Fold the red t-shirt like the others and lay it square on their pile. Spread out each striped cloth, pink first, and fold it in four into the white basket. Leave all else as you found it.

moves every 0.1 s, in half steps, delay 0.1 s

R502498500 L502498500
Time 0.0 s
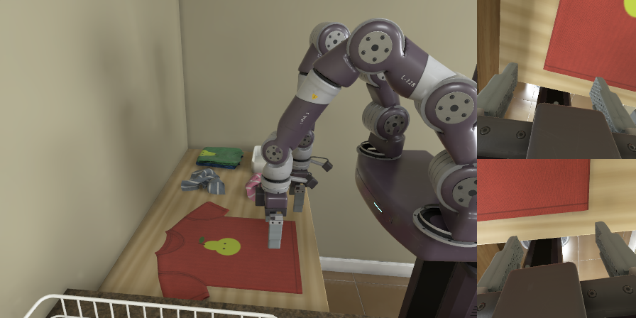C524 R547643473500600500502500600094e559517474 L521627413499600500502500600094e560513399

R499496508500502500500
R493490519502506502500
R486482536503512505500
R479474551503518505500
R470466566503522505500
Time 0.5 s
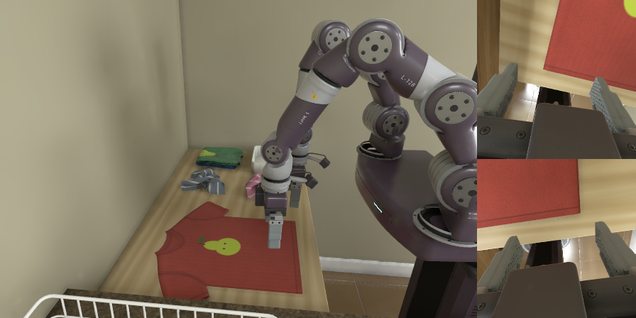C524 R545640480498600501510499599094e562514479 L521627413500600500502500600094e560513399

R464460579505528507500
R458456588507530507500
R460454592507532507500
R457452594507532507500
R457454594507532507500
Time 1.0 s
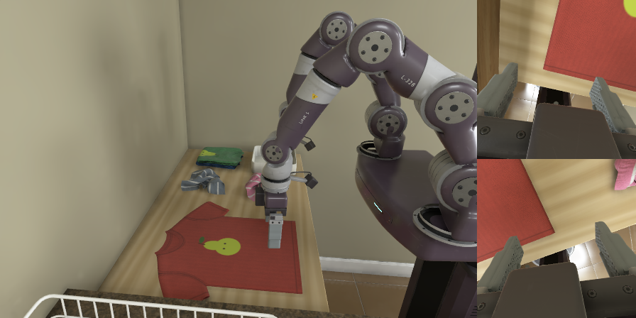C524 R534629502493600506536497593094e568509490 L521627413500600500502500600094e560513399

R457454594507532507500
R459452594507532507500
R460452592507532507500
R460454592507532509500
R457452594507532509500
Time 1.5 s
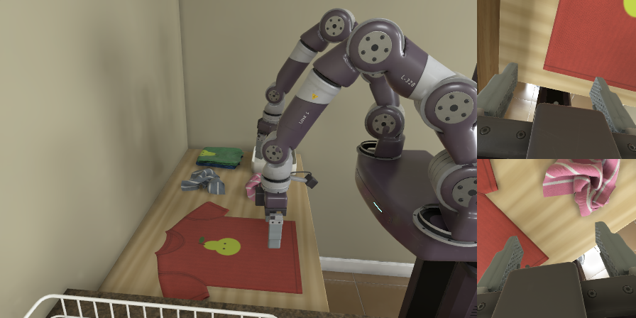C524 R523618526490599513561496579094e570508498 L521627413500600500502500600094e560513399

R460452592507532507500
R460454592507532507500
R460454592507532509500
R460454590507530509500
R460454588507530507500
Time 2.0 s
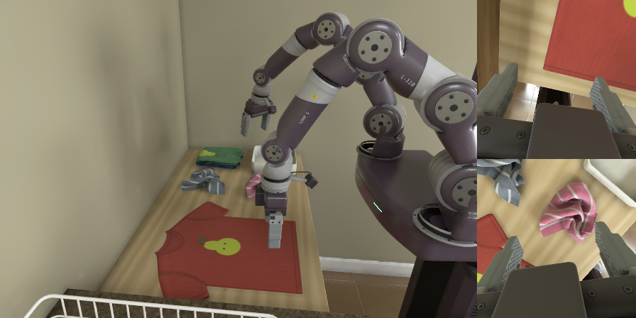C524 R514608549488597520580498560094e568511505 L521627413500600500502500600094e560513399

R466458581507528507500
R470464568507524507500
R477470553505520505500
R483476538503514505500
R490484523503508505500
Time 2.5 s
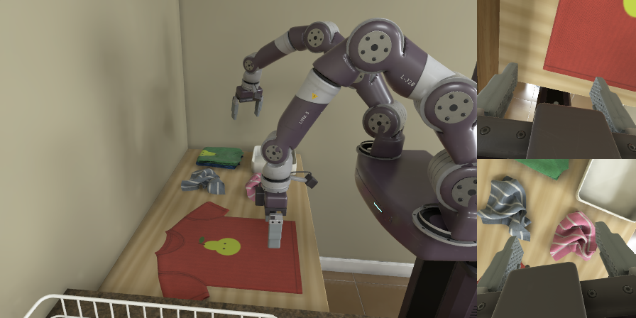C524 R505598568489596526591500541094e563518513 L521627413500600500502500600094e560513399

R496492510502504502500
hold
hold
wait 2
R503496496
R505494495
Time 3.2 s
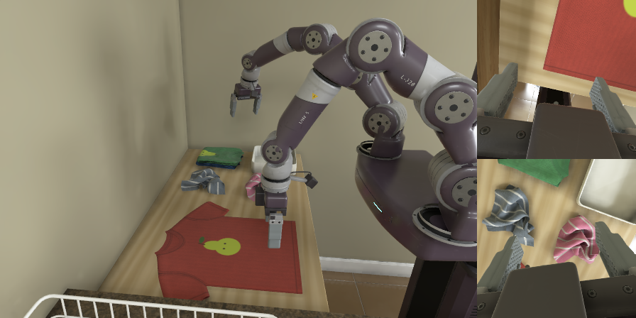C524 R504598570488596527592500539094e563518514 L521627413500600500502500600094e560513399

hold
hold
hold
B500499500
B500491497
B500477491
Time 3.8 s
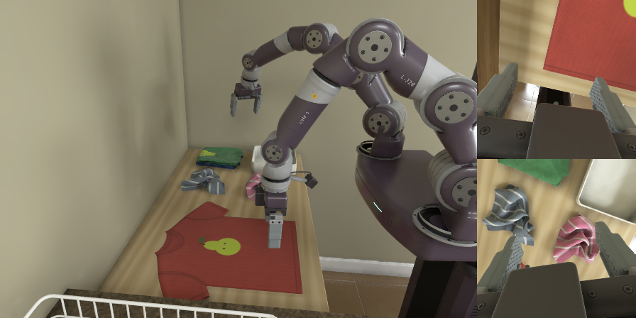C524 R505597569488596527592500539094e563518515 L521627413500600500502500600094e560513401

B500462486
B499453482
L502498511 B499449481
B499452482
B500462486
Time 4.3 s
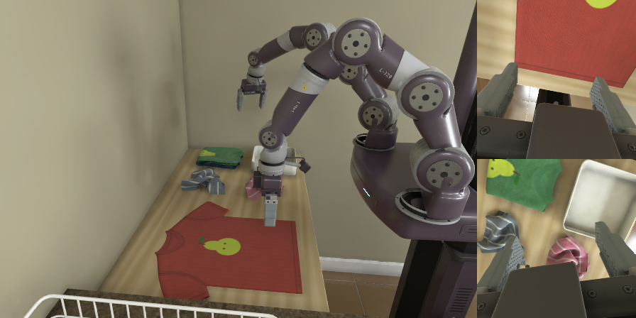C524 R514598599490596527594500534094e570518542 L521627442500600500508500600094e559513428

B500478492
B503493497
B514501500
B528502500
B538500500
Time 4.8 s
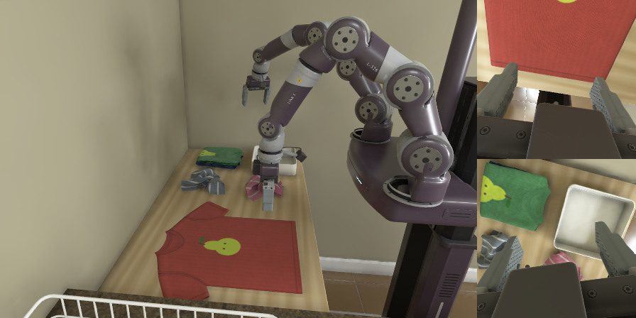C524 R515596607490595528595501532094e566518548 L519626450499600501510500600094e553513434

B539499500
B530499501
B514500501
hold
hold
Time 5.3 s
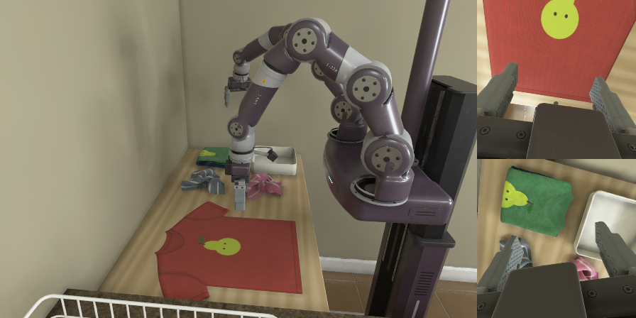C524 R498598610491596528595500532094e554517549 L502628453500600500510500600094e542513436

hold
hold
hold
hold
hold
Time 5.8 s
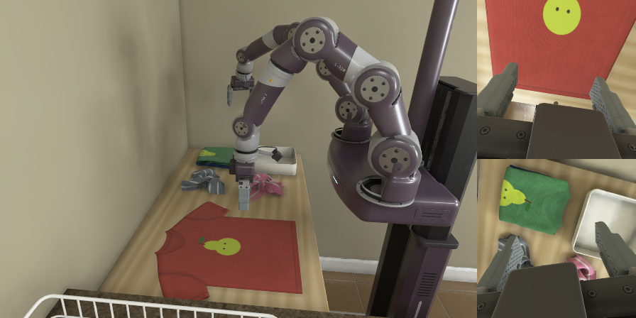C524 R499598610491596528595500532094e554518549 L503627452500600500510500600094e542513436

hold
hold
hold
R499502492500498500500 L496502499500510500500
R501502484500496500500 L496502501500522502496
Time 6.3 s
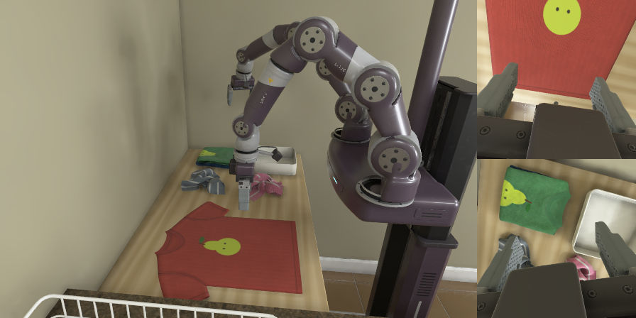C524 R500597609490596528595500532094e554518549 L504627452500600500510500599094e542513436

R504502476498496500500 L494502501499530504500
R507504471498494498497 L494502501499534504493
R506506467498492498500 L489504502501536506500
R505510462498490498500 L487506504501536506500
R506512456498490498500 L485508504499536506500
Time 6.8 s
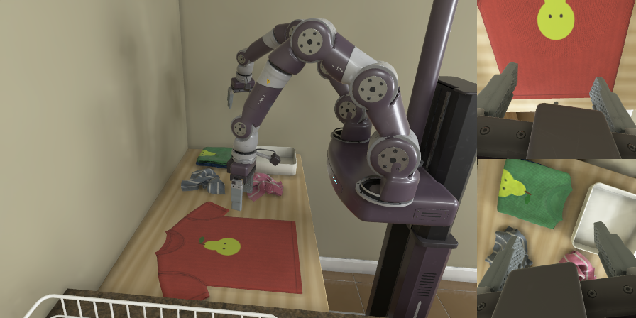C524 R500599604490596526593500537091e554516547 L502628453497600500536501593094e541514436

R509514451496488497496 L485508505499536506496
R510516445496488497500 L483508507499536506500
R510518441496486497497 L481508507497536506497
R511520435494484497500 L478512508497536506500
R512522431494484497497 L476512508497536506500
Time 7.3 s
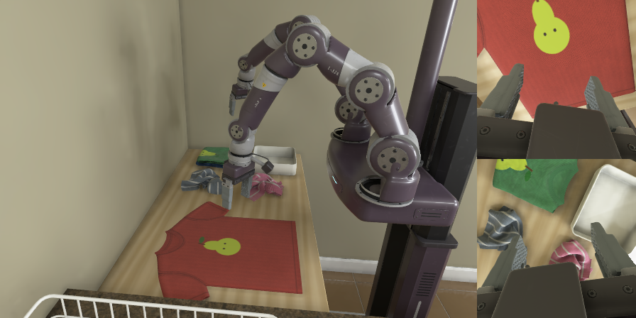C524 R502604589489597523588498548084e556512540 L496631456492600500567505574080e538518438

R513524427494482497500 L476512510497536506500
R515526425494480497497 L474512510497536506495
R515526424494480497500 L474514510497536506500
R516528422495482495497 L474514512497536506500
R517528424495482495500 L474514512497536506500
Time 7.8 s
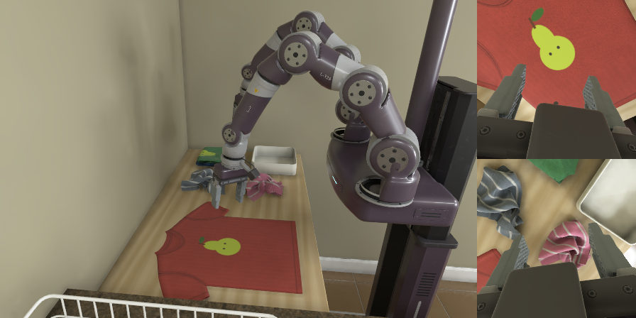C524 R505611570489598517578498562075e557509533 L489635459487599501587511548075e534523441

R517528424495480495496 L474514510497536506495
R517528424494480497500 L474512510495534505500
R519530424492482497497 L474514510495534507500
R521530427492482497500 L474514512495536507500
R519530424495480495497 L472512511495536507495
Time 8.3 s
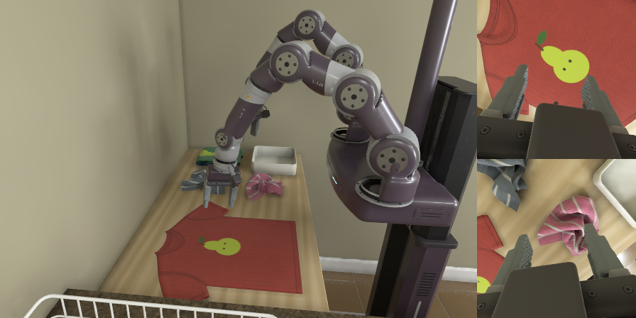C524 R509620550490599510567499575068e556509527 L482639462483599501597517517070e530528443

R519528426495480495500 L474512512495536505500
R519528426494482497497 L474514510495536505500
R521532427494482497500 L474514510493534507500
R523532429496482497497 L474512510493534507495
R525532429498482498500 L474512512493536507500
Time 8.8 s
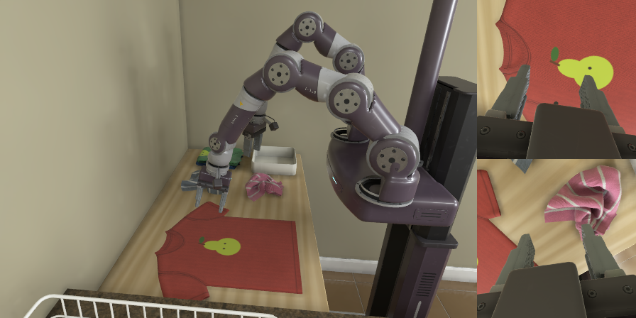C524 R514628531492600505552500585059e553511519 L474643466479598502596521484060e527534445

R525532429499484496497 L472512511493536507500
R525534429497484495500 L474514512493534507500
R527536430497482495497 L474514512493534505496
R528536430496482497500 L474514512493534507500
R528536430496482497497 L472512511491536507497
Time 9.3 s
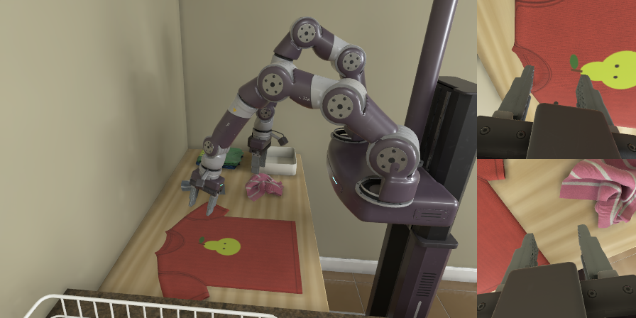C524 R520637513496600503538499592053e549515510 L467647469474597502585524452056e523541447

R528534430498484498500 L474512512491536507500
R530534430499484496500 L474512510491534507500
R531536428496482497500 L474514510491534507500
R530536430496482497500 L474514512491534507497
R530534434496484497500 L474512512491534507500
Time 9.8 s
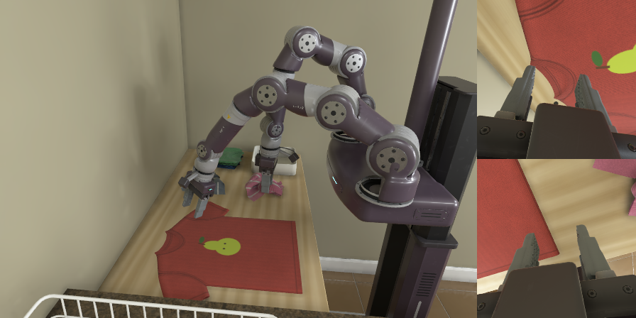C524 R527647495498600501523499597050e546522497 L459651472470595503563522426050e521548449

R529532438497484495500 L476510512489534506500
R528528442498488498500 L478510510489534506500
R526526446498494500500 L480510509489534506500
R523522449498496502500e513524460 L483510507488534508500e495514503
R522520455500496500500e516522464 L484506509488534508500e493518505
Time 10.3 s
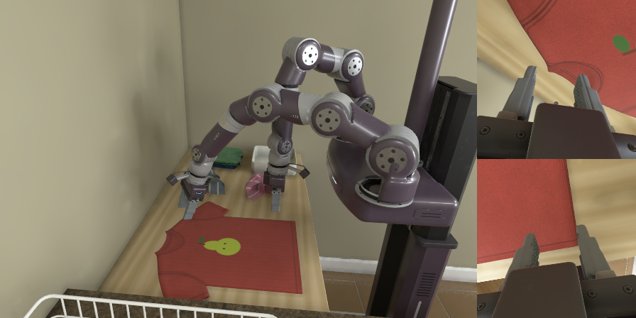C524 R534654481500600500513500599050e545529484 L453654475466594503536516408050e519554451

R517516460 L486506508489534506500
R516514466500498500500e516518476 L487504506489534506500e498510500
R515512470 L489504504487534506500
R514510476500498500500 L491502505487532506500
R511508482e510512488 L493502505489530506500e500504502
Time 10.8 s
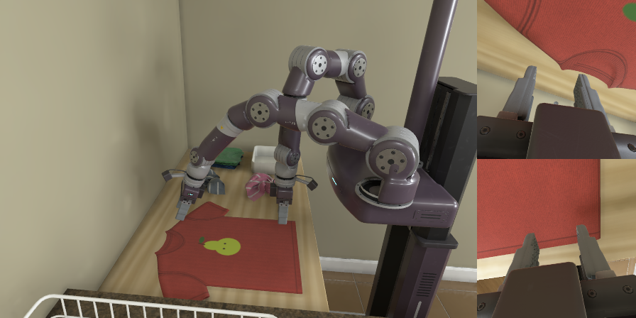C524 R538659471500600500510500599050e549533478 L449656477462592503505506400050e518558451

R509506485e510510492 L495502503491524507500
R506502491e505506495 L498500502493514503500
Re500502498
hold
hold
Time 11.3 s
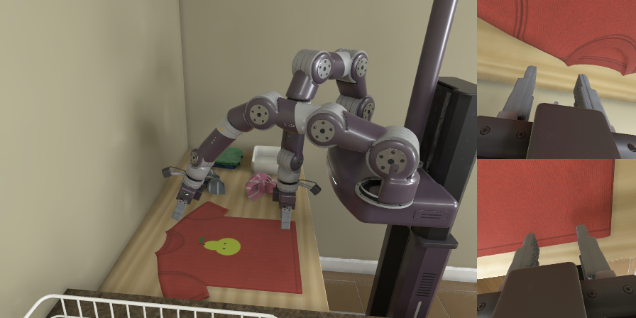C524 R539660469500600500510499600050e550534477 L448657478460591504490500400050e518558452

hold
hold
R502500502 L504498499
L504496499
hold
hold
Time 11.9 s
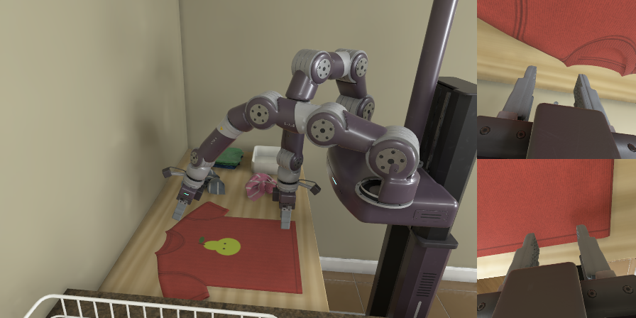C524 R539660469500600500510500600050e550534477 L448657478460591504491500400050e518558452

hold
R508508501 L499508504
R513516504 L495518507
R517524505 L492528509
R518528503e504528499 L490532508e498528502
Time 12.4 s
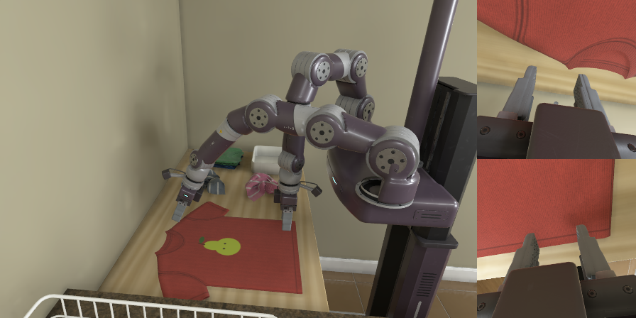C524 R541663470501600500510500600050e550537476 L447660479460592504491500400050e517563452

R518532503e504518501 L495536505e496544501
R516530503500498502500 L498536502
R514528502 L500532500
R508522499 L502522500
Re511516506 L504514499
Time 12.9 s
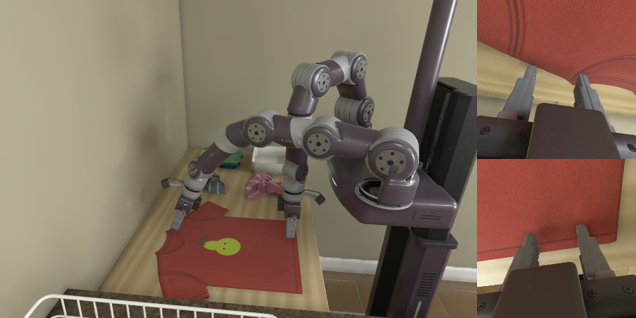C524 R545671470500600500509500600050e550544475 L446669480460592504491500400050e517572453

R502502500
Re514504513
R502500500 L502498500
Re514504513
Re516504513
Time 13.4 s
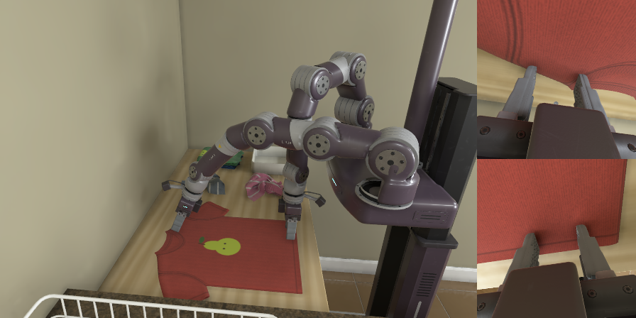C524 R545672470500600500509500600050e550545474 L446670480460591504491500400050e517573453

Re516502513
Re516502513
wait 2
R502502500 L502502500
R502506500 L502504500
R500506498 L502506500
R500506498e492508497 L502506498
Re492506497 L502506498
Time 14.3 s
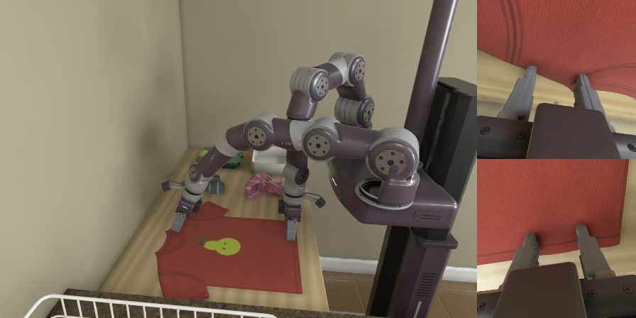C524 R545673470500600500509500600050e549546473 L446671480459591504491500400050e517574453

hold
hold
hold
R502506500500500500492 L502506498500500500492
hold
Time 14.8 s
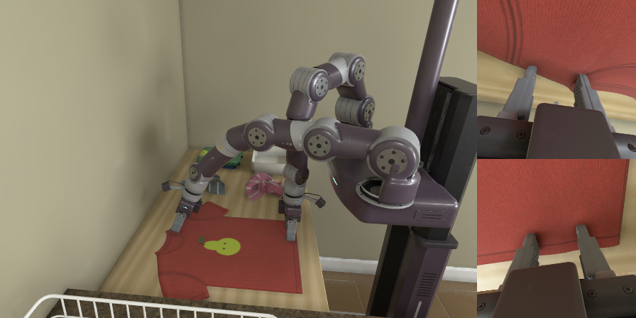C524 R545673470500600500509500600043e549546473 L446671480459591504490500400042e517574453

hold
hold
R502504500500502500493 L502506500500500500493
hold
R502506500500500500500
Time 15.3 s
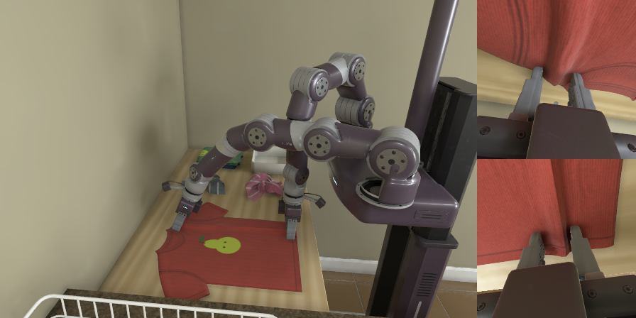C524 R545673470500600500510500600035e549546473 L446671480459591504490500400036e517574453

hold
R502504502500500500492 L502506498500500500493
hold
hold
hold
R502506500500500500493 L502506498500500498492
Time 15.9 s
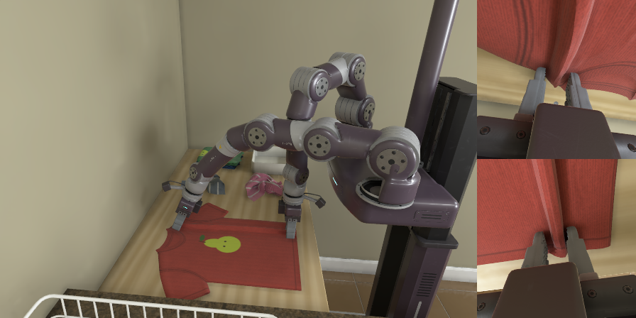C524 R545673470500600500510500600027e549546473 L446671480459591504490500400029e517574453

hold
hold
hold
R502506500500500500493 L502506498500500500493
hold
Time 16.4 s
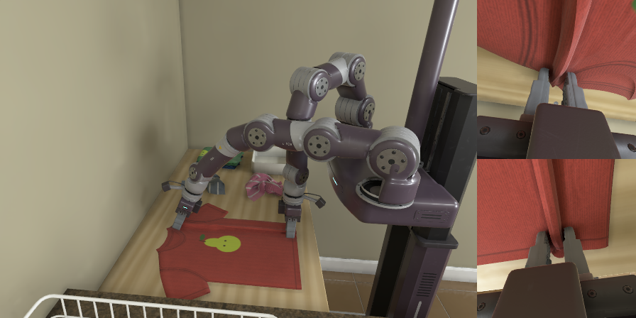C524 R545673470500600500510500600014e549546473 L446671480459591504490500400014e517574453

hold
hold
R502506502500500500494 L504506499500500500494
hold
hold
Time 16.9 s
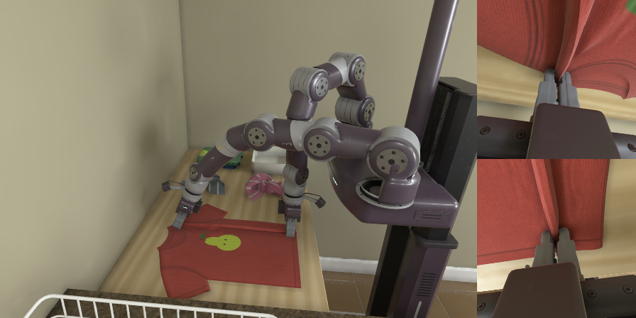C524 R545673470500600500510500600009e549546473 L446671480459591504490500400008e517574453

hold
hold
R502506500
hold
hold
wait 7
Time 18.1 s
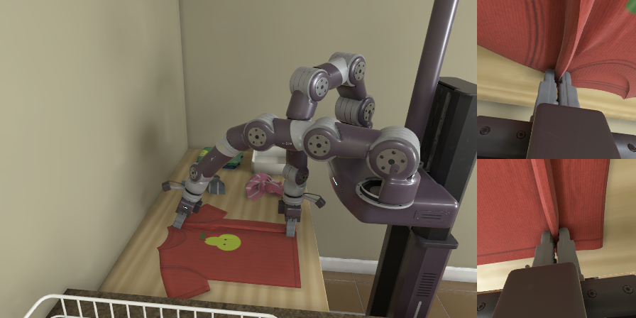C524 R545673470500600500510500600009e549546473 L446671480459591504490500400008e517574453

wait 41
R500490500 L501492496
R498474500 L499474494
R496456499500498500495 L493454493500498500495
R494442501500496500500 L494440489500496500500
R491428505500494500500 L493426483500494500500
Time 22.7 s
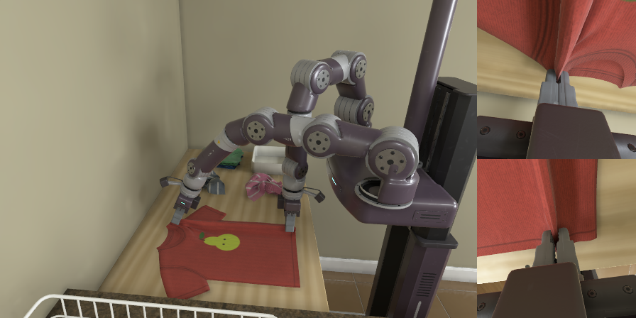C524 R543664470500600500508500600003e551538476 L444663478459591503492500400004e516566452

R490420508500490500500 L490418476500490500500
R487414518500484500500e483416513 L486412465500484500500e502466490
R485412530502480500500 L486412455500478500500
R481410539504476501500 L487412447502474500500
R481408541504472501500 L489408445502472498500
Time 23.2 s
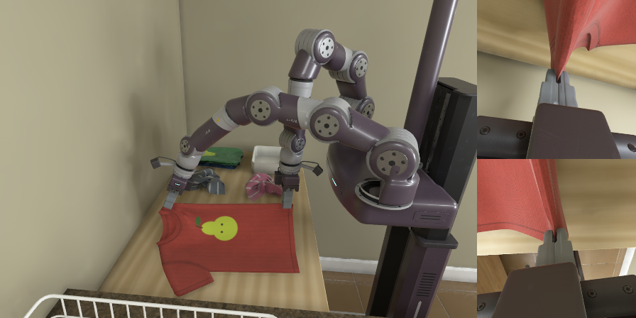C524 R540644475500600500496500600003e552521481 L441643470459591499504501400004e518554448

R480410545508470501500 L495408444504470499500
R476412547512470502500 L498410443508470501500
R470416545516470503500 L498416439510468504500
R466420545516468503500 L501422437511466504500
R460426546515468505500 L500426439511466504500
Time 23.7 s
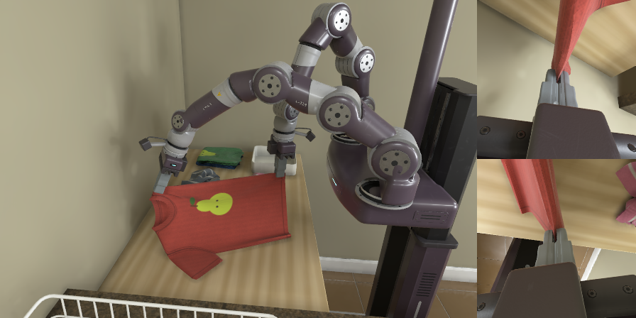C524 R532620487497600507466492594003e567503497 L439618453458591494533509406004e522535438

R454430545515468507500 L500432441511468504500
R446434543515468507500e514492513 L500436443511468506500e513456472
R440438542515468507500 L499438445511466508500
R436442540515468509500 L499444447511466508500
R432446539514468511500 L501450449513468508500
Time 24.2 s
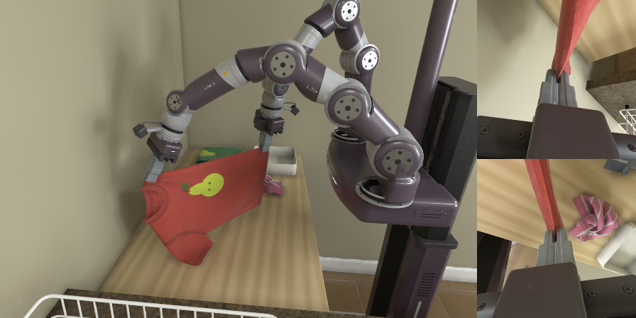C524 R518604498488598517442480579003e573499503 L438602439456589491558521422004e526524430

R429452536514468513500 L500452451512468510500
R427458534514468513500 L502456456510468512500
R423460531514468515500 L503460458510470514500
R420462529513470517500 L503466460510470514500
R419466524513470517500 L502468464510470514500
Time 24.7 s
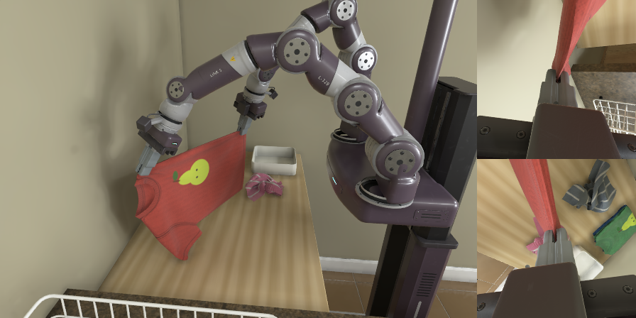C524 R500594506474594521427466559003e571498505 L438592428450586488573535441004e530518425

R415468522511470518500 L504470466509470516500
R413472519511470518500 L504472468509470518500
R409476519511470520500 L503478470507470517500
R405482518509470520500 L502482476505470517500
R404488516507470519500 L501488480505470517500
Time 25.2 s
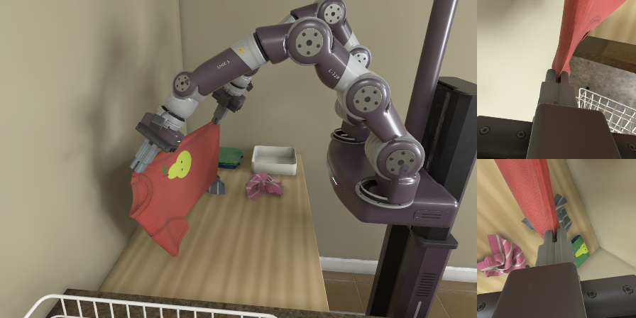C524 R475587511453586519420449532003e562502507 L438585419441578480579552468004e535513423

R404490514505470517500 L501492482505470517500
R409490511505472517500 L501492484504472515500
R419492508504476515500 L500494488502474513500
R430494506504480513500 L499494492500478510500
R444496505502484511500 L501496496501484508500
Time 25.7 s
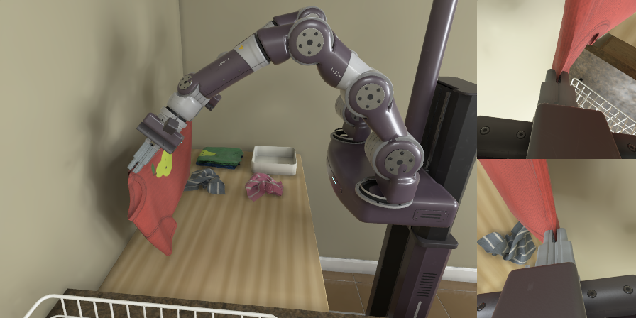C524 R452586514440579510422439512003e550508509 L437584415438572468578562488004e536514424

R459498505501488508500 L500496498501488508500
R479498504501492506500
hold
hold
hold
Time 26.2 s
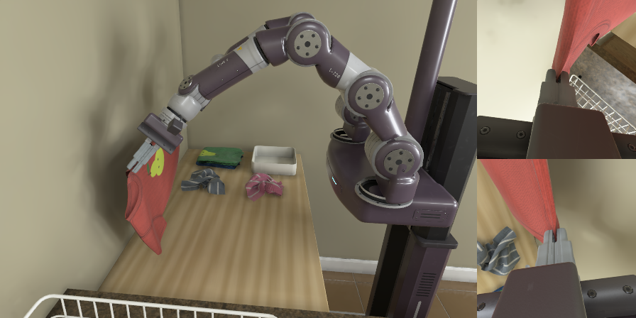C524 R446585514436576506424435507003e547511511 L437584415437570465576565492004e536514425

hold
L502500498
R502498500
hold
hold
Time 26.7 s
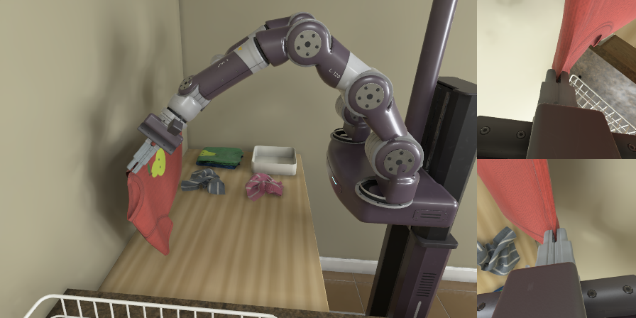C524 R446586514436576506424435507003e547511511 L437584415437570465576565492004e536514425

hold
hold
hold
hold
hold
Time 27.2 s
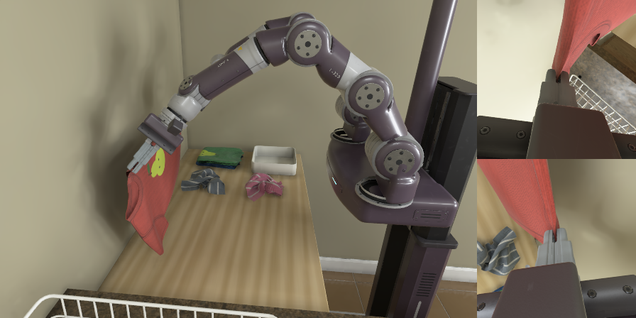C524 R446586514436576506424435507003e547511511 L437584415437570465576565492004e536514425

hold
hold
hold
hold
hold
hold
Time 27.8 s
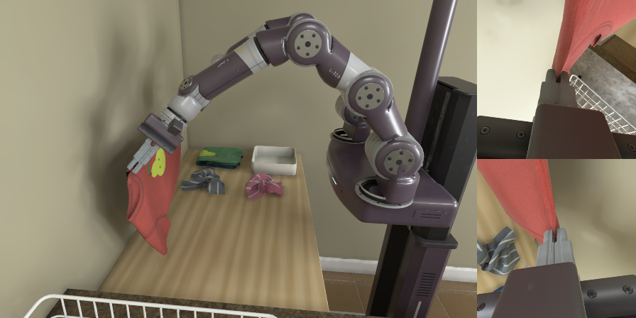C524 R446585514436576506424435507003e547511511 L437584415437570465576565492004e536514425

hold
hold
hold
hold
R508506499500500500500 L508504499
R516514499500500498500 L516514499500498498500
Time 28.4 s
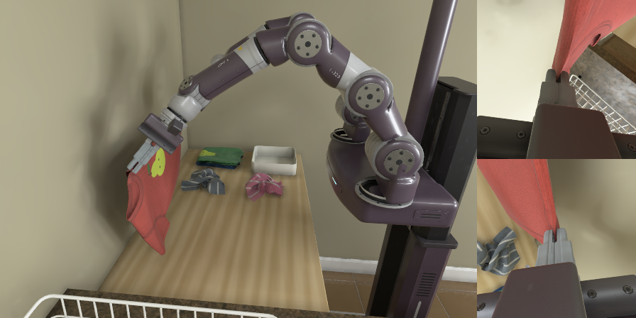C524 R447586514436577506424436507003e547511511 L437584415437570465576565492004e536514425

R525522498499500496500 L525522498501498496500
R529528499499500496500 L529530497499500496500
R535538498501500496500 L535538496499500496500
R541544497501500494500 L541544495499500494500
R547548496499500494500 L547548496499500492500
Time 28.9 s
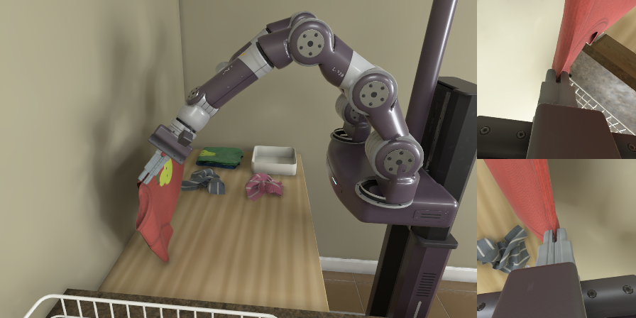C524 R453594514438579506422438507003e548510510 L444592415440572465578562492004e537514425

R549550496499500494500 L551550497499500494500
R551552499501500494500 L553552497501498494500
R551552497501500492500 L552552495501498494500
R551552497499500492500 L552550495499500494500
R551552497499502494500 L554550495499500492500
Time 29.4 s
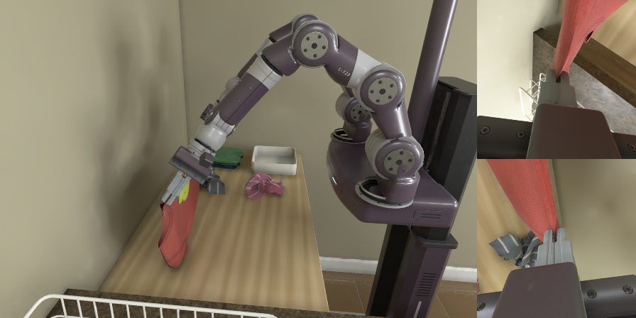C524 R467609512444583505418444507003e550512510 L458607413444575464582557492004e539515425

R553550497499502494500 L554550495499500492500
R558550496501500492500 L556550495499498492500
R558550496501500492500 L556548495499498494500
R558550496499500492500 L556546495499500494500
R558550496499500492500 L558548494499500492500
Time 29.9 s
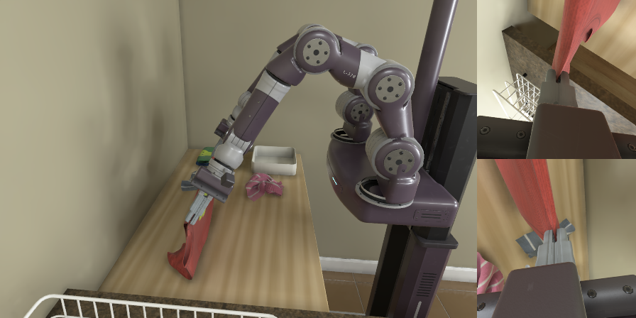C524 R481622511449586505415449508003e557520509 L472621412449578464585551492004e541519425

R558550496499500492500 L558548494499500492500
R558548496500500490500 L558546496499500492500
R558548496500500490500 L558546496499498492500
R558548496499500492500 L556548495500498490500
R558548496499500492500 L556548494500500490500
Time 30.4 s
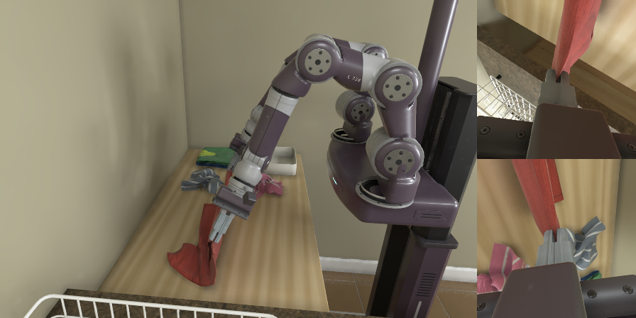C524 R496635510456589504411455509003e563527509 L486634411456582463589545492004e541524426

R558548496500500490500 L558546496499500492500
R555548497500500490500 L558548496499500492500
R555548497500500490500 L556548495500500490500
R553546497499500492500 L554546495500500490500
R545538496499500492500 L545538496499500492500
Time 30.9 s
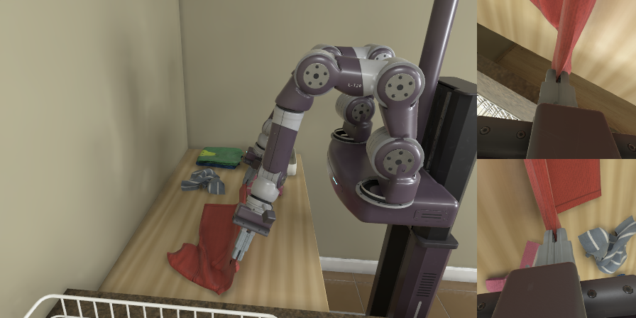C524 R510648509463593504408463509003e567535509 L501647409462585463592537491004e542531427

R535530496 L537528496499500494500
R531526497501500496500e482504497 L533524498499500494500e493514503
R531526497501500496500e472498495 L535526496499498494500
R539536495499498494500e467504494 L539528497499498494500
R552554491497498491500e474522496 L545538496499500492500e498516502
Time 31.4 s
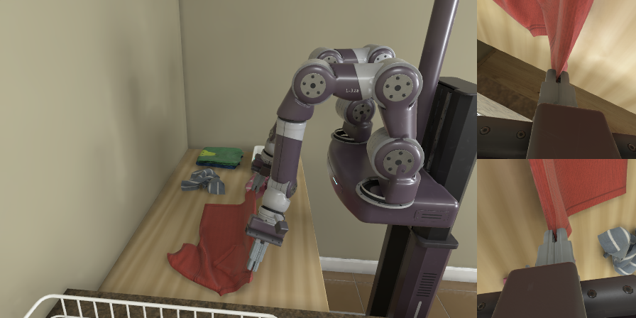C524 R518655508468595504406468509003e565537508 L510655408467586462594532491004e541537428

R561552488496500489500 L554540495500500490500
R565550491496500489500e477524494 L558544494500500490500
R558540496498500489500e473518493 L558540496500500490500
R556536494500500490500 L556536495500500490500
R550526494501500492500e488516490 L551526497499500492500
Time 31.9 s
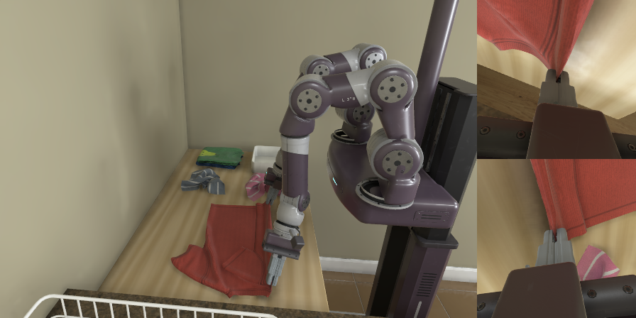C524 R533667506477597503403477509003e560543506 L524665407475589461597523491004e540545429

R545518496501500494500e490510490 L545516498499500494500
R537510496501500496500 L537510496
R529506497501500496500 L529506497
R518502499 L519502497500500498500
hold
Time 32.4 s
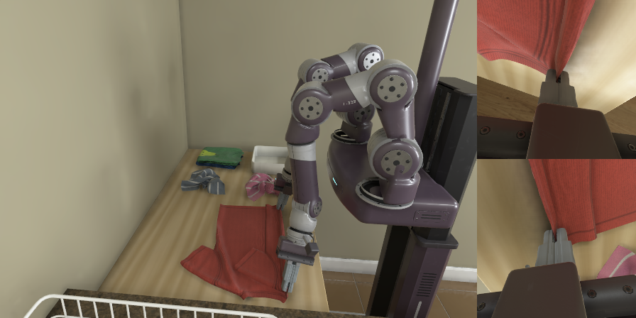C524 R542670505481598503402480509003e559544504 L532668406478589461597520491004e542548430

R502500500
hold
hold
hold
R502498500500500498511 L504500501500500498511
R504500501499500496520 L506500501499500496520
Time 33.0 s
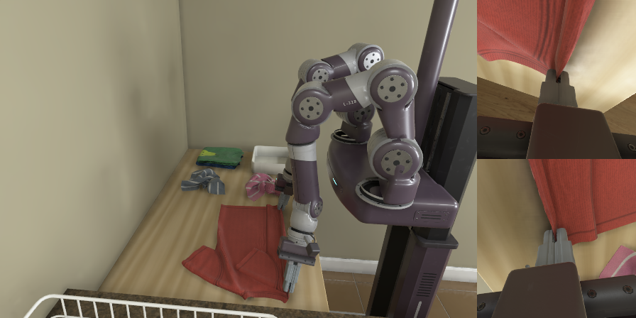C524 R542670505481598503402480509009e559544504 L533668406478590461598520491006e542548430

R508498499499500494500 L506498499499500494500
R510498500499500492505 L508496499499500492505
R510496500499500492500 L510496500499500492500
R508494501497500491500 L508494499499500492500
R508488501497500493500 L508488499499500492500
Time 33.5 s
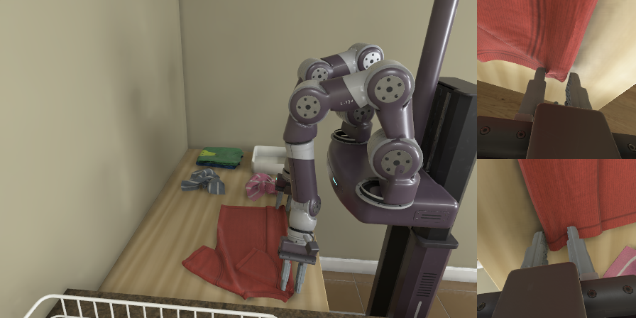C524 R544670505487599502401487509028e559543505 L534668406484590460599513491029e540547430

R508482501497500493500 L506480499499500492500
R506472499499500492500 L504470501499500492500
R502462500499500492500 L502462500499500492500
R498454502499500492500 L496454499499500494500
R494454501501500494500 L492452499499500496500
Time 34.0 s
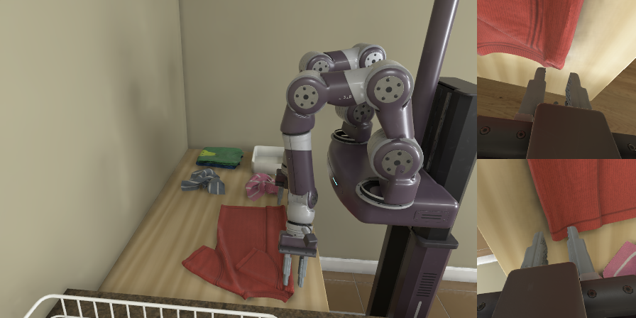C524 R545664505493600501401493509028e559538506 L535662406490591460599506490029e539540430

R496470501501500496500 L494468499
L498490500500500498500
hold
hold
L502498500
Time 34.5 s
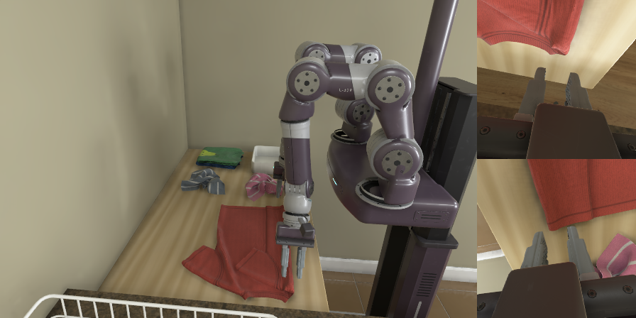C524 R543658506496600501401496509028e556531506 L534656406493591460599504490029e538534429

hold
R498496500 L498494502
R492490501 L489488504502500498500
R482484501500500498503 L476478508507500497504
R473478501 L465468512509500495500
R465474500501500496500 L455464516511500496500
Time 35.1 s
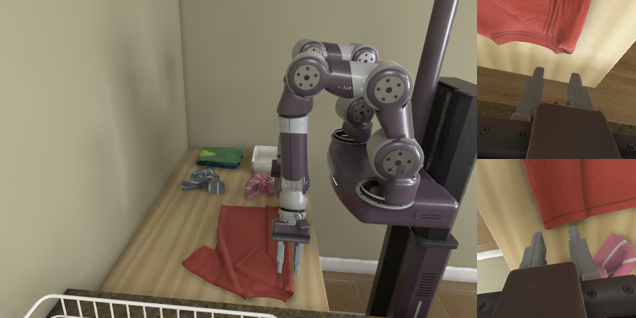C524 R540655506497600501400497509031e551528506 L529651408494593464600502490033e537529428

R459472501499500496500 L448466521513500494500
R455478502499500496504 L441474522515500495503
R451486502 L439484524515500496500
R463494502 L450492520510500500500
L476496510
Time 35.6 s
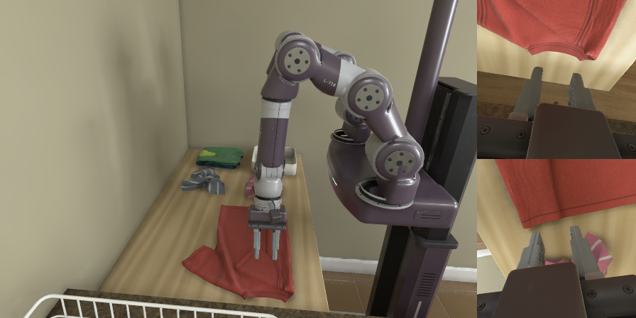C524 R529650506500600500400500509035e539523507 L516646413498597474600499491036e531522426

R498496500502500500500 L495496503502500502500
R504496501
Re502502500
hold
R502500500e500500502
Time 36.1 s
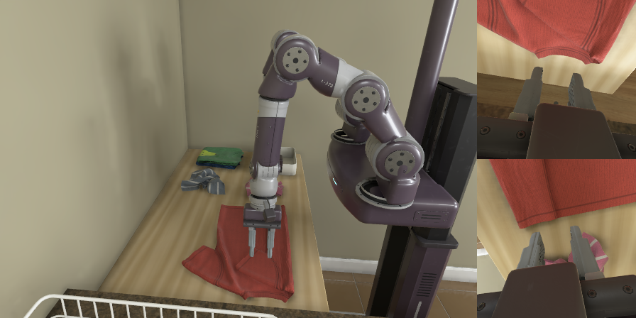C524 R528650506500600501400500509035e536523507 L514646414498597475600500491036e530522426

Re500500502
Re500500502
Re498500502
R504498499500500498500e498500502
Re502502500
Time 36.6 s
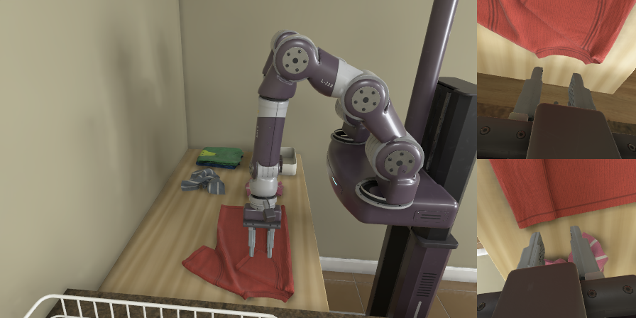C524 R528650506501600501400501509035e536523506 L514646414497597475600500491036e530522426

Re504500501
Re504502501
R504500499e502500502
R504500499498500500500
R496498499498500500503e504502503 L493498503502500500503
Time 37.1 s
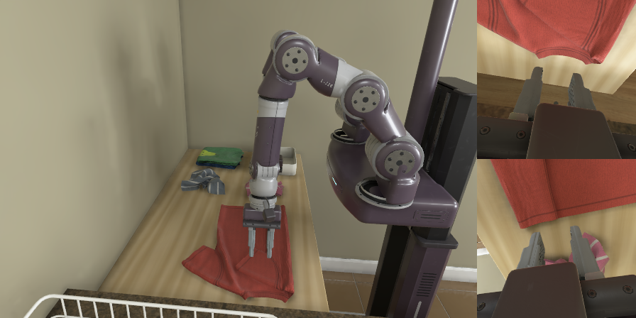C524 R528650506501600500400501509035e536523506 L514646414497597475600500491036e530522426

R476494500 L469496513506500499500
R457494501 L446494521511500498500
R449496499e489506502 L432496527513500498500e481506495
R443492500502500498503 L430496526514500500503
R446492505e508512501 L436494529514500500500e491516494
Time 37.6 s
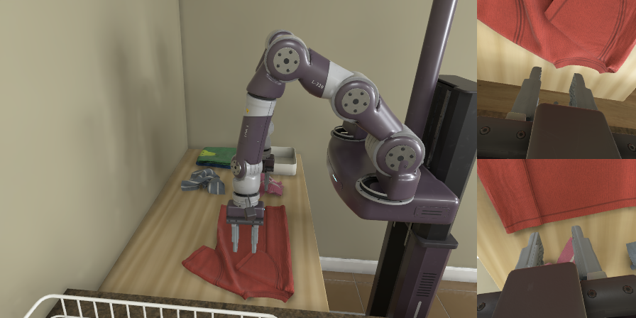C524 R518649506501600498400501509041e531523508 L500645419499599484600499491042e525523425

R443490502 L432492531514500500500
R447496501e507520493 L431498533514500498500e486528498
R443494500509500497504 L428496530514500500504
R447496501e512528490 L434498527514500500500e486532498
R453494500e517526487 L443496523510500500500e488530498
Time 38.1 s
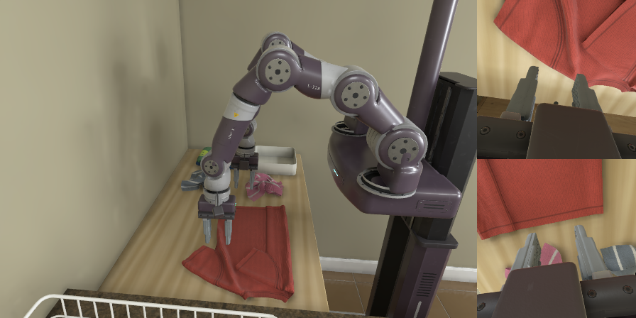C524 R504648507500600495400500509045e527524510 L481644428500600496600500491046e520529425

R460496499e521532485 L460500517508500499500
R453492500e521532485 L474496512506500501500
Re519534485 L489496506
Re519534485 L498498502
Re519534485
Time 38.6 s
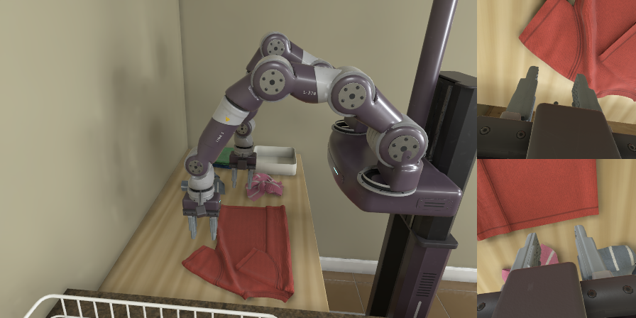C524 R505648506499600495400500509045e527524510 L475644431501600500600499491046e518533425

Re519534485
R502498500500500500500
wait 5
R500498498500500502500
R494498497499500504500
R487498496499500506500
R479500494497500508500
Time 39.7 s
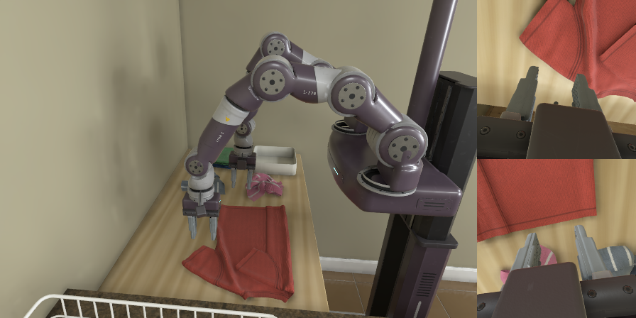C524 R503648506497600495400498509045e527524509 L475644431500600500600500491046e519533425

R470498495496500511500
R462498495497500516500
R458496499501500518500
R455496502503500519500
R454494510505502519500
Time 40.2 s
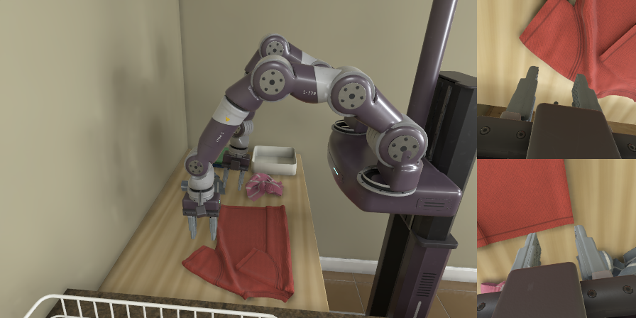C524 R494648505486599494401486509045e526526509 L475644431500600500600500491046e519533425

R455494516507502517500
R459496523511504516500
R465496528514504513500
R474498532517504509500
R486498532518506503500e503514496
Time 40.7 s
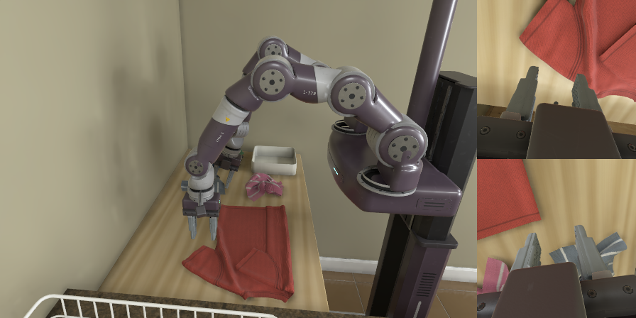C524 R482648512472596504405471510045e525528509 L475644431500600500600500491046e519533425

R499502530517506495500e505514495
R512502526514506488500e498510498 Le496502501
R519504518511504486500e500510498
R525510508507502485500e496512497 Le498504502
R531512497501502482500e492510499
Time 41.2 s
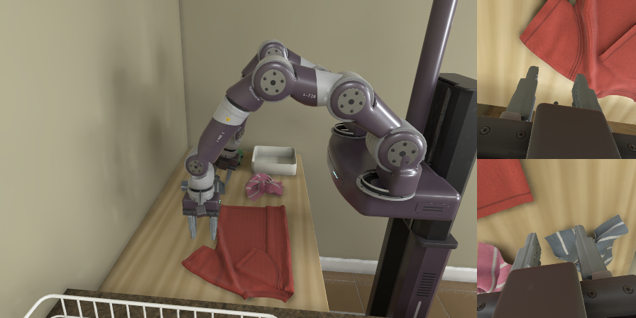C524 R484650517481597516403479510045e526531509 L475644431501600500600499491046e519533425

R530508489495502481500e502512498
R532512481491500482500e494512499 Le500508500
R529512475489498484500e508516499
R521504473488498488500e490502498 Le496500501
R523510472486498487500e510518500
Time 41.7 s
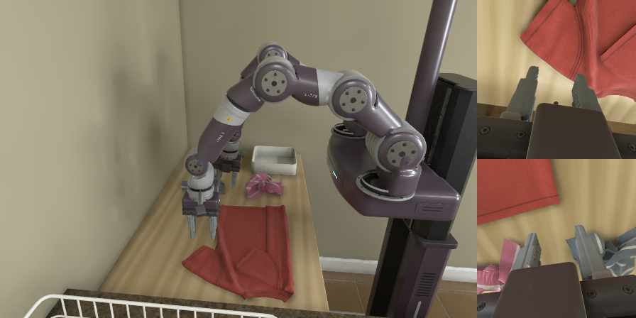C524 R490653512495599509401494511045e525533508 L475644431501600500600499491046e520534425

R513498472487496492500e492500501 Le496498501
R514506476489496494500e514518500 Le489498502
R505496483490498496500e494500501
R508504489e516518503 Le496506501
Re494498501
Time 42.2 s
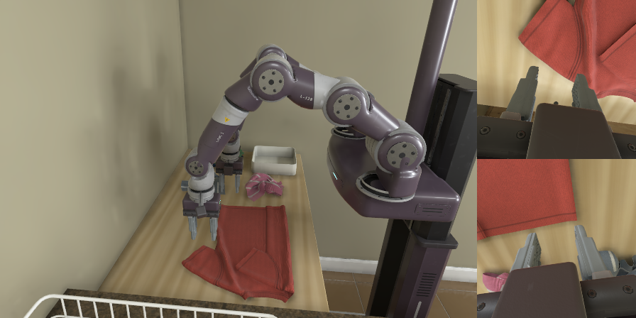C524 R491652507500600500400500510045e525533508 L475644431500600500600500491046e518532425

R508504499e516516503 Le502510500
Re494498501
Re516516503 Le502510500
hold
hold
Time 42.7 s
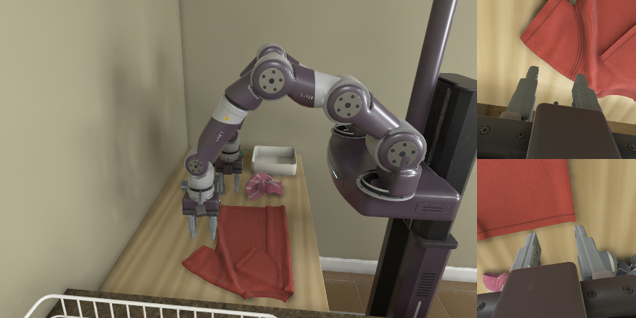C524 R492653507500600500400500509045e525534508 L475645430501600500600499491046e519533425

R500502500500500500495 L491504505500500500495
R500514500 L484518507
R496524501 L476532510
R494528501 L470540511
R496532499 L470546511
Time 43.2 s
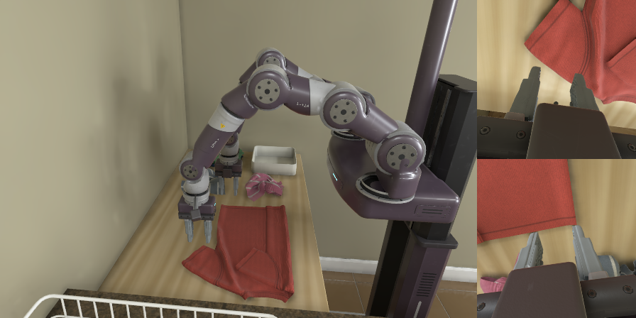C524 R491657507501600500400501509040e523538508 L470650433501600500600499491041e515541426

R498532500500500502500 L474548510
R500532500 L483550507
R500532500 L487550504
R500530500 L491550503
R502530500 L496550501
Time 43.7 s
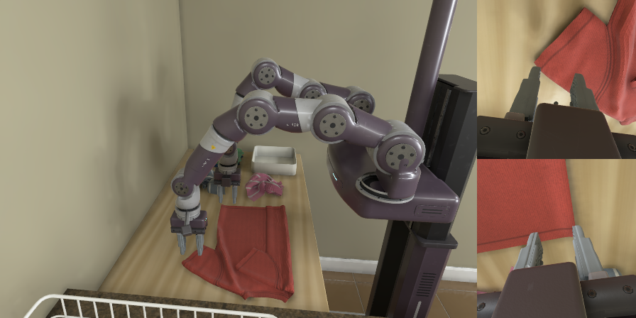C524 R491666507500600500400500509040e521544508 L465662434501600500600499491041e511552427

R502524500 L498542500
R504520499 L500532500
R502516500 L502522500
R502516500 L504516501500500502500
R502510500 L502508500
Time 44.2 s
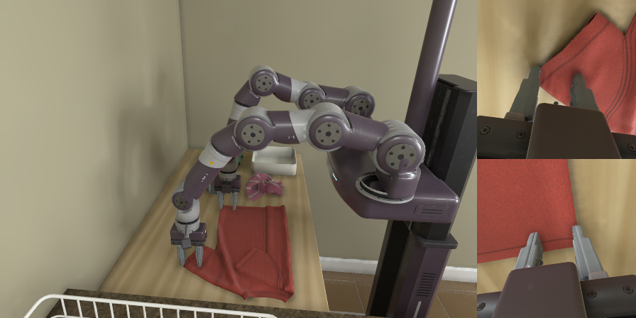C524 R491672507500600500400500510040e519551508 L464672434500600500600500491041e510562427

hold
hold
hold
R502500500500500500494 L504506501500500500494
R504500499500500500490 L504506499500500500490
L506506499
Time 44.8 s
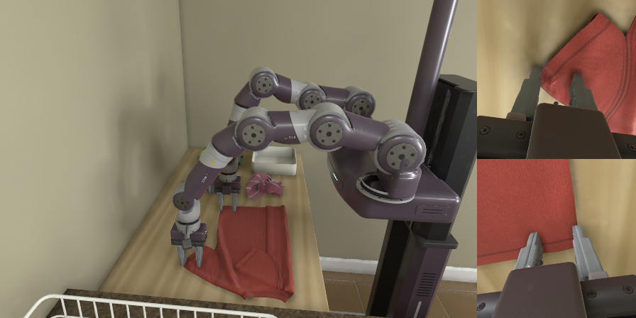C524 R491673507500600500400500510040e519551508 L464672434499600500600501491031e510562427

R506500499500500500490 L508506499500500498494
R506498499
R506498499 L508506499500500498495
R506500499500500500490
R506500499500500500490 L508506499500500500495
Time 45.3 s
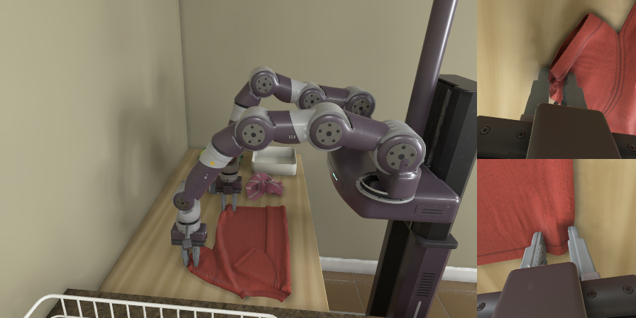C524 R492673507500600500400500510030e519551508 L464672435500600500600500491020e510562427

R506500499500500500495 L511506498
R506500499500500500490 L511506498500500498494
R506498501
R506500501500500500497 L506506499498500498497
R506500499 L508506499
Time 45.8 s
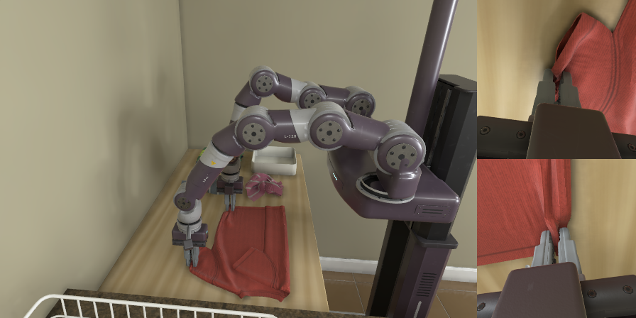C524 R493673507500600500400500510010e519550508 L465672434500600501600501491010e510562427

R506500499500500500495
R506500499 L510506500
R506500499
hold
hold
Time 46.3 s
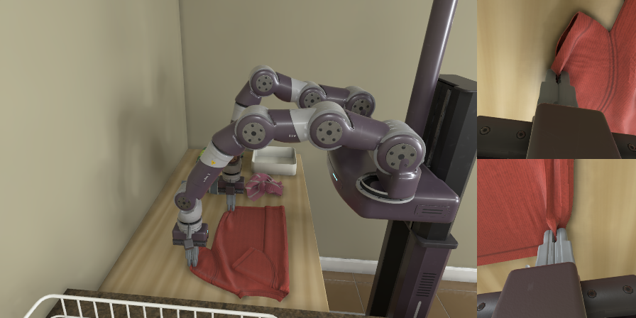C524 R494673507500600500400500510003e519550507 L465672434500600500600500491005e510562428

hold
R502496500 L506498499
R502492500 L508488499
R502488500 L508474499
R504484499 L510462500500500500495
R506482499 L514456498500500498500
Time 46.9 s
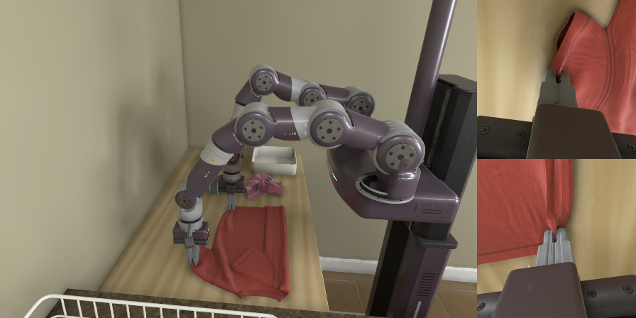C524 R494671507500600500400500510003e520548507 L466669434500600500600500491004e511557427

R508482499 L519452497
R508480499 L527452497
R510480500 L533452498500500498500
R512482500 L539456499
R512484500 L543460497
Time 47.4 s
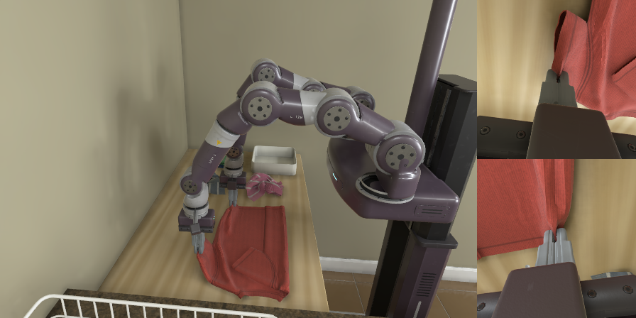C524 R496666506500600500400500509003e521543507 L472657434501600500600499491003e515543427

R514488498 L547466496499500496500
R514488498 L551470497
R514490498 L551474497
R514490498 L553478497500500498500
R516492499 L556484495
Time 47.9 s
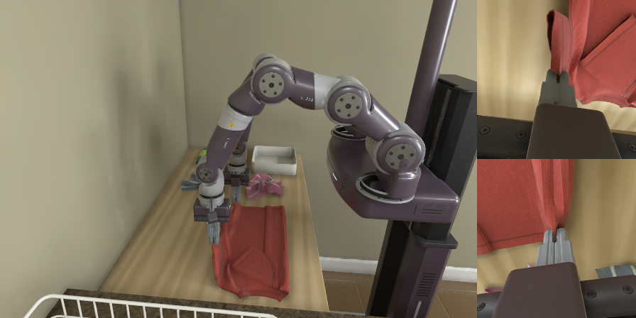C524 R499664506500600500400500510003e522540507 L485649432503600500600497491003e521531427

R516494499 L558488496500500498500
R516496499 L558494496
R516498499 L558498496498500498500
R516500499 L558502496
R516500499 L558506496501500496500
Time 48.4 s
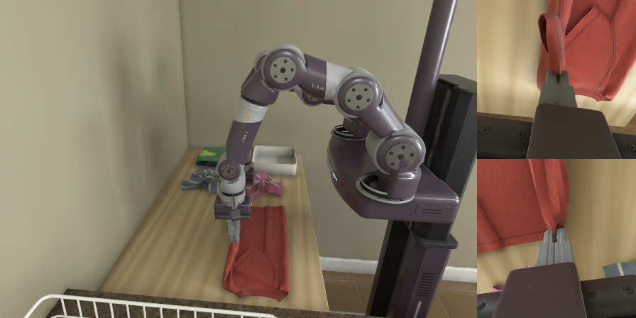C524 R503663506500600500400500510003e523538507 L500647431504600499599496491003e525526427

R516502499 L556510495
R516504499 L556516495
R516506499 L551522497498500498500
R514508500 L549526496
R512510500 L547532496500500498500
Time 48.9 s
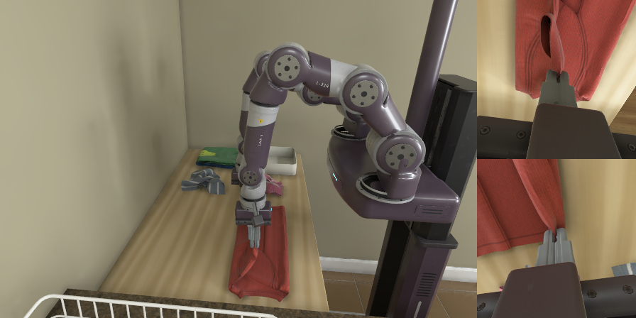C524 R507664505500600500400500509003e523539506 L513652430506600499599494491003e526527427

R513512498 L543538497500500498500
R511512498 L535542498
R508512499 L527542499500500498500
R506512501 L518540499
R506512501 L514536498
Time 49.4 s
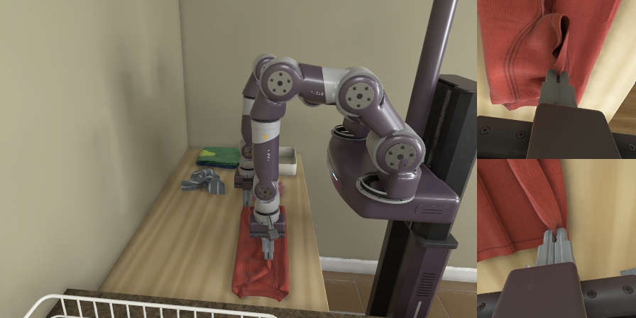C524 R509667505500600500400500510003e522541506 L522663429508600499599492490003e523537428

R504508499 L510528500
R502506498 L506518499
L504510501
hold
hold
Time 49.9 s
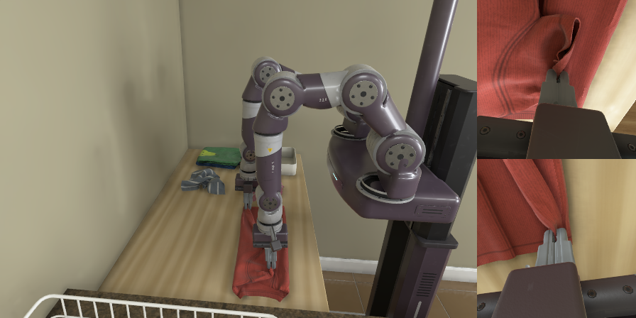C524 R510669505500600500400500509003e521543506 L524669429508600499599492490003e525542428

hold
hold
R494498501 L496498499
R483496503 L492496501
R479496502 L490498500
R484496501500500500513 L492498501500500500514
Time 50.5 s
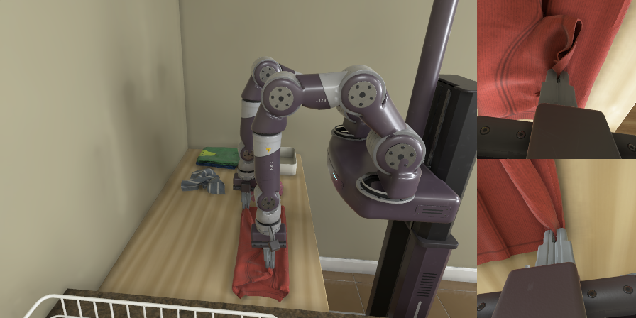C524 R507669505500600500400500509003e521543506 L522668429508600499599492490003e524542428

R496496499 L502498500
R510498500500500500517 L514500500500500500530
R520498499 L518500499
R522498500500500502516 L521498498500500500540
R521498498 L521498498500500500517
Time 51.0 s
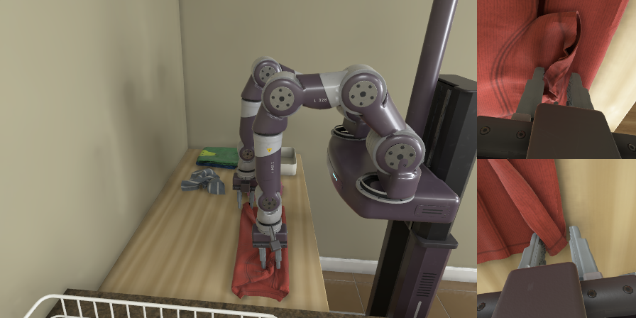C524 R508669505500600500400500510047e521543506 L524668429508600499599492490043e525542428

R521500498500500500513 L520498499500500500519
R518498499 L520498499
R518496499 L520498499
R521496498 L520496499
R525498498 L521496498
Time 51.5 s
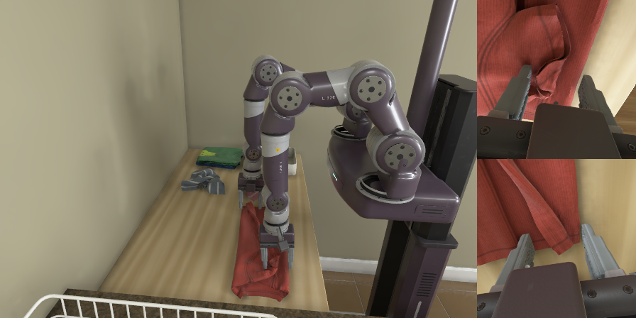C524 R513669505500600500400500510062e521542505 L529668428508600499599492490062e530541427

R527496499 L521496498
R527492499 L520494499
R525488498 L518488499
R521482498 L514480498
R510466500 L508468499
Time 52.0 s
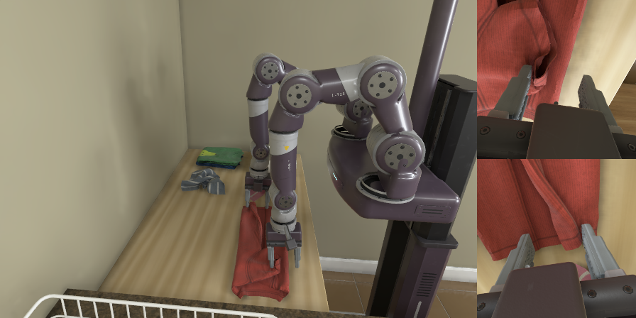C524 R519666504500600500400500510062e523539504 L534666428508600499599492490062e534539427

R504452501 L502458500
R498448502500500498500 L496454501500500498500
R496452501499500494500 L489454502
R494454501499500492500e513480504 L486454502499500496500e469456505
R492448501499500492500e525460506 L478450500e469452503
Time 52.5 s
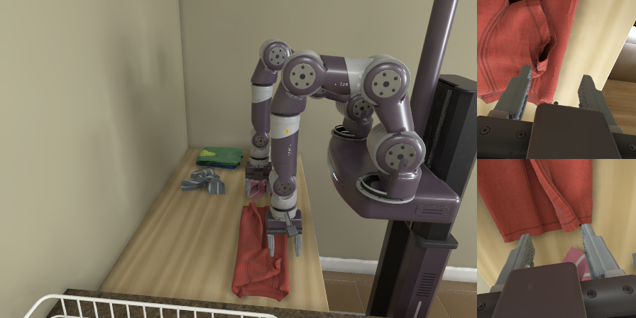C524 R519654504503600500400503510062e528528505 L532654428509600499599491490062e533527427

R492444501499500494500 L471448501
R496462501 L482464501
hold
hold
hold
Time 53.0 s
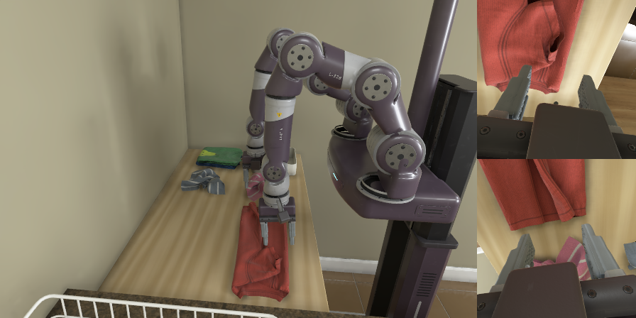C524 R517646505506600499401506510062e532522506 L528647428510599499599490490062e532521427

hold
hold
R490504500500500500485 L495504503500500500485
R477510502500500500469 L487514506500500500469
R467520502 L479522506
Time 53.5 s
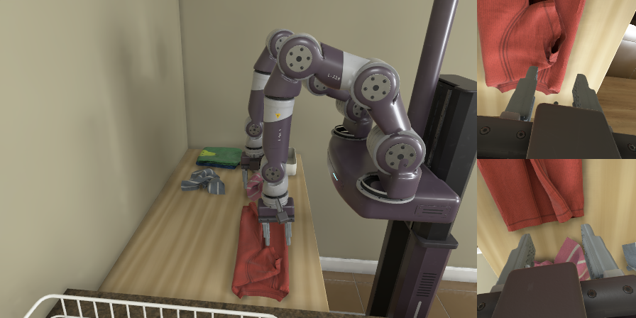C524 R515648505506600499401506510031e531523506 L526648429510599499599490490031e531522427

R463526504500500500484 L477528506500500500484
R465530504 L477532506
R471532503500500502485 L481534507500500502485
R480536501 L484534507
R486538502 L487536506
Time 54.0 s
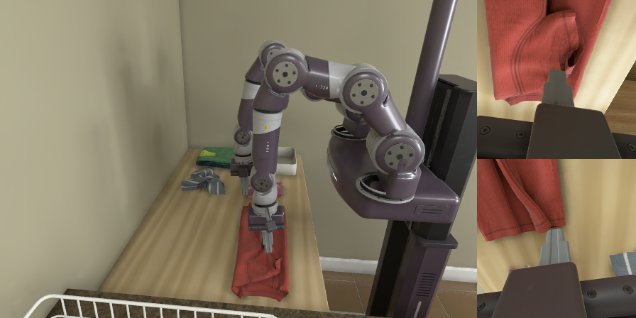C524 R506656505506600499401506509000e525533507 L520657431510599499599490490000e525531429

R490542500 L487538506
R494544501500500500500 L491540505
R504542499 L504538503
R518536499500500498500 L518532499
R535526498499500494500 L531520497500500500500
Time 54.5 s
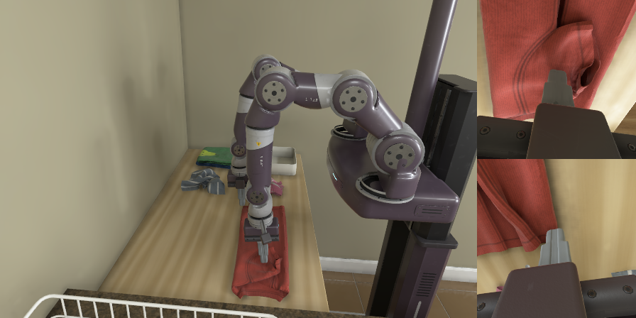C524 R506668505507600499401507509000e521543507 L520667432510599499599490490000e521541431

R545514496499500492500 L539508497500500498500
R552506495499500492500 L545500498501500496500
R554502495499500492500 L545498498501500494500
R552500495500500490500 L545498498499500494500
R552498495500500490500 L543498497499500494500
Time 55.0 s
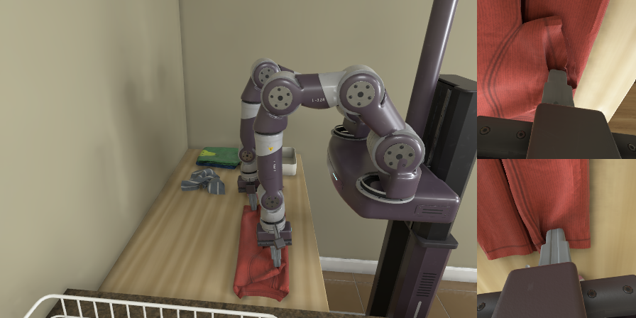C524 R517670504514599499401514509000e521544506 L529669431513599499599487490000e525542430

R551498497497500491500 L545498496499500494500
R549494496497500491500 L541494497501500494500
R541482497499500492500 L535482496501500494500
R531468497 L523468496499500494500
R516458499501500496500 L510458490
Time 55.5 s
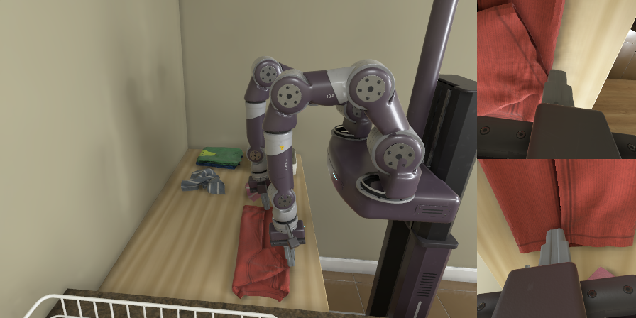C524 R529666503522598498403522509000e522541505 L539665429519598498598481490000e529539430

R506452499499500496500 L498454486
R502452500 L491456482
R500456500e511478504 L489458482e491460482
R498460500e518466499 L485460481e493462481
R496460497 L481462482500500502500
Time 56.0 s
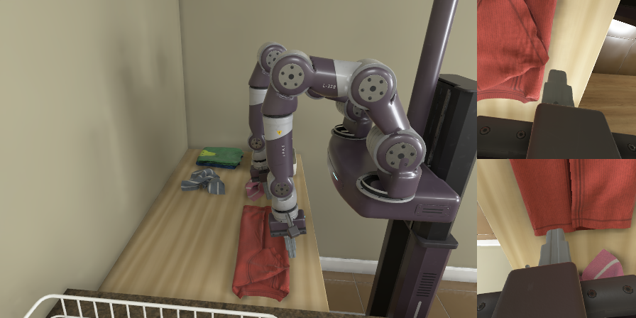C524 R530655503523597497403523509000e526530506 L537654425520598498598480491000e528528425

R494462497502500500500 L476464484
R492464499502500502500 L473464483500500502500
R492472499 L474472483
R494478499500500502500 L480478488
R496488499 L487488494500500502500
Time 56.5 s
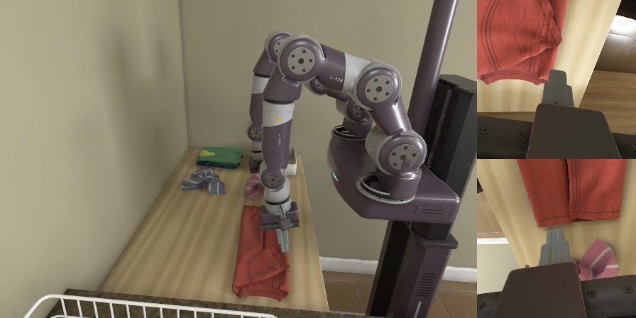C524 R527647502522598498403522509000e531523505 L530646421519598498598481491000e531521421

R500496500
hold
hold
B500499501
B498495510
B494487526
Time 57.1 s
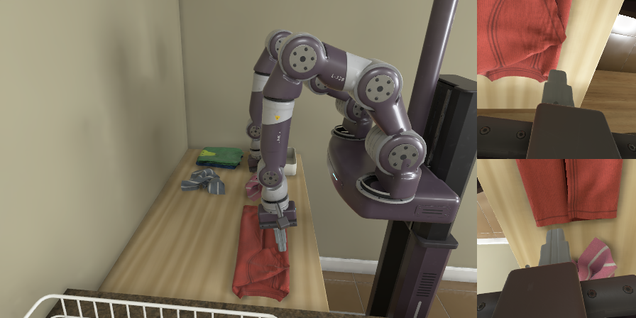C524 R527646502522598498403522509000e531523505 L529645420518598498598482491000e532520420

R504498503 B490478543
B487471556
B485467564
B485467564
B487471557
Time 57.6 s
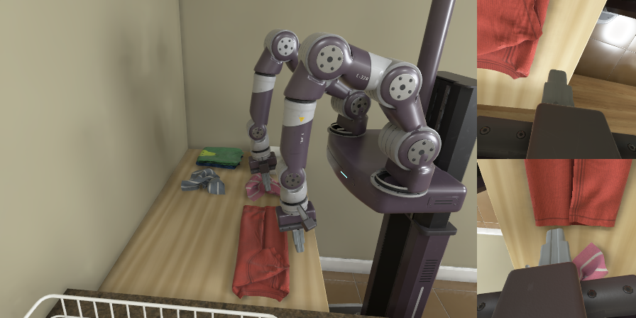C524 R528646500522598502403522491000e532523504 L545645420518598502598482509000e549520421

B490478544
L498500498 B494486528
hold
hold
hold
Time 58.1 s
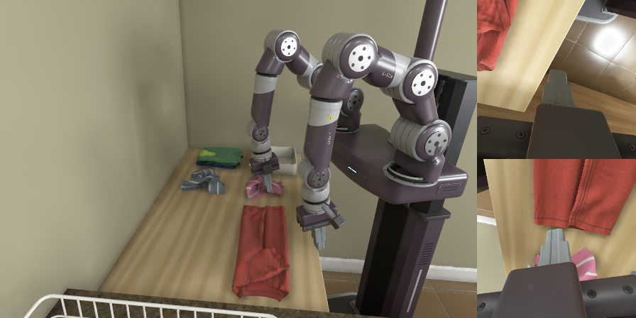C524 R528646499521598504404522480000e531523503 L554645422517598503596482520000e556520422

hold
hold
hold
hold
hold
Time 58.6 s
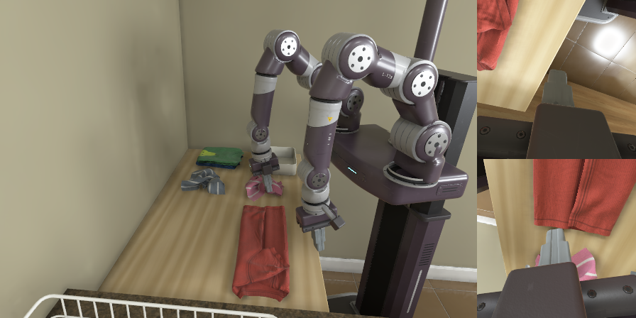C524 R528646499521598504404522480000e531523503 L554645421517598503596482520000e556520422

R498498502498496502510 L496500513500496502510
R493498503498492502514 L491500531498490502514
R487500506495486503500 L486500548495484503500
R483500507495482505507 L479500561495480503507
R478502508493476507500 L474502577495474505500
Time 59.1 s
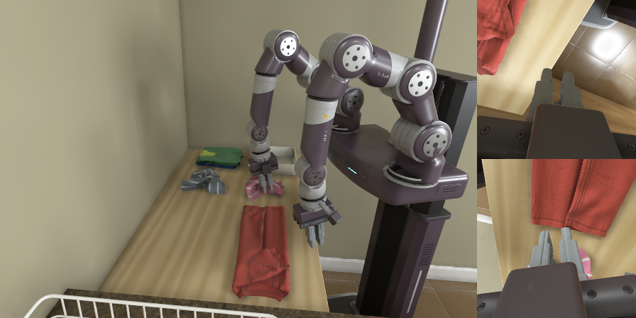C524 R526647500519598503406520473021e531523504 L552646429515599503595484528022e555521430

R474502508491472507507 L470504588495468507507
R474504508491470507500 L470506590495466507500
R476506508491470507507 L470508590495466507507
R479506506491470507500 L473508587495466507500
R479506504490470508507 L477508585495464507507
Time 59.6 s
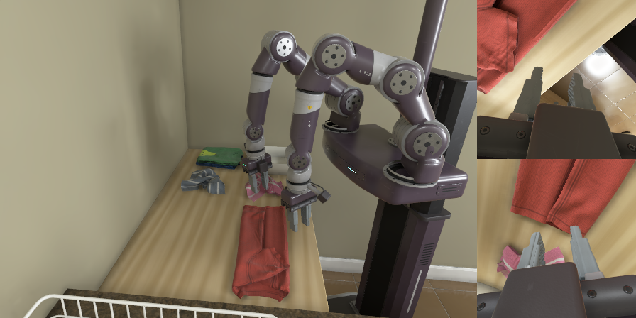C524 R519648502514599500415511448035e529524508 L544648451509600500584492554035e554523450

R481506503490470508500 L482510582495464507500
R483508503490470508500 L487512577495466507500
R486508502491470507500 L489512573495466505500
R488510500493470505500 L494512572497464506500
R490512500498468502500 L496514570501464504500
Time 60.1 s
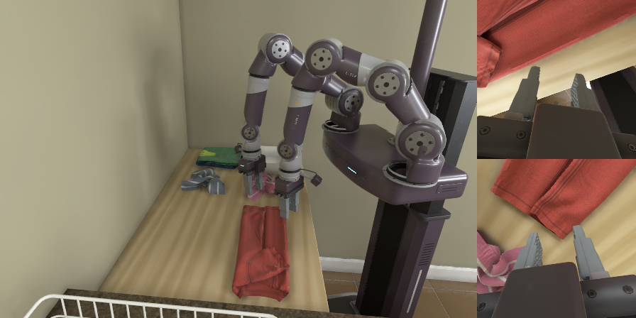C524 R514650503508599494432501426042e527526510 L540651472504600497563500578042e556527466

R490514500500466502500 L498516569503464505500
R492518501500468502500 L497518564503464505500
R494522501500468500500 L500520561502464502500
R494522501500468500500 L500522557502466502500
R494522501500470500500 L499522553504466503500
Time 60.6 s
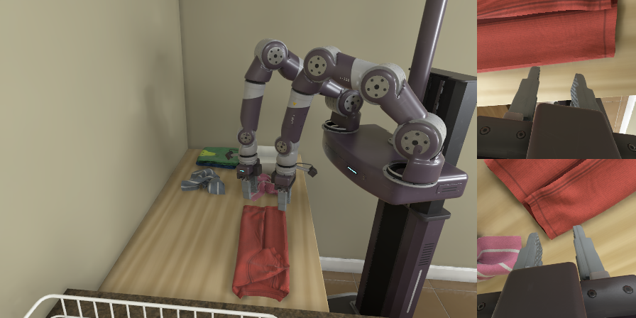C524 R511656503510599496457500410042e523532510 L540656490502600498534501594042e558534477

R496522499500474502500 L498520544503470505500
R498520500500478502500 L500518536502474502500
R500514500500482500500 L501512527502482502500
R502508500500488500500 L501508516502488502500
R502504498 L503504507502494500500
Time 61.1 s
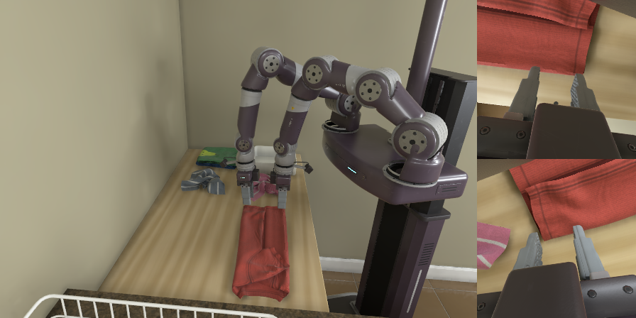C524 R510661503510599497477500403042e521536509 L539661500500600500512500599042e559539482

hold
R502498498
hold
hold
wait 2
R503498496
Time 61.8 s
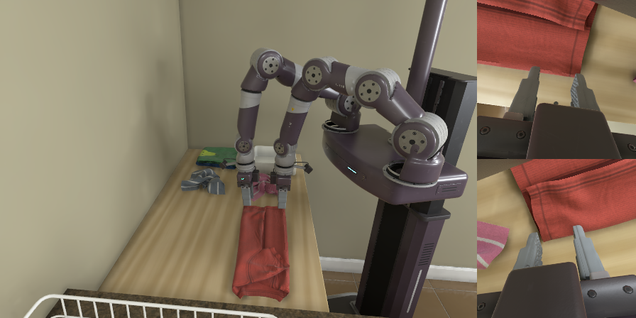C524 R510661503510599497478500402042e521536509 L539661501500600500510500600042e559539482

hold
hold
R502496498500498500500
hold
R500502498502500500504 L500504502500500502504
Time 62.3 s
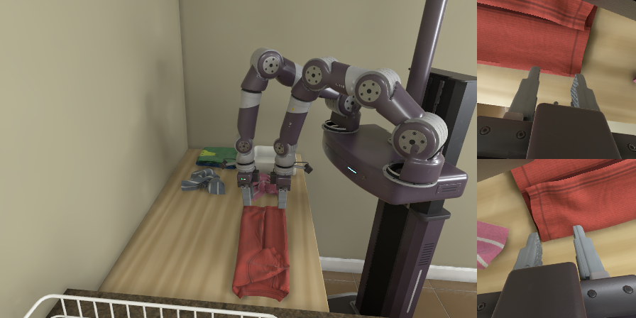C524 R510661503510599498479500402042e521536509 L539661501500600500510500599042e559539482

R499512496 L495512507
R497522495 L495520507
R499528496 L498526502
R501528496 L500528498
R502526498 L502528498
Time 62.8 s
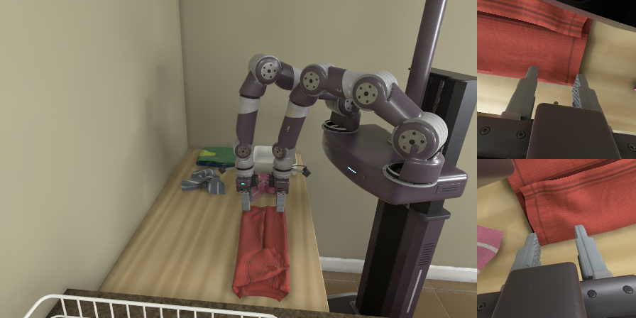C524 R509667502510599498479501402046e519542507 L538667502500600500510500599046e558545484

R502522498 L502524498
R502518498 L502518498
R500514498 L502514498
R502510498 L502510498
R502506498 L502508498
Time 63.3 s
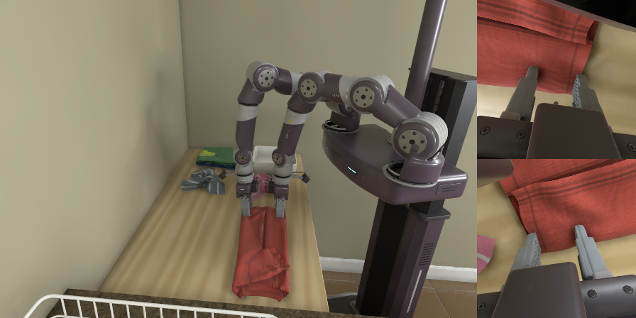C524 R510672502510599498479501402046e518546507 L538672502500600500510500599046e557549485

hold
R502504500
R502504500498500500500
hold
hold
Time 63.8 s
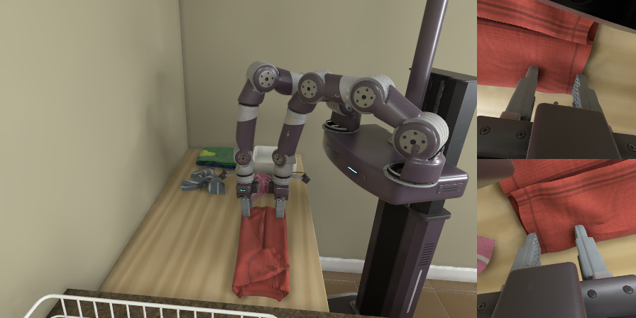C524 R510672502510600498479500402046e518547507 L538672502499600501510499599046e557549485

hold
R501504496500500500494 L503506496498500498494
R501504494500500500490 L503506494498500498490
R501504494 L503506492
R501504494498500500492 L504506490500500500492
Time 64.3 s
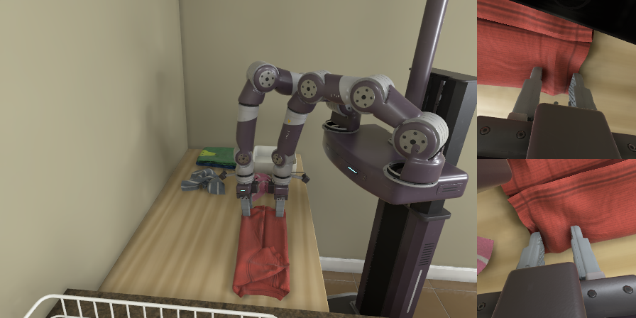C524 R509672502509600498478500402036e518547507 L538672502500600500510500599037e556549484

R501504492 L504506490
R501504492500500498494 L504506490498500500494
R501504492 L504506490
R501504492498500500494 L504506490498500500494
R501504492 L504506489
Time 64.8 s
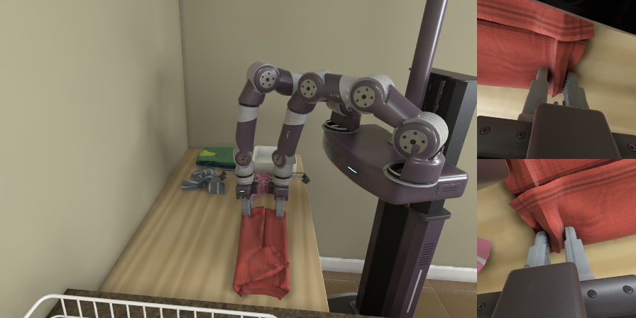C524 R509672501510600498478500402017e518547506 L538672500499600500510500599018e556549484

R501504494500500500494 L502506490500500498493
R501504492 L502506490
R501504492500500500496 L504506490498498500496
R499504492 L504506490
L504506490
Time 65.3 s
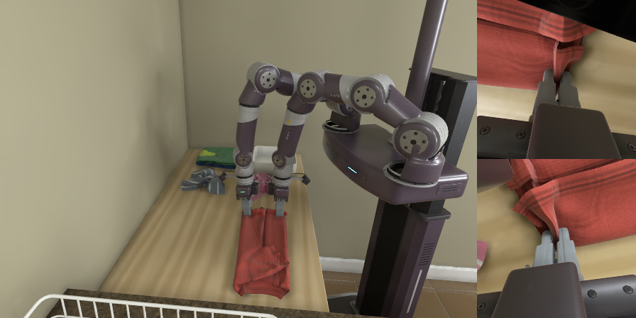C524 R509672499510600498478501402008e519547505 L538672499499600500509500600009e556549483

R501504494 L504506490
R501504492 L504506490
L504506490
hold
R501504496
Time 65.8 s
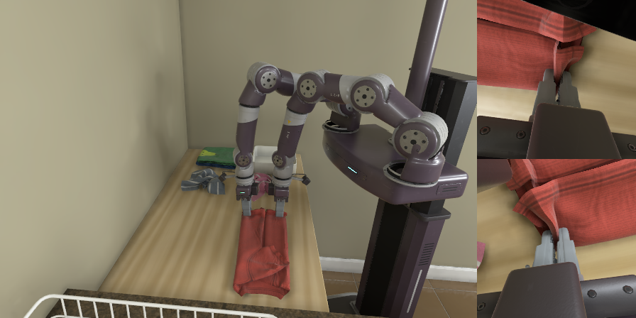C524 R509672499510600498478501402008e519547504 L538672498499600500509500600009e555549483

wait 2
R501492496 L503496492
R501482496 L503484492
R501468492 L504470490
R502456490 L504458490
R501448484498502500495 L503448484
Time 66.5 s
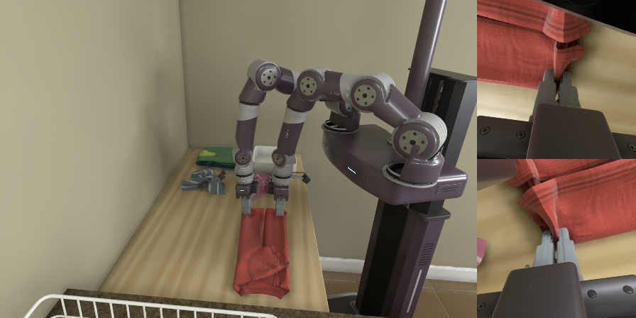C524 R509668498510600498478500402007e521541504 L538667497500600500509500600009e556543481

R499444480 L501444480
R499442471498502500500 L499444469
R498444463 L499446461
R498448453498502500500 L500448455
R499452449 L499452449
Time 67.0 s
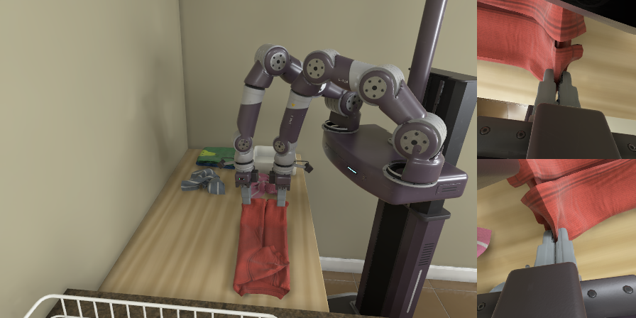C524 R508653491510599497477499403005e527530501 L537653490499600500509500600009e558530473

R497458447498502500500 L499458445
R496462442496502501500 L498464443
R496468440 L498470441
R497472438496502501500 L498474439
R497478437496502499500 L497478435
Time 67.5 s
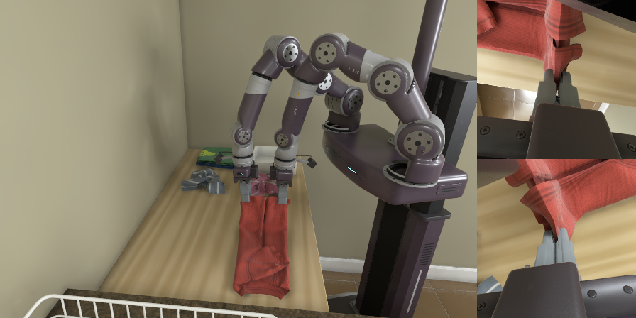C524 R507643476509599495475497403005e533526495 L536643475499600500509500600009e559521461

R497482435494502499500 L497482435
R496488432494502501500 L498488433500500498500
R496492432494502501500 L496494432
R496498432494502501500 L496500432
R495502434494500501500 L498504433
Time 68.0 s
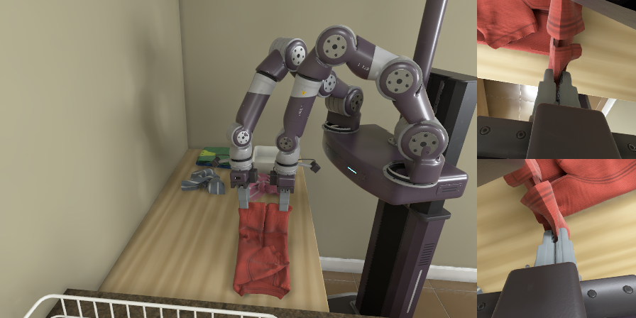C524 R505640458509599490473493404005e535529487 L534640457500600501509499600009e557517449

R497506437494500501500 L497508435
R497510435494502501500 L497512435
R497516437492502501500 L497518437
R495522438491502503500 L497524437
R496528442491502503500 L496530440
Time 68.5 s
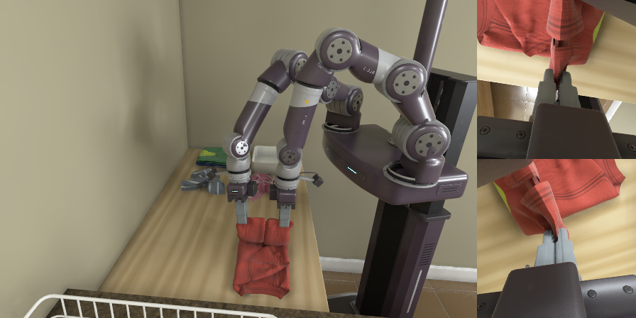C524 R504644441509599486472489405005e536538480 L532643440500600501509499600009e553520437

R497534445490502500500 L497534445
R497540449490502500500 L499542449
R496546455489502502500 L496548453
R496550465489504502500 L499550461
R499552473487504502500 L499552471
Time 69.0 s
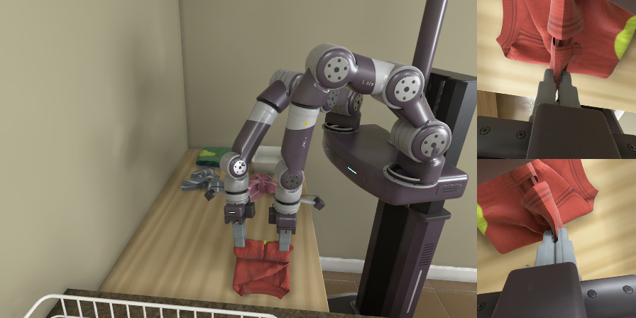C524 R502654427508597478471481406005e535552474 L531654426500600501509499600009e547530426

R499548482487502502500 L501548482
R500542490490502500500 L500544488
R499532496492502501500 L501536494
R500524498 L501528496
R500514500498500502500
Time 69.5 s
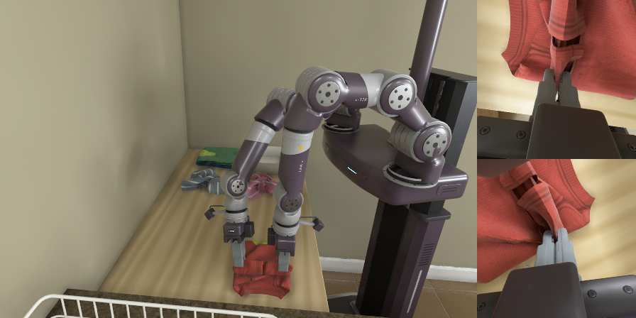C524 R502666423508595471469474408005e533561473 L531665421500600500510500600009e543540423

R500504500498500502500
L502500502
hold
R502498502
hold
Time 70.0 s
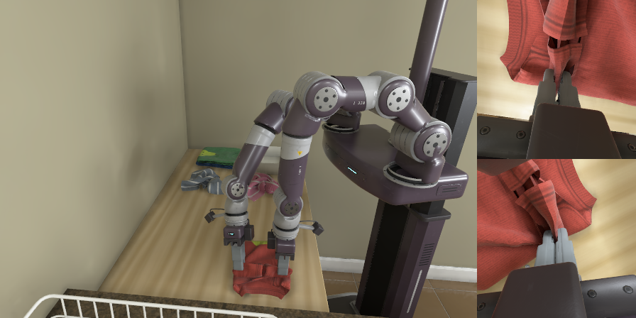C524 R502667423507595470469473409005e533562473 L530667421500600500509500600009e543541423

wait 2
R501496506
R502492511 L504498503
R501494516 L503498509
R501496516500500500515 L502498513500500500516
R501496506498504500500 L502500502
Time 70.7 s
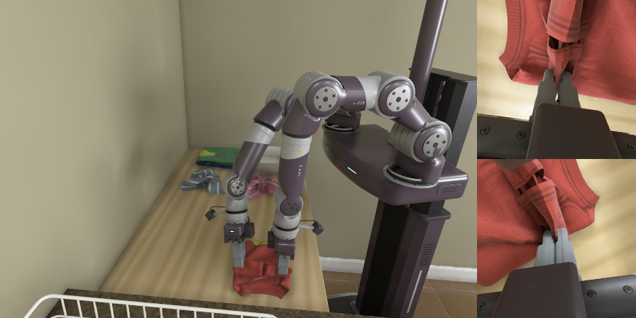C524 R502666425507595470469473409005e533560474 L531667422500600500509500600009e543541423

R501494494496506499526 L502500490500500500534
R500494486496508497500 L499500482
R501494484494512497510 L500500478500500500540
R501496484492514497500 L500500476500500500540
R500496486492512497500 L498500475500500500537
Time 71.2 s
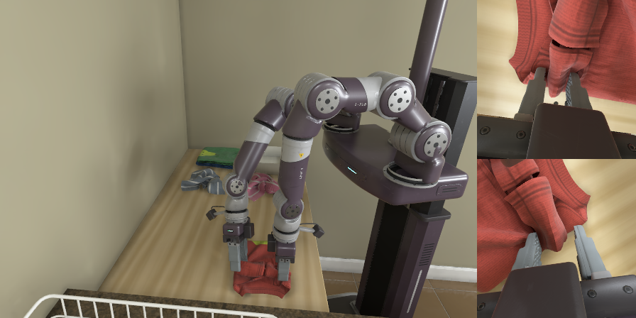C524 R501665423506594466462471412044e533560474 L530667418500600500510500600044e543541421

R501496484490512496500 L499500473
R499496480489512496500 L499502471
R501498474489512496500 L500502467
R501498470487512496500 L498500465
R502498466487512496500 L498500465
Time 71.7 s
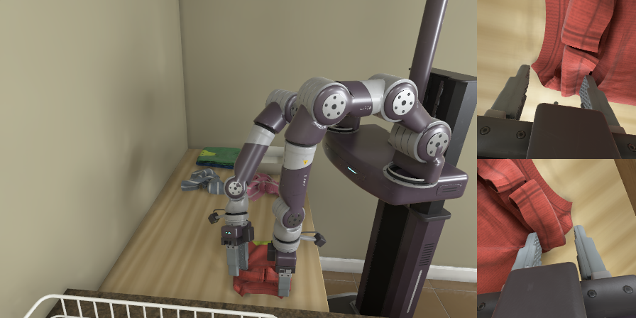C524 R501665416505590456450464421044e533562473 L529668409501600501509499600066e544542413

R502498464489512496500 L498500463
R500498464489512496500 L499500461
R500498465489510496500 L498500463
R498496467489508496500 L498500465
R499494471490506498500 L497496469
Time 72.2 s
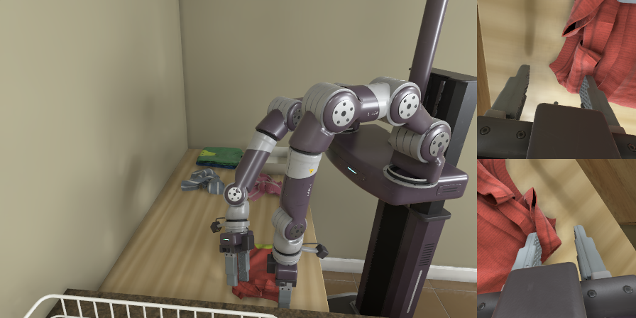C524 R501665406504585447441459430044e534568471 L528668399500600501509499600066e546544406

R500484478 L500484478
R500472488 L500472488
R502456502502498500500 L502458502
R503446517506494501500 L503446517500500500494
R504442533513488504500 L504440537
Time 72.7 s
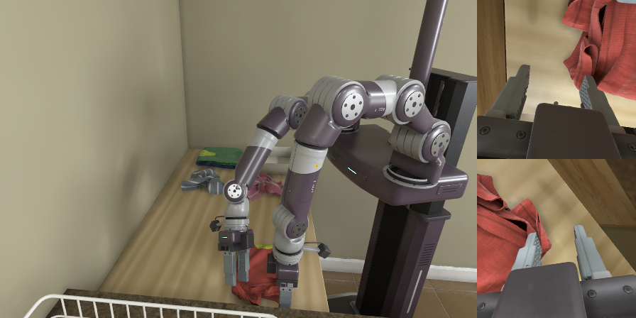C524 R500657404504585447442458430044e535562471 L528660396500600500509500600065e549537406

R505444552521484508500 L506440558500500500491
R506452568525482506500 L507448574
R508464572523482506500 L507460578500500500500
R505480552516488503500 L505478554
L502492523
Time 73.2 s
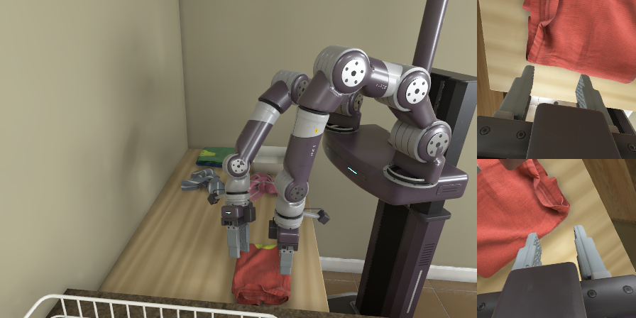C524 R502646418506592462454469417044e536546474 L530649412500600500510500600056e552525418

hold
hold
hold
hold
R503498507
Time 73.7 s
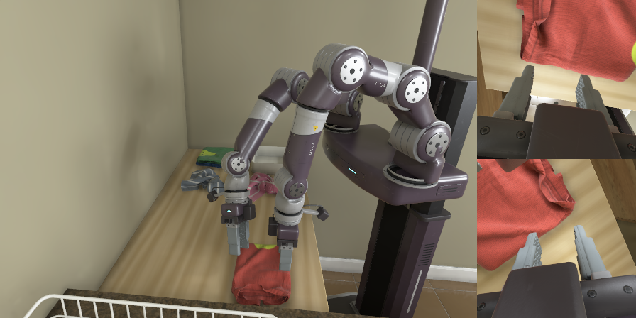C524 R501647418506593463454470416044e536546474 L530649413500600500510500600056e552525418

R503498507 L501498504
L501498504
hold
hold
R502498513504496501510 L504498515
R504498525506494503500 L505498531
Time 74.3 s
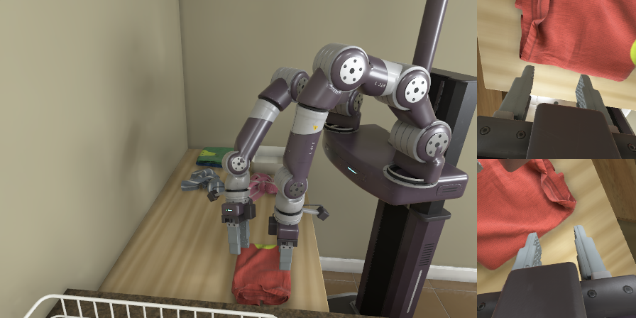C524 R502647418506593464455470416045e536546475 L530649413500600500510500600056e552525419

R506500538510490504500 L506500548
R506502548511488504500 L506502560
R507506552516484503500 L507504566
R507510554517482505500 L509506566
R505512552517482505500 L507510562
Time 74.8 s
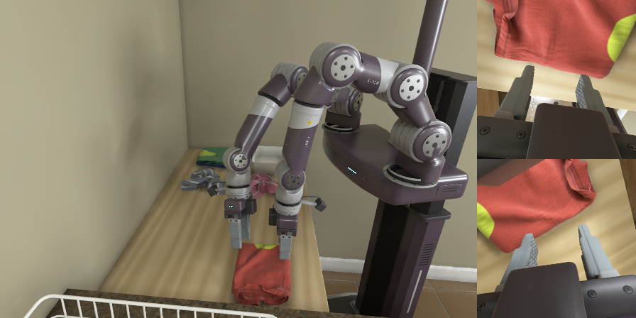C524 R503648429507596474465478409054e536542477 L531650427500600500510500600056e551525430

R506514550517484505500 L506512556500500500500
R504516545517484505500 L506514550
R505520541517482505500 L507516544
R504522537517482505500 L506520536
R504526535517484505500 L505524529
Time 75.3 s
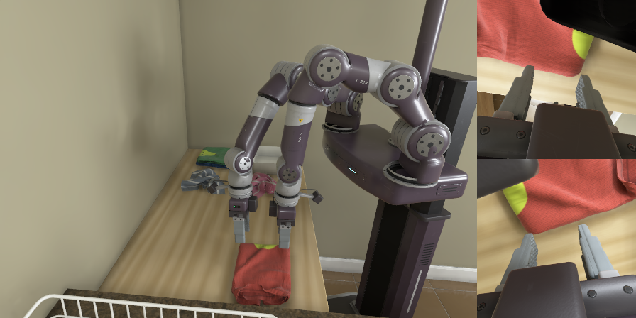C524 R504653441506599490481491402054e535543477 L533654440500600500510500600056e548529440

R503532531513488504500 L504532525
R503540527510490502500 L502542521
R502550521 L502548513
R504556513 L501546506
R501546504 L500534502
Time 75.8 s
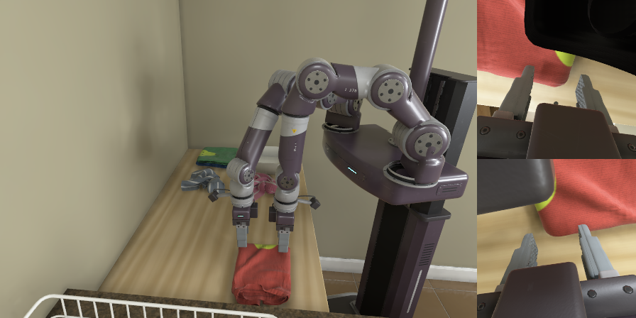C524 R505664448505600500490500400054e533552475 L533665445500600500510500600056e544540443

R502532502 L502524500
R502522500 L502518500
R502516500 L502516502
R502510500
R502504502 L502504500
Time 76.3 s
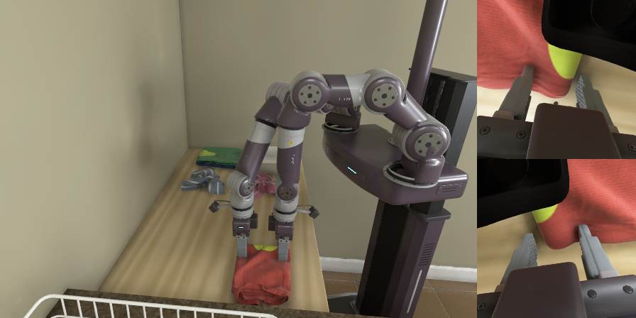C524 R505671448504600500490500400054e533557475 L533671445500600500509500600056e542544444

hold
hold
hold
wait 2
R502502498502500500494 L500504498500500500493
R503502496502500500488 L501504494500500498487
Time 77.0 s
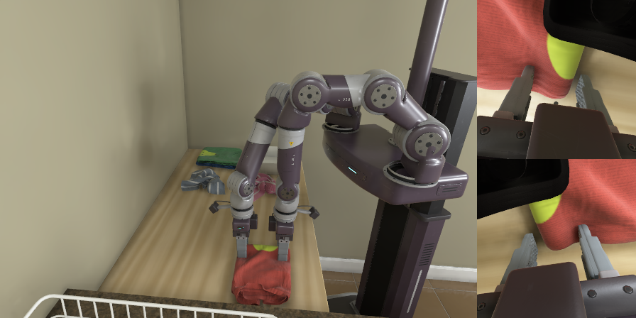C524 R505671448504600499490500400054e533557475 L533671445499600500510500600055e542544444

R501502494 L499504494
R501502496500500500493 L499504494500500498493
R501502494 L501504492500500500500
R503502494502500500494 L501504492500500500495
R501502494 L501504492
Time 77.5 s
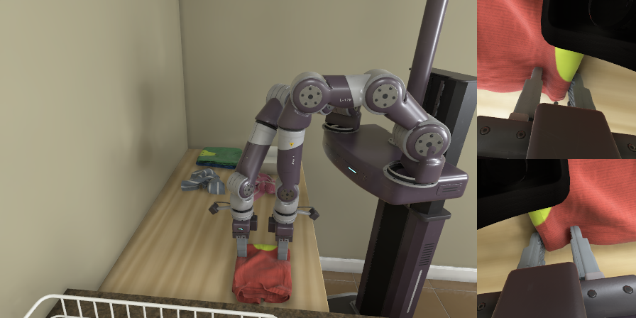C524 R504671446504600499490499400030e533558474 L533671443499600500510500600031e542544442

R501502494500500500494 L501504492500500498493
R501502494 L501504492
R501502494500500500493 L501504494500500500494
R501502492 L501504492
R501502492502500500494 L501504492500500498493
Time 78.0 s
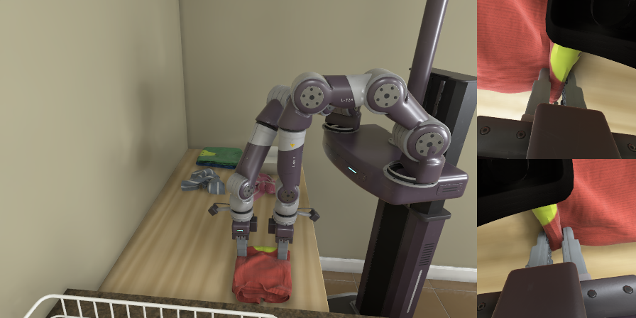C524 R504671444504600499491500400018e533559473 L533671442499600500510500600019e543544440

R501502492 L501504492
R501502494500500500500 L503506492
L503506494
hold
R502504498500500500495 L504504499500500500494
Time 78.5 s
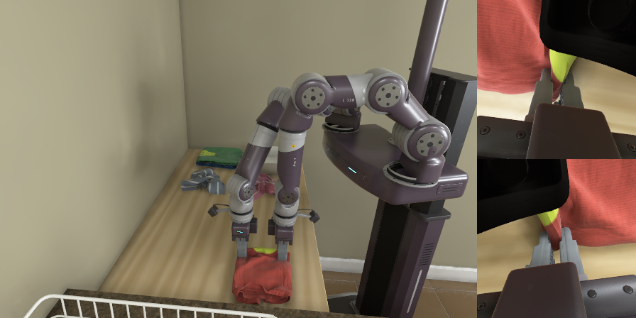C524 R504671443504600500490500400013e534560473 L533671440500600500510500600014e543544439

hold
R501502496 L503506496
R500502498500500502495 L503506496500500498495
R502504498500500502495 L504504499500500498495
R502502498500500500500 L504506499500500498495
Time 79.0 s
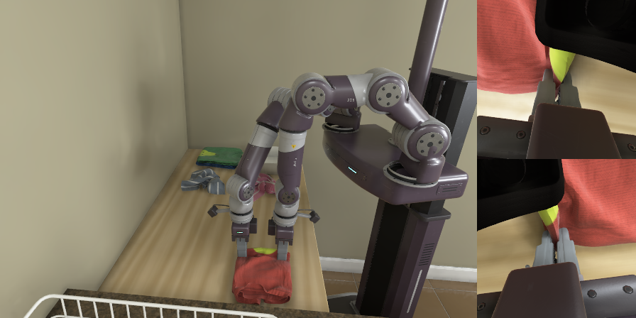C524 R504671443504600500490500400008e534560473 L533670440500600500510500600010e543544439

L504506499500500500495
hold
hold
hold
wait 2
R500496498 L503498494
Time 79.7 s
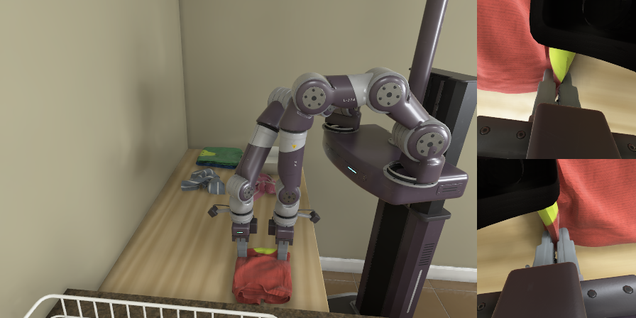C524 R504671443504600500491500400008e534560473 L533670440499600500510500599009e543544439

R501488494 L503490492
R501478492 L502480490
R502468490 L502470490
R500460488 L502462488
R502454488 L502456488
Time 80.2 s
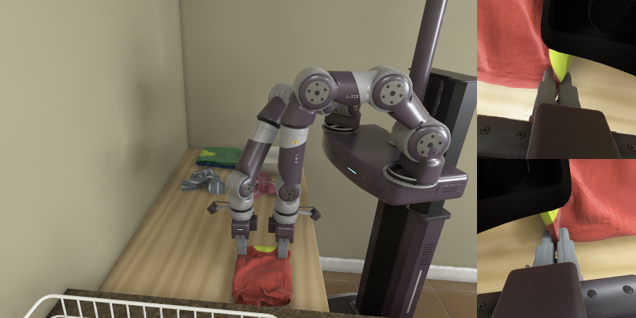C524 R504666441504600500491500400007e535557472 L532666438499600500510500600009e544541438

R500448488 L500448488e526458488
R500444488 L500444488
R500440486 L500440486
R500436486 L500438486
R500438490 L500440488
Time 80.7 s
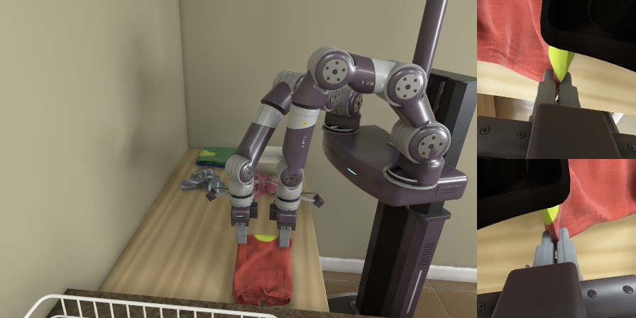C524 R504652437504600500491500400007e537548473 L532652434499600500510500599009e551529434

R497438491 L498438489
R499438494 L497438493
R498436498 L500438498
R499436504500502502500 L500436502
R498432510500504502500 L499434506500504500500
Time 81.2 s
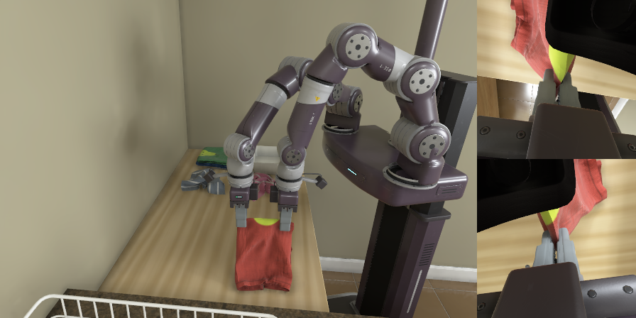C524 R503634435503600499490500401007e541536475 L531634432499600500510500600009e563513433

R498432514502506502500 L497434508500506500500
R499432518502508502500 L496434510500508502500
R499438520501508504500 L496438511502508502500
R498444522501510504500 L496444511502510502500
R498452526502512502500 L496452513500510502500
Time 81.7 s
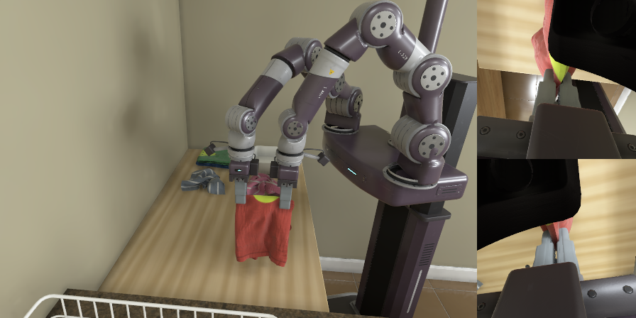C524 R502617439500600500483500401007e545525481 L530617434497600501517500599009e574504434

R497458530502512502500 L495460517500512502500
R495462540502514502500 L494462525501516504500
R495464550499518504500 L492464533501520504500
R498466559501522504500 L491466539501522504500
R499466565502524502500 L490468543501522504500
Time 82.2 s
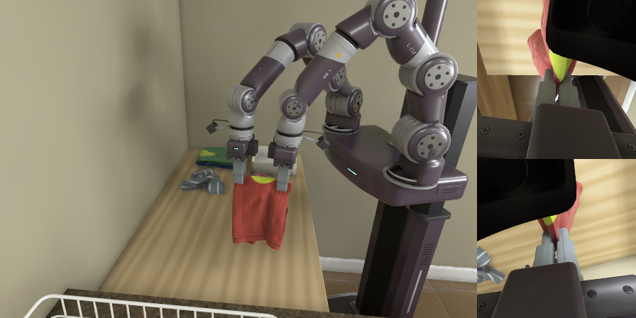C524 R501608450497600500469500405007e548515489 L528607441494600501532500595009e580500437

R499472567502524502500 L490472543503524505500
R498476569502524502500 L488474545504526503500
R500480567502524502500 L488480545502524502500
R501484565502524502500 L488486545501524504500
R502490561504524501500 L489490541503524505500
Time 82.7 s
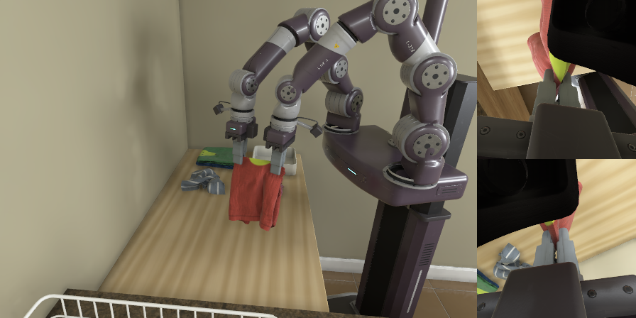C524 R500602467496600502449499414007e551507499 L525602452492600504551500586009e581499440

R500494559504522501500 L489492539504522503500
R501494555502522502500 L490494537504522503500
R503494555502522502500 L489494539503522505500
R505494556504522503500 L489494539503522505500
R503494555504520503500 L489494539504522503500
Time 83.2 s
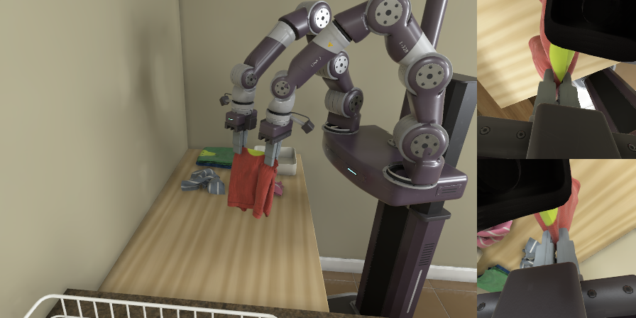C524 R501601482495600504433500426007e554503506 L522600462490599508567500574009e580500443

R503496555502522500500 L489496539504522503500
R503498553502522500500 L487496538504520503500
R503496551502520500500 L488496536504520503500
R504496549504520503500 L490496535504520503500
R506496546504520503500 L492496533502520502500
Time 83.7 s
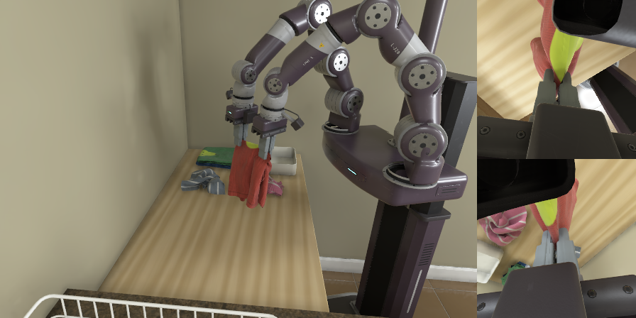C524 R501600496495600507420500440007e555500512 L518600473491599513580500560009e577502446

R505496539502516500500 L491498529502518502500
R504498533502514500500 L492498525504514503500
R503498529502512500500 L494498521504512503500
R504498521502510500500 L497498516502510500500
R505498517502508500500 L498498512500508500500
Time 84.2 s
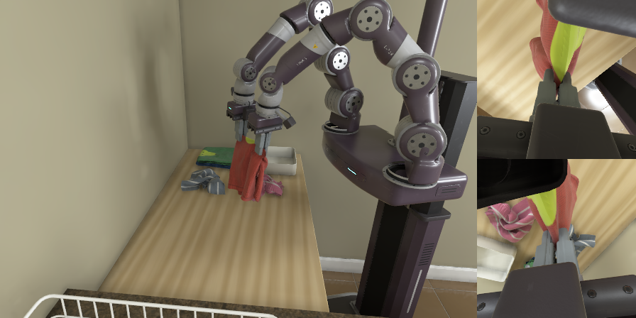C524 R502600504495600508413500450007e557499516 L516600479491598515587500550009e574503449

L499498506
L502498502
hold
hold
R502500500 L502498498502502500500
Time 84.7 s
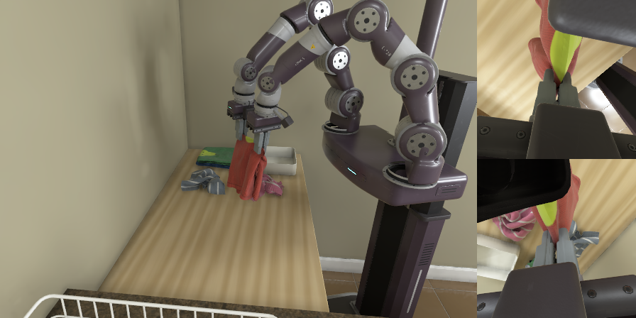C524 R502600505495600509412500452007e557499516 L516600480492598515588500548009e574504450

hold
R502498500
hold
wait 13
B501499498
B503494491
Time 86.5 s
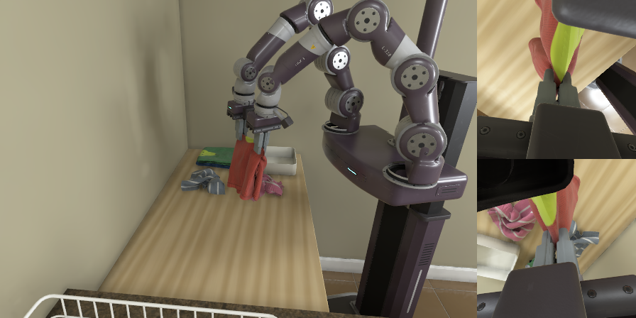C524 R502600506495599509412500452007e557499516 L516599480492598516588499548009e573504449

B508486478
B513476464
B517467451
B520459441
B523453432
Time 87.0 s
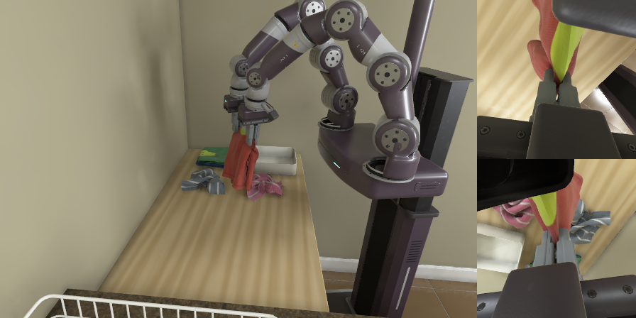C524 R497600533497599510407500465007e552499536 L507600506494598517594499535009e560504468

B525449426
B525448423
B525448423
B524450426
B523452430
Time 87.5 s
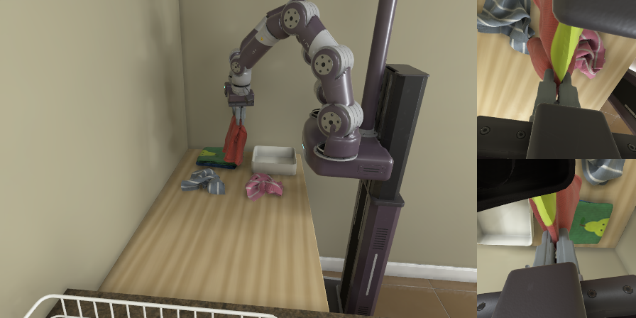C524 R499600589499600510400500491007e553499577 L501600561499598518600499508008e541504509

L505498497 B520458438
B517466449
B513474461
B509483475
R499496492502502500500 B504492488
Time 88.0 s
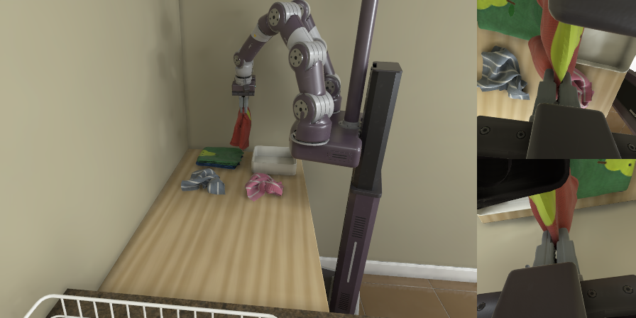C524 R508600623501600510400500508007e559499601 L505600595502598518600500491008e536504536

hold
R501498494
hold
hold
hold
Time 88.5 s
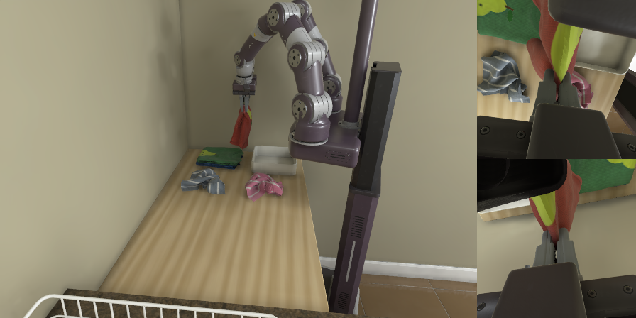C524 R508600623501599510400500510007e559499602 L505600595502598518600499490008e536504537

hold
hold
hold
hold
hold
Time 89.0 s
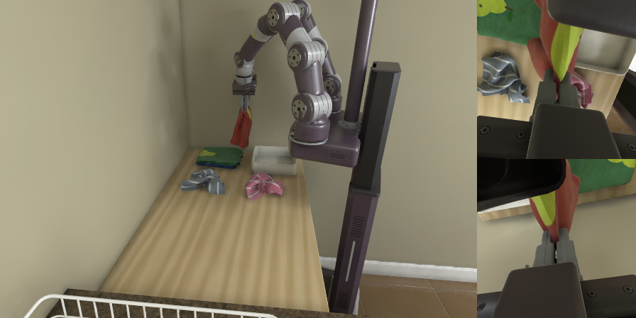C524 R508600624501599510400500510007e559499602 L505600595502598518600499490008e536504537

hold
hold
hold
hold
hold
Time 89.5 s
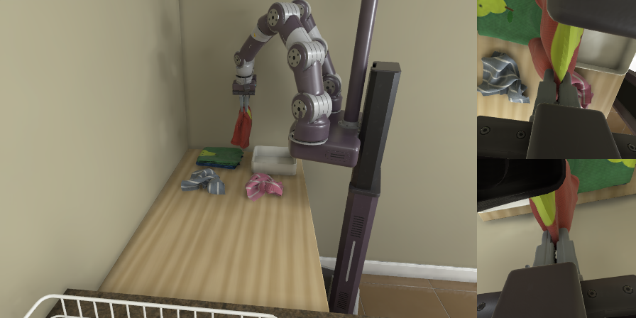C524 R508600624501599510400500510007e559499602 L505600595502598518600499490008e536504537

hold
R512502502 L512502502
R521506506502500500500 L522506504
R531514509504500501500 L531514507502500500500
R537520510504500501500 L537520510504500501500
R533528510504500499500 L533526510504502501500
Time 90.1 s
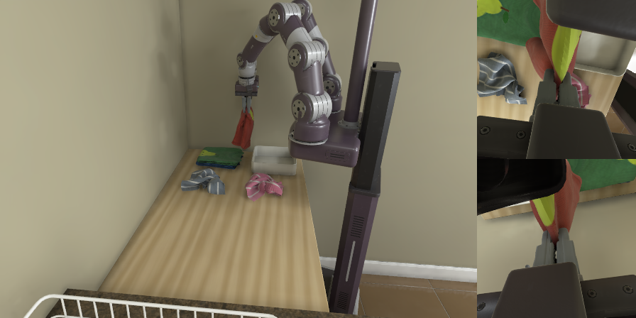C524 R513602625501599512400500509007e561498602 L510602596502598518600500491008e538504539

R525532508504500499500 L525532506504502501500
R517538507504500499500 L517538507
R513540506504502501500 L513540504504500499500
R510536504 L510534502
R506526501502500500500 L506524501
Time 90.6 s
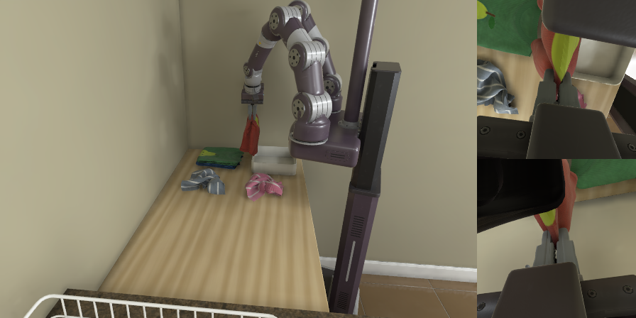C524 R518611627501599514400500509007e558500604 L515611599502598521600500490008e538507542

R504512499 L504512499
hold
hold
hold
L500498498
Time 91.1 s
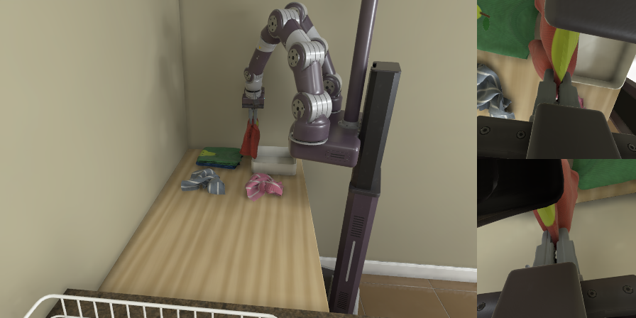C524 R518615628501599515400500509007e556501605 L516614599502598522600500491008e537509544

hold
R498500498 L499500496
hold
hold
hold
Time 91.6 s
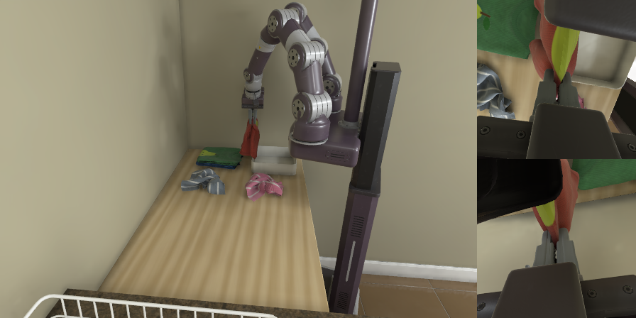C524 R518615628501599515400500509007e556502605 L515615599502598522600500491008e537509544

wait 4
R500506498 L501504496
R498514498 L498512498
R494522499 L494522497
R490524500 L490524498
R484522501 L484522499
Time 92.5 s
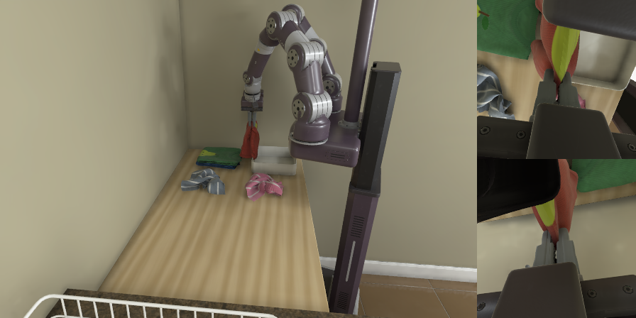C524 R517619628501599515400500509007e552504606 L514619599503598522600499490008e535511546

R476518500 L478518500
R465514500 L467514500
R457510501 L457510501
R453508502 L451508502
R451510504 L449510501
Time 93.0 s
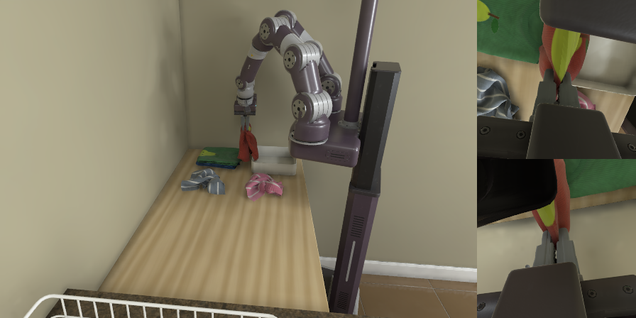C524 R507623629501599515400500509007e545510607 L504623600503598522600499490008e529516548

R453512502 L453512500
R457514503 L457514501
R461518501 L461518501
R461522501 L461520501
R461524501 L461522501
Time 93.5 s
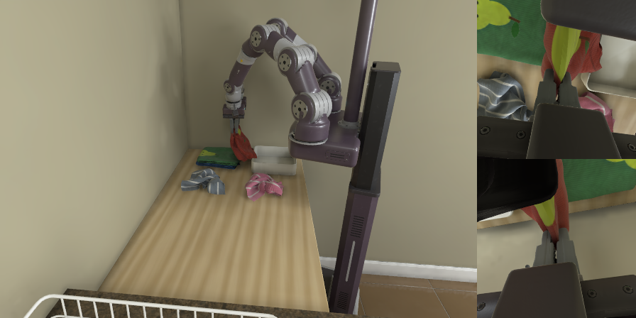C524 R495628630502599515400500509007e537518608 L492628601503598521600499490008e521522550

R463524502 L463524502
R463526502 L464526500502500500500
R465526502 L464528500
R463526502 L465528502
R463526502 L465526502502502502500
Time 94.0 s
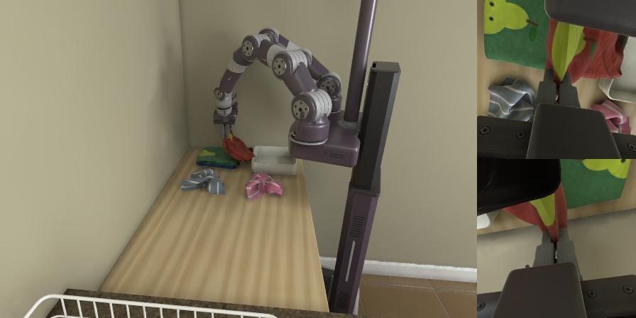C524 R485636631502599515400500509007e530527609 L482636602503598522600499491008e514531552

R465528502 L464526500
R465528502 L464526500502500502500
R465528502501502504500 L465528500502500502500
R465528502501500506500 L467530502503500505500
R465528502501500508500 L465530502503500507500
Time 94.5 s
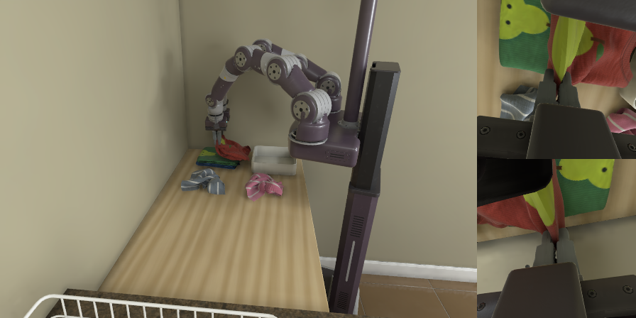C524 R475644632500599515400499509007e524538610 L472644603502597523600501490008e508540553

R465530502503500509500 L465528502503500507500
R465528502503500509500 L465528502501500506500
R465528502501500508500 L463528502501500508500
R465526502500500510500 L464526500501500508500
R465524502502502511500 L465522500503502509500
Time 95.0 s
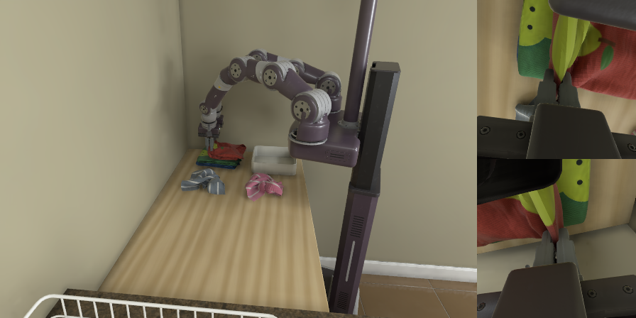C524 R465652632493599515401492509007e520549610 L463652604496597524599506491008e503550554

R469520503502502511500 L469518501503502509500
R473514501502500511500 L475516502501500508500
R480510501 L482512501
R486508502501500506500 L486508500501500504500
L492502499501500504500
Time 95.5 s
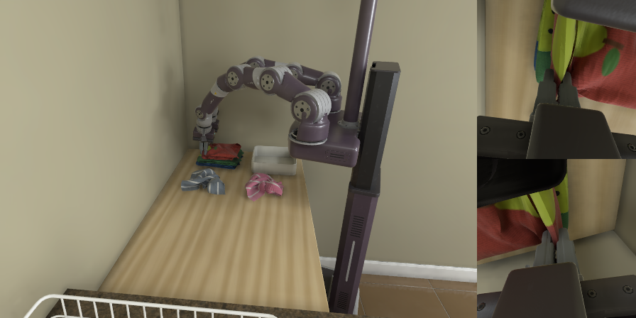C524 R459656633487598517401486509007e519555610 L456656604492597525599510490008e501556554

R500502500 L498500498
hold
hold
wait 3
R496498499500500502513 L494498499500500502512
R490496500501500506527 L490498500499500504526
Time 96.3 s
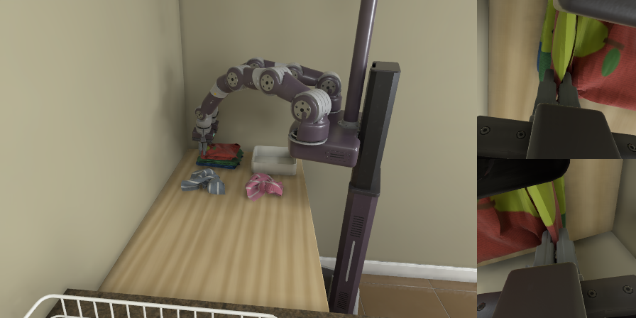C524 R458656633486598516402484509010e518556610 L455656604491596525599512491008e501557554

R486496502501500508500 L486498500501500508500
R486496500501500508511 L486496500500500510512
R486496500501500508500 L486496500500500510500
R486496500502500511500 L486496500502500511500
R484496499502500513500 L484498499502500513500
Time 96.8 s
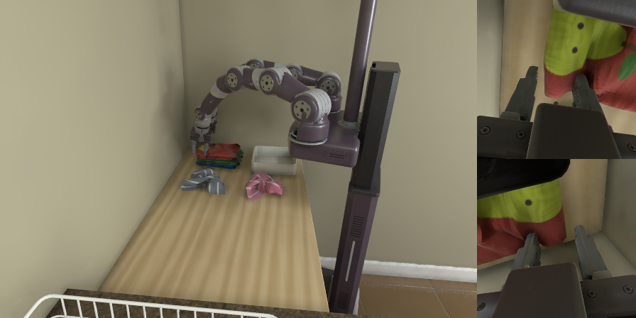C524 R454656634479596517403478509046e518556610 L451656605484595525598519491047e501557554

R484496499502500514500 L484496499502500514500
R486496500500500512500 L486496502502500513500
R488496500500500512503 L487494502500500510500
R488492500502500511500 L488494500500500510500
R492488501503500509500 L490490500500500510500
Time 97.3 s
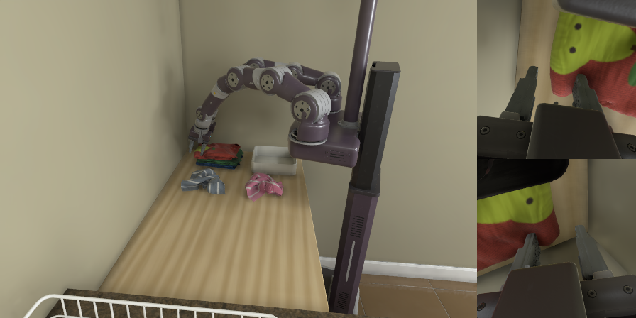C524 R449655634468593518406466509049e519555610 L447655605473593527595530491047e502556554

R494480499501500506500 L494480499
R500470498 L500470498499500504500
R509456497 L509458497500500500500
R519446497499500496500 L519446497501500496500
R533440498499500492500 L531438495499500492500
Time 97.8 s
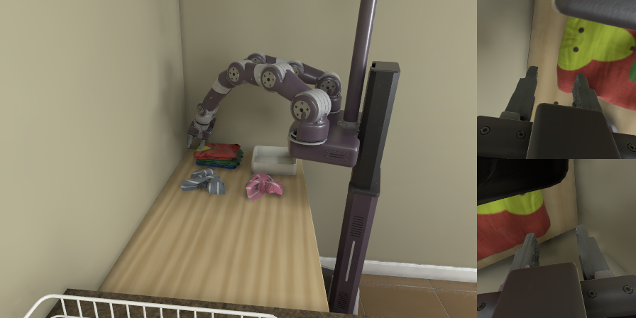C524 R450647634466592518407464509049e520547610 L447647605471592527594532491047e504549553

R543436495500500490500 L543436495500500490500
R554436495498500487500 L554438495498500487500
R562442495499500484500 L562442495499500484500
R568450494499500482500 L568450494499500482500
R570460492499500482500 L570458494499500484500
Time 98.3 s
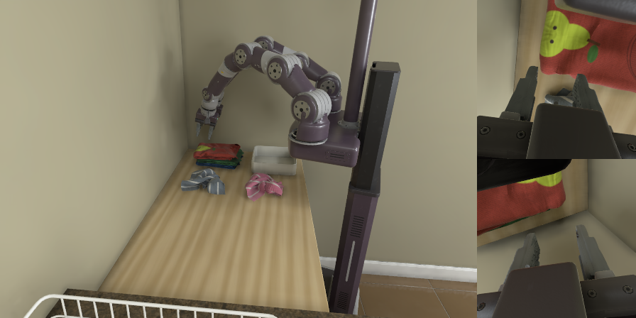C524 R462633633475595518404474509049e526533609 L459633604481595526597522491047e509536551

R564470493499500484500 L564468495498500486500
R552480495498500487500 L552478495498500486500
R531490495499500492500 L531490495
hold
hold
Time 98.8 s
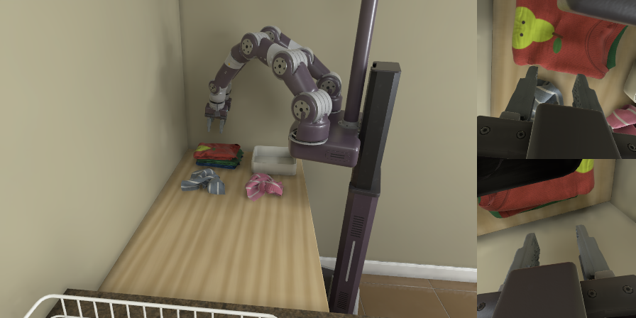C524 R474627632485597517402484509049e532524608 L472627603490596525599512491047e514527549

R500498498
R500498498500500500489 L500498498500500500491
R494502499500500502500 L494502499
R486508500499500504478 L486508500500500502489
R476516500501500504500 L476516500501500506500
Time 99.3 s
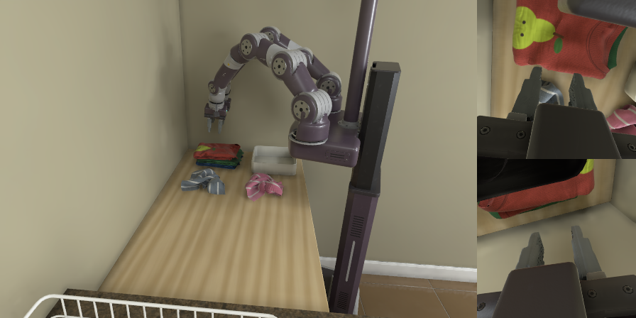C524 R472628632484597516402483509027e531525608 L470628603490596525599512491027e513529550

R467522500501500506488 L467522500501500508489
R460528499501500508500 L462528499501500508500
R455532500500500510492 L456532498500500510492
R453534500502500513500 L451536500502500513500
R451536500502500513495 L451536502502500513495
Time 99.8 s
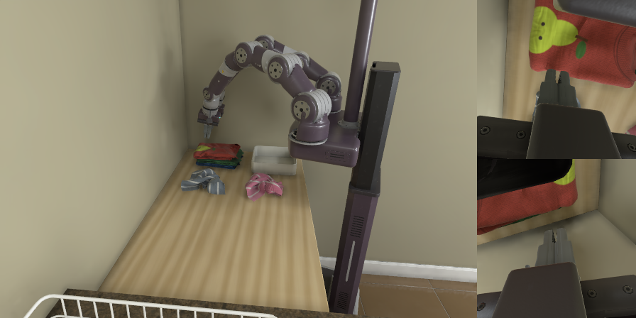C524 R461636632478596517403476509003e525535609 L459636603483595525597520491005e508537551

R451536500502500513500 L451538500502500513500
R449536501500500514500 L449538499502500513500
R449538501502500514500 L449538499502500514500
R449538501502500514500 L451538502502500514500
R459540501500500512500 L459540501502500511500
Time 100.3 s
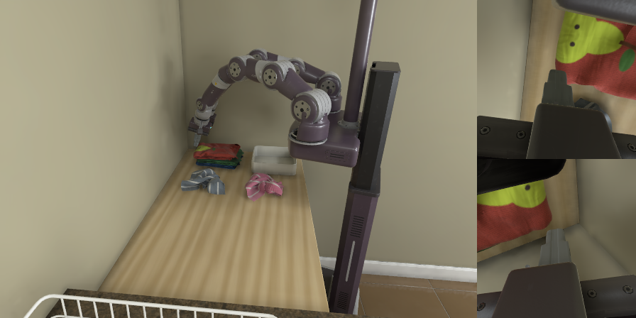C524 R448647633468593518407466509000e520549609 L445647604473592527595531491000e502550553

R469542501501500508500 L469542501501500508500
R482542499 L482542499
R492538499 L492538499
R498530500 L498530498
R502522500 L502522498
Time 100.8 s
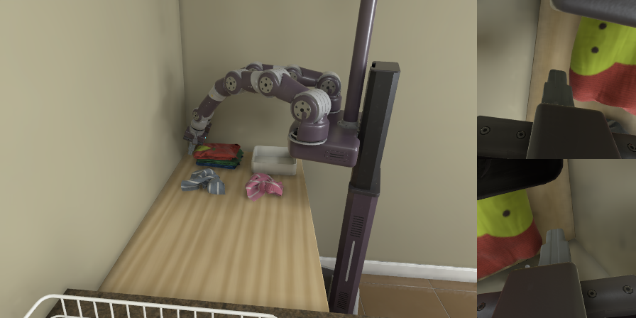C524 R443657633465592518408463509000e517562610 L440657604470591527594534491000e500561553

R508512499 L506512499
R513504498 L512504502
R516500501500500500500 L518500501500500498500
R520498501500500498500 L520498501
R520498501 L518498501500500498500
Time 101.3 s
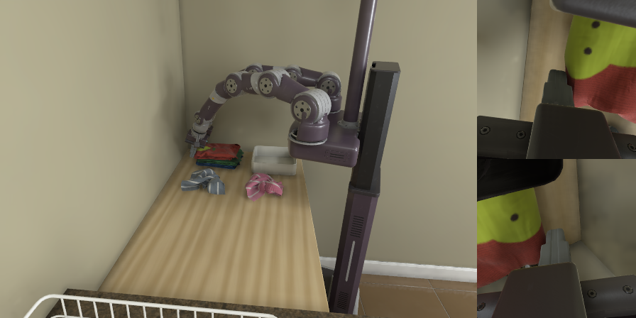C524 R446660634465592518408463509000e518561610 L443659605470592527594533491000e500562554

R520498503500500498500 L518498501500500498500
R520500501 L518498501500500498500
R518496501500500498500 L518498501500500498500
L512494500
R502490498 L504490499
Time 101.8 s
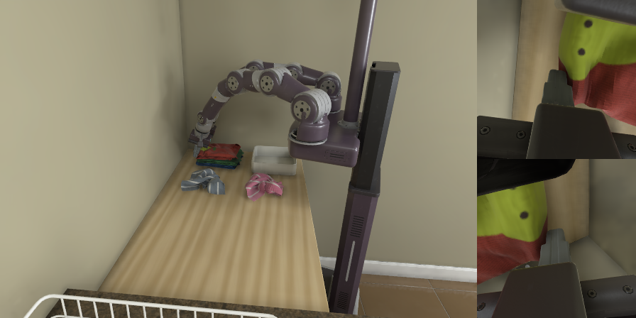C524 R449659634466592519407464509000e518558611 L447659605471592527594532491000e502559555

R496478499 L496478499
R494464499500500498519 L494466499500500498519
R500450498499500496500 L500450498499500496500
R511442496499500494538 L511442496499500494538
R532438493500500488500 L529436495500500488500
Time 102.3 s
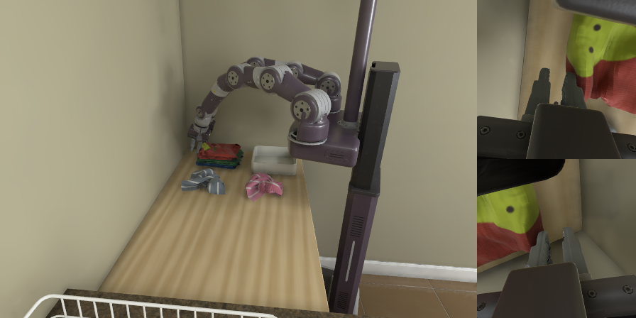C524 R449650634468593518406467509047e520551610 L447650605474593527595529491047e502552554

R550440492499500482528 L548440492499500482528
R565446491498500479500 L565446491498500479500
R575454491498500477519 L575454491498500479519
R579464491498500477500 L579464491498500477500
R579474491498500477500 L577472491498500477500
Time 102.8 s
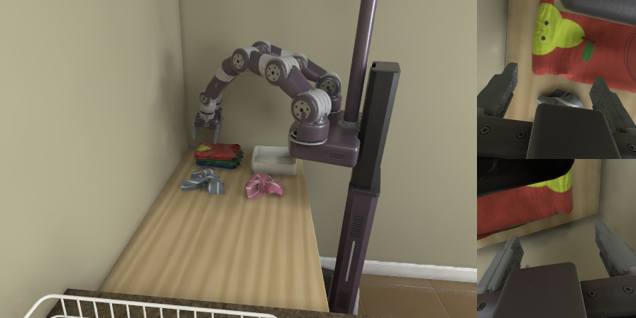C524 R465637632485597516402483509094e525535609 L463637603490596525599513491094e508537551

R566484493498500479500 L566484493498500479500
R552492495499502482500 L554492495497500481500
R531496497500502488500 L531498495498500487500
L513498496
hold
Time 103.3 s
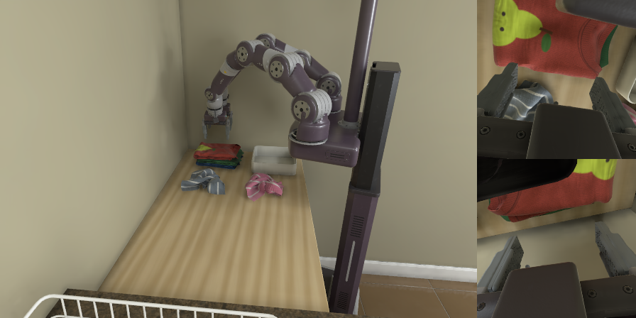C524 R476635631497599515401496510094e528531609 L474635602502597523600500491094e510534551

hold
R505512497499500496500 L503512492
R507528497499500492500 L504526489
R504542499 L504540490
R502548498 L503548494
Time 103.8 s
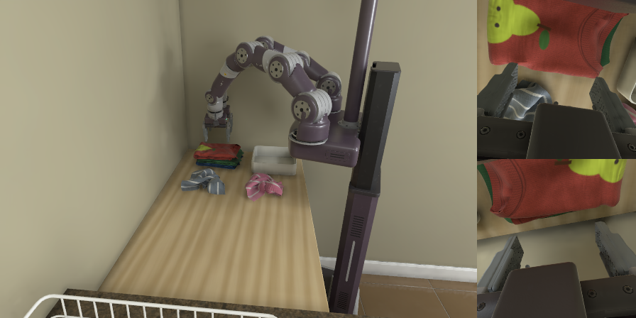C524 R477640631501599515400500510094e525535609 L474640600502597523600500491094e509536551

R504554499500500500500 L505556497
R504554499 L504556499
R504550499 L502548500
R502542498 L502542498
R502532498 L502532498
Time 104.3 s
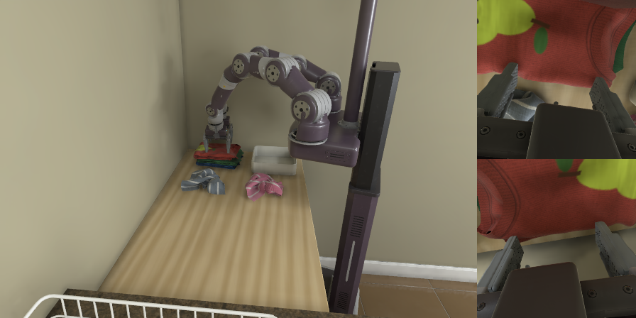C524 R477654631501599515400500510094e522545610 L474654600502597523600500491094e507546554

R502524498 L503524496
R500516498 L502516498
R502512498 L502512498
L502506498
hold
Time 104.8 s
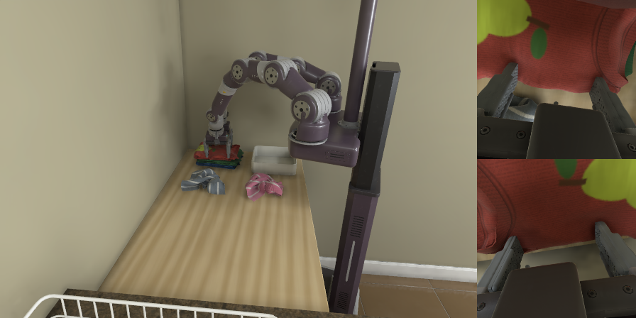C524 R477659631501599515400500510094e521549610 L474658600502597523600500491094e506550555

hold
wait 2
R500504500 L500504500
R500508500 L500508500
R502510498 L502510498
R502510498 L502508498
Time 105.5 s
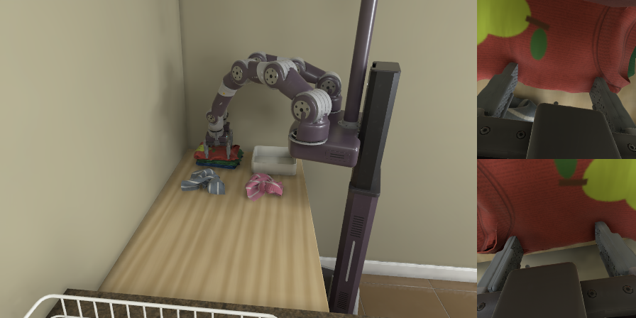C524 R477660631501599515400500510094e520550610 L474659600502597523600500491094e506551555

L502506498
hold
hold
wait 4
R506502499 L506504499
R510500500 L510504500
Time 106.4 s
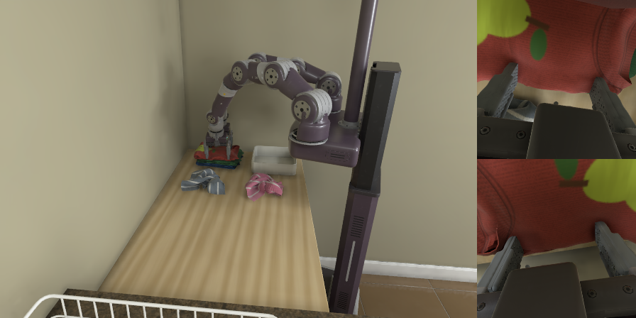C524 R477660631501599515400499510094e520550611 L475660601502597524600500491094e506551555

R514502500 L514502498
R516502503 L516502499
R518502503 L518504501
R518502503 L518504501
R516502501 L516502501
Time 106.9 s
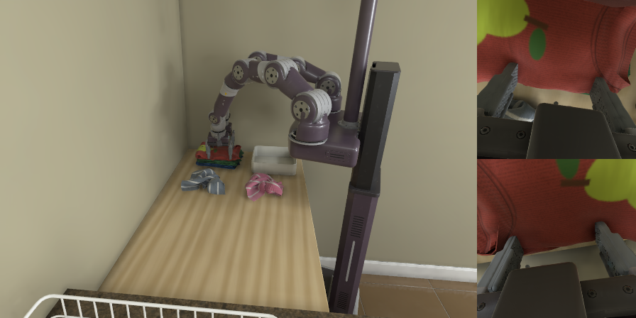C524 R480660631501599515400499510094e521548611 L477660601501597524600501491094e507550555

R516502501 L514502500500502498500
R512498500 L512500500
R506494499 L508496499
R504484501 L504484499
R500470500 L502470498
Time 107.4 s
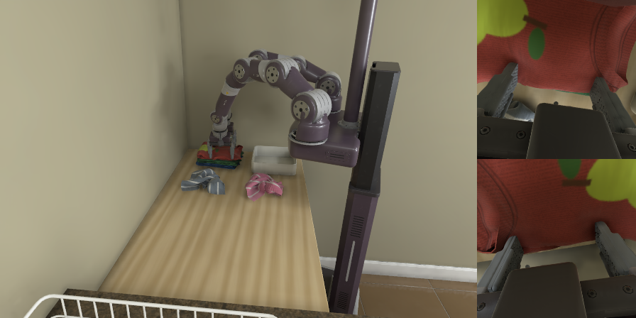C524 R482659632501599515400500510094e522546611 L479659601502597524600500490094e508549555

R498454498 L498456498
R495444495 L496446497
R494436497 L492436497
R492432497 L492430497
R492428497 L490430496
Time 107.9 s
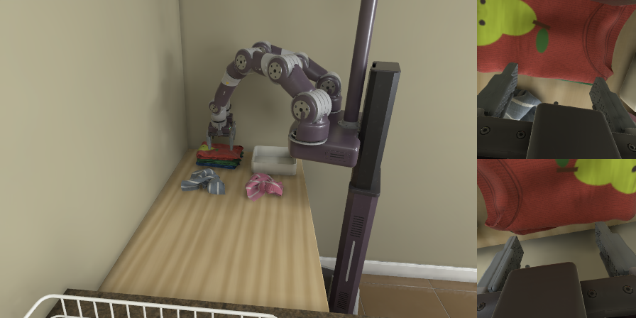C524 R480645631501599515400499510094e525536610 L477644601502597524600500490094e510538552

R492432497 L490432498
R494442497 L494444499
R496456499 L496456499
R498474500 L498474500
hold
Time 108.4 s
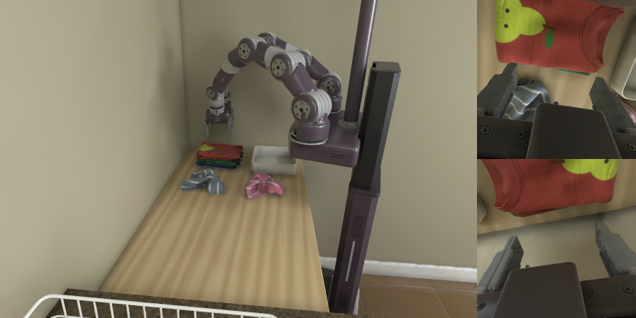C524 R478632631501599515400500510094e529529609 L475631601502597524600500490094e512530549

hold
hold
hold
B497506504
B491515510
B484526518
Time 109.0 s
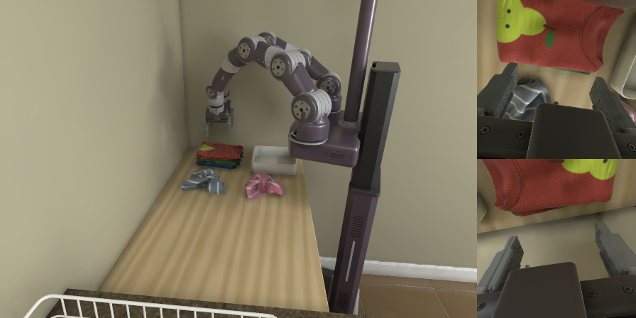C524 R478632630501599514400500509094e528529605 L475632599502597523600500491094e512530545

B478536525
B473545531
B469550535
B466554538
B464556540
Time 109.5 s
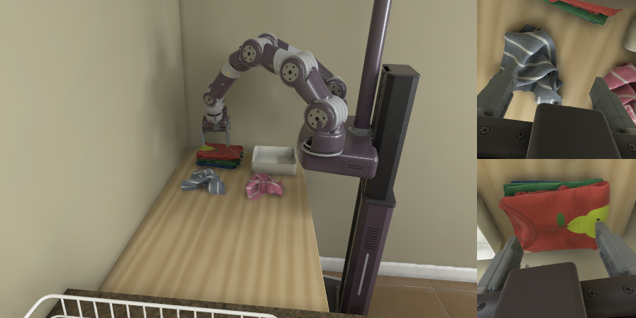C524 R474632591500599515400500498094e527529570 L474631561500597524600500501094e518530509

B465556539
L502498498 B467554538
B470548534
B474542530
B479534523
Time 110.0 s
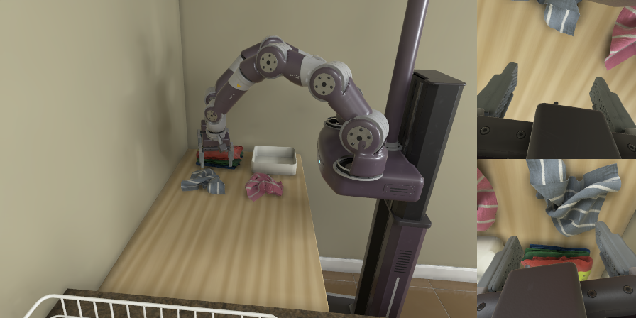C524 R475631542498599515401500485094e530529531 L480631512497597524599500515094e528531469

B485524517
B492513509
hold
hold
hold
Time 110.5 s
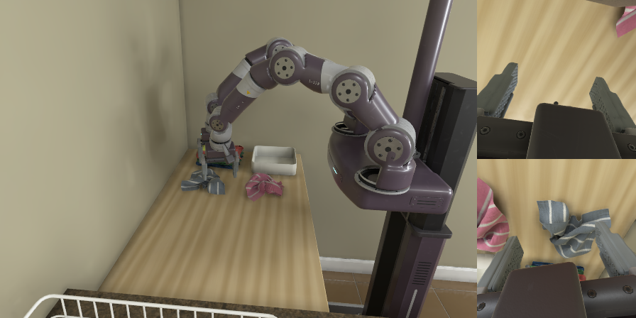C524 R476632528497599515402500481094e531530521 L483631498495597524598500519094e532531459

hold
hold
R507496507498504500500 L509498497500496500491
R510498522496508499500 L510502504498492500481
R514498539494512501500 L512504510496486497500
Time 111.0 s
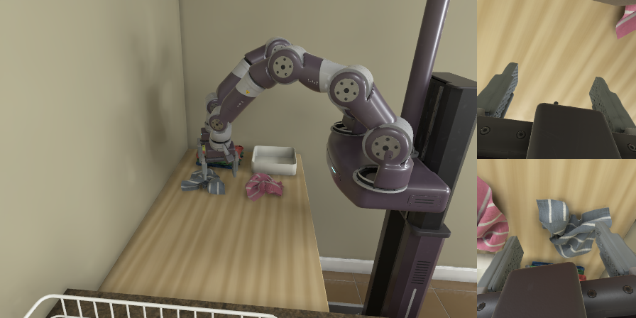C524 R477632529497599514402500483094e531529523 L483631498495597523598500521075e532530460

R518496550492516501500 L516506513494480497491
R524494559490520500500 L524508514494476497500
R531494564490524500500 L528512515493474495490
R535494567487526502500 L529514517493470495500
R537494565486526500500 L529516517493468495491
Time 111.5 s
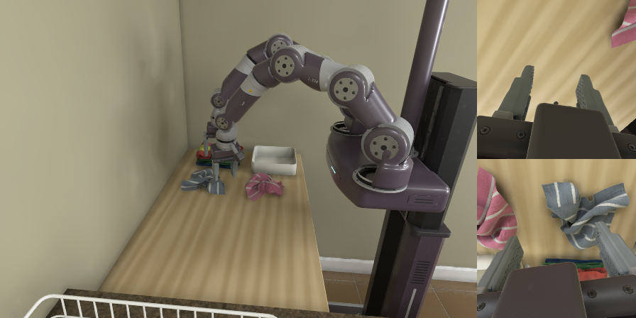C524 R483631544498600506400498500094e535525534 L488634502495598517592498540056e535531465

R538494561486526500500 L531516520493468495500
R539496554488528500500 L531518520493468495495
R541496544488528500500 L531520520493468495500
R542496536488528500500 L531520520493468495500
R544498530492528501500 L531520522493468495500
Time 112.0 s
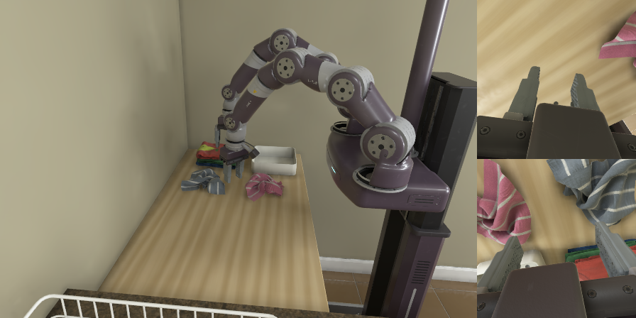C524 R493630558497600493403499526094e541522546 L496640507496600509576498565042e538534472

R545498524498530500500 L531522522493468495500
R547498520500530498500 L533524522493468495500
R550498519502530498500 L533524522493468495500
R551500519502530498500 L532524524495468495500
R556500518502530498500 L532526526498468498500
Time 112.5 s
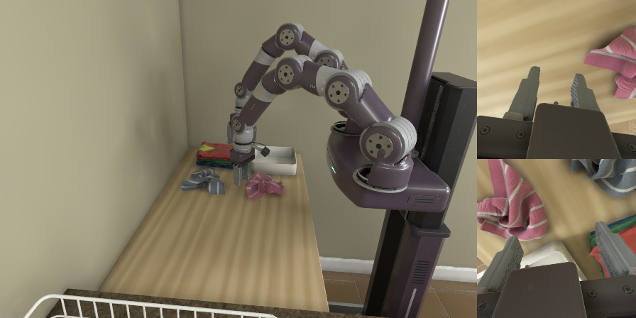C524 R505630565495600493414500551094e547518550 L504646514499600501553500585042e540540479

R558500516503530496500 L532528526500468500500
R556500514503530496500 L530530526500468500500
R557500510502530498500 L530532528500468500500
R557502508502528498500 L530532528502470500500
R552502505502524498500 L526528523502474500500
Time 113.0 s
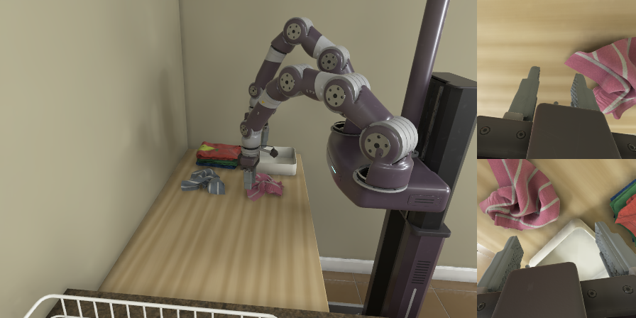C524 R520631569495600496431500573094e554513552 L512655521500600499526501597042e543547485

R544500504502520498500 L521524518502478500500
R533500500500514498500 L516520513500484500500
R525500498500510498500 L510512510500488500500
R514498498 L507506505
L504500501502498500500
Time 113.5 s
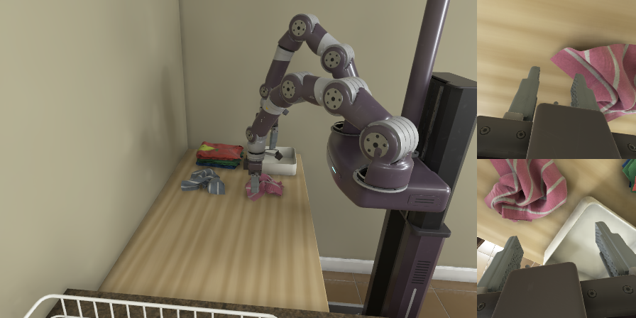C524 R529631570496600497443500582094e557511553 L516660526500600499510501600042e545552488

R502498498500500500500
hold
hold
L500498502500496500497
L497500506500492500497
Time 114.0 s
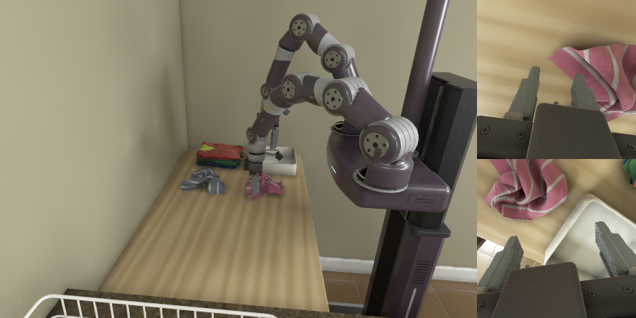C524 R529631570496600497443500582094e557512553 L517660526500600500509500600042e545552488

L496504510500488502500
L496508510500484502500
L497514508500482500500
L497518506502482500500
L500524502502486500500
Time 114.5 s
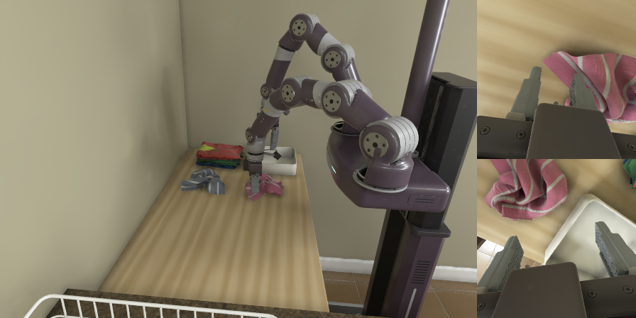C524 R529631570496600497443500582094e557512553 L515662528500600500498500600039e544555490

L502528500500490500500
L502530500500494500500
L500528498
L500522498
L500514498
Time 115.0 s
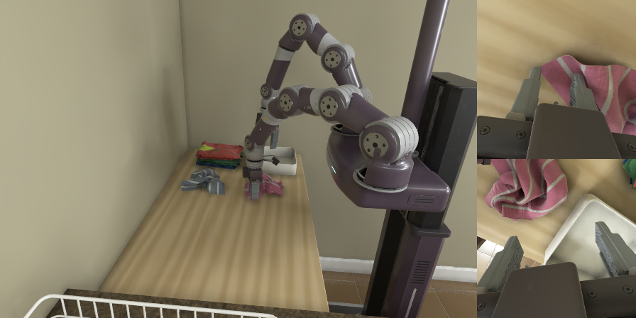C524 R529631570496600497443500582094e557512553 L515671529500600500489500599039e544563491

L502508498
L502504498
L502502498
hold
hold
L502502498500500500496
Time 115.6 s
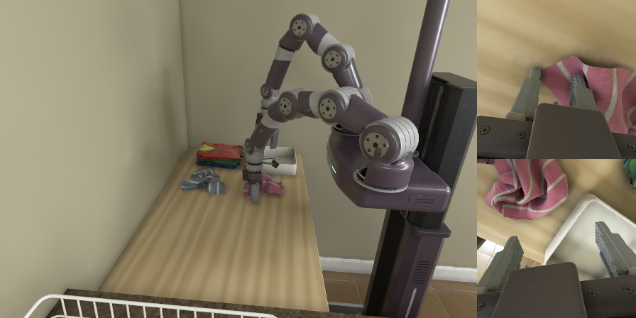C524 R529631570496600497443500582094e557512553 L515672529500600500490500599039e544564491

L502502500500500500490
hold
L502502498
hold
L502502498500500500496
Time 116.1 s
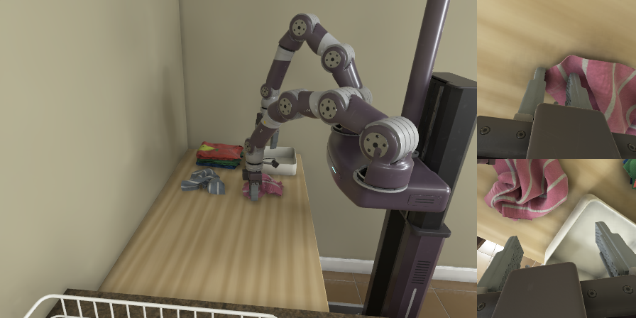C524 R529631570496600497443500582094e557512553 L515672530500600500490500599029e544565491

hold
L502502498
L502502500500500500495
hold
hold
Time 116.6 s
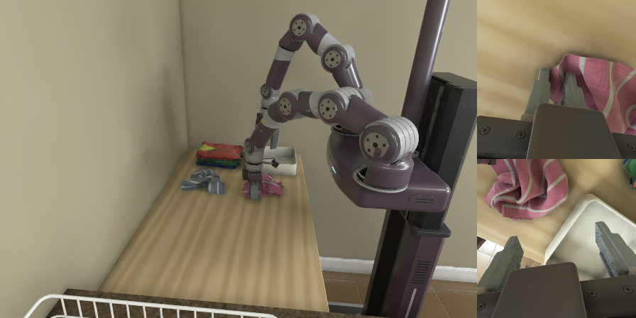C524 R529631570496600497443500582094e557512553 L515672530500600500489500599020e544565491

L502502498
L502502498500500500495
L502502498
L502502498
L502502498500500500495
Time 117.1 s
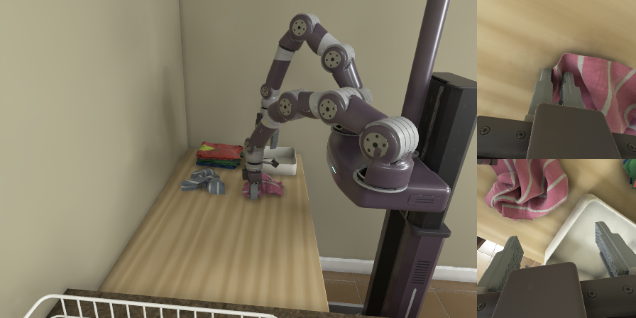C524 R529631570496600497443500582094e557512553 L515672530500600500489499599015e544565491

L502502498
L502502498
hold
L502502498500500500497
L502502500
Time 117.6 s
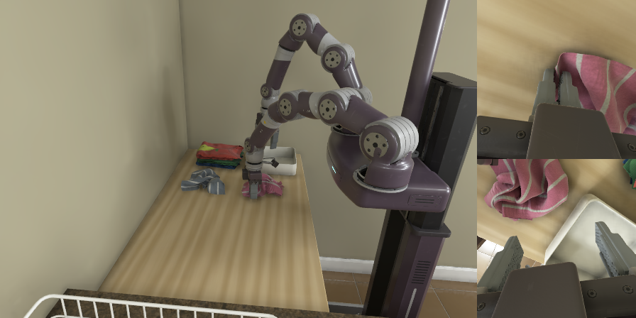C524 R529631570496600497443500582094e557512553 L515672531500600501489499599003e544565491

L502502500500500500495
hold
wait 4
L502492498
L502480498
L502464498500498500500
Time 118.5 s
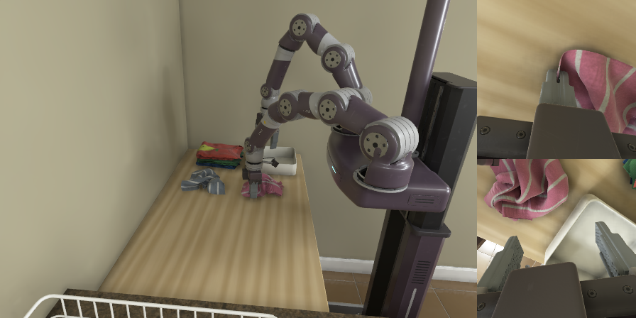C524 R529631570496600497443500582094e557512553 L515672531500600500489500599002e544565491

L503454494
L501442492500498500500
L502434490498496500500
L502424488498494500500
L500416486500494500500
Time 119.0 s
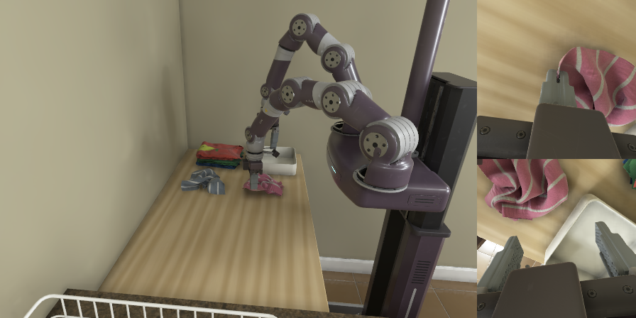C524 R529631570496600497443500582094e557512553 L515658530499600500487500599002e545550489

L499412484504492503500
R503498496 L497412481505488507500
R502496490500500502500 L496412477507486509500
R503494482497500504500 L492412474508486512500
R504492474495500507500 L489412468510486512500
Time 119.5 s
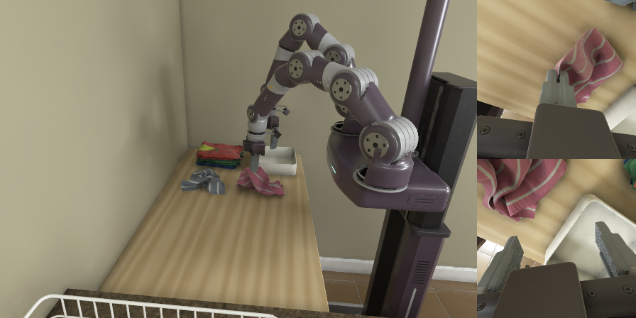C524 R529631569495600497443500582094e558511552 L514635525494600505477494597002e550529480

R503490470494498509500 L488412465510484512500
R504488468492496511500 L486414463508484512500
R504488464490494512500 L486416461508484512500
R504490464490494512500 L485418459508484512500
R503490462490494512500 L483420458510484512500
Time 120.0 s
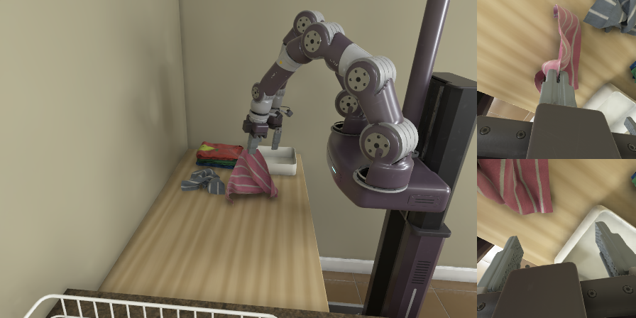C524 R530629561486599490440500580094e562509550 L510613516482598513466482592002e557512466

R503488462489494514500 L479424456510484512500
R502488464489494514500 L476424453510482512500
R501490462489494514500 L474424451510480512500
R501490460490492512500 L470426448510482514500
R499490457490492512500 L467428446510482514500
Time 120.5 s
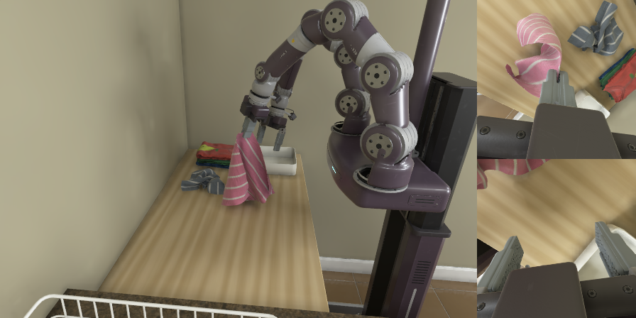C524 R530627551475595480436500577094e567509546 L503593505470593519454468583002e565502452

R498490453488494512500 L467430444510482514500
R499490449488494512500e510502488 L466432441510482514500
R499490449488494512500e506500491 L466434441512482514500
R499490447488494512500e508504487 L466438439512480514500e518488477
R497490447488494512500 L466442439512480514500
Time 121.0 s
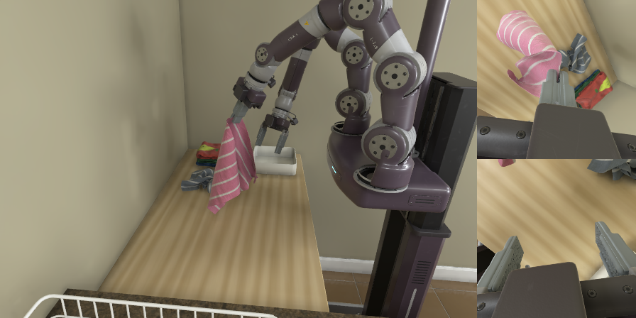C524 R529625539467589469432500573094e570509542 L494576490455587522447454571002e572496441

R497492447488494512500 L467448444510482514500
R497492447488496512500 L470456448508484512500
R498492451490496510500 L475464455507486509500
R499492457490496508500 L479470460507488509500
R500494467493496507500 L483478469505490507500
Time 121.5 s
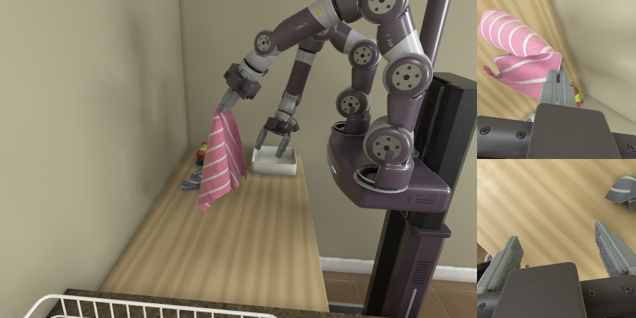C524 R527623527460583460429500571094e572511538 L486565478445581522442444560002e576494436

R500496478495498505500 L490484478503492505500
R500498488 L494490489
L499496496502498502500
hold
hold
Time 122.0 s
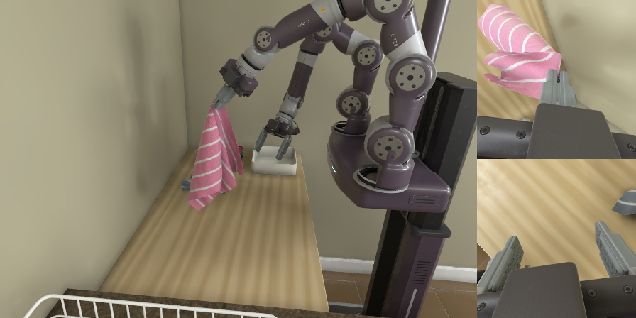C524 R527623522458580457428500569094e573511537 L483561473441578521441440555002e577494435

L502498498
hold
hold
hold
hold
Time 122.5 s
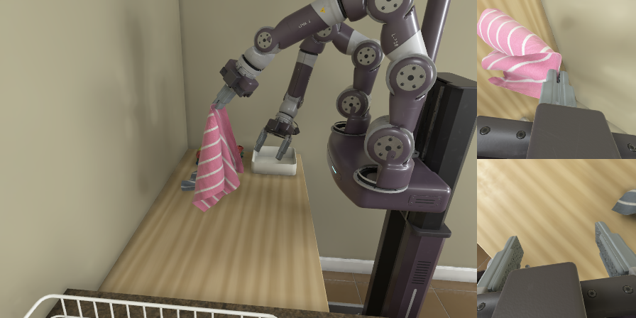C524 R527623522458580457428500569094e573511537 L483561473440577521441440554002e577494435

hold
hold
hold
hold
hold
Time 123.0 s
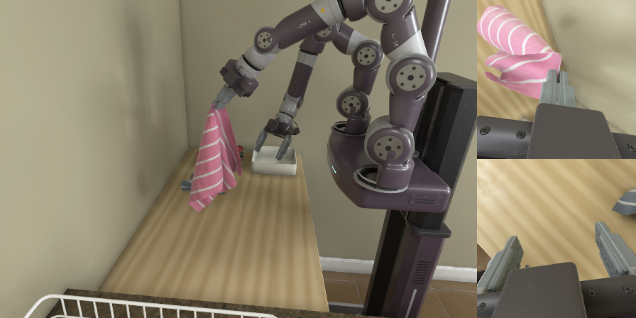C524 R527623522458580457428500569094e573511537 L483561473440577521441440554002e577494435

hold
hold
hold
hold
hold
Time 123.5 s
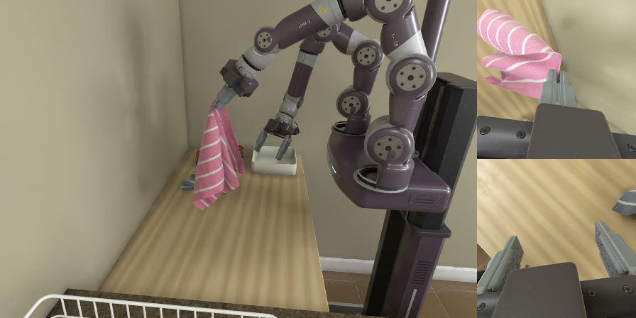C524 R527623522458580457428500569094e573511537 L483561473440577521441440554002e577494435

hold
hold
hold
hold
hold
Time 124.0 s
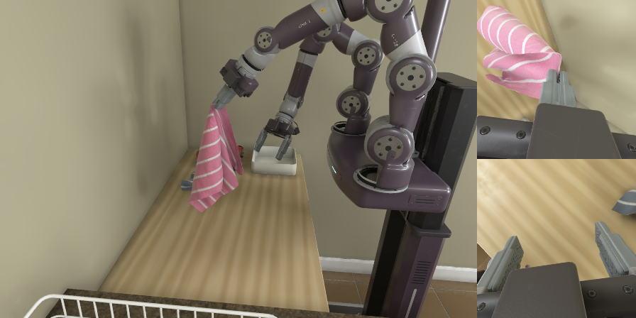C524 R527623522458580457428500569094e573511537 L483561473440577521441440554002e577494435

hold
hold
hold
hold
hold
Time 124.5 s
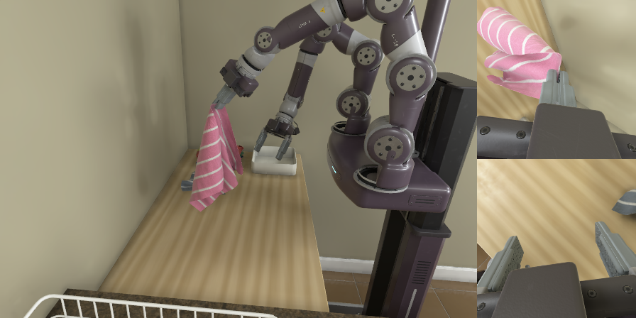C524 R527623522458580457428500569094e573511537 L483561473440577521441440554002e577494435

hold
hold
hold
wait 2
R499496496 L500496498502498500500
R495494493500502500500 L498496498502496500500
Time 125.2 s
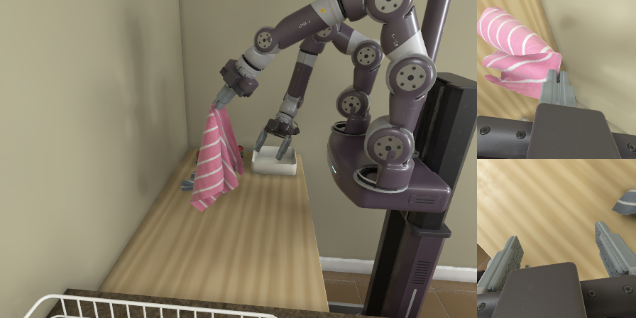C524 R527623522458580457428500569094e573511537 L483561473440577521441440554002e577494435

R494490489500504502500 L495496495504492501500
R492488486500506502500 L493494493504490501500
R489486484500506502500 L491494492506488499500
R485484481500508502500 L492492490508484499500
R482480477498510502500 L488492490510482502500
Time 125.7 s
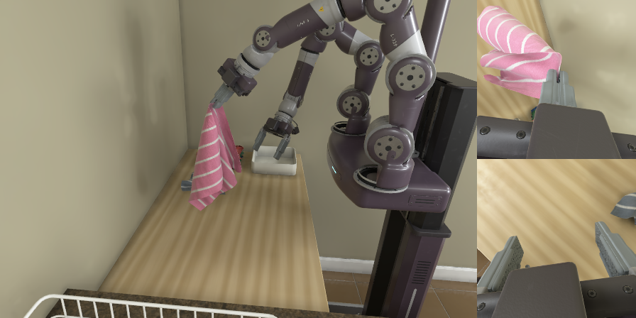C524 R524620519455579459431499573094e575510533 L481560472439577520437438546002e576494435

R478478474498510502500e503488482 L486490487510480502500
R475478471500512502500e497484481 L484488487512476502500e496498501
R471478469500514502500 L480488486512474502500e493504503
R469478466498514502500 L480488484512474500500
R467476466497514504500 L481486482514474500500
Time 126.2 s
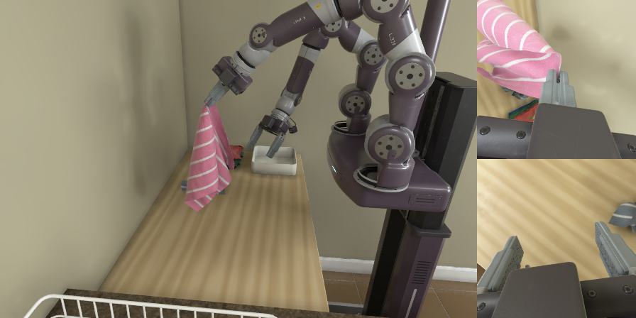C524 R517615512450579464440499580094e576507527 L476558469435575514430434526002e575494435

R467478466497514504500 L480486484514472502500
R467480468497514504500 L480488484514472502500
R467482468498512502500 L480488484514472500500
R467482468498512502500 L482488485512472500500
R467484468498512502500 L482488487512474502500
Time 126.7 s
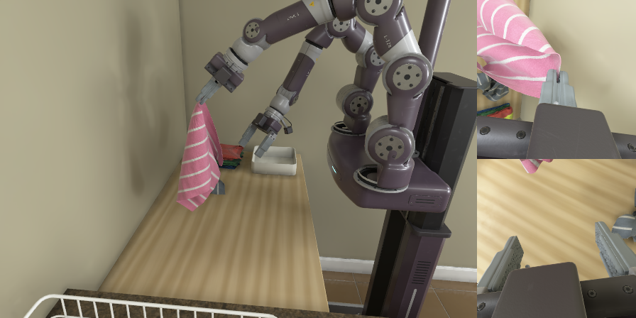C524 R509611504445577469450499586094e577507523 L471555465433574508426432502002e572495436

R467486468500512502500 L482488487512474502500
R471486471498512502500 L484488487512476500500
R472488475497510504500 L486488487512478500500
R475490479497508504500 L488492488510480502500
R479492480500508502500 L492492490508484501500
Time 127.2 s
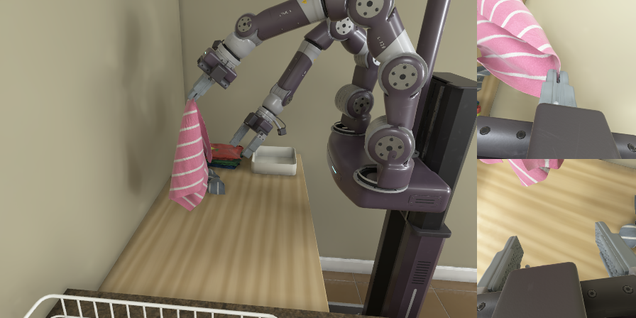C524 R499608496440576474460500592094e576510519 L466553462432573500429434475002e568496437

R483492483500506500500 L493492493506486501500
R486494487500504502500 L495492493506488501500
R490496490500504502500 L495496495504492501500
R493496493 L498496498502494500500
L500496498
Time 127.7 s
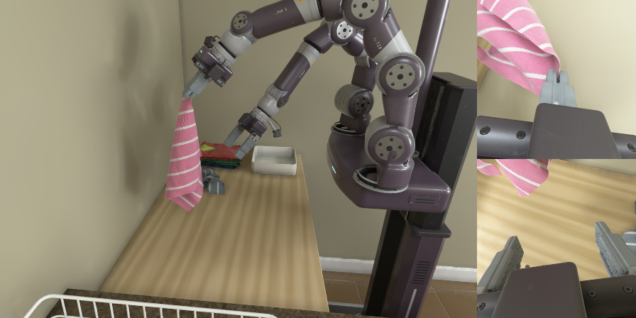C524 R494607493438575477465499594094e576512517 L463552460432573497432435465002e566497438

hold
hold
hold
hold
L504498501
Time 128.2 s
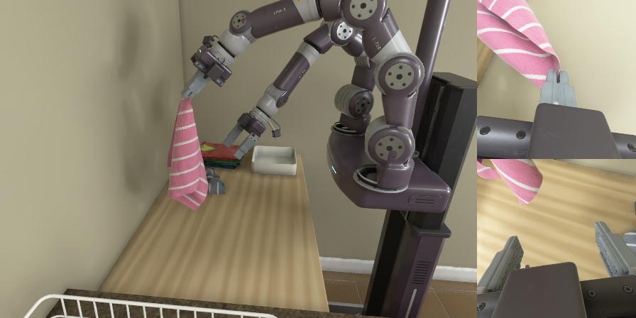C524 R494606492438575477465499594094e576512517 L463551460432573496433435464002e566497438

L506498501
R504498501
L504498501502500500500
hold
hold
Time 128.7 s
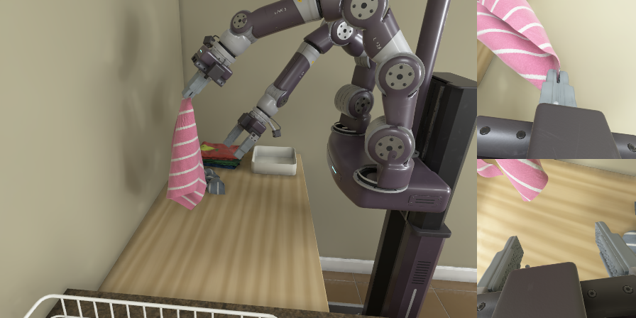C524 R494606492438575477465499594094e576512517 L464552460432573497433436464002e566497438

hold
hold
hold
hold
hold
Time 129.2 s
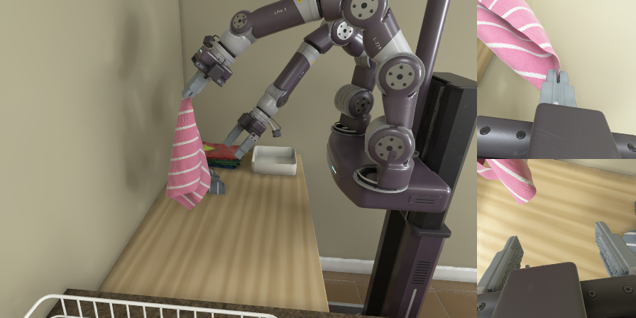C524 R494606492438575477465499594094e576512517 L463552460432573497433436464002e566497438

hold
hold
hold
hold
hold
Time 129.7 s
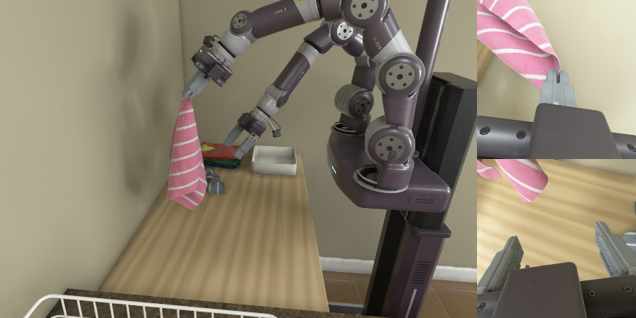C524 R494606492438575477465499594094e576512517 L463552460432573497433436464002e566497438

hold
hold
hold
hold
hold
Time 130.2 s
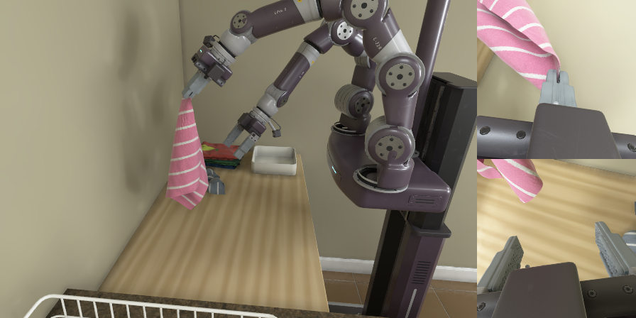C524 R494606492438575477465499594094e576512517 L463552460432573497433436464002e566497438

hold
hold
hold
hold
hold
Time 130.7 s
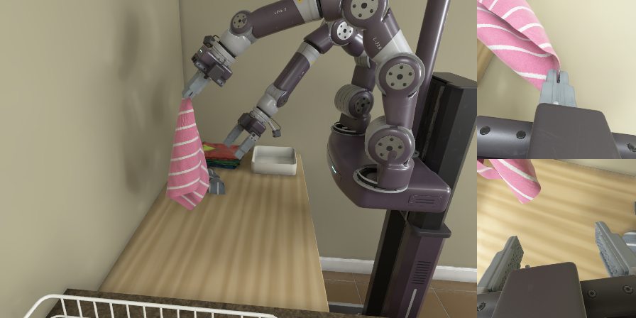C524 R494606492438575477465499594094e576512517 L463552460432573497433436464002e566497438

hold
hold
hold
hold
hold
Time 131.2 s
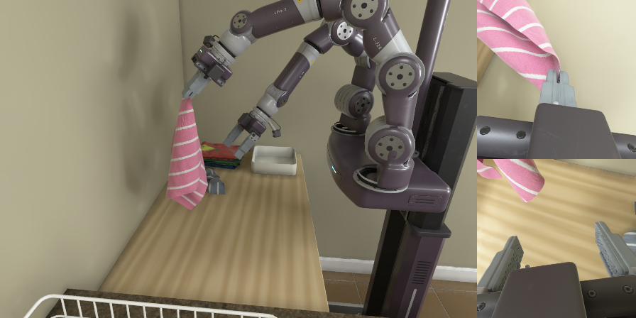C524 R494606492438575477465499594094e576512517 L463552460432573497433436464002e566497438

hold
hold
hold
hold
hold
hold
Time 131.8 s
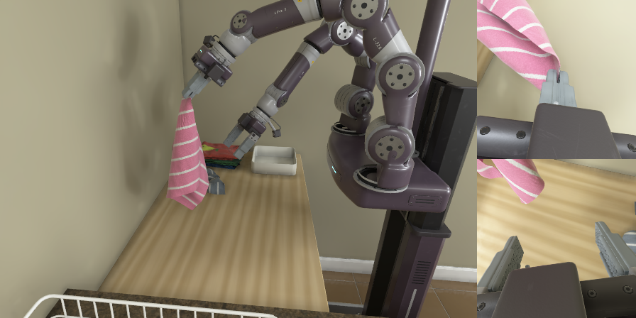C524 R494606492438575477465499594094e576512517 L463552460432573497433436464002e566497438

hold
hold
hold
hold
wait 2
R503498505500498500466 L504496501500502500500
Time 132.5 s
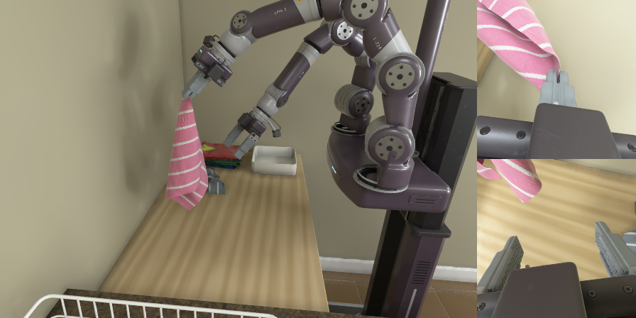C524 R494606492438575477465499594094e576512517 L463552460432573497433436464002e566497438

R506498511500496500500 L504496503498504500500
R509498518500494500500 L503498505498506502500
R512496524500490500500 L503498505500508502500
R513498529500488500500 L505498507500510502500
R515498531500486500500 L505498507498512500500
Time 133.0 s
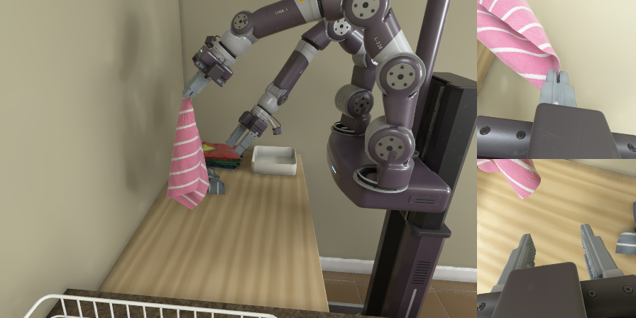C524 R496606498440575473458500591060e574508519 L464551461431572500431435469002e567496437

R517498533500486500500 L505498509498514500500
R517498533500488500500 L506498511498516502500
R517498533500488500500 L508498512498520502500
R517498533502486500500 L508496514498522502500
R517498533502486500500 L508496514498522502500
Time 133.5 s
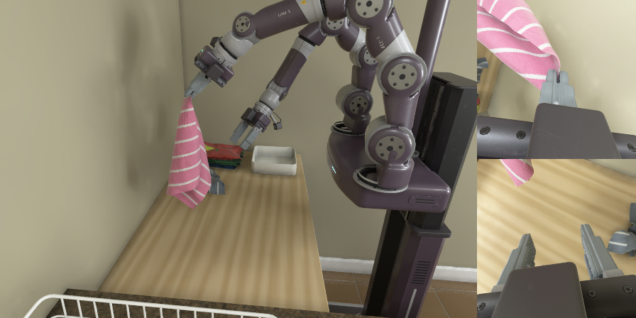C524 R500606506444575465447500585060e572505524 L465551464431572509428433482002e569496436

R517498533500486500500 L507498516496524501500
R517498533500486500500 L507498517496526501500
R518500536500486498500 L509498518495530503500
R517498533502486500500e490492523 L509498518495530503500e503500496
R517496533502488500500 L511498518496530501500e499502496
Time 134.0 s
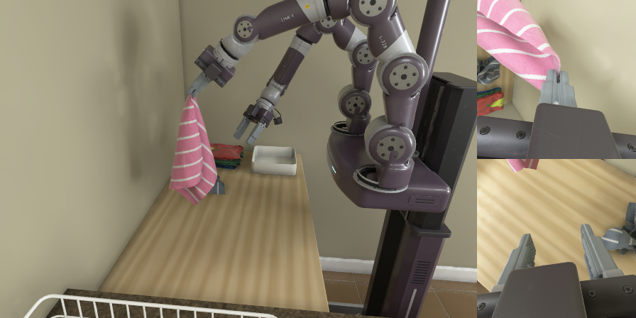C524 R504605515449575458437500577060e571504530 L466551469434571523427431502002e569495435

R515498529500488500500 L511498518496530501500e496502497
R512498526500490500500 L511498518496530501500e496502497
R511498520500492500500 L509498518495530503500e494502497
R508498514502494500500 L511498516495530503500e492502499
R505498505 L511498516496530501500
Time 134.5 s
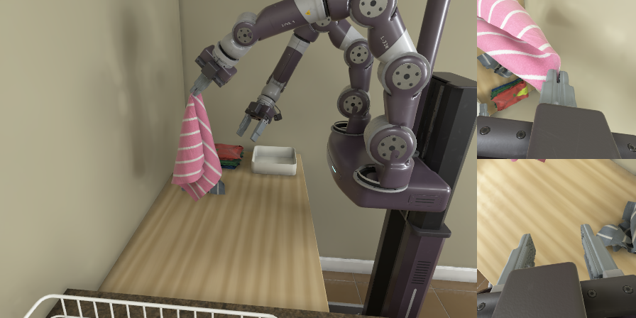C524 R507605521453575454430500572060e570503535 L468551474440571537432431524002e568496435

R504498501 L510498514496528501500
L508498514496524501500
L508500512496522501500
L508498510498520502500
L508498510498518502500
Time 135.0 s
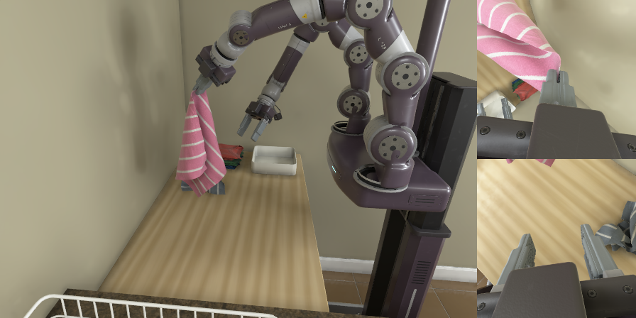C524 R507605521453575454430499571060e570503535 L470551477449572546440431541002e566497435

L509498508498516502500
L507498507498514502500
L507498505498512502500
L505498505498508500500
L506498503500506500500
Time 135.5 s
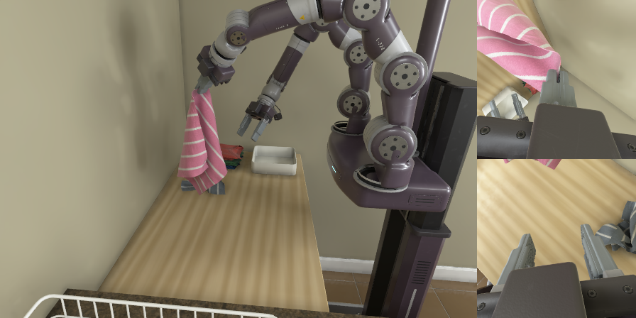C524 R507605521453575454430499571060e570503535 L471551479453573550446432549002e565497435

L504498503500506500500
hold
hold
hold
hold
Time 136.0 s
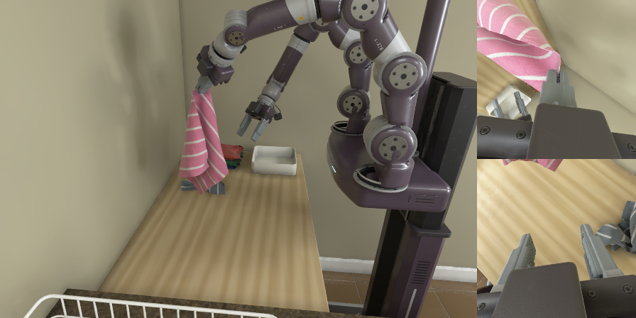C524 R507605521453575454430499571060e570503535 L471551480455573551447432550002e564497435

hold
hold
hold
hold
hold
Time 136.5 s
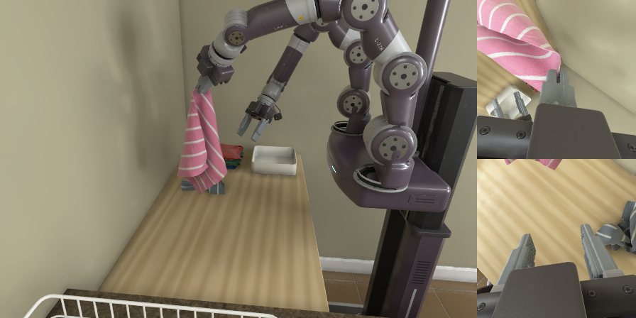C524 R507605521453575454430499571060e570503535 L471551480455573551447432550002e564497435

hold
hold
R497500495498498500490
R491500492
R484500487498496502500
R479500482497492504500
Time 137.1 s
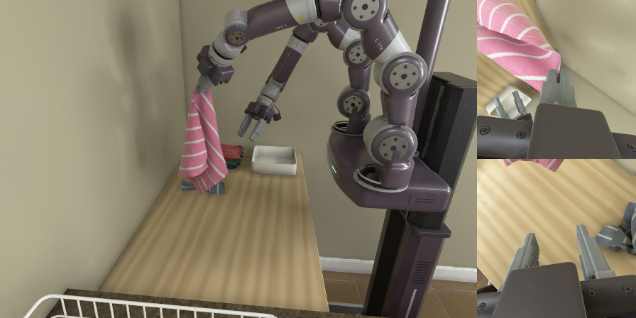C524 R505605520453575453429500571050e568504535 L471551480455573551447432550002e564497435

R472502473497490504500
R469502468497490504500
R466502464495488503500
R464502463495488503500
R466502462495488505500
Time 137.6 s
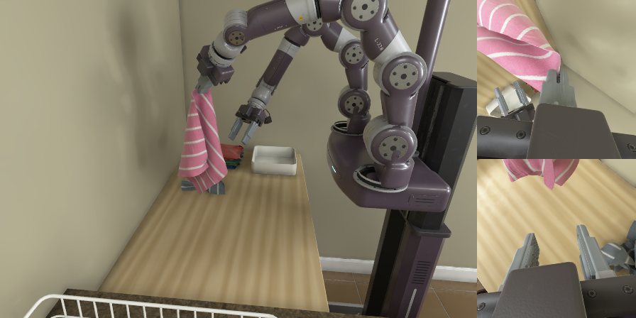C524 R497606513456572446423501563050e559508534 L472551480455573551447432550002e564497435

R468500460495488505500
R471500458497492504500
R471502456 L504498499
R473502457
R477502459
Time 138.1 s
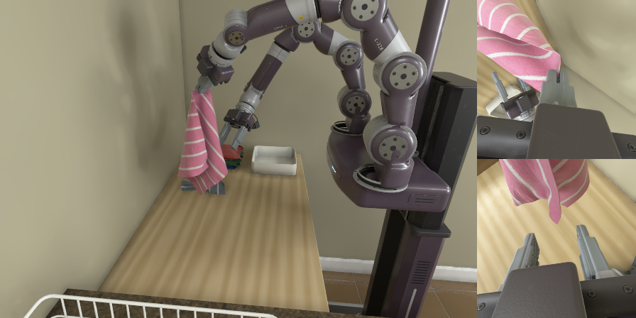C524 R488608502459570442418500558050e553512530 L472551480455573551447432550002e564497435

R482500466
R487500471
R490498478
R495498485
R497498491
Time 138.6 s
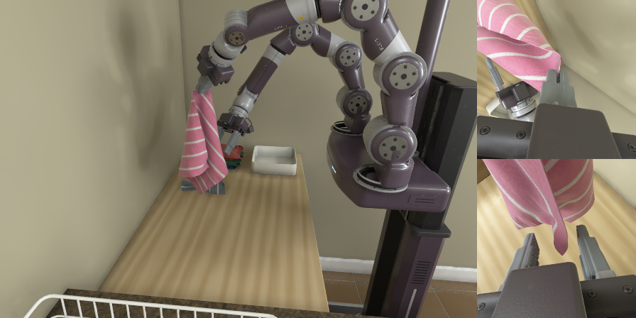C524 R483608495459570442419500558050e551514526 L472551479455573551447432550002e564497435

hold
hold
hold
R500500498500500500478
R497502495500500500460
R499502496500500500460
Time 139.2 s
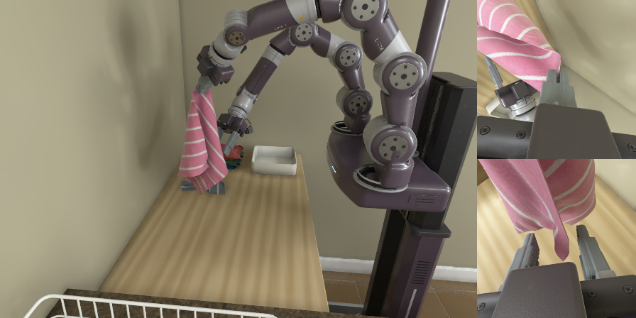C524 R482609494459570442419500558027e550514526 L472551479455573551447432550002e564497435

R500500498500500500488
hold
hold
hold
hold
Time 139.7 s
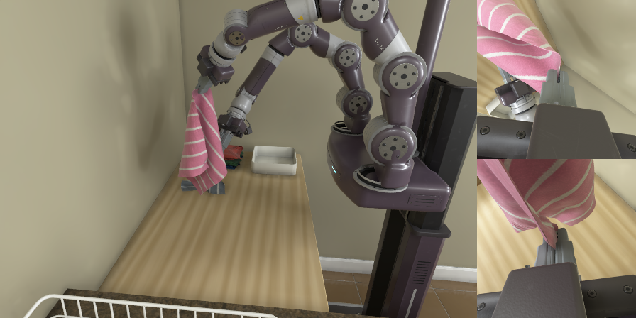C524 R482609493459570442419500558005e550515525 L472551479455573551447432550002e564497435

hold
hold
hold
hold
hold
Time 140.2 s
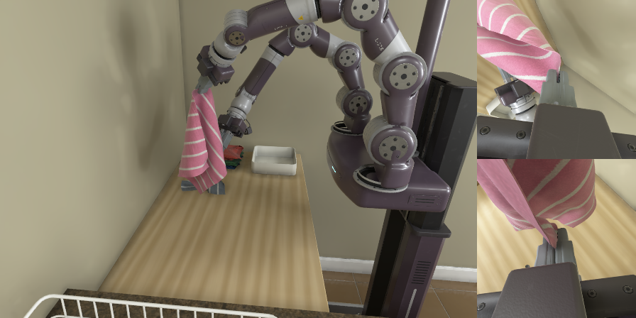C524 R482609493459570442419500558005e550515525 L472551479455573551447432550002e564497435

hold
hold
hold
hold
hold
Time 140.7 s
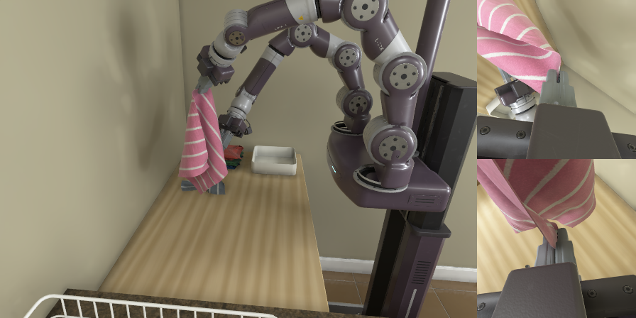C524 R482609493459570442419500558005e550515525 L472551479455573551447432550002e564497435

hold
hold
hold
hold
hold
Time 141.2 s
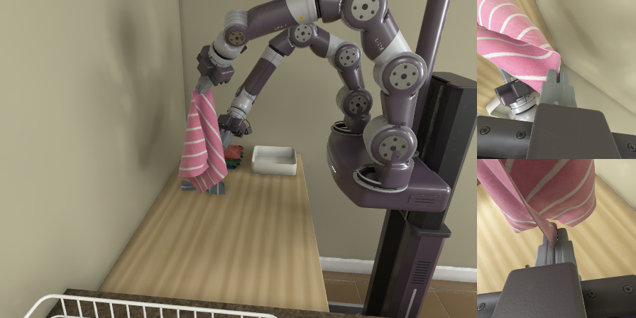C524 R482609493459570442419500558005e550515525 L472551479455573551447432550002e564497435

hold
hold
hold
hold
hold
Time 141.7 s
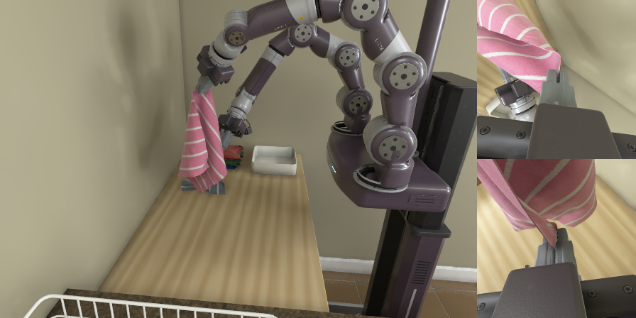C524 R482609493459570442419500558005e550515525 L472551479455573551447432550002e564497435

hold
hold
hold
hold
hold
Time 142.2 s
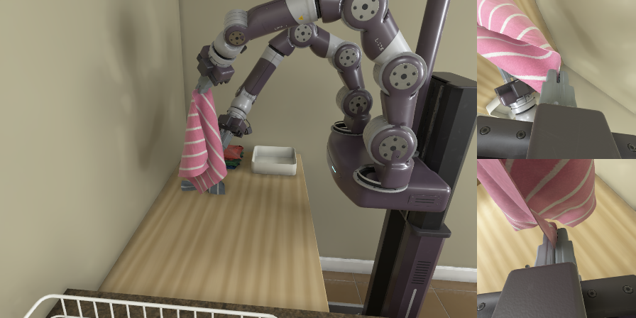C524 R482609493459570442419500558005e550515525 L472551479455573551447432550002e564497435

hold
hold
hold
hold
hold
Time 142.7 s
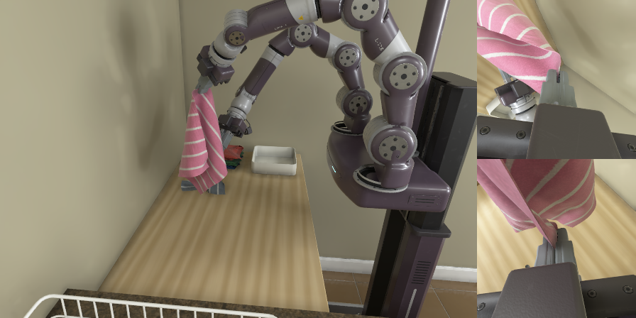C524 R482609493459570442419500558005e550515525 L472551479455573551447432550002e564497435

hold
hold
hold
hold
hold
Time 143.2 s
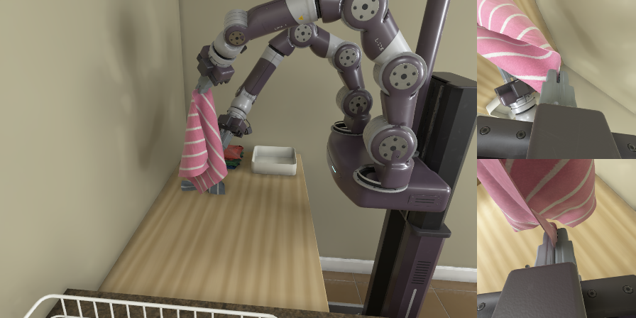C524 R482609493459570442419500558005e550515525 L472551479455573551447432550002e564497435

hold
hold
hold
hold
hold
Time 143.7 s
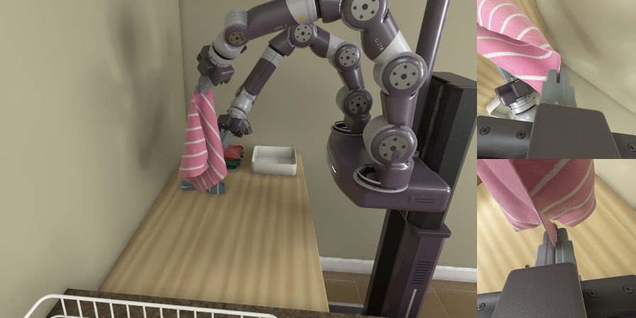C524 R482609493459570442419500558005e550515525 L472551479455573551447432550002e564497435

hold
R502496502502498500500 L501500496
R499496504504498501500 L499504492498500500500
R497494506508498501500 L498506487496498499500
R495494507510500502500 L496508485494498499500
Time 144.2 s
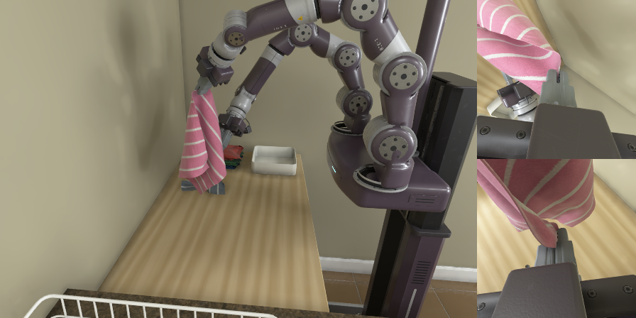C524 R481609494459571443418499557005e550514526 L471552478455574551447432551002e564497434

R492494511512498500500 L495512481494498499500
R492492513514498500500 L494514477494496499500
R489492514516496501500 L492518474492496499500
R487490516518496501500 L493520472490496498500
R485490518522496500500 L491524468490496498500
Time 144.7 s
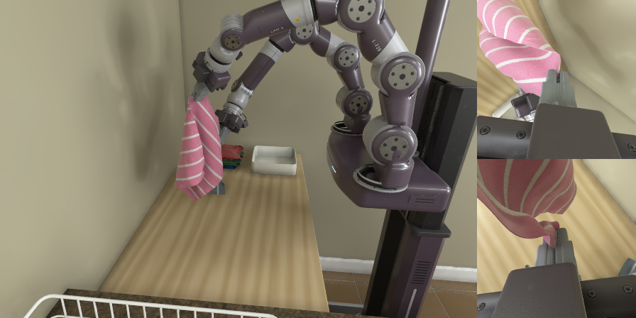C524 R478607498460578452416490554005e550512525 L469557472455577544444437554002e562498434

R485490518524496500500 L488526465488494498500
R482490519524496502500 L485528467488494498500
R480488521526496502500 L487532469488494498500
R482488521526496501500 L486534473488494498500
R482488519526496501500 L486532475488494498500
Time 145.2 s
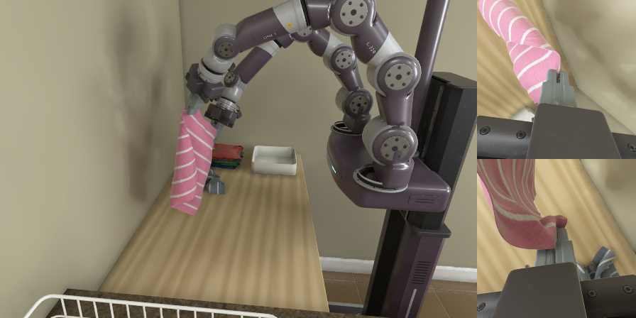C524 R473604503462587469414479547005e549510522 L464565464454582534440443557002e557500434

R481490517526494501500 L485532479488494498500
R481490517528494501500 L485534481488494498500
R481490517528496503500 L485534483490496498500
R481490515526496502500 L484536485490496498500
R479488515526496502500 L486536485490496498500
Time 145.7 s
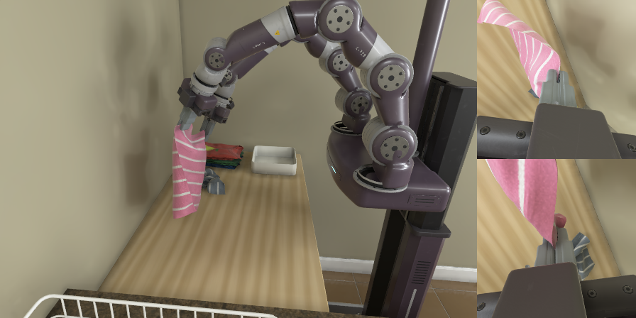C524 R467602507462592488412468536005e547510519 L459575459455586524436450559002e551504435

R479490517528494501500 L486538487490494498500
R479488515528494501500 L484538487490494498500
R479490515526496501500 L484538487490496498500
R480490513526496502500 L484538489490496498500
R480490513524496502500 L485538491490496500500
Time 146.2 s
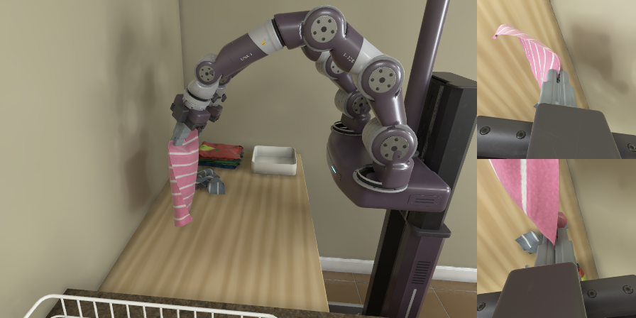C524 R462600511462592507411462525005e545513516 L455584456456588515433456560002e545508436

R482490511522496502500 L487536492492496501500
R484492509520496501500 L489530494494496499500
R486492508518496501500 L489528494494496499500
R489494504516498503500 L490524496494498499500
R491494505514498502500 L492520499494498499500
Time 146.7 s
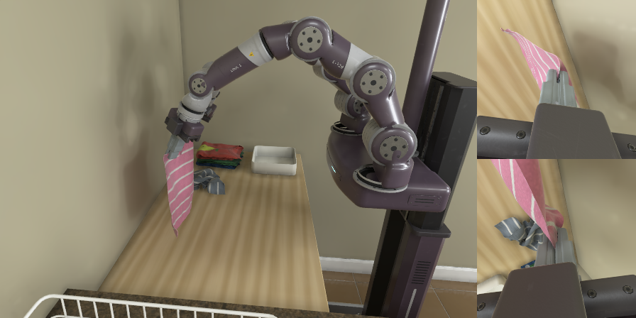C524 R456598513461589523411457513005e541517511 L450594454456590507431461561002e538514438

R493494505512498500500 L496516499
R495496503508498499500 L498512500496498499500
R498496502506498501500 L498508500
hold
hold
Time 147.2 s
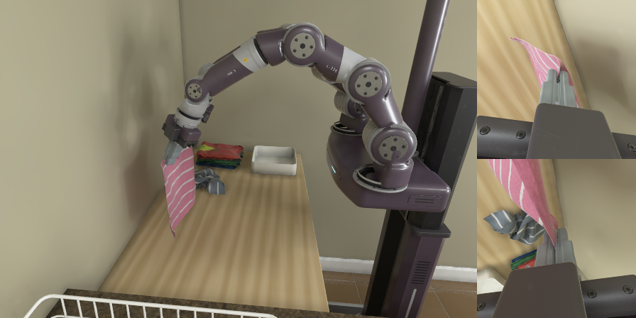C524 R455597514460587529410456508005e540519510 L449598454457590504430463561002e536516439

hold
hold
hold
hold
hold
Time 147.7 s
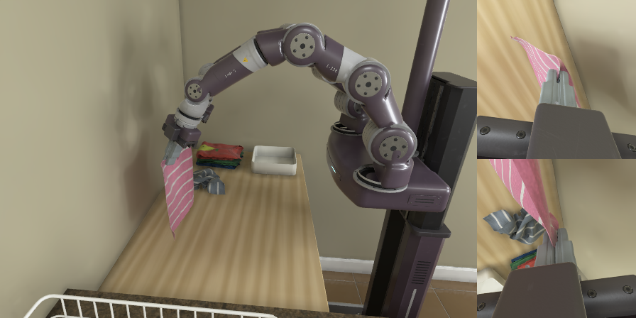C524 R455597514460587529410456508005e540519510 L449598454457590504430463561002e536516439

hold
hold
hold
hold
hold
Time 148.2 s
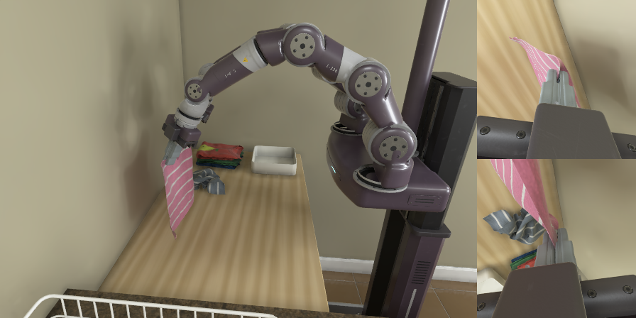C524 R455597514460587529410456508005e540519510 L449597454457590504430463561002e536516439

hold
hold
hold
hold
hold
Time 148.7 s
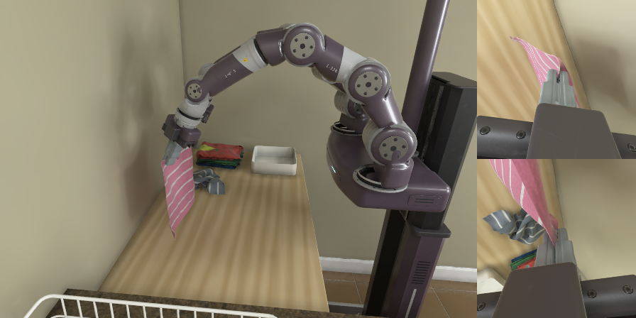C524 R455597514460587529410456508005e540519510 L449598454457590504430463561002e536516439

hold
hold
hold
hold
hold
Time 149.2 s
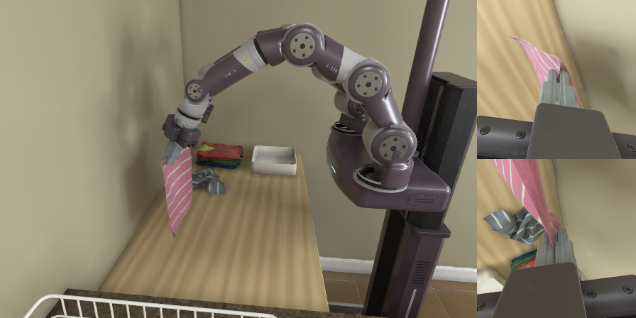C524 R455597514460587529410456508005e540519510 L449598454457590504430463561002e536516439

hold
hold
hold
hold
hold
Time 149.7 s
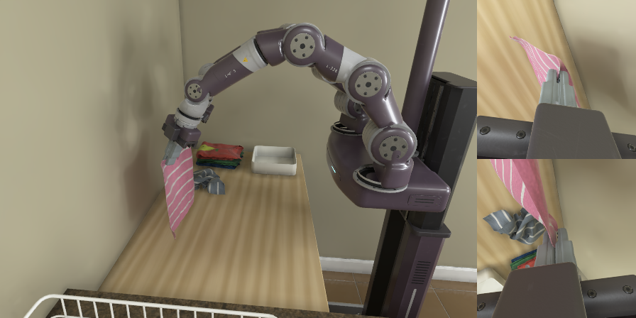C524 R455597514460587529410456508005e540519510 L449598454457590504430463561002e536516439

hold
hold
hold
hold
hold
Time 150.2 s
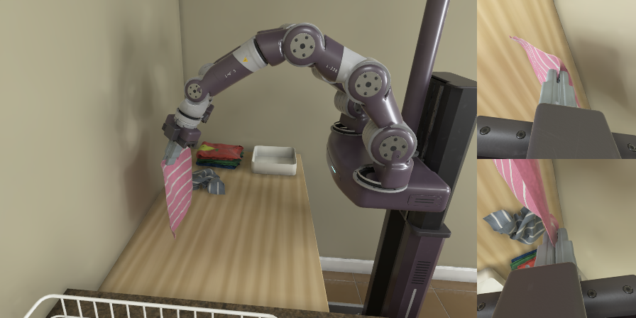C524 R455597514460587529410456508005e540519510 L449598454457590504430463561002e536516439

hold
hold
hold
hold
hold
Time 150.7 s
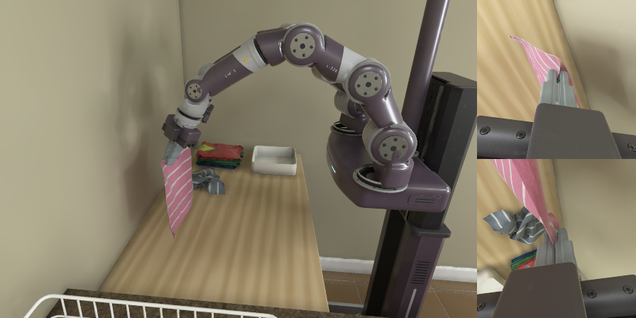C524 R455597514460587529410456508005e540519510 L449598454457590504430463561002e536516439

hold
hold
hold
hold
hold
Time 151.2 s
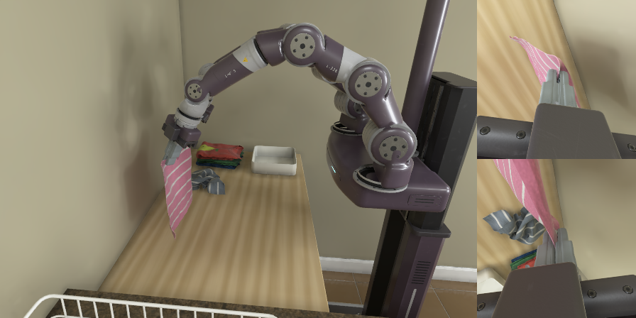C524 R455597514460587529410456508005e540519510 L449598454457590504430463561002e536516439

hold
hold
hold
hold
hold
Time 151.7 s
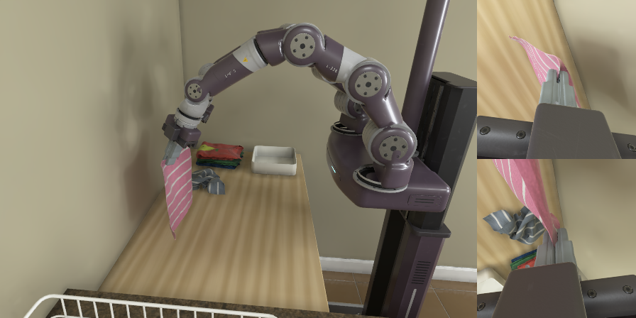C524 R455597514460587529410456508005e540519510 L449598454457590504430463561002e536516439

hold
hold
hold
hold
hold
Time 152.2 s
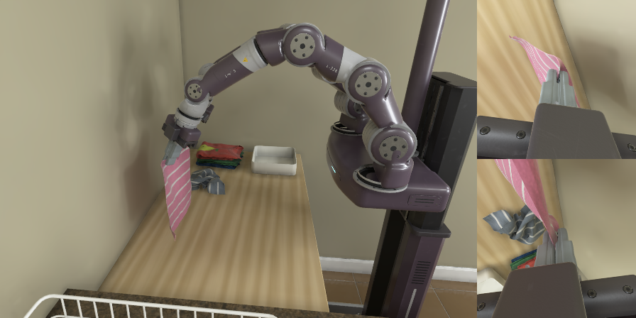C524 R455597514460587529410456508005e540519510 L449598454457590504430463561002e536516439

hold
hold
hold
hold
hold
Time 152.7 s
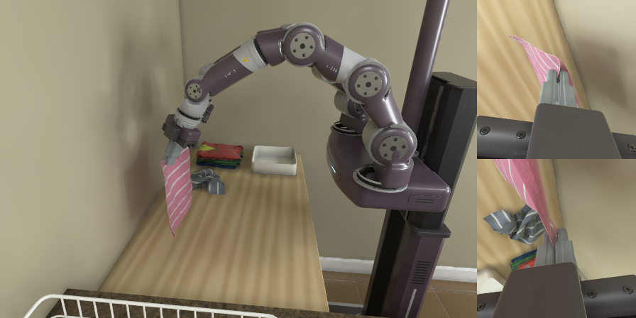C524 R455597514460587529410456508005e540519510 L449598454457590504430463561002e536516439

hold
hold
hold
hold
hold
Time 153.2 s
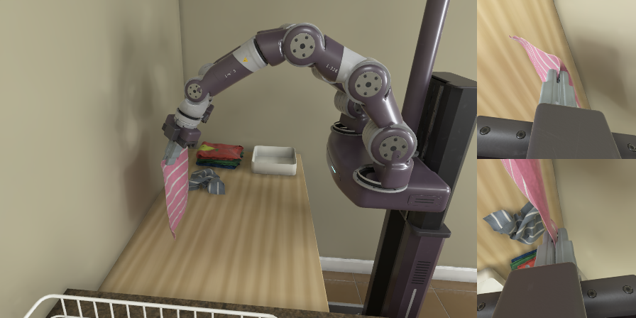C524 R455597514460587529410456508005e540519510 L449598454457590504430463561002e536516439

hold
hold
hold
hold
hold
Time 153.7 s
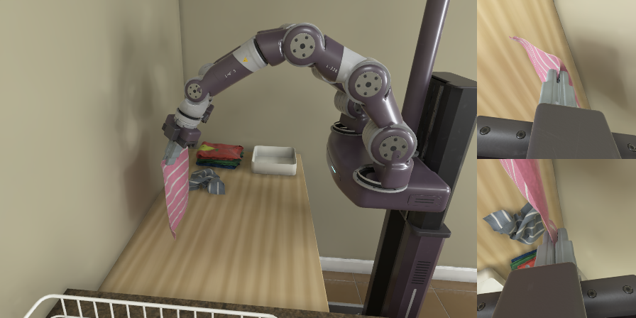C524 R455597514460587529410456508005e540519510 L449598454457590504430463561002e536516439

hold
hold
hold
hold
hold
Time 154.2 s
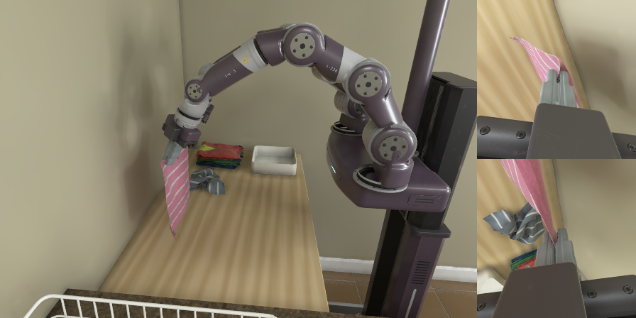C524 R455597514460587529410456508005e540519510 L449598454457590504430463561002e536516439

hold
hold
R506508501500500498500 L506510499
R510520500 L510520500500500498500
R516532499499500496500 L516532499499500496500
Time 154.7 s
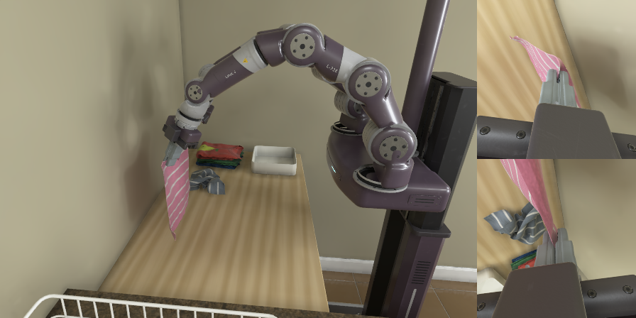C524 R455600514461587529410457508005e540519510 L450600454457590504429464561002e536517439

R522540500499500494500 L523540498499500494500
R531548499499500494500 L531546499499500494500
R537550496499500492500 L539548499499500492500
R547548496498500489500 L547546496500500490500
R555546497496500489500 L556546495500500488500
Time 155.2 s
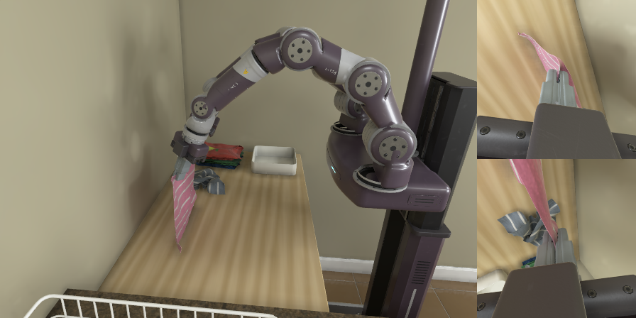C524 R463612513467590528407463509005e539521509 L458612453463593504427469561002e535519440

R562544497496500489500 L562544495498500487500
R562542497496500487500 L563544497498500487500
R562544497498498487500 L562544497498500487500
R558546496498498489500 L560546496498500487500
R556548495496500489500 L558546496500500490500
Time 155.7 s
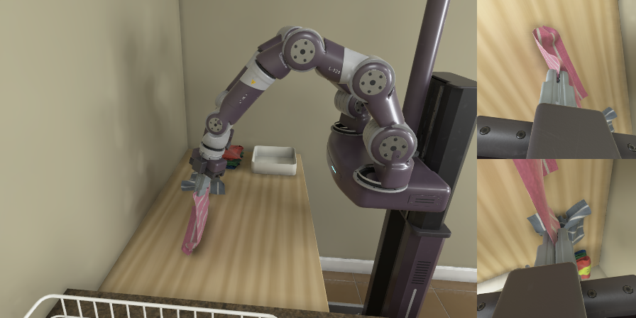C524 R479624512476594525404473509005e541521508 L473625452474596502424478561002e536520440

R556550495496500489500 L556546495500500490500
R556550495498500487500 L556548495498500487500
R556548495498500487500 L556548495498500487500
R553548497496500489500 L556550495500500490500
R555550497496500489500 L555550497500500490500
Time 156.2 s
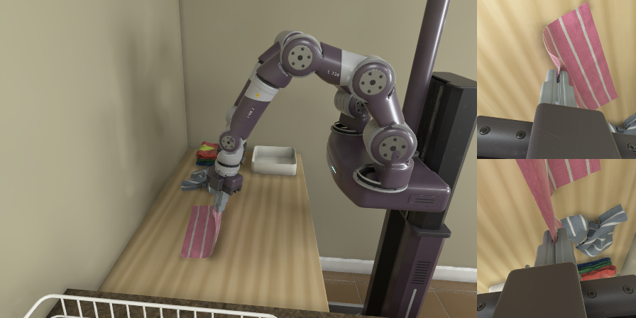C524 R493637510486596523402483510005e539524507 L487638450483599502423486562002e535523441

R555550497496498489500 L555548497500500490500
R554550495496498489500 L553548497498500489500
R554550495495500491500 L553548497498500489500
R553550497495500491500 L554548495500500488500
R553550497495500491500 L554548495500500490500
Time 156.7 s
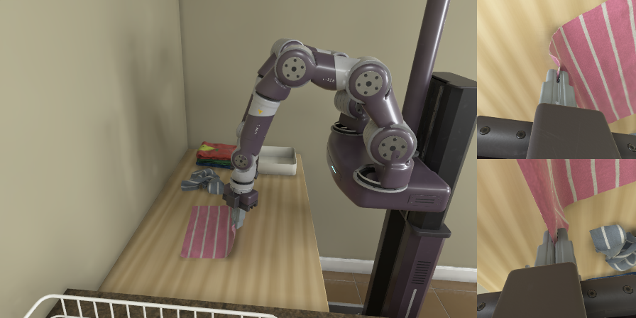C524 R507651509495598519401493509005e537531505 L501651449493600501422494562002e532530442

R554550495493500491500 L556550495500500490500
R554548495493500491500 L555546497499500492500
R555546497493500491500 L556546495499500492500
R557544498493500491500 L556544495500500490500
R555542497495500491500 L554540495500500490500
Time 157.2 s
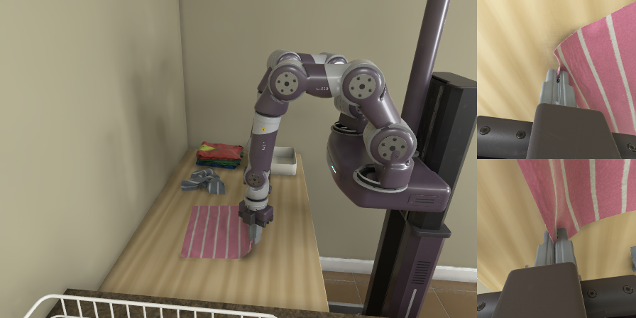C524 R521664508503599514400502510005e534539504 L515664448502600500421501562002e529539444

R551534497495500493500 L551532497
R545524496494500497500 L545522498498500498500
R537514498 L539514497
R528508501496500501500 L529508497
R516504501 L516504499
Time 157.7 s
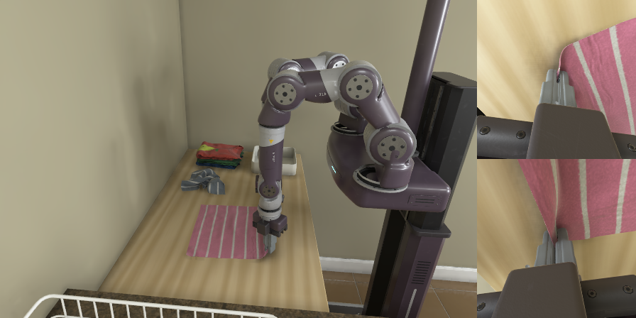C524 R531670507506599510401505509005e536544503 L525670447505600499421504562002e531544445

hold
R502498500
hold
hold
hold
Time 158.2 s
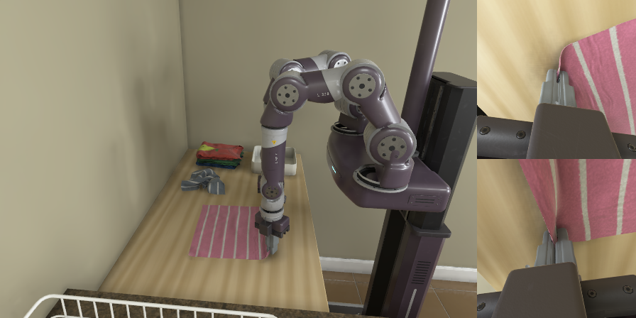C524 R532670507506599509401505509005e537544504 L526671447505600499421504562002e531544445

hold
hold
hold
hold
hold
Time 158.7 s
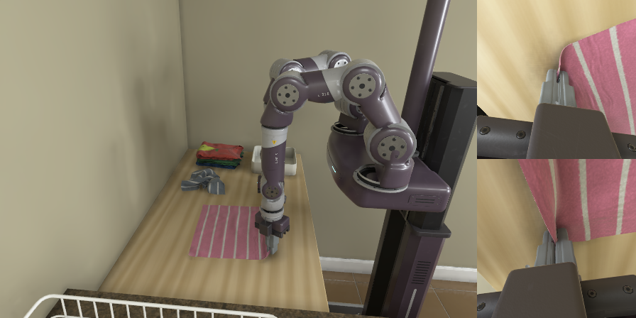C524 R532670507506599509401505509005e537544504 L526671447505600499421504562002e531544445

hold
hold
hold
hold
hold
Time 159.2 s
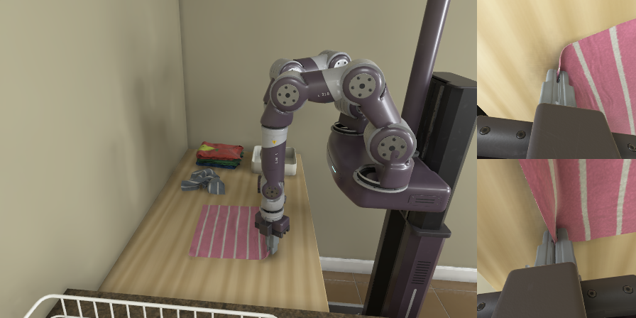C524 R532670506506599509401505509005e537544504 L526671447505600500421504562002e531544445

hold
hold
hold
hold
hold
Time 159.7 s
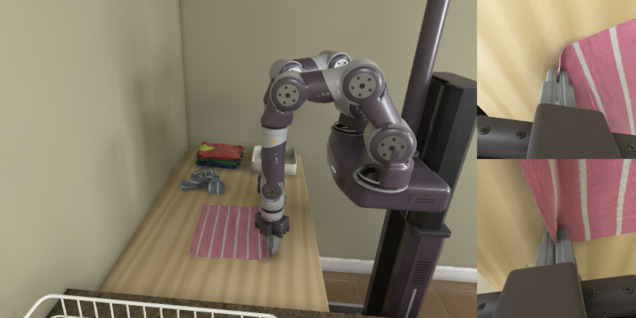C524 R532670506506599509401505509005e537544504 L526670447505600500421504562002e531544445

hold
hold
hold
hold
hold
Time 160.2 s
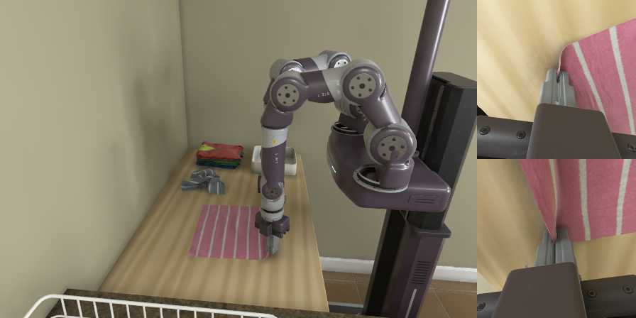C524 R532670506506599509401505509005e537544504 L526671447505600500421504562002e531544445

hold
hold
hold
hold
hold
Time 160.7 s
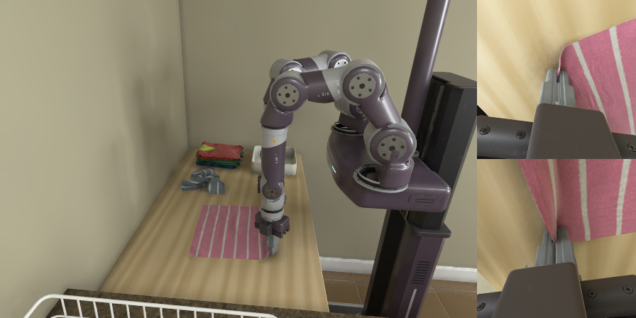C524 R532670506506599509401505509005e537544504 L526670447505600500421504562002e531544445

hold
hold
hold
hold
hold
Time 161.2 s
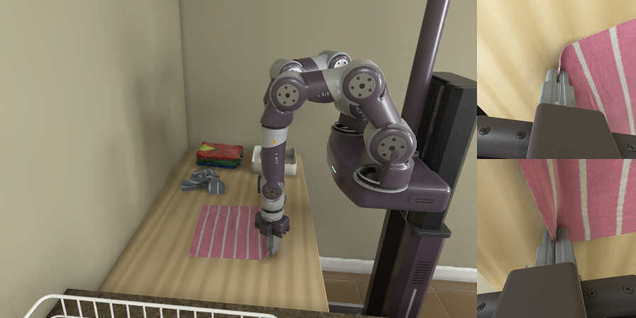C524 R532670507506599509401505509005e537544504 L526671447505600499421504562002e531544445

hold
hold
hold
hold
hold
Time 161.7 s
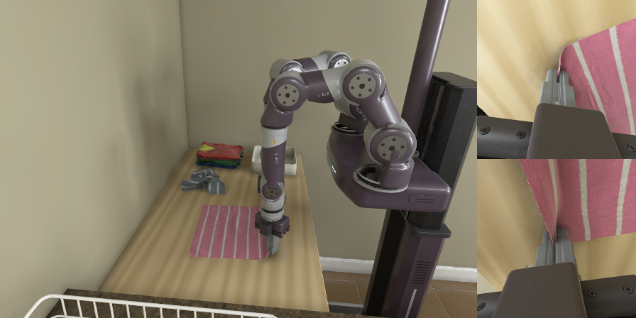C524 R532670507506599509401505509005e537544504 L526671447505600499421504562002e531544445

hold
hold
hold
hold
hold
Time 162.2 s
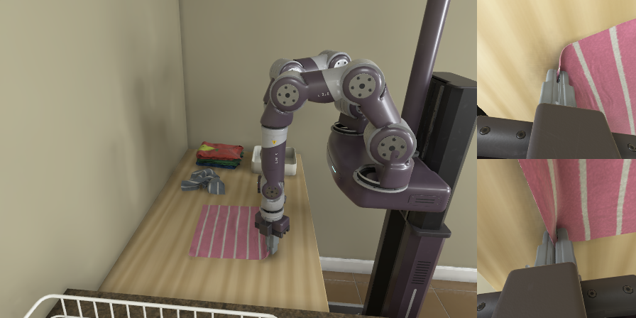C524 R532670507506599510401505509005e537544504 L526671447505600499421504562002e531544445

hold
hold
hold
hold
hold
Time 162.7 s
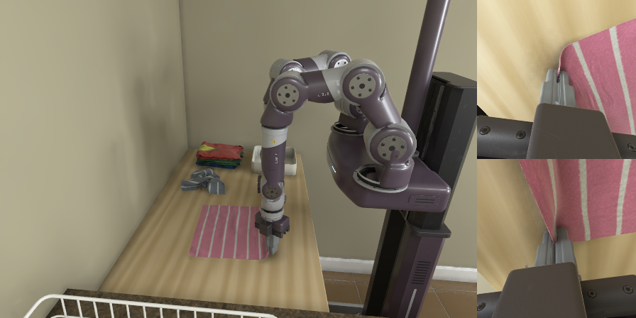C524 R532670507506599509401505509005e537544504 L526671447505600499421504562002e531544445

hold
hold
hold
hold
hold
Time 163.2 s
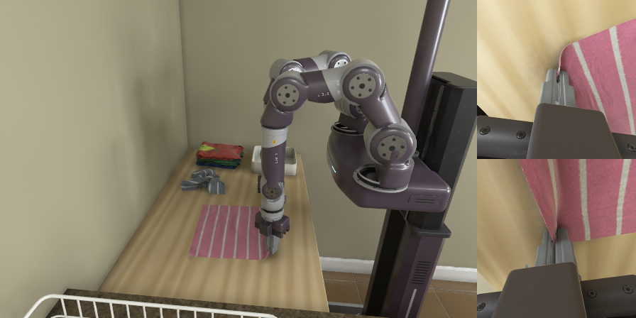C524 R532670506506599509401505509005e537544504 L526671447505600499421504562002e531544445

hold
hold
hold
hold
hold
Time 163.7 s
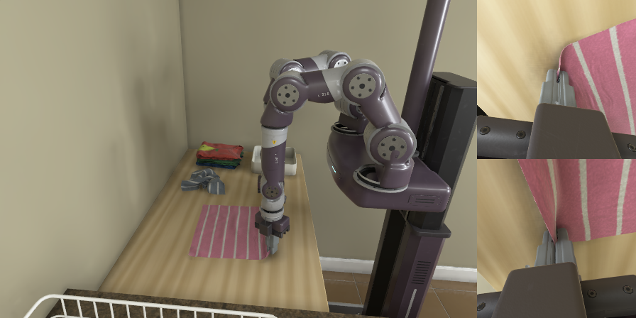C524 R532670506506599509401505509005e537544504 L526671447505600500421504562002e531544445

hold
hold
hold
hold
hold
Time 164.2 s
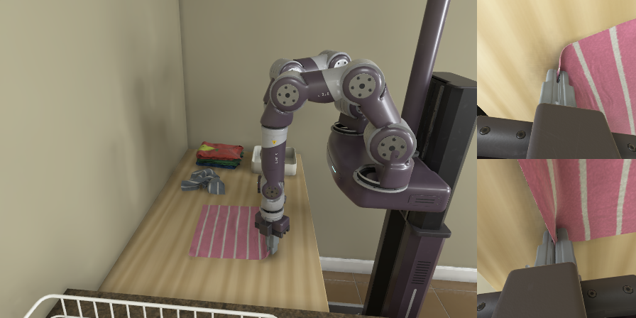C524 R532670506506599509401505509005e537544504 L526671447505600499421504562002e531544445

hold
hold
hold
hold
hold
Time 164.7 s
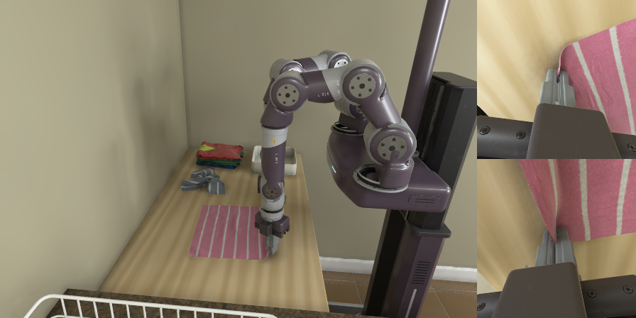C524 R532670506506599509401505509005e537544504 L526671447505600500421504562002e531544445

hold
hold
hold
hold
hold
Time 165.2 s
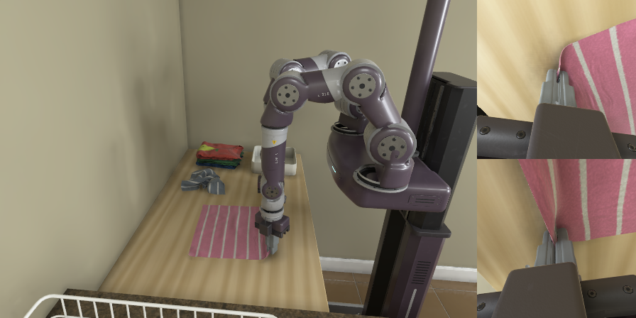C524 R532670507505599509401505509005e537544504 L526670447505600500421504562002e531544445

hold
hold
hold
hold
hold
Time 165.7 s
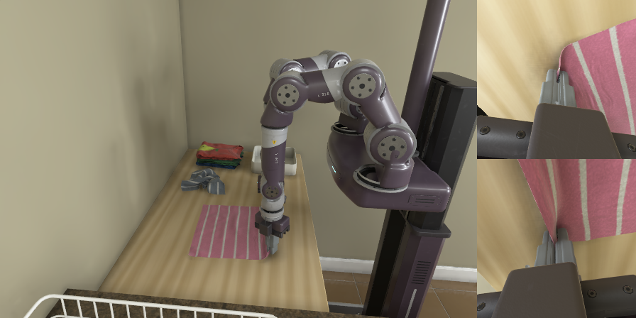C524 R532670506506599510401505509005e537544504 L526670447505600500421504562002e531544445

hold
hold
hold
hold
hold
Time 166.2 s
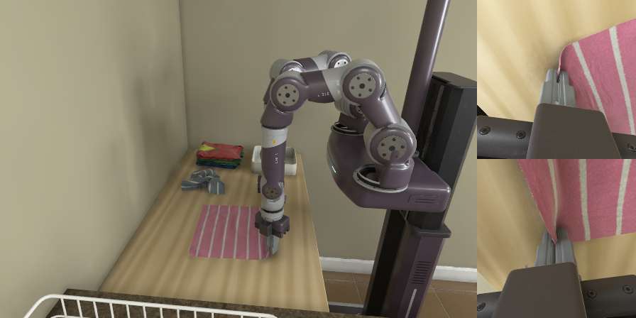C524 R532670507506599509401505509005e537544504 L526671447505600500421504562002e531544445

hold
hold
hold
hold
hold
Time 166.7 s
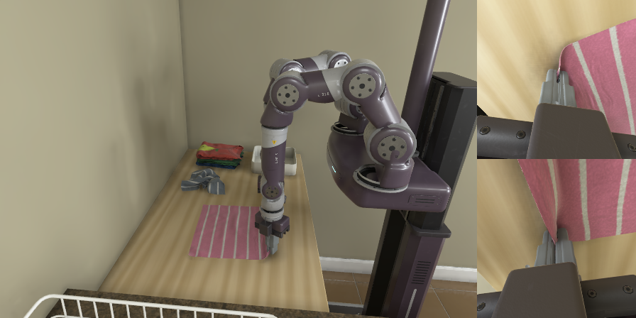C524 R532670507506599509401505509005e537544504 L526671447505600500421504562002e531544445

hold
hold
hold
hold
hold
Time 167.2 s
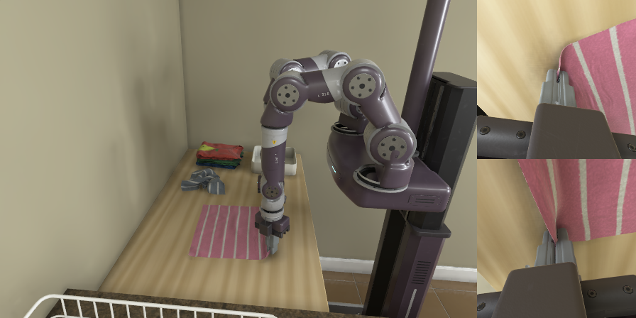C524 R532670507506599509401505509005e537544504 L526671447505600500421504562002e531544445

hold
hold
R506496499499500492511 L507496497499500494514
R512494500499500484527 L511494494498500486530
R516496501499500480500 L514496490497500483500
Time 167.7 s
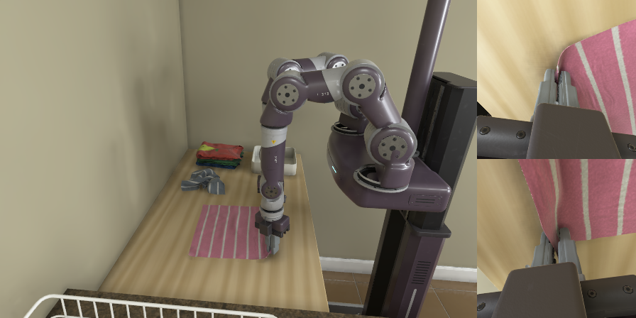C524 R533670506511599509401510509032e532543503 L527670446509600499422508562033e530544444

R518500499499500482514e478502498 L514498490497500483514e469502501
R523500498498500486500e498506502 L516496489496500487500e472502497
R523498498498500489500 L520496487498500489500
R521496498497500491500 L520496487499500492500
R521498498499500492500 L520496487499500494500
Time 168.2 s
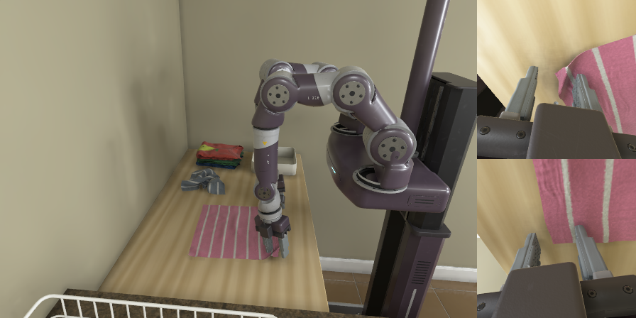C524 R538669506523597508403523509046e529544503 L531669443521598497423518561047e525544443

R521498498499500496500 L521498485
R523498498 L523498486
R524498500 L523498486
R524496500 L523496486
R516488499 L518486489
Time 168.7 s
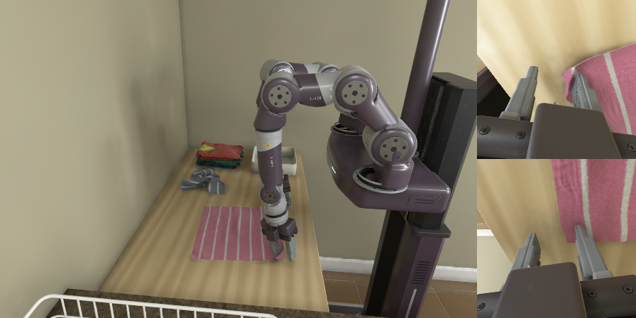C524 R543669506525596508403525509046e530544501 L536669439522597496423520561047e526544440

R511476498 L511474494
R502458500 L502458500
R496444501 L493446505
R494456501 L495458507
R498480502 L499480504
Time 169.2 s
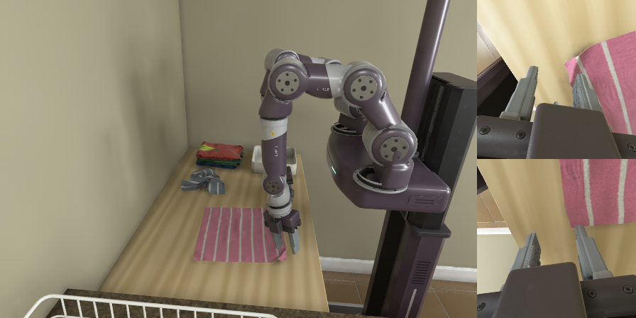C524 R543659505525597508403524509046e534534502 L536659439522598496423519561047e530534440

hold
hold
hold
hold
R494488501500500502500 L491488503500496502500
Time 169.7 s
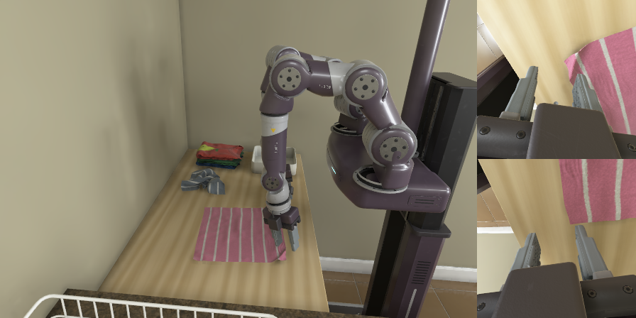C524 R543659505525596508403525509046e534534503 L536659439522597496423520561047e530534440

R482476501497502504500 L479474504497490504500
R467462500495502507500 L464462508497482506500
R457456501492502509500 L455456512497478508500
R447460499492502511500 L447462515496474510500
R443472500494502511500 L442472518496474510500
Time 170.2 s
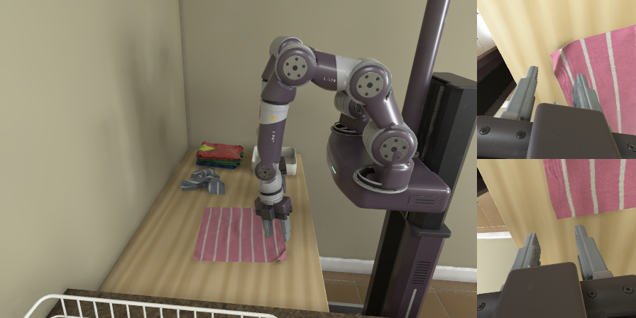C524 R533650505519598503402519510046e537526508 L526650441517598497413516547047e533526440

R439480500496500513500 L440482520498474512500
R435486501498500514500 L438488520500474512500
R433488500500500514500 L437492522500474512500
R431490498500500512500 L437492524500474512500
R431492498500500512500 L435494525500474514500
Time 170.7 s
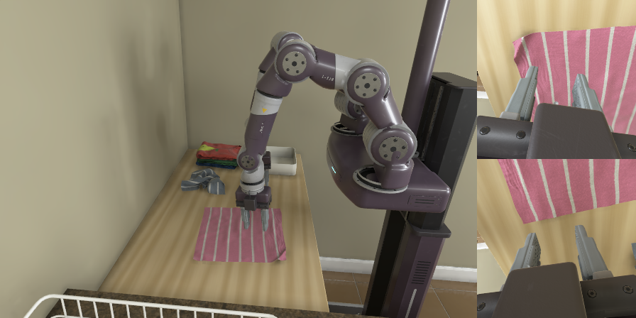C524 R516647505508600501401508509046e537524510 L509647447508600499403508525047e532526441

R433494500500500512500 L437496524500476512500
R443496500500500512500 L450496520500480510500
R460498499499500508500 L465496514501486508500
R482498499499500504500 L484498507
L497498504500498502500
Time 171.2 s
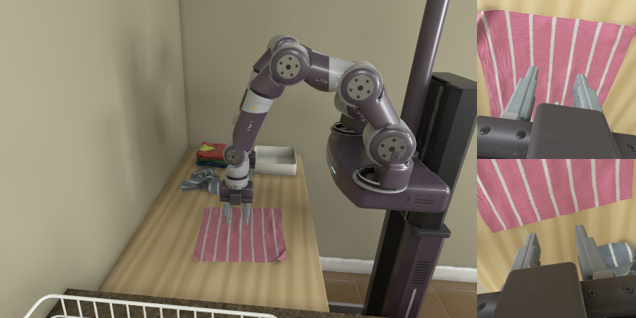C524 R503646506501600500400501509046e534527511 L498647452500600500400500510047e530528444

R502498500
L502498500
R502500500500500502497 L502500498500500500497
R504508499 L503506492
R505516497500498500500 L506512487
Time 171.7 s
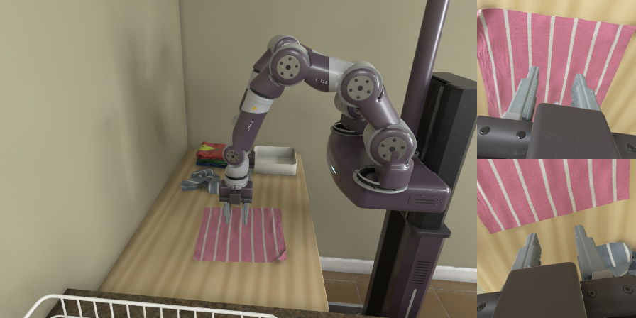C524 R503647505500600500400500509043e534527511 L498647451500600500400500509044e530528443

L510520477500498500500
R504506499 L513528472500496500500
R504518499 L513534472
R507536497500496500500 L512536476500496502500
R505544497 L510536479500496502500
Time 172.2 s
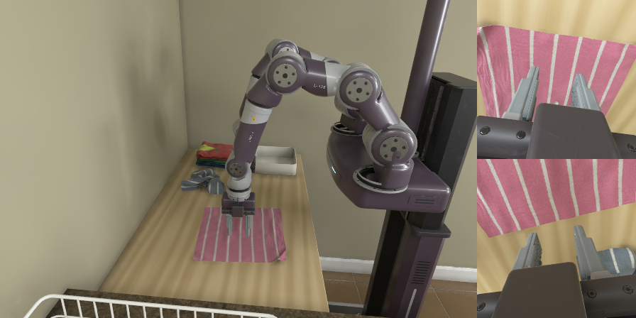C524 R504653505500600500400500507043e532532510 L500655445500600500400500507044e527533440

R505546497500496500500 L509538481500496500500
R505546497500496502500 L506538487
R504544499500496502500 L506538491500498500500
R504544501500496502500 L503538494
R502542500 L502538498500498502500
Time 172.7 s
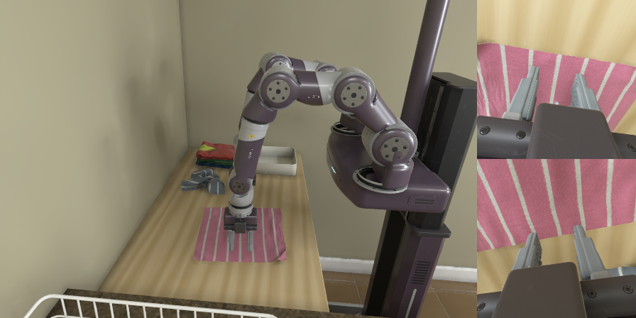C524 R504665504500600500400500504043e528542509 L501666441500600500400500504044e523542438

R502536500 L502530500
R502526500500500500500 L502522502
R502516500 L502514502
R502512500 L502512500
R502508500 L502508500
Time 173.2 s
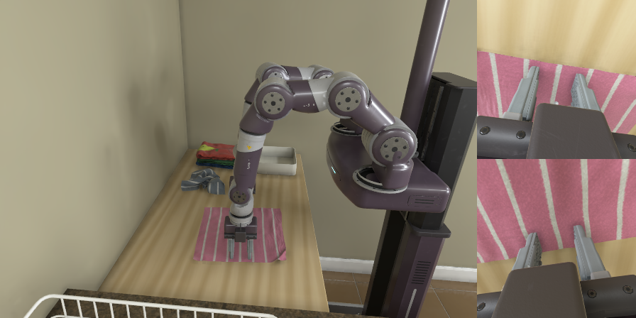C524 R504672504500600500400500503043e526548508 L501672442500600500400500504044e521548439

R502506500 L502506500
hold
hold
hold
hold
R502500500500500500494 L502502500500500500494
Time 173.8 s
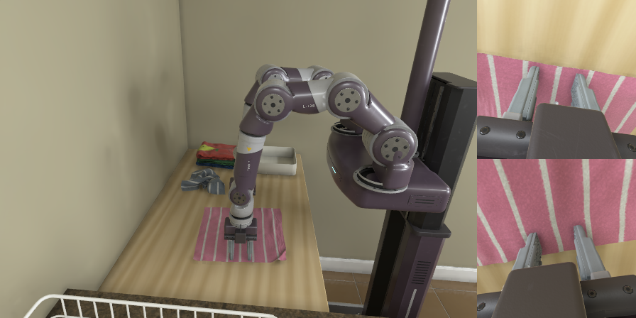C524 R504673504500600500400500503043e525549508 L501672442499600500400499504044e521548439

hold
hold
hold
R500498502500500500494 L502502500500500498494
hold
L502502498
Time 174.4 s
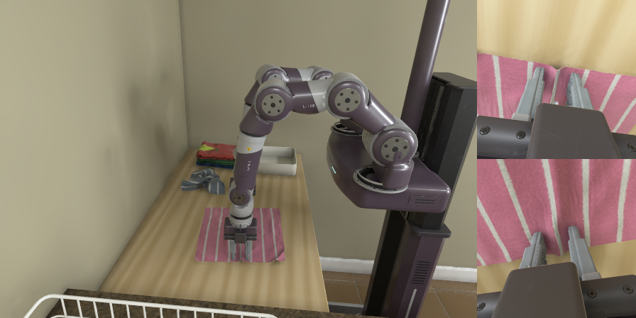C524 R504673504500600500400500503031e525549508 L501672442500600500400500504032e521548439

R502500500
hold
hold
R502498500500500500493 L504502501500500500493
hold
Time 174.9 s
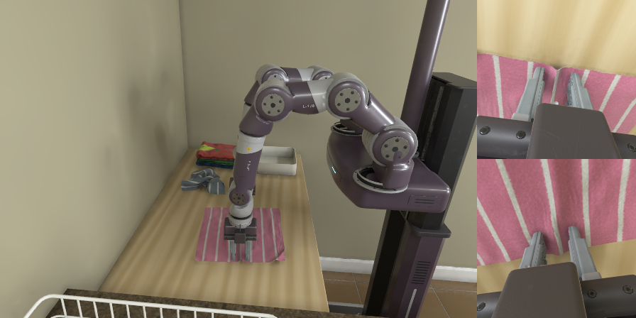C524 R504673504500600500400500503031e525549508 L501672442500600500400500504030e521548438

L504502499
hold
R502500500500500500494 L504502499500500500494
hold
hold
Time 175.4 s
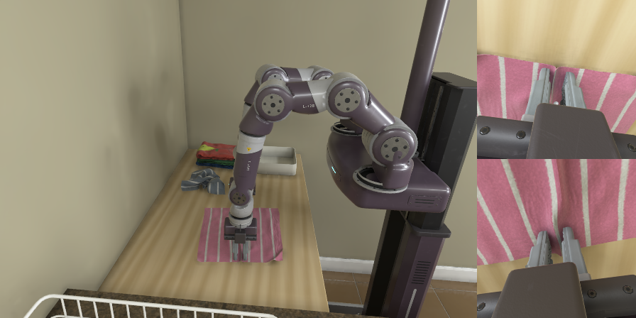C524 R504673504500600500400500504018e525549508 L501672441499600500400499504019e521548438

hold
R502498500500500502494 L502502500500500498494
hold
R502500500500500500500 L502502498
hold
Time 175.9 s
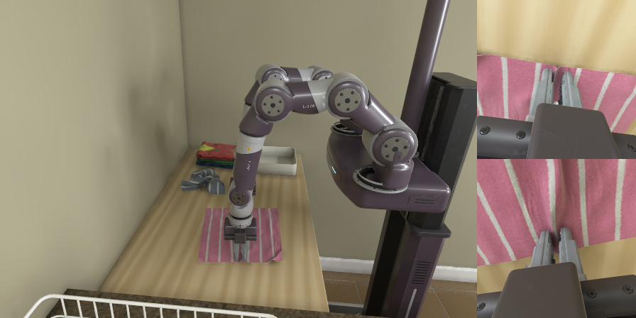C524 R504673504500600500400500503012e525549508 L501672441500600500400500504013e521548438

R500498500500500500496 L502502498500500500495
hold
hold
R502500500
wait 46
R502498500500500500495 L502502500500500500495
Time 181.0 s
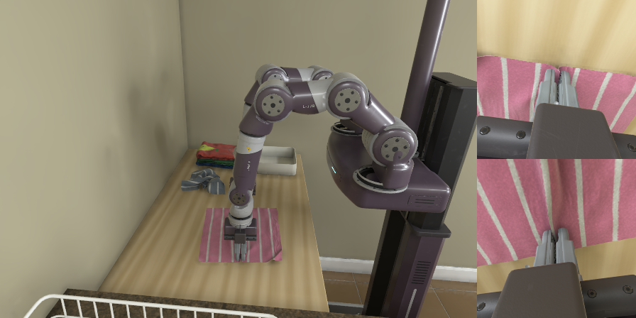C524 R504673504500600500400500503006e525549508 L501672441500600500400500504007e521548438

hold
L502502498
hold
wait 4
R500490500 L504492501
R500478502500502500500 L504480501500502500500
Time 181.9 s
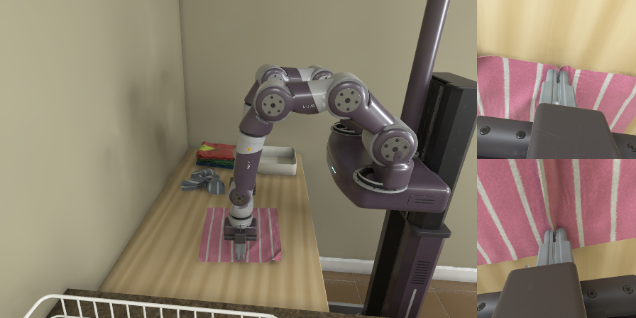C524 R504673505500600500400500503002e526548509 L501672441500600500400500504002e521548438

R500466500 L502468498
R502458500 L502458498
R502450500 L502450500
R502446500 L500446500
R500442500 L500444500
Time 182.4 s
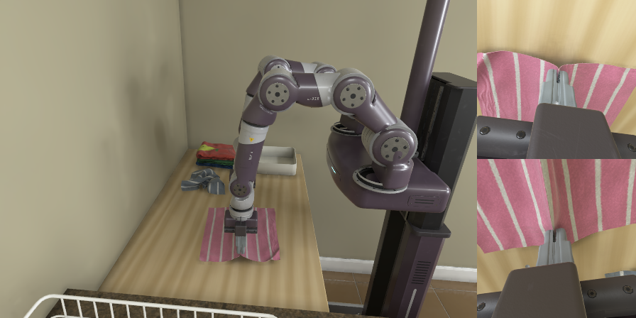C524 R504663505500600500400500504002e529538509 L501663441500600500400500505002e525538438

R498442498 L498442498
R496440497 L494440497
R494440497 L492440497
R492444497500502500500 L489444496
R489448496 L487448496500502500500
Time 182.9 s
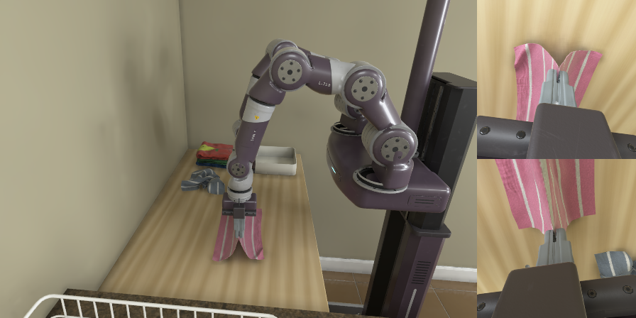C524 R503647504500600500400500504002e535527510 L499647440500600500400500505002e531526436

R481454495500502500500 L479456494
R475460492 L471462493500502500500
R465468490500502500500 L459468491
R455474490500502500500 L451474489500502500500
R451484491500504500500 L445484490500504500500
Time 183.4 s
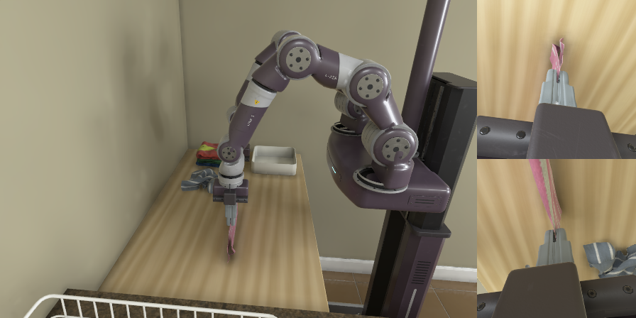C524 R495637502500600500400500506002e536524510 L491637438500600500400500506002e531523434

R449492491 L443492490500504500500
R451500491500504500500 L441500490500504500500
R455508490 L447508491
R477522490500502502500 L473522491500502502500
R504532490 L503532492
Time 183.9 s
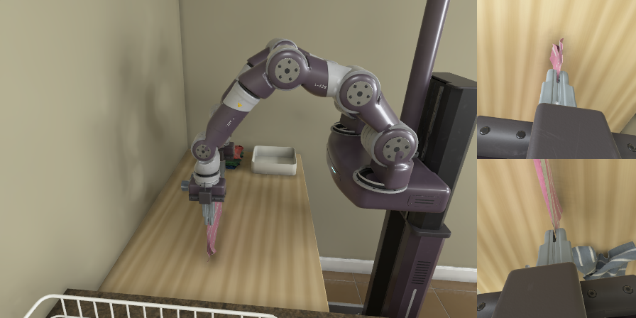C524 R482637499501600500400501509002e531532509 L476637436501600501400501509002e525530432

R523538494 L525538494
R533542496 L535540496
R539542497 L539540497
R543536497 L543536497
R547532498 L547532498
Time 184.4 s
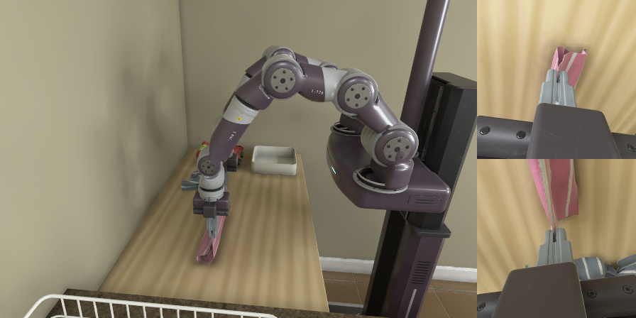C524 R489648498500600500400500509002e531535507 L483648434500600500400500509002e524534432

R549532496 L549532498
R547532496 L549532498
R545534498 L547532498
R545536498500500498500 L545534498
R545536498 L545534498498500498500
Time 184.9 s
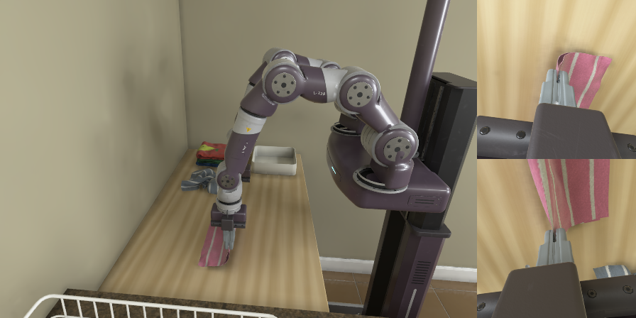C524 R501657497500600500400500509002e531537504 L495657433500600500400500509002e524537432

R545536498498500498500 L545534498499500496500
R545534496498500498500 L545532498
R547530496499500496500 L547532496501500496500
R547526496499500496500 L549528496
R547524498499500496500 L547522498499500496500
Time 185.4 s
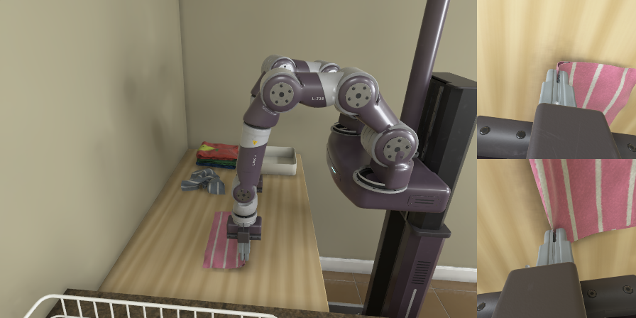C524 R513666495503600500400503509002e530542501 L507666432503600500400503509002e523542431

R541518497499500496500 L541516499499500496500
R535514498 L535512500
R527510499500500498500 L529508499500500498500
R516504501500500498500 L516504499
hold
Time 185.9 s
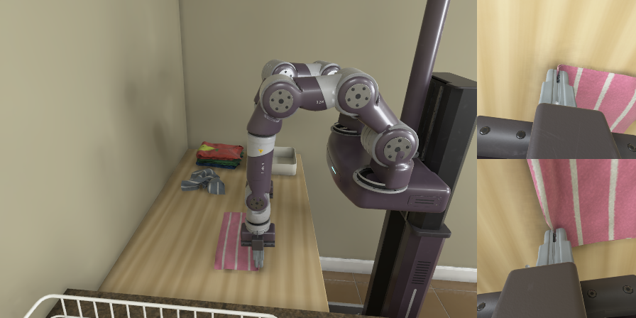C524 R522671495505600500401505509002e531545499 L516670431505600500401505509002e523544431

hold
hold
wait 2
L500498502
hold
hold
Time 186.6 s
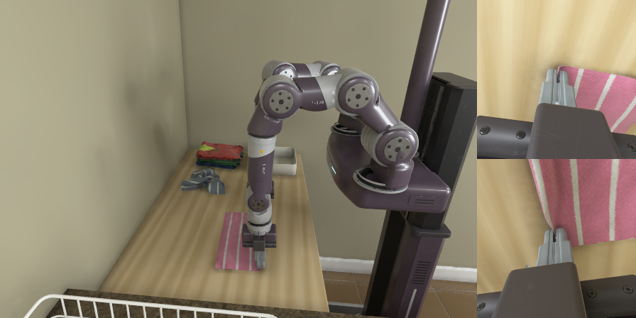C524 R522671495506600500401506509002e531545499 L516670431505600500401505509002e523544431

hold
R508498499499500492513 L508496501500500490513
R513496498499500484529 L512496500499500482529
R516494499497500481500 L516496501497500481500
R518496501497500481513 L518494499497502483513
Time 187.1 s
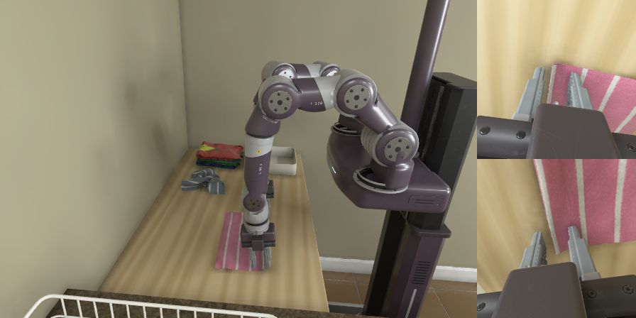C524 R524670494515599499402515509031e530545500 L517670431515599499402515509031e522545431

R520496501498500486500 L520494499498500486500
R520496499500500488500 L520496499500500488500
R521496498499500492500 L520498499499500492500
R518498499499500494500 L518498499499500494500
R520498499 L520496499
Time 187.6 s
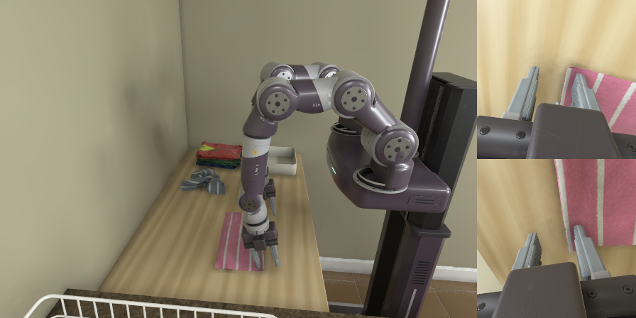C524 R528670494525597498404525509044e530546500 L522670431525597498404525509044e522546432

R522498500 L520496499
R522498500 L520498499
R518496499 L520496499
R514486498 L514484498
R508472499 L510470500
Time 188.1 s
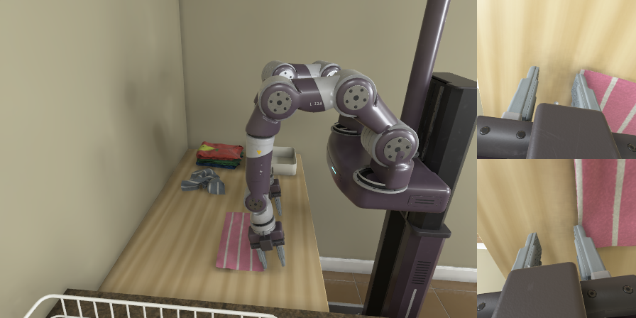C524 R533668494525597498404525509044e531544499 L527668430525597498404525509044e523544431

R502454502 L502454500
R495444503 L495444503
R496460501 L493460503
R500484502
hold
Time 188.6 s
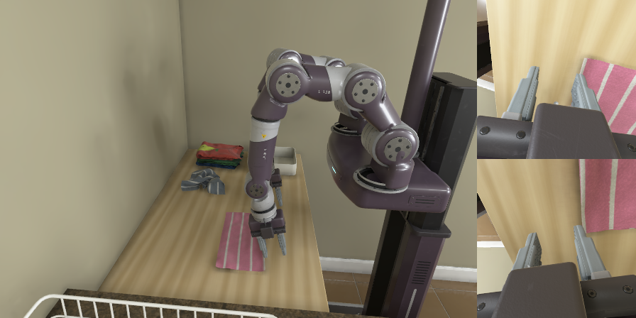C524 R532659494525597498404525509044e534536501 L526659431525597498404525509044e526535431

hold
L502498500
hold
R502498500 L504498501
hold
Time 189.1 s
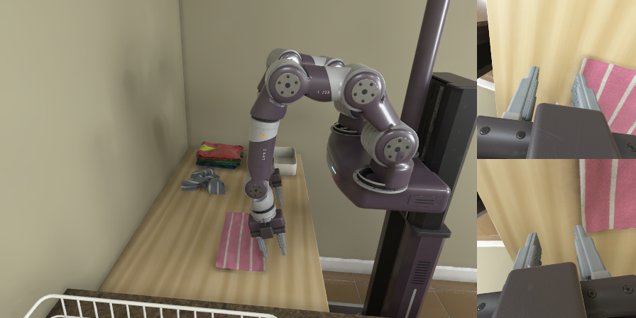C524 R532659494525597498404525509044e534536501 L526659430525597498404525509044e526535431

L502498500
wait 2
R496496501500496500500 L502494502502504500500
R490494500498490502500 L501492504502510500500
R482490501497486504500 L501490506502516502500
R476486500497480506500 L503486509503520505500
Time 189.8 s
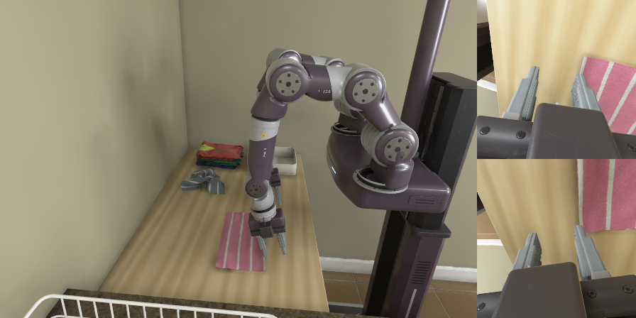C524 R531658494525597498403525504044e534535501 L526658431525597497404525514044e527534432

R470484499495474505500 L502484513505524505500
R464482496495470505500 L500482514507530505500
R460482495495468507500 L499482516507534505500
R461482493495466507500 L499482518507536505500
R461484491495464507500 L501484520507536505500
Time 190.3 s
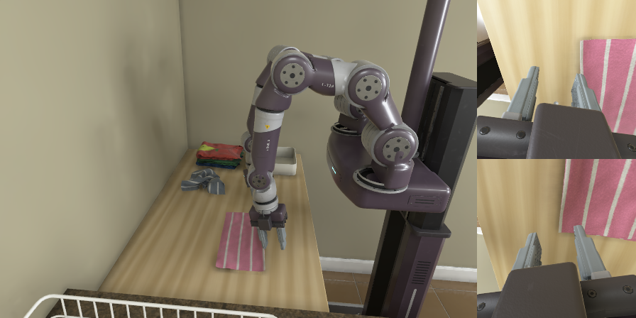C524 R521654493520598499404519478044e534533501 L526654434519598497410519540044e530529435

R461486489494464509500 L498486522507536505500
R464488488492464509500 L500488522507536505500
R466490486493464507500 L500490524507536505500
R468494486495464507500 L498492524507536505500
R468496484495464507500 L498494524507536505500
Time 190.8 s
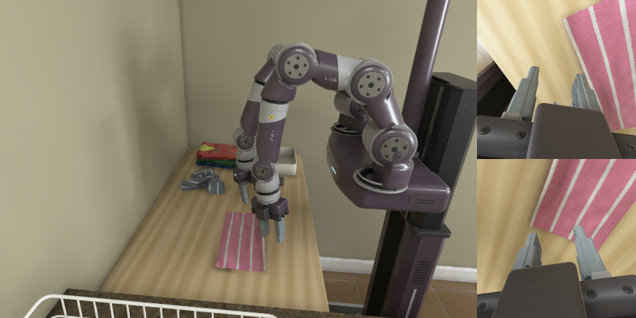C524 R511652489514599499416512447044e534533501 L525651440514599497428512568044e533526439

R471498481495464505500 L498496526507536505500
R475498479495464503500 L499498526507536507500
R476498475495464503500 L499498528505536505500
R475500471497464504500 L497500530503536505500
R475502469498464502500 L495502530503536505500
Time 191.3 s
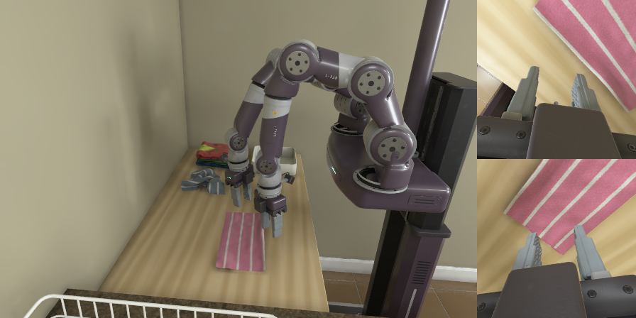C524 R503651484511599499438506422044e533537497 L524650447508600499454505589044e535526444

R478502466496462501500 L495504532503536507500
R478502462495462503500 L492506533503536507500
R481504460495464503500 L492508535501536504500
R483506460495466503500 L492508535501536504500
R483506460495468503500 L492508533503532505500
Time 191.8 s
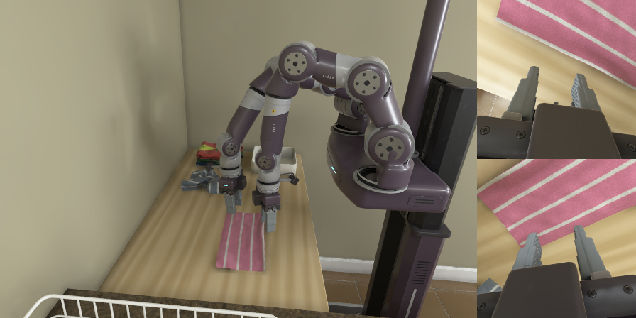C524 R497653474509600500468503405044e532543492 L522652456503600499486502599044e536528451

R488506465498472502500 L493508529503528505500
R491508470498478502500 L496508526502524502500
R494506477498484502500 L497506520502518502500
R497502483498488502500 L498504514502512502500
R499500492
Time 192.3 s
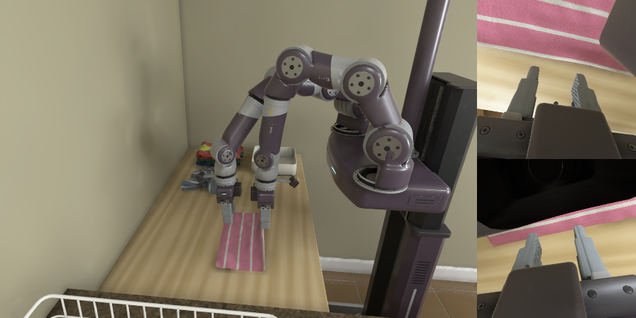C524 R493655466508600500488501401044e532548488 L520655462500600500508500600044e536530455

R500498498500498502500
L502498502
R502498502500500500500
L502498500
hold
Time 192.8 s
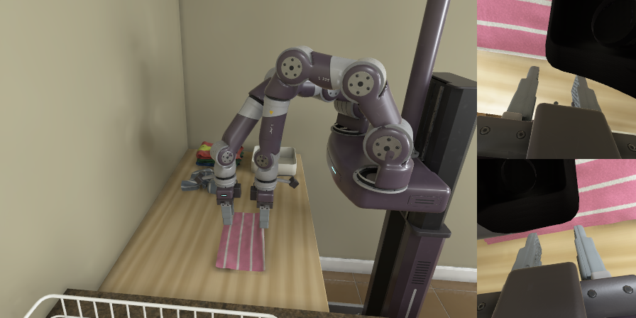C524 R493655465508600500490500400044e532548488 L520655463500600500509500600044e536530455

hold
hold
Re498502500 Le513504494
Re496502499 Le522508490
R502500500e496502499 Le522510490
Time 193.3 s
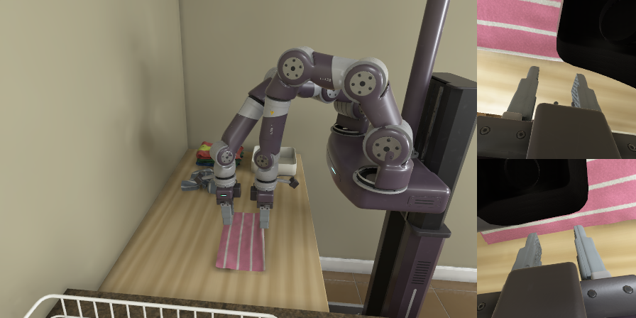C524 R493655466508600500490500400044e532548488 L520655463500600500509500600044e539531454

R498508500e494508499 L498508502
R494520499500500502500 L494520501
R490532500 L492532501
R490540500500500502500 L490540500
R492542501 L494542501
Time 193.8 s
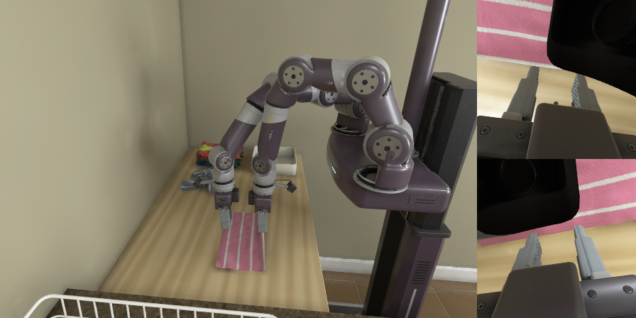C524 R491662465507600499490500400044e530554488 L518661463500600500509500600044e536537454

R498542500499500504500 L498542500
R500536500 L502536500
R502530500 L502532500
R502522500 L502522502
R502516500 L502514500
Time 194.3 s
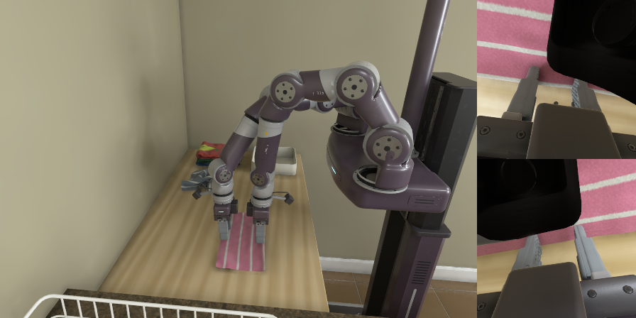C524 R490671465506600499490500400044e529562487 L518671463500600500509500600044e533546456

R502510500 L502508500
R502506502 L502506500
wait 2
R502498500 L502500500
hold
R502498500500500500493 L502500500500500500493
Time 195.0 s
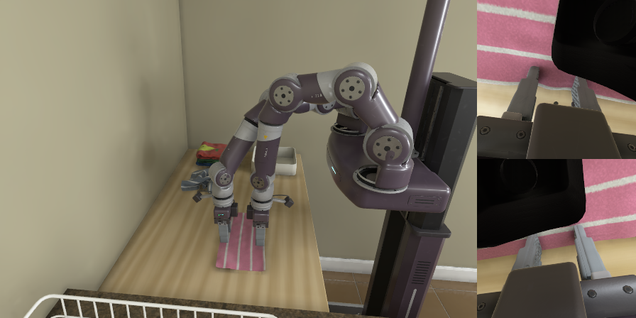C524 R490673465506600499490500400044e529564487 L518672463500600500509500600044e532547456

hold
R504500501500500500490 L504500501500500500494
hold
R506500501500500500495 L506500501500500500494
hold
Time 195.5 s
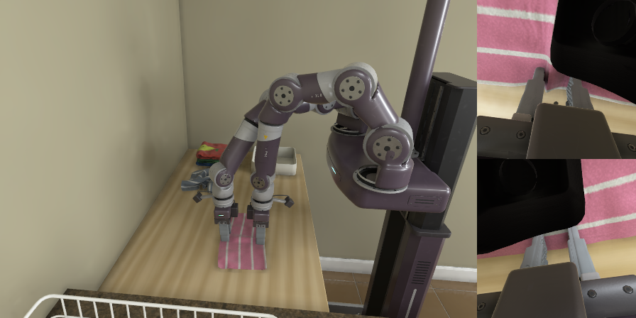C524 R490673465506600499490500400024e529564487 L518672463500600500509500600025e533547456

R504498501500500500494 L506500501500500500494
R504498501 L506500501
R506498501500500500494 L506500501500500500493
L506500501
R504498501500500500495 L506500501500500500496
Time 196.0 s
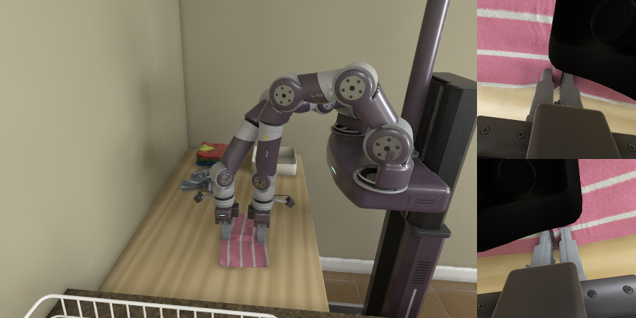C524 R491673465506600499490500400012e529563487 L519672463500600501509499600013e533547456

R504498501 L506500501
R504498501500500500495 L506502501500500500495
R504498501 L506502501498500500495
R504498501e498502500 L506502499e506504499
hold
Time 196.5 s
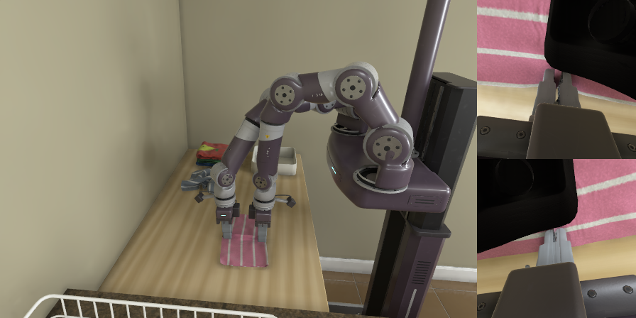C524 R492673465506600500490500400002e529563486 L519672463500600500509500600009e534547456

hold
hold
R502492502 L504494501
R502482502 L504486499
R502470500 L502474498
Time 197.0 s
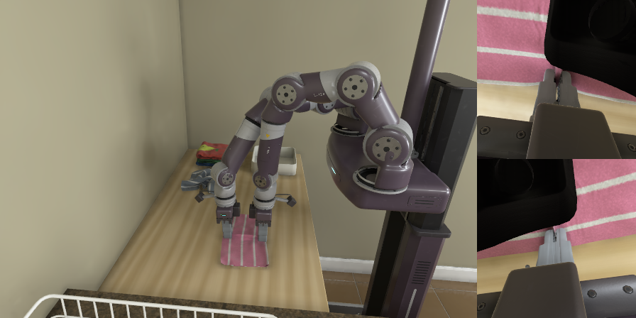C524 R492671465506600499490500400002e529561487 L520671463500600500509500600003e535546456

R502464500 L504466501
R502460500 L504460501
R502458502 L504460501
R500458502 L502460500
R500458500 L502460500
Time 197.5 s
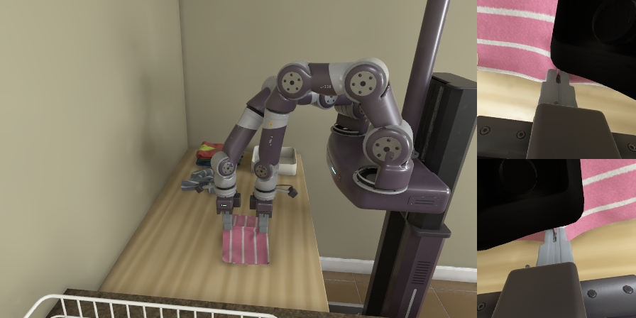C524 R492662466506600499490500400002e530553487 L520661463499600500509500600003e538537454

R500458500 L502462500
R502460500 L502462500
R502468502 L502468500
R502476500 L502478500
R502486502 L504488501
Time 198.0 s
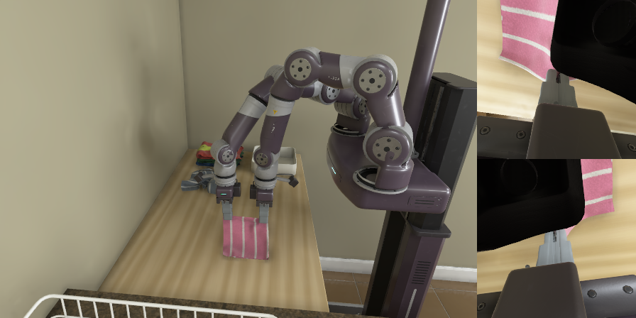C524 R492654465506600499490500400002e532547488 L520653463499600500509500600003e541531453

hold
hold
hold
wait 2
Re498502500 Le512508492
Re496502499 Le522512488
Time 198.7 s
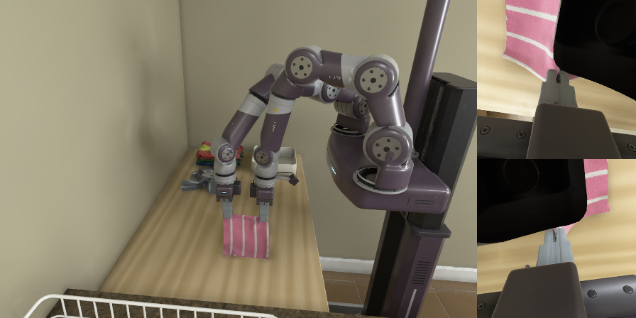C524 R492653466506600499490500400002e532545488 L520652463500600500509500600003e542530452

Re498500498 L502498500e524514488
R502500500e498500502 L502500500e518512491
R502504500e500506498 L504504501
R504508501 L506508501
R506514501 L508514499
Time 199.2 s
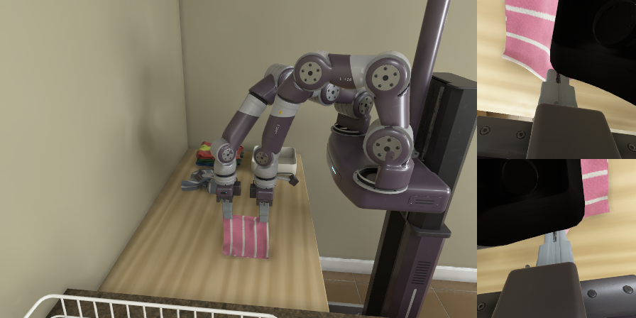C524 R493654465506600500490500400002e532546488 L520653463500600500509500600003e547533450

R506516499 L508518499
R508520499 L510522500
R510522500 L512520502
R512522500 L512520500
R512520500 L512520500
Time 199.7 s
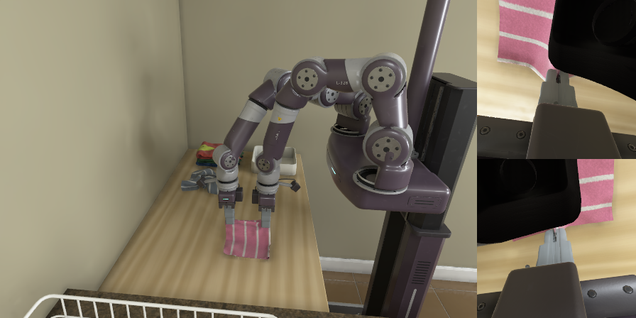C524 R495659465506600500490500400002e531549487 L522659463500600500509500600003e545537451

R512520500 L514520500
R512520500 L514520500
R512520500500500502500 L514520500
R514518500 L514520500
R514518498499500504500 L516520499
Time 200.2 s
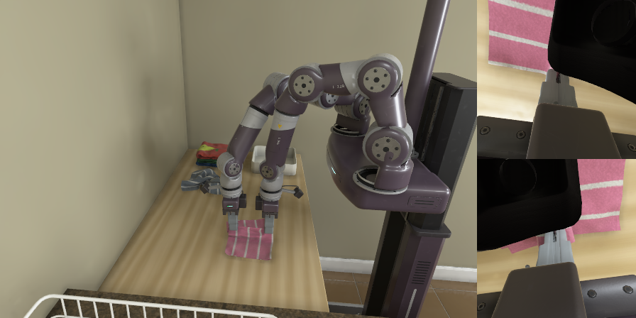C524 R498665465506600500490500400002e531552486 L525665462500600500509500600003e544541453

R514518498 L516518499
R514516498 L516516501
R512512500502500502500 L514512500
R510508502 L510508500
R506506501500500502500 L508506499
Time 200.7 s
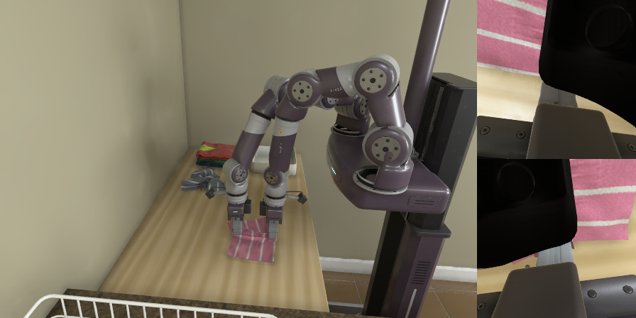C524 R501669465504600500490501400002e532554484 L528669462500600500509500600003e544544454

R504502501
hold
hold
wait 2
R500496500500500502510 L502498500500500500506
R500496500500500502514 L502496500500500500513
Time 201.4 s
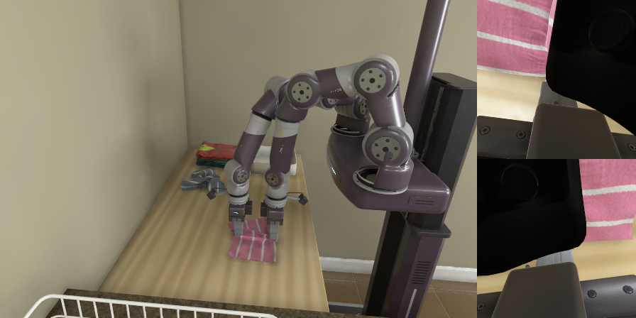C524 R501670465503600500490500400004e532553484 L528669462500600500509500600003e544544454

R502496500 L502494502
R504494501 L502492502
R504488501 L502490502
R502484500 L502484500
R502476502 L502476500
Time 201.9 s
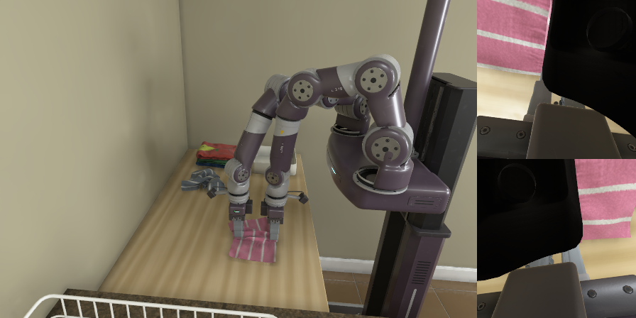C524 R501668464503600500490500400016e533552484 L529668462500600500509500600016e545542454

R502468502 L500468498
R505462509500500502500 L496462489
R507462517501500504500 L488460476
R509472532 L469472458
R512486545 L451486445500500500500
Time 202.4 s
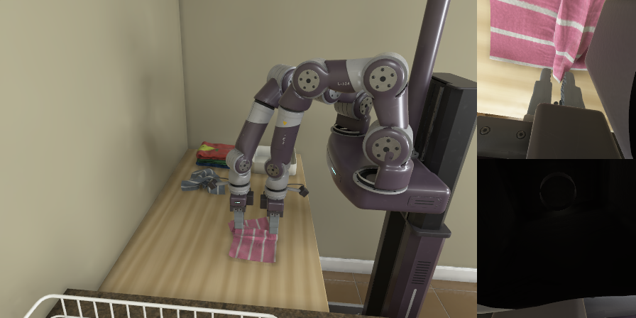C524 R502660467500600500490500400016e534543486 L526659458500600500509500600016e546535448

R517498554500500500500 L439500445
R519502552 L431506453
R521512544 L439516467
R521520532 L451522479
R513514517 L471516491
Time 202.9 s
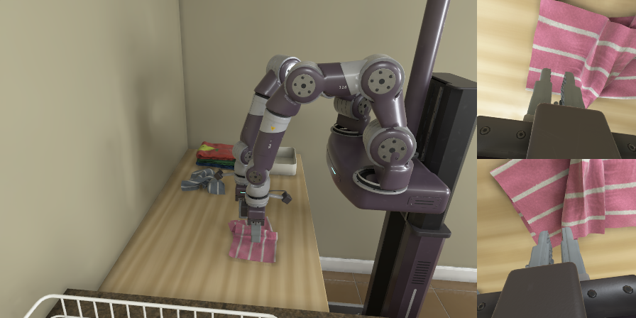C524 R506661479500600500490500400016e533540492 L510661447500600501509499600016e537540440

hold
hold
hold
R505516505 L503514496
R507534507 L503530492
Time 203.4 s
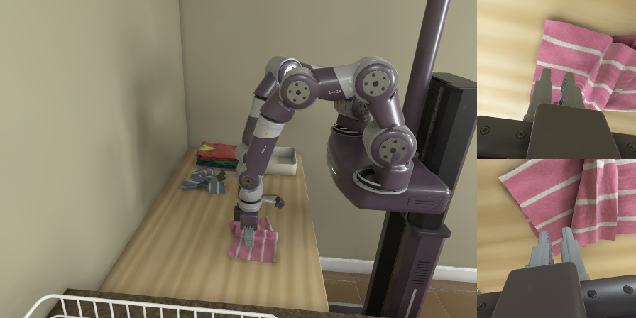C524 R507662480500600500490500400016e533542492 L508662446500600500509500600016e535542440

R505542505 L503540494
R504538503 L502538498
R502528502 L502526500
R502516500 L502514500
R502508500 L504508501
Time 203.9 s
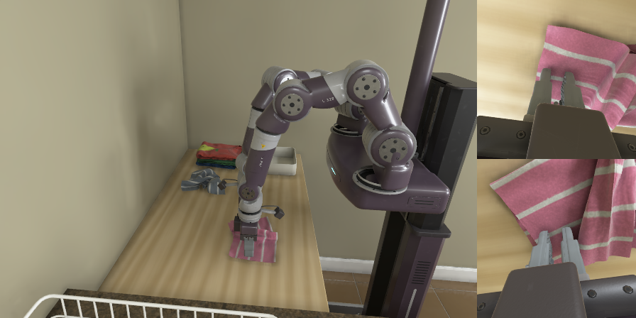C524 R508672481501600500490500400016e530549491 L508671445500600500509500600016e533549440

R502506500 L504506501
R503502505 L502502498
R505500507500502502500 L501502496
R507500509500504500500 L501502492
R506498511500506500500 L502502490
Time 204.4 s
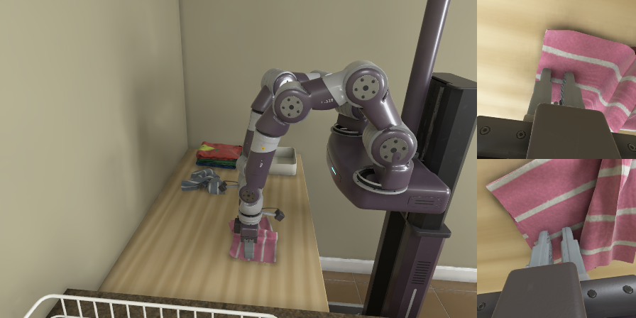C524 R508673482500600500489500401016e530550492 L508672444500600500509500600016e532550439

R505498515500508500500 L502502486
R507500517500508500500 L503502484
R507500517500508500500 L503502484
R507498516500508500500 L503502484
R507498516500508500500 L503502484
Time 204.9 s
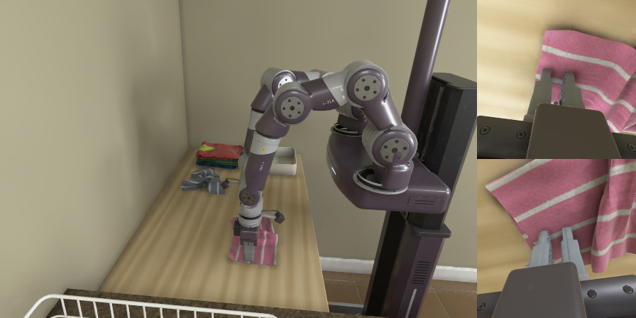C524 R510673486500600500482500402016e529549494 L508672441500600500510500600016e532550437

R509500516500508500500 L503502484
R509500516500508500500 L502502486
R507498516500508500500 L503502484
R507500517500508500500 L503502484
R507500517500508500500 L503502484
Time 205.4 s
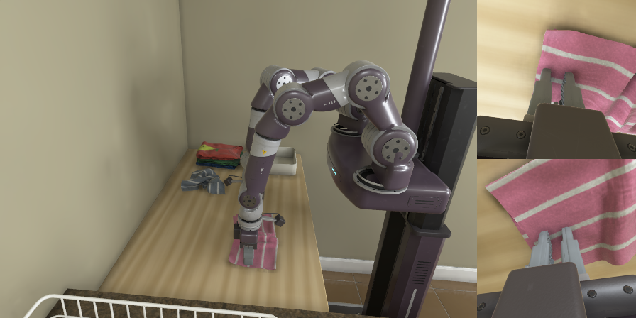C524 R512673490500600500475500403016e529548497 L507672437500600500509500600016e532550434

R507498516500508500500 L502502486
R506500513500506500500 L502502486
R506500511500504500500 L504502490
R505500507500504500500 L503502492
R503500505
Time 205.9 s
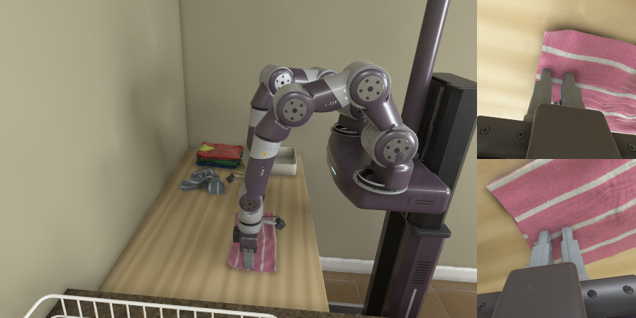C524 R513673493500600500470500405016e528547499 L507672434499600500509500600016e532550432

hold
hold
hold
R502494500 L502496498
R502486500 L502488498
R500476500 L502478500
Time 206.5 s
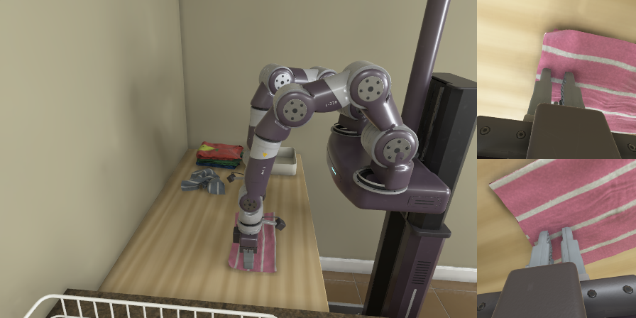C524 R513672494500600500469500405016e529546499 L507672433500600500509500600016e532549432

R500468500500500500530 L504468503500500500530
R500462498500498500500 L509462506
R497460493500496498500 L517458509
R491458482501492496500 L529460519
R485460471499490496500 L540462529
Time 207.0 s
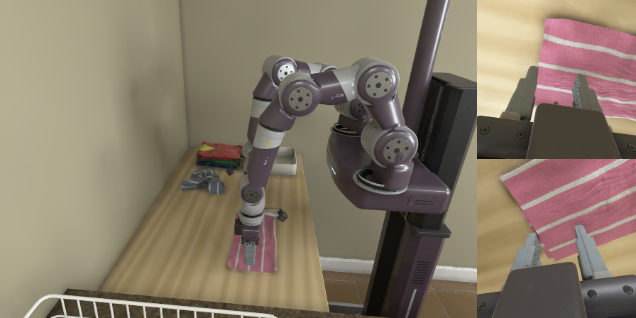C524 R513664493501600500470500404046e531540499 L509664434499600500509500600046e535542432

R475468457499488496500 L549472543
R471480444499486494500 L557482555
R474490437499486494500 L556492563
R481496434499488496500 L548496565
R487504433498488498500 L541504570
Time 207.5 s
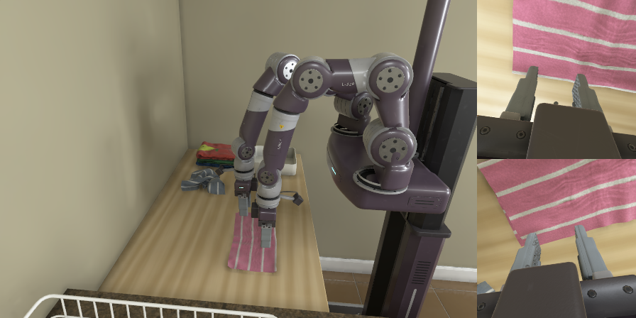C524 R506658479506600500482501402046e533540492 L522658447499600500509500600046e544534443

R495510434498488498500 L534512571
R497512447498492498500 L524514561
R501510462498494500500e500514486 L514512545e511516528
R501506480e500512488 L508506526
R501502492
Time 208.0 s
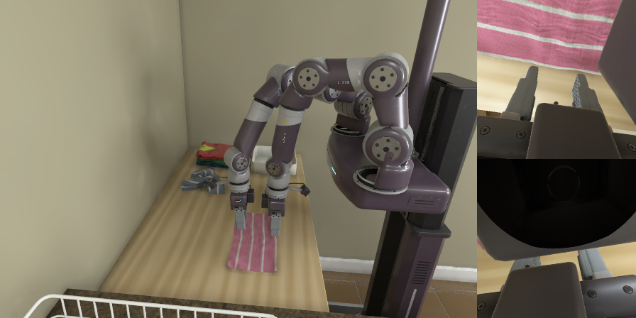C524 R504660465508600500491500400046e534546485 L529661462500600500510500600046e547537452

hold
hold
L502500502
hold
R502498502
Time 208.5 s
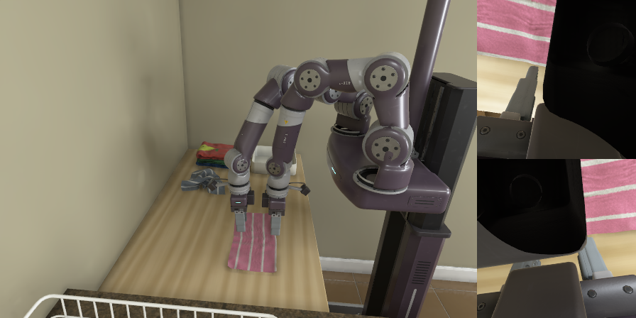C524 R504661465508600499491500400046e534546485 L529661462500600500509500600046e547537452

hold
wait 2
R498510502500500502503 L498516502500500500503
R495524503501500504500 L493532503
R495532503501500506500 L495526503
R496536501 L500512502
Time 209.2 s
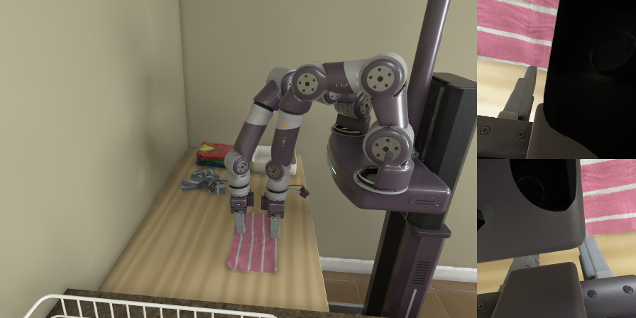C524 R503664465506600500491501400049e533549485 L528665463500600500509500600049e545541453

R500534500499500504500 L502518500
R502528500 L504532501
R502520500 L502530500
R502514500 L500518500
R502508500 L500508500
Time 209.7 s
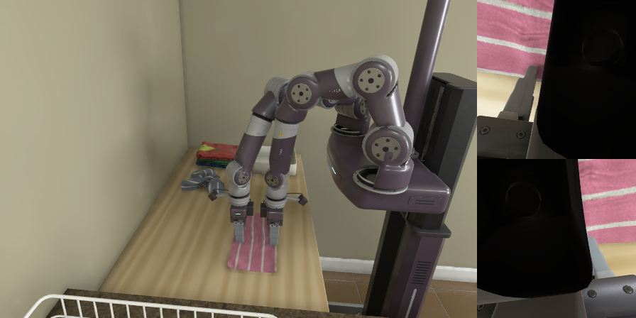C524 R502672465504600500490500400049e532555484 L528671463500600500509500600049e543547454

R502504500 L502504502500500502497
R500502502 L502502502500500502496
R500500502500500500493 L500500502500500500496
hold
R498500500500500500494 L498500500500500500494
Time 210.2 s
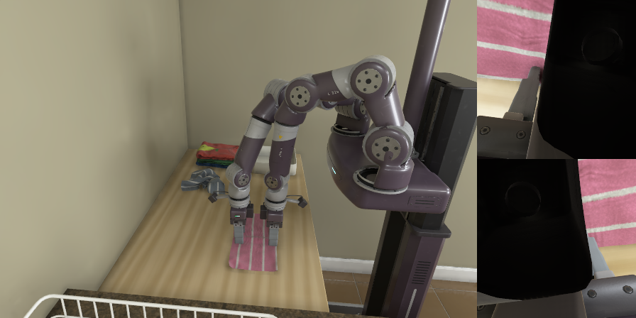C524 R502673465504600500490500400042e532556484 L528672463500600500510500600042e543547455

L498500500
R498500502500500500494 L498500502500500500494
L498500502
R498498502500500500494 L498500500500500500494
L498500500
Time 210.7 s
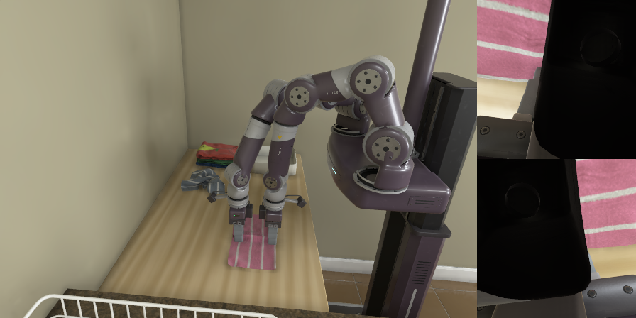C524 R501673465504600500490500400023e532557484 L527672463500600500510500600024e542548455

R500500502500500500494 L500500500500500500494
R500500500 L500500500
R500498500 L500500500
hold
R500500502
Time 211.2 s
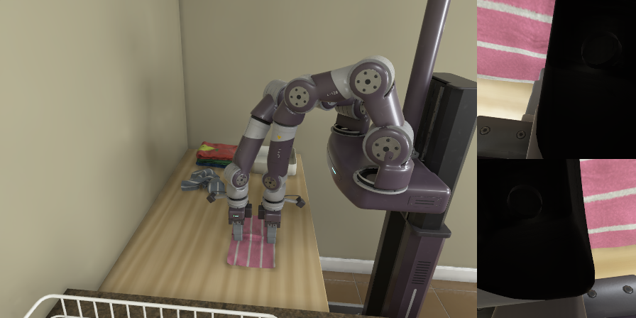C524 R501673465504600500490500400018e531557484 L527672463500600500510500600018e542548454

hold
hold
R500500500500500500494 L500500500500500500494
R498500500500500500491 L500502502500500500491
L500502502500500500496
R500500502500500500495 L500502500500500500495
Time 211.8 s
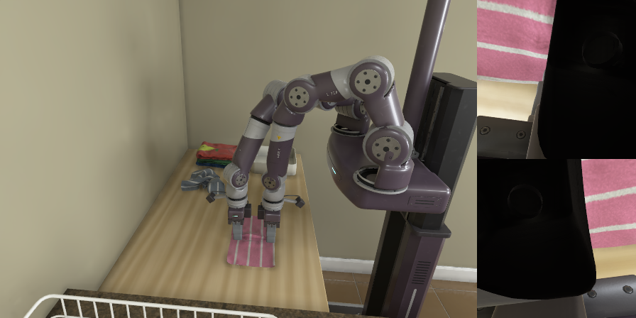C524 R500673465504600500491500400010e531557484 L526672463500600500510500600010e542548454

R498500502500500500495 L498502500500500500495
R498500502500500500495
R498500502500500500495 L500502500
L500502502
hold
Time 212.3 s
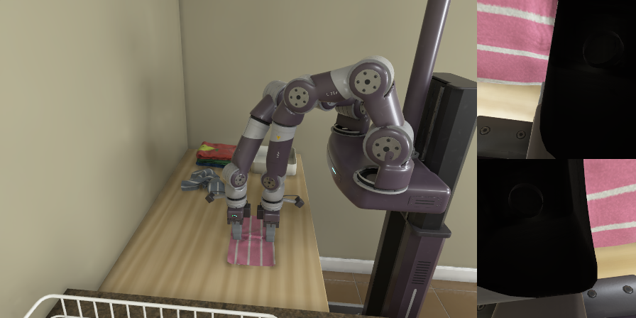C524 R500673465504600500491500400008e531558484 L526672463500600501510499600003e542548454

hold
R500500500
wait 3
R500498502 L502500500
R500496502 L500498500
R500494500 L502496500
R502492500 L502492500
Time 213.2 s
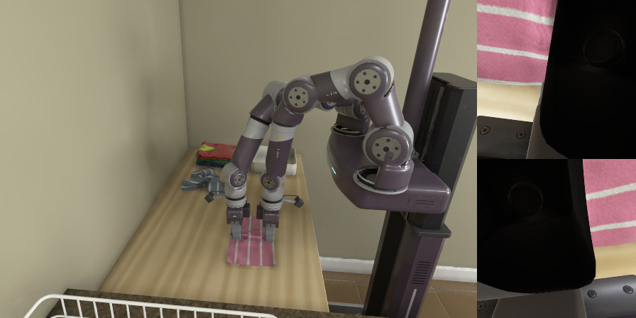C524 R500673466504600500491500400008e531557485 L525672463500600501510500600003e542547454

R502490500 L504492501
R502490500 L502490500
R502488500 L502488500
R502486502 L502486500
R502480502 L502482500
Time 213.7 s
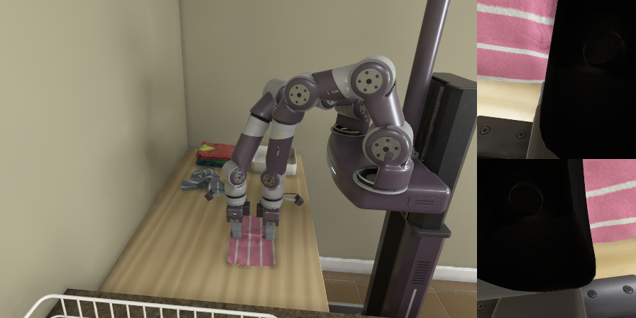C524 R500670465504600500491500400008e531555485 L525670463500600501510499600003e542545454

R502476500 L502476500
R502472500 L502472500
R502472500 L502472500
R502472500 L502472500
R502474500 L502474502
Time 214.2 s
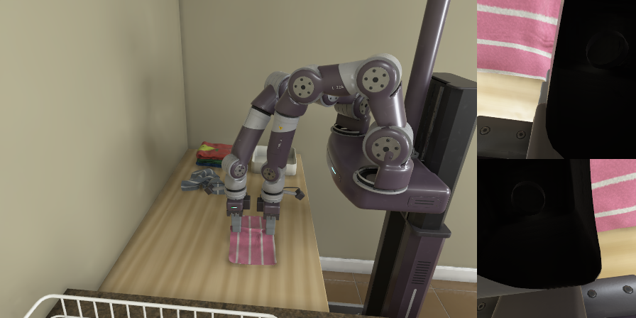C524 R500664465504600500491500400008e533549485 L525664463500600501510499600003e545539452

R502478502 L502480500
R502484502 L502486500
L502492500
R502496500 L502496502
hold
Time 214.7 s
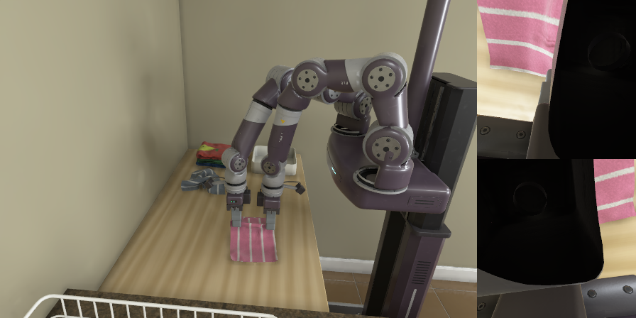C524 R500660465504600500491500400008e533547486 L525660463500600501510499600003e546537452

hold
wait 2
R502500500500500502521
R502500500500500502540
R502502500500500500526 L502498500
R502504500500500500531
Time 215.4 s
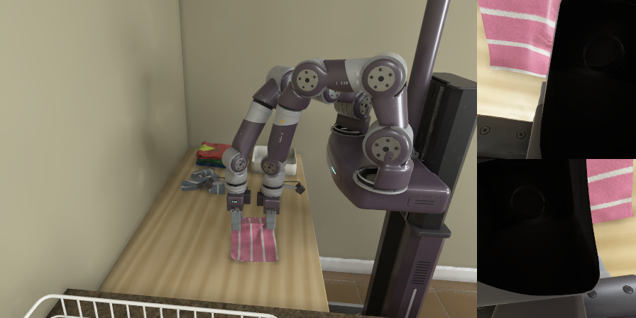C524 R500660465504600500491500400055e533547486 L525660463500600501510499600003e546537452

R502508502
R502512502500500500506
R502516500
R502520500
R502524500
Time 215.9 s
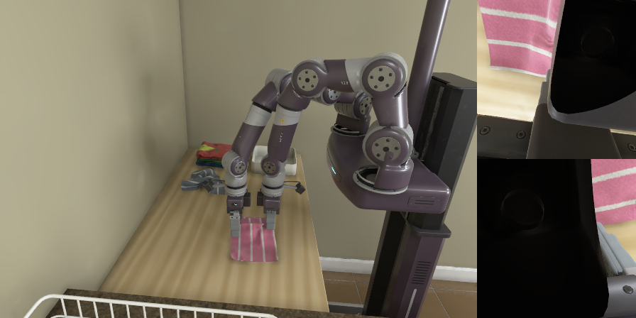C524 R500664465504600500491500400086e533550485 L525660463500600501510499600003e546537452

R502526500
R502524500
R502522500
R502518502
R502514500
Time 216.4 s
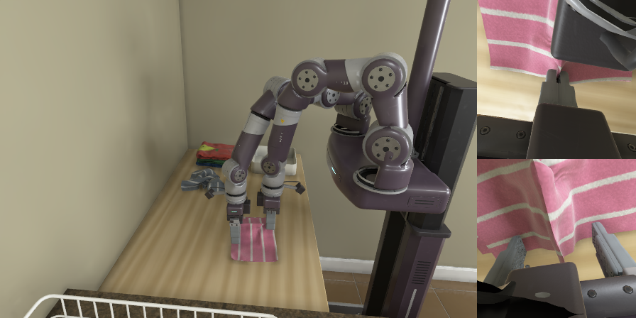C524 R500671466504600500491501400086e531556485 L525660463500600501510499600003e546537452

R500510500
R502508500
hold
R502500500500500500490 L502496500
hold
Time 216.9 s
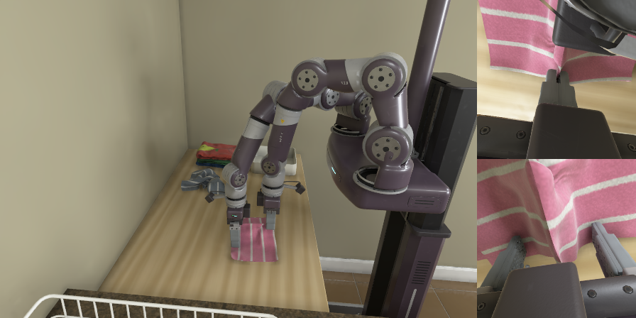C524 R500673465504600500491500400086e531557484 L525660463500600501510499600003e546537452

R502498502500500500490 L502496500
R502498502500500500490 L502496500
R502500500500500500490 L502494502
R502500500500500502490
R502498500500500502490 L502496500
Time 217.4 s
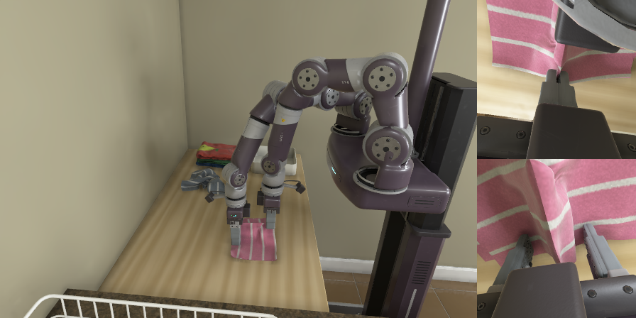C524 R500673465504600500491500400056e531557484 L525659463500600501510499600003e546536452

R502498500500500500490 L502496500
R502500502500500498490
R502500502500500500490 L502496500
R502498500500500500490 L502496500
R502498500500500500490 L502496500
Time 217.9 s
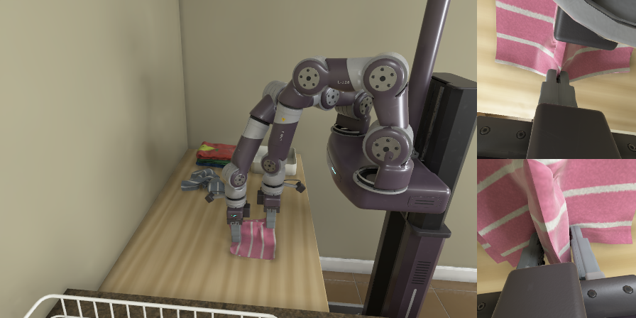C524 R500673466504600500491500400036e531557484 L526658463500600501510499600003e547535452

R502500500500500500490 L502496500
R502500500500500500490 L502496502
R502498500 L502496502
hold
hold
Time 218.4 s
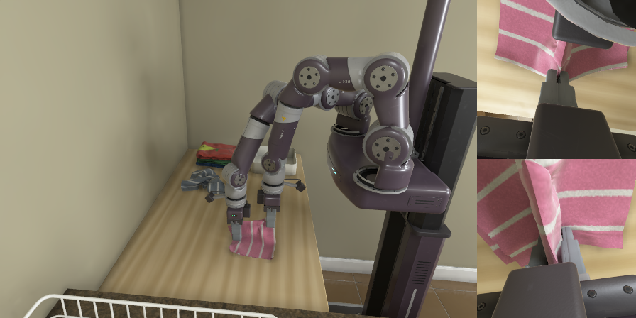C524 R500673465504600500491500400016e531557484 L526658463500600501510499600003e547535452

L502498500
hold
R502500502500500502510
L502502500
R502498500500500500512 L502504500
L502508500
R502500500500500500512 L502512502
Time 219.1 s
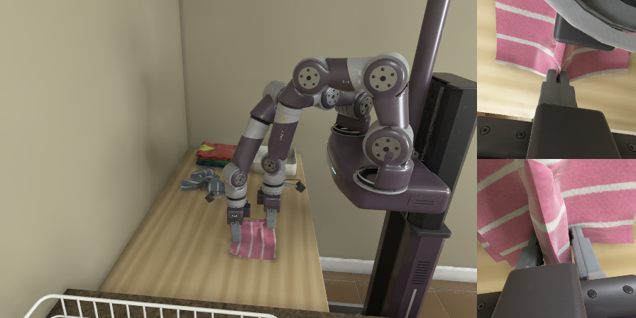C524 R500673465504600500491500400038e531557484 L526659463500600501510499600003e546536452

L502516502
R502498500500500500512 L502518500
L502520500
R502500500500500500512 L502522500
L502522500
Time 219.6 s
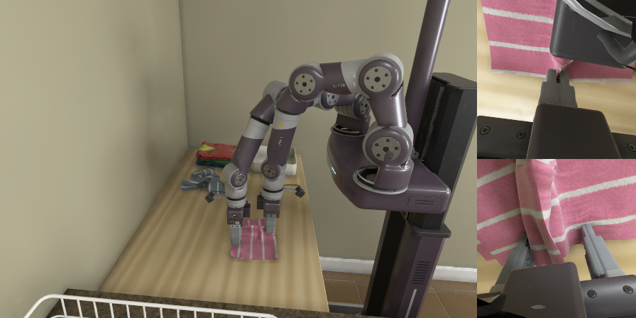C524 R500673465504600500491500400074e531557484 L525664463500600500510500600003e544540453

R502498502500500500512 L502522500
L500518500
R502500500500500500508 L502514500
L502510500
R502498500 L502506502500500500506
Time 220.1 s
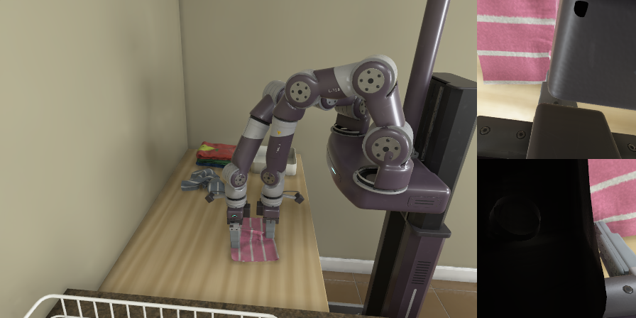C524 R500673465504600500491500400094e531557484 L525669463500600500510500600003e542545454

R502494502
R502490502 L502498500500500500509
R502484500 L502496500
R502476500 L502494500
R502466500 L502486500
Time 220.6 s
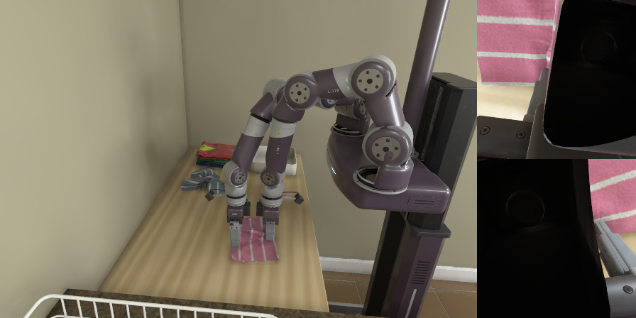C524 R500670466504600500491500400094e532555485 L525669463500600501510499600016e542545454

R502460500 L502478500
R502454500 L502468500
R502452502500500500474 L502462498
R504454513500500502500 L500456488
R506462523501500506460 L499456473
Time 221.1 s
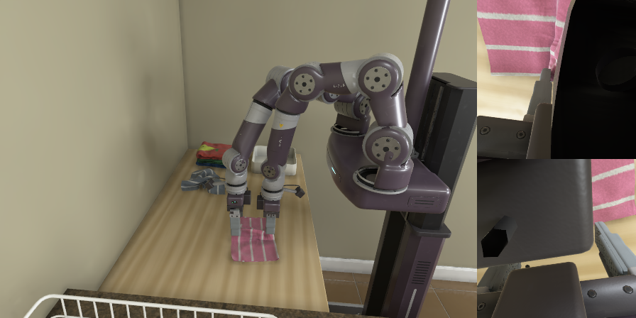C524 R500659466503600500491500400067e534545486 L525661462500600501510499600016e545537451

R513476541501500506474 L484470453
R519490554501500504463 L469486436
R524502559 L453498431
R529510558 L444506439
R528518548 L443514456
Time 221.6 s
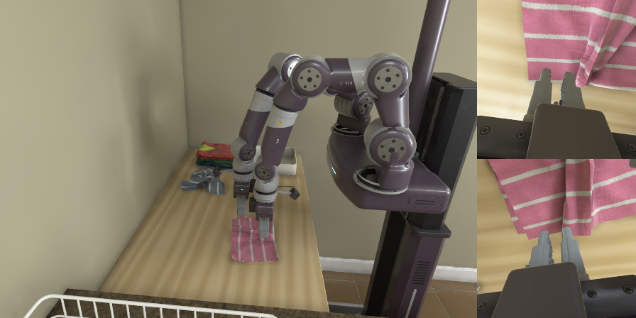C524 R505657479500600500490500400015e535537493 L516657447501600501510499600016e541535440

R524522535 L453520469
R517516519 L472514485
R507506507
hold
hold
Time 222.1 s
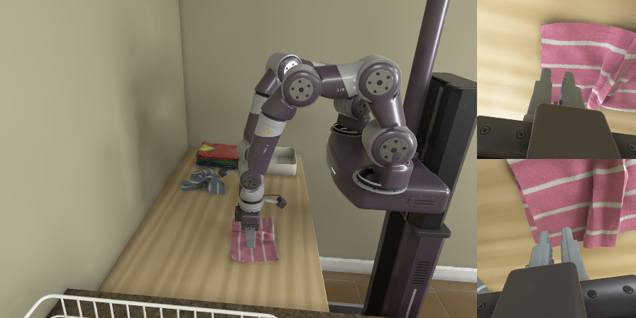C524 R508660484500600500491500400015e534538494 L509660443500600500510499600016e537539438

R505510505 L501512504
R508522510 L503524507
R508534510 L503532507
R505536505 L503534505
R504536503 L502534502
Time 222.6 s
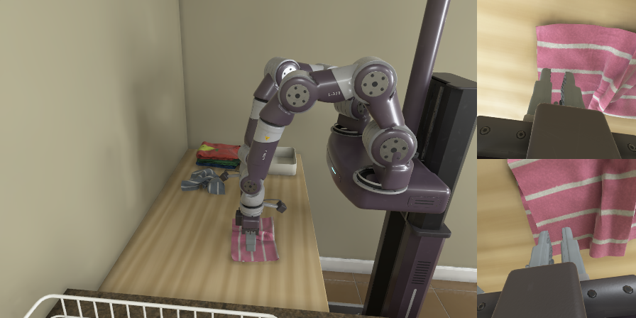C524 R509667485500600501491501400015e532543494 L509667444500600500510500600016e534545439

R502530502 L504528503
R502522500 L502520502
R504514501 L502514500
R502508500 L502508500
R502506502 L502506500
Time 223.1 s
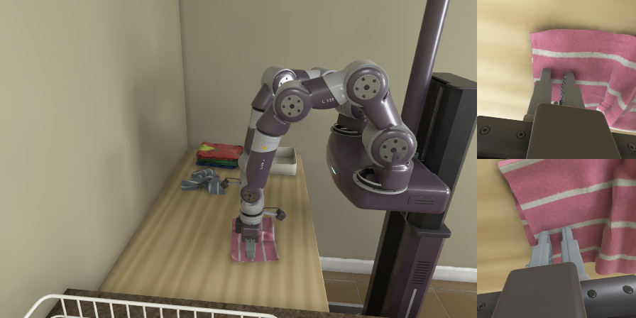C524 R510672485500600501491501400015e530549494 L509672444500600500510500600016e533549439

R501502504 L501502496
R503500509498502500500 L499502492500502500500
R504500515 L496502487500504500500
R503500519500502500500 L495502481500506500500
R504500521500504500500 L496502479500508500500
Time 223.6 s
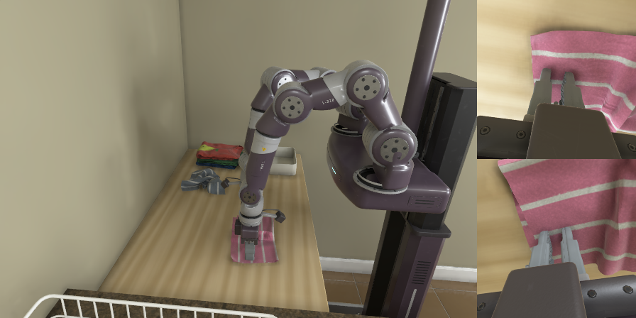C524 R510673488500600500489500401015e529549496 L508672442500600500512500599016e532550438

R504500521 L496502479500508500500
R504500521500504500500 L496502479500506500500
R504500521 L494502479500506500500
R504500521500502500500 L494502479500506500500
R503500519500504500500 L495502481500506500500
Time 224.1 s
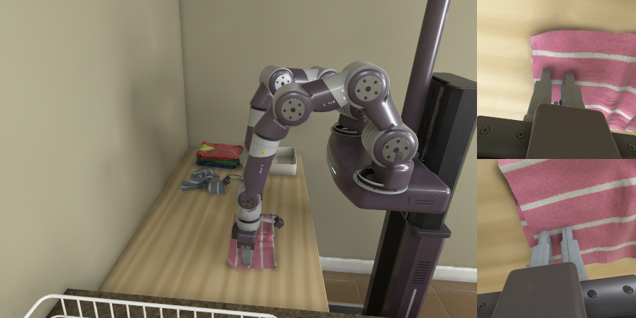C524 R511673493500600500486500401015e528548499 L506672436500600500519500598016e531550434

R503500517 L497502483500506500500
R504498513 L498500487
R503494507 L499496492
R502488502 L501490496
R500476500 L502478498
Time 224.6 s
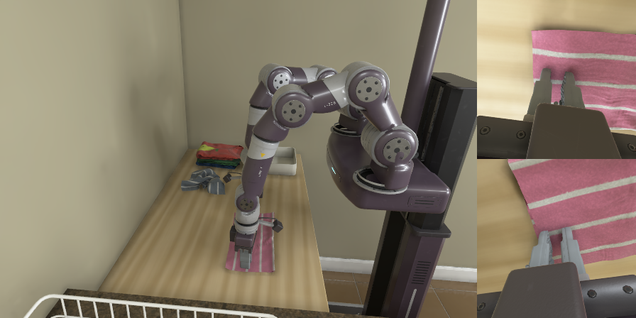C524 R511672496500600500485500401015e528547501 L505672434500600500521500598016e531550432

R502466500502500500540 L504468501500500500540
R501462496500500500540 L509460506500500500540
R497460491500500500540 L516458511500498500530
R493458481500498498512 L529458519500496500500
R487460467 L540462529500494500500
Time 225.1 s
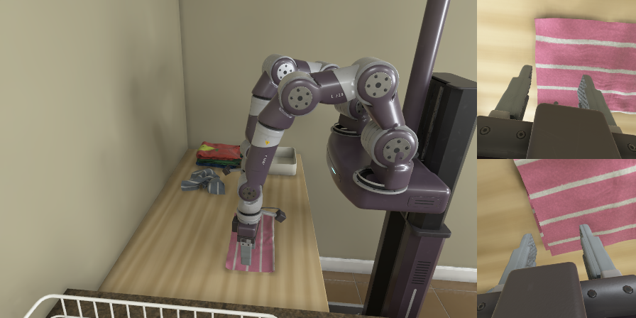C524 R510662494500600500485500401060e532539501 L508662435500600500520500598061e536540433

R476468451498496498500 L551472543500494500500
R474480439499496496500e500500486 L559484555500492500500e536480537
R475490433499496496500 L558492563500492498500
R480496429500496498500 L549496565500494498500
R484502430 L543502570500494498500
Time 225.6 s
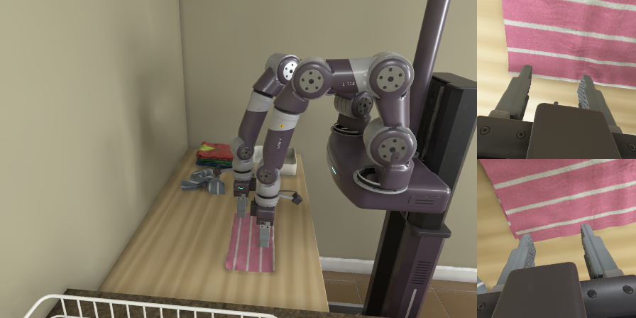C524 R503658478503600500489500401060e533540492 L522658449500600500513500599061e544535443

R489506433500498500500 L534508571500494500500
R495510446498498500500 L524512561
R499510461498498500500 L516510545502496500500
R501506480 L510506526
R501500494 L504502511
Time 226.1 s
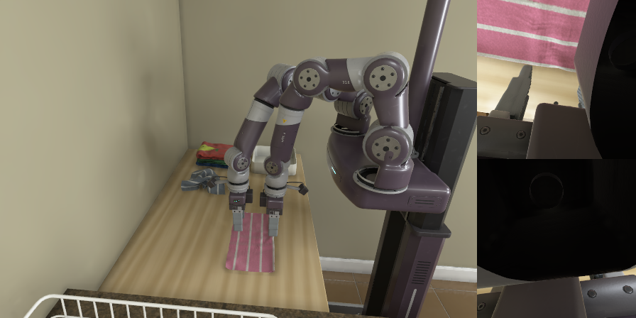C524 R501660465504600500490501400060e534546485 L528660462499600500509500600061e547536452

hold
hold
hold
hold
hold
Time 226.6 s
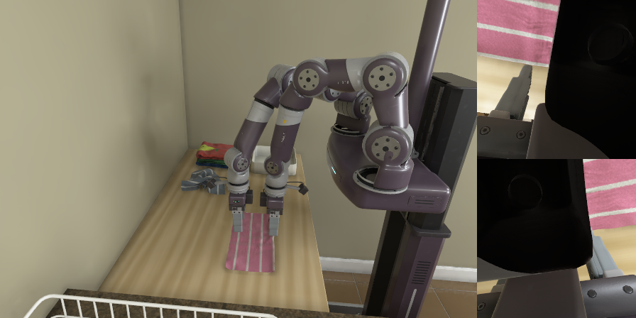C524 R501660465504600500490500400060e534546485 L528660463499600500509500600061e547537452

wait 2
R502512498 L498512500
R502526498 L494524499
R502536498 L496532499
R500538498500500502500 L498536502500500500500
R502538500 L500534500
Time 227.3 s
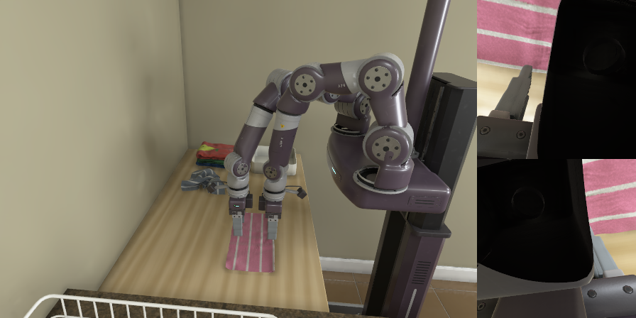C524 R501666465504600500490500400060e533552484 L527666463500600500509500600061e544543454

R502532500 L502528500
R502522500 L502520500
R500512500 L502514502
R502508500 L502508502
R502506500 L502506500
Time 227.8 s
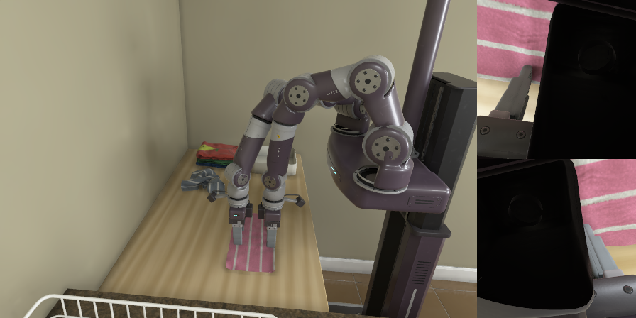C524 R501673465503600500490500400060e532557484 L526672463500600500509500600061e542547455

hold
R500502502500500500493 L500502500500500500493
R498502502
R498502502500500500492 L498502500500500500494
hold
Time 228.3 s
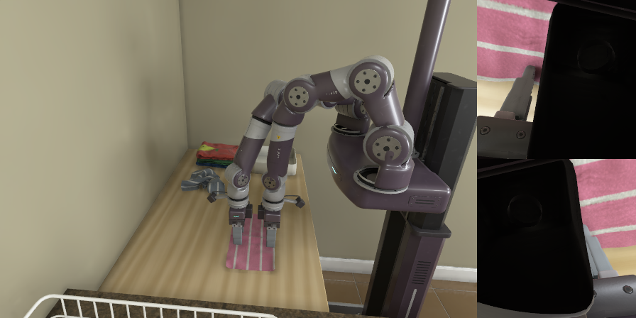C524 R501673465503600500490500400048e532557484 L526672463499600500509500600048e542548454

R500502502500500500494 L498502502500500500494
R498502502
R498502502500500500494 L498502502500500500494
hold
R500502502500500500493 L498502500500500500494
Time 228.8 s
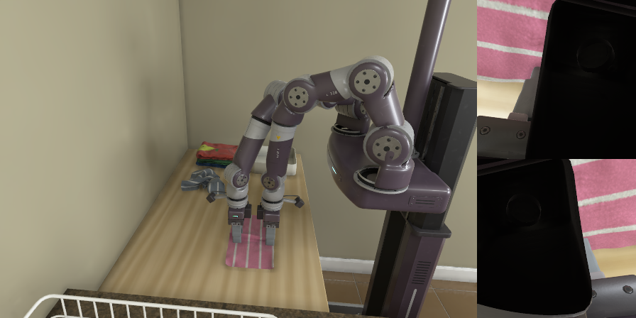C524 R500673465503600500490500400036e532557484 L526672463500600500509500600036e541548454

R498502502 L498502500
R498502502500500500494 L498502502500500500493
hold
R500502502500500500493 L498502502500500500493
hold
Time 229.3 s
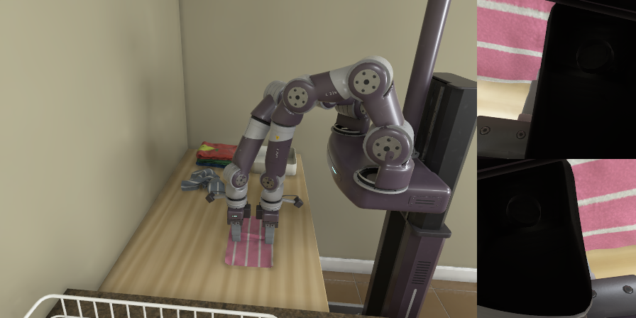C524 R500673465502600500490500400016e532558484 L525672463500600500509500600017e541548454

R500502502 L498502500
hold
hold
hold
R500502502500500498495 L500502502500500500495
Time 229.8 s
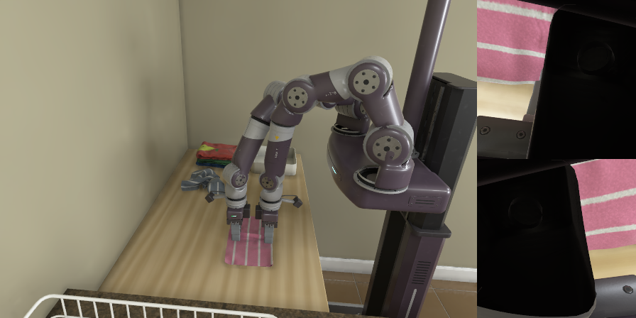C524 R499673465502600500490500400016e531558484 L524672463500600500509500600017e541548454

R500502502500500498492 L498504502500500500492
R498502502
R498502502500500500492 L498504500500500500495
L498504500500500500495
R500502502
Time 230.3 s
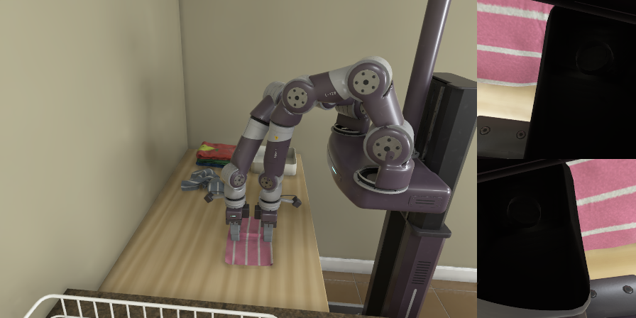C524 R498673465503600500490500400007e531558485 L524672463500600501509499600003e540548454

R500502502500500500495 L500504500
R498502502
L500502500
hold
hold
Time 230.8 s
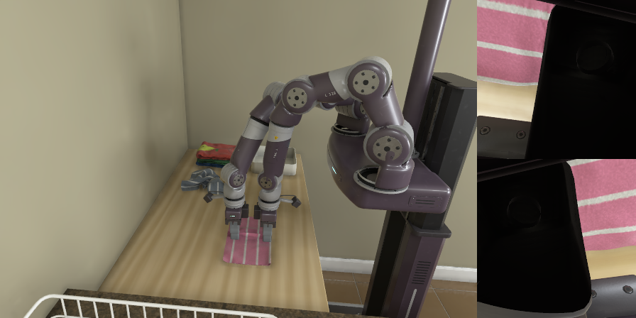C524 R498673465503600500490500400003e531559485 L523672463500600501509499600003e540548454

R502502502
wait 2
R502498502
R502494502 L502498500
R502490502 L502494500
R502488502 L502490500
R502482502 L504484501
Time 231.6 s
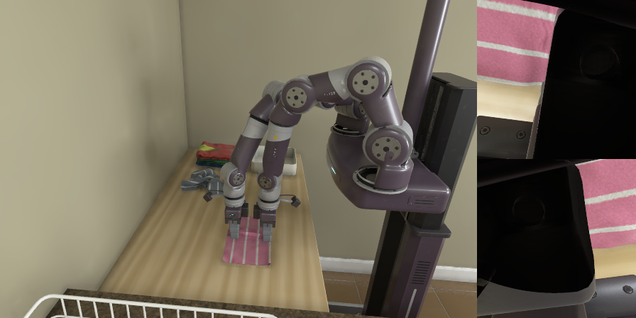C524 R498672465503600500490500400003e531558485 L523672463500600501509499600003e540548454

R502478500 L504478501
R502472500 L502472500
R504468501 L502468500
R502462500 L502462500
R502458502 L502458500
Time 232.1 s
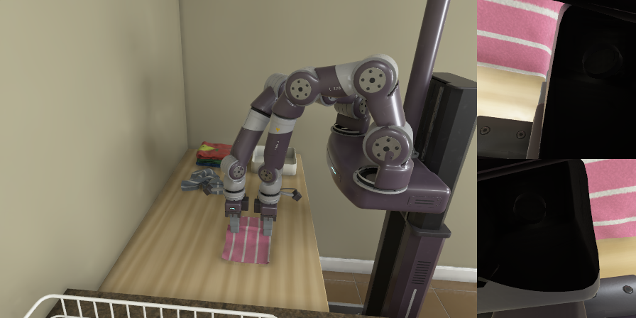C524 R498664465503600500490500400003e533550485 L523664463500600501509499600003e543541453

R502452502 L502454500
R502448500 L502450500
R502444500 L502446500
R502442500 L502444500
R502442500 L502444500
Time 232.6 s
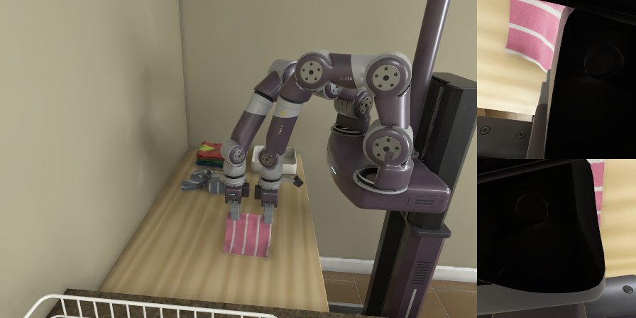C524 R498651465503600500490500400003e536540487 L523651463500600501509499600003e549529450

R502444502 L502444502
R503446507500502498500 L501446504498504500500
R504448511500506498500 L503450505498508500500
R505444517500512498500 L503444509500510500500
R508440524500516498500 L504440513500514500500
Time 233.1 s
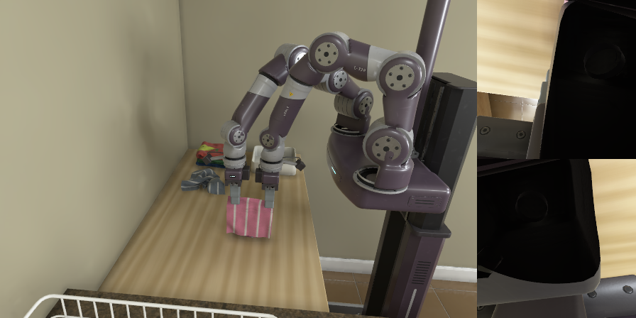C524 R498637467504600499486500401003e540529491 L523636464499600500514500599003e556519447

R511448532501518496500 L507450516500518500500
R512462539499520496500 L507464519500522500500
R511472544498524498500 L506472523500526500500
R512476549500528498500 L504476525500528500500
R513480553500530498500 L505480527500528500500
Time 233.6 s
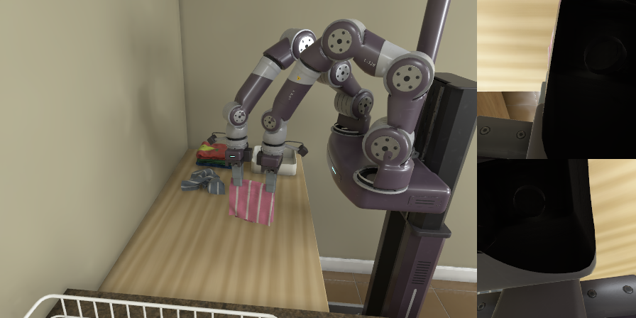C524 R501627477505600498466500406003e543520498 L525626469499600500534500594003e561514446

R515482555500530498500 L505482529500530500500
R519486556500530498500 L505486531500530500500
R519488554500530500500 L505490531500530500500
R519492552500530500500 L505492529500530500500
R518494550502530500500 L503492529502530500500
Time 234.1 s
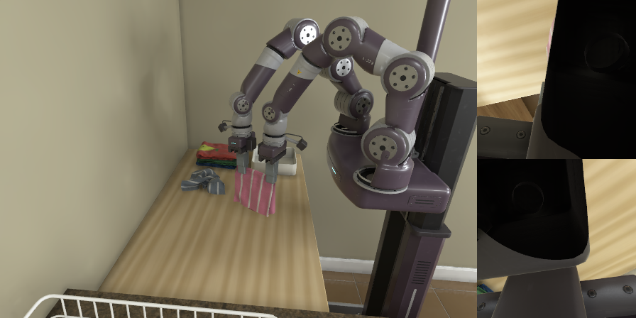C524 R505623491505600495442499419003e546514507 L526623476499600500559500581003e563513449

R518496548502528498500 L503494527502528500500
R520496546500528498500 L503496527502528500500
R522496547500528500500 L503498527500528500500
R520496546502528502500 L503496527500528502500
R523496545502528500500 L503496529502528502500
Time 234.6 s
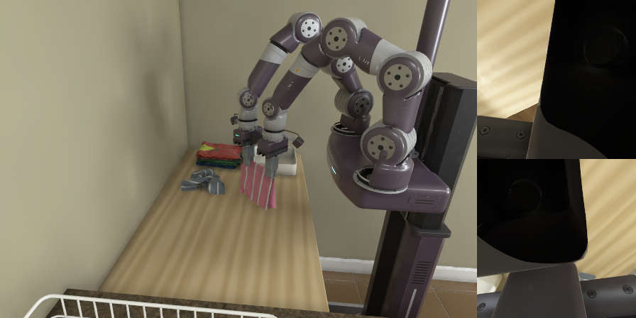C524 R510623504504600495423499437003e550510514 L526622484499600501578500563003e562514453

R523496543502528500500 L503496529502528500500
R523498543502528500500 L503498527502528500500
R525498541502528500500 L501498527502528500500
R525498541502528500500 L503498529502528500500
R526498539502528500500 L503498529502528500500
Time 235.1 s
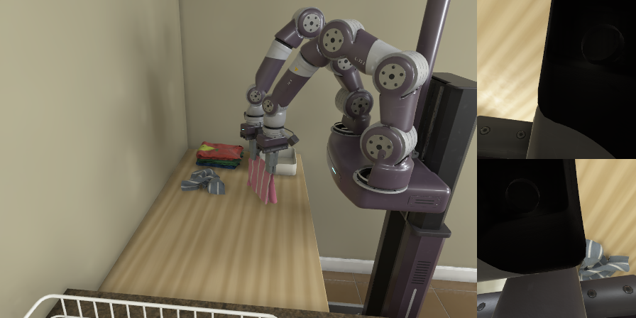C524 R516622515502600495409500459003e554507520 L527622492499600502591500541003e562515456

R526498539502528500500 L503498529502528500500
R524498535502526500500 L503498527502526500500
R520498528502522500500 L502498523502522500500
R517498519502516500500 L501498516502516500500
R510498510
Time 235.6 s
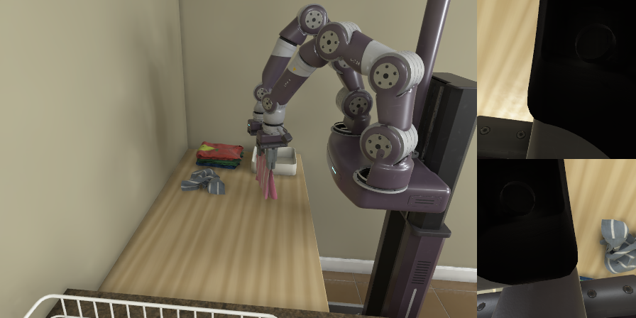C524 R522622523500600495402499479003e557505524 L527622498499600504598500521003e561516460

hold
hold
R500498498
hold
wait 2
R503498496 L505498497
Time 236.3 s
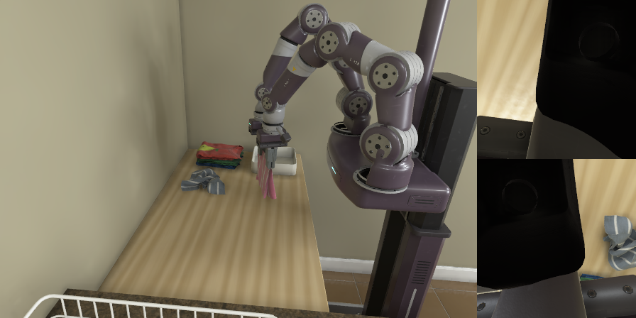C524 R522622524500600496402500480003e557504525 L527622499499600504598500520003e561516460

hold
L502498498
hold
hold
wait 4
B500494497
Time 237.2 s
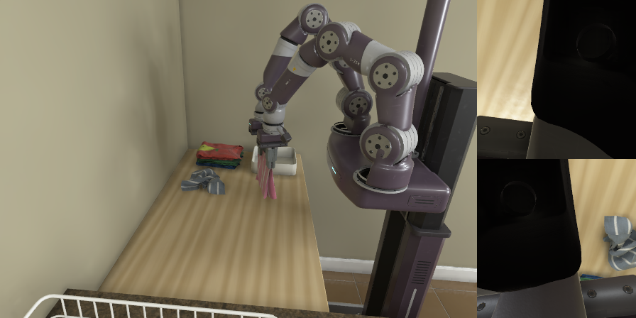C524 R522622523500600496402500480003e557504525 L527622498499600504598500520003e562516460

B501484490
R502498502500502500500 B501471482
B501459475
B501449469
B501441464
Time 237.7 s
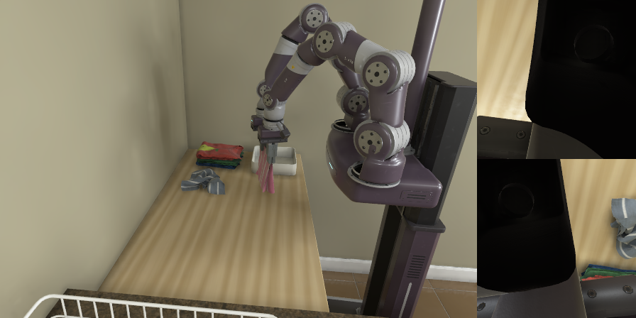C524 R526622541500600496401500486003e562504545 L530622516500600504599500514003e562516480

B501436461
B501434459
B501435459
R502498498 B501437461
B501443465
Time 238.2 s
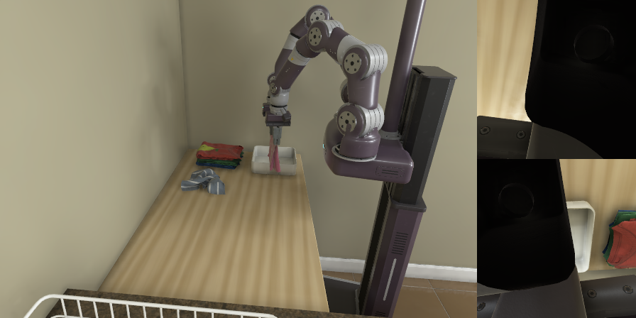C524 R541622587500600496400500501003e577504584 L541622562500600504600500500003e567516520

B501451470
B500461476
B500472483
B500485490
hold
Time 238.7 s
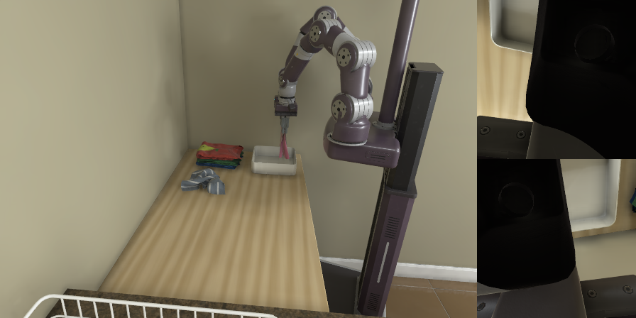C524 R554622614499600496400500510003e588504605 L552622589500600504600500491003e573516541

hold
hold
hold
R505500505500500500500
hold
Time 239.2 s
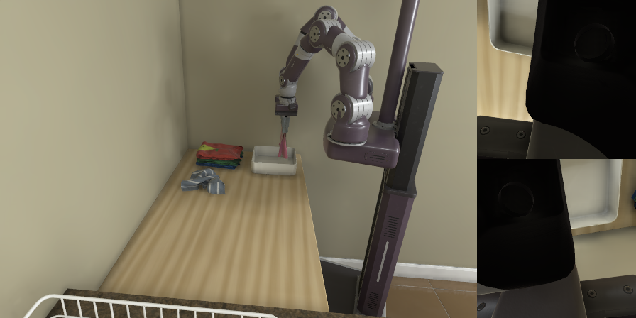C524 R554622614499600496400500510003e588504605 L551622589501600504600500491003e573516542

hold
hold
hold
hold
hold
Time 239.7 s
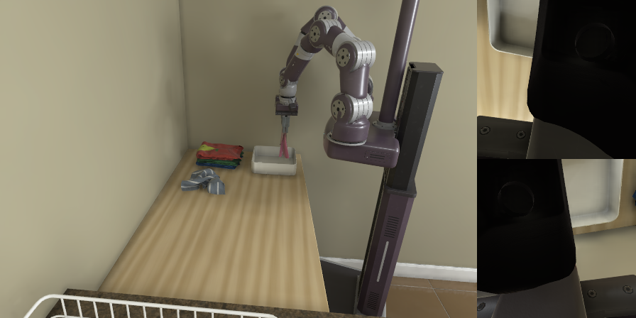C524 R554622614500600496400500510003e588504605 L552622589501600504600500491003e573516542

hold
hold
hold
hold
hold
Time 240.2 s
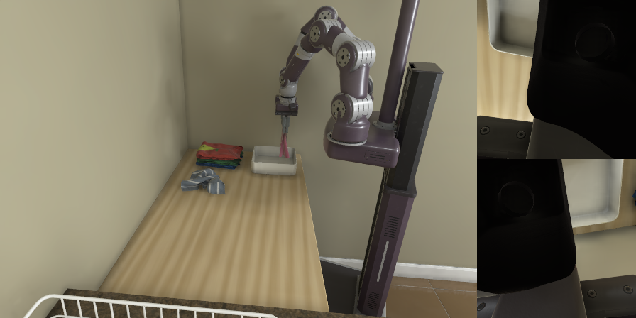C524 R554622614499600496400500510003e588504605 L552622589501600504600500491003e573516542

hold
hold
hold
hold
hold
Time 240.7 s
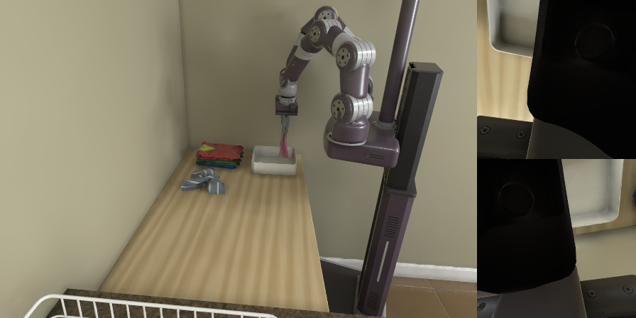C524 R554622614499600496400500510003e588504605 L552622589501600504600500491003e573516542

hold
hold
hold
hold
hold
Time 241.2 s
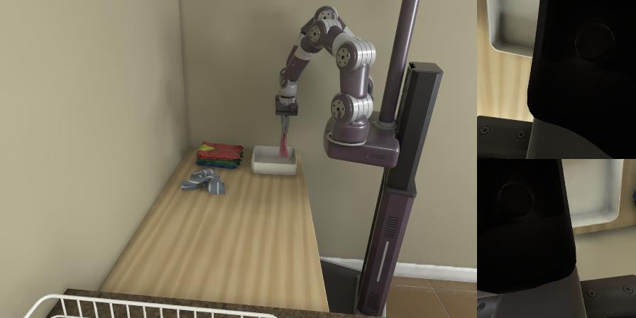C524 R554622614499600496400500510003e588504605 L552622589501600504600500491003e573516542

hold
hold
R513498498500500498500 L513498498500500498500
R523498498501500496500 L525498498501500496500
R535498496499500492500 L535498498501500492500
R543498495500500488500 L543498497500500490500
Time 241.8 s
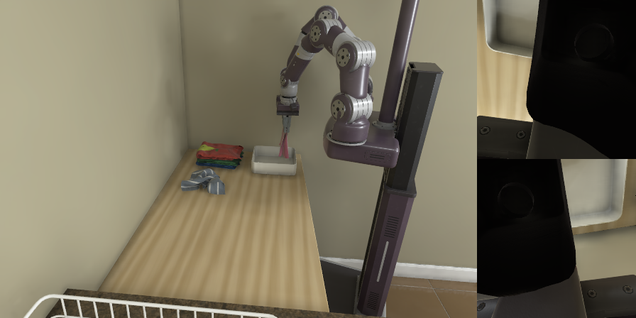C524 R557622614501600496400502510003e589504605 L555622589502600504600498491003e574516541

R549498496500500488500 L549498496500500488500
R551498499500500486500 L551498497500500486500
R553504497501500484500 L554504495500500486500
R555510497501500484500 L553510497499502484500
R547520498501500484500 L547518498499500484500
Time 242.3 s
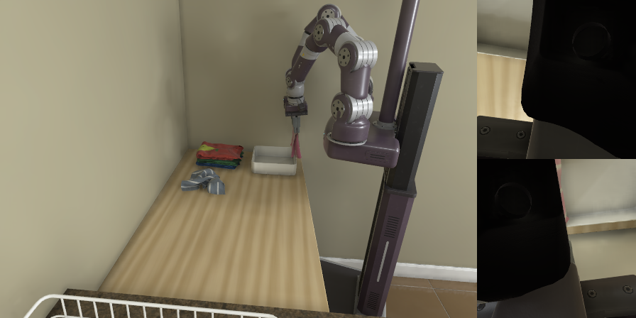C524 R570623614514599496401514510003e590503605 L568623588514599504599487491003e577516542

R535528498500500486500 L537528498500500486500
R521540498500500488500 L521540498500500488500
R507546497499500492500 L504546499500500490500
R494540499 L494540499
R484532499 L486532500
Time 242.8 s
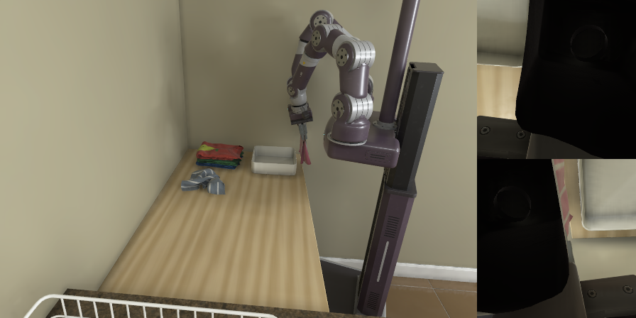C524 R576632613525597495404525509003e581511609 L574632588525597503597476491003e574522547

R469524501 L472524499
R457520501 L457520501
R451518502 L449518501
R451520502 L451520502
R455522502 L455522500
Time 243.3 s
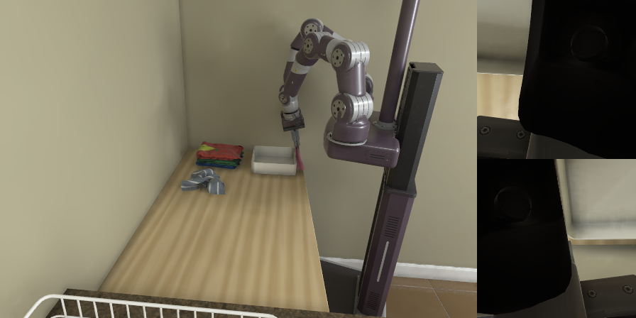C524 R566639614525597495404525509003e573518610 L564638589525597503596475491003e567528550

R459522503 L459524501
R461522501 L461524501
R461524501 L461524501
R461524501 L461524501
R461526501 L461526501
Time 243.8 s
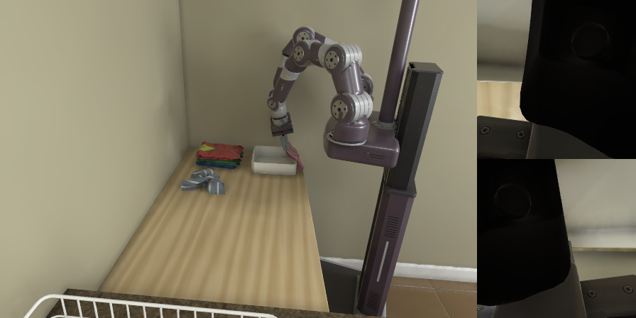C524 R555646615525597495404525509003e566527610 L553645590525597503596475491003e560535553

R461526501 L461528501
R461528501 L461528501502500502500
R463528502 L463528502
R463530502501500504500 L465530502501500504500
R467532502501500506500 L467532502
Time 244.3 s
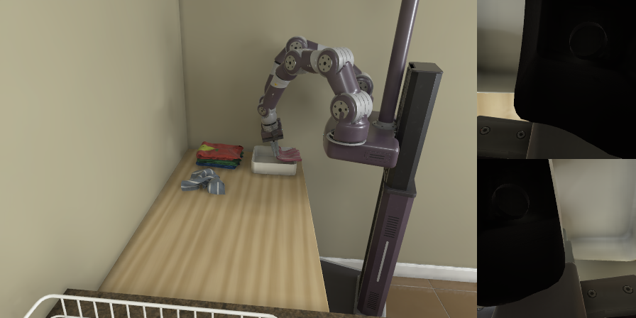C524 R545653616524597495404525509003e560536610 L542653591525597503597476491003e553544555

R471534501501500506500 L471534501501500506500
R478536500501500506500 L476536500501500506500
R482534499501500506500 L482536499501500506500
R488530500501500506500 L488530498501500506500
R492522501501500506500 L494522499501500506500
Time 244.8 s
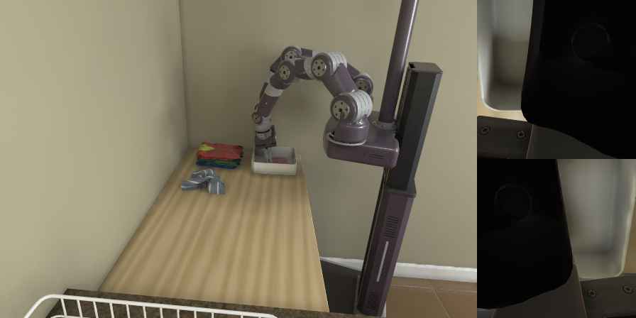C524 R538662617520598496403520509003e557544611 L536662592521598503597480490003e550551556

R498512500 L498510500
hold
hold
hold
R494502499500496500500 L496502499500496500500
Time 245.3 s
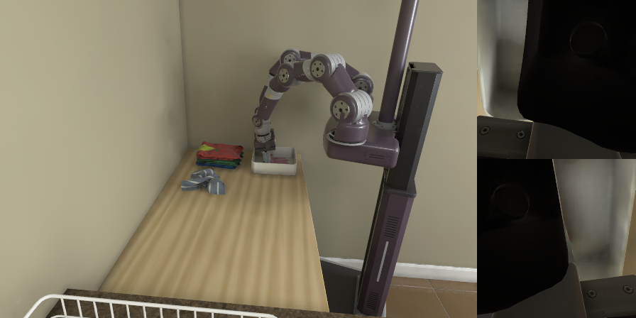C524 R537665617517598496402518510003e556546611 L535665592518598504598482490003e550553556

R486506500500494500500 L492508499500492500500
R480508501500492500500 L488510500500492500500
R480510501500492500500 L488512500500492500500
R482510501500494502500 L490510500502494502500
R488508500501494504500 L492508499501494504500
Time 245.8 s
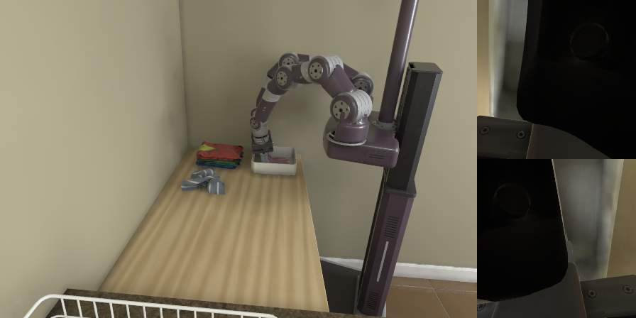C524 R532668618518598497402518503003e555550611 L531668592518598505598482497003e548556556

R494504499 L496504497
hold
L500498498500500502500
hold
hold
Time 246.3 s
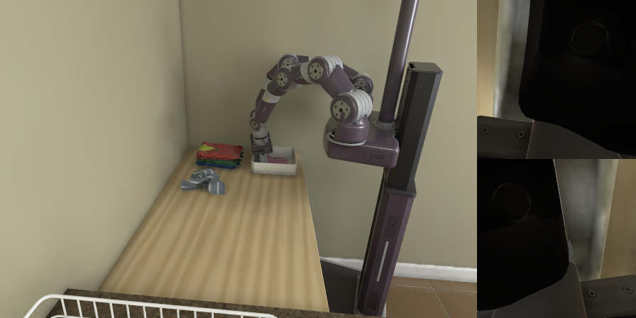C524 R531669618516599498401516502003e555551610 L531669592516599505599484499003e548556557

R502498498500500500511 L502498498500500500511
hold
hold
hold
R500498500500500502500
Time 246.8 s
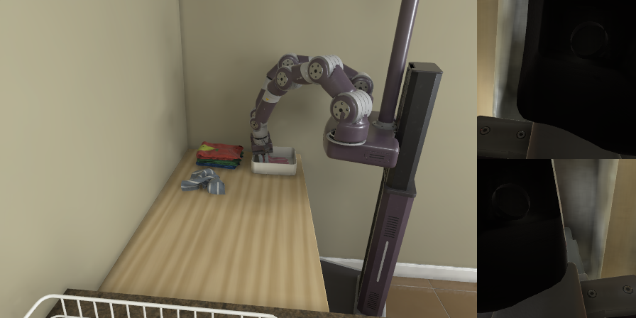C524 R531669618516599498401516502014e555551610 L531668592516599505599484499014e548556557

R498498500499502506500 L498500500501502506500
R496500499500502512500 L494500499500502512500
R494500499501504516500 L492502499499504516500
R492500499501504518500 L488502500501506518500
R492502499501506520500 L486500500501506520500
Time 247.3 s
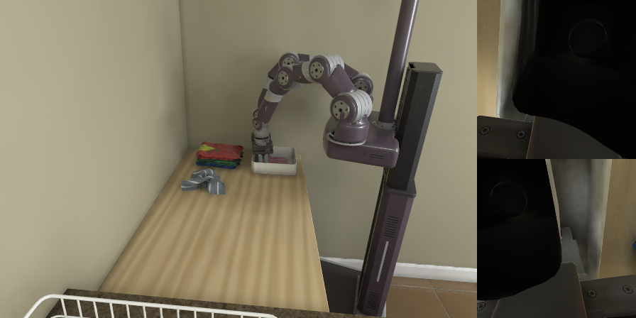C524 R530669618507600498400507504014e555549611 L529669592507600505600493496014e550555557

R490502498500506522500 L484500499501506520500
R490502496499506520500 L484502499501506520500
R490498498501506516500 L486500500501506516500
R494496501502504511500 L490496500502504511500
R496492499 L496492499501502506500
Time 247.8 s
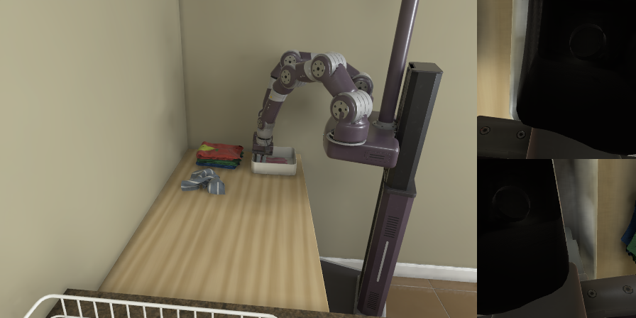C524 R527670618490599499401490509014e557547612 L525669593491599507599510491014e553554558

R502484498 L500484498
R504472499 L505472497500500498500
R511456498499500496500 L509456497499500496500
R515442496499500494500 L514442498499500494500
R525430496499500492500 L523430498499500492500
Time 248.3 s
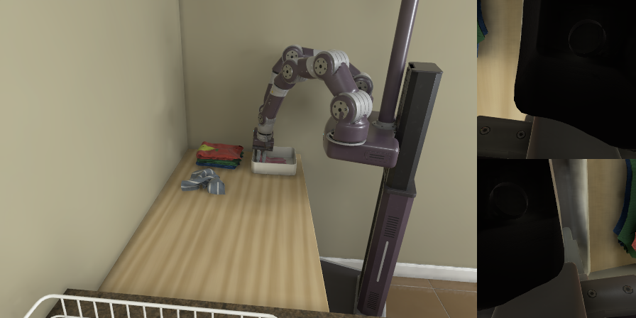C524 R529661618491600498401492509014e560539611 L526661593492599507599508491014e554547556

R533424498500500490500 L533424496500500490500
R541418497500500490500 L541420495500500490500
R545418496500500490500 L547418496497500491500
R546426494 L546424494497500493500
R541438495499500496500 L539438495499500496500
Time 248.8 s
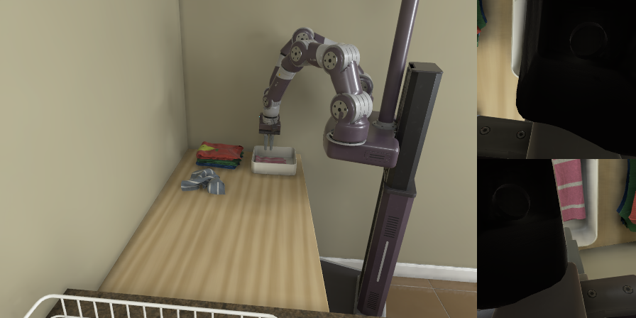C524 R538641617498600498400498509014e570522609 L536641592499600506600502491014e561530550

R529456497 L529456497
R516472499 L518472499
R509486497500500498500 L509488497
hold
L502498498
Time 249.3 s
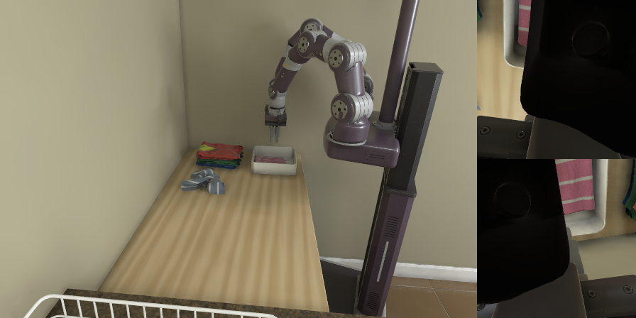C524 R543635617499600498400500509014e575516608 L540634591500600506600501491014e564525548

L502498498
B501500501
B507504509
B519511525
L496500497500500498500 B533520543
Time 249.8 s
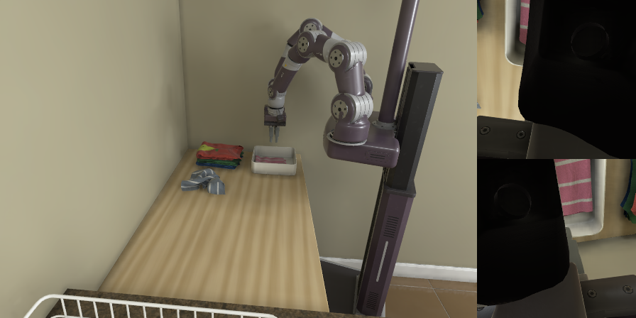C524 R538634614499600497400499506014e569516606 L537634589499600505600501494014e560525546

B543526556
B548530563
B548530563
B544527557
B535521546
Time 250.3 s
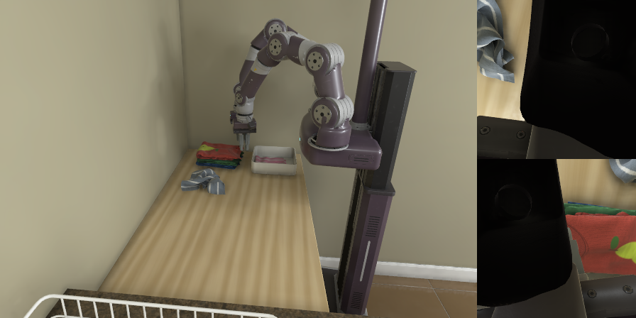C524 R495635587501600498401500485014e530516587 L499635562500600506599499515014e534525527

B522514531
B509506513
hold
hold
R499500504
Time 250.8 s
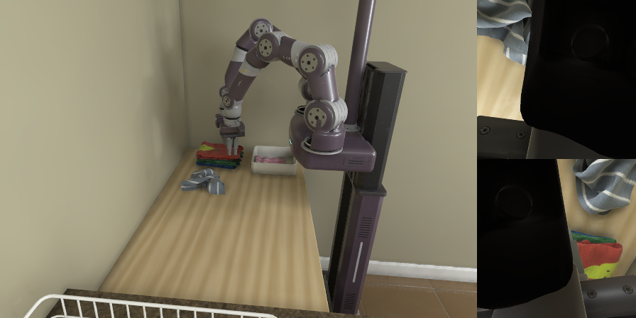C524 R488634579500600498402500480014e521515581 L493634554499600506598500520014e528525520

hold
hold
hold
hold
hold
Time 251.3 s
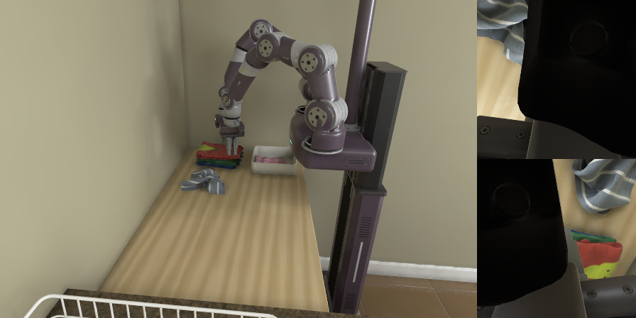C524 R487635580500600498402500480014e521516581 L492634555499600505598500520014e528525521

hold
R498498500500500500516 L498500498500500500522
R489500502500504500500 L479500492
R481500507502508500500 L458502485498498500500
R468504511502512500500 L435506477496498499500
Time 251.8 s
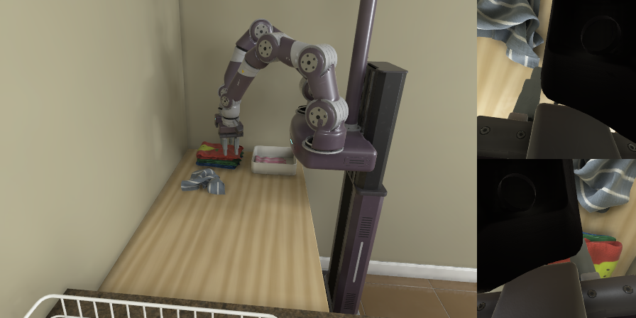C524 R485635581500600498402500482030e520517581 L488635554499600505598500521036e525527520

R459508515502516500500 L419514474494498499500
R455512516504520501500 L411520472494496499500
R457514515504520501500 L413526475494496499500
R459520511502516500500 L417536477
R462524510500514502500 L421546478498498502500
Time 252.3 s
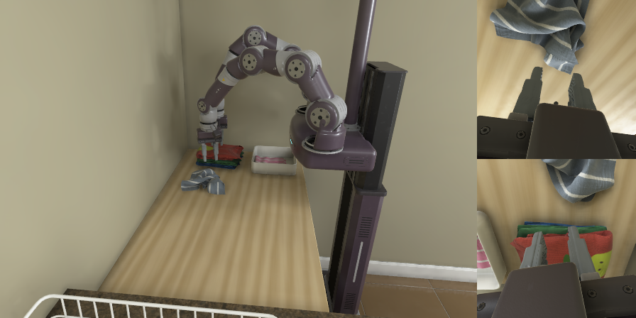C524 R473639585501600500400501498030e513524583 L466641548501600500597499523036e511539520

R464532508500514502500 L426556481
R466536506500514500500 L432564484501496504500
R473532505502512500500 L447560489
R481524503502508502500 L463546492
R494512501500504502500 L482524497500500502500
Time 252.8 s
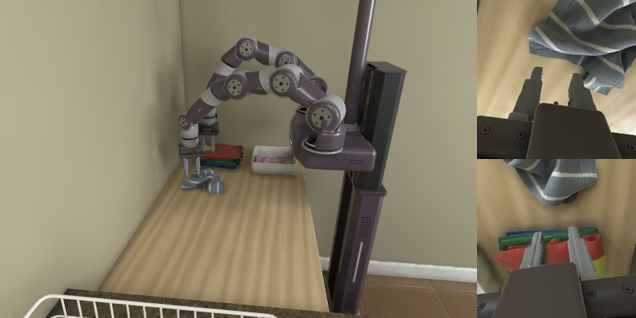C524 R465648587500600500400500509030e507534584 L449656544501600500597499525036e501559519

hold
hold
R502498498
hold
hold
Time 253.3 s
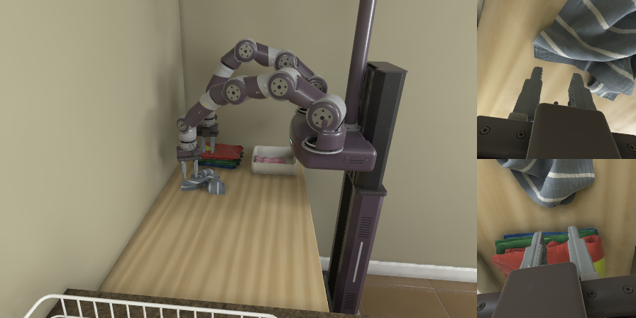C524 R465648587500600500400500510030e507534584 L449657545500600500597500525036e500560519

L500498498
R502498498
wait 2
R503498496500512500508 L498502500500500500503
R505496493500522500500 L496506501
R510496492500530500500 L496514501
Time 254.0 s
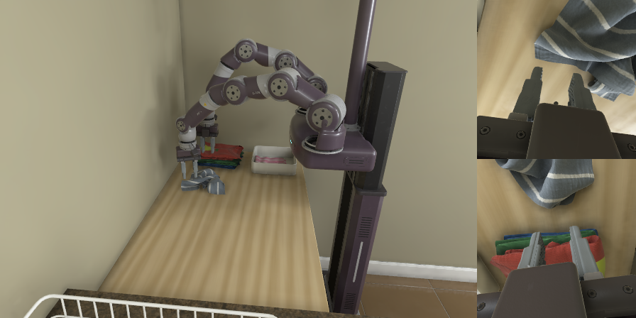C524 R465648586500600500401500515038e507534584 L448657545500600500597500525039e500562519

R510494490500534500500 L494518501e491522503
R510494490500536500500 L494520501500498500500e489526502
R510496490500536500500 L496520501e491524503
R512496488500536500500 L498522500e494526501
R513494486500536500500e501498496 L498522500e496528499
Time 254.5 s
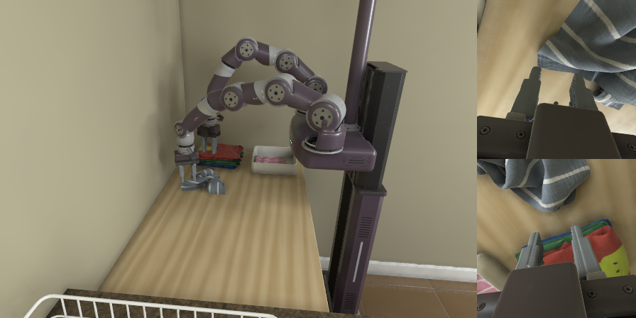C524 R467647584500600500411500545038e508533582 L446663545501600500597500526039e498567520

R513496486500536500500 L500522500
R510496488500534500500 L500520500
R513496486500534500500 L502522500
R513496484500536500500 L502522498
R515496484500536500500 L502516498e498512502
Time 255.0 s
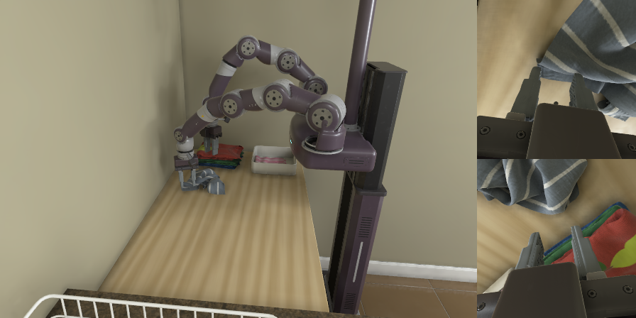C524 R470647580500600500430500571038e509531580 L446669546500600500597500526039e498574520

R515496484500536500500 L502512498
R515496482500536500500 L500508500502500500497
R516498480500534500500 L502510500
R513498482500530500500 L502508498
R511498486500526500500 L502506498
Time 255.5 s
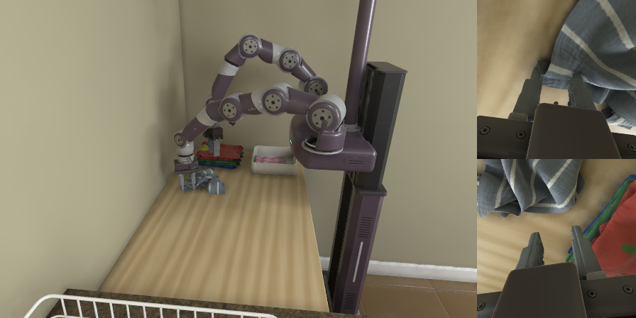C524 R473646576500600500456500590038e510529577 L445672546500600500597499526036e497576520

R508498491500516500500
hold
R500498498
L502506498498500502503
hold
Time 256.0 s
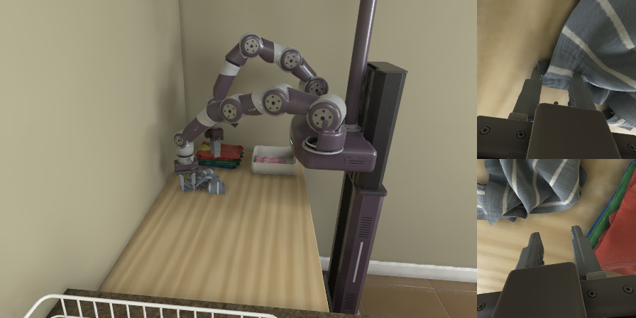C524 R474646574500600500465500594038e510529576 L445672546500600501597499526037e497576520

L504506499498500500497
hold
hold
hold
hold
R502498498500508500495 L504506499500500500495
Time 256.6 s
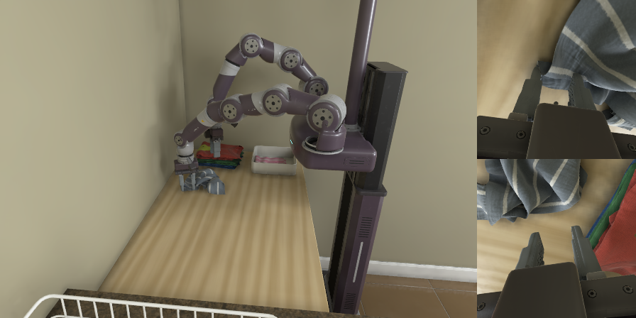C524 R474646574500600500465500594038e510529576 L445672546500600500597500526036e497576520

R505498495500516500500 L504506499500500500490
R508500491500522500500
R508500489500528500500 L503506496500500502494
R510498488498532500500
R510498488498534500500 L503506496498500500495
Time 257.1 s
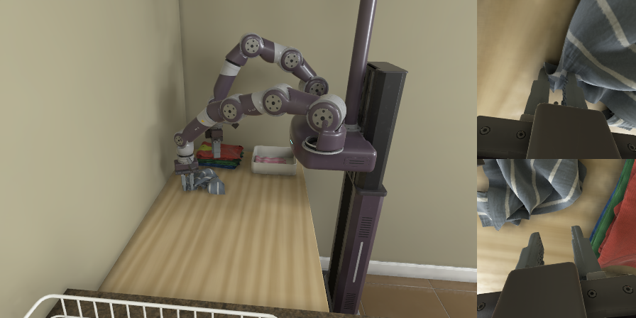C524 R475646573500600500483500599034e511528575 L445672546500600501597500526021e497576520

R509498485500536500500
R509498483500536500500 L502506498498500500495
R509498483500534500500
R509500483500534500500 L503506496500500502496
R509500483500536500500
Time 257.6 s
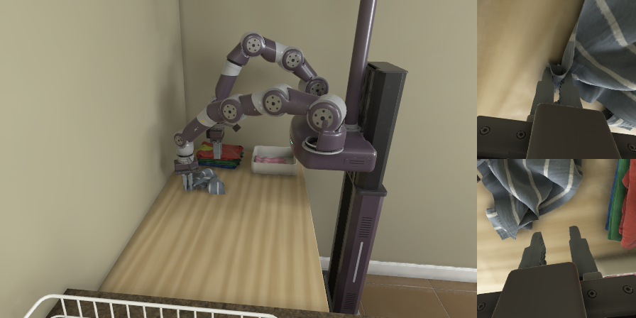C524 R477646569500600500512500599033e512528573 L445672546501600500597499526012e497577520

R509498483500536500500
R507498481500534500500
R508500479500534500500
R510502479500536502500
R510502479500536502500 L505504497
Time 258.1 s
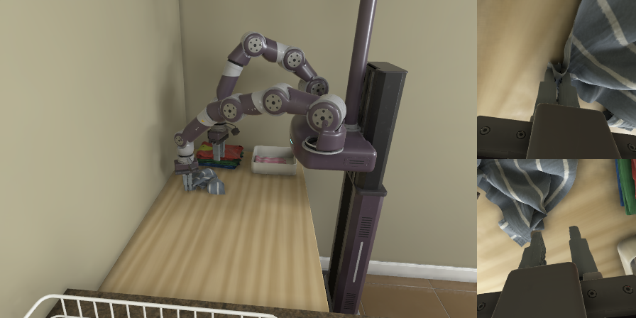C524 R479646565500600500543500590033e512528570 L445672546500600501597500526007e497576520

R508504477498536500500 L505500497
R508504477498534500500 L505492493
R508504477500534500500 L506484489
R508504475500536500500 L506476487500498500495
R506504475500536500500 L505476485
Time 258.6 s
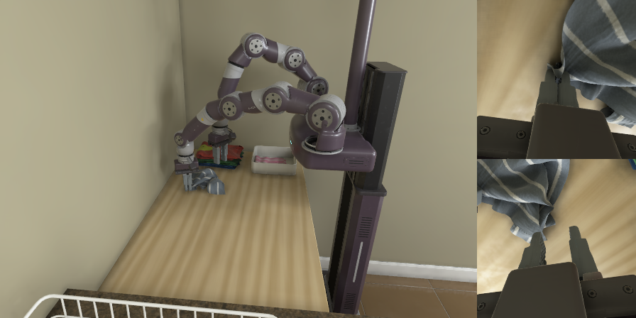C524 R481648558500600500572500569033e513528565 L446670544500600500597500526005e497571519

R506506475500534500500 L505482481498496500500
R504508474500534500500 L504486476498496500500
R502510474500536500500 L504486474500496500500
R503510472498536502500 L503488470500494500500
R505514472498534502500 L504492468
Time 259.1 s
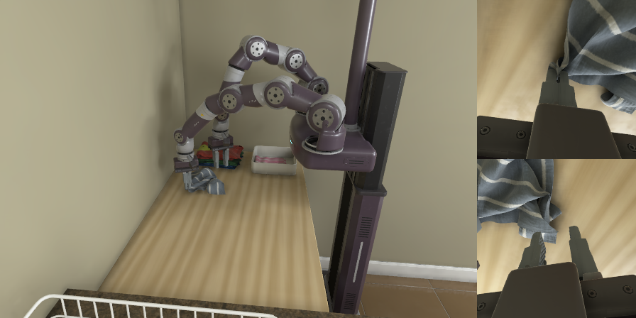C524 R482650552500600500591499542033e513531561 L446666539500600500596500529003e496565516

R503518470500534500500 L505494472500496500500
R502522466500534500500 L502496478
R500530464500534500500 L502498488
R498536463500532502500
R498536467498526502500
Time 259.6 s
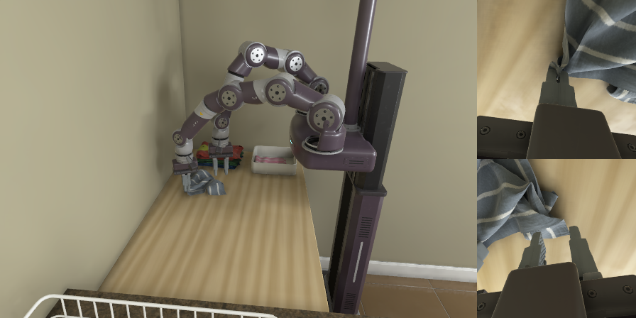C524 R482657543501600501599499512033e511538554 L446666533500600500595500532003e496563514

R498528475498518500500
R500516486500510500500
R501504494
hold
hold
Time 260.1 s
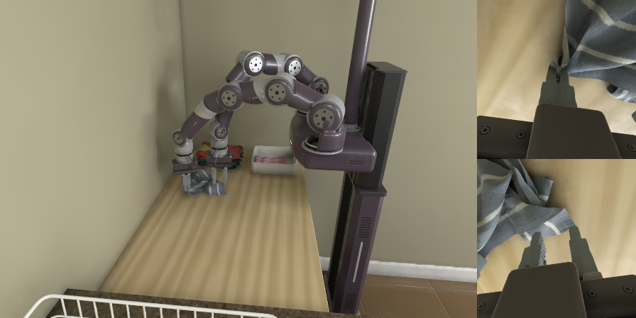C524 R481662538500600500600500500033e510542551 L446666533500600500595500532003e496563514

hold
hold
R502498502
L504498501
R502498502
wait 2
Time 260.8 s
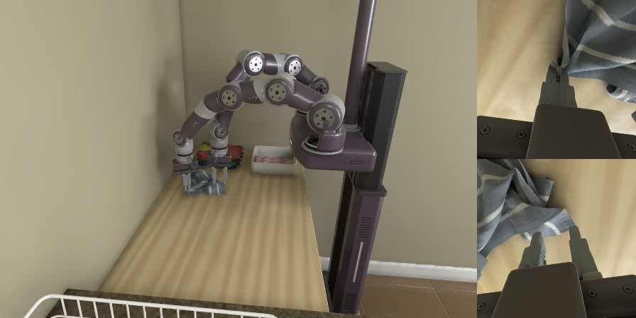C524 R481662539500600500600500500033e510542552 L446666533500600500595500532003e496563514

hold
R505500497500494500500
R507502493500490500500
R508508491500486500500
R506514491500482500500
R505522493500484502500
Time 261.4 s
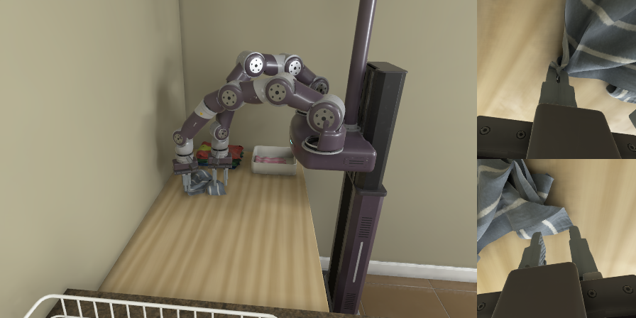C524 R482664537500600500599499510033e510544550 L446666533500600500595500532003e496563514

R505528497500488502500
R504534499500492500500
R502534500
R500526500
R502516500
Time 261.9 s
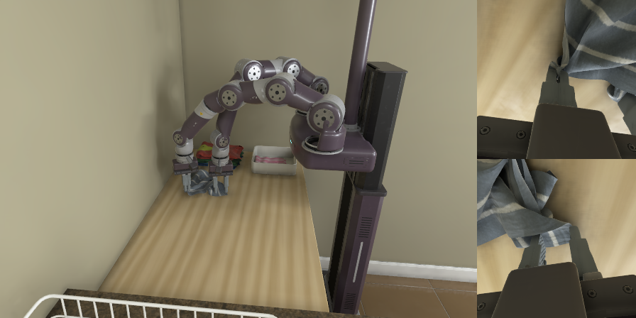C524 R482672537500600500599500516033e509551549 L446666533500600500595500532003e496563514

R502508500
R504506501
hold
hold
R502504500500500500494
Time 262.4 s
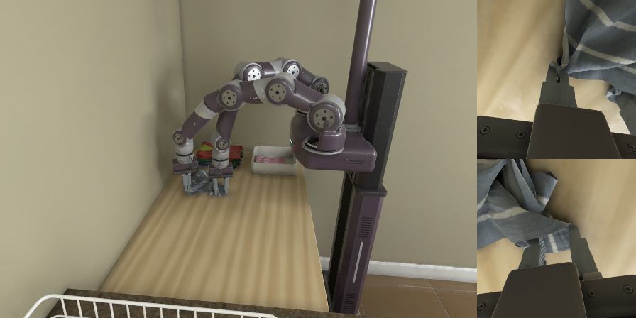C524 R482673537500600500599500516033e508552549 L446666533500600500595500532003e496563514

R500504500500500500490
hold
R498502500500500500493
hold
R498502500500500500495
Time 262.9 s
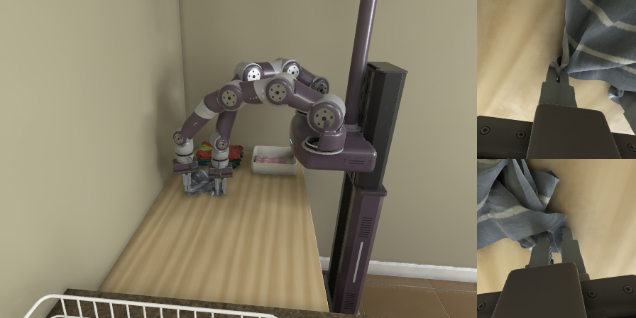C524 R482673536500600500599500517016e508552549 L446666533500600500595500532003e496563514

R498502500
R498502502500500502497
hold
R498502500500502500495
hold
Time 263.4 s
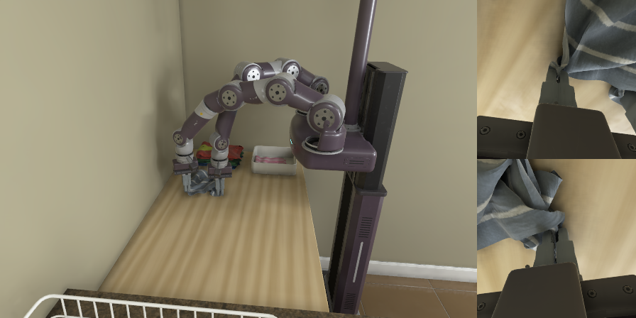C524 R481673536500600500599500517002e508552549 L447666533500600500595500532003e496563514

R498502500
hold
hold
hold
R502490502500492500500 L503488496500496500500
R503476505500484500500 L503478494500492502500
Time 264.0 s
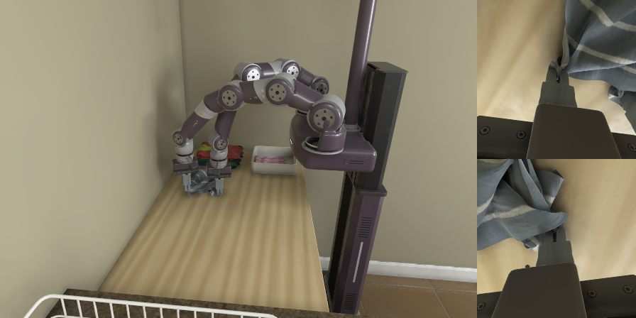C524 R481673537500600500598500518002e508552549 L447665533500600500594500533003e496562514

R505460505500476500500 L504468490500488502500
R507450507500470500500 L506462489499484504500
R505446509500466500500 L506458487501482504500
R502448511500464500500 L505458485501484504500
R502452511502464500500 L503460484499484504500
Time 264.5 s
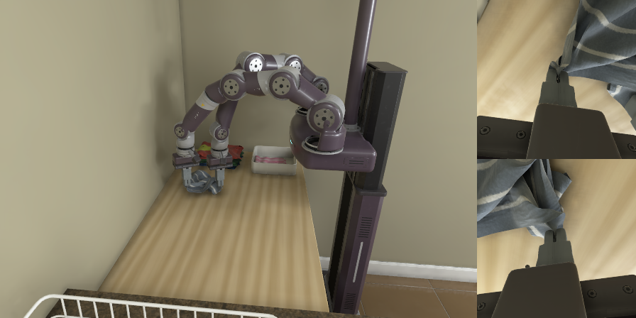C524 R481661538500600500590500544002e511541552 L447656530496600501589503545003e498552511

R502454511502464500500 L503460484499484504500
R500458512502464502500 L505462485501484504500
R500460514500464502500 L505464485501486504500
R498460514502462502500 L505466485501486504500
R498462514502464502500 L503466484501486506500
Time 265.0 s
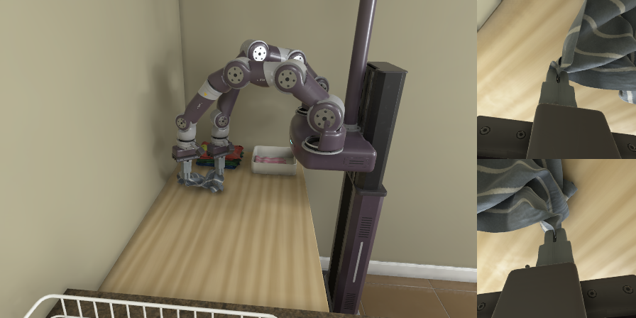C524 R481651541498600500572501569002e514533554 L447647526492600501583506556003e501544509

R496464513501464504500 L503468484501486506500
R496466513503464505500 L503468484501486504500
R496466513503464505500 L503468484501486504500
R496466513503464505500 L503468484501486506500
R494466513503464505500 L503468484501488506500
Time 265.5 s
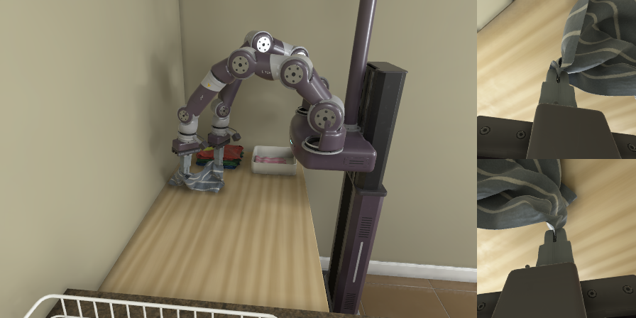C524 R479641545494600500542502591002e518525558 L448638521486599501573509567003e505534505

R494464513503464507500 L501466484503488507500
R494464513503464507500 L501464484503486507500
R494464513505466505500 L501464484503486505500
R490462512505466505500 L501464484503486507500
R486460512505464507500 L499464482503486507500
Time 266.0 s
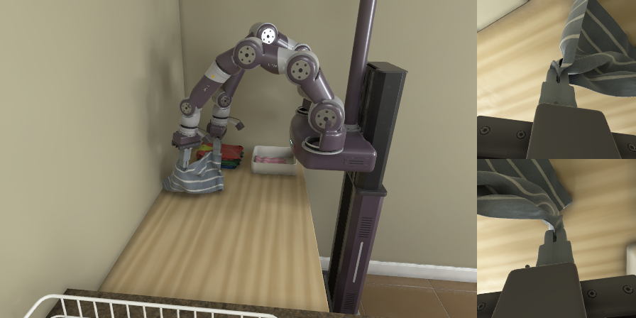C524 R477631548489599501511500599002e522518561 L447629517480598502564511576003e509527502

R486462512507464507500 L499464482503486507500
R484460511507466507500 L497464481503486507500
R480460513507466507500 L497462481503486509500
R478460512507466507500 L497462481503486509500
R478460512508466510500 L495462483505486507500
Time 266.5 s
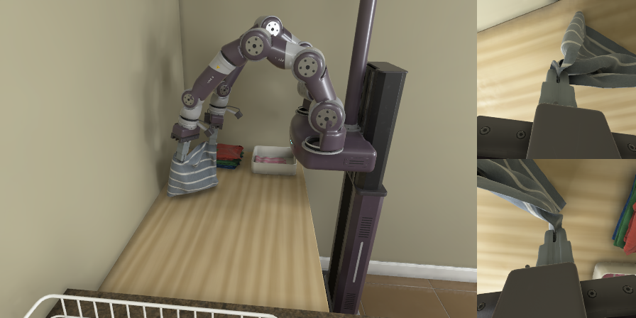C524 R471621551482598501478495597002e526513565 L446620512473596502553513584003e514520498

R476460510508464510500 L495462483505488507500
R474462510510466510500 L495462483505488509500
R474464510510466510500 L495464485505486509500
R472464509510466510500 L495466485505486507500
R472466507510466510500 L494466487505486507500
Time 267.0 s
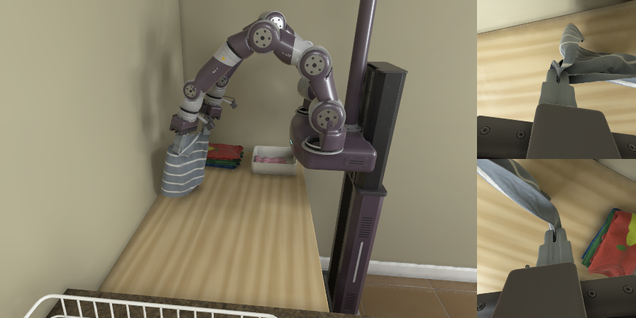C524 R464612554473596503450484585002e529509567 L444610507467594503542512590003e519515495

R473468505511466508500 L494470489505486509500
R473468503513466508500 L494470489505488509500
R471468503512468510500 L492472490505488507500
R471470503512468510500 L490470490507488507500
R469470503514468511500 L489472492507488507500
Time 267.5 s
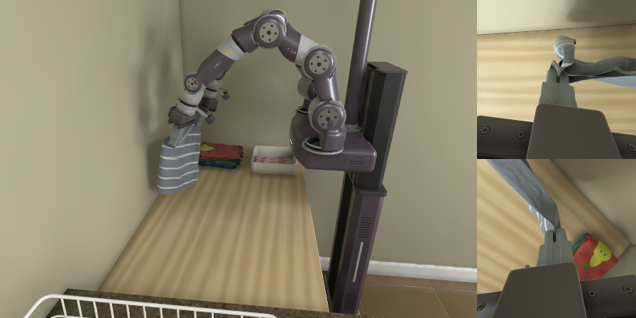C524 R457605555465594503430472566002e530508568 L442604505461592504532510594003e522513494

R469472503514468511500 L487472492507486507500
R467472502514468511500 L485472491505486509500
R467472504517468509500 L485474493505488509500
R465474504517468509500 L485476495507488507500
R465476502516470511500 L483476495507488507500
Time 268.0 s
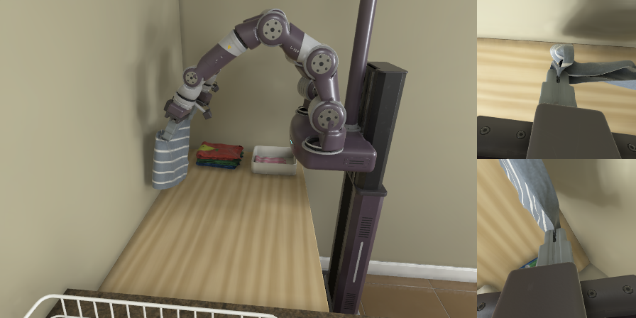C524 R447597556456590504416457535002e529508568 L437596502453588504519505598003e524511492

R465476502516472511500 L483478495507488507500
R467478500517474509500 L485480495507490507500
R473484501513478506500 L488484498505492507500
R482488501511484506500 L490486498503494505500
R489490502505490505500 L496492501502496502500
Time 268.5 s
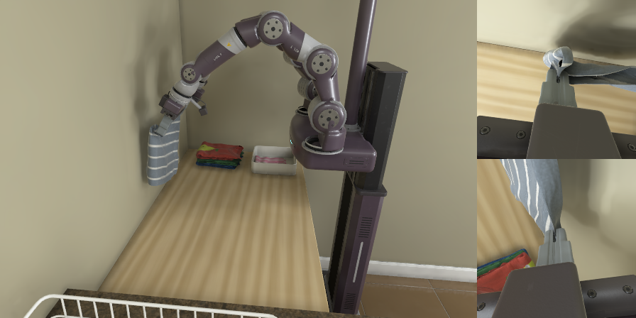C524 R438593556449586505415449510002e527510568 L433592501448585505510501599003e524510491

hold
L504498501
hold
hold
hold
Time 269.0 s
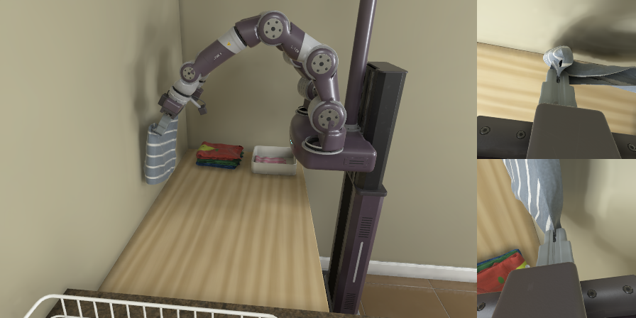C524 R438593556448585505415448508002e527510568 L433592501448585505510500600003e524510491

hold
hold
L502498500
hold
hold
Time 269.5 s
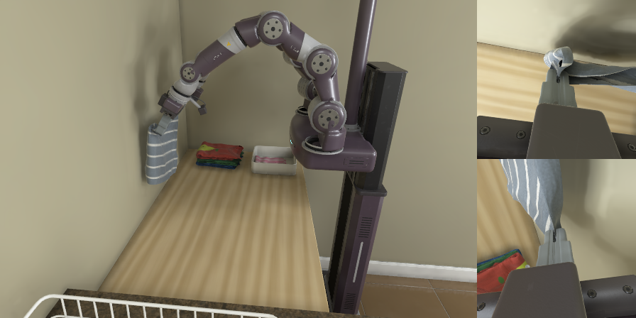C524 R438593556448585505415448508002e527510568 L433592501448585505510500600003e524510491

hold
hold
hold
hold
hold
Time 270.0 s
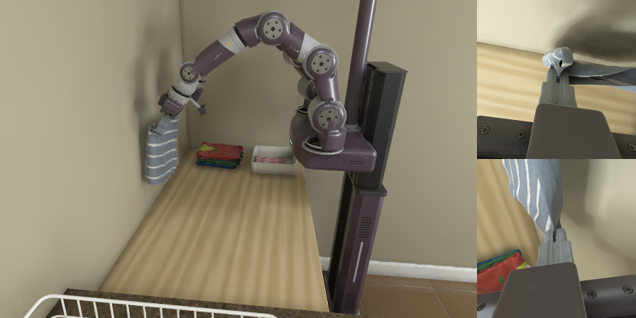C524 R438593556448585505415448508002e527510568 L433592501448585505510500600003e524510491

hold
hold
hold
hold
hold
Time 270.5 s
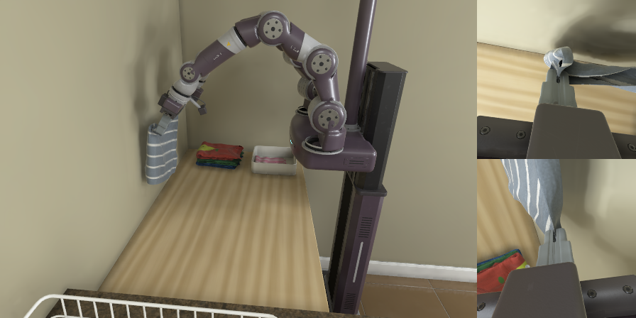C524 R438593556448585505415448508002e527510568 L433592501448585505510500600003e524510491

hold
hold
hold
hold
hold
R494504501502500502500 L494514501502498502500
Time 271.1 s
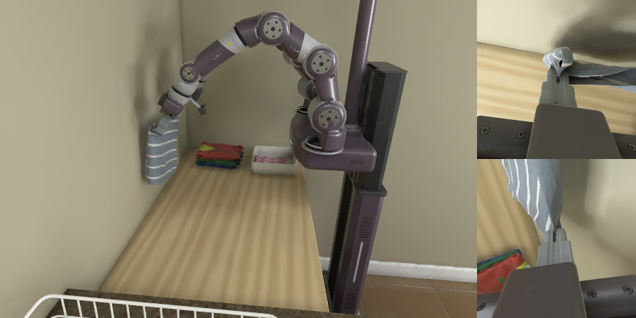C524 R438593556448585505415448508002e527510568 L433592501448585505510500600003e524510491

R488512500501500504500 L487532504501498504500
R484522499 L485548504
R486526500499500504500 L487556504499500504500
R496532499 L495560503
R508534499500500500500 L510562502500500500500
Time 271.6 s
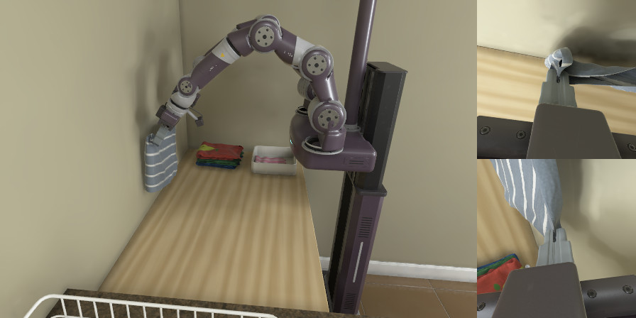C524 R434598556446584505416446508002e524513567 L429603502446584505509500600003e519515492

R533534498499500492500 L535560500499500492500
R554538495498500486500 L555558497498500486500
R564540493499500484500 L563552497499500484500
R566544495499500482500 L565550497499500482500
R566546495499500482500 L563550497499500482500
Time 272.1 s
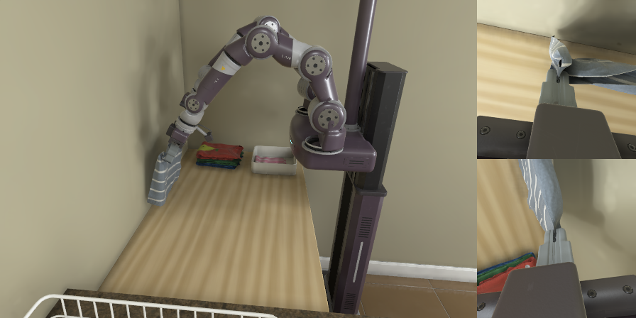C524 R447610554456590504411456509002e524513566 L441620501456590504509500600003e516520493

R564550495497500481500 L563550497499500482500
R564552495497500481500 L560548496499500482500
R564552495499498482500 L560550496497500481500
R562552497499500482500 L558550496497500481500
R560554496499500482500 L556548495499500482500
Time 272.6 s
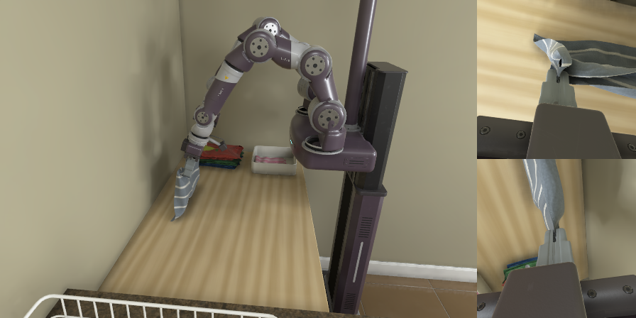C524 R463623553471596503405471509002e523515564 L457634500471596502510500600003e515523493

R558556496497500481500e479514490 L551546497499500484500e494512499
R558554496497500483500 L551546497499500484500e487524502
R560556496499500484500 L549546496499500484500e484526501
R560556496499500484500 L549546496499500484500e484528501
R558554494497500483500e493516495 L549544498499498484500e481526503
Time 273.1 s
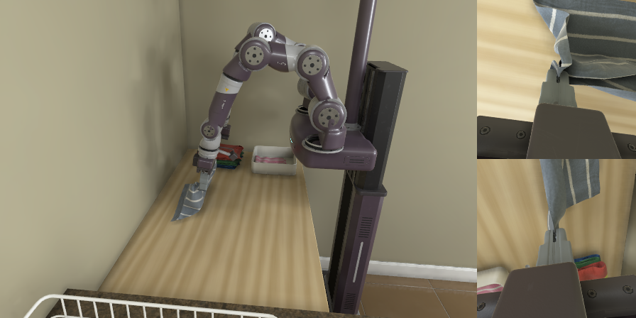C524 R478638551486599502401486510002e519521561 L470647499486599501510500600003e511529493

R558554496497500481500 L549544498499500484500
R558554496499500482500 L547542498499500482500
R558556496499498482500 L543540497499500482500
R558556496497498483500 L541538497499500484500
R558554496497500483500 L541536497499500484500
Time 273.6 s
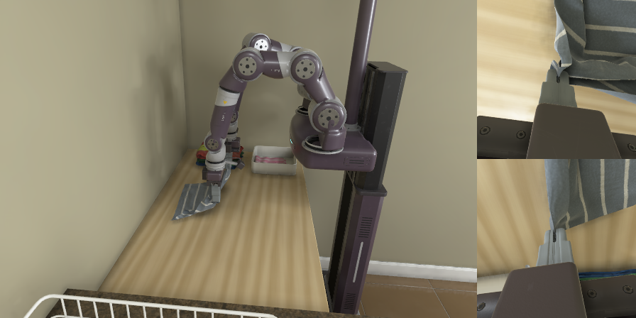C524 R492653550502600500400502509002e514530558 L481658498502600500510500600003e506537494

R558552496499500484500 L541534497499500484500
R558552496499500484500 L541534497498500486500
R556548495498500487500 L541530497498500487500
R552544495498500489500 L539526499500500490500
R539536497 L531522499
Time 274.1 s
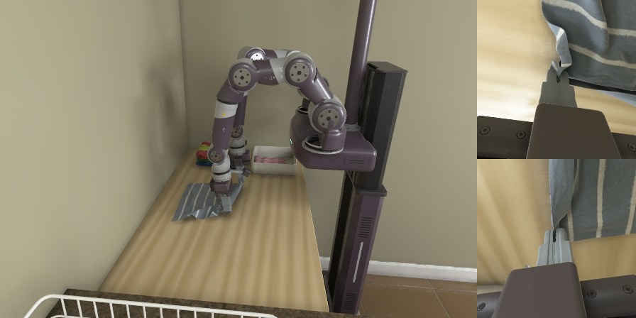C524 R507667548515599499402515509002e511541554 L491667497515599499510500600003e503544495

R529528499 L522520500
R516516501 L512512500
hold
hold
hold
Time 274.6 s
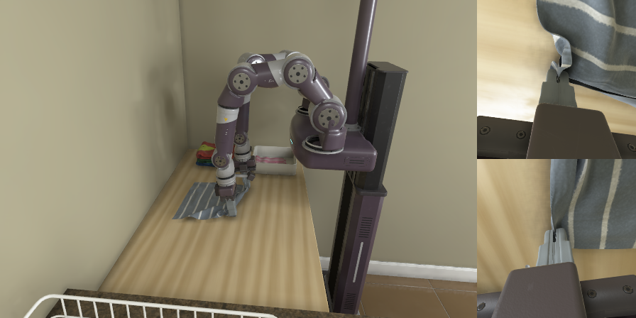C524 R510671548516599499402516509002e511545553 L494670496516599499510499600003e503546495

hold
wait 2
R504496501499500496510 L500502500499500504500
R508494499499500492519 L500504500499500508500
R510498500499500492500 L502506500500500510500
R514502500499500494509 L502504498500500510511
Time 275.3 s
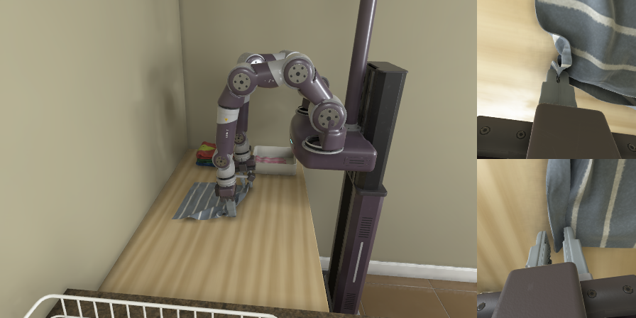C524 R511670548519598498402519509021e511545554 L494671496512599499510500600003e503546495

R516504499499500494500 L501502494
R518502499 L500502490500500502513
R522500500500500498500 L500500486
R527500499500500498500 L500498486500500502512
R533500498 L500498486
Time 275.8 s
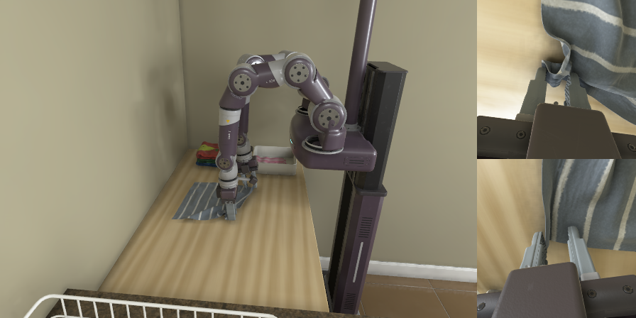C524 R516671548523597498403523509030e511546552 L494672494508600499510500600038e504546492

R535498496 L502498486
R535498498498500500500 L502496490
R533496498 L501492494
R525484498 L502482498500500498500
R514470500 L502470502501500496500
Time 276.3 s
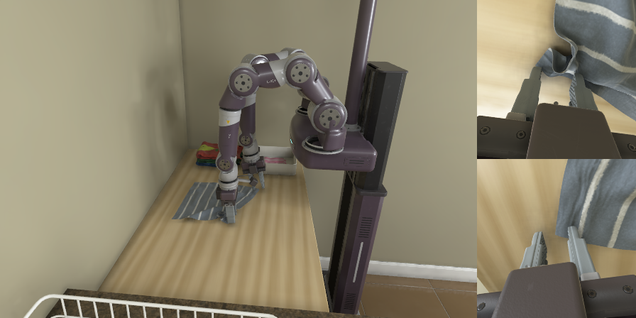C524 R524671547523597498403524509030e516544551 L493671491508600499510500600039e504545490

R500454502 L501452504499500494500
R487444504 L503440507499500494500
R481450505 L507446509
R477466504502500502500 L514462513
R473470505501500504500 L518466515
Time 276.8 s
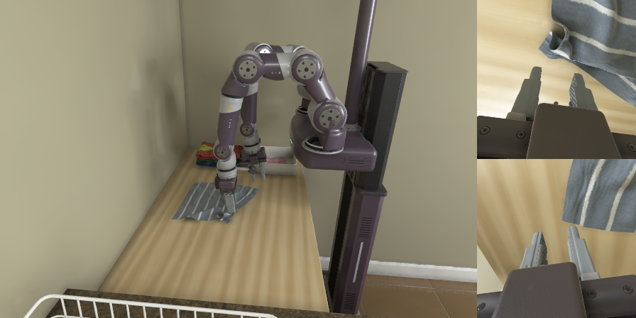C524 R521659547523597497403523509030e517533553 L494659492511599499510500600039e508534492

R470468507501500504500 L519464518499500496500
R470468507 L520464516499500494500
R477474506502500502500 L516470513
R487484502 L509482508
R496494499500500502500 L506494503500500498500
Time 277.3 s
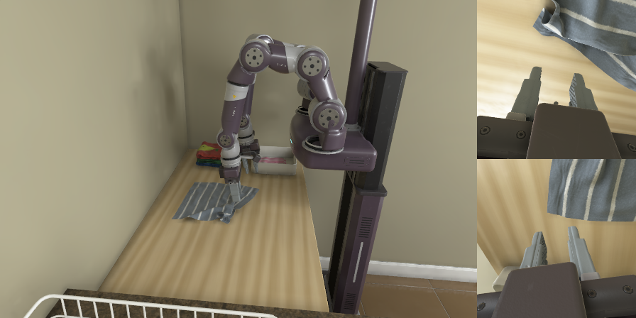C524 R514652548520598498403520509030e518528556 L498651496514599498510500600039e513528494

hold
hold
L501508492500500500462
L503520482500500498500
L501532474
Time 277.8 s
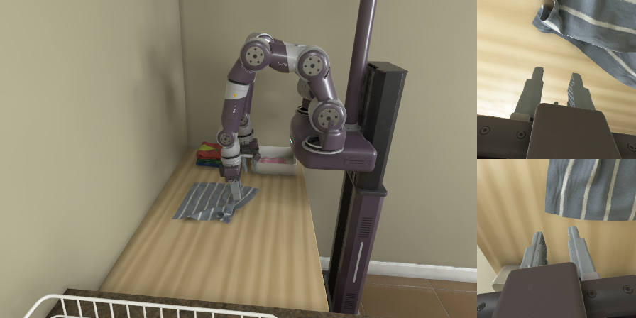C524 R514652548520598498402520509030e518528556 L499652495515599499510500600003e511530493

L497540471500500498500
L497546473498500498500
L494546479498500498500
L486546485
L481546491
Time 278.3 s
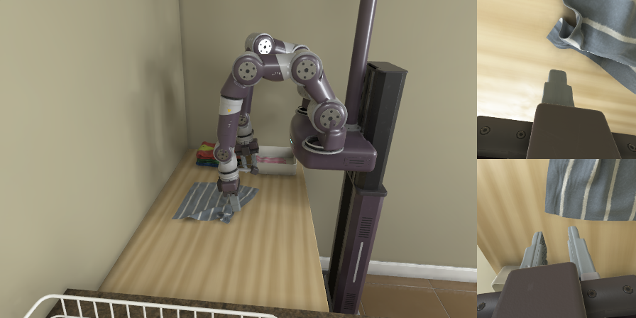C524 R514652548520598498402520509030e518528556 L497664488518598498510500600000e504541488

L480538497
L482526501
L487516502
L496508501
L500504500
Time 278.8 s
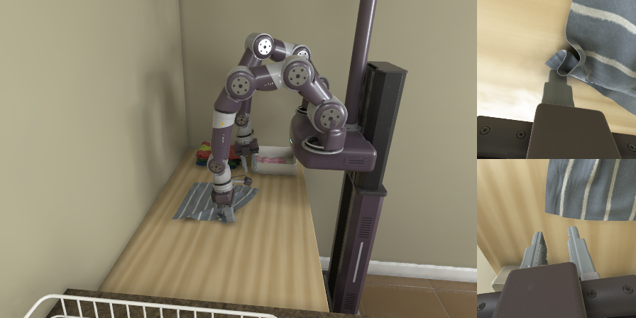C524 R514652548520598498402520509030e518528556 L492672488518598498510500600000e501548488

L502504500
hold
L502504500
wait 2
L506504499
L513504496
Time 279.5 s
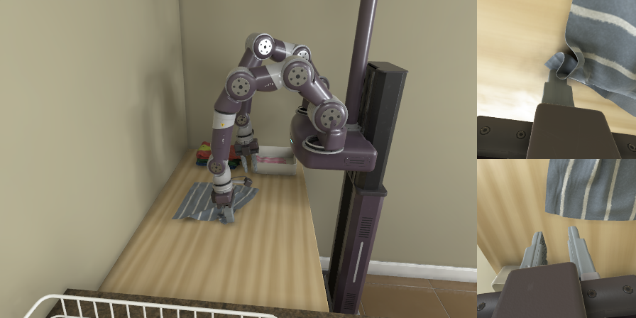C524 R514652548520598498402520509030e518528556 L492672487517598498510500600000e501548488

L523504494
L532504491
L536504490
L536504490
L536504490
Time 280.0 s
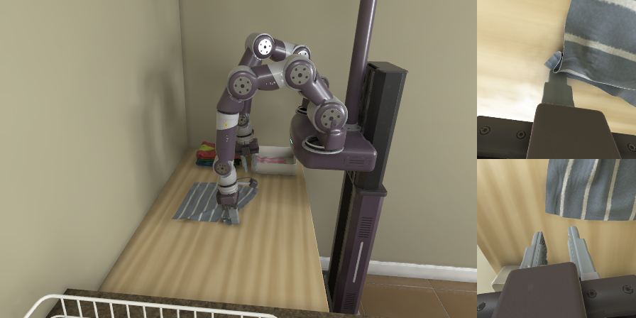C524 R514652548520598498402520509030e518528556 L497672486517599498510500600000e502547487

L536504490
L536504490
L536504490
L536504492
L534504494
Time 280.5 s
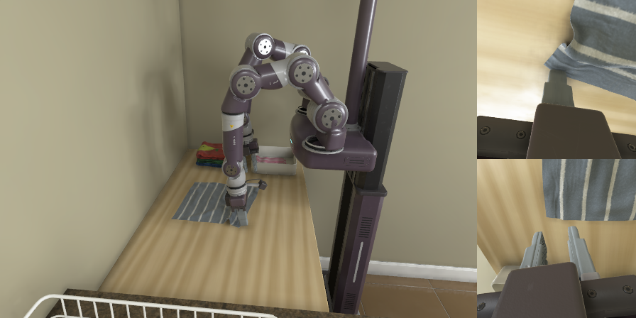C524 R514652548520598498402520509030e518528556 L506672483517599498510500600000e505546484

L528504493
L523504494
hold
hold
hold
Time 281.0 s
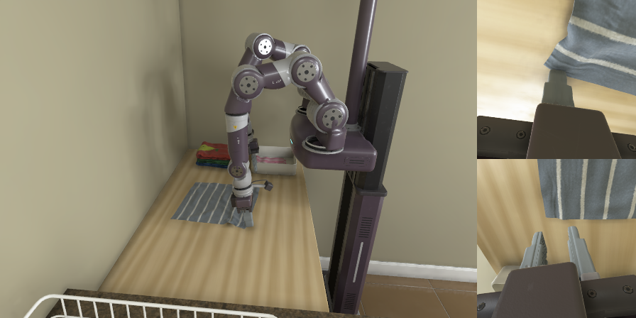C524 R514652548520598498402520509030e518528556 L509672481517599498510500600000e506546483

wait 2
R498498502500500500512 L504484501501500496540
R493498503500502502500 L500464500501502494540
R489498502 L492454501503512496533
R487498504501502504500 L487454504504524499500
R485500504501502504500 L483458505504532499500
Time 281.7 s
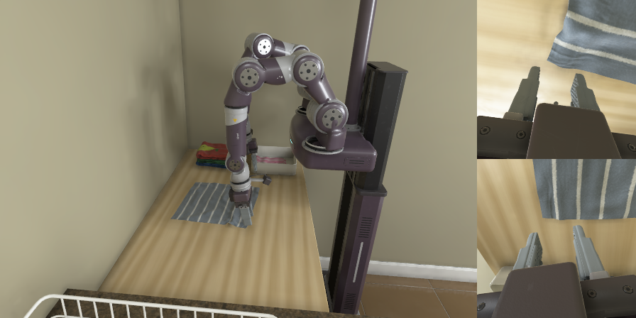C524 R511652549518598498402519510042e518528557 L508664481519598498518498598042e507539483

R483500503501502504500 L479462504506534501500
R483498503501502504500 L479468502508534501500
R483498503501502504500 L479474502508534501500
R483500503499502504500 L479478504506534501500
R483500503499504504500 L479482504506534501500
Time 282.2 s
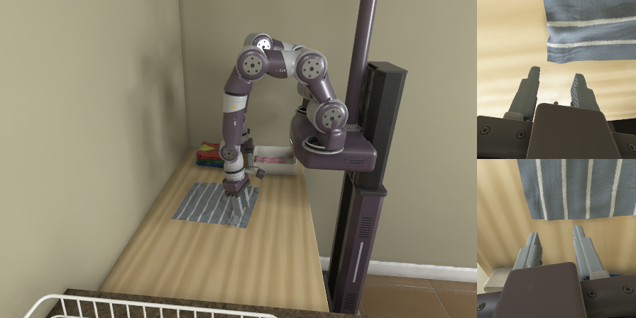C524 R506652549515599498402515512042e517528558 L502656482518598498548493587042e509532484

R483498503501504504500 L477486506506534503500
R483498503 L477488506506534503500
R483498503501502504500 L475490506505534505500
R485498504 L473490505505534505500
R485498504501502504500 L474492508505534505500
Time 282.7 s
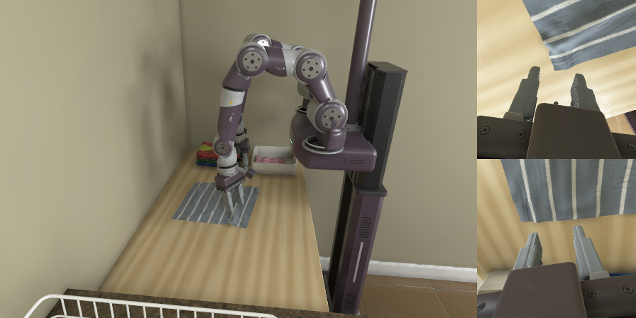C524 R502652550512599499402512515042e516528558 L495653484514599498573491568042e508530485

R483500503501502504500 L474492508505534505500
R483500503499504504500 L474494508505534505500
R483500503499504504500 L474494510505534505500
R485500504501502506500 L474496510505534507500
R485502504501502506500 L474496508503534507500
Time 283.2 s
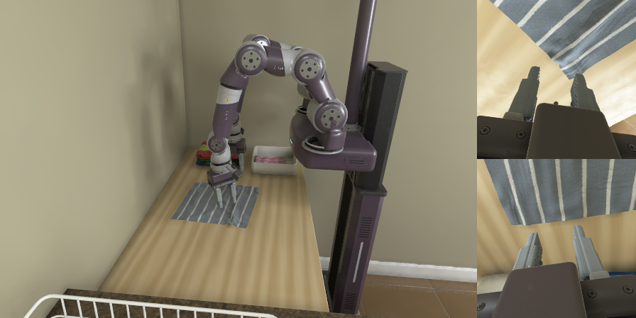C524 R497652551508600499402508518042e515529559 L487652486510600499591492541042e508530486

R486502502 L474498508503534505500
R484504501501502504500 L474500508503534505500
R483506503501502504500 L477502506503534505500
R485506504499504504500 L477504506501534506500
R485506504499504506500 L477506506501534506500
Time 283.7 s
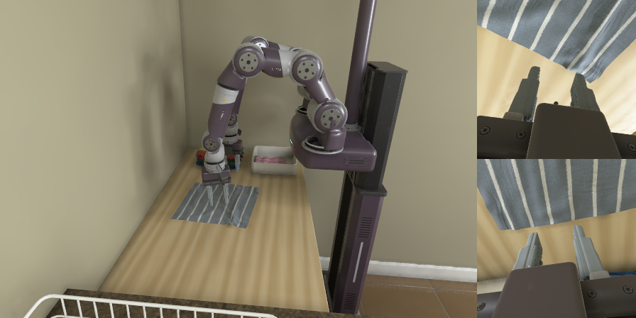C524 R492654551505600499402505520042e514531560 L480653488505600499599495510042e506532488

R485506504501502506500 L476508508503534507500
R486508502501502504500 L477508506503532505500
R487506502501502504500 L479508506501530504500
R489506502499502504500 L483508505501526504500
R491504503499502504500 L489506504501520504500
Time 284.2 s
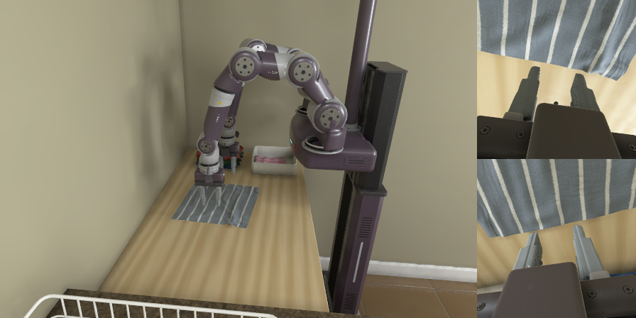C524 R488656551501600500402501522042e512533560 L474655489501600500598499482042e504535488

L495502503
hold
L502498500
hold
R502500500 L502500500
R502510500 L500510502
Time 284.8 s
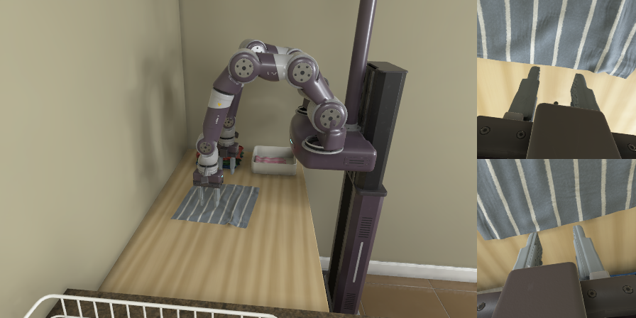C524 R488656551500600500403500523042e512534560 L473656490500600500598500478042e504536488

R502522502 L499522504
R502534502 L499532504
R500540502 L500538502
R502544502 L500542502
R502542500 L500542502
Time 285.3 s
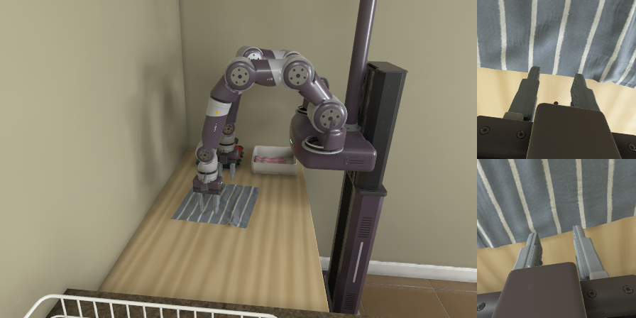C524 R487665552500600500403500522042e509542559 L473665490500600500598500478042e500543489

R502536500 L502536500
R502528500 L504528501
R504520501 L502518500
R502512500 L502512502
R502508502 L502506500
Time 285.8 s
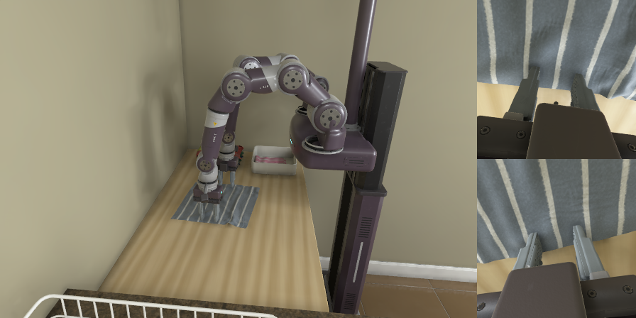C524 R488673552500600500403500523042e507548558 L473672490500600500598500478042e498550489

R502506502 L502504500
L502504500
R502504500
hold
hold
R500504502500500500494 L502504500500500500494
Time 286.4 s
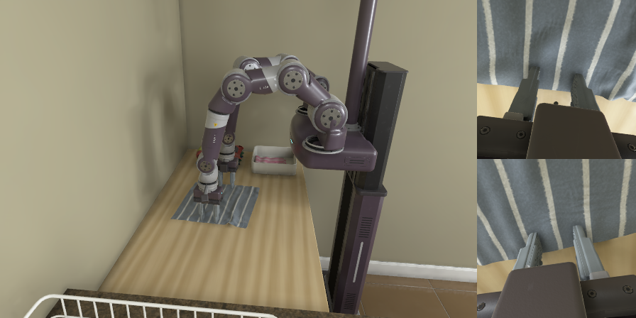C524 R488673552500600500403500523042e506549558 L473672490500600500598500478042e498550489

R500504502500500500490 L500504502500500498490
R500504502 L500504502
R498504502500500500490 L500504502500500500492
L498504502
R498504502500500502496 L500504502500502500494
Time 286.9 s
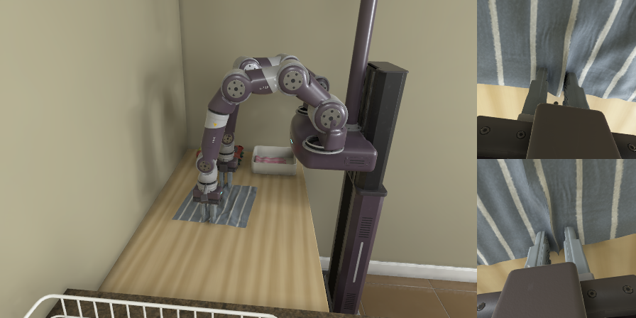C524 R487673552500600500403500523022e506549558 L472672490500600500598500478024e498550489

L498504502
R500504502500500500493 L500504502500500498494
R498504502 L500504502
R498504502500500500496 L500504502500500500496
hold
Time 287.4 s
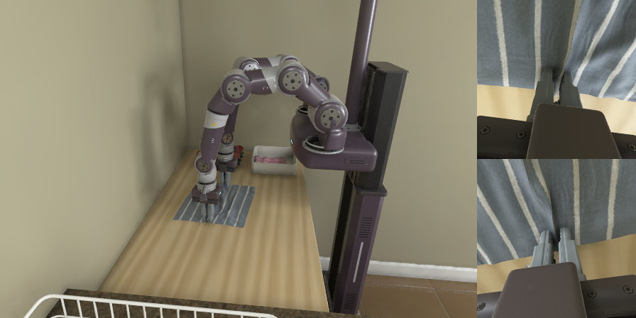C524 R486673552500600500403500523006e506549558 L471672490500600500598500478011e498551489

R498504502500500500495 L500504502500500500495
L498504502500500500495
R498504502 L498504502500500500495
hold
hold
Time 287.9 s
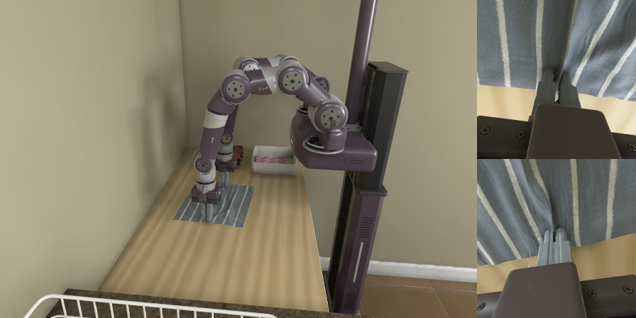C524 R486673552501600500403501523002e506549559 L471672491500600500598500478009e497551489

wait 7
R500496502 L502496500
R500486502 L502488500500502500500
R502472500 L502476500
R504462501 L504464501
R504454501 L504454501
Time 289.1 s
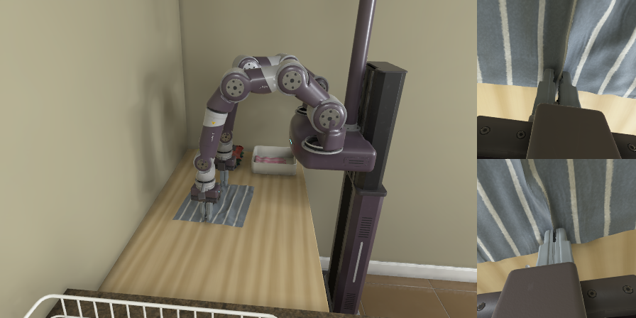C524 R485669552500600500403500523002e507545559 L471669491500600500597500477009e499547489

R502448500 L502448500
R500446500 L500446500
R500446502500500502500 L500444500
R497444504 L500442502502500502500
R491440505501500504500 L495440503501498504500
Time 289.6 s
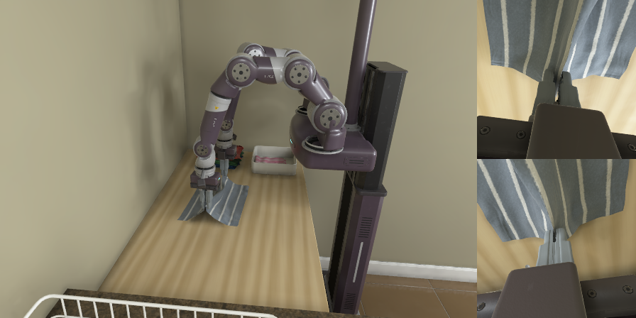C524 R485656552499600500403499523002e512533561 L471656491499600500597501477009e504535489

R487440506503498507500 L493442505501496506500
R483444507503496509500 L489444504501496508500
R477452506503494509500 L487452504503496509500
R472460507501494508500 L485460505503494509500
R466468510501494508500 L479468506501494506500
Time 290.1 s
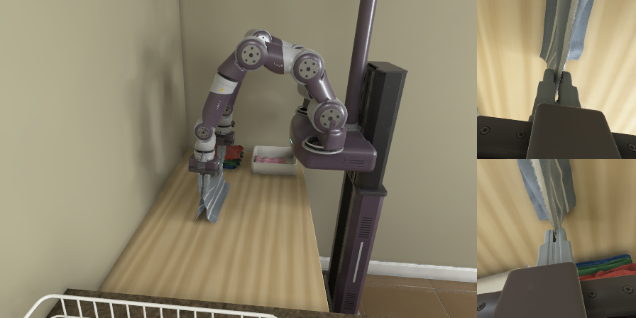C524 R480642554493600501402493519002e517523563 L468641491492600502598508480009e510525489

R458472511503494509500 L472474509501494508500
R449476511503492509500 L466478510501492508500
R445482513501492508500 L462482510501492508500
R445488513501492506500 L460488509501492506500
R447494511501494504500 L462494508501494504500
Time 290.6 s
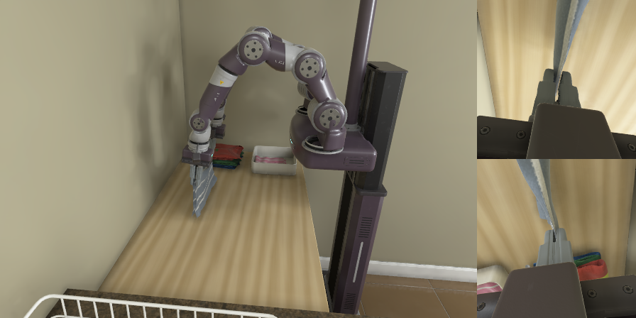C524 R467636557486599502402486513002e516524566 L459636494486599502598514487009e509524490

R456500509500496502500 L466500506500496502500
R464506506 L473504505500496500500
R475508504500498502500 L479506504
R483506503 L485506504
hold
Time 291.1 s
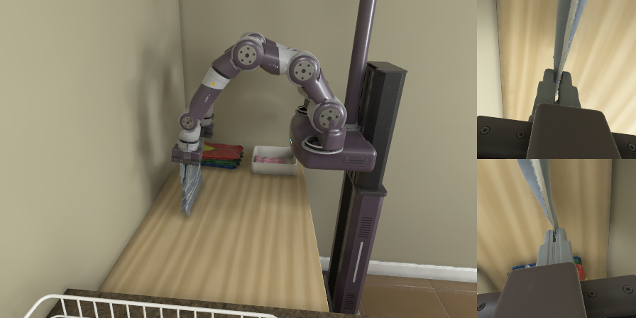C524 R458637558486599501402486510002e512528567 L451637495486599501599514491009e506528491

L500500500
R502498500
hold
hold
hold
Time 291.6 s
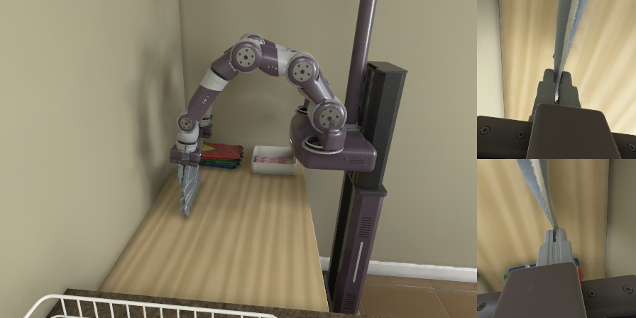C524 R456638558485599501402485510002e511529567 L450637495485599502598515490009e505529491

hold
hold
hold
hold
hold
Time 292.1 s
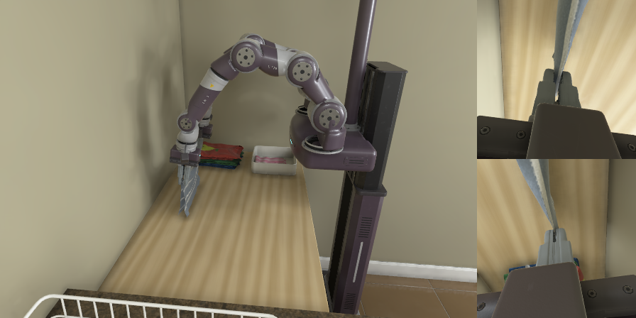C524 R456638558485599501402485510002e511529567 L450637495485599502598515490009e505528491

hold
hold
hold
hold
hold
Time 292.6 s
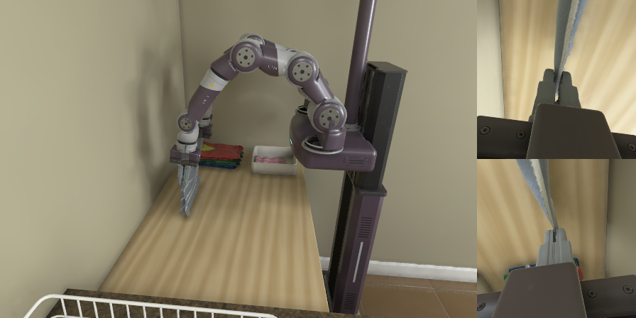C524 R456638558485599501402485510002e511529567 L450637495485599502598515490009e505528491

hold
hold
hold
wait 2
R504506501501500496500 L504506501500500498500
R506514501499500494500 L506514501499500494500
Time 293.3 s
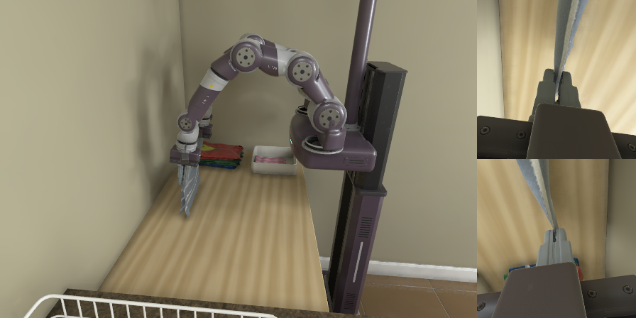C524 R456638558485599501402485510002e511529567 L450637495486599502598515490009e505529491

R510522500500500490500 L510522500498500489500
R516526501498500486500 L516524501498500487500
R529524499499498484500 L529524499499500484500
R541522497497500481500 L539520497499500482500
R547520496497500481500 L547518496499500482500
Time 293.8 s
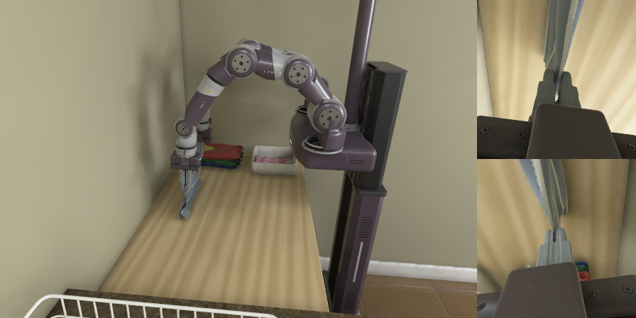C524 R461644558497600500400497509002e508534567 L455644495497600500599503490009e502534491

R551520497499500484500 L551518497499500484500
R553520497498500486500 L553520497498500486500
R553522497498500487500 L555522497498500487500
R551524497500500490500 L553524497500500490500
R551526497 L551526497
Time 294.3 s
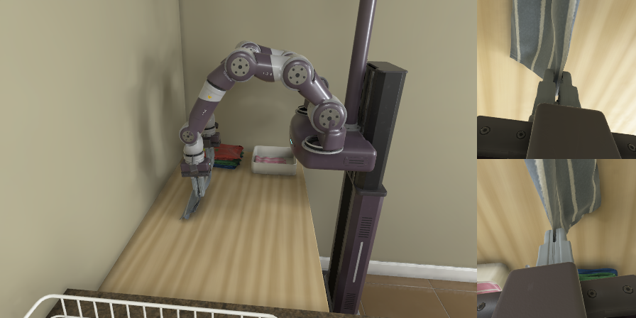C524 R474650557511599499401511510002e508536566 L468649494511599499599489490009e502536491

R547528496499500496500 L547528498501500496500
R547530496 L547528498
R545532498 L545530498498500498500
R545532498 L545532498
R545532498 L545532498
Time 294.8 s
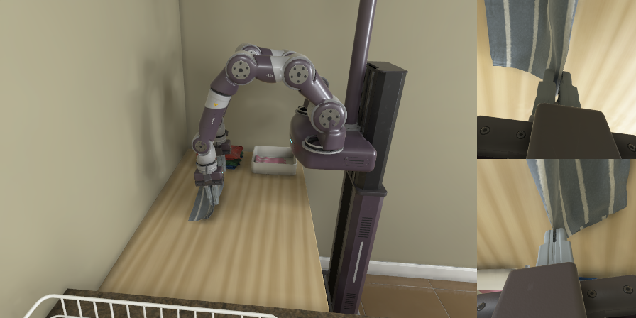C524 R486658556513599499401514510002e508539564 L480658493514599499599486490009e502538491

R543532495 L543532497
R543534495 L543532497500500502500
R541532497500500502500 L541532497501500504500
R539530499499498504500 L541528497
R537524496 L537524498499500504500
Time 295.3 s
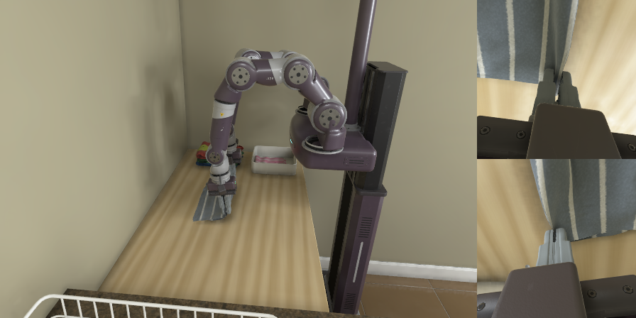C524 R497667555513599499401513510002e508543561 L491667491513599499599487490009e502543491

R531518497499500504500 L529518499499500504500
R520512499 L522512500501500504500
R512506500500500502500 L514504500
hold
hold
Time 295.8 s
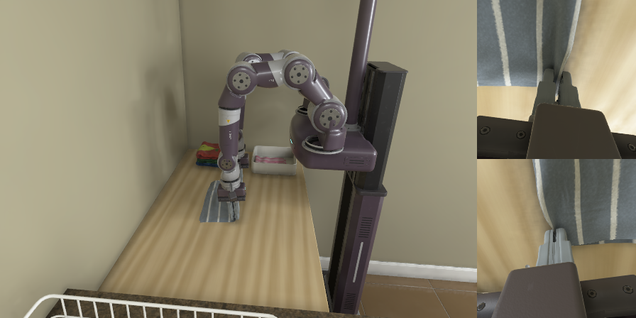C524 R502671554510599499401510509002e509545559 L496671491510600499599490490009e502545490

hold
R506496501499500494512 L506496501499500494510
R512494500500500486526 L510494500498500486519
R514496498499500484500 L514496498499500484500
R514498498498500486512 L516496499498500487512
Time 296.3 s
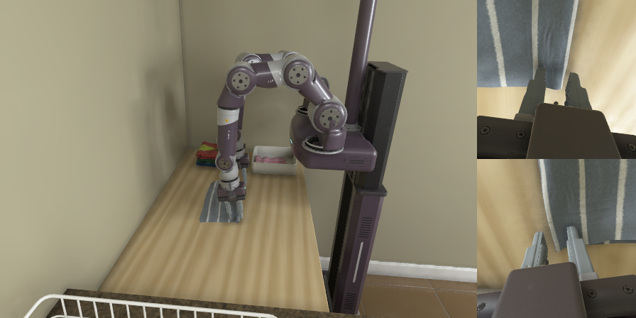C524 R504670554518598498402518509028e508546559 L498670491518598499598482490028e501545491

R518498499498500489500 L518496499498500489500
R518498501499500492500 L518496499500500490500
R518498501499500494500 L518498499499500492500
R518498499499500496500 L520498499
R521498498 L522498500
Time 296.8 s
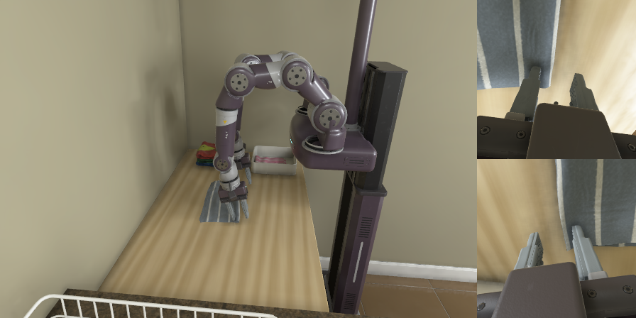C524 R508670553525597497404525509040e508546560 L502670490525597498596475491040e501546491

R522498500500500498500 L520498499
R522498500 L520498499
R518496499 L518494499
R514484498 L514484500
R510472500 L510472502
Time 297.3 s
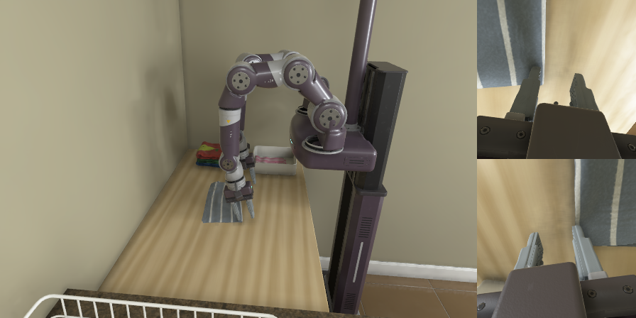C524 R513670553526597497404526509040e509546559 L506669490525597498596475491040e502545491

R502454500 L502454500500500498500
R495444503 L494444501
R495460503 L494460501
hold
R500498500
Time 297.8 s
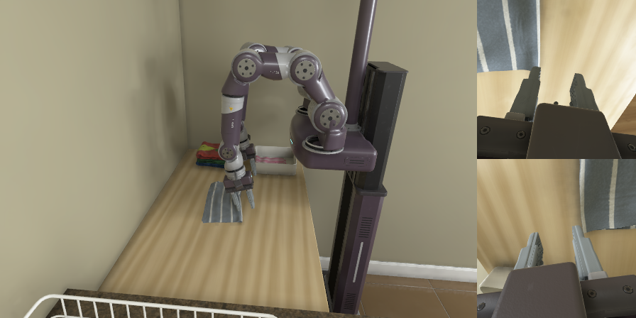C524 R512660553526597497404526509040e512536560 L506659490526597498596474491040e506536490

hold
hold
hold
hold
Re498500500 Le512502500
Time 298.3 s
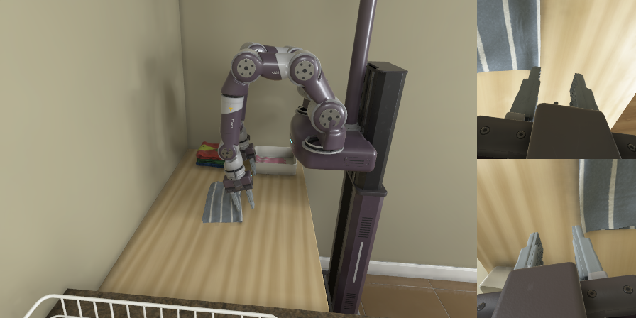C524 R512660553526597497404526509040e512536560 L506659490526597498596474491040e506536490

hold
R500498500500498500520 L502496502500498502520
R494494501500494502500 L502494502498494502500
R487492502497488504500 L501492504498488502500
R480488501497484504500 L501488506497482504500
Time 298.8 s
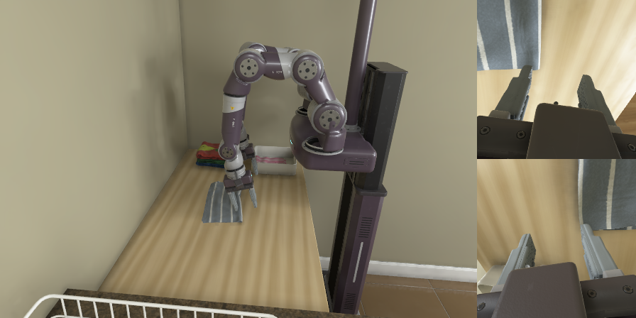C524 R511659553525597498403525505060e512536560 L506658490525597498597475495060e508535490

R474484498497478504500 L500486510495478503500
R468482496495472505500 L500486512495474505500
R464480496495468507500 L500484514495468505500
R463480493494466509500 L501482516493466505500
R461482489494466509500 L499484518493464507500
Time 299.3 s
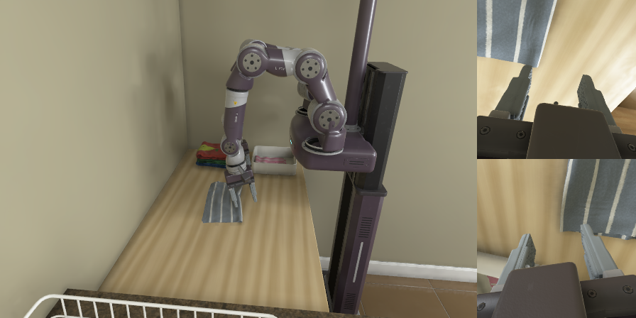C524 R502655552520598499404519479060e513533560 L506655494521598499596480521060e510531492

R464484488493464507500 L499486520493464507500
R466488488493464507500 L499488520495464507500
R466490486495464507500 L496490522495464507500
R468492484495464507500 L498494522493464507500
R471494483495464507500 L498494522493464505500
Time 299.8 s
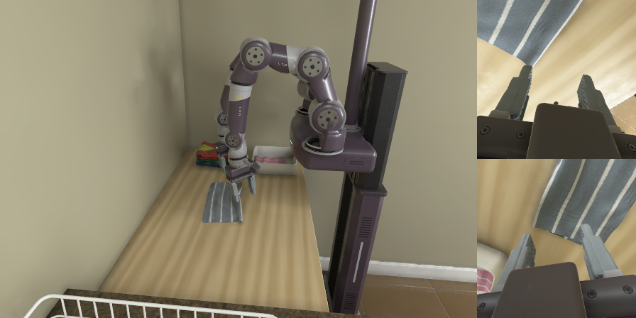C524 R492652548514599500416512448060e513533559 L505652499515599499584488553060e513528496

R473498483495464507500 L498496522495464505500
R473500479495464505500 L498498524497464508500
R476500477495464503500 L498500526497464508500
R476500474497464504500 L497500528497464506500
R477502470497464506500 L497502530499464506500
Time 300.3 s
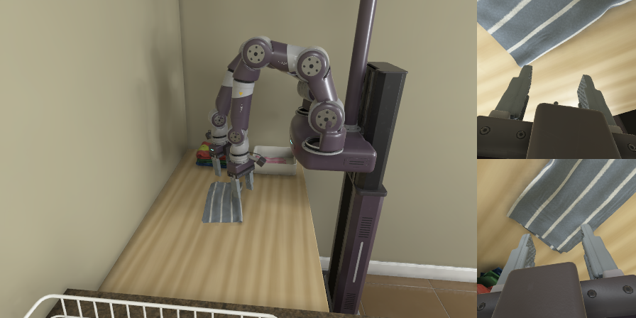C524 R484652543511599500437506422060e512535556 L504652505509600499563495578060e515527501

R478504466497462506500 L495504532499462506500
R478506464497464504500e496510487 L496506532499462506500e511510520
R479508460497464504500e490520476 L496508534499464506500
R481510458497464504500e494522477 L494510535499464506500
R483510460495466503500 L494512533499466506500
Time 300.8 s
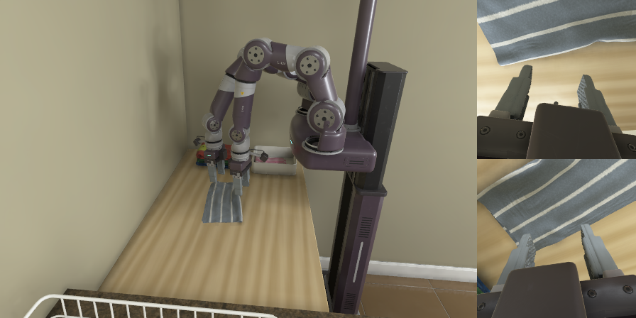C524 R478654533507600501467503406060e511540550 L502654514504600500533498594060e515529508

R486512463495470503500 L496512532499470506500
R489508468497474504500 L497508528499474504500
R495508473497478504500 L498508522499478504500
R496506479498484502500 L497506516499484504500
R498504487500490502500 L500504512500490502500
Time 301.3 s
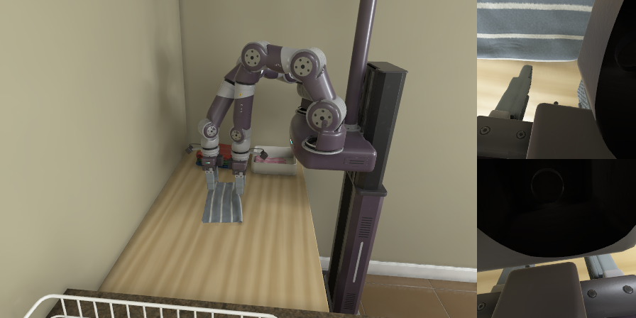C524 R475657525506600500488500401060e511545546 L501657520501600500512500599060e515532513

R499500494 L501500506
L502498502
hold
hold
Re498502500 Le507502495
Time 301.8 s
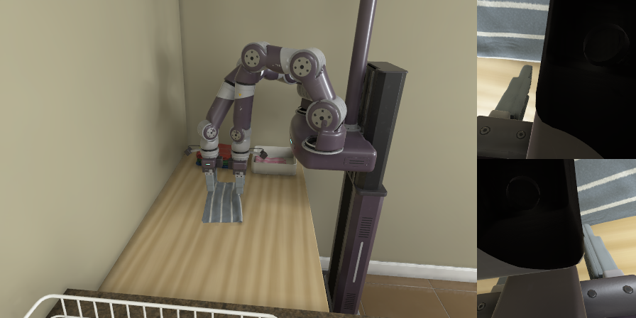C524 R475657524505600500491500400060e511546545 L501657521500600500510500600060e515532514

Re496502499 Le516506491
Re496500499 Le520508489
hold
R502502500 L500504502500498500500
R498512502500498500500e496504499 L495518505500496500500e507526497
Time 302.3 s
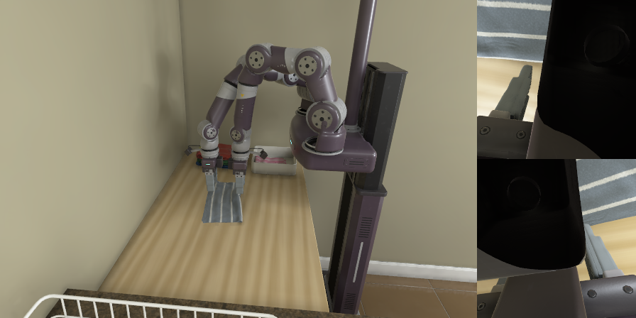C524 R475658524505600500491500400060e510546545 L501658521500600500509500600060e518534513

R496524501500494502500 L491526507500494500500
R494534499500492502500 L495516503
R496538497500494502500 L500512502
R498538500500496502500 L498524502500496502500
R500538500500496502500e498520500 L498540502500494502500e491540505
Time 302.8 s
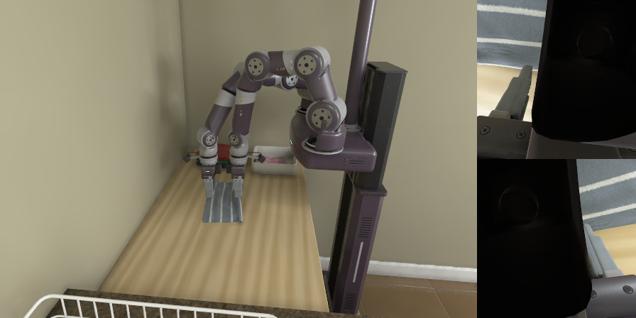C524 R473666523504600500496500400060e508553544 L499664522500600500505500600060e517540513

R502532500500498502500 L500542502e496544501
R502524500e498518498 L502534502e496536501
R502518500e500512500 L502524500e498526500
R500508500 L500510502e500514498
R504510503 L504508501
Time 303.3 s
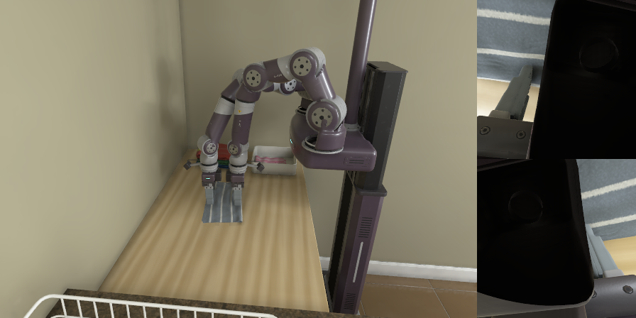C524 R473673523503600500496500400060e507559543 L499672523500600500504500600060e516548513

R502504500 L502504500
hold
L502504500
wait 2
R500504502
R500504502500500500494 L500504500500500498494
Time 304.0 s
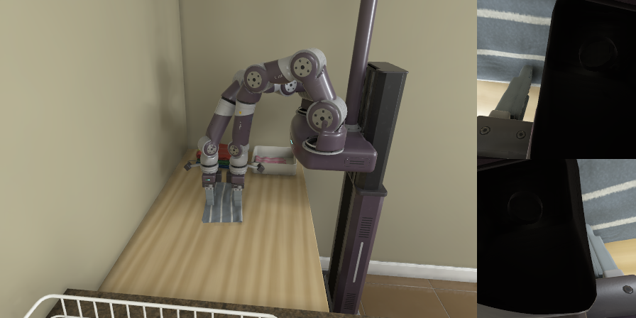C524 R473673523503600500496500400060e507559543 L499672523499600500504500600060e517548513

R500504502
R500504502500500500490 L498504500500500500494
R500504502
R498504500500500498493 L498504500500500500493
L498504500
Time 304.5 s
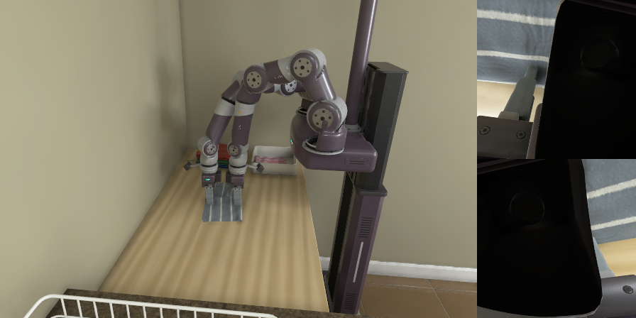C524 R473673523503600500496500400042e507559543 L498672523500600500504500600042e516549513

R498504502500500500494 L498504500500500500494
L498504500
R500504502500500500494 L498504500500500500494
R500504502
R500504502500500498494 L498504500500500500494
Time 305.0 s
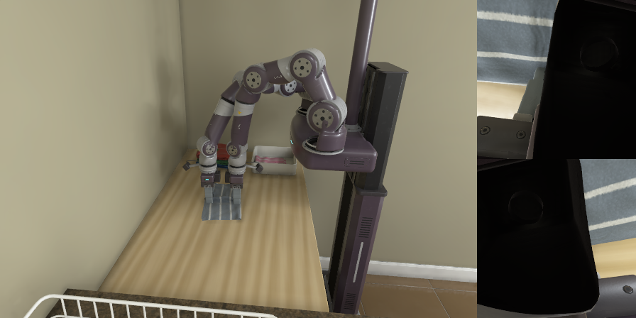C524 R472673523502600500496500400030e507560543 L498672523500600500504500600030e516549513

R500504502
R500504502500500500493 L498504502500500500494
R498504502
R498504502500500500494 L498504500500500500493
L498504500
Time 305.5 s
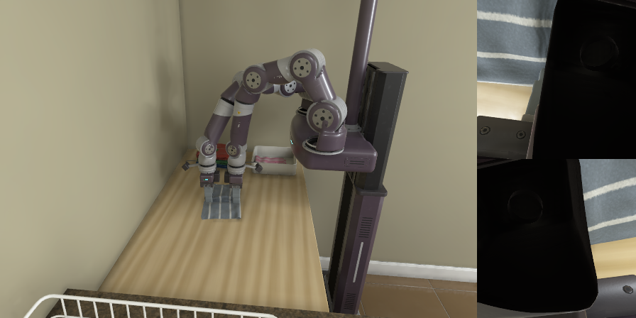C524 R471673523503600500496500400012e506560543 L497672523500600500504500600012e516549513

R500504502500500500496 L498504500500500500496
hold
R498504502500500498495 L498504500
R498504502500500498495
R498504502500500500495 L498504502
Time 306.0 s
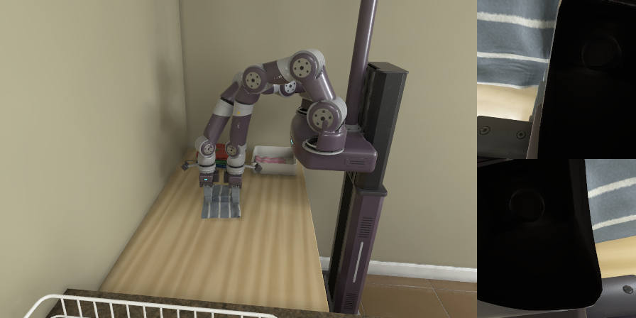C524 R471673523503600500497500400009e506561543 L496672523500600500504500600009e515549513

R498504502500500500495 L498504502
L498504500
L498504500
hold
hold
hold
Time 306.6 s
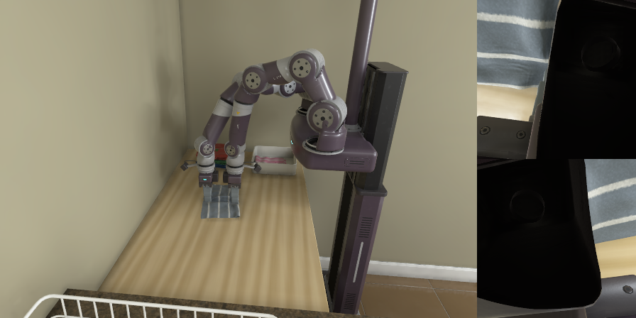C524 R470673523503600500497500400009e506561544 L496672523500600500504500600009e515549513

R500498502 L500498500
R500492502500500500510 L500492500500500500505
R501492504500500500505 L501492504
R503494507 L503494507500500500506
R505496509500500500506 L505496507
R503498507 L503498507
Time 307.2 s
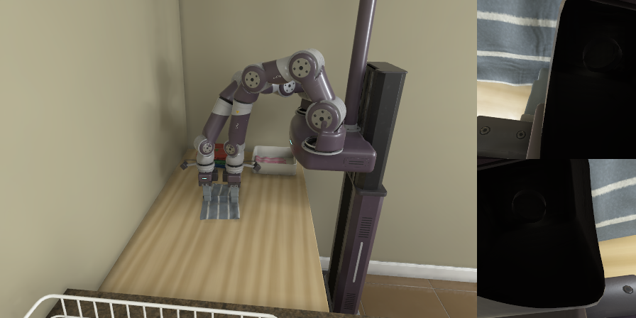C524 R470672524503600500497500400014e506559544 L496671523500600500504500600020e516548513

R501502504 L501502504
R502506502 L502506502
R502508500 L502508500
R502506500500500502495 L502506500500500500495
R502504500 L500504500
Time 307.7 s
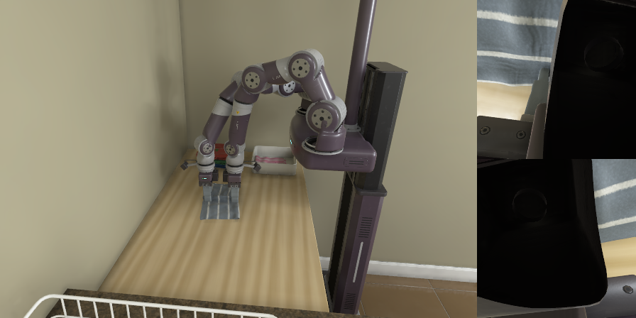C524 R470673525503600500497500400018e506560544 L496672524500600500504500600017e515549513

R500504502500500500494 L500504500500500500494
L498504500
R500504502500500498495 L498504500498500500495
R498504502500500498495
R498504502500500500495 L500504502500500500500
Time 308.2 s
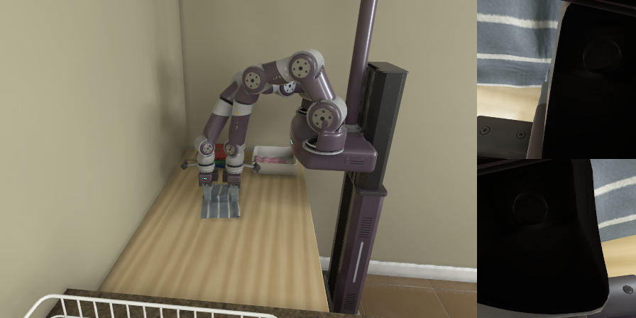C524 R470673525503600500497500400009e506561544 L495672524500600500504500600003e515549514

R500504502500500500495 L498504502
R500504502
hold
L500504500
hold
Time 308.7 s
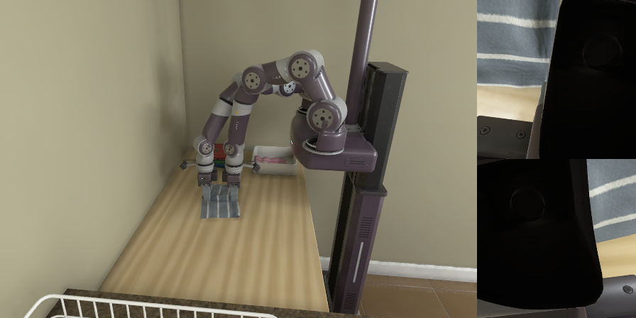C524 R469673525503600500497500400009e505561545 L495672524500600500504500600003e515549514

hold
R502498500 L500504500
R502492500500500500510
R502492502500500500509
R502494502500500500509
R501498504
R501500504
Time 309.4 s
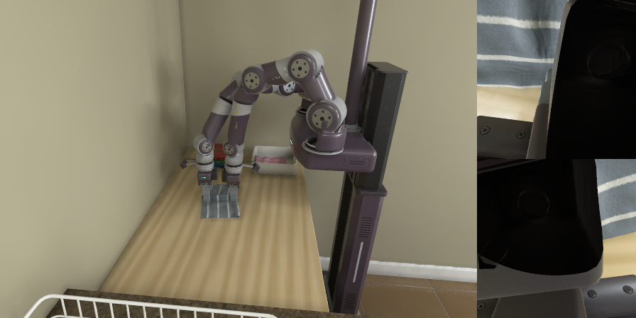C524 R469672525503600500497500400028e506560545 L495672524500600500504500600003e515549514

R502502502
R502504500
R502506500
R502506500
hold
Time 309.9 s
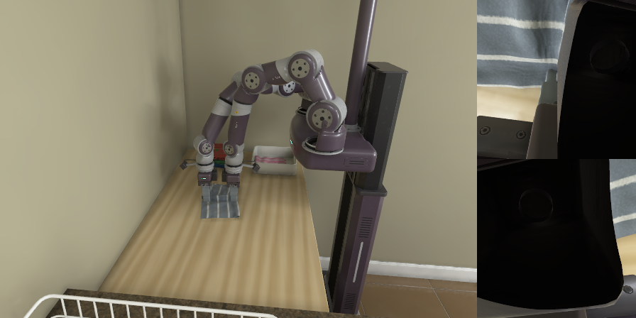C524 R469673526503600500497500400028e505561545 L495672524500600500504500600003e515549514

R502504500500500500494
hold
hold
R502504500
R502504500500500500493
hold
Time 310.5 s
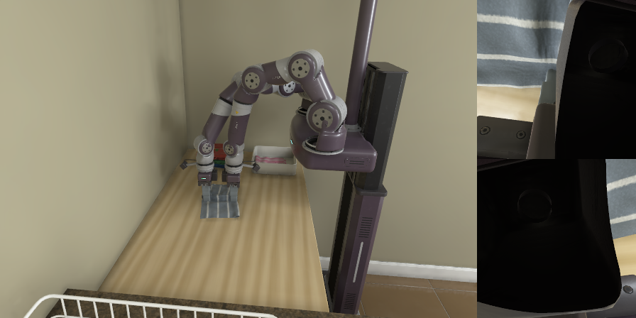C524 R469673526503600500497500400022e505561545 L495672524500600500504500600003e515549514

R502502500
hold
hold
R502502498500500500493
R502504498500500500492
R502504498
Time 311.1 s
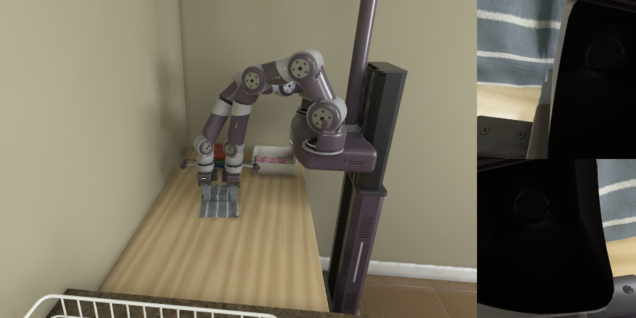C524 R469673525502600500496500400005e506561545 L495672524500600500504500600003e515549514

R502504498500500498495
R503504496
hold
R502504498
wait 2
R502500500500498500500 L502502500500498500500
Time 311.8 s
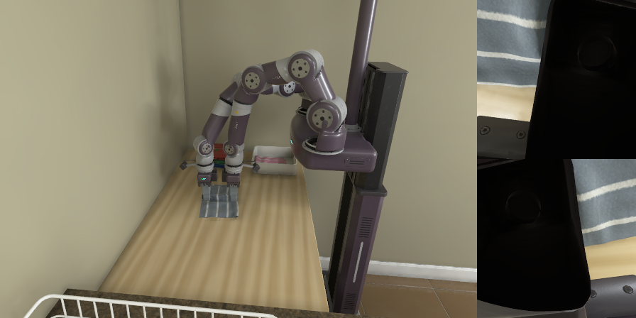C524 R469673525503600500496500400003e506561544 L495672524500600500504500600003e515549514

R502496500 L502500500
R502492500500498500500 L502496500500498500500
R502488500 L502490500
R502482500 L502484500
R502478500 L502478500
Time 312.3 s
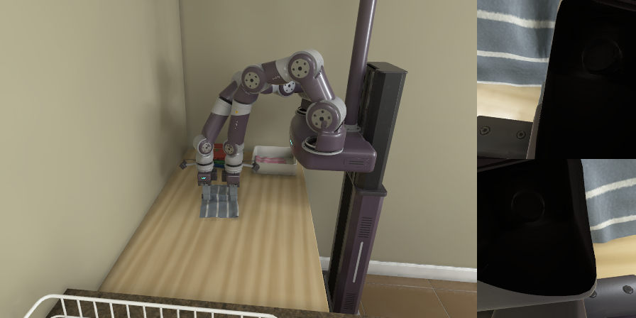C524 R469672525503600500498500400003e506559545 L494671524500600500502500600003e516548513

R502472500 L502472500
R502468500 L502468500
R502462500 L502462500
R502458500 L502458500
R502452502 L502454500
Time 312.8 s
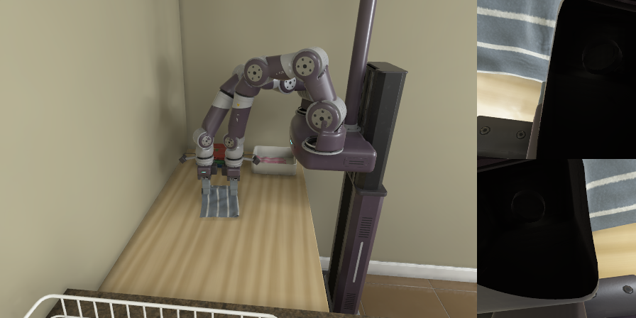C524 R469663525503600500498500400003e507551545 L495663524500600500502500600003e518540512

R502448502 L502450500
R502444500 L502446500
R502444500 L502444500
R504444501 L502444500
R502442502 L502444500
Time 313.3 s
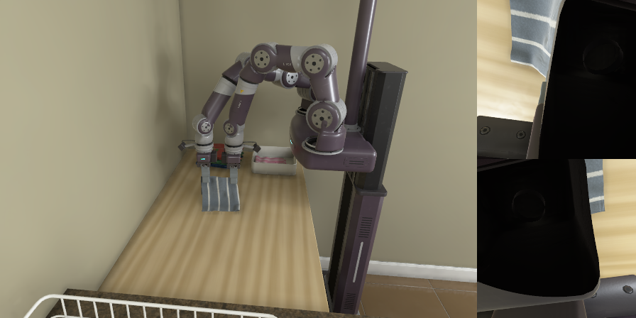C524 R469650525503600500498500400003e510541547 L494649524499600500502500600003e524529509

R503442509500504498500 L504444503498504500500
R505444515500510498500 L505444507498510498500
R510440524501518496500 L506440511500518498500
R512438535499522496500 L510438514500524500500
R517448544500526498500 L513448519500526500500
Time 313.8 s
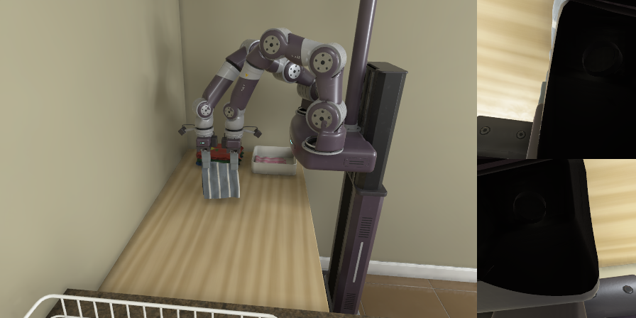C524 R470635528504600500489500401003e515529552 L495634525500600500512500599003e532519506

R520460550502528498500 L514462525500528500500
R523470555503530496500 L515470529502530498500
R526474559503532496500 L518474534504530499500
R529480564505532497500 L520478536504532499500
R533482565505532497500 L520482538506532499500
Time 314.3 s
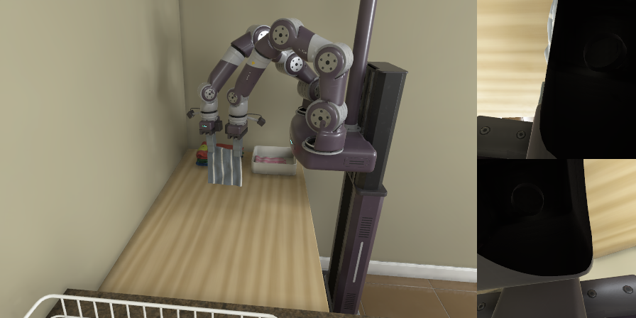C524 R475625542506600499463501407003e519518561 L499625532500600502537498593003e537514507

R535486565505534497500 L520486538506532499500
R538490563505534497500 L520488536506532499500
R538494561505532497500 L522492534506532499500
R537496557505532497500 L521496532504532499500
R539498554507532497500 L521498532505532497500
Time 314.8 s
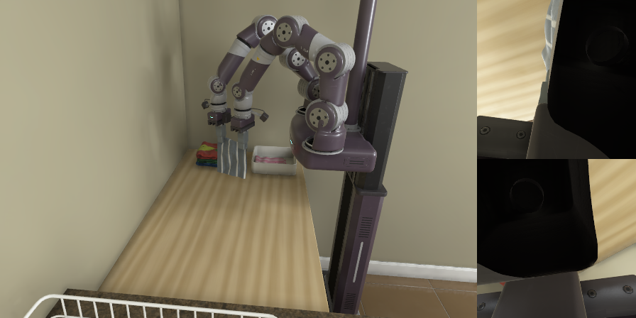C524 R485622558508600500437505422003e524511569 L505622542502600506563494577003e540513509

R540498552507532495500 L521498532505530497500
R542498550505532495500 L521498530507530497500
R544498548505532497500 L521496530507532497500
R547498547505530495500 L523496530505532495500
R547498547507530495500 L523498530505530495500
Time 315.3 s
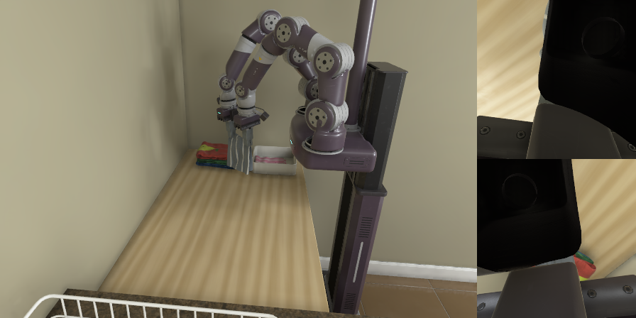C524 R496622572512599501418510444003e529507576 L510622550507599509582489556003e540514513

R547500547507530495500 L523500530505530495500
R551500543505532495500 L525498531505530495500
R552498541505530493500 L525498531505530495500
R548498539505528493500 L525498529505530493500
R542498530505524495500 L520498524505524495500
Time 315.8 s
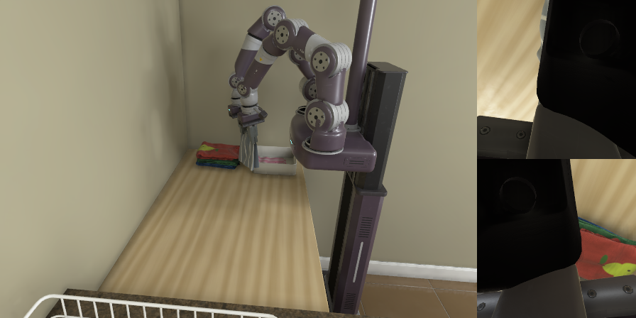C524 R508622583517598501406517469003e533504582 L516622559515598509594483530003e540516517

R533498522505518497500 L515498517503518496500
R518498511503510496500 L511498508
R508498501 L504498501502502498500
hold
hold
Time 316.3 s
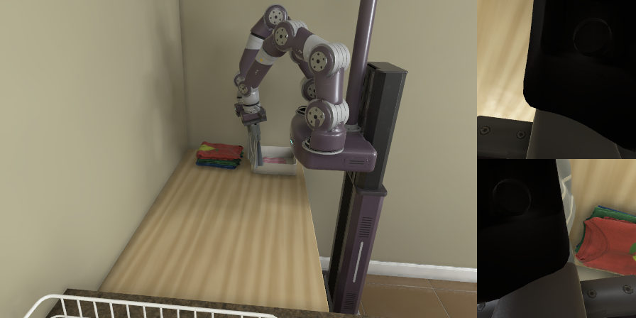C524 R514622587520598501404520480003e534504584 L519622562518598510596480520003e540517518

hold
hold
hold
R503498496
L503498496
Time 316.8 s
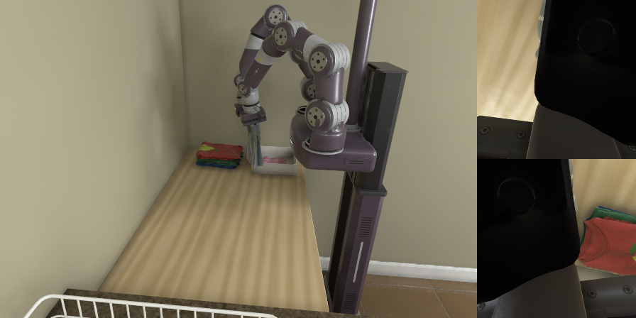C524 R514622587520598501404520480003e534504584 L519622562519598510596480520003e540517518

hold
hold
hold
B497499497
B487494486
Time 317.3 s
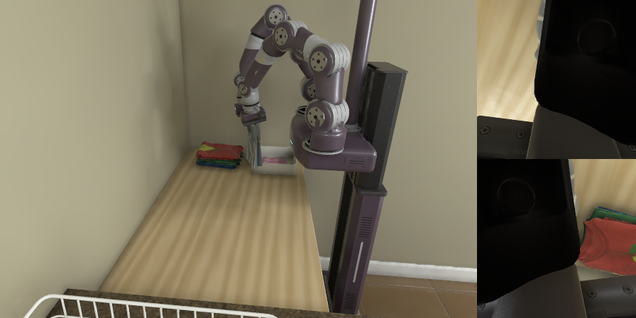C524 R514622587520598501404520480003e535504584 L519621562519598510596480520003e540517518

B473488472
B460483459
B450480450
B445479444
B444479443
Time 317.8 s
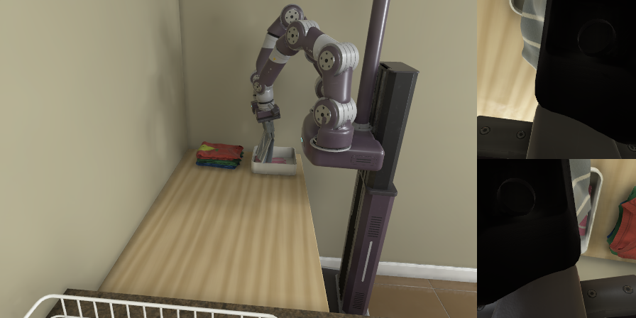C524 R541622601520598499402520493003e566503597 L543621576520598507598480507003e562516531

B449480447
R493500495 B457482455
B469487467
B482493481
hold
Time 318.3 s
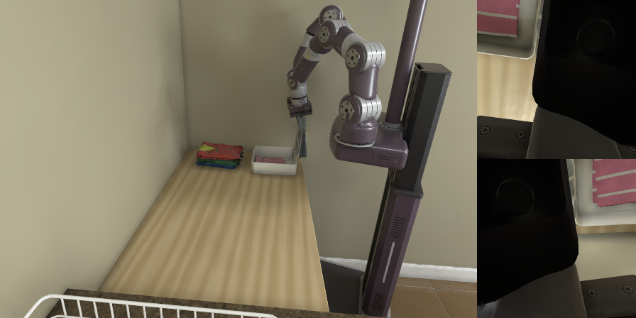C524 R577622614519598495402519509003e595504605 L575621588520598504598481491003e582517540

hold
hold
hold
hold
hold
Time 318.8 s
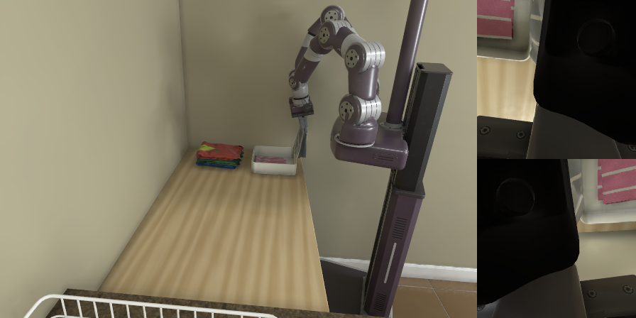C524 R576622614520598495403520509003e595504605 L574622588521598504597480491003e582517540

hold
hold
hold
hold
hold
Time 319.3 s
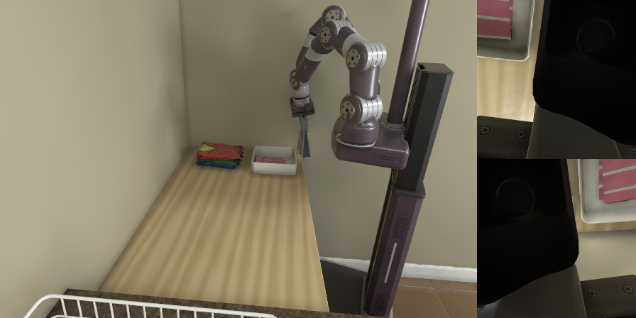C524 R577622614520598495402520509003e595504605 L574622588521598504598480491003e582517540

hold
hold
hold
hold
hold
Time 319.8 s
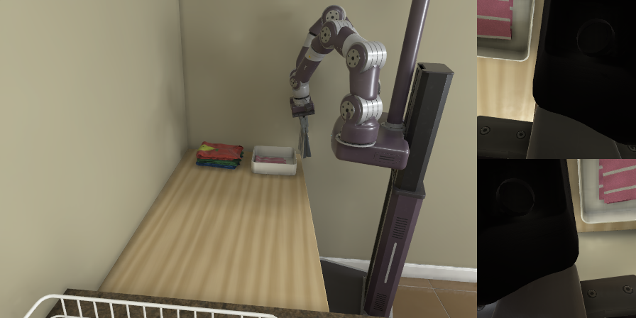C524 R577622614520598495402520509003e595504605 L574621588521598504598480491003e582517540

hold
hold
hold
hold
hold
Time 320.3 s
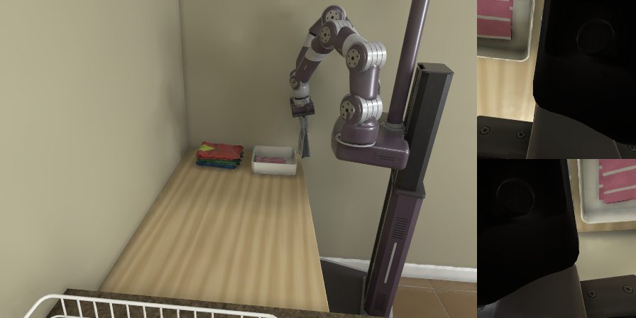C524 R577622614520598495402520509003e595504605 L574621588521598504598480491003e582517540

hold
hold
hold
hold
hold
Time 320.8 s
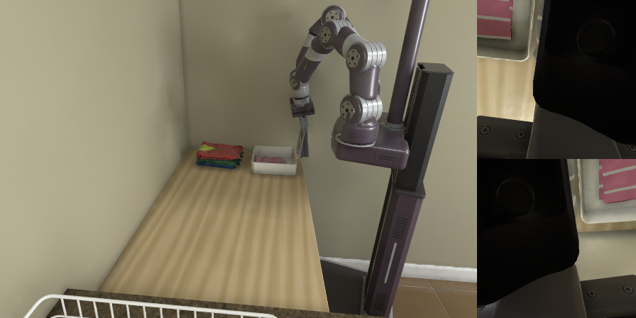C524 R577622614520598495402520509003e595504605 L574621588521598504598480491003e582517540

hold
hold
hold
hold
hold
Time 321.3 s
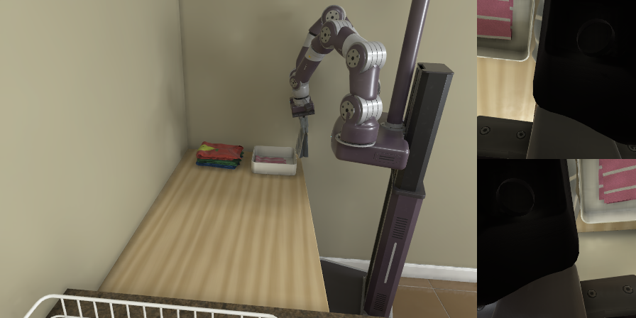C524 R577622614520598495402520509003e595504605 L574621588521598504598480491003e582517540

hold
hold
hold
hold
R513504498500500498500 L513504498500500498500
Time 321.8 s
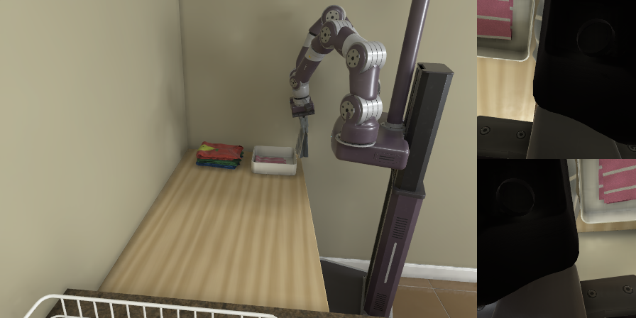C524 R577622614520598495402520509003e595504605 L574621588521598504598480491003e582517540

R523510498501500494500 L523510498499500494500
R527520499499500492500 L527520499499500492500
R522528500499500492500 L522528500499502492500
R512538500499500492500 L514538500501502492500
R504544501 L506544501501500494500
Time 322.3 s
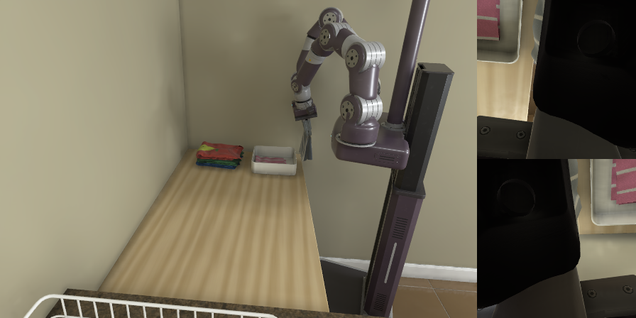C524 R582627614525597495404526509003e590508607 L579627588526597503596474490003e581521544

R500542500 L500542498
R494536499 L496536499
R484526499 L484526499
R469518501 L469518501
R455514500 L455514500
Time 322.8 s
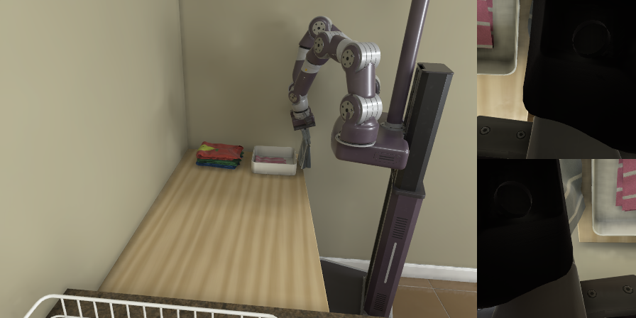C524 R580637614527596495404527509003e583516610 L577636589528596503596472491003e577527548

R449512501 L447514501
R449514503 L449516501500500502500
R453516502502502502500 L453516502
R457518501 L457518503501500504500
R459520501 L459520501
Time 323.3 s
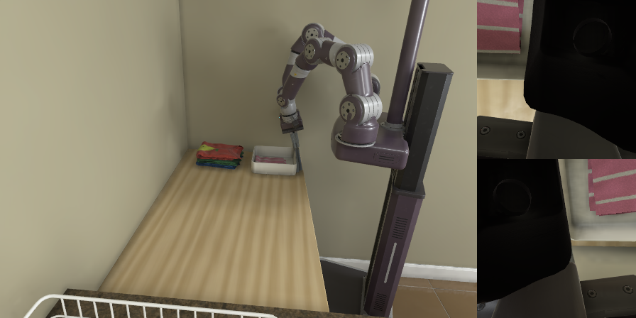C524 R566641615527596495404527510003e576522609 L564641590528596502596473491003e570533550

R461522501500500502500 L461522501
R461522501499500504500 L461522501
R461522501 L461524501500500502500
R461524501501500504500 L463526502501500504500
R463526502 L463526502
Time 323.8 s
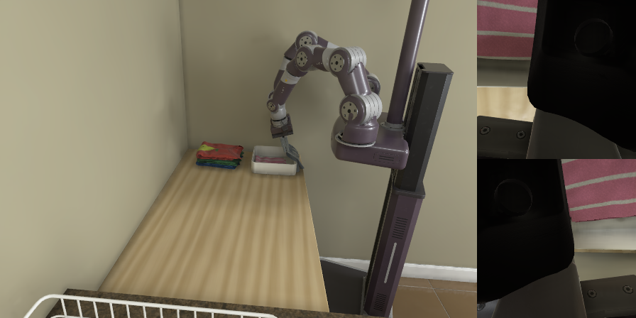C524 R556648616526597495404526509003e570531610 L553647591526596503596474491003e563540552

R465526502 L465526500
R465526502499498504500 L465526500499498504500
R465528502 L467528502
R465530502501498504500 L467530502501498504500
R465530502501498504500 L469530501501496504500
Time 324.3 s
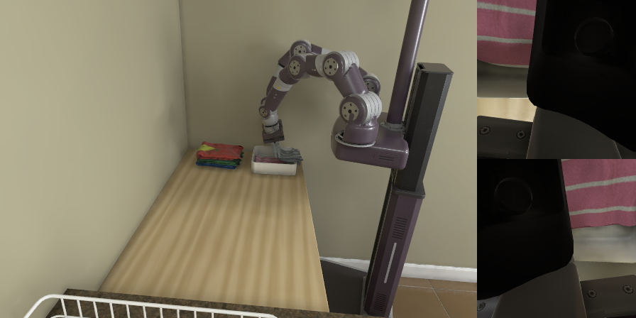C524 R546656618523597495403524508003e565540610 L544655592524597503597476491003e557548554

R467528500501498506500 L472530499501496506500
R472528499501496508500 L474528499501498508500
R478524500 L480524501501498506500
R484516501501498506500 L486516500501498506500
R492508499 L492508499
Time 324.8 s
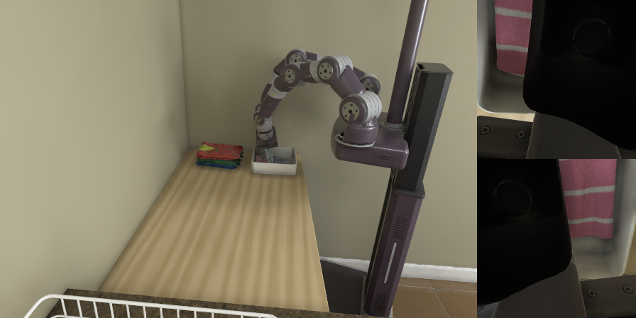C524 R538663618519598496402519506003e562547610 L537663592519598504598481494003e555554555

hold
hold
hold
hold
R494504499 L496504499500498500500
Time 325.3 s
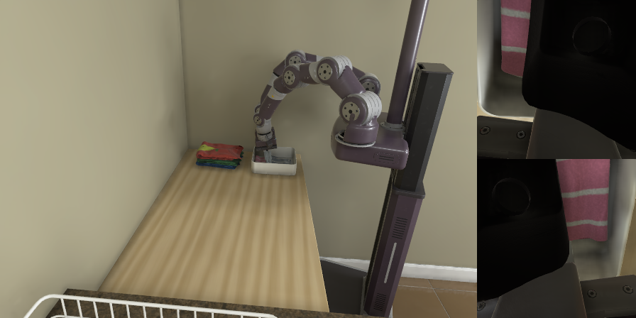C524 R537664618518598497402518506003e562548610 L536663592518598504598482494003e555555555

R488510498500498500500 L492510499
R486512498 L490514498500498500500
R488512500502498502500 L490512498502496502500
R492510501501498504500 L492510499501498504500
R494506499 L494506499
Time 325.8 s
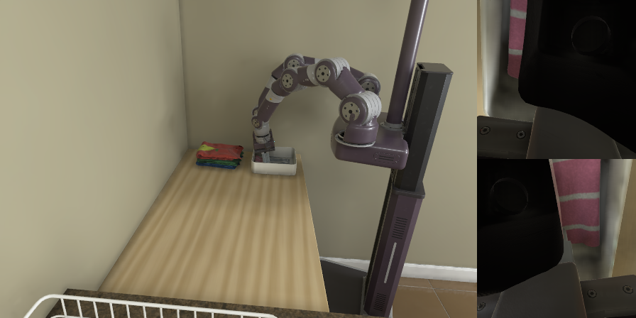C524 R534667618517598497402517504003e561551610 L533667593517598505598483497003e553557555

R496502499499500504500 L498502500500500502500
R500498498500500502500
R502498498
hold
R500498498500500500511 L500498498500500500511
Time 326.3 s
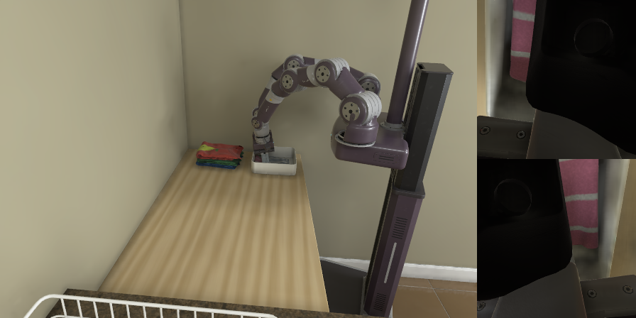C524 R534668618516599497401516504003e561552610 L533667593516599505599484497003e553558555

hold
hold
L502498498
hold
R498498500501500506500 L498498498501502506500
R494498501500502512500 L492500499500502512500
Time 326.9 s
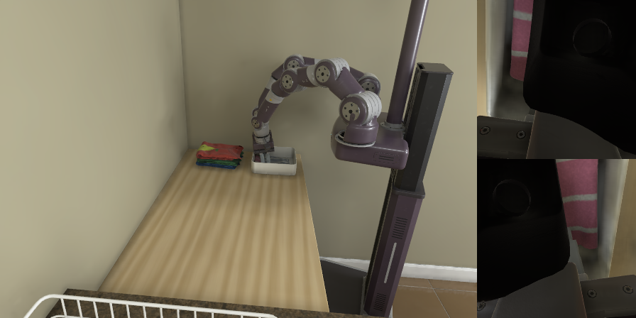C524 R533668618514599497401514504014e561552610 L532667593515599505599485496014e553558555

R492500501501504516500 L488500500501502516500
R490502500501504516500 L486500502501504518500
R486500500501504520500 L484500499501504520500
R486500498501504520500 L482500499501504520500
R488498498501504520500 L482498499501506520500
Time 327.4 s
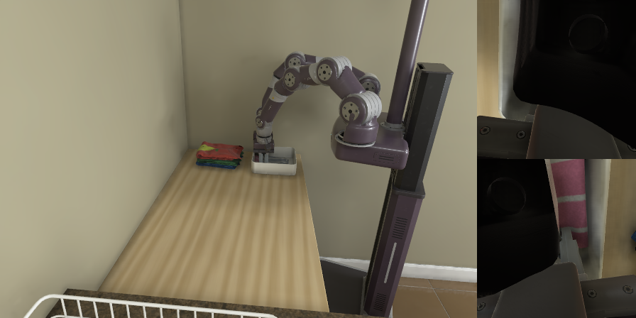C524 R530668619498600498400498507014e562549611 L528668593499600505600502493014e556556555

R490498500501504518500 L484498499501506518500
R494496499500504512500 L490496500502504513500
R496492499 L496492499
R500482498 L500484498
R504472499500500498500 L504474499500498498500
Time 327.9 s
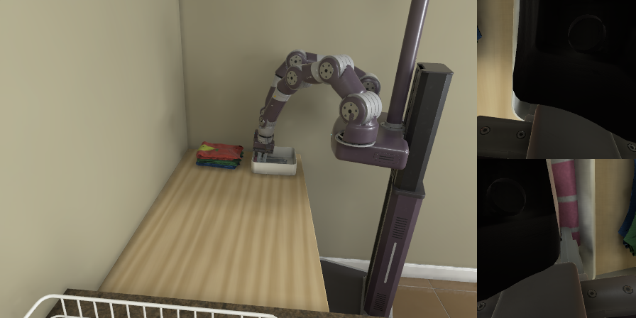C524 R528667619489599498401489510014e563546611 L526666593490599507599511490014e558554555

R509458497501500496500 L508458499501498496500
R515444496501500494514 L515444496499500496514
R525432496499500492500 L525432496499502494500
R535426496500500490519 L533426496498500489520
R543420497500500490500 L541420495498500489500
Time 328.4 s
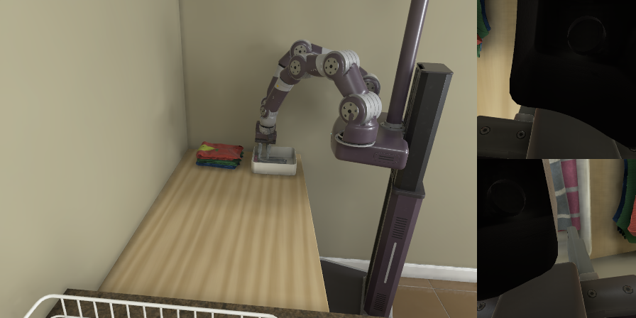C524 R532654619493600498401494510042e567537610 L529654593494600506599507490042e560545553

R547418496500500490519 L545418496500500490519
R548420494499500492500 L547420496499500492500
R544428493499500494509 L543428495499500496509
R533446496 L535446496
R523466498 L523466498
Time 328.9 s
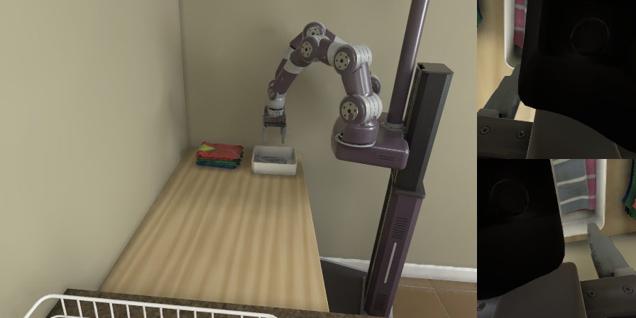C524 R543633617499600498400499510075e580517607 L541633592499600506600501490076e569527547

R513484498 L511484498
L502494498500500498500
L502498498
L502498498
hold
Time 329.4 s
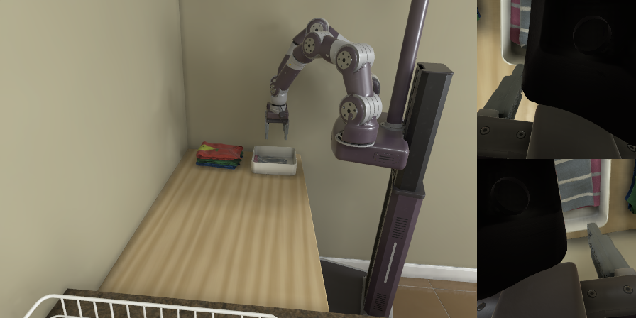C524 R545632617500600497400500510075e581516607 L542631592500600506600500491076e570526546

hold
R513484494500500500519 L512486490500500500519
R526470490500500498500 L524472480498500498500
R537458486 L537458472499500496500
R544452483499500496500 L544452469499500496500
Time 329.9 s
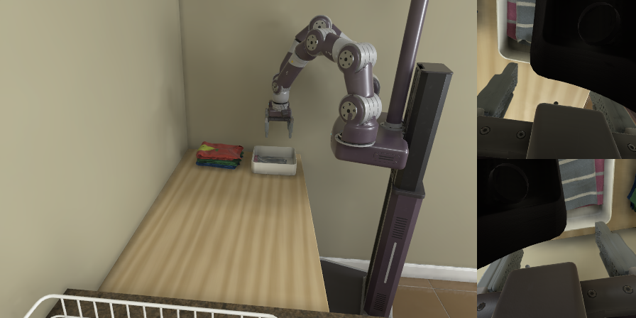C524 R549627616501600498400501510094e586511605 L546626588502600505600499490094e573521543

R546448482 L545448465499500496500
R544452483499500496500 L542450467497500495500
R539458486499500494500 L538456470
R532466489 L530466477499500496500
R517480493 L517480485
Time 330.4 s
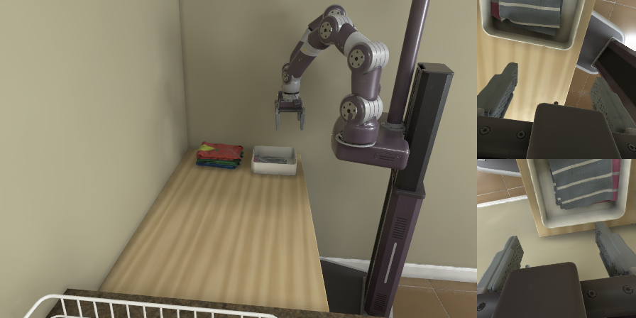C524 R560615612504600497401504510094e597502601 L556615581505600504599496490094e580512533

R507492497
hold
hold
hold
hold
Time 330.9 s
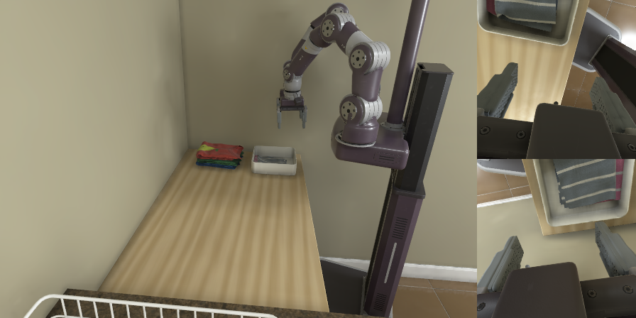C524 R560614612505600496401505510094e598502601 L557614580506600504599495490094e580511533

hold
hold
hold
hold
hold
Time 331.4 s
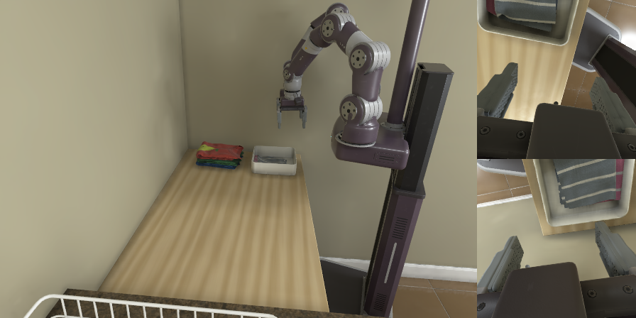C524 R560614612505600496401505510094e598502601 L557614580506600504599495490094e580511533

hold
hold
hold
hold
hold
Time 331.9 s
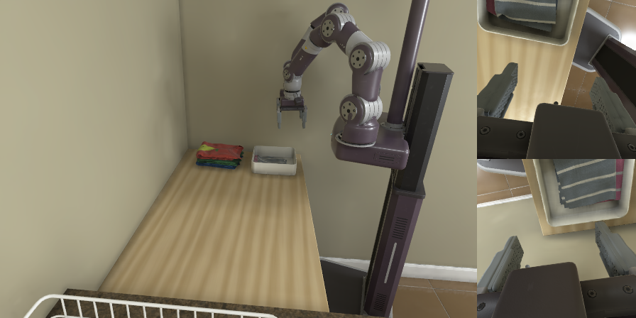C524 R560614612505600496401505510094e598502601 L557614580506600504599495490094e580511533

done
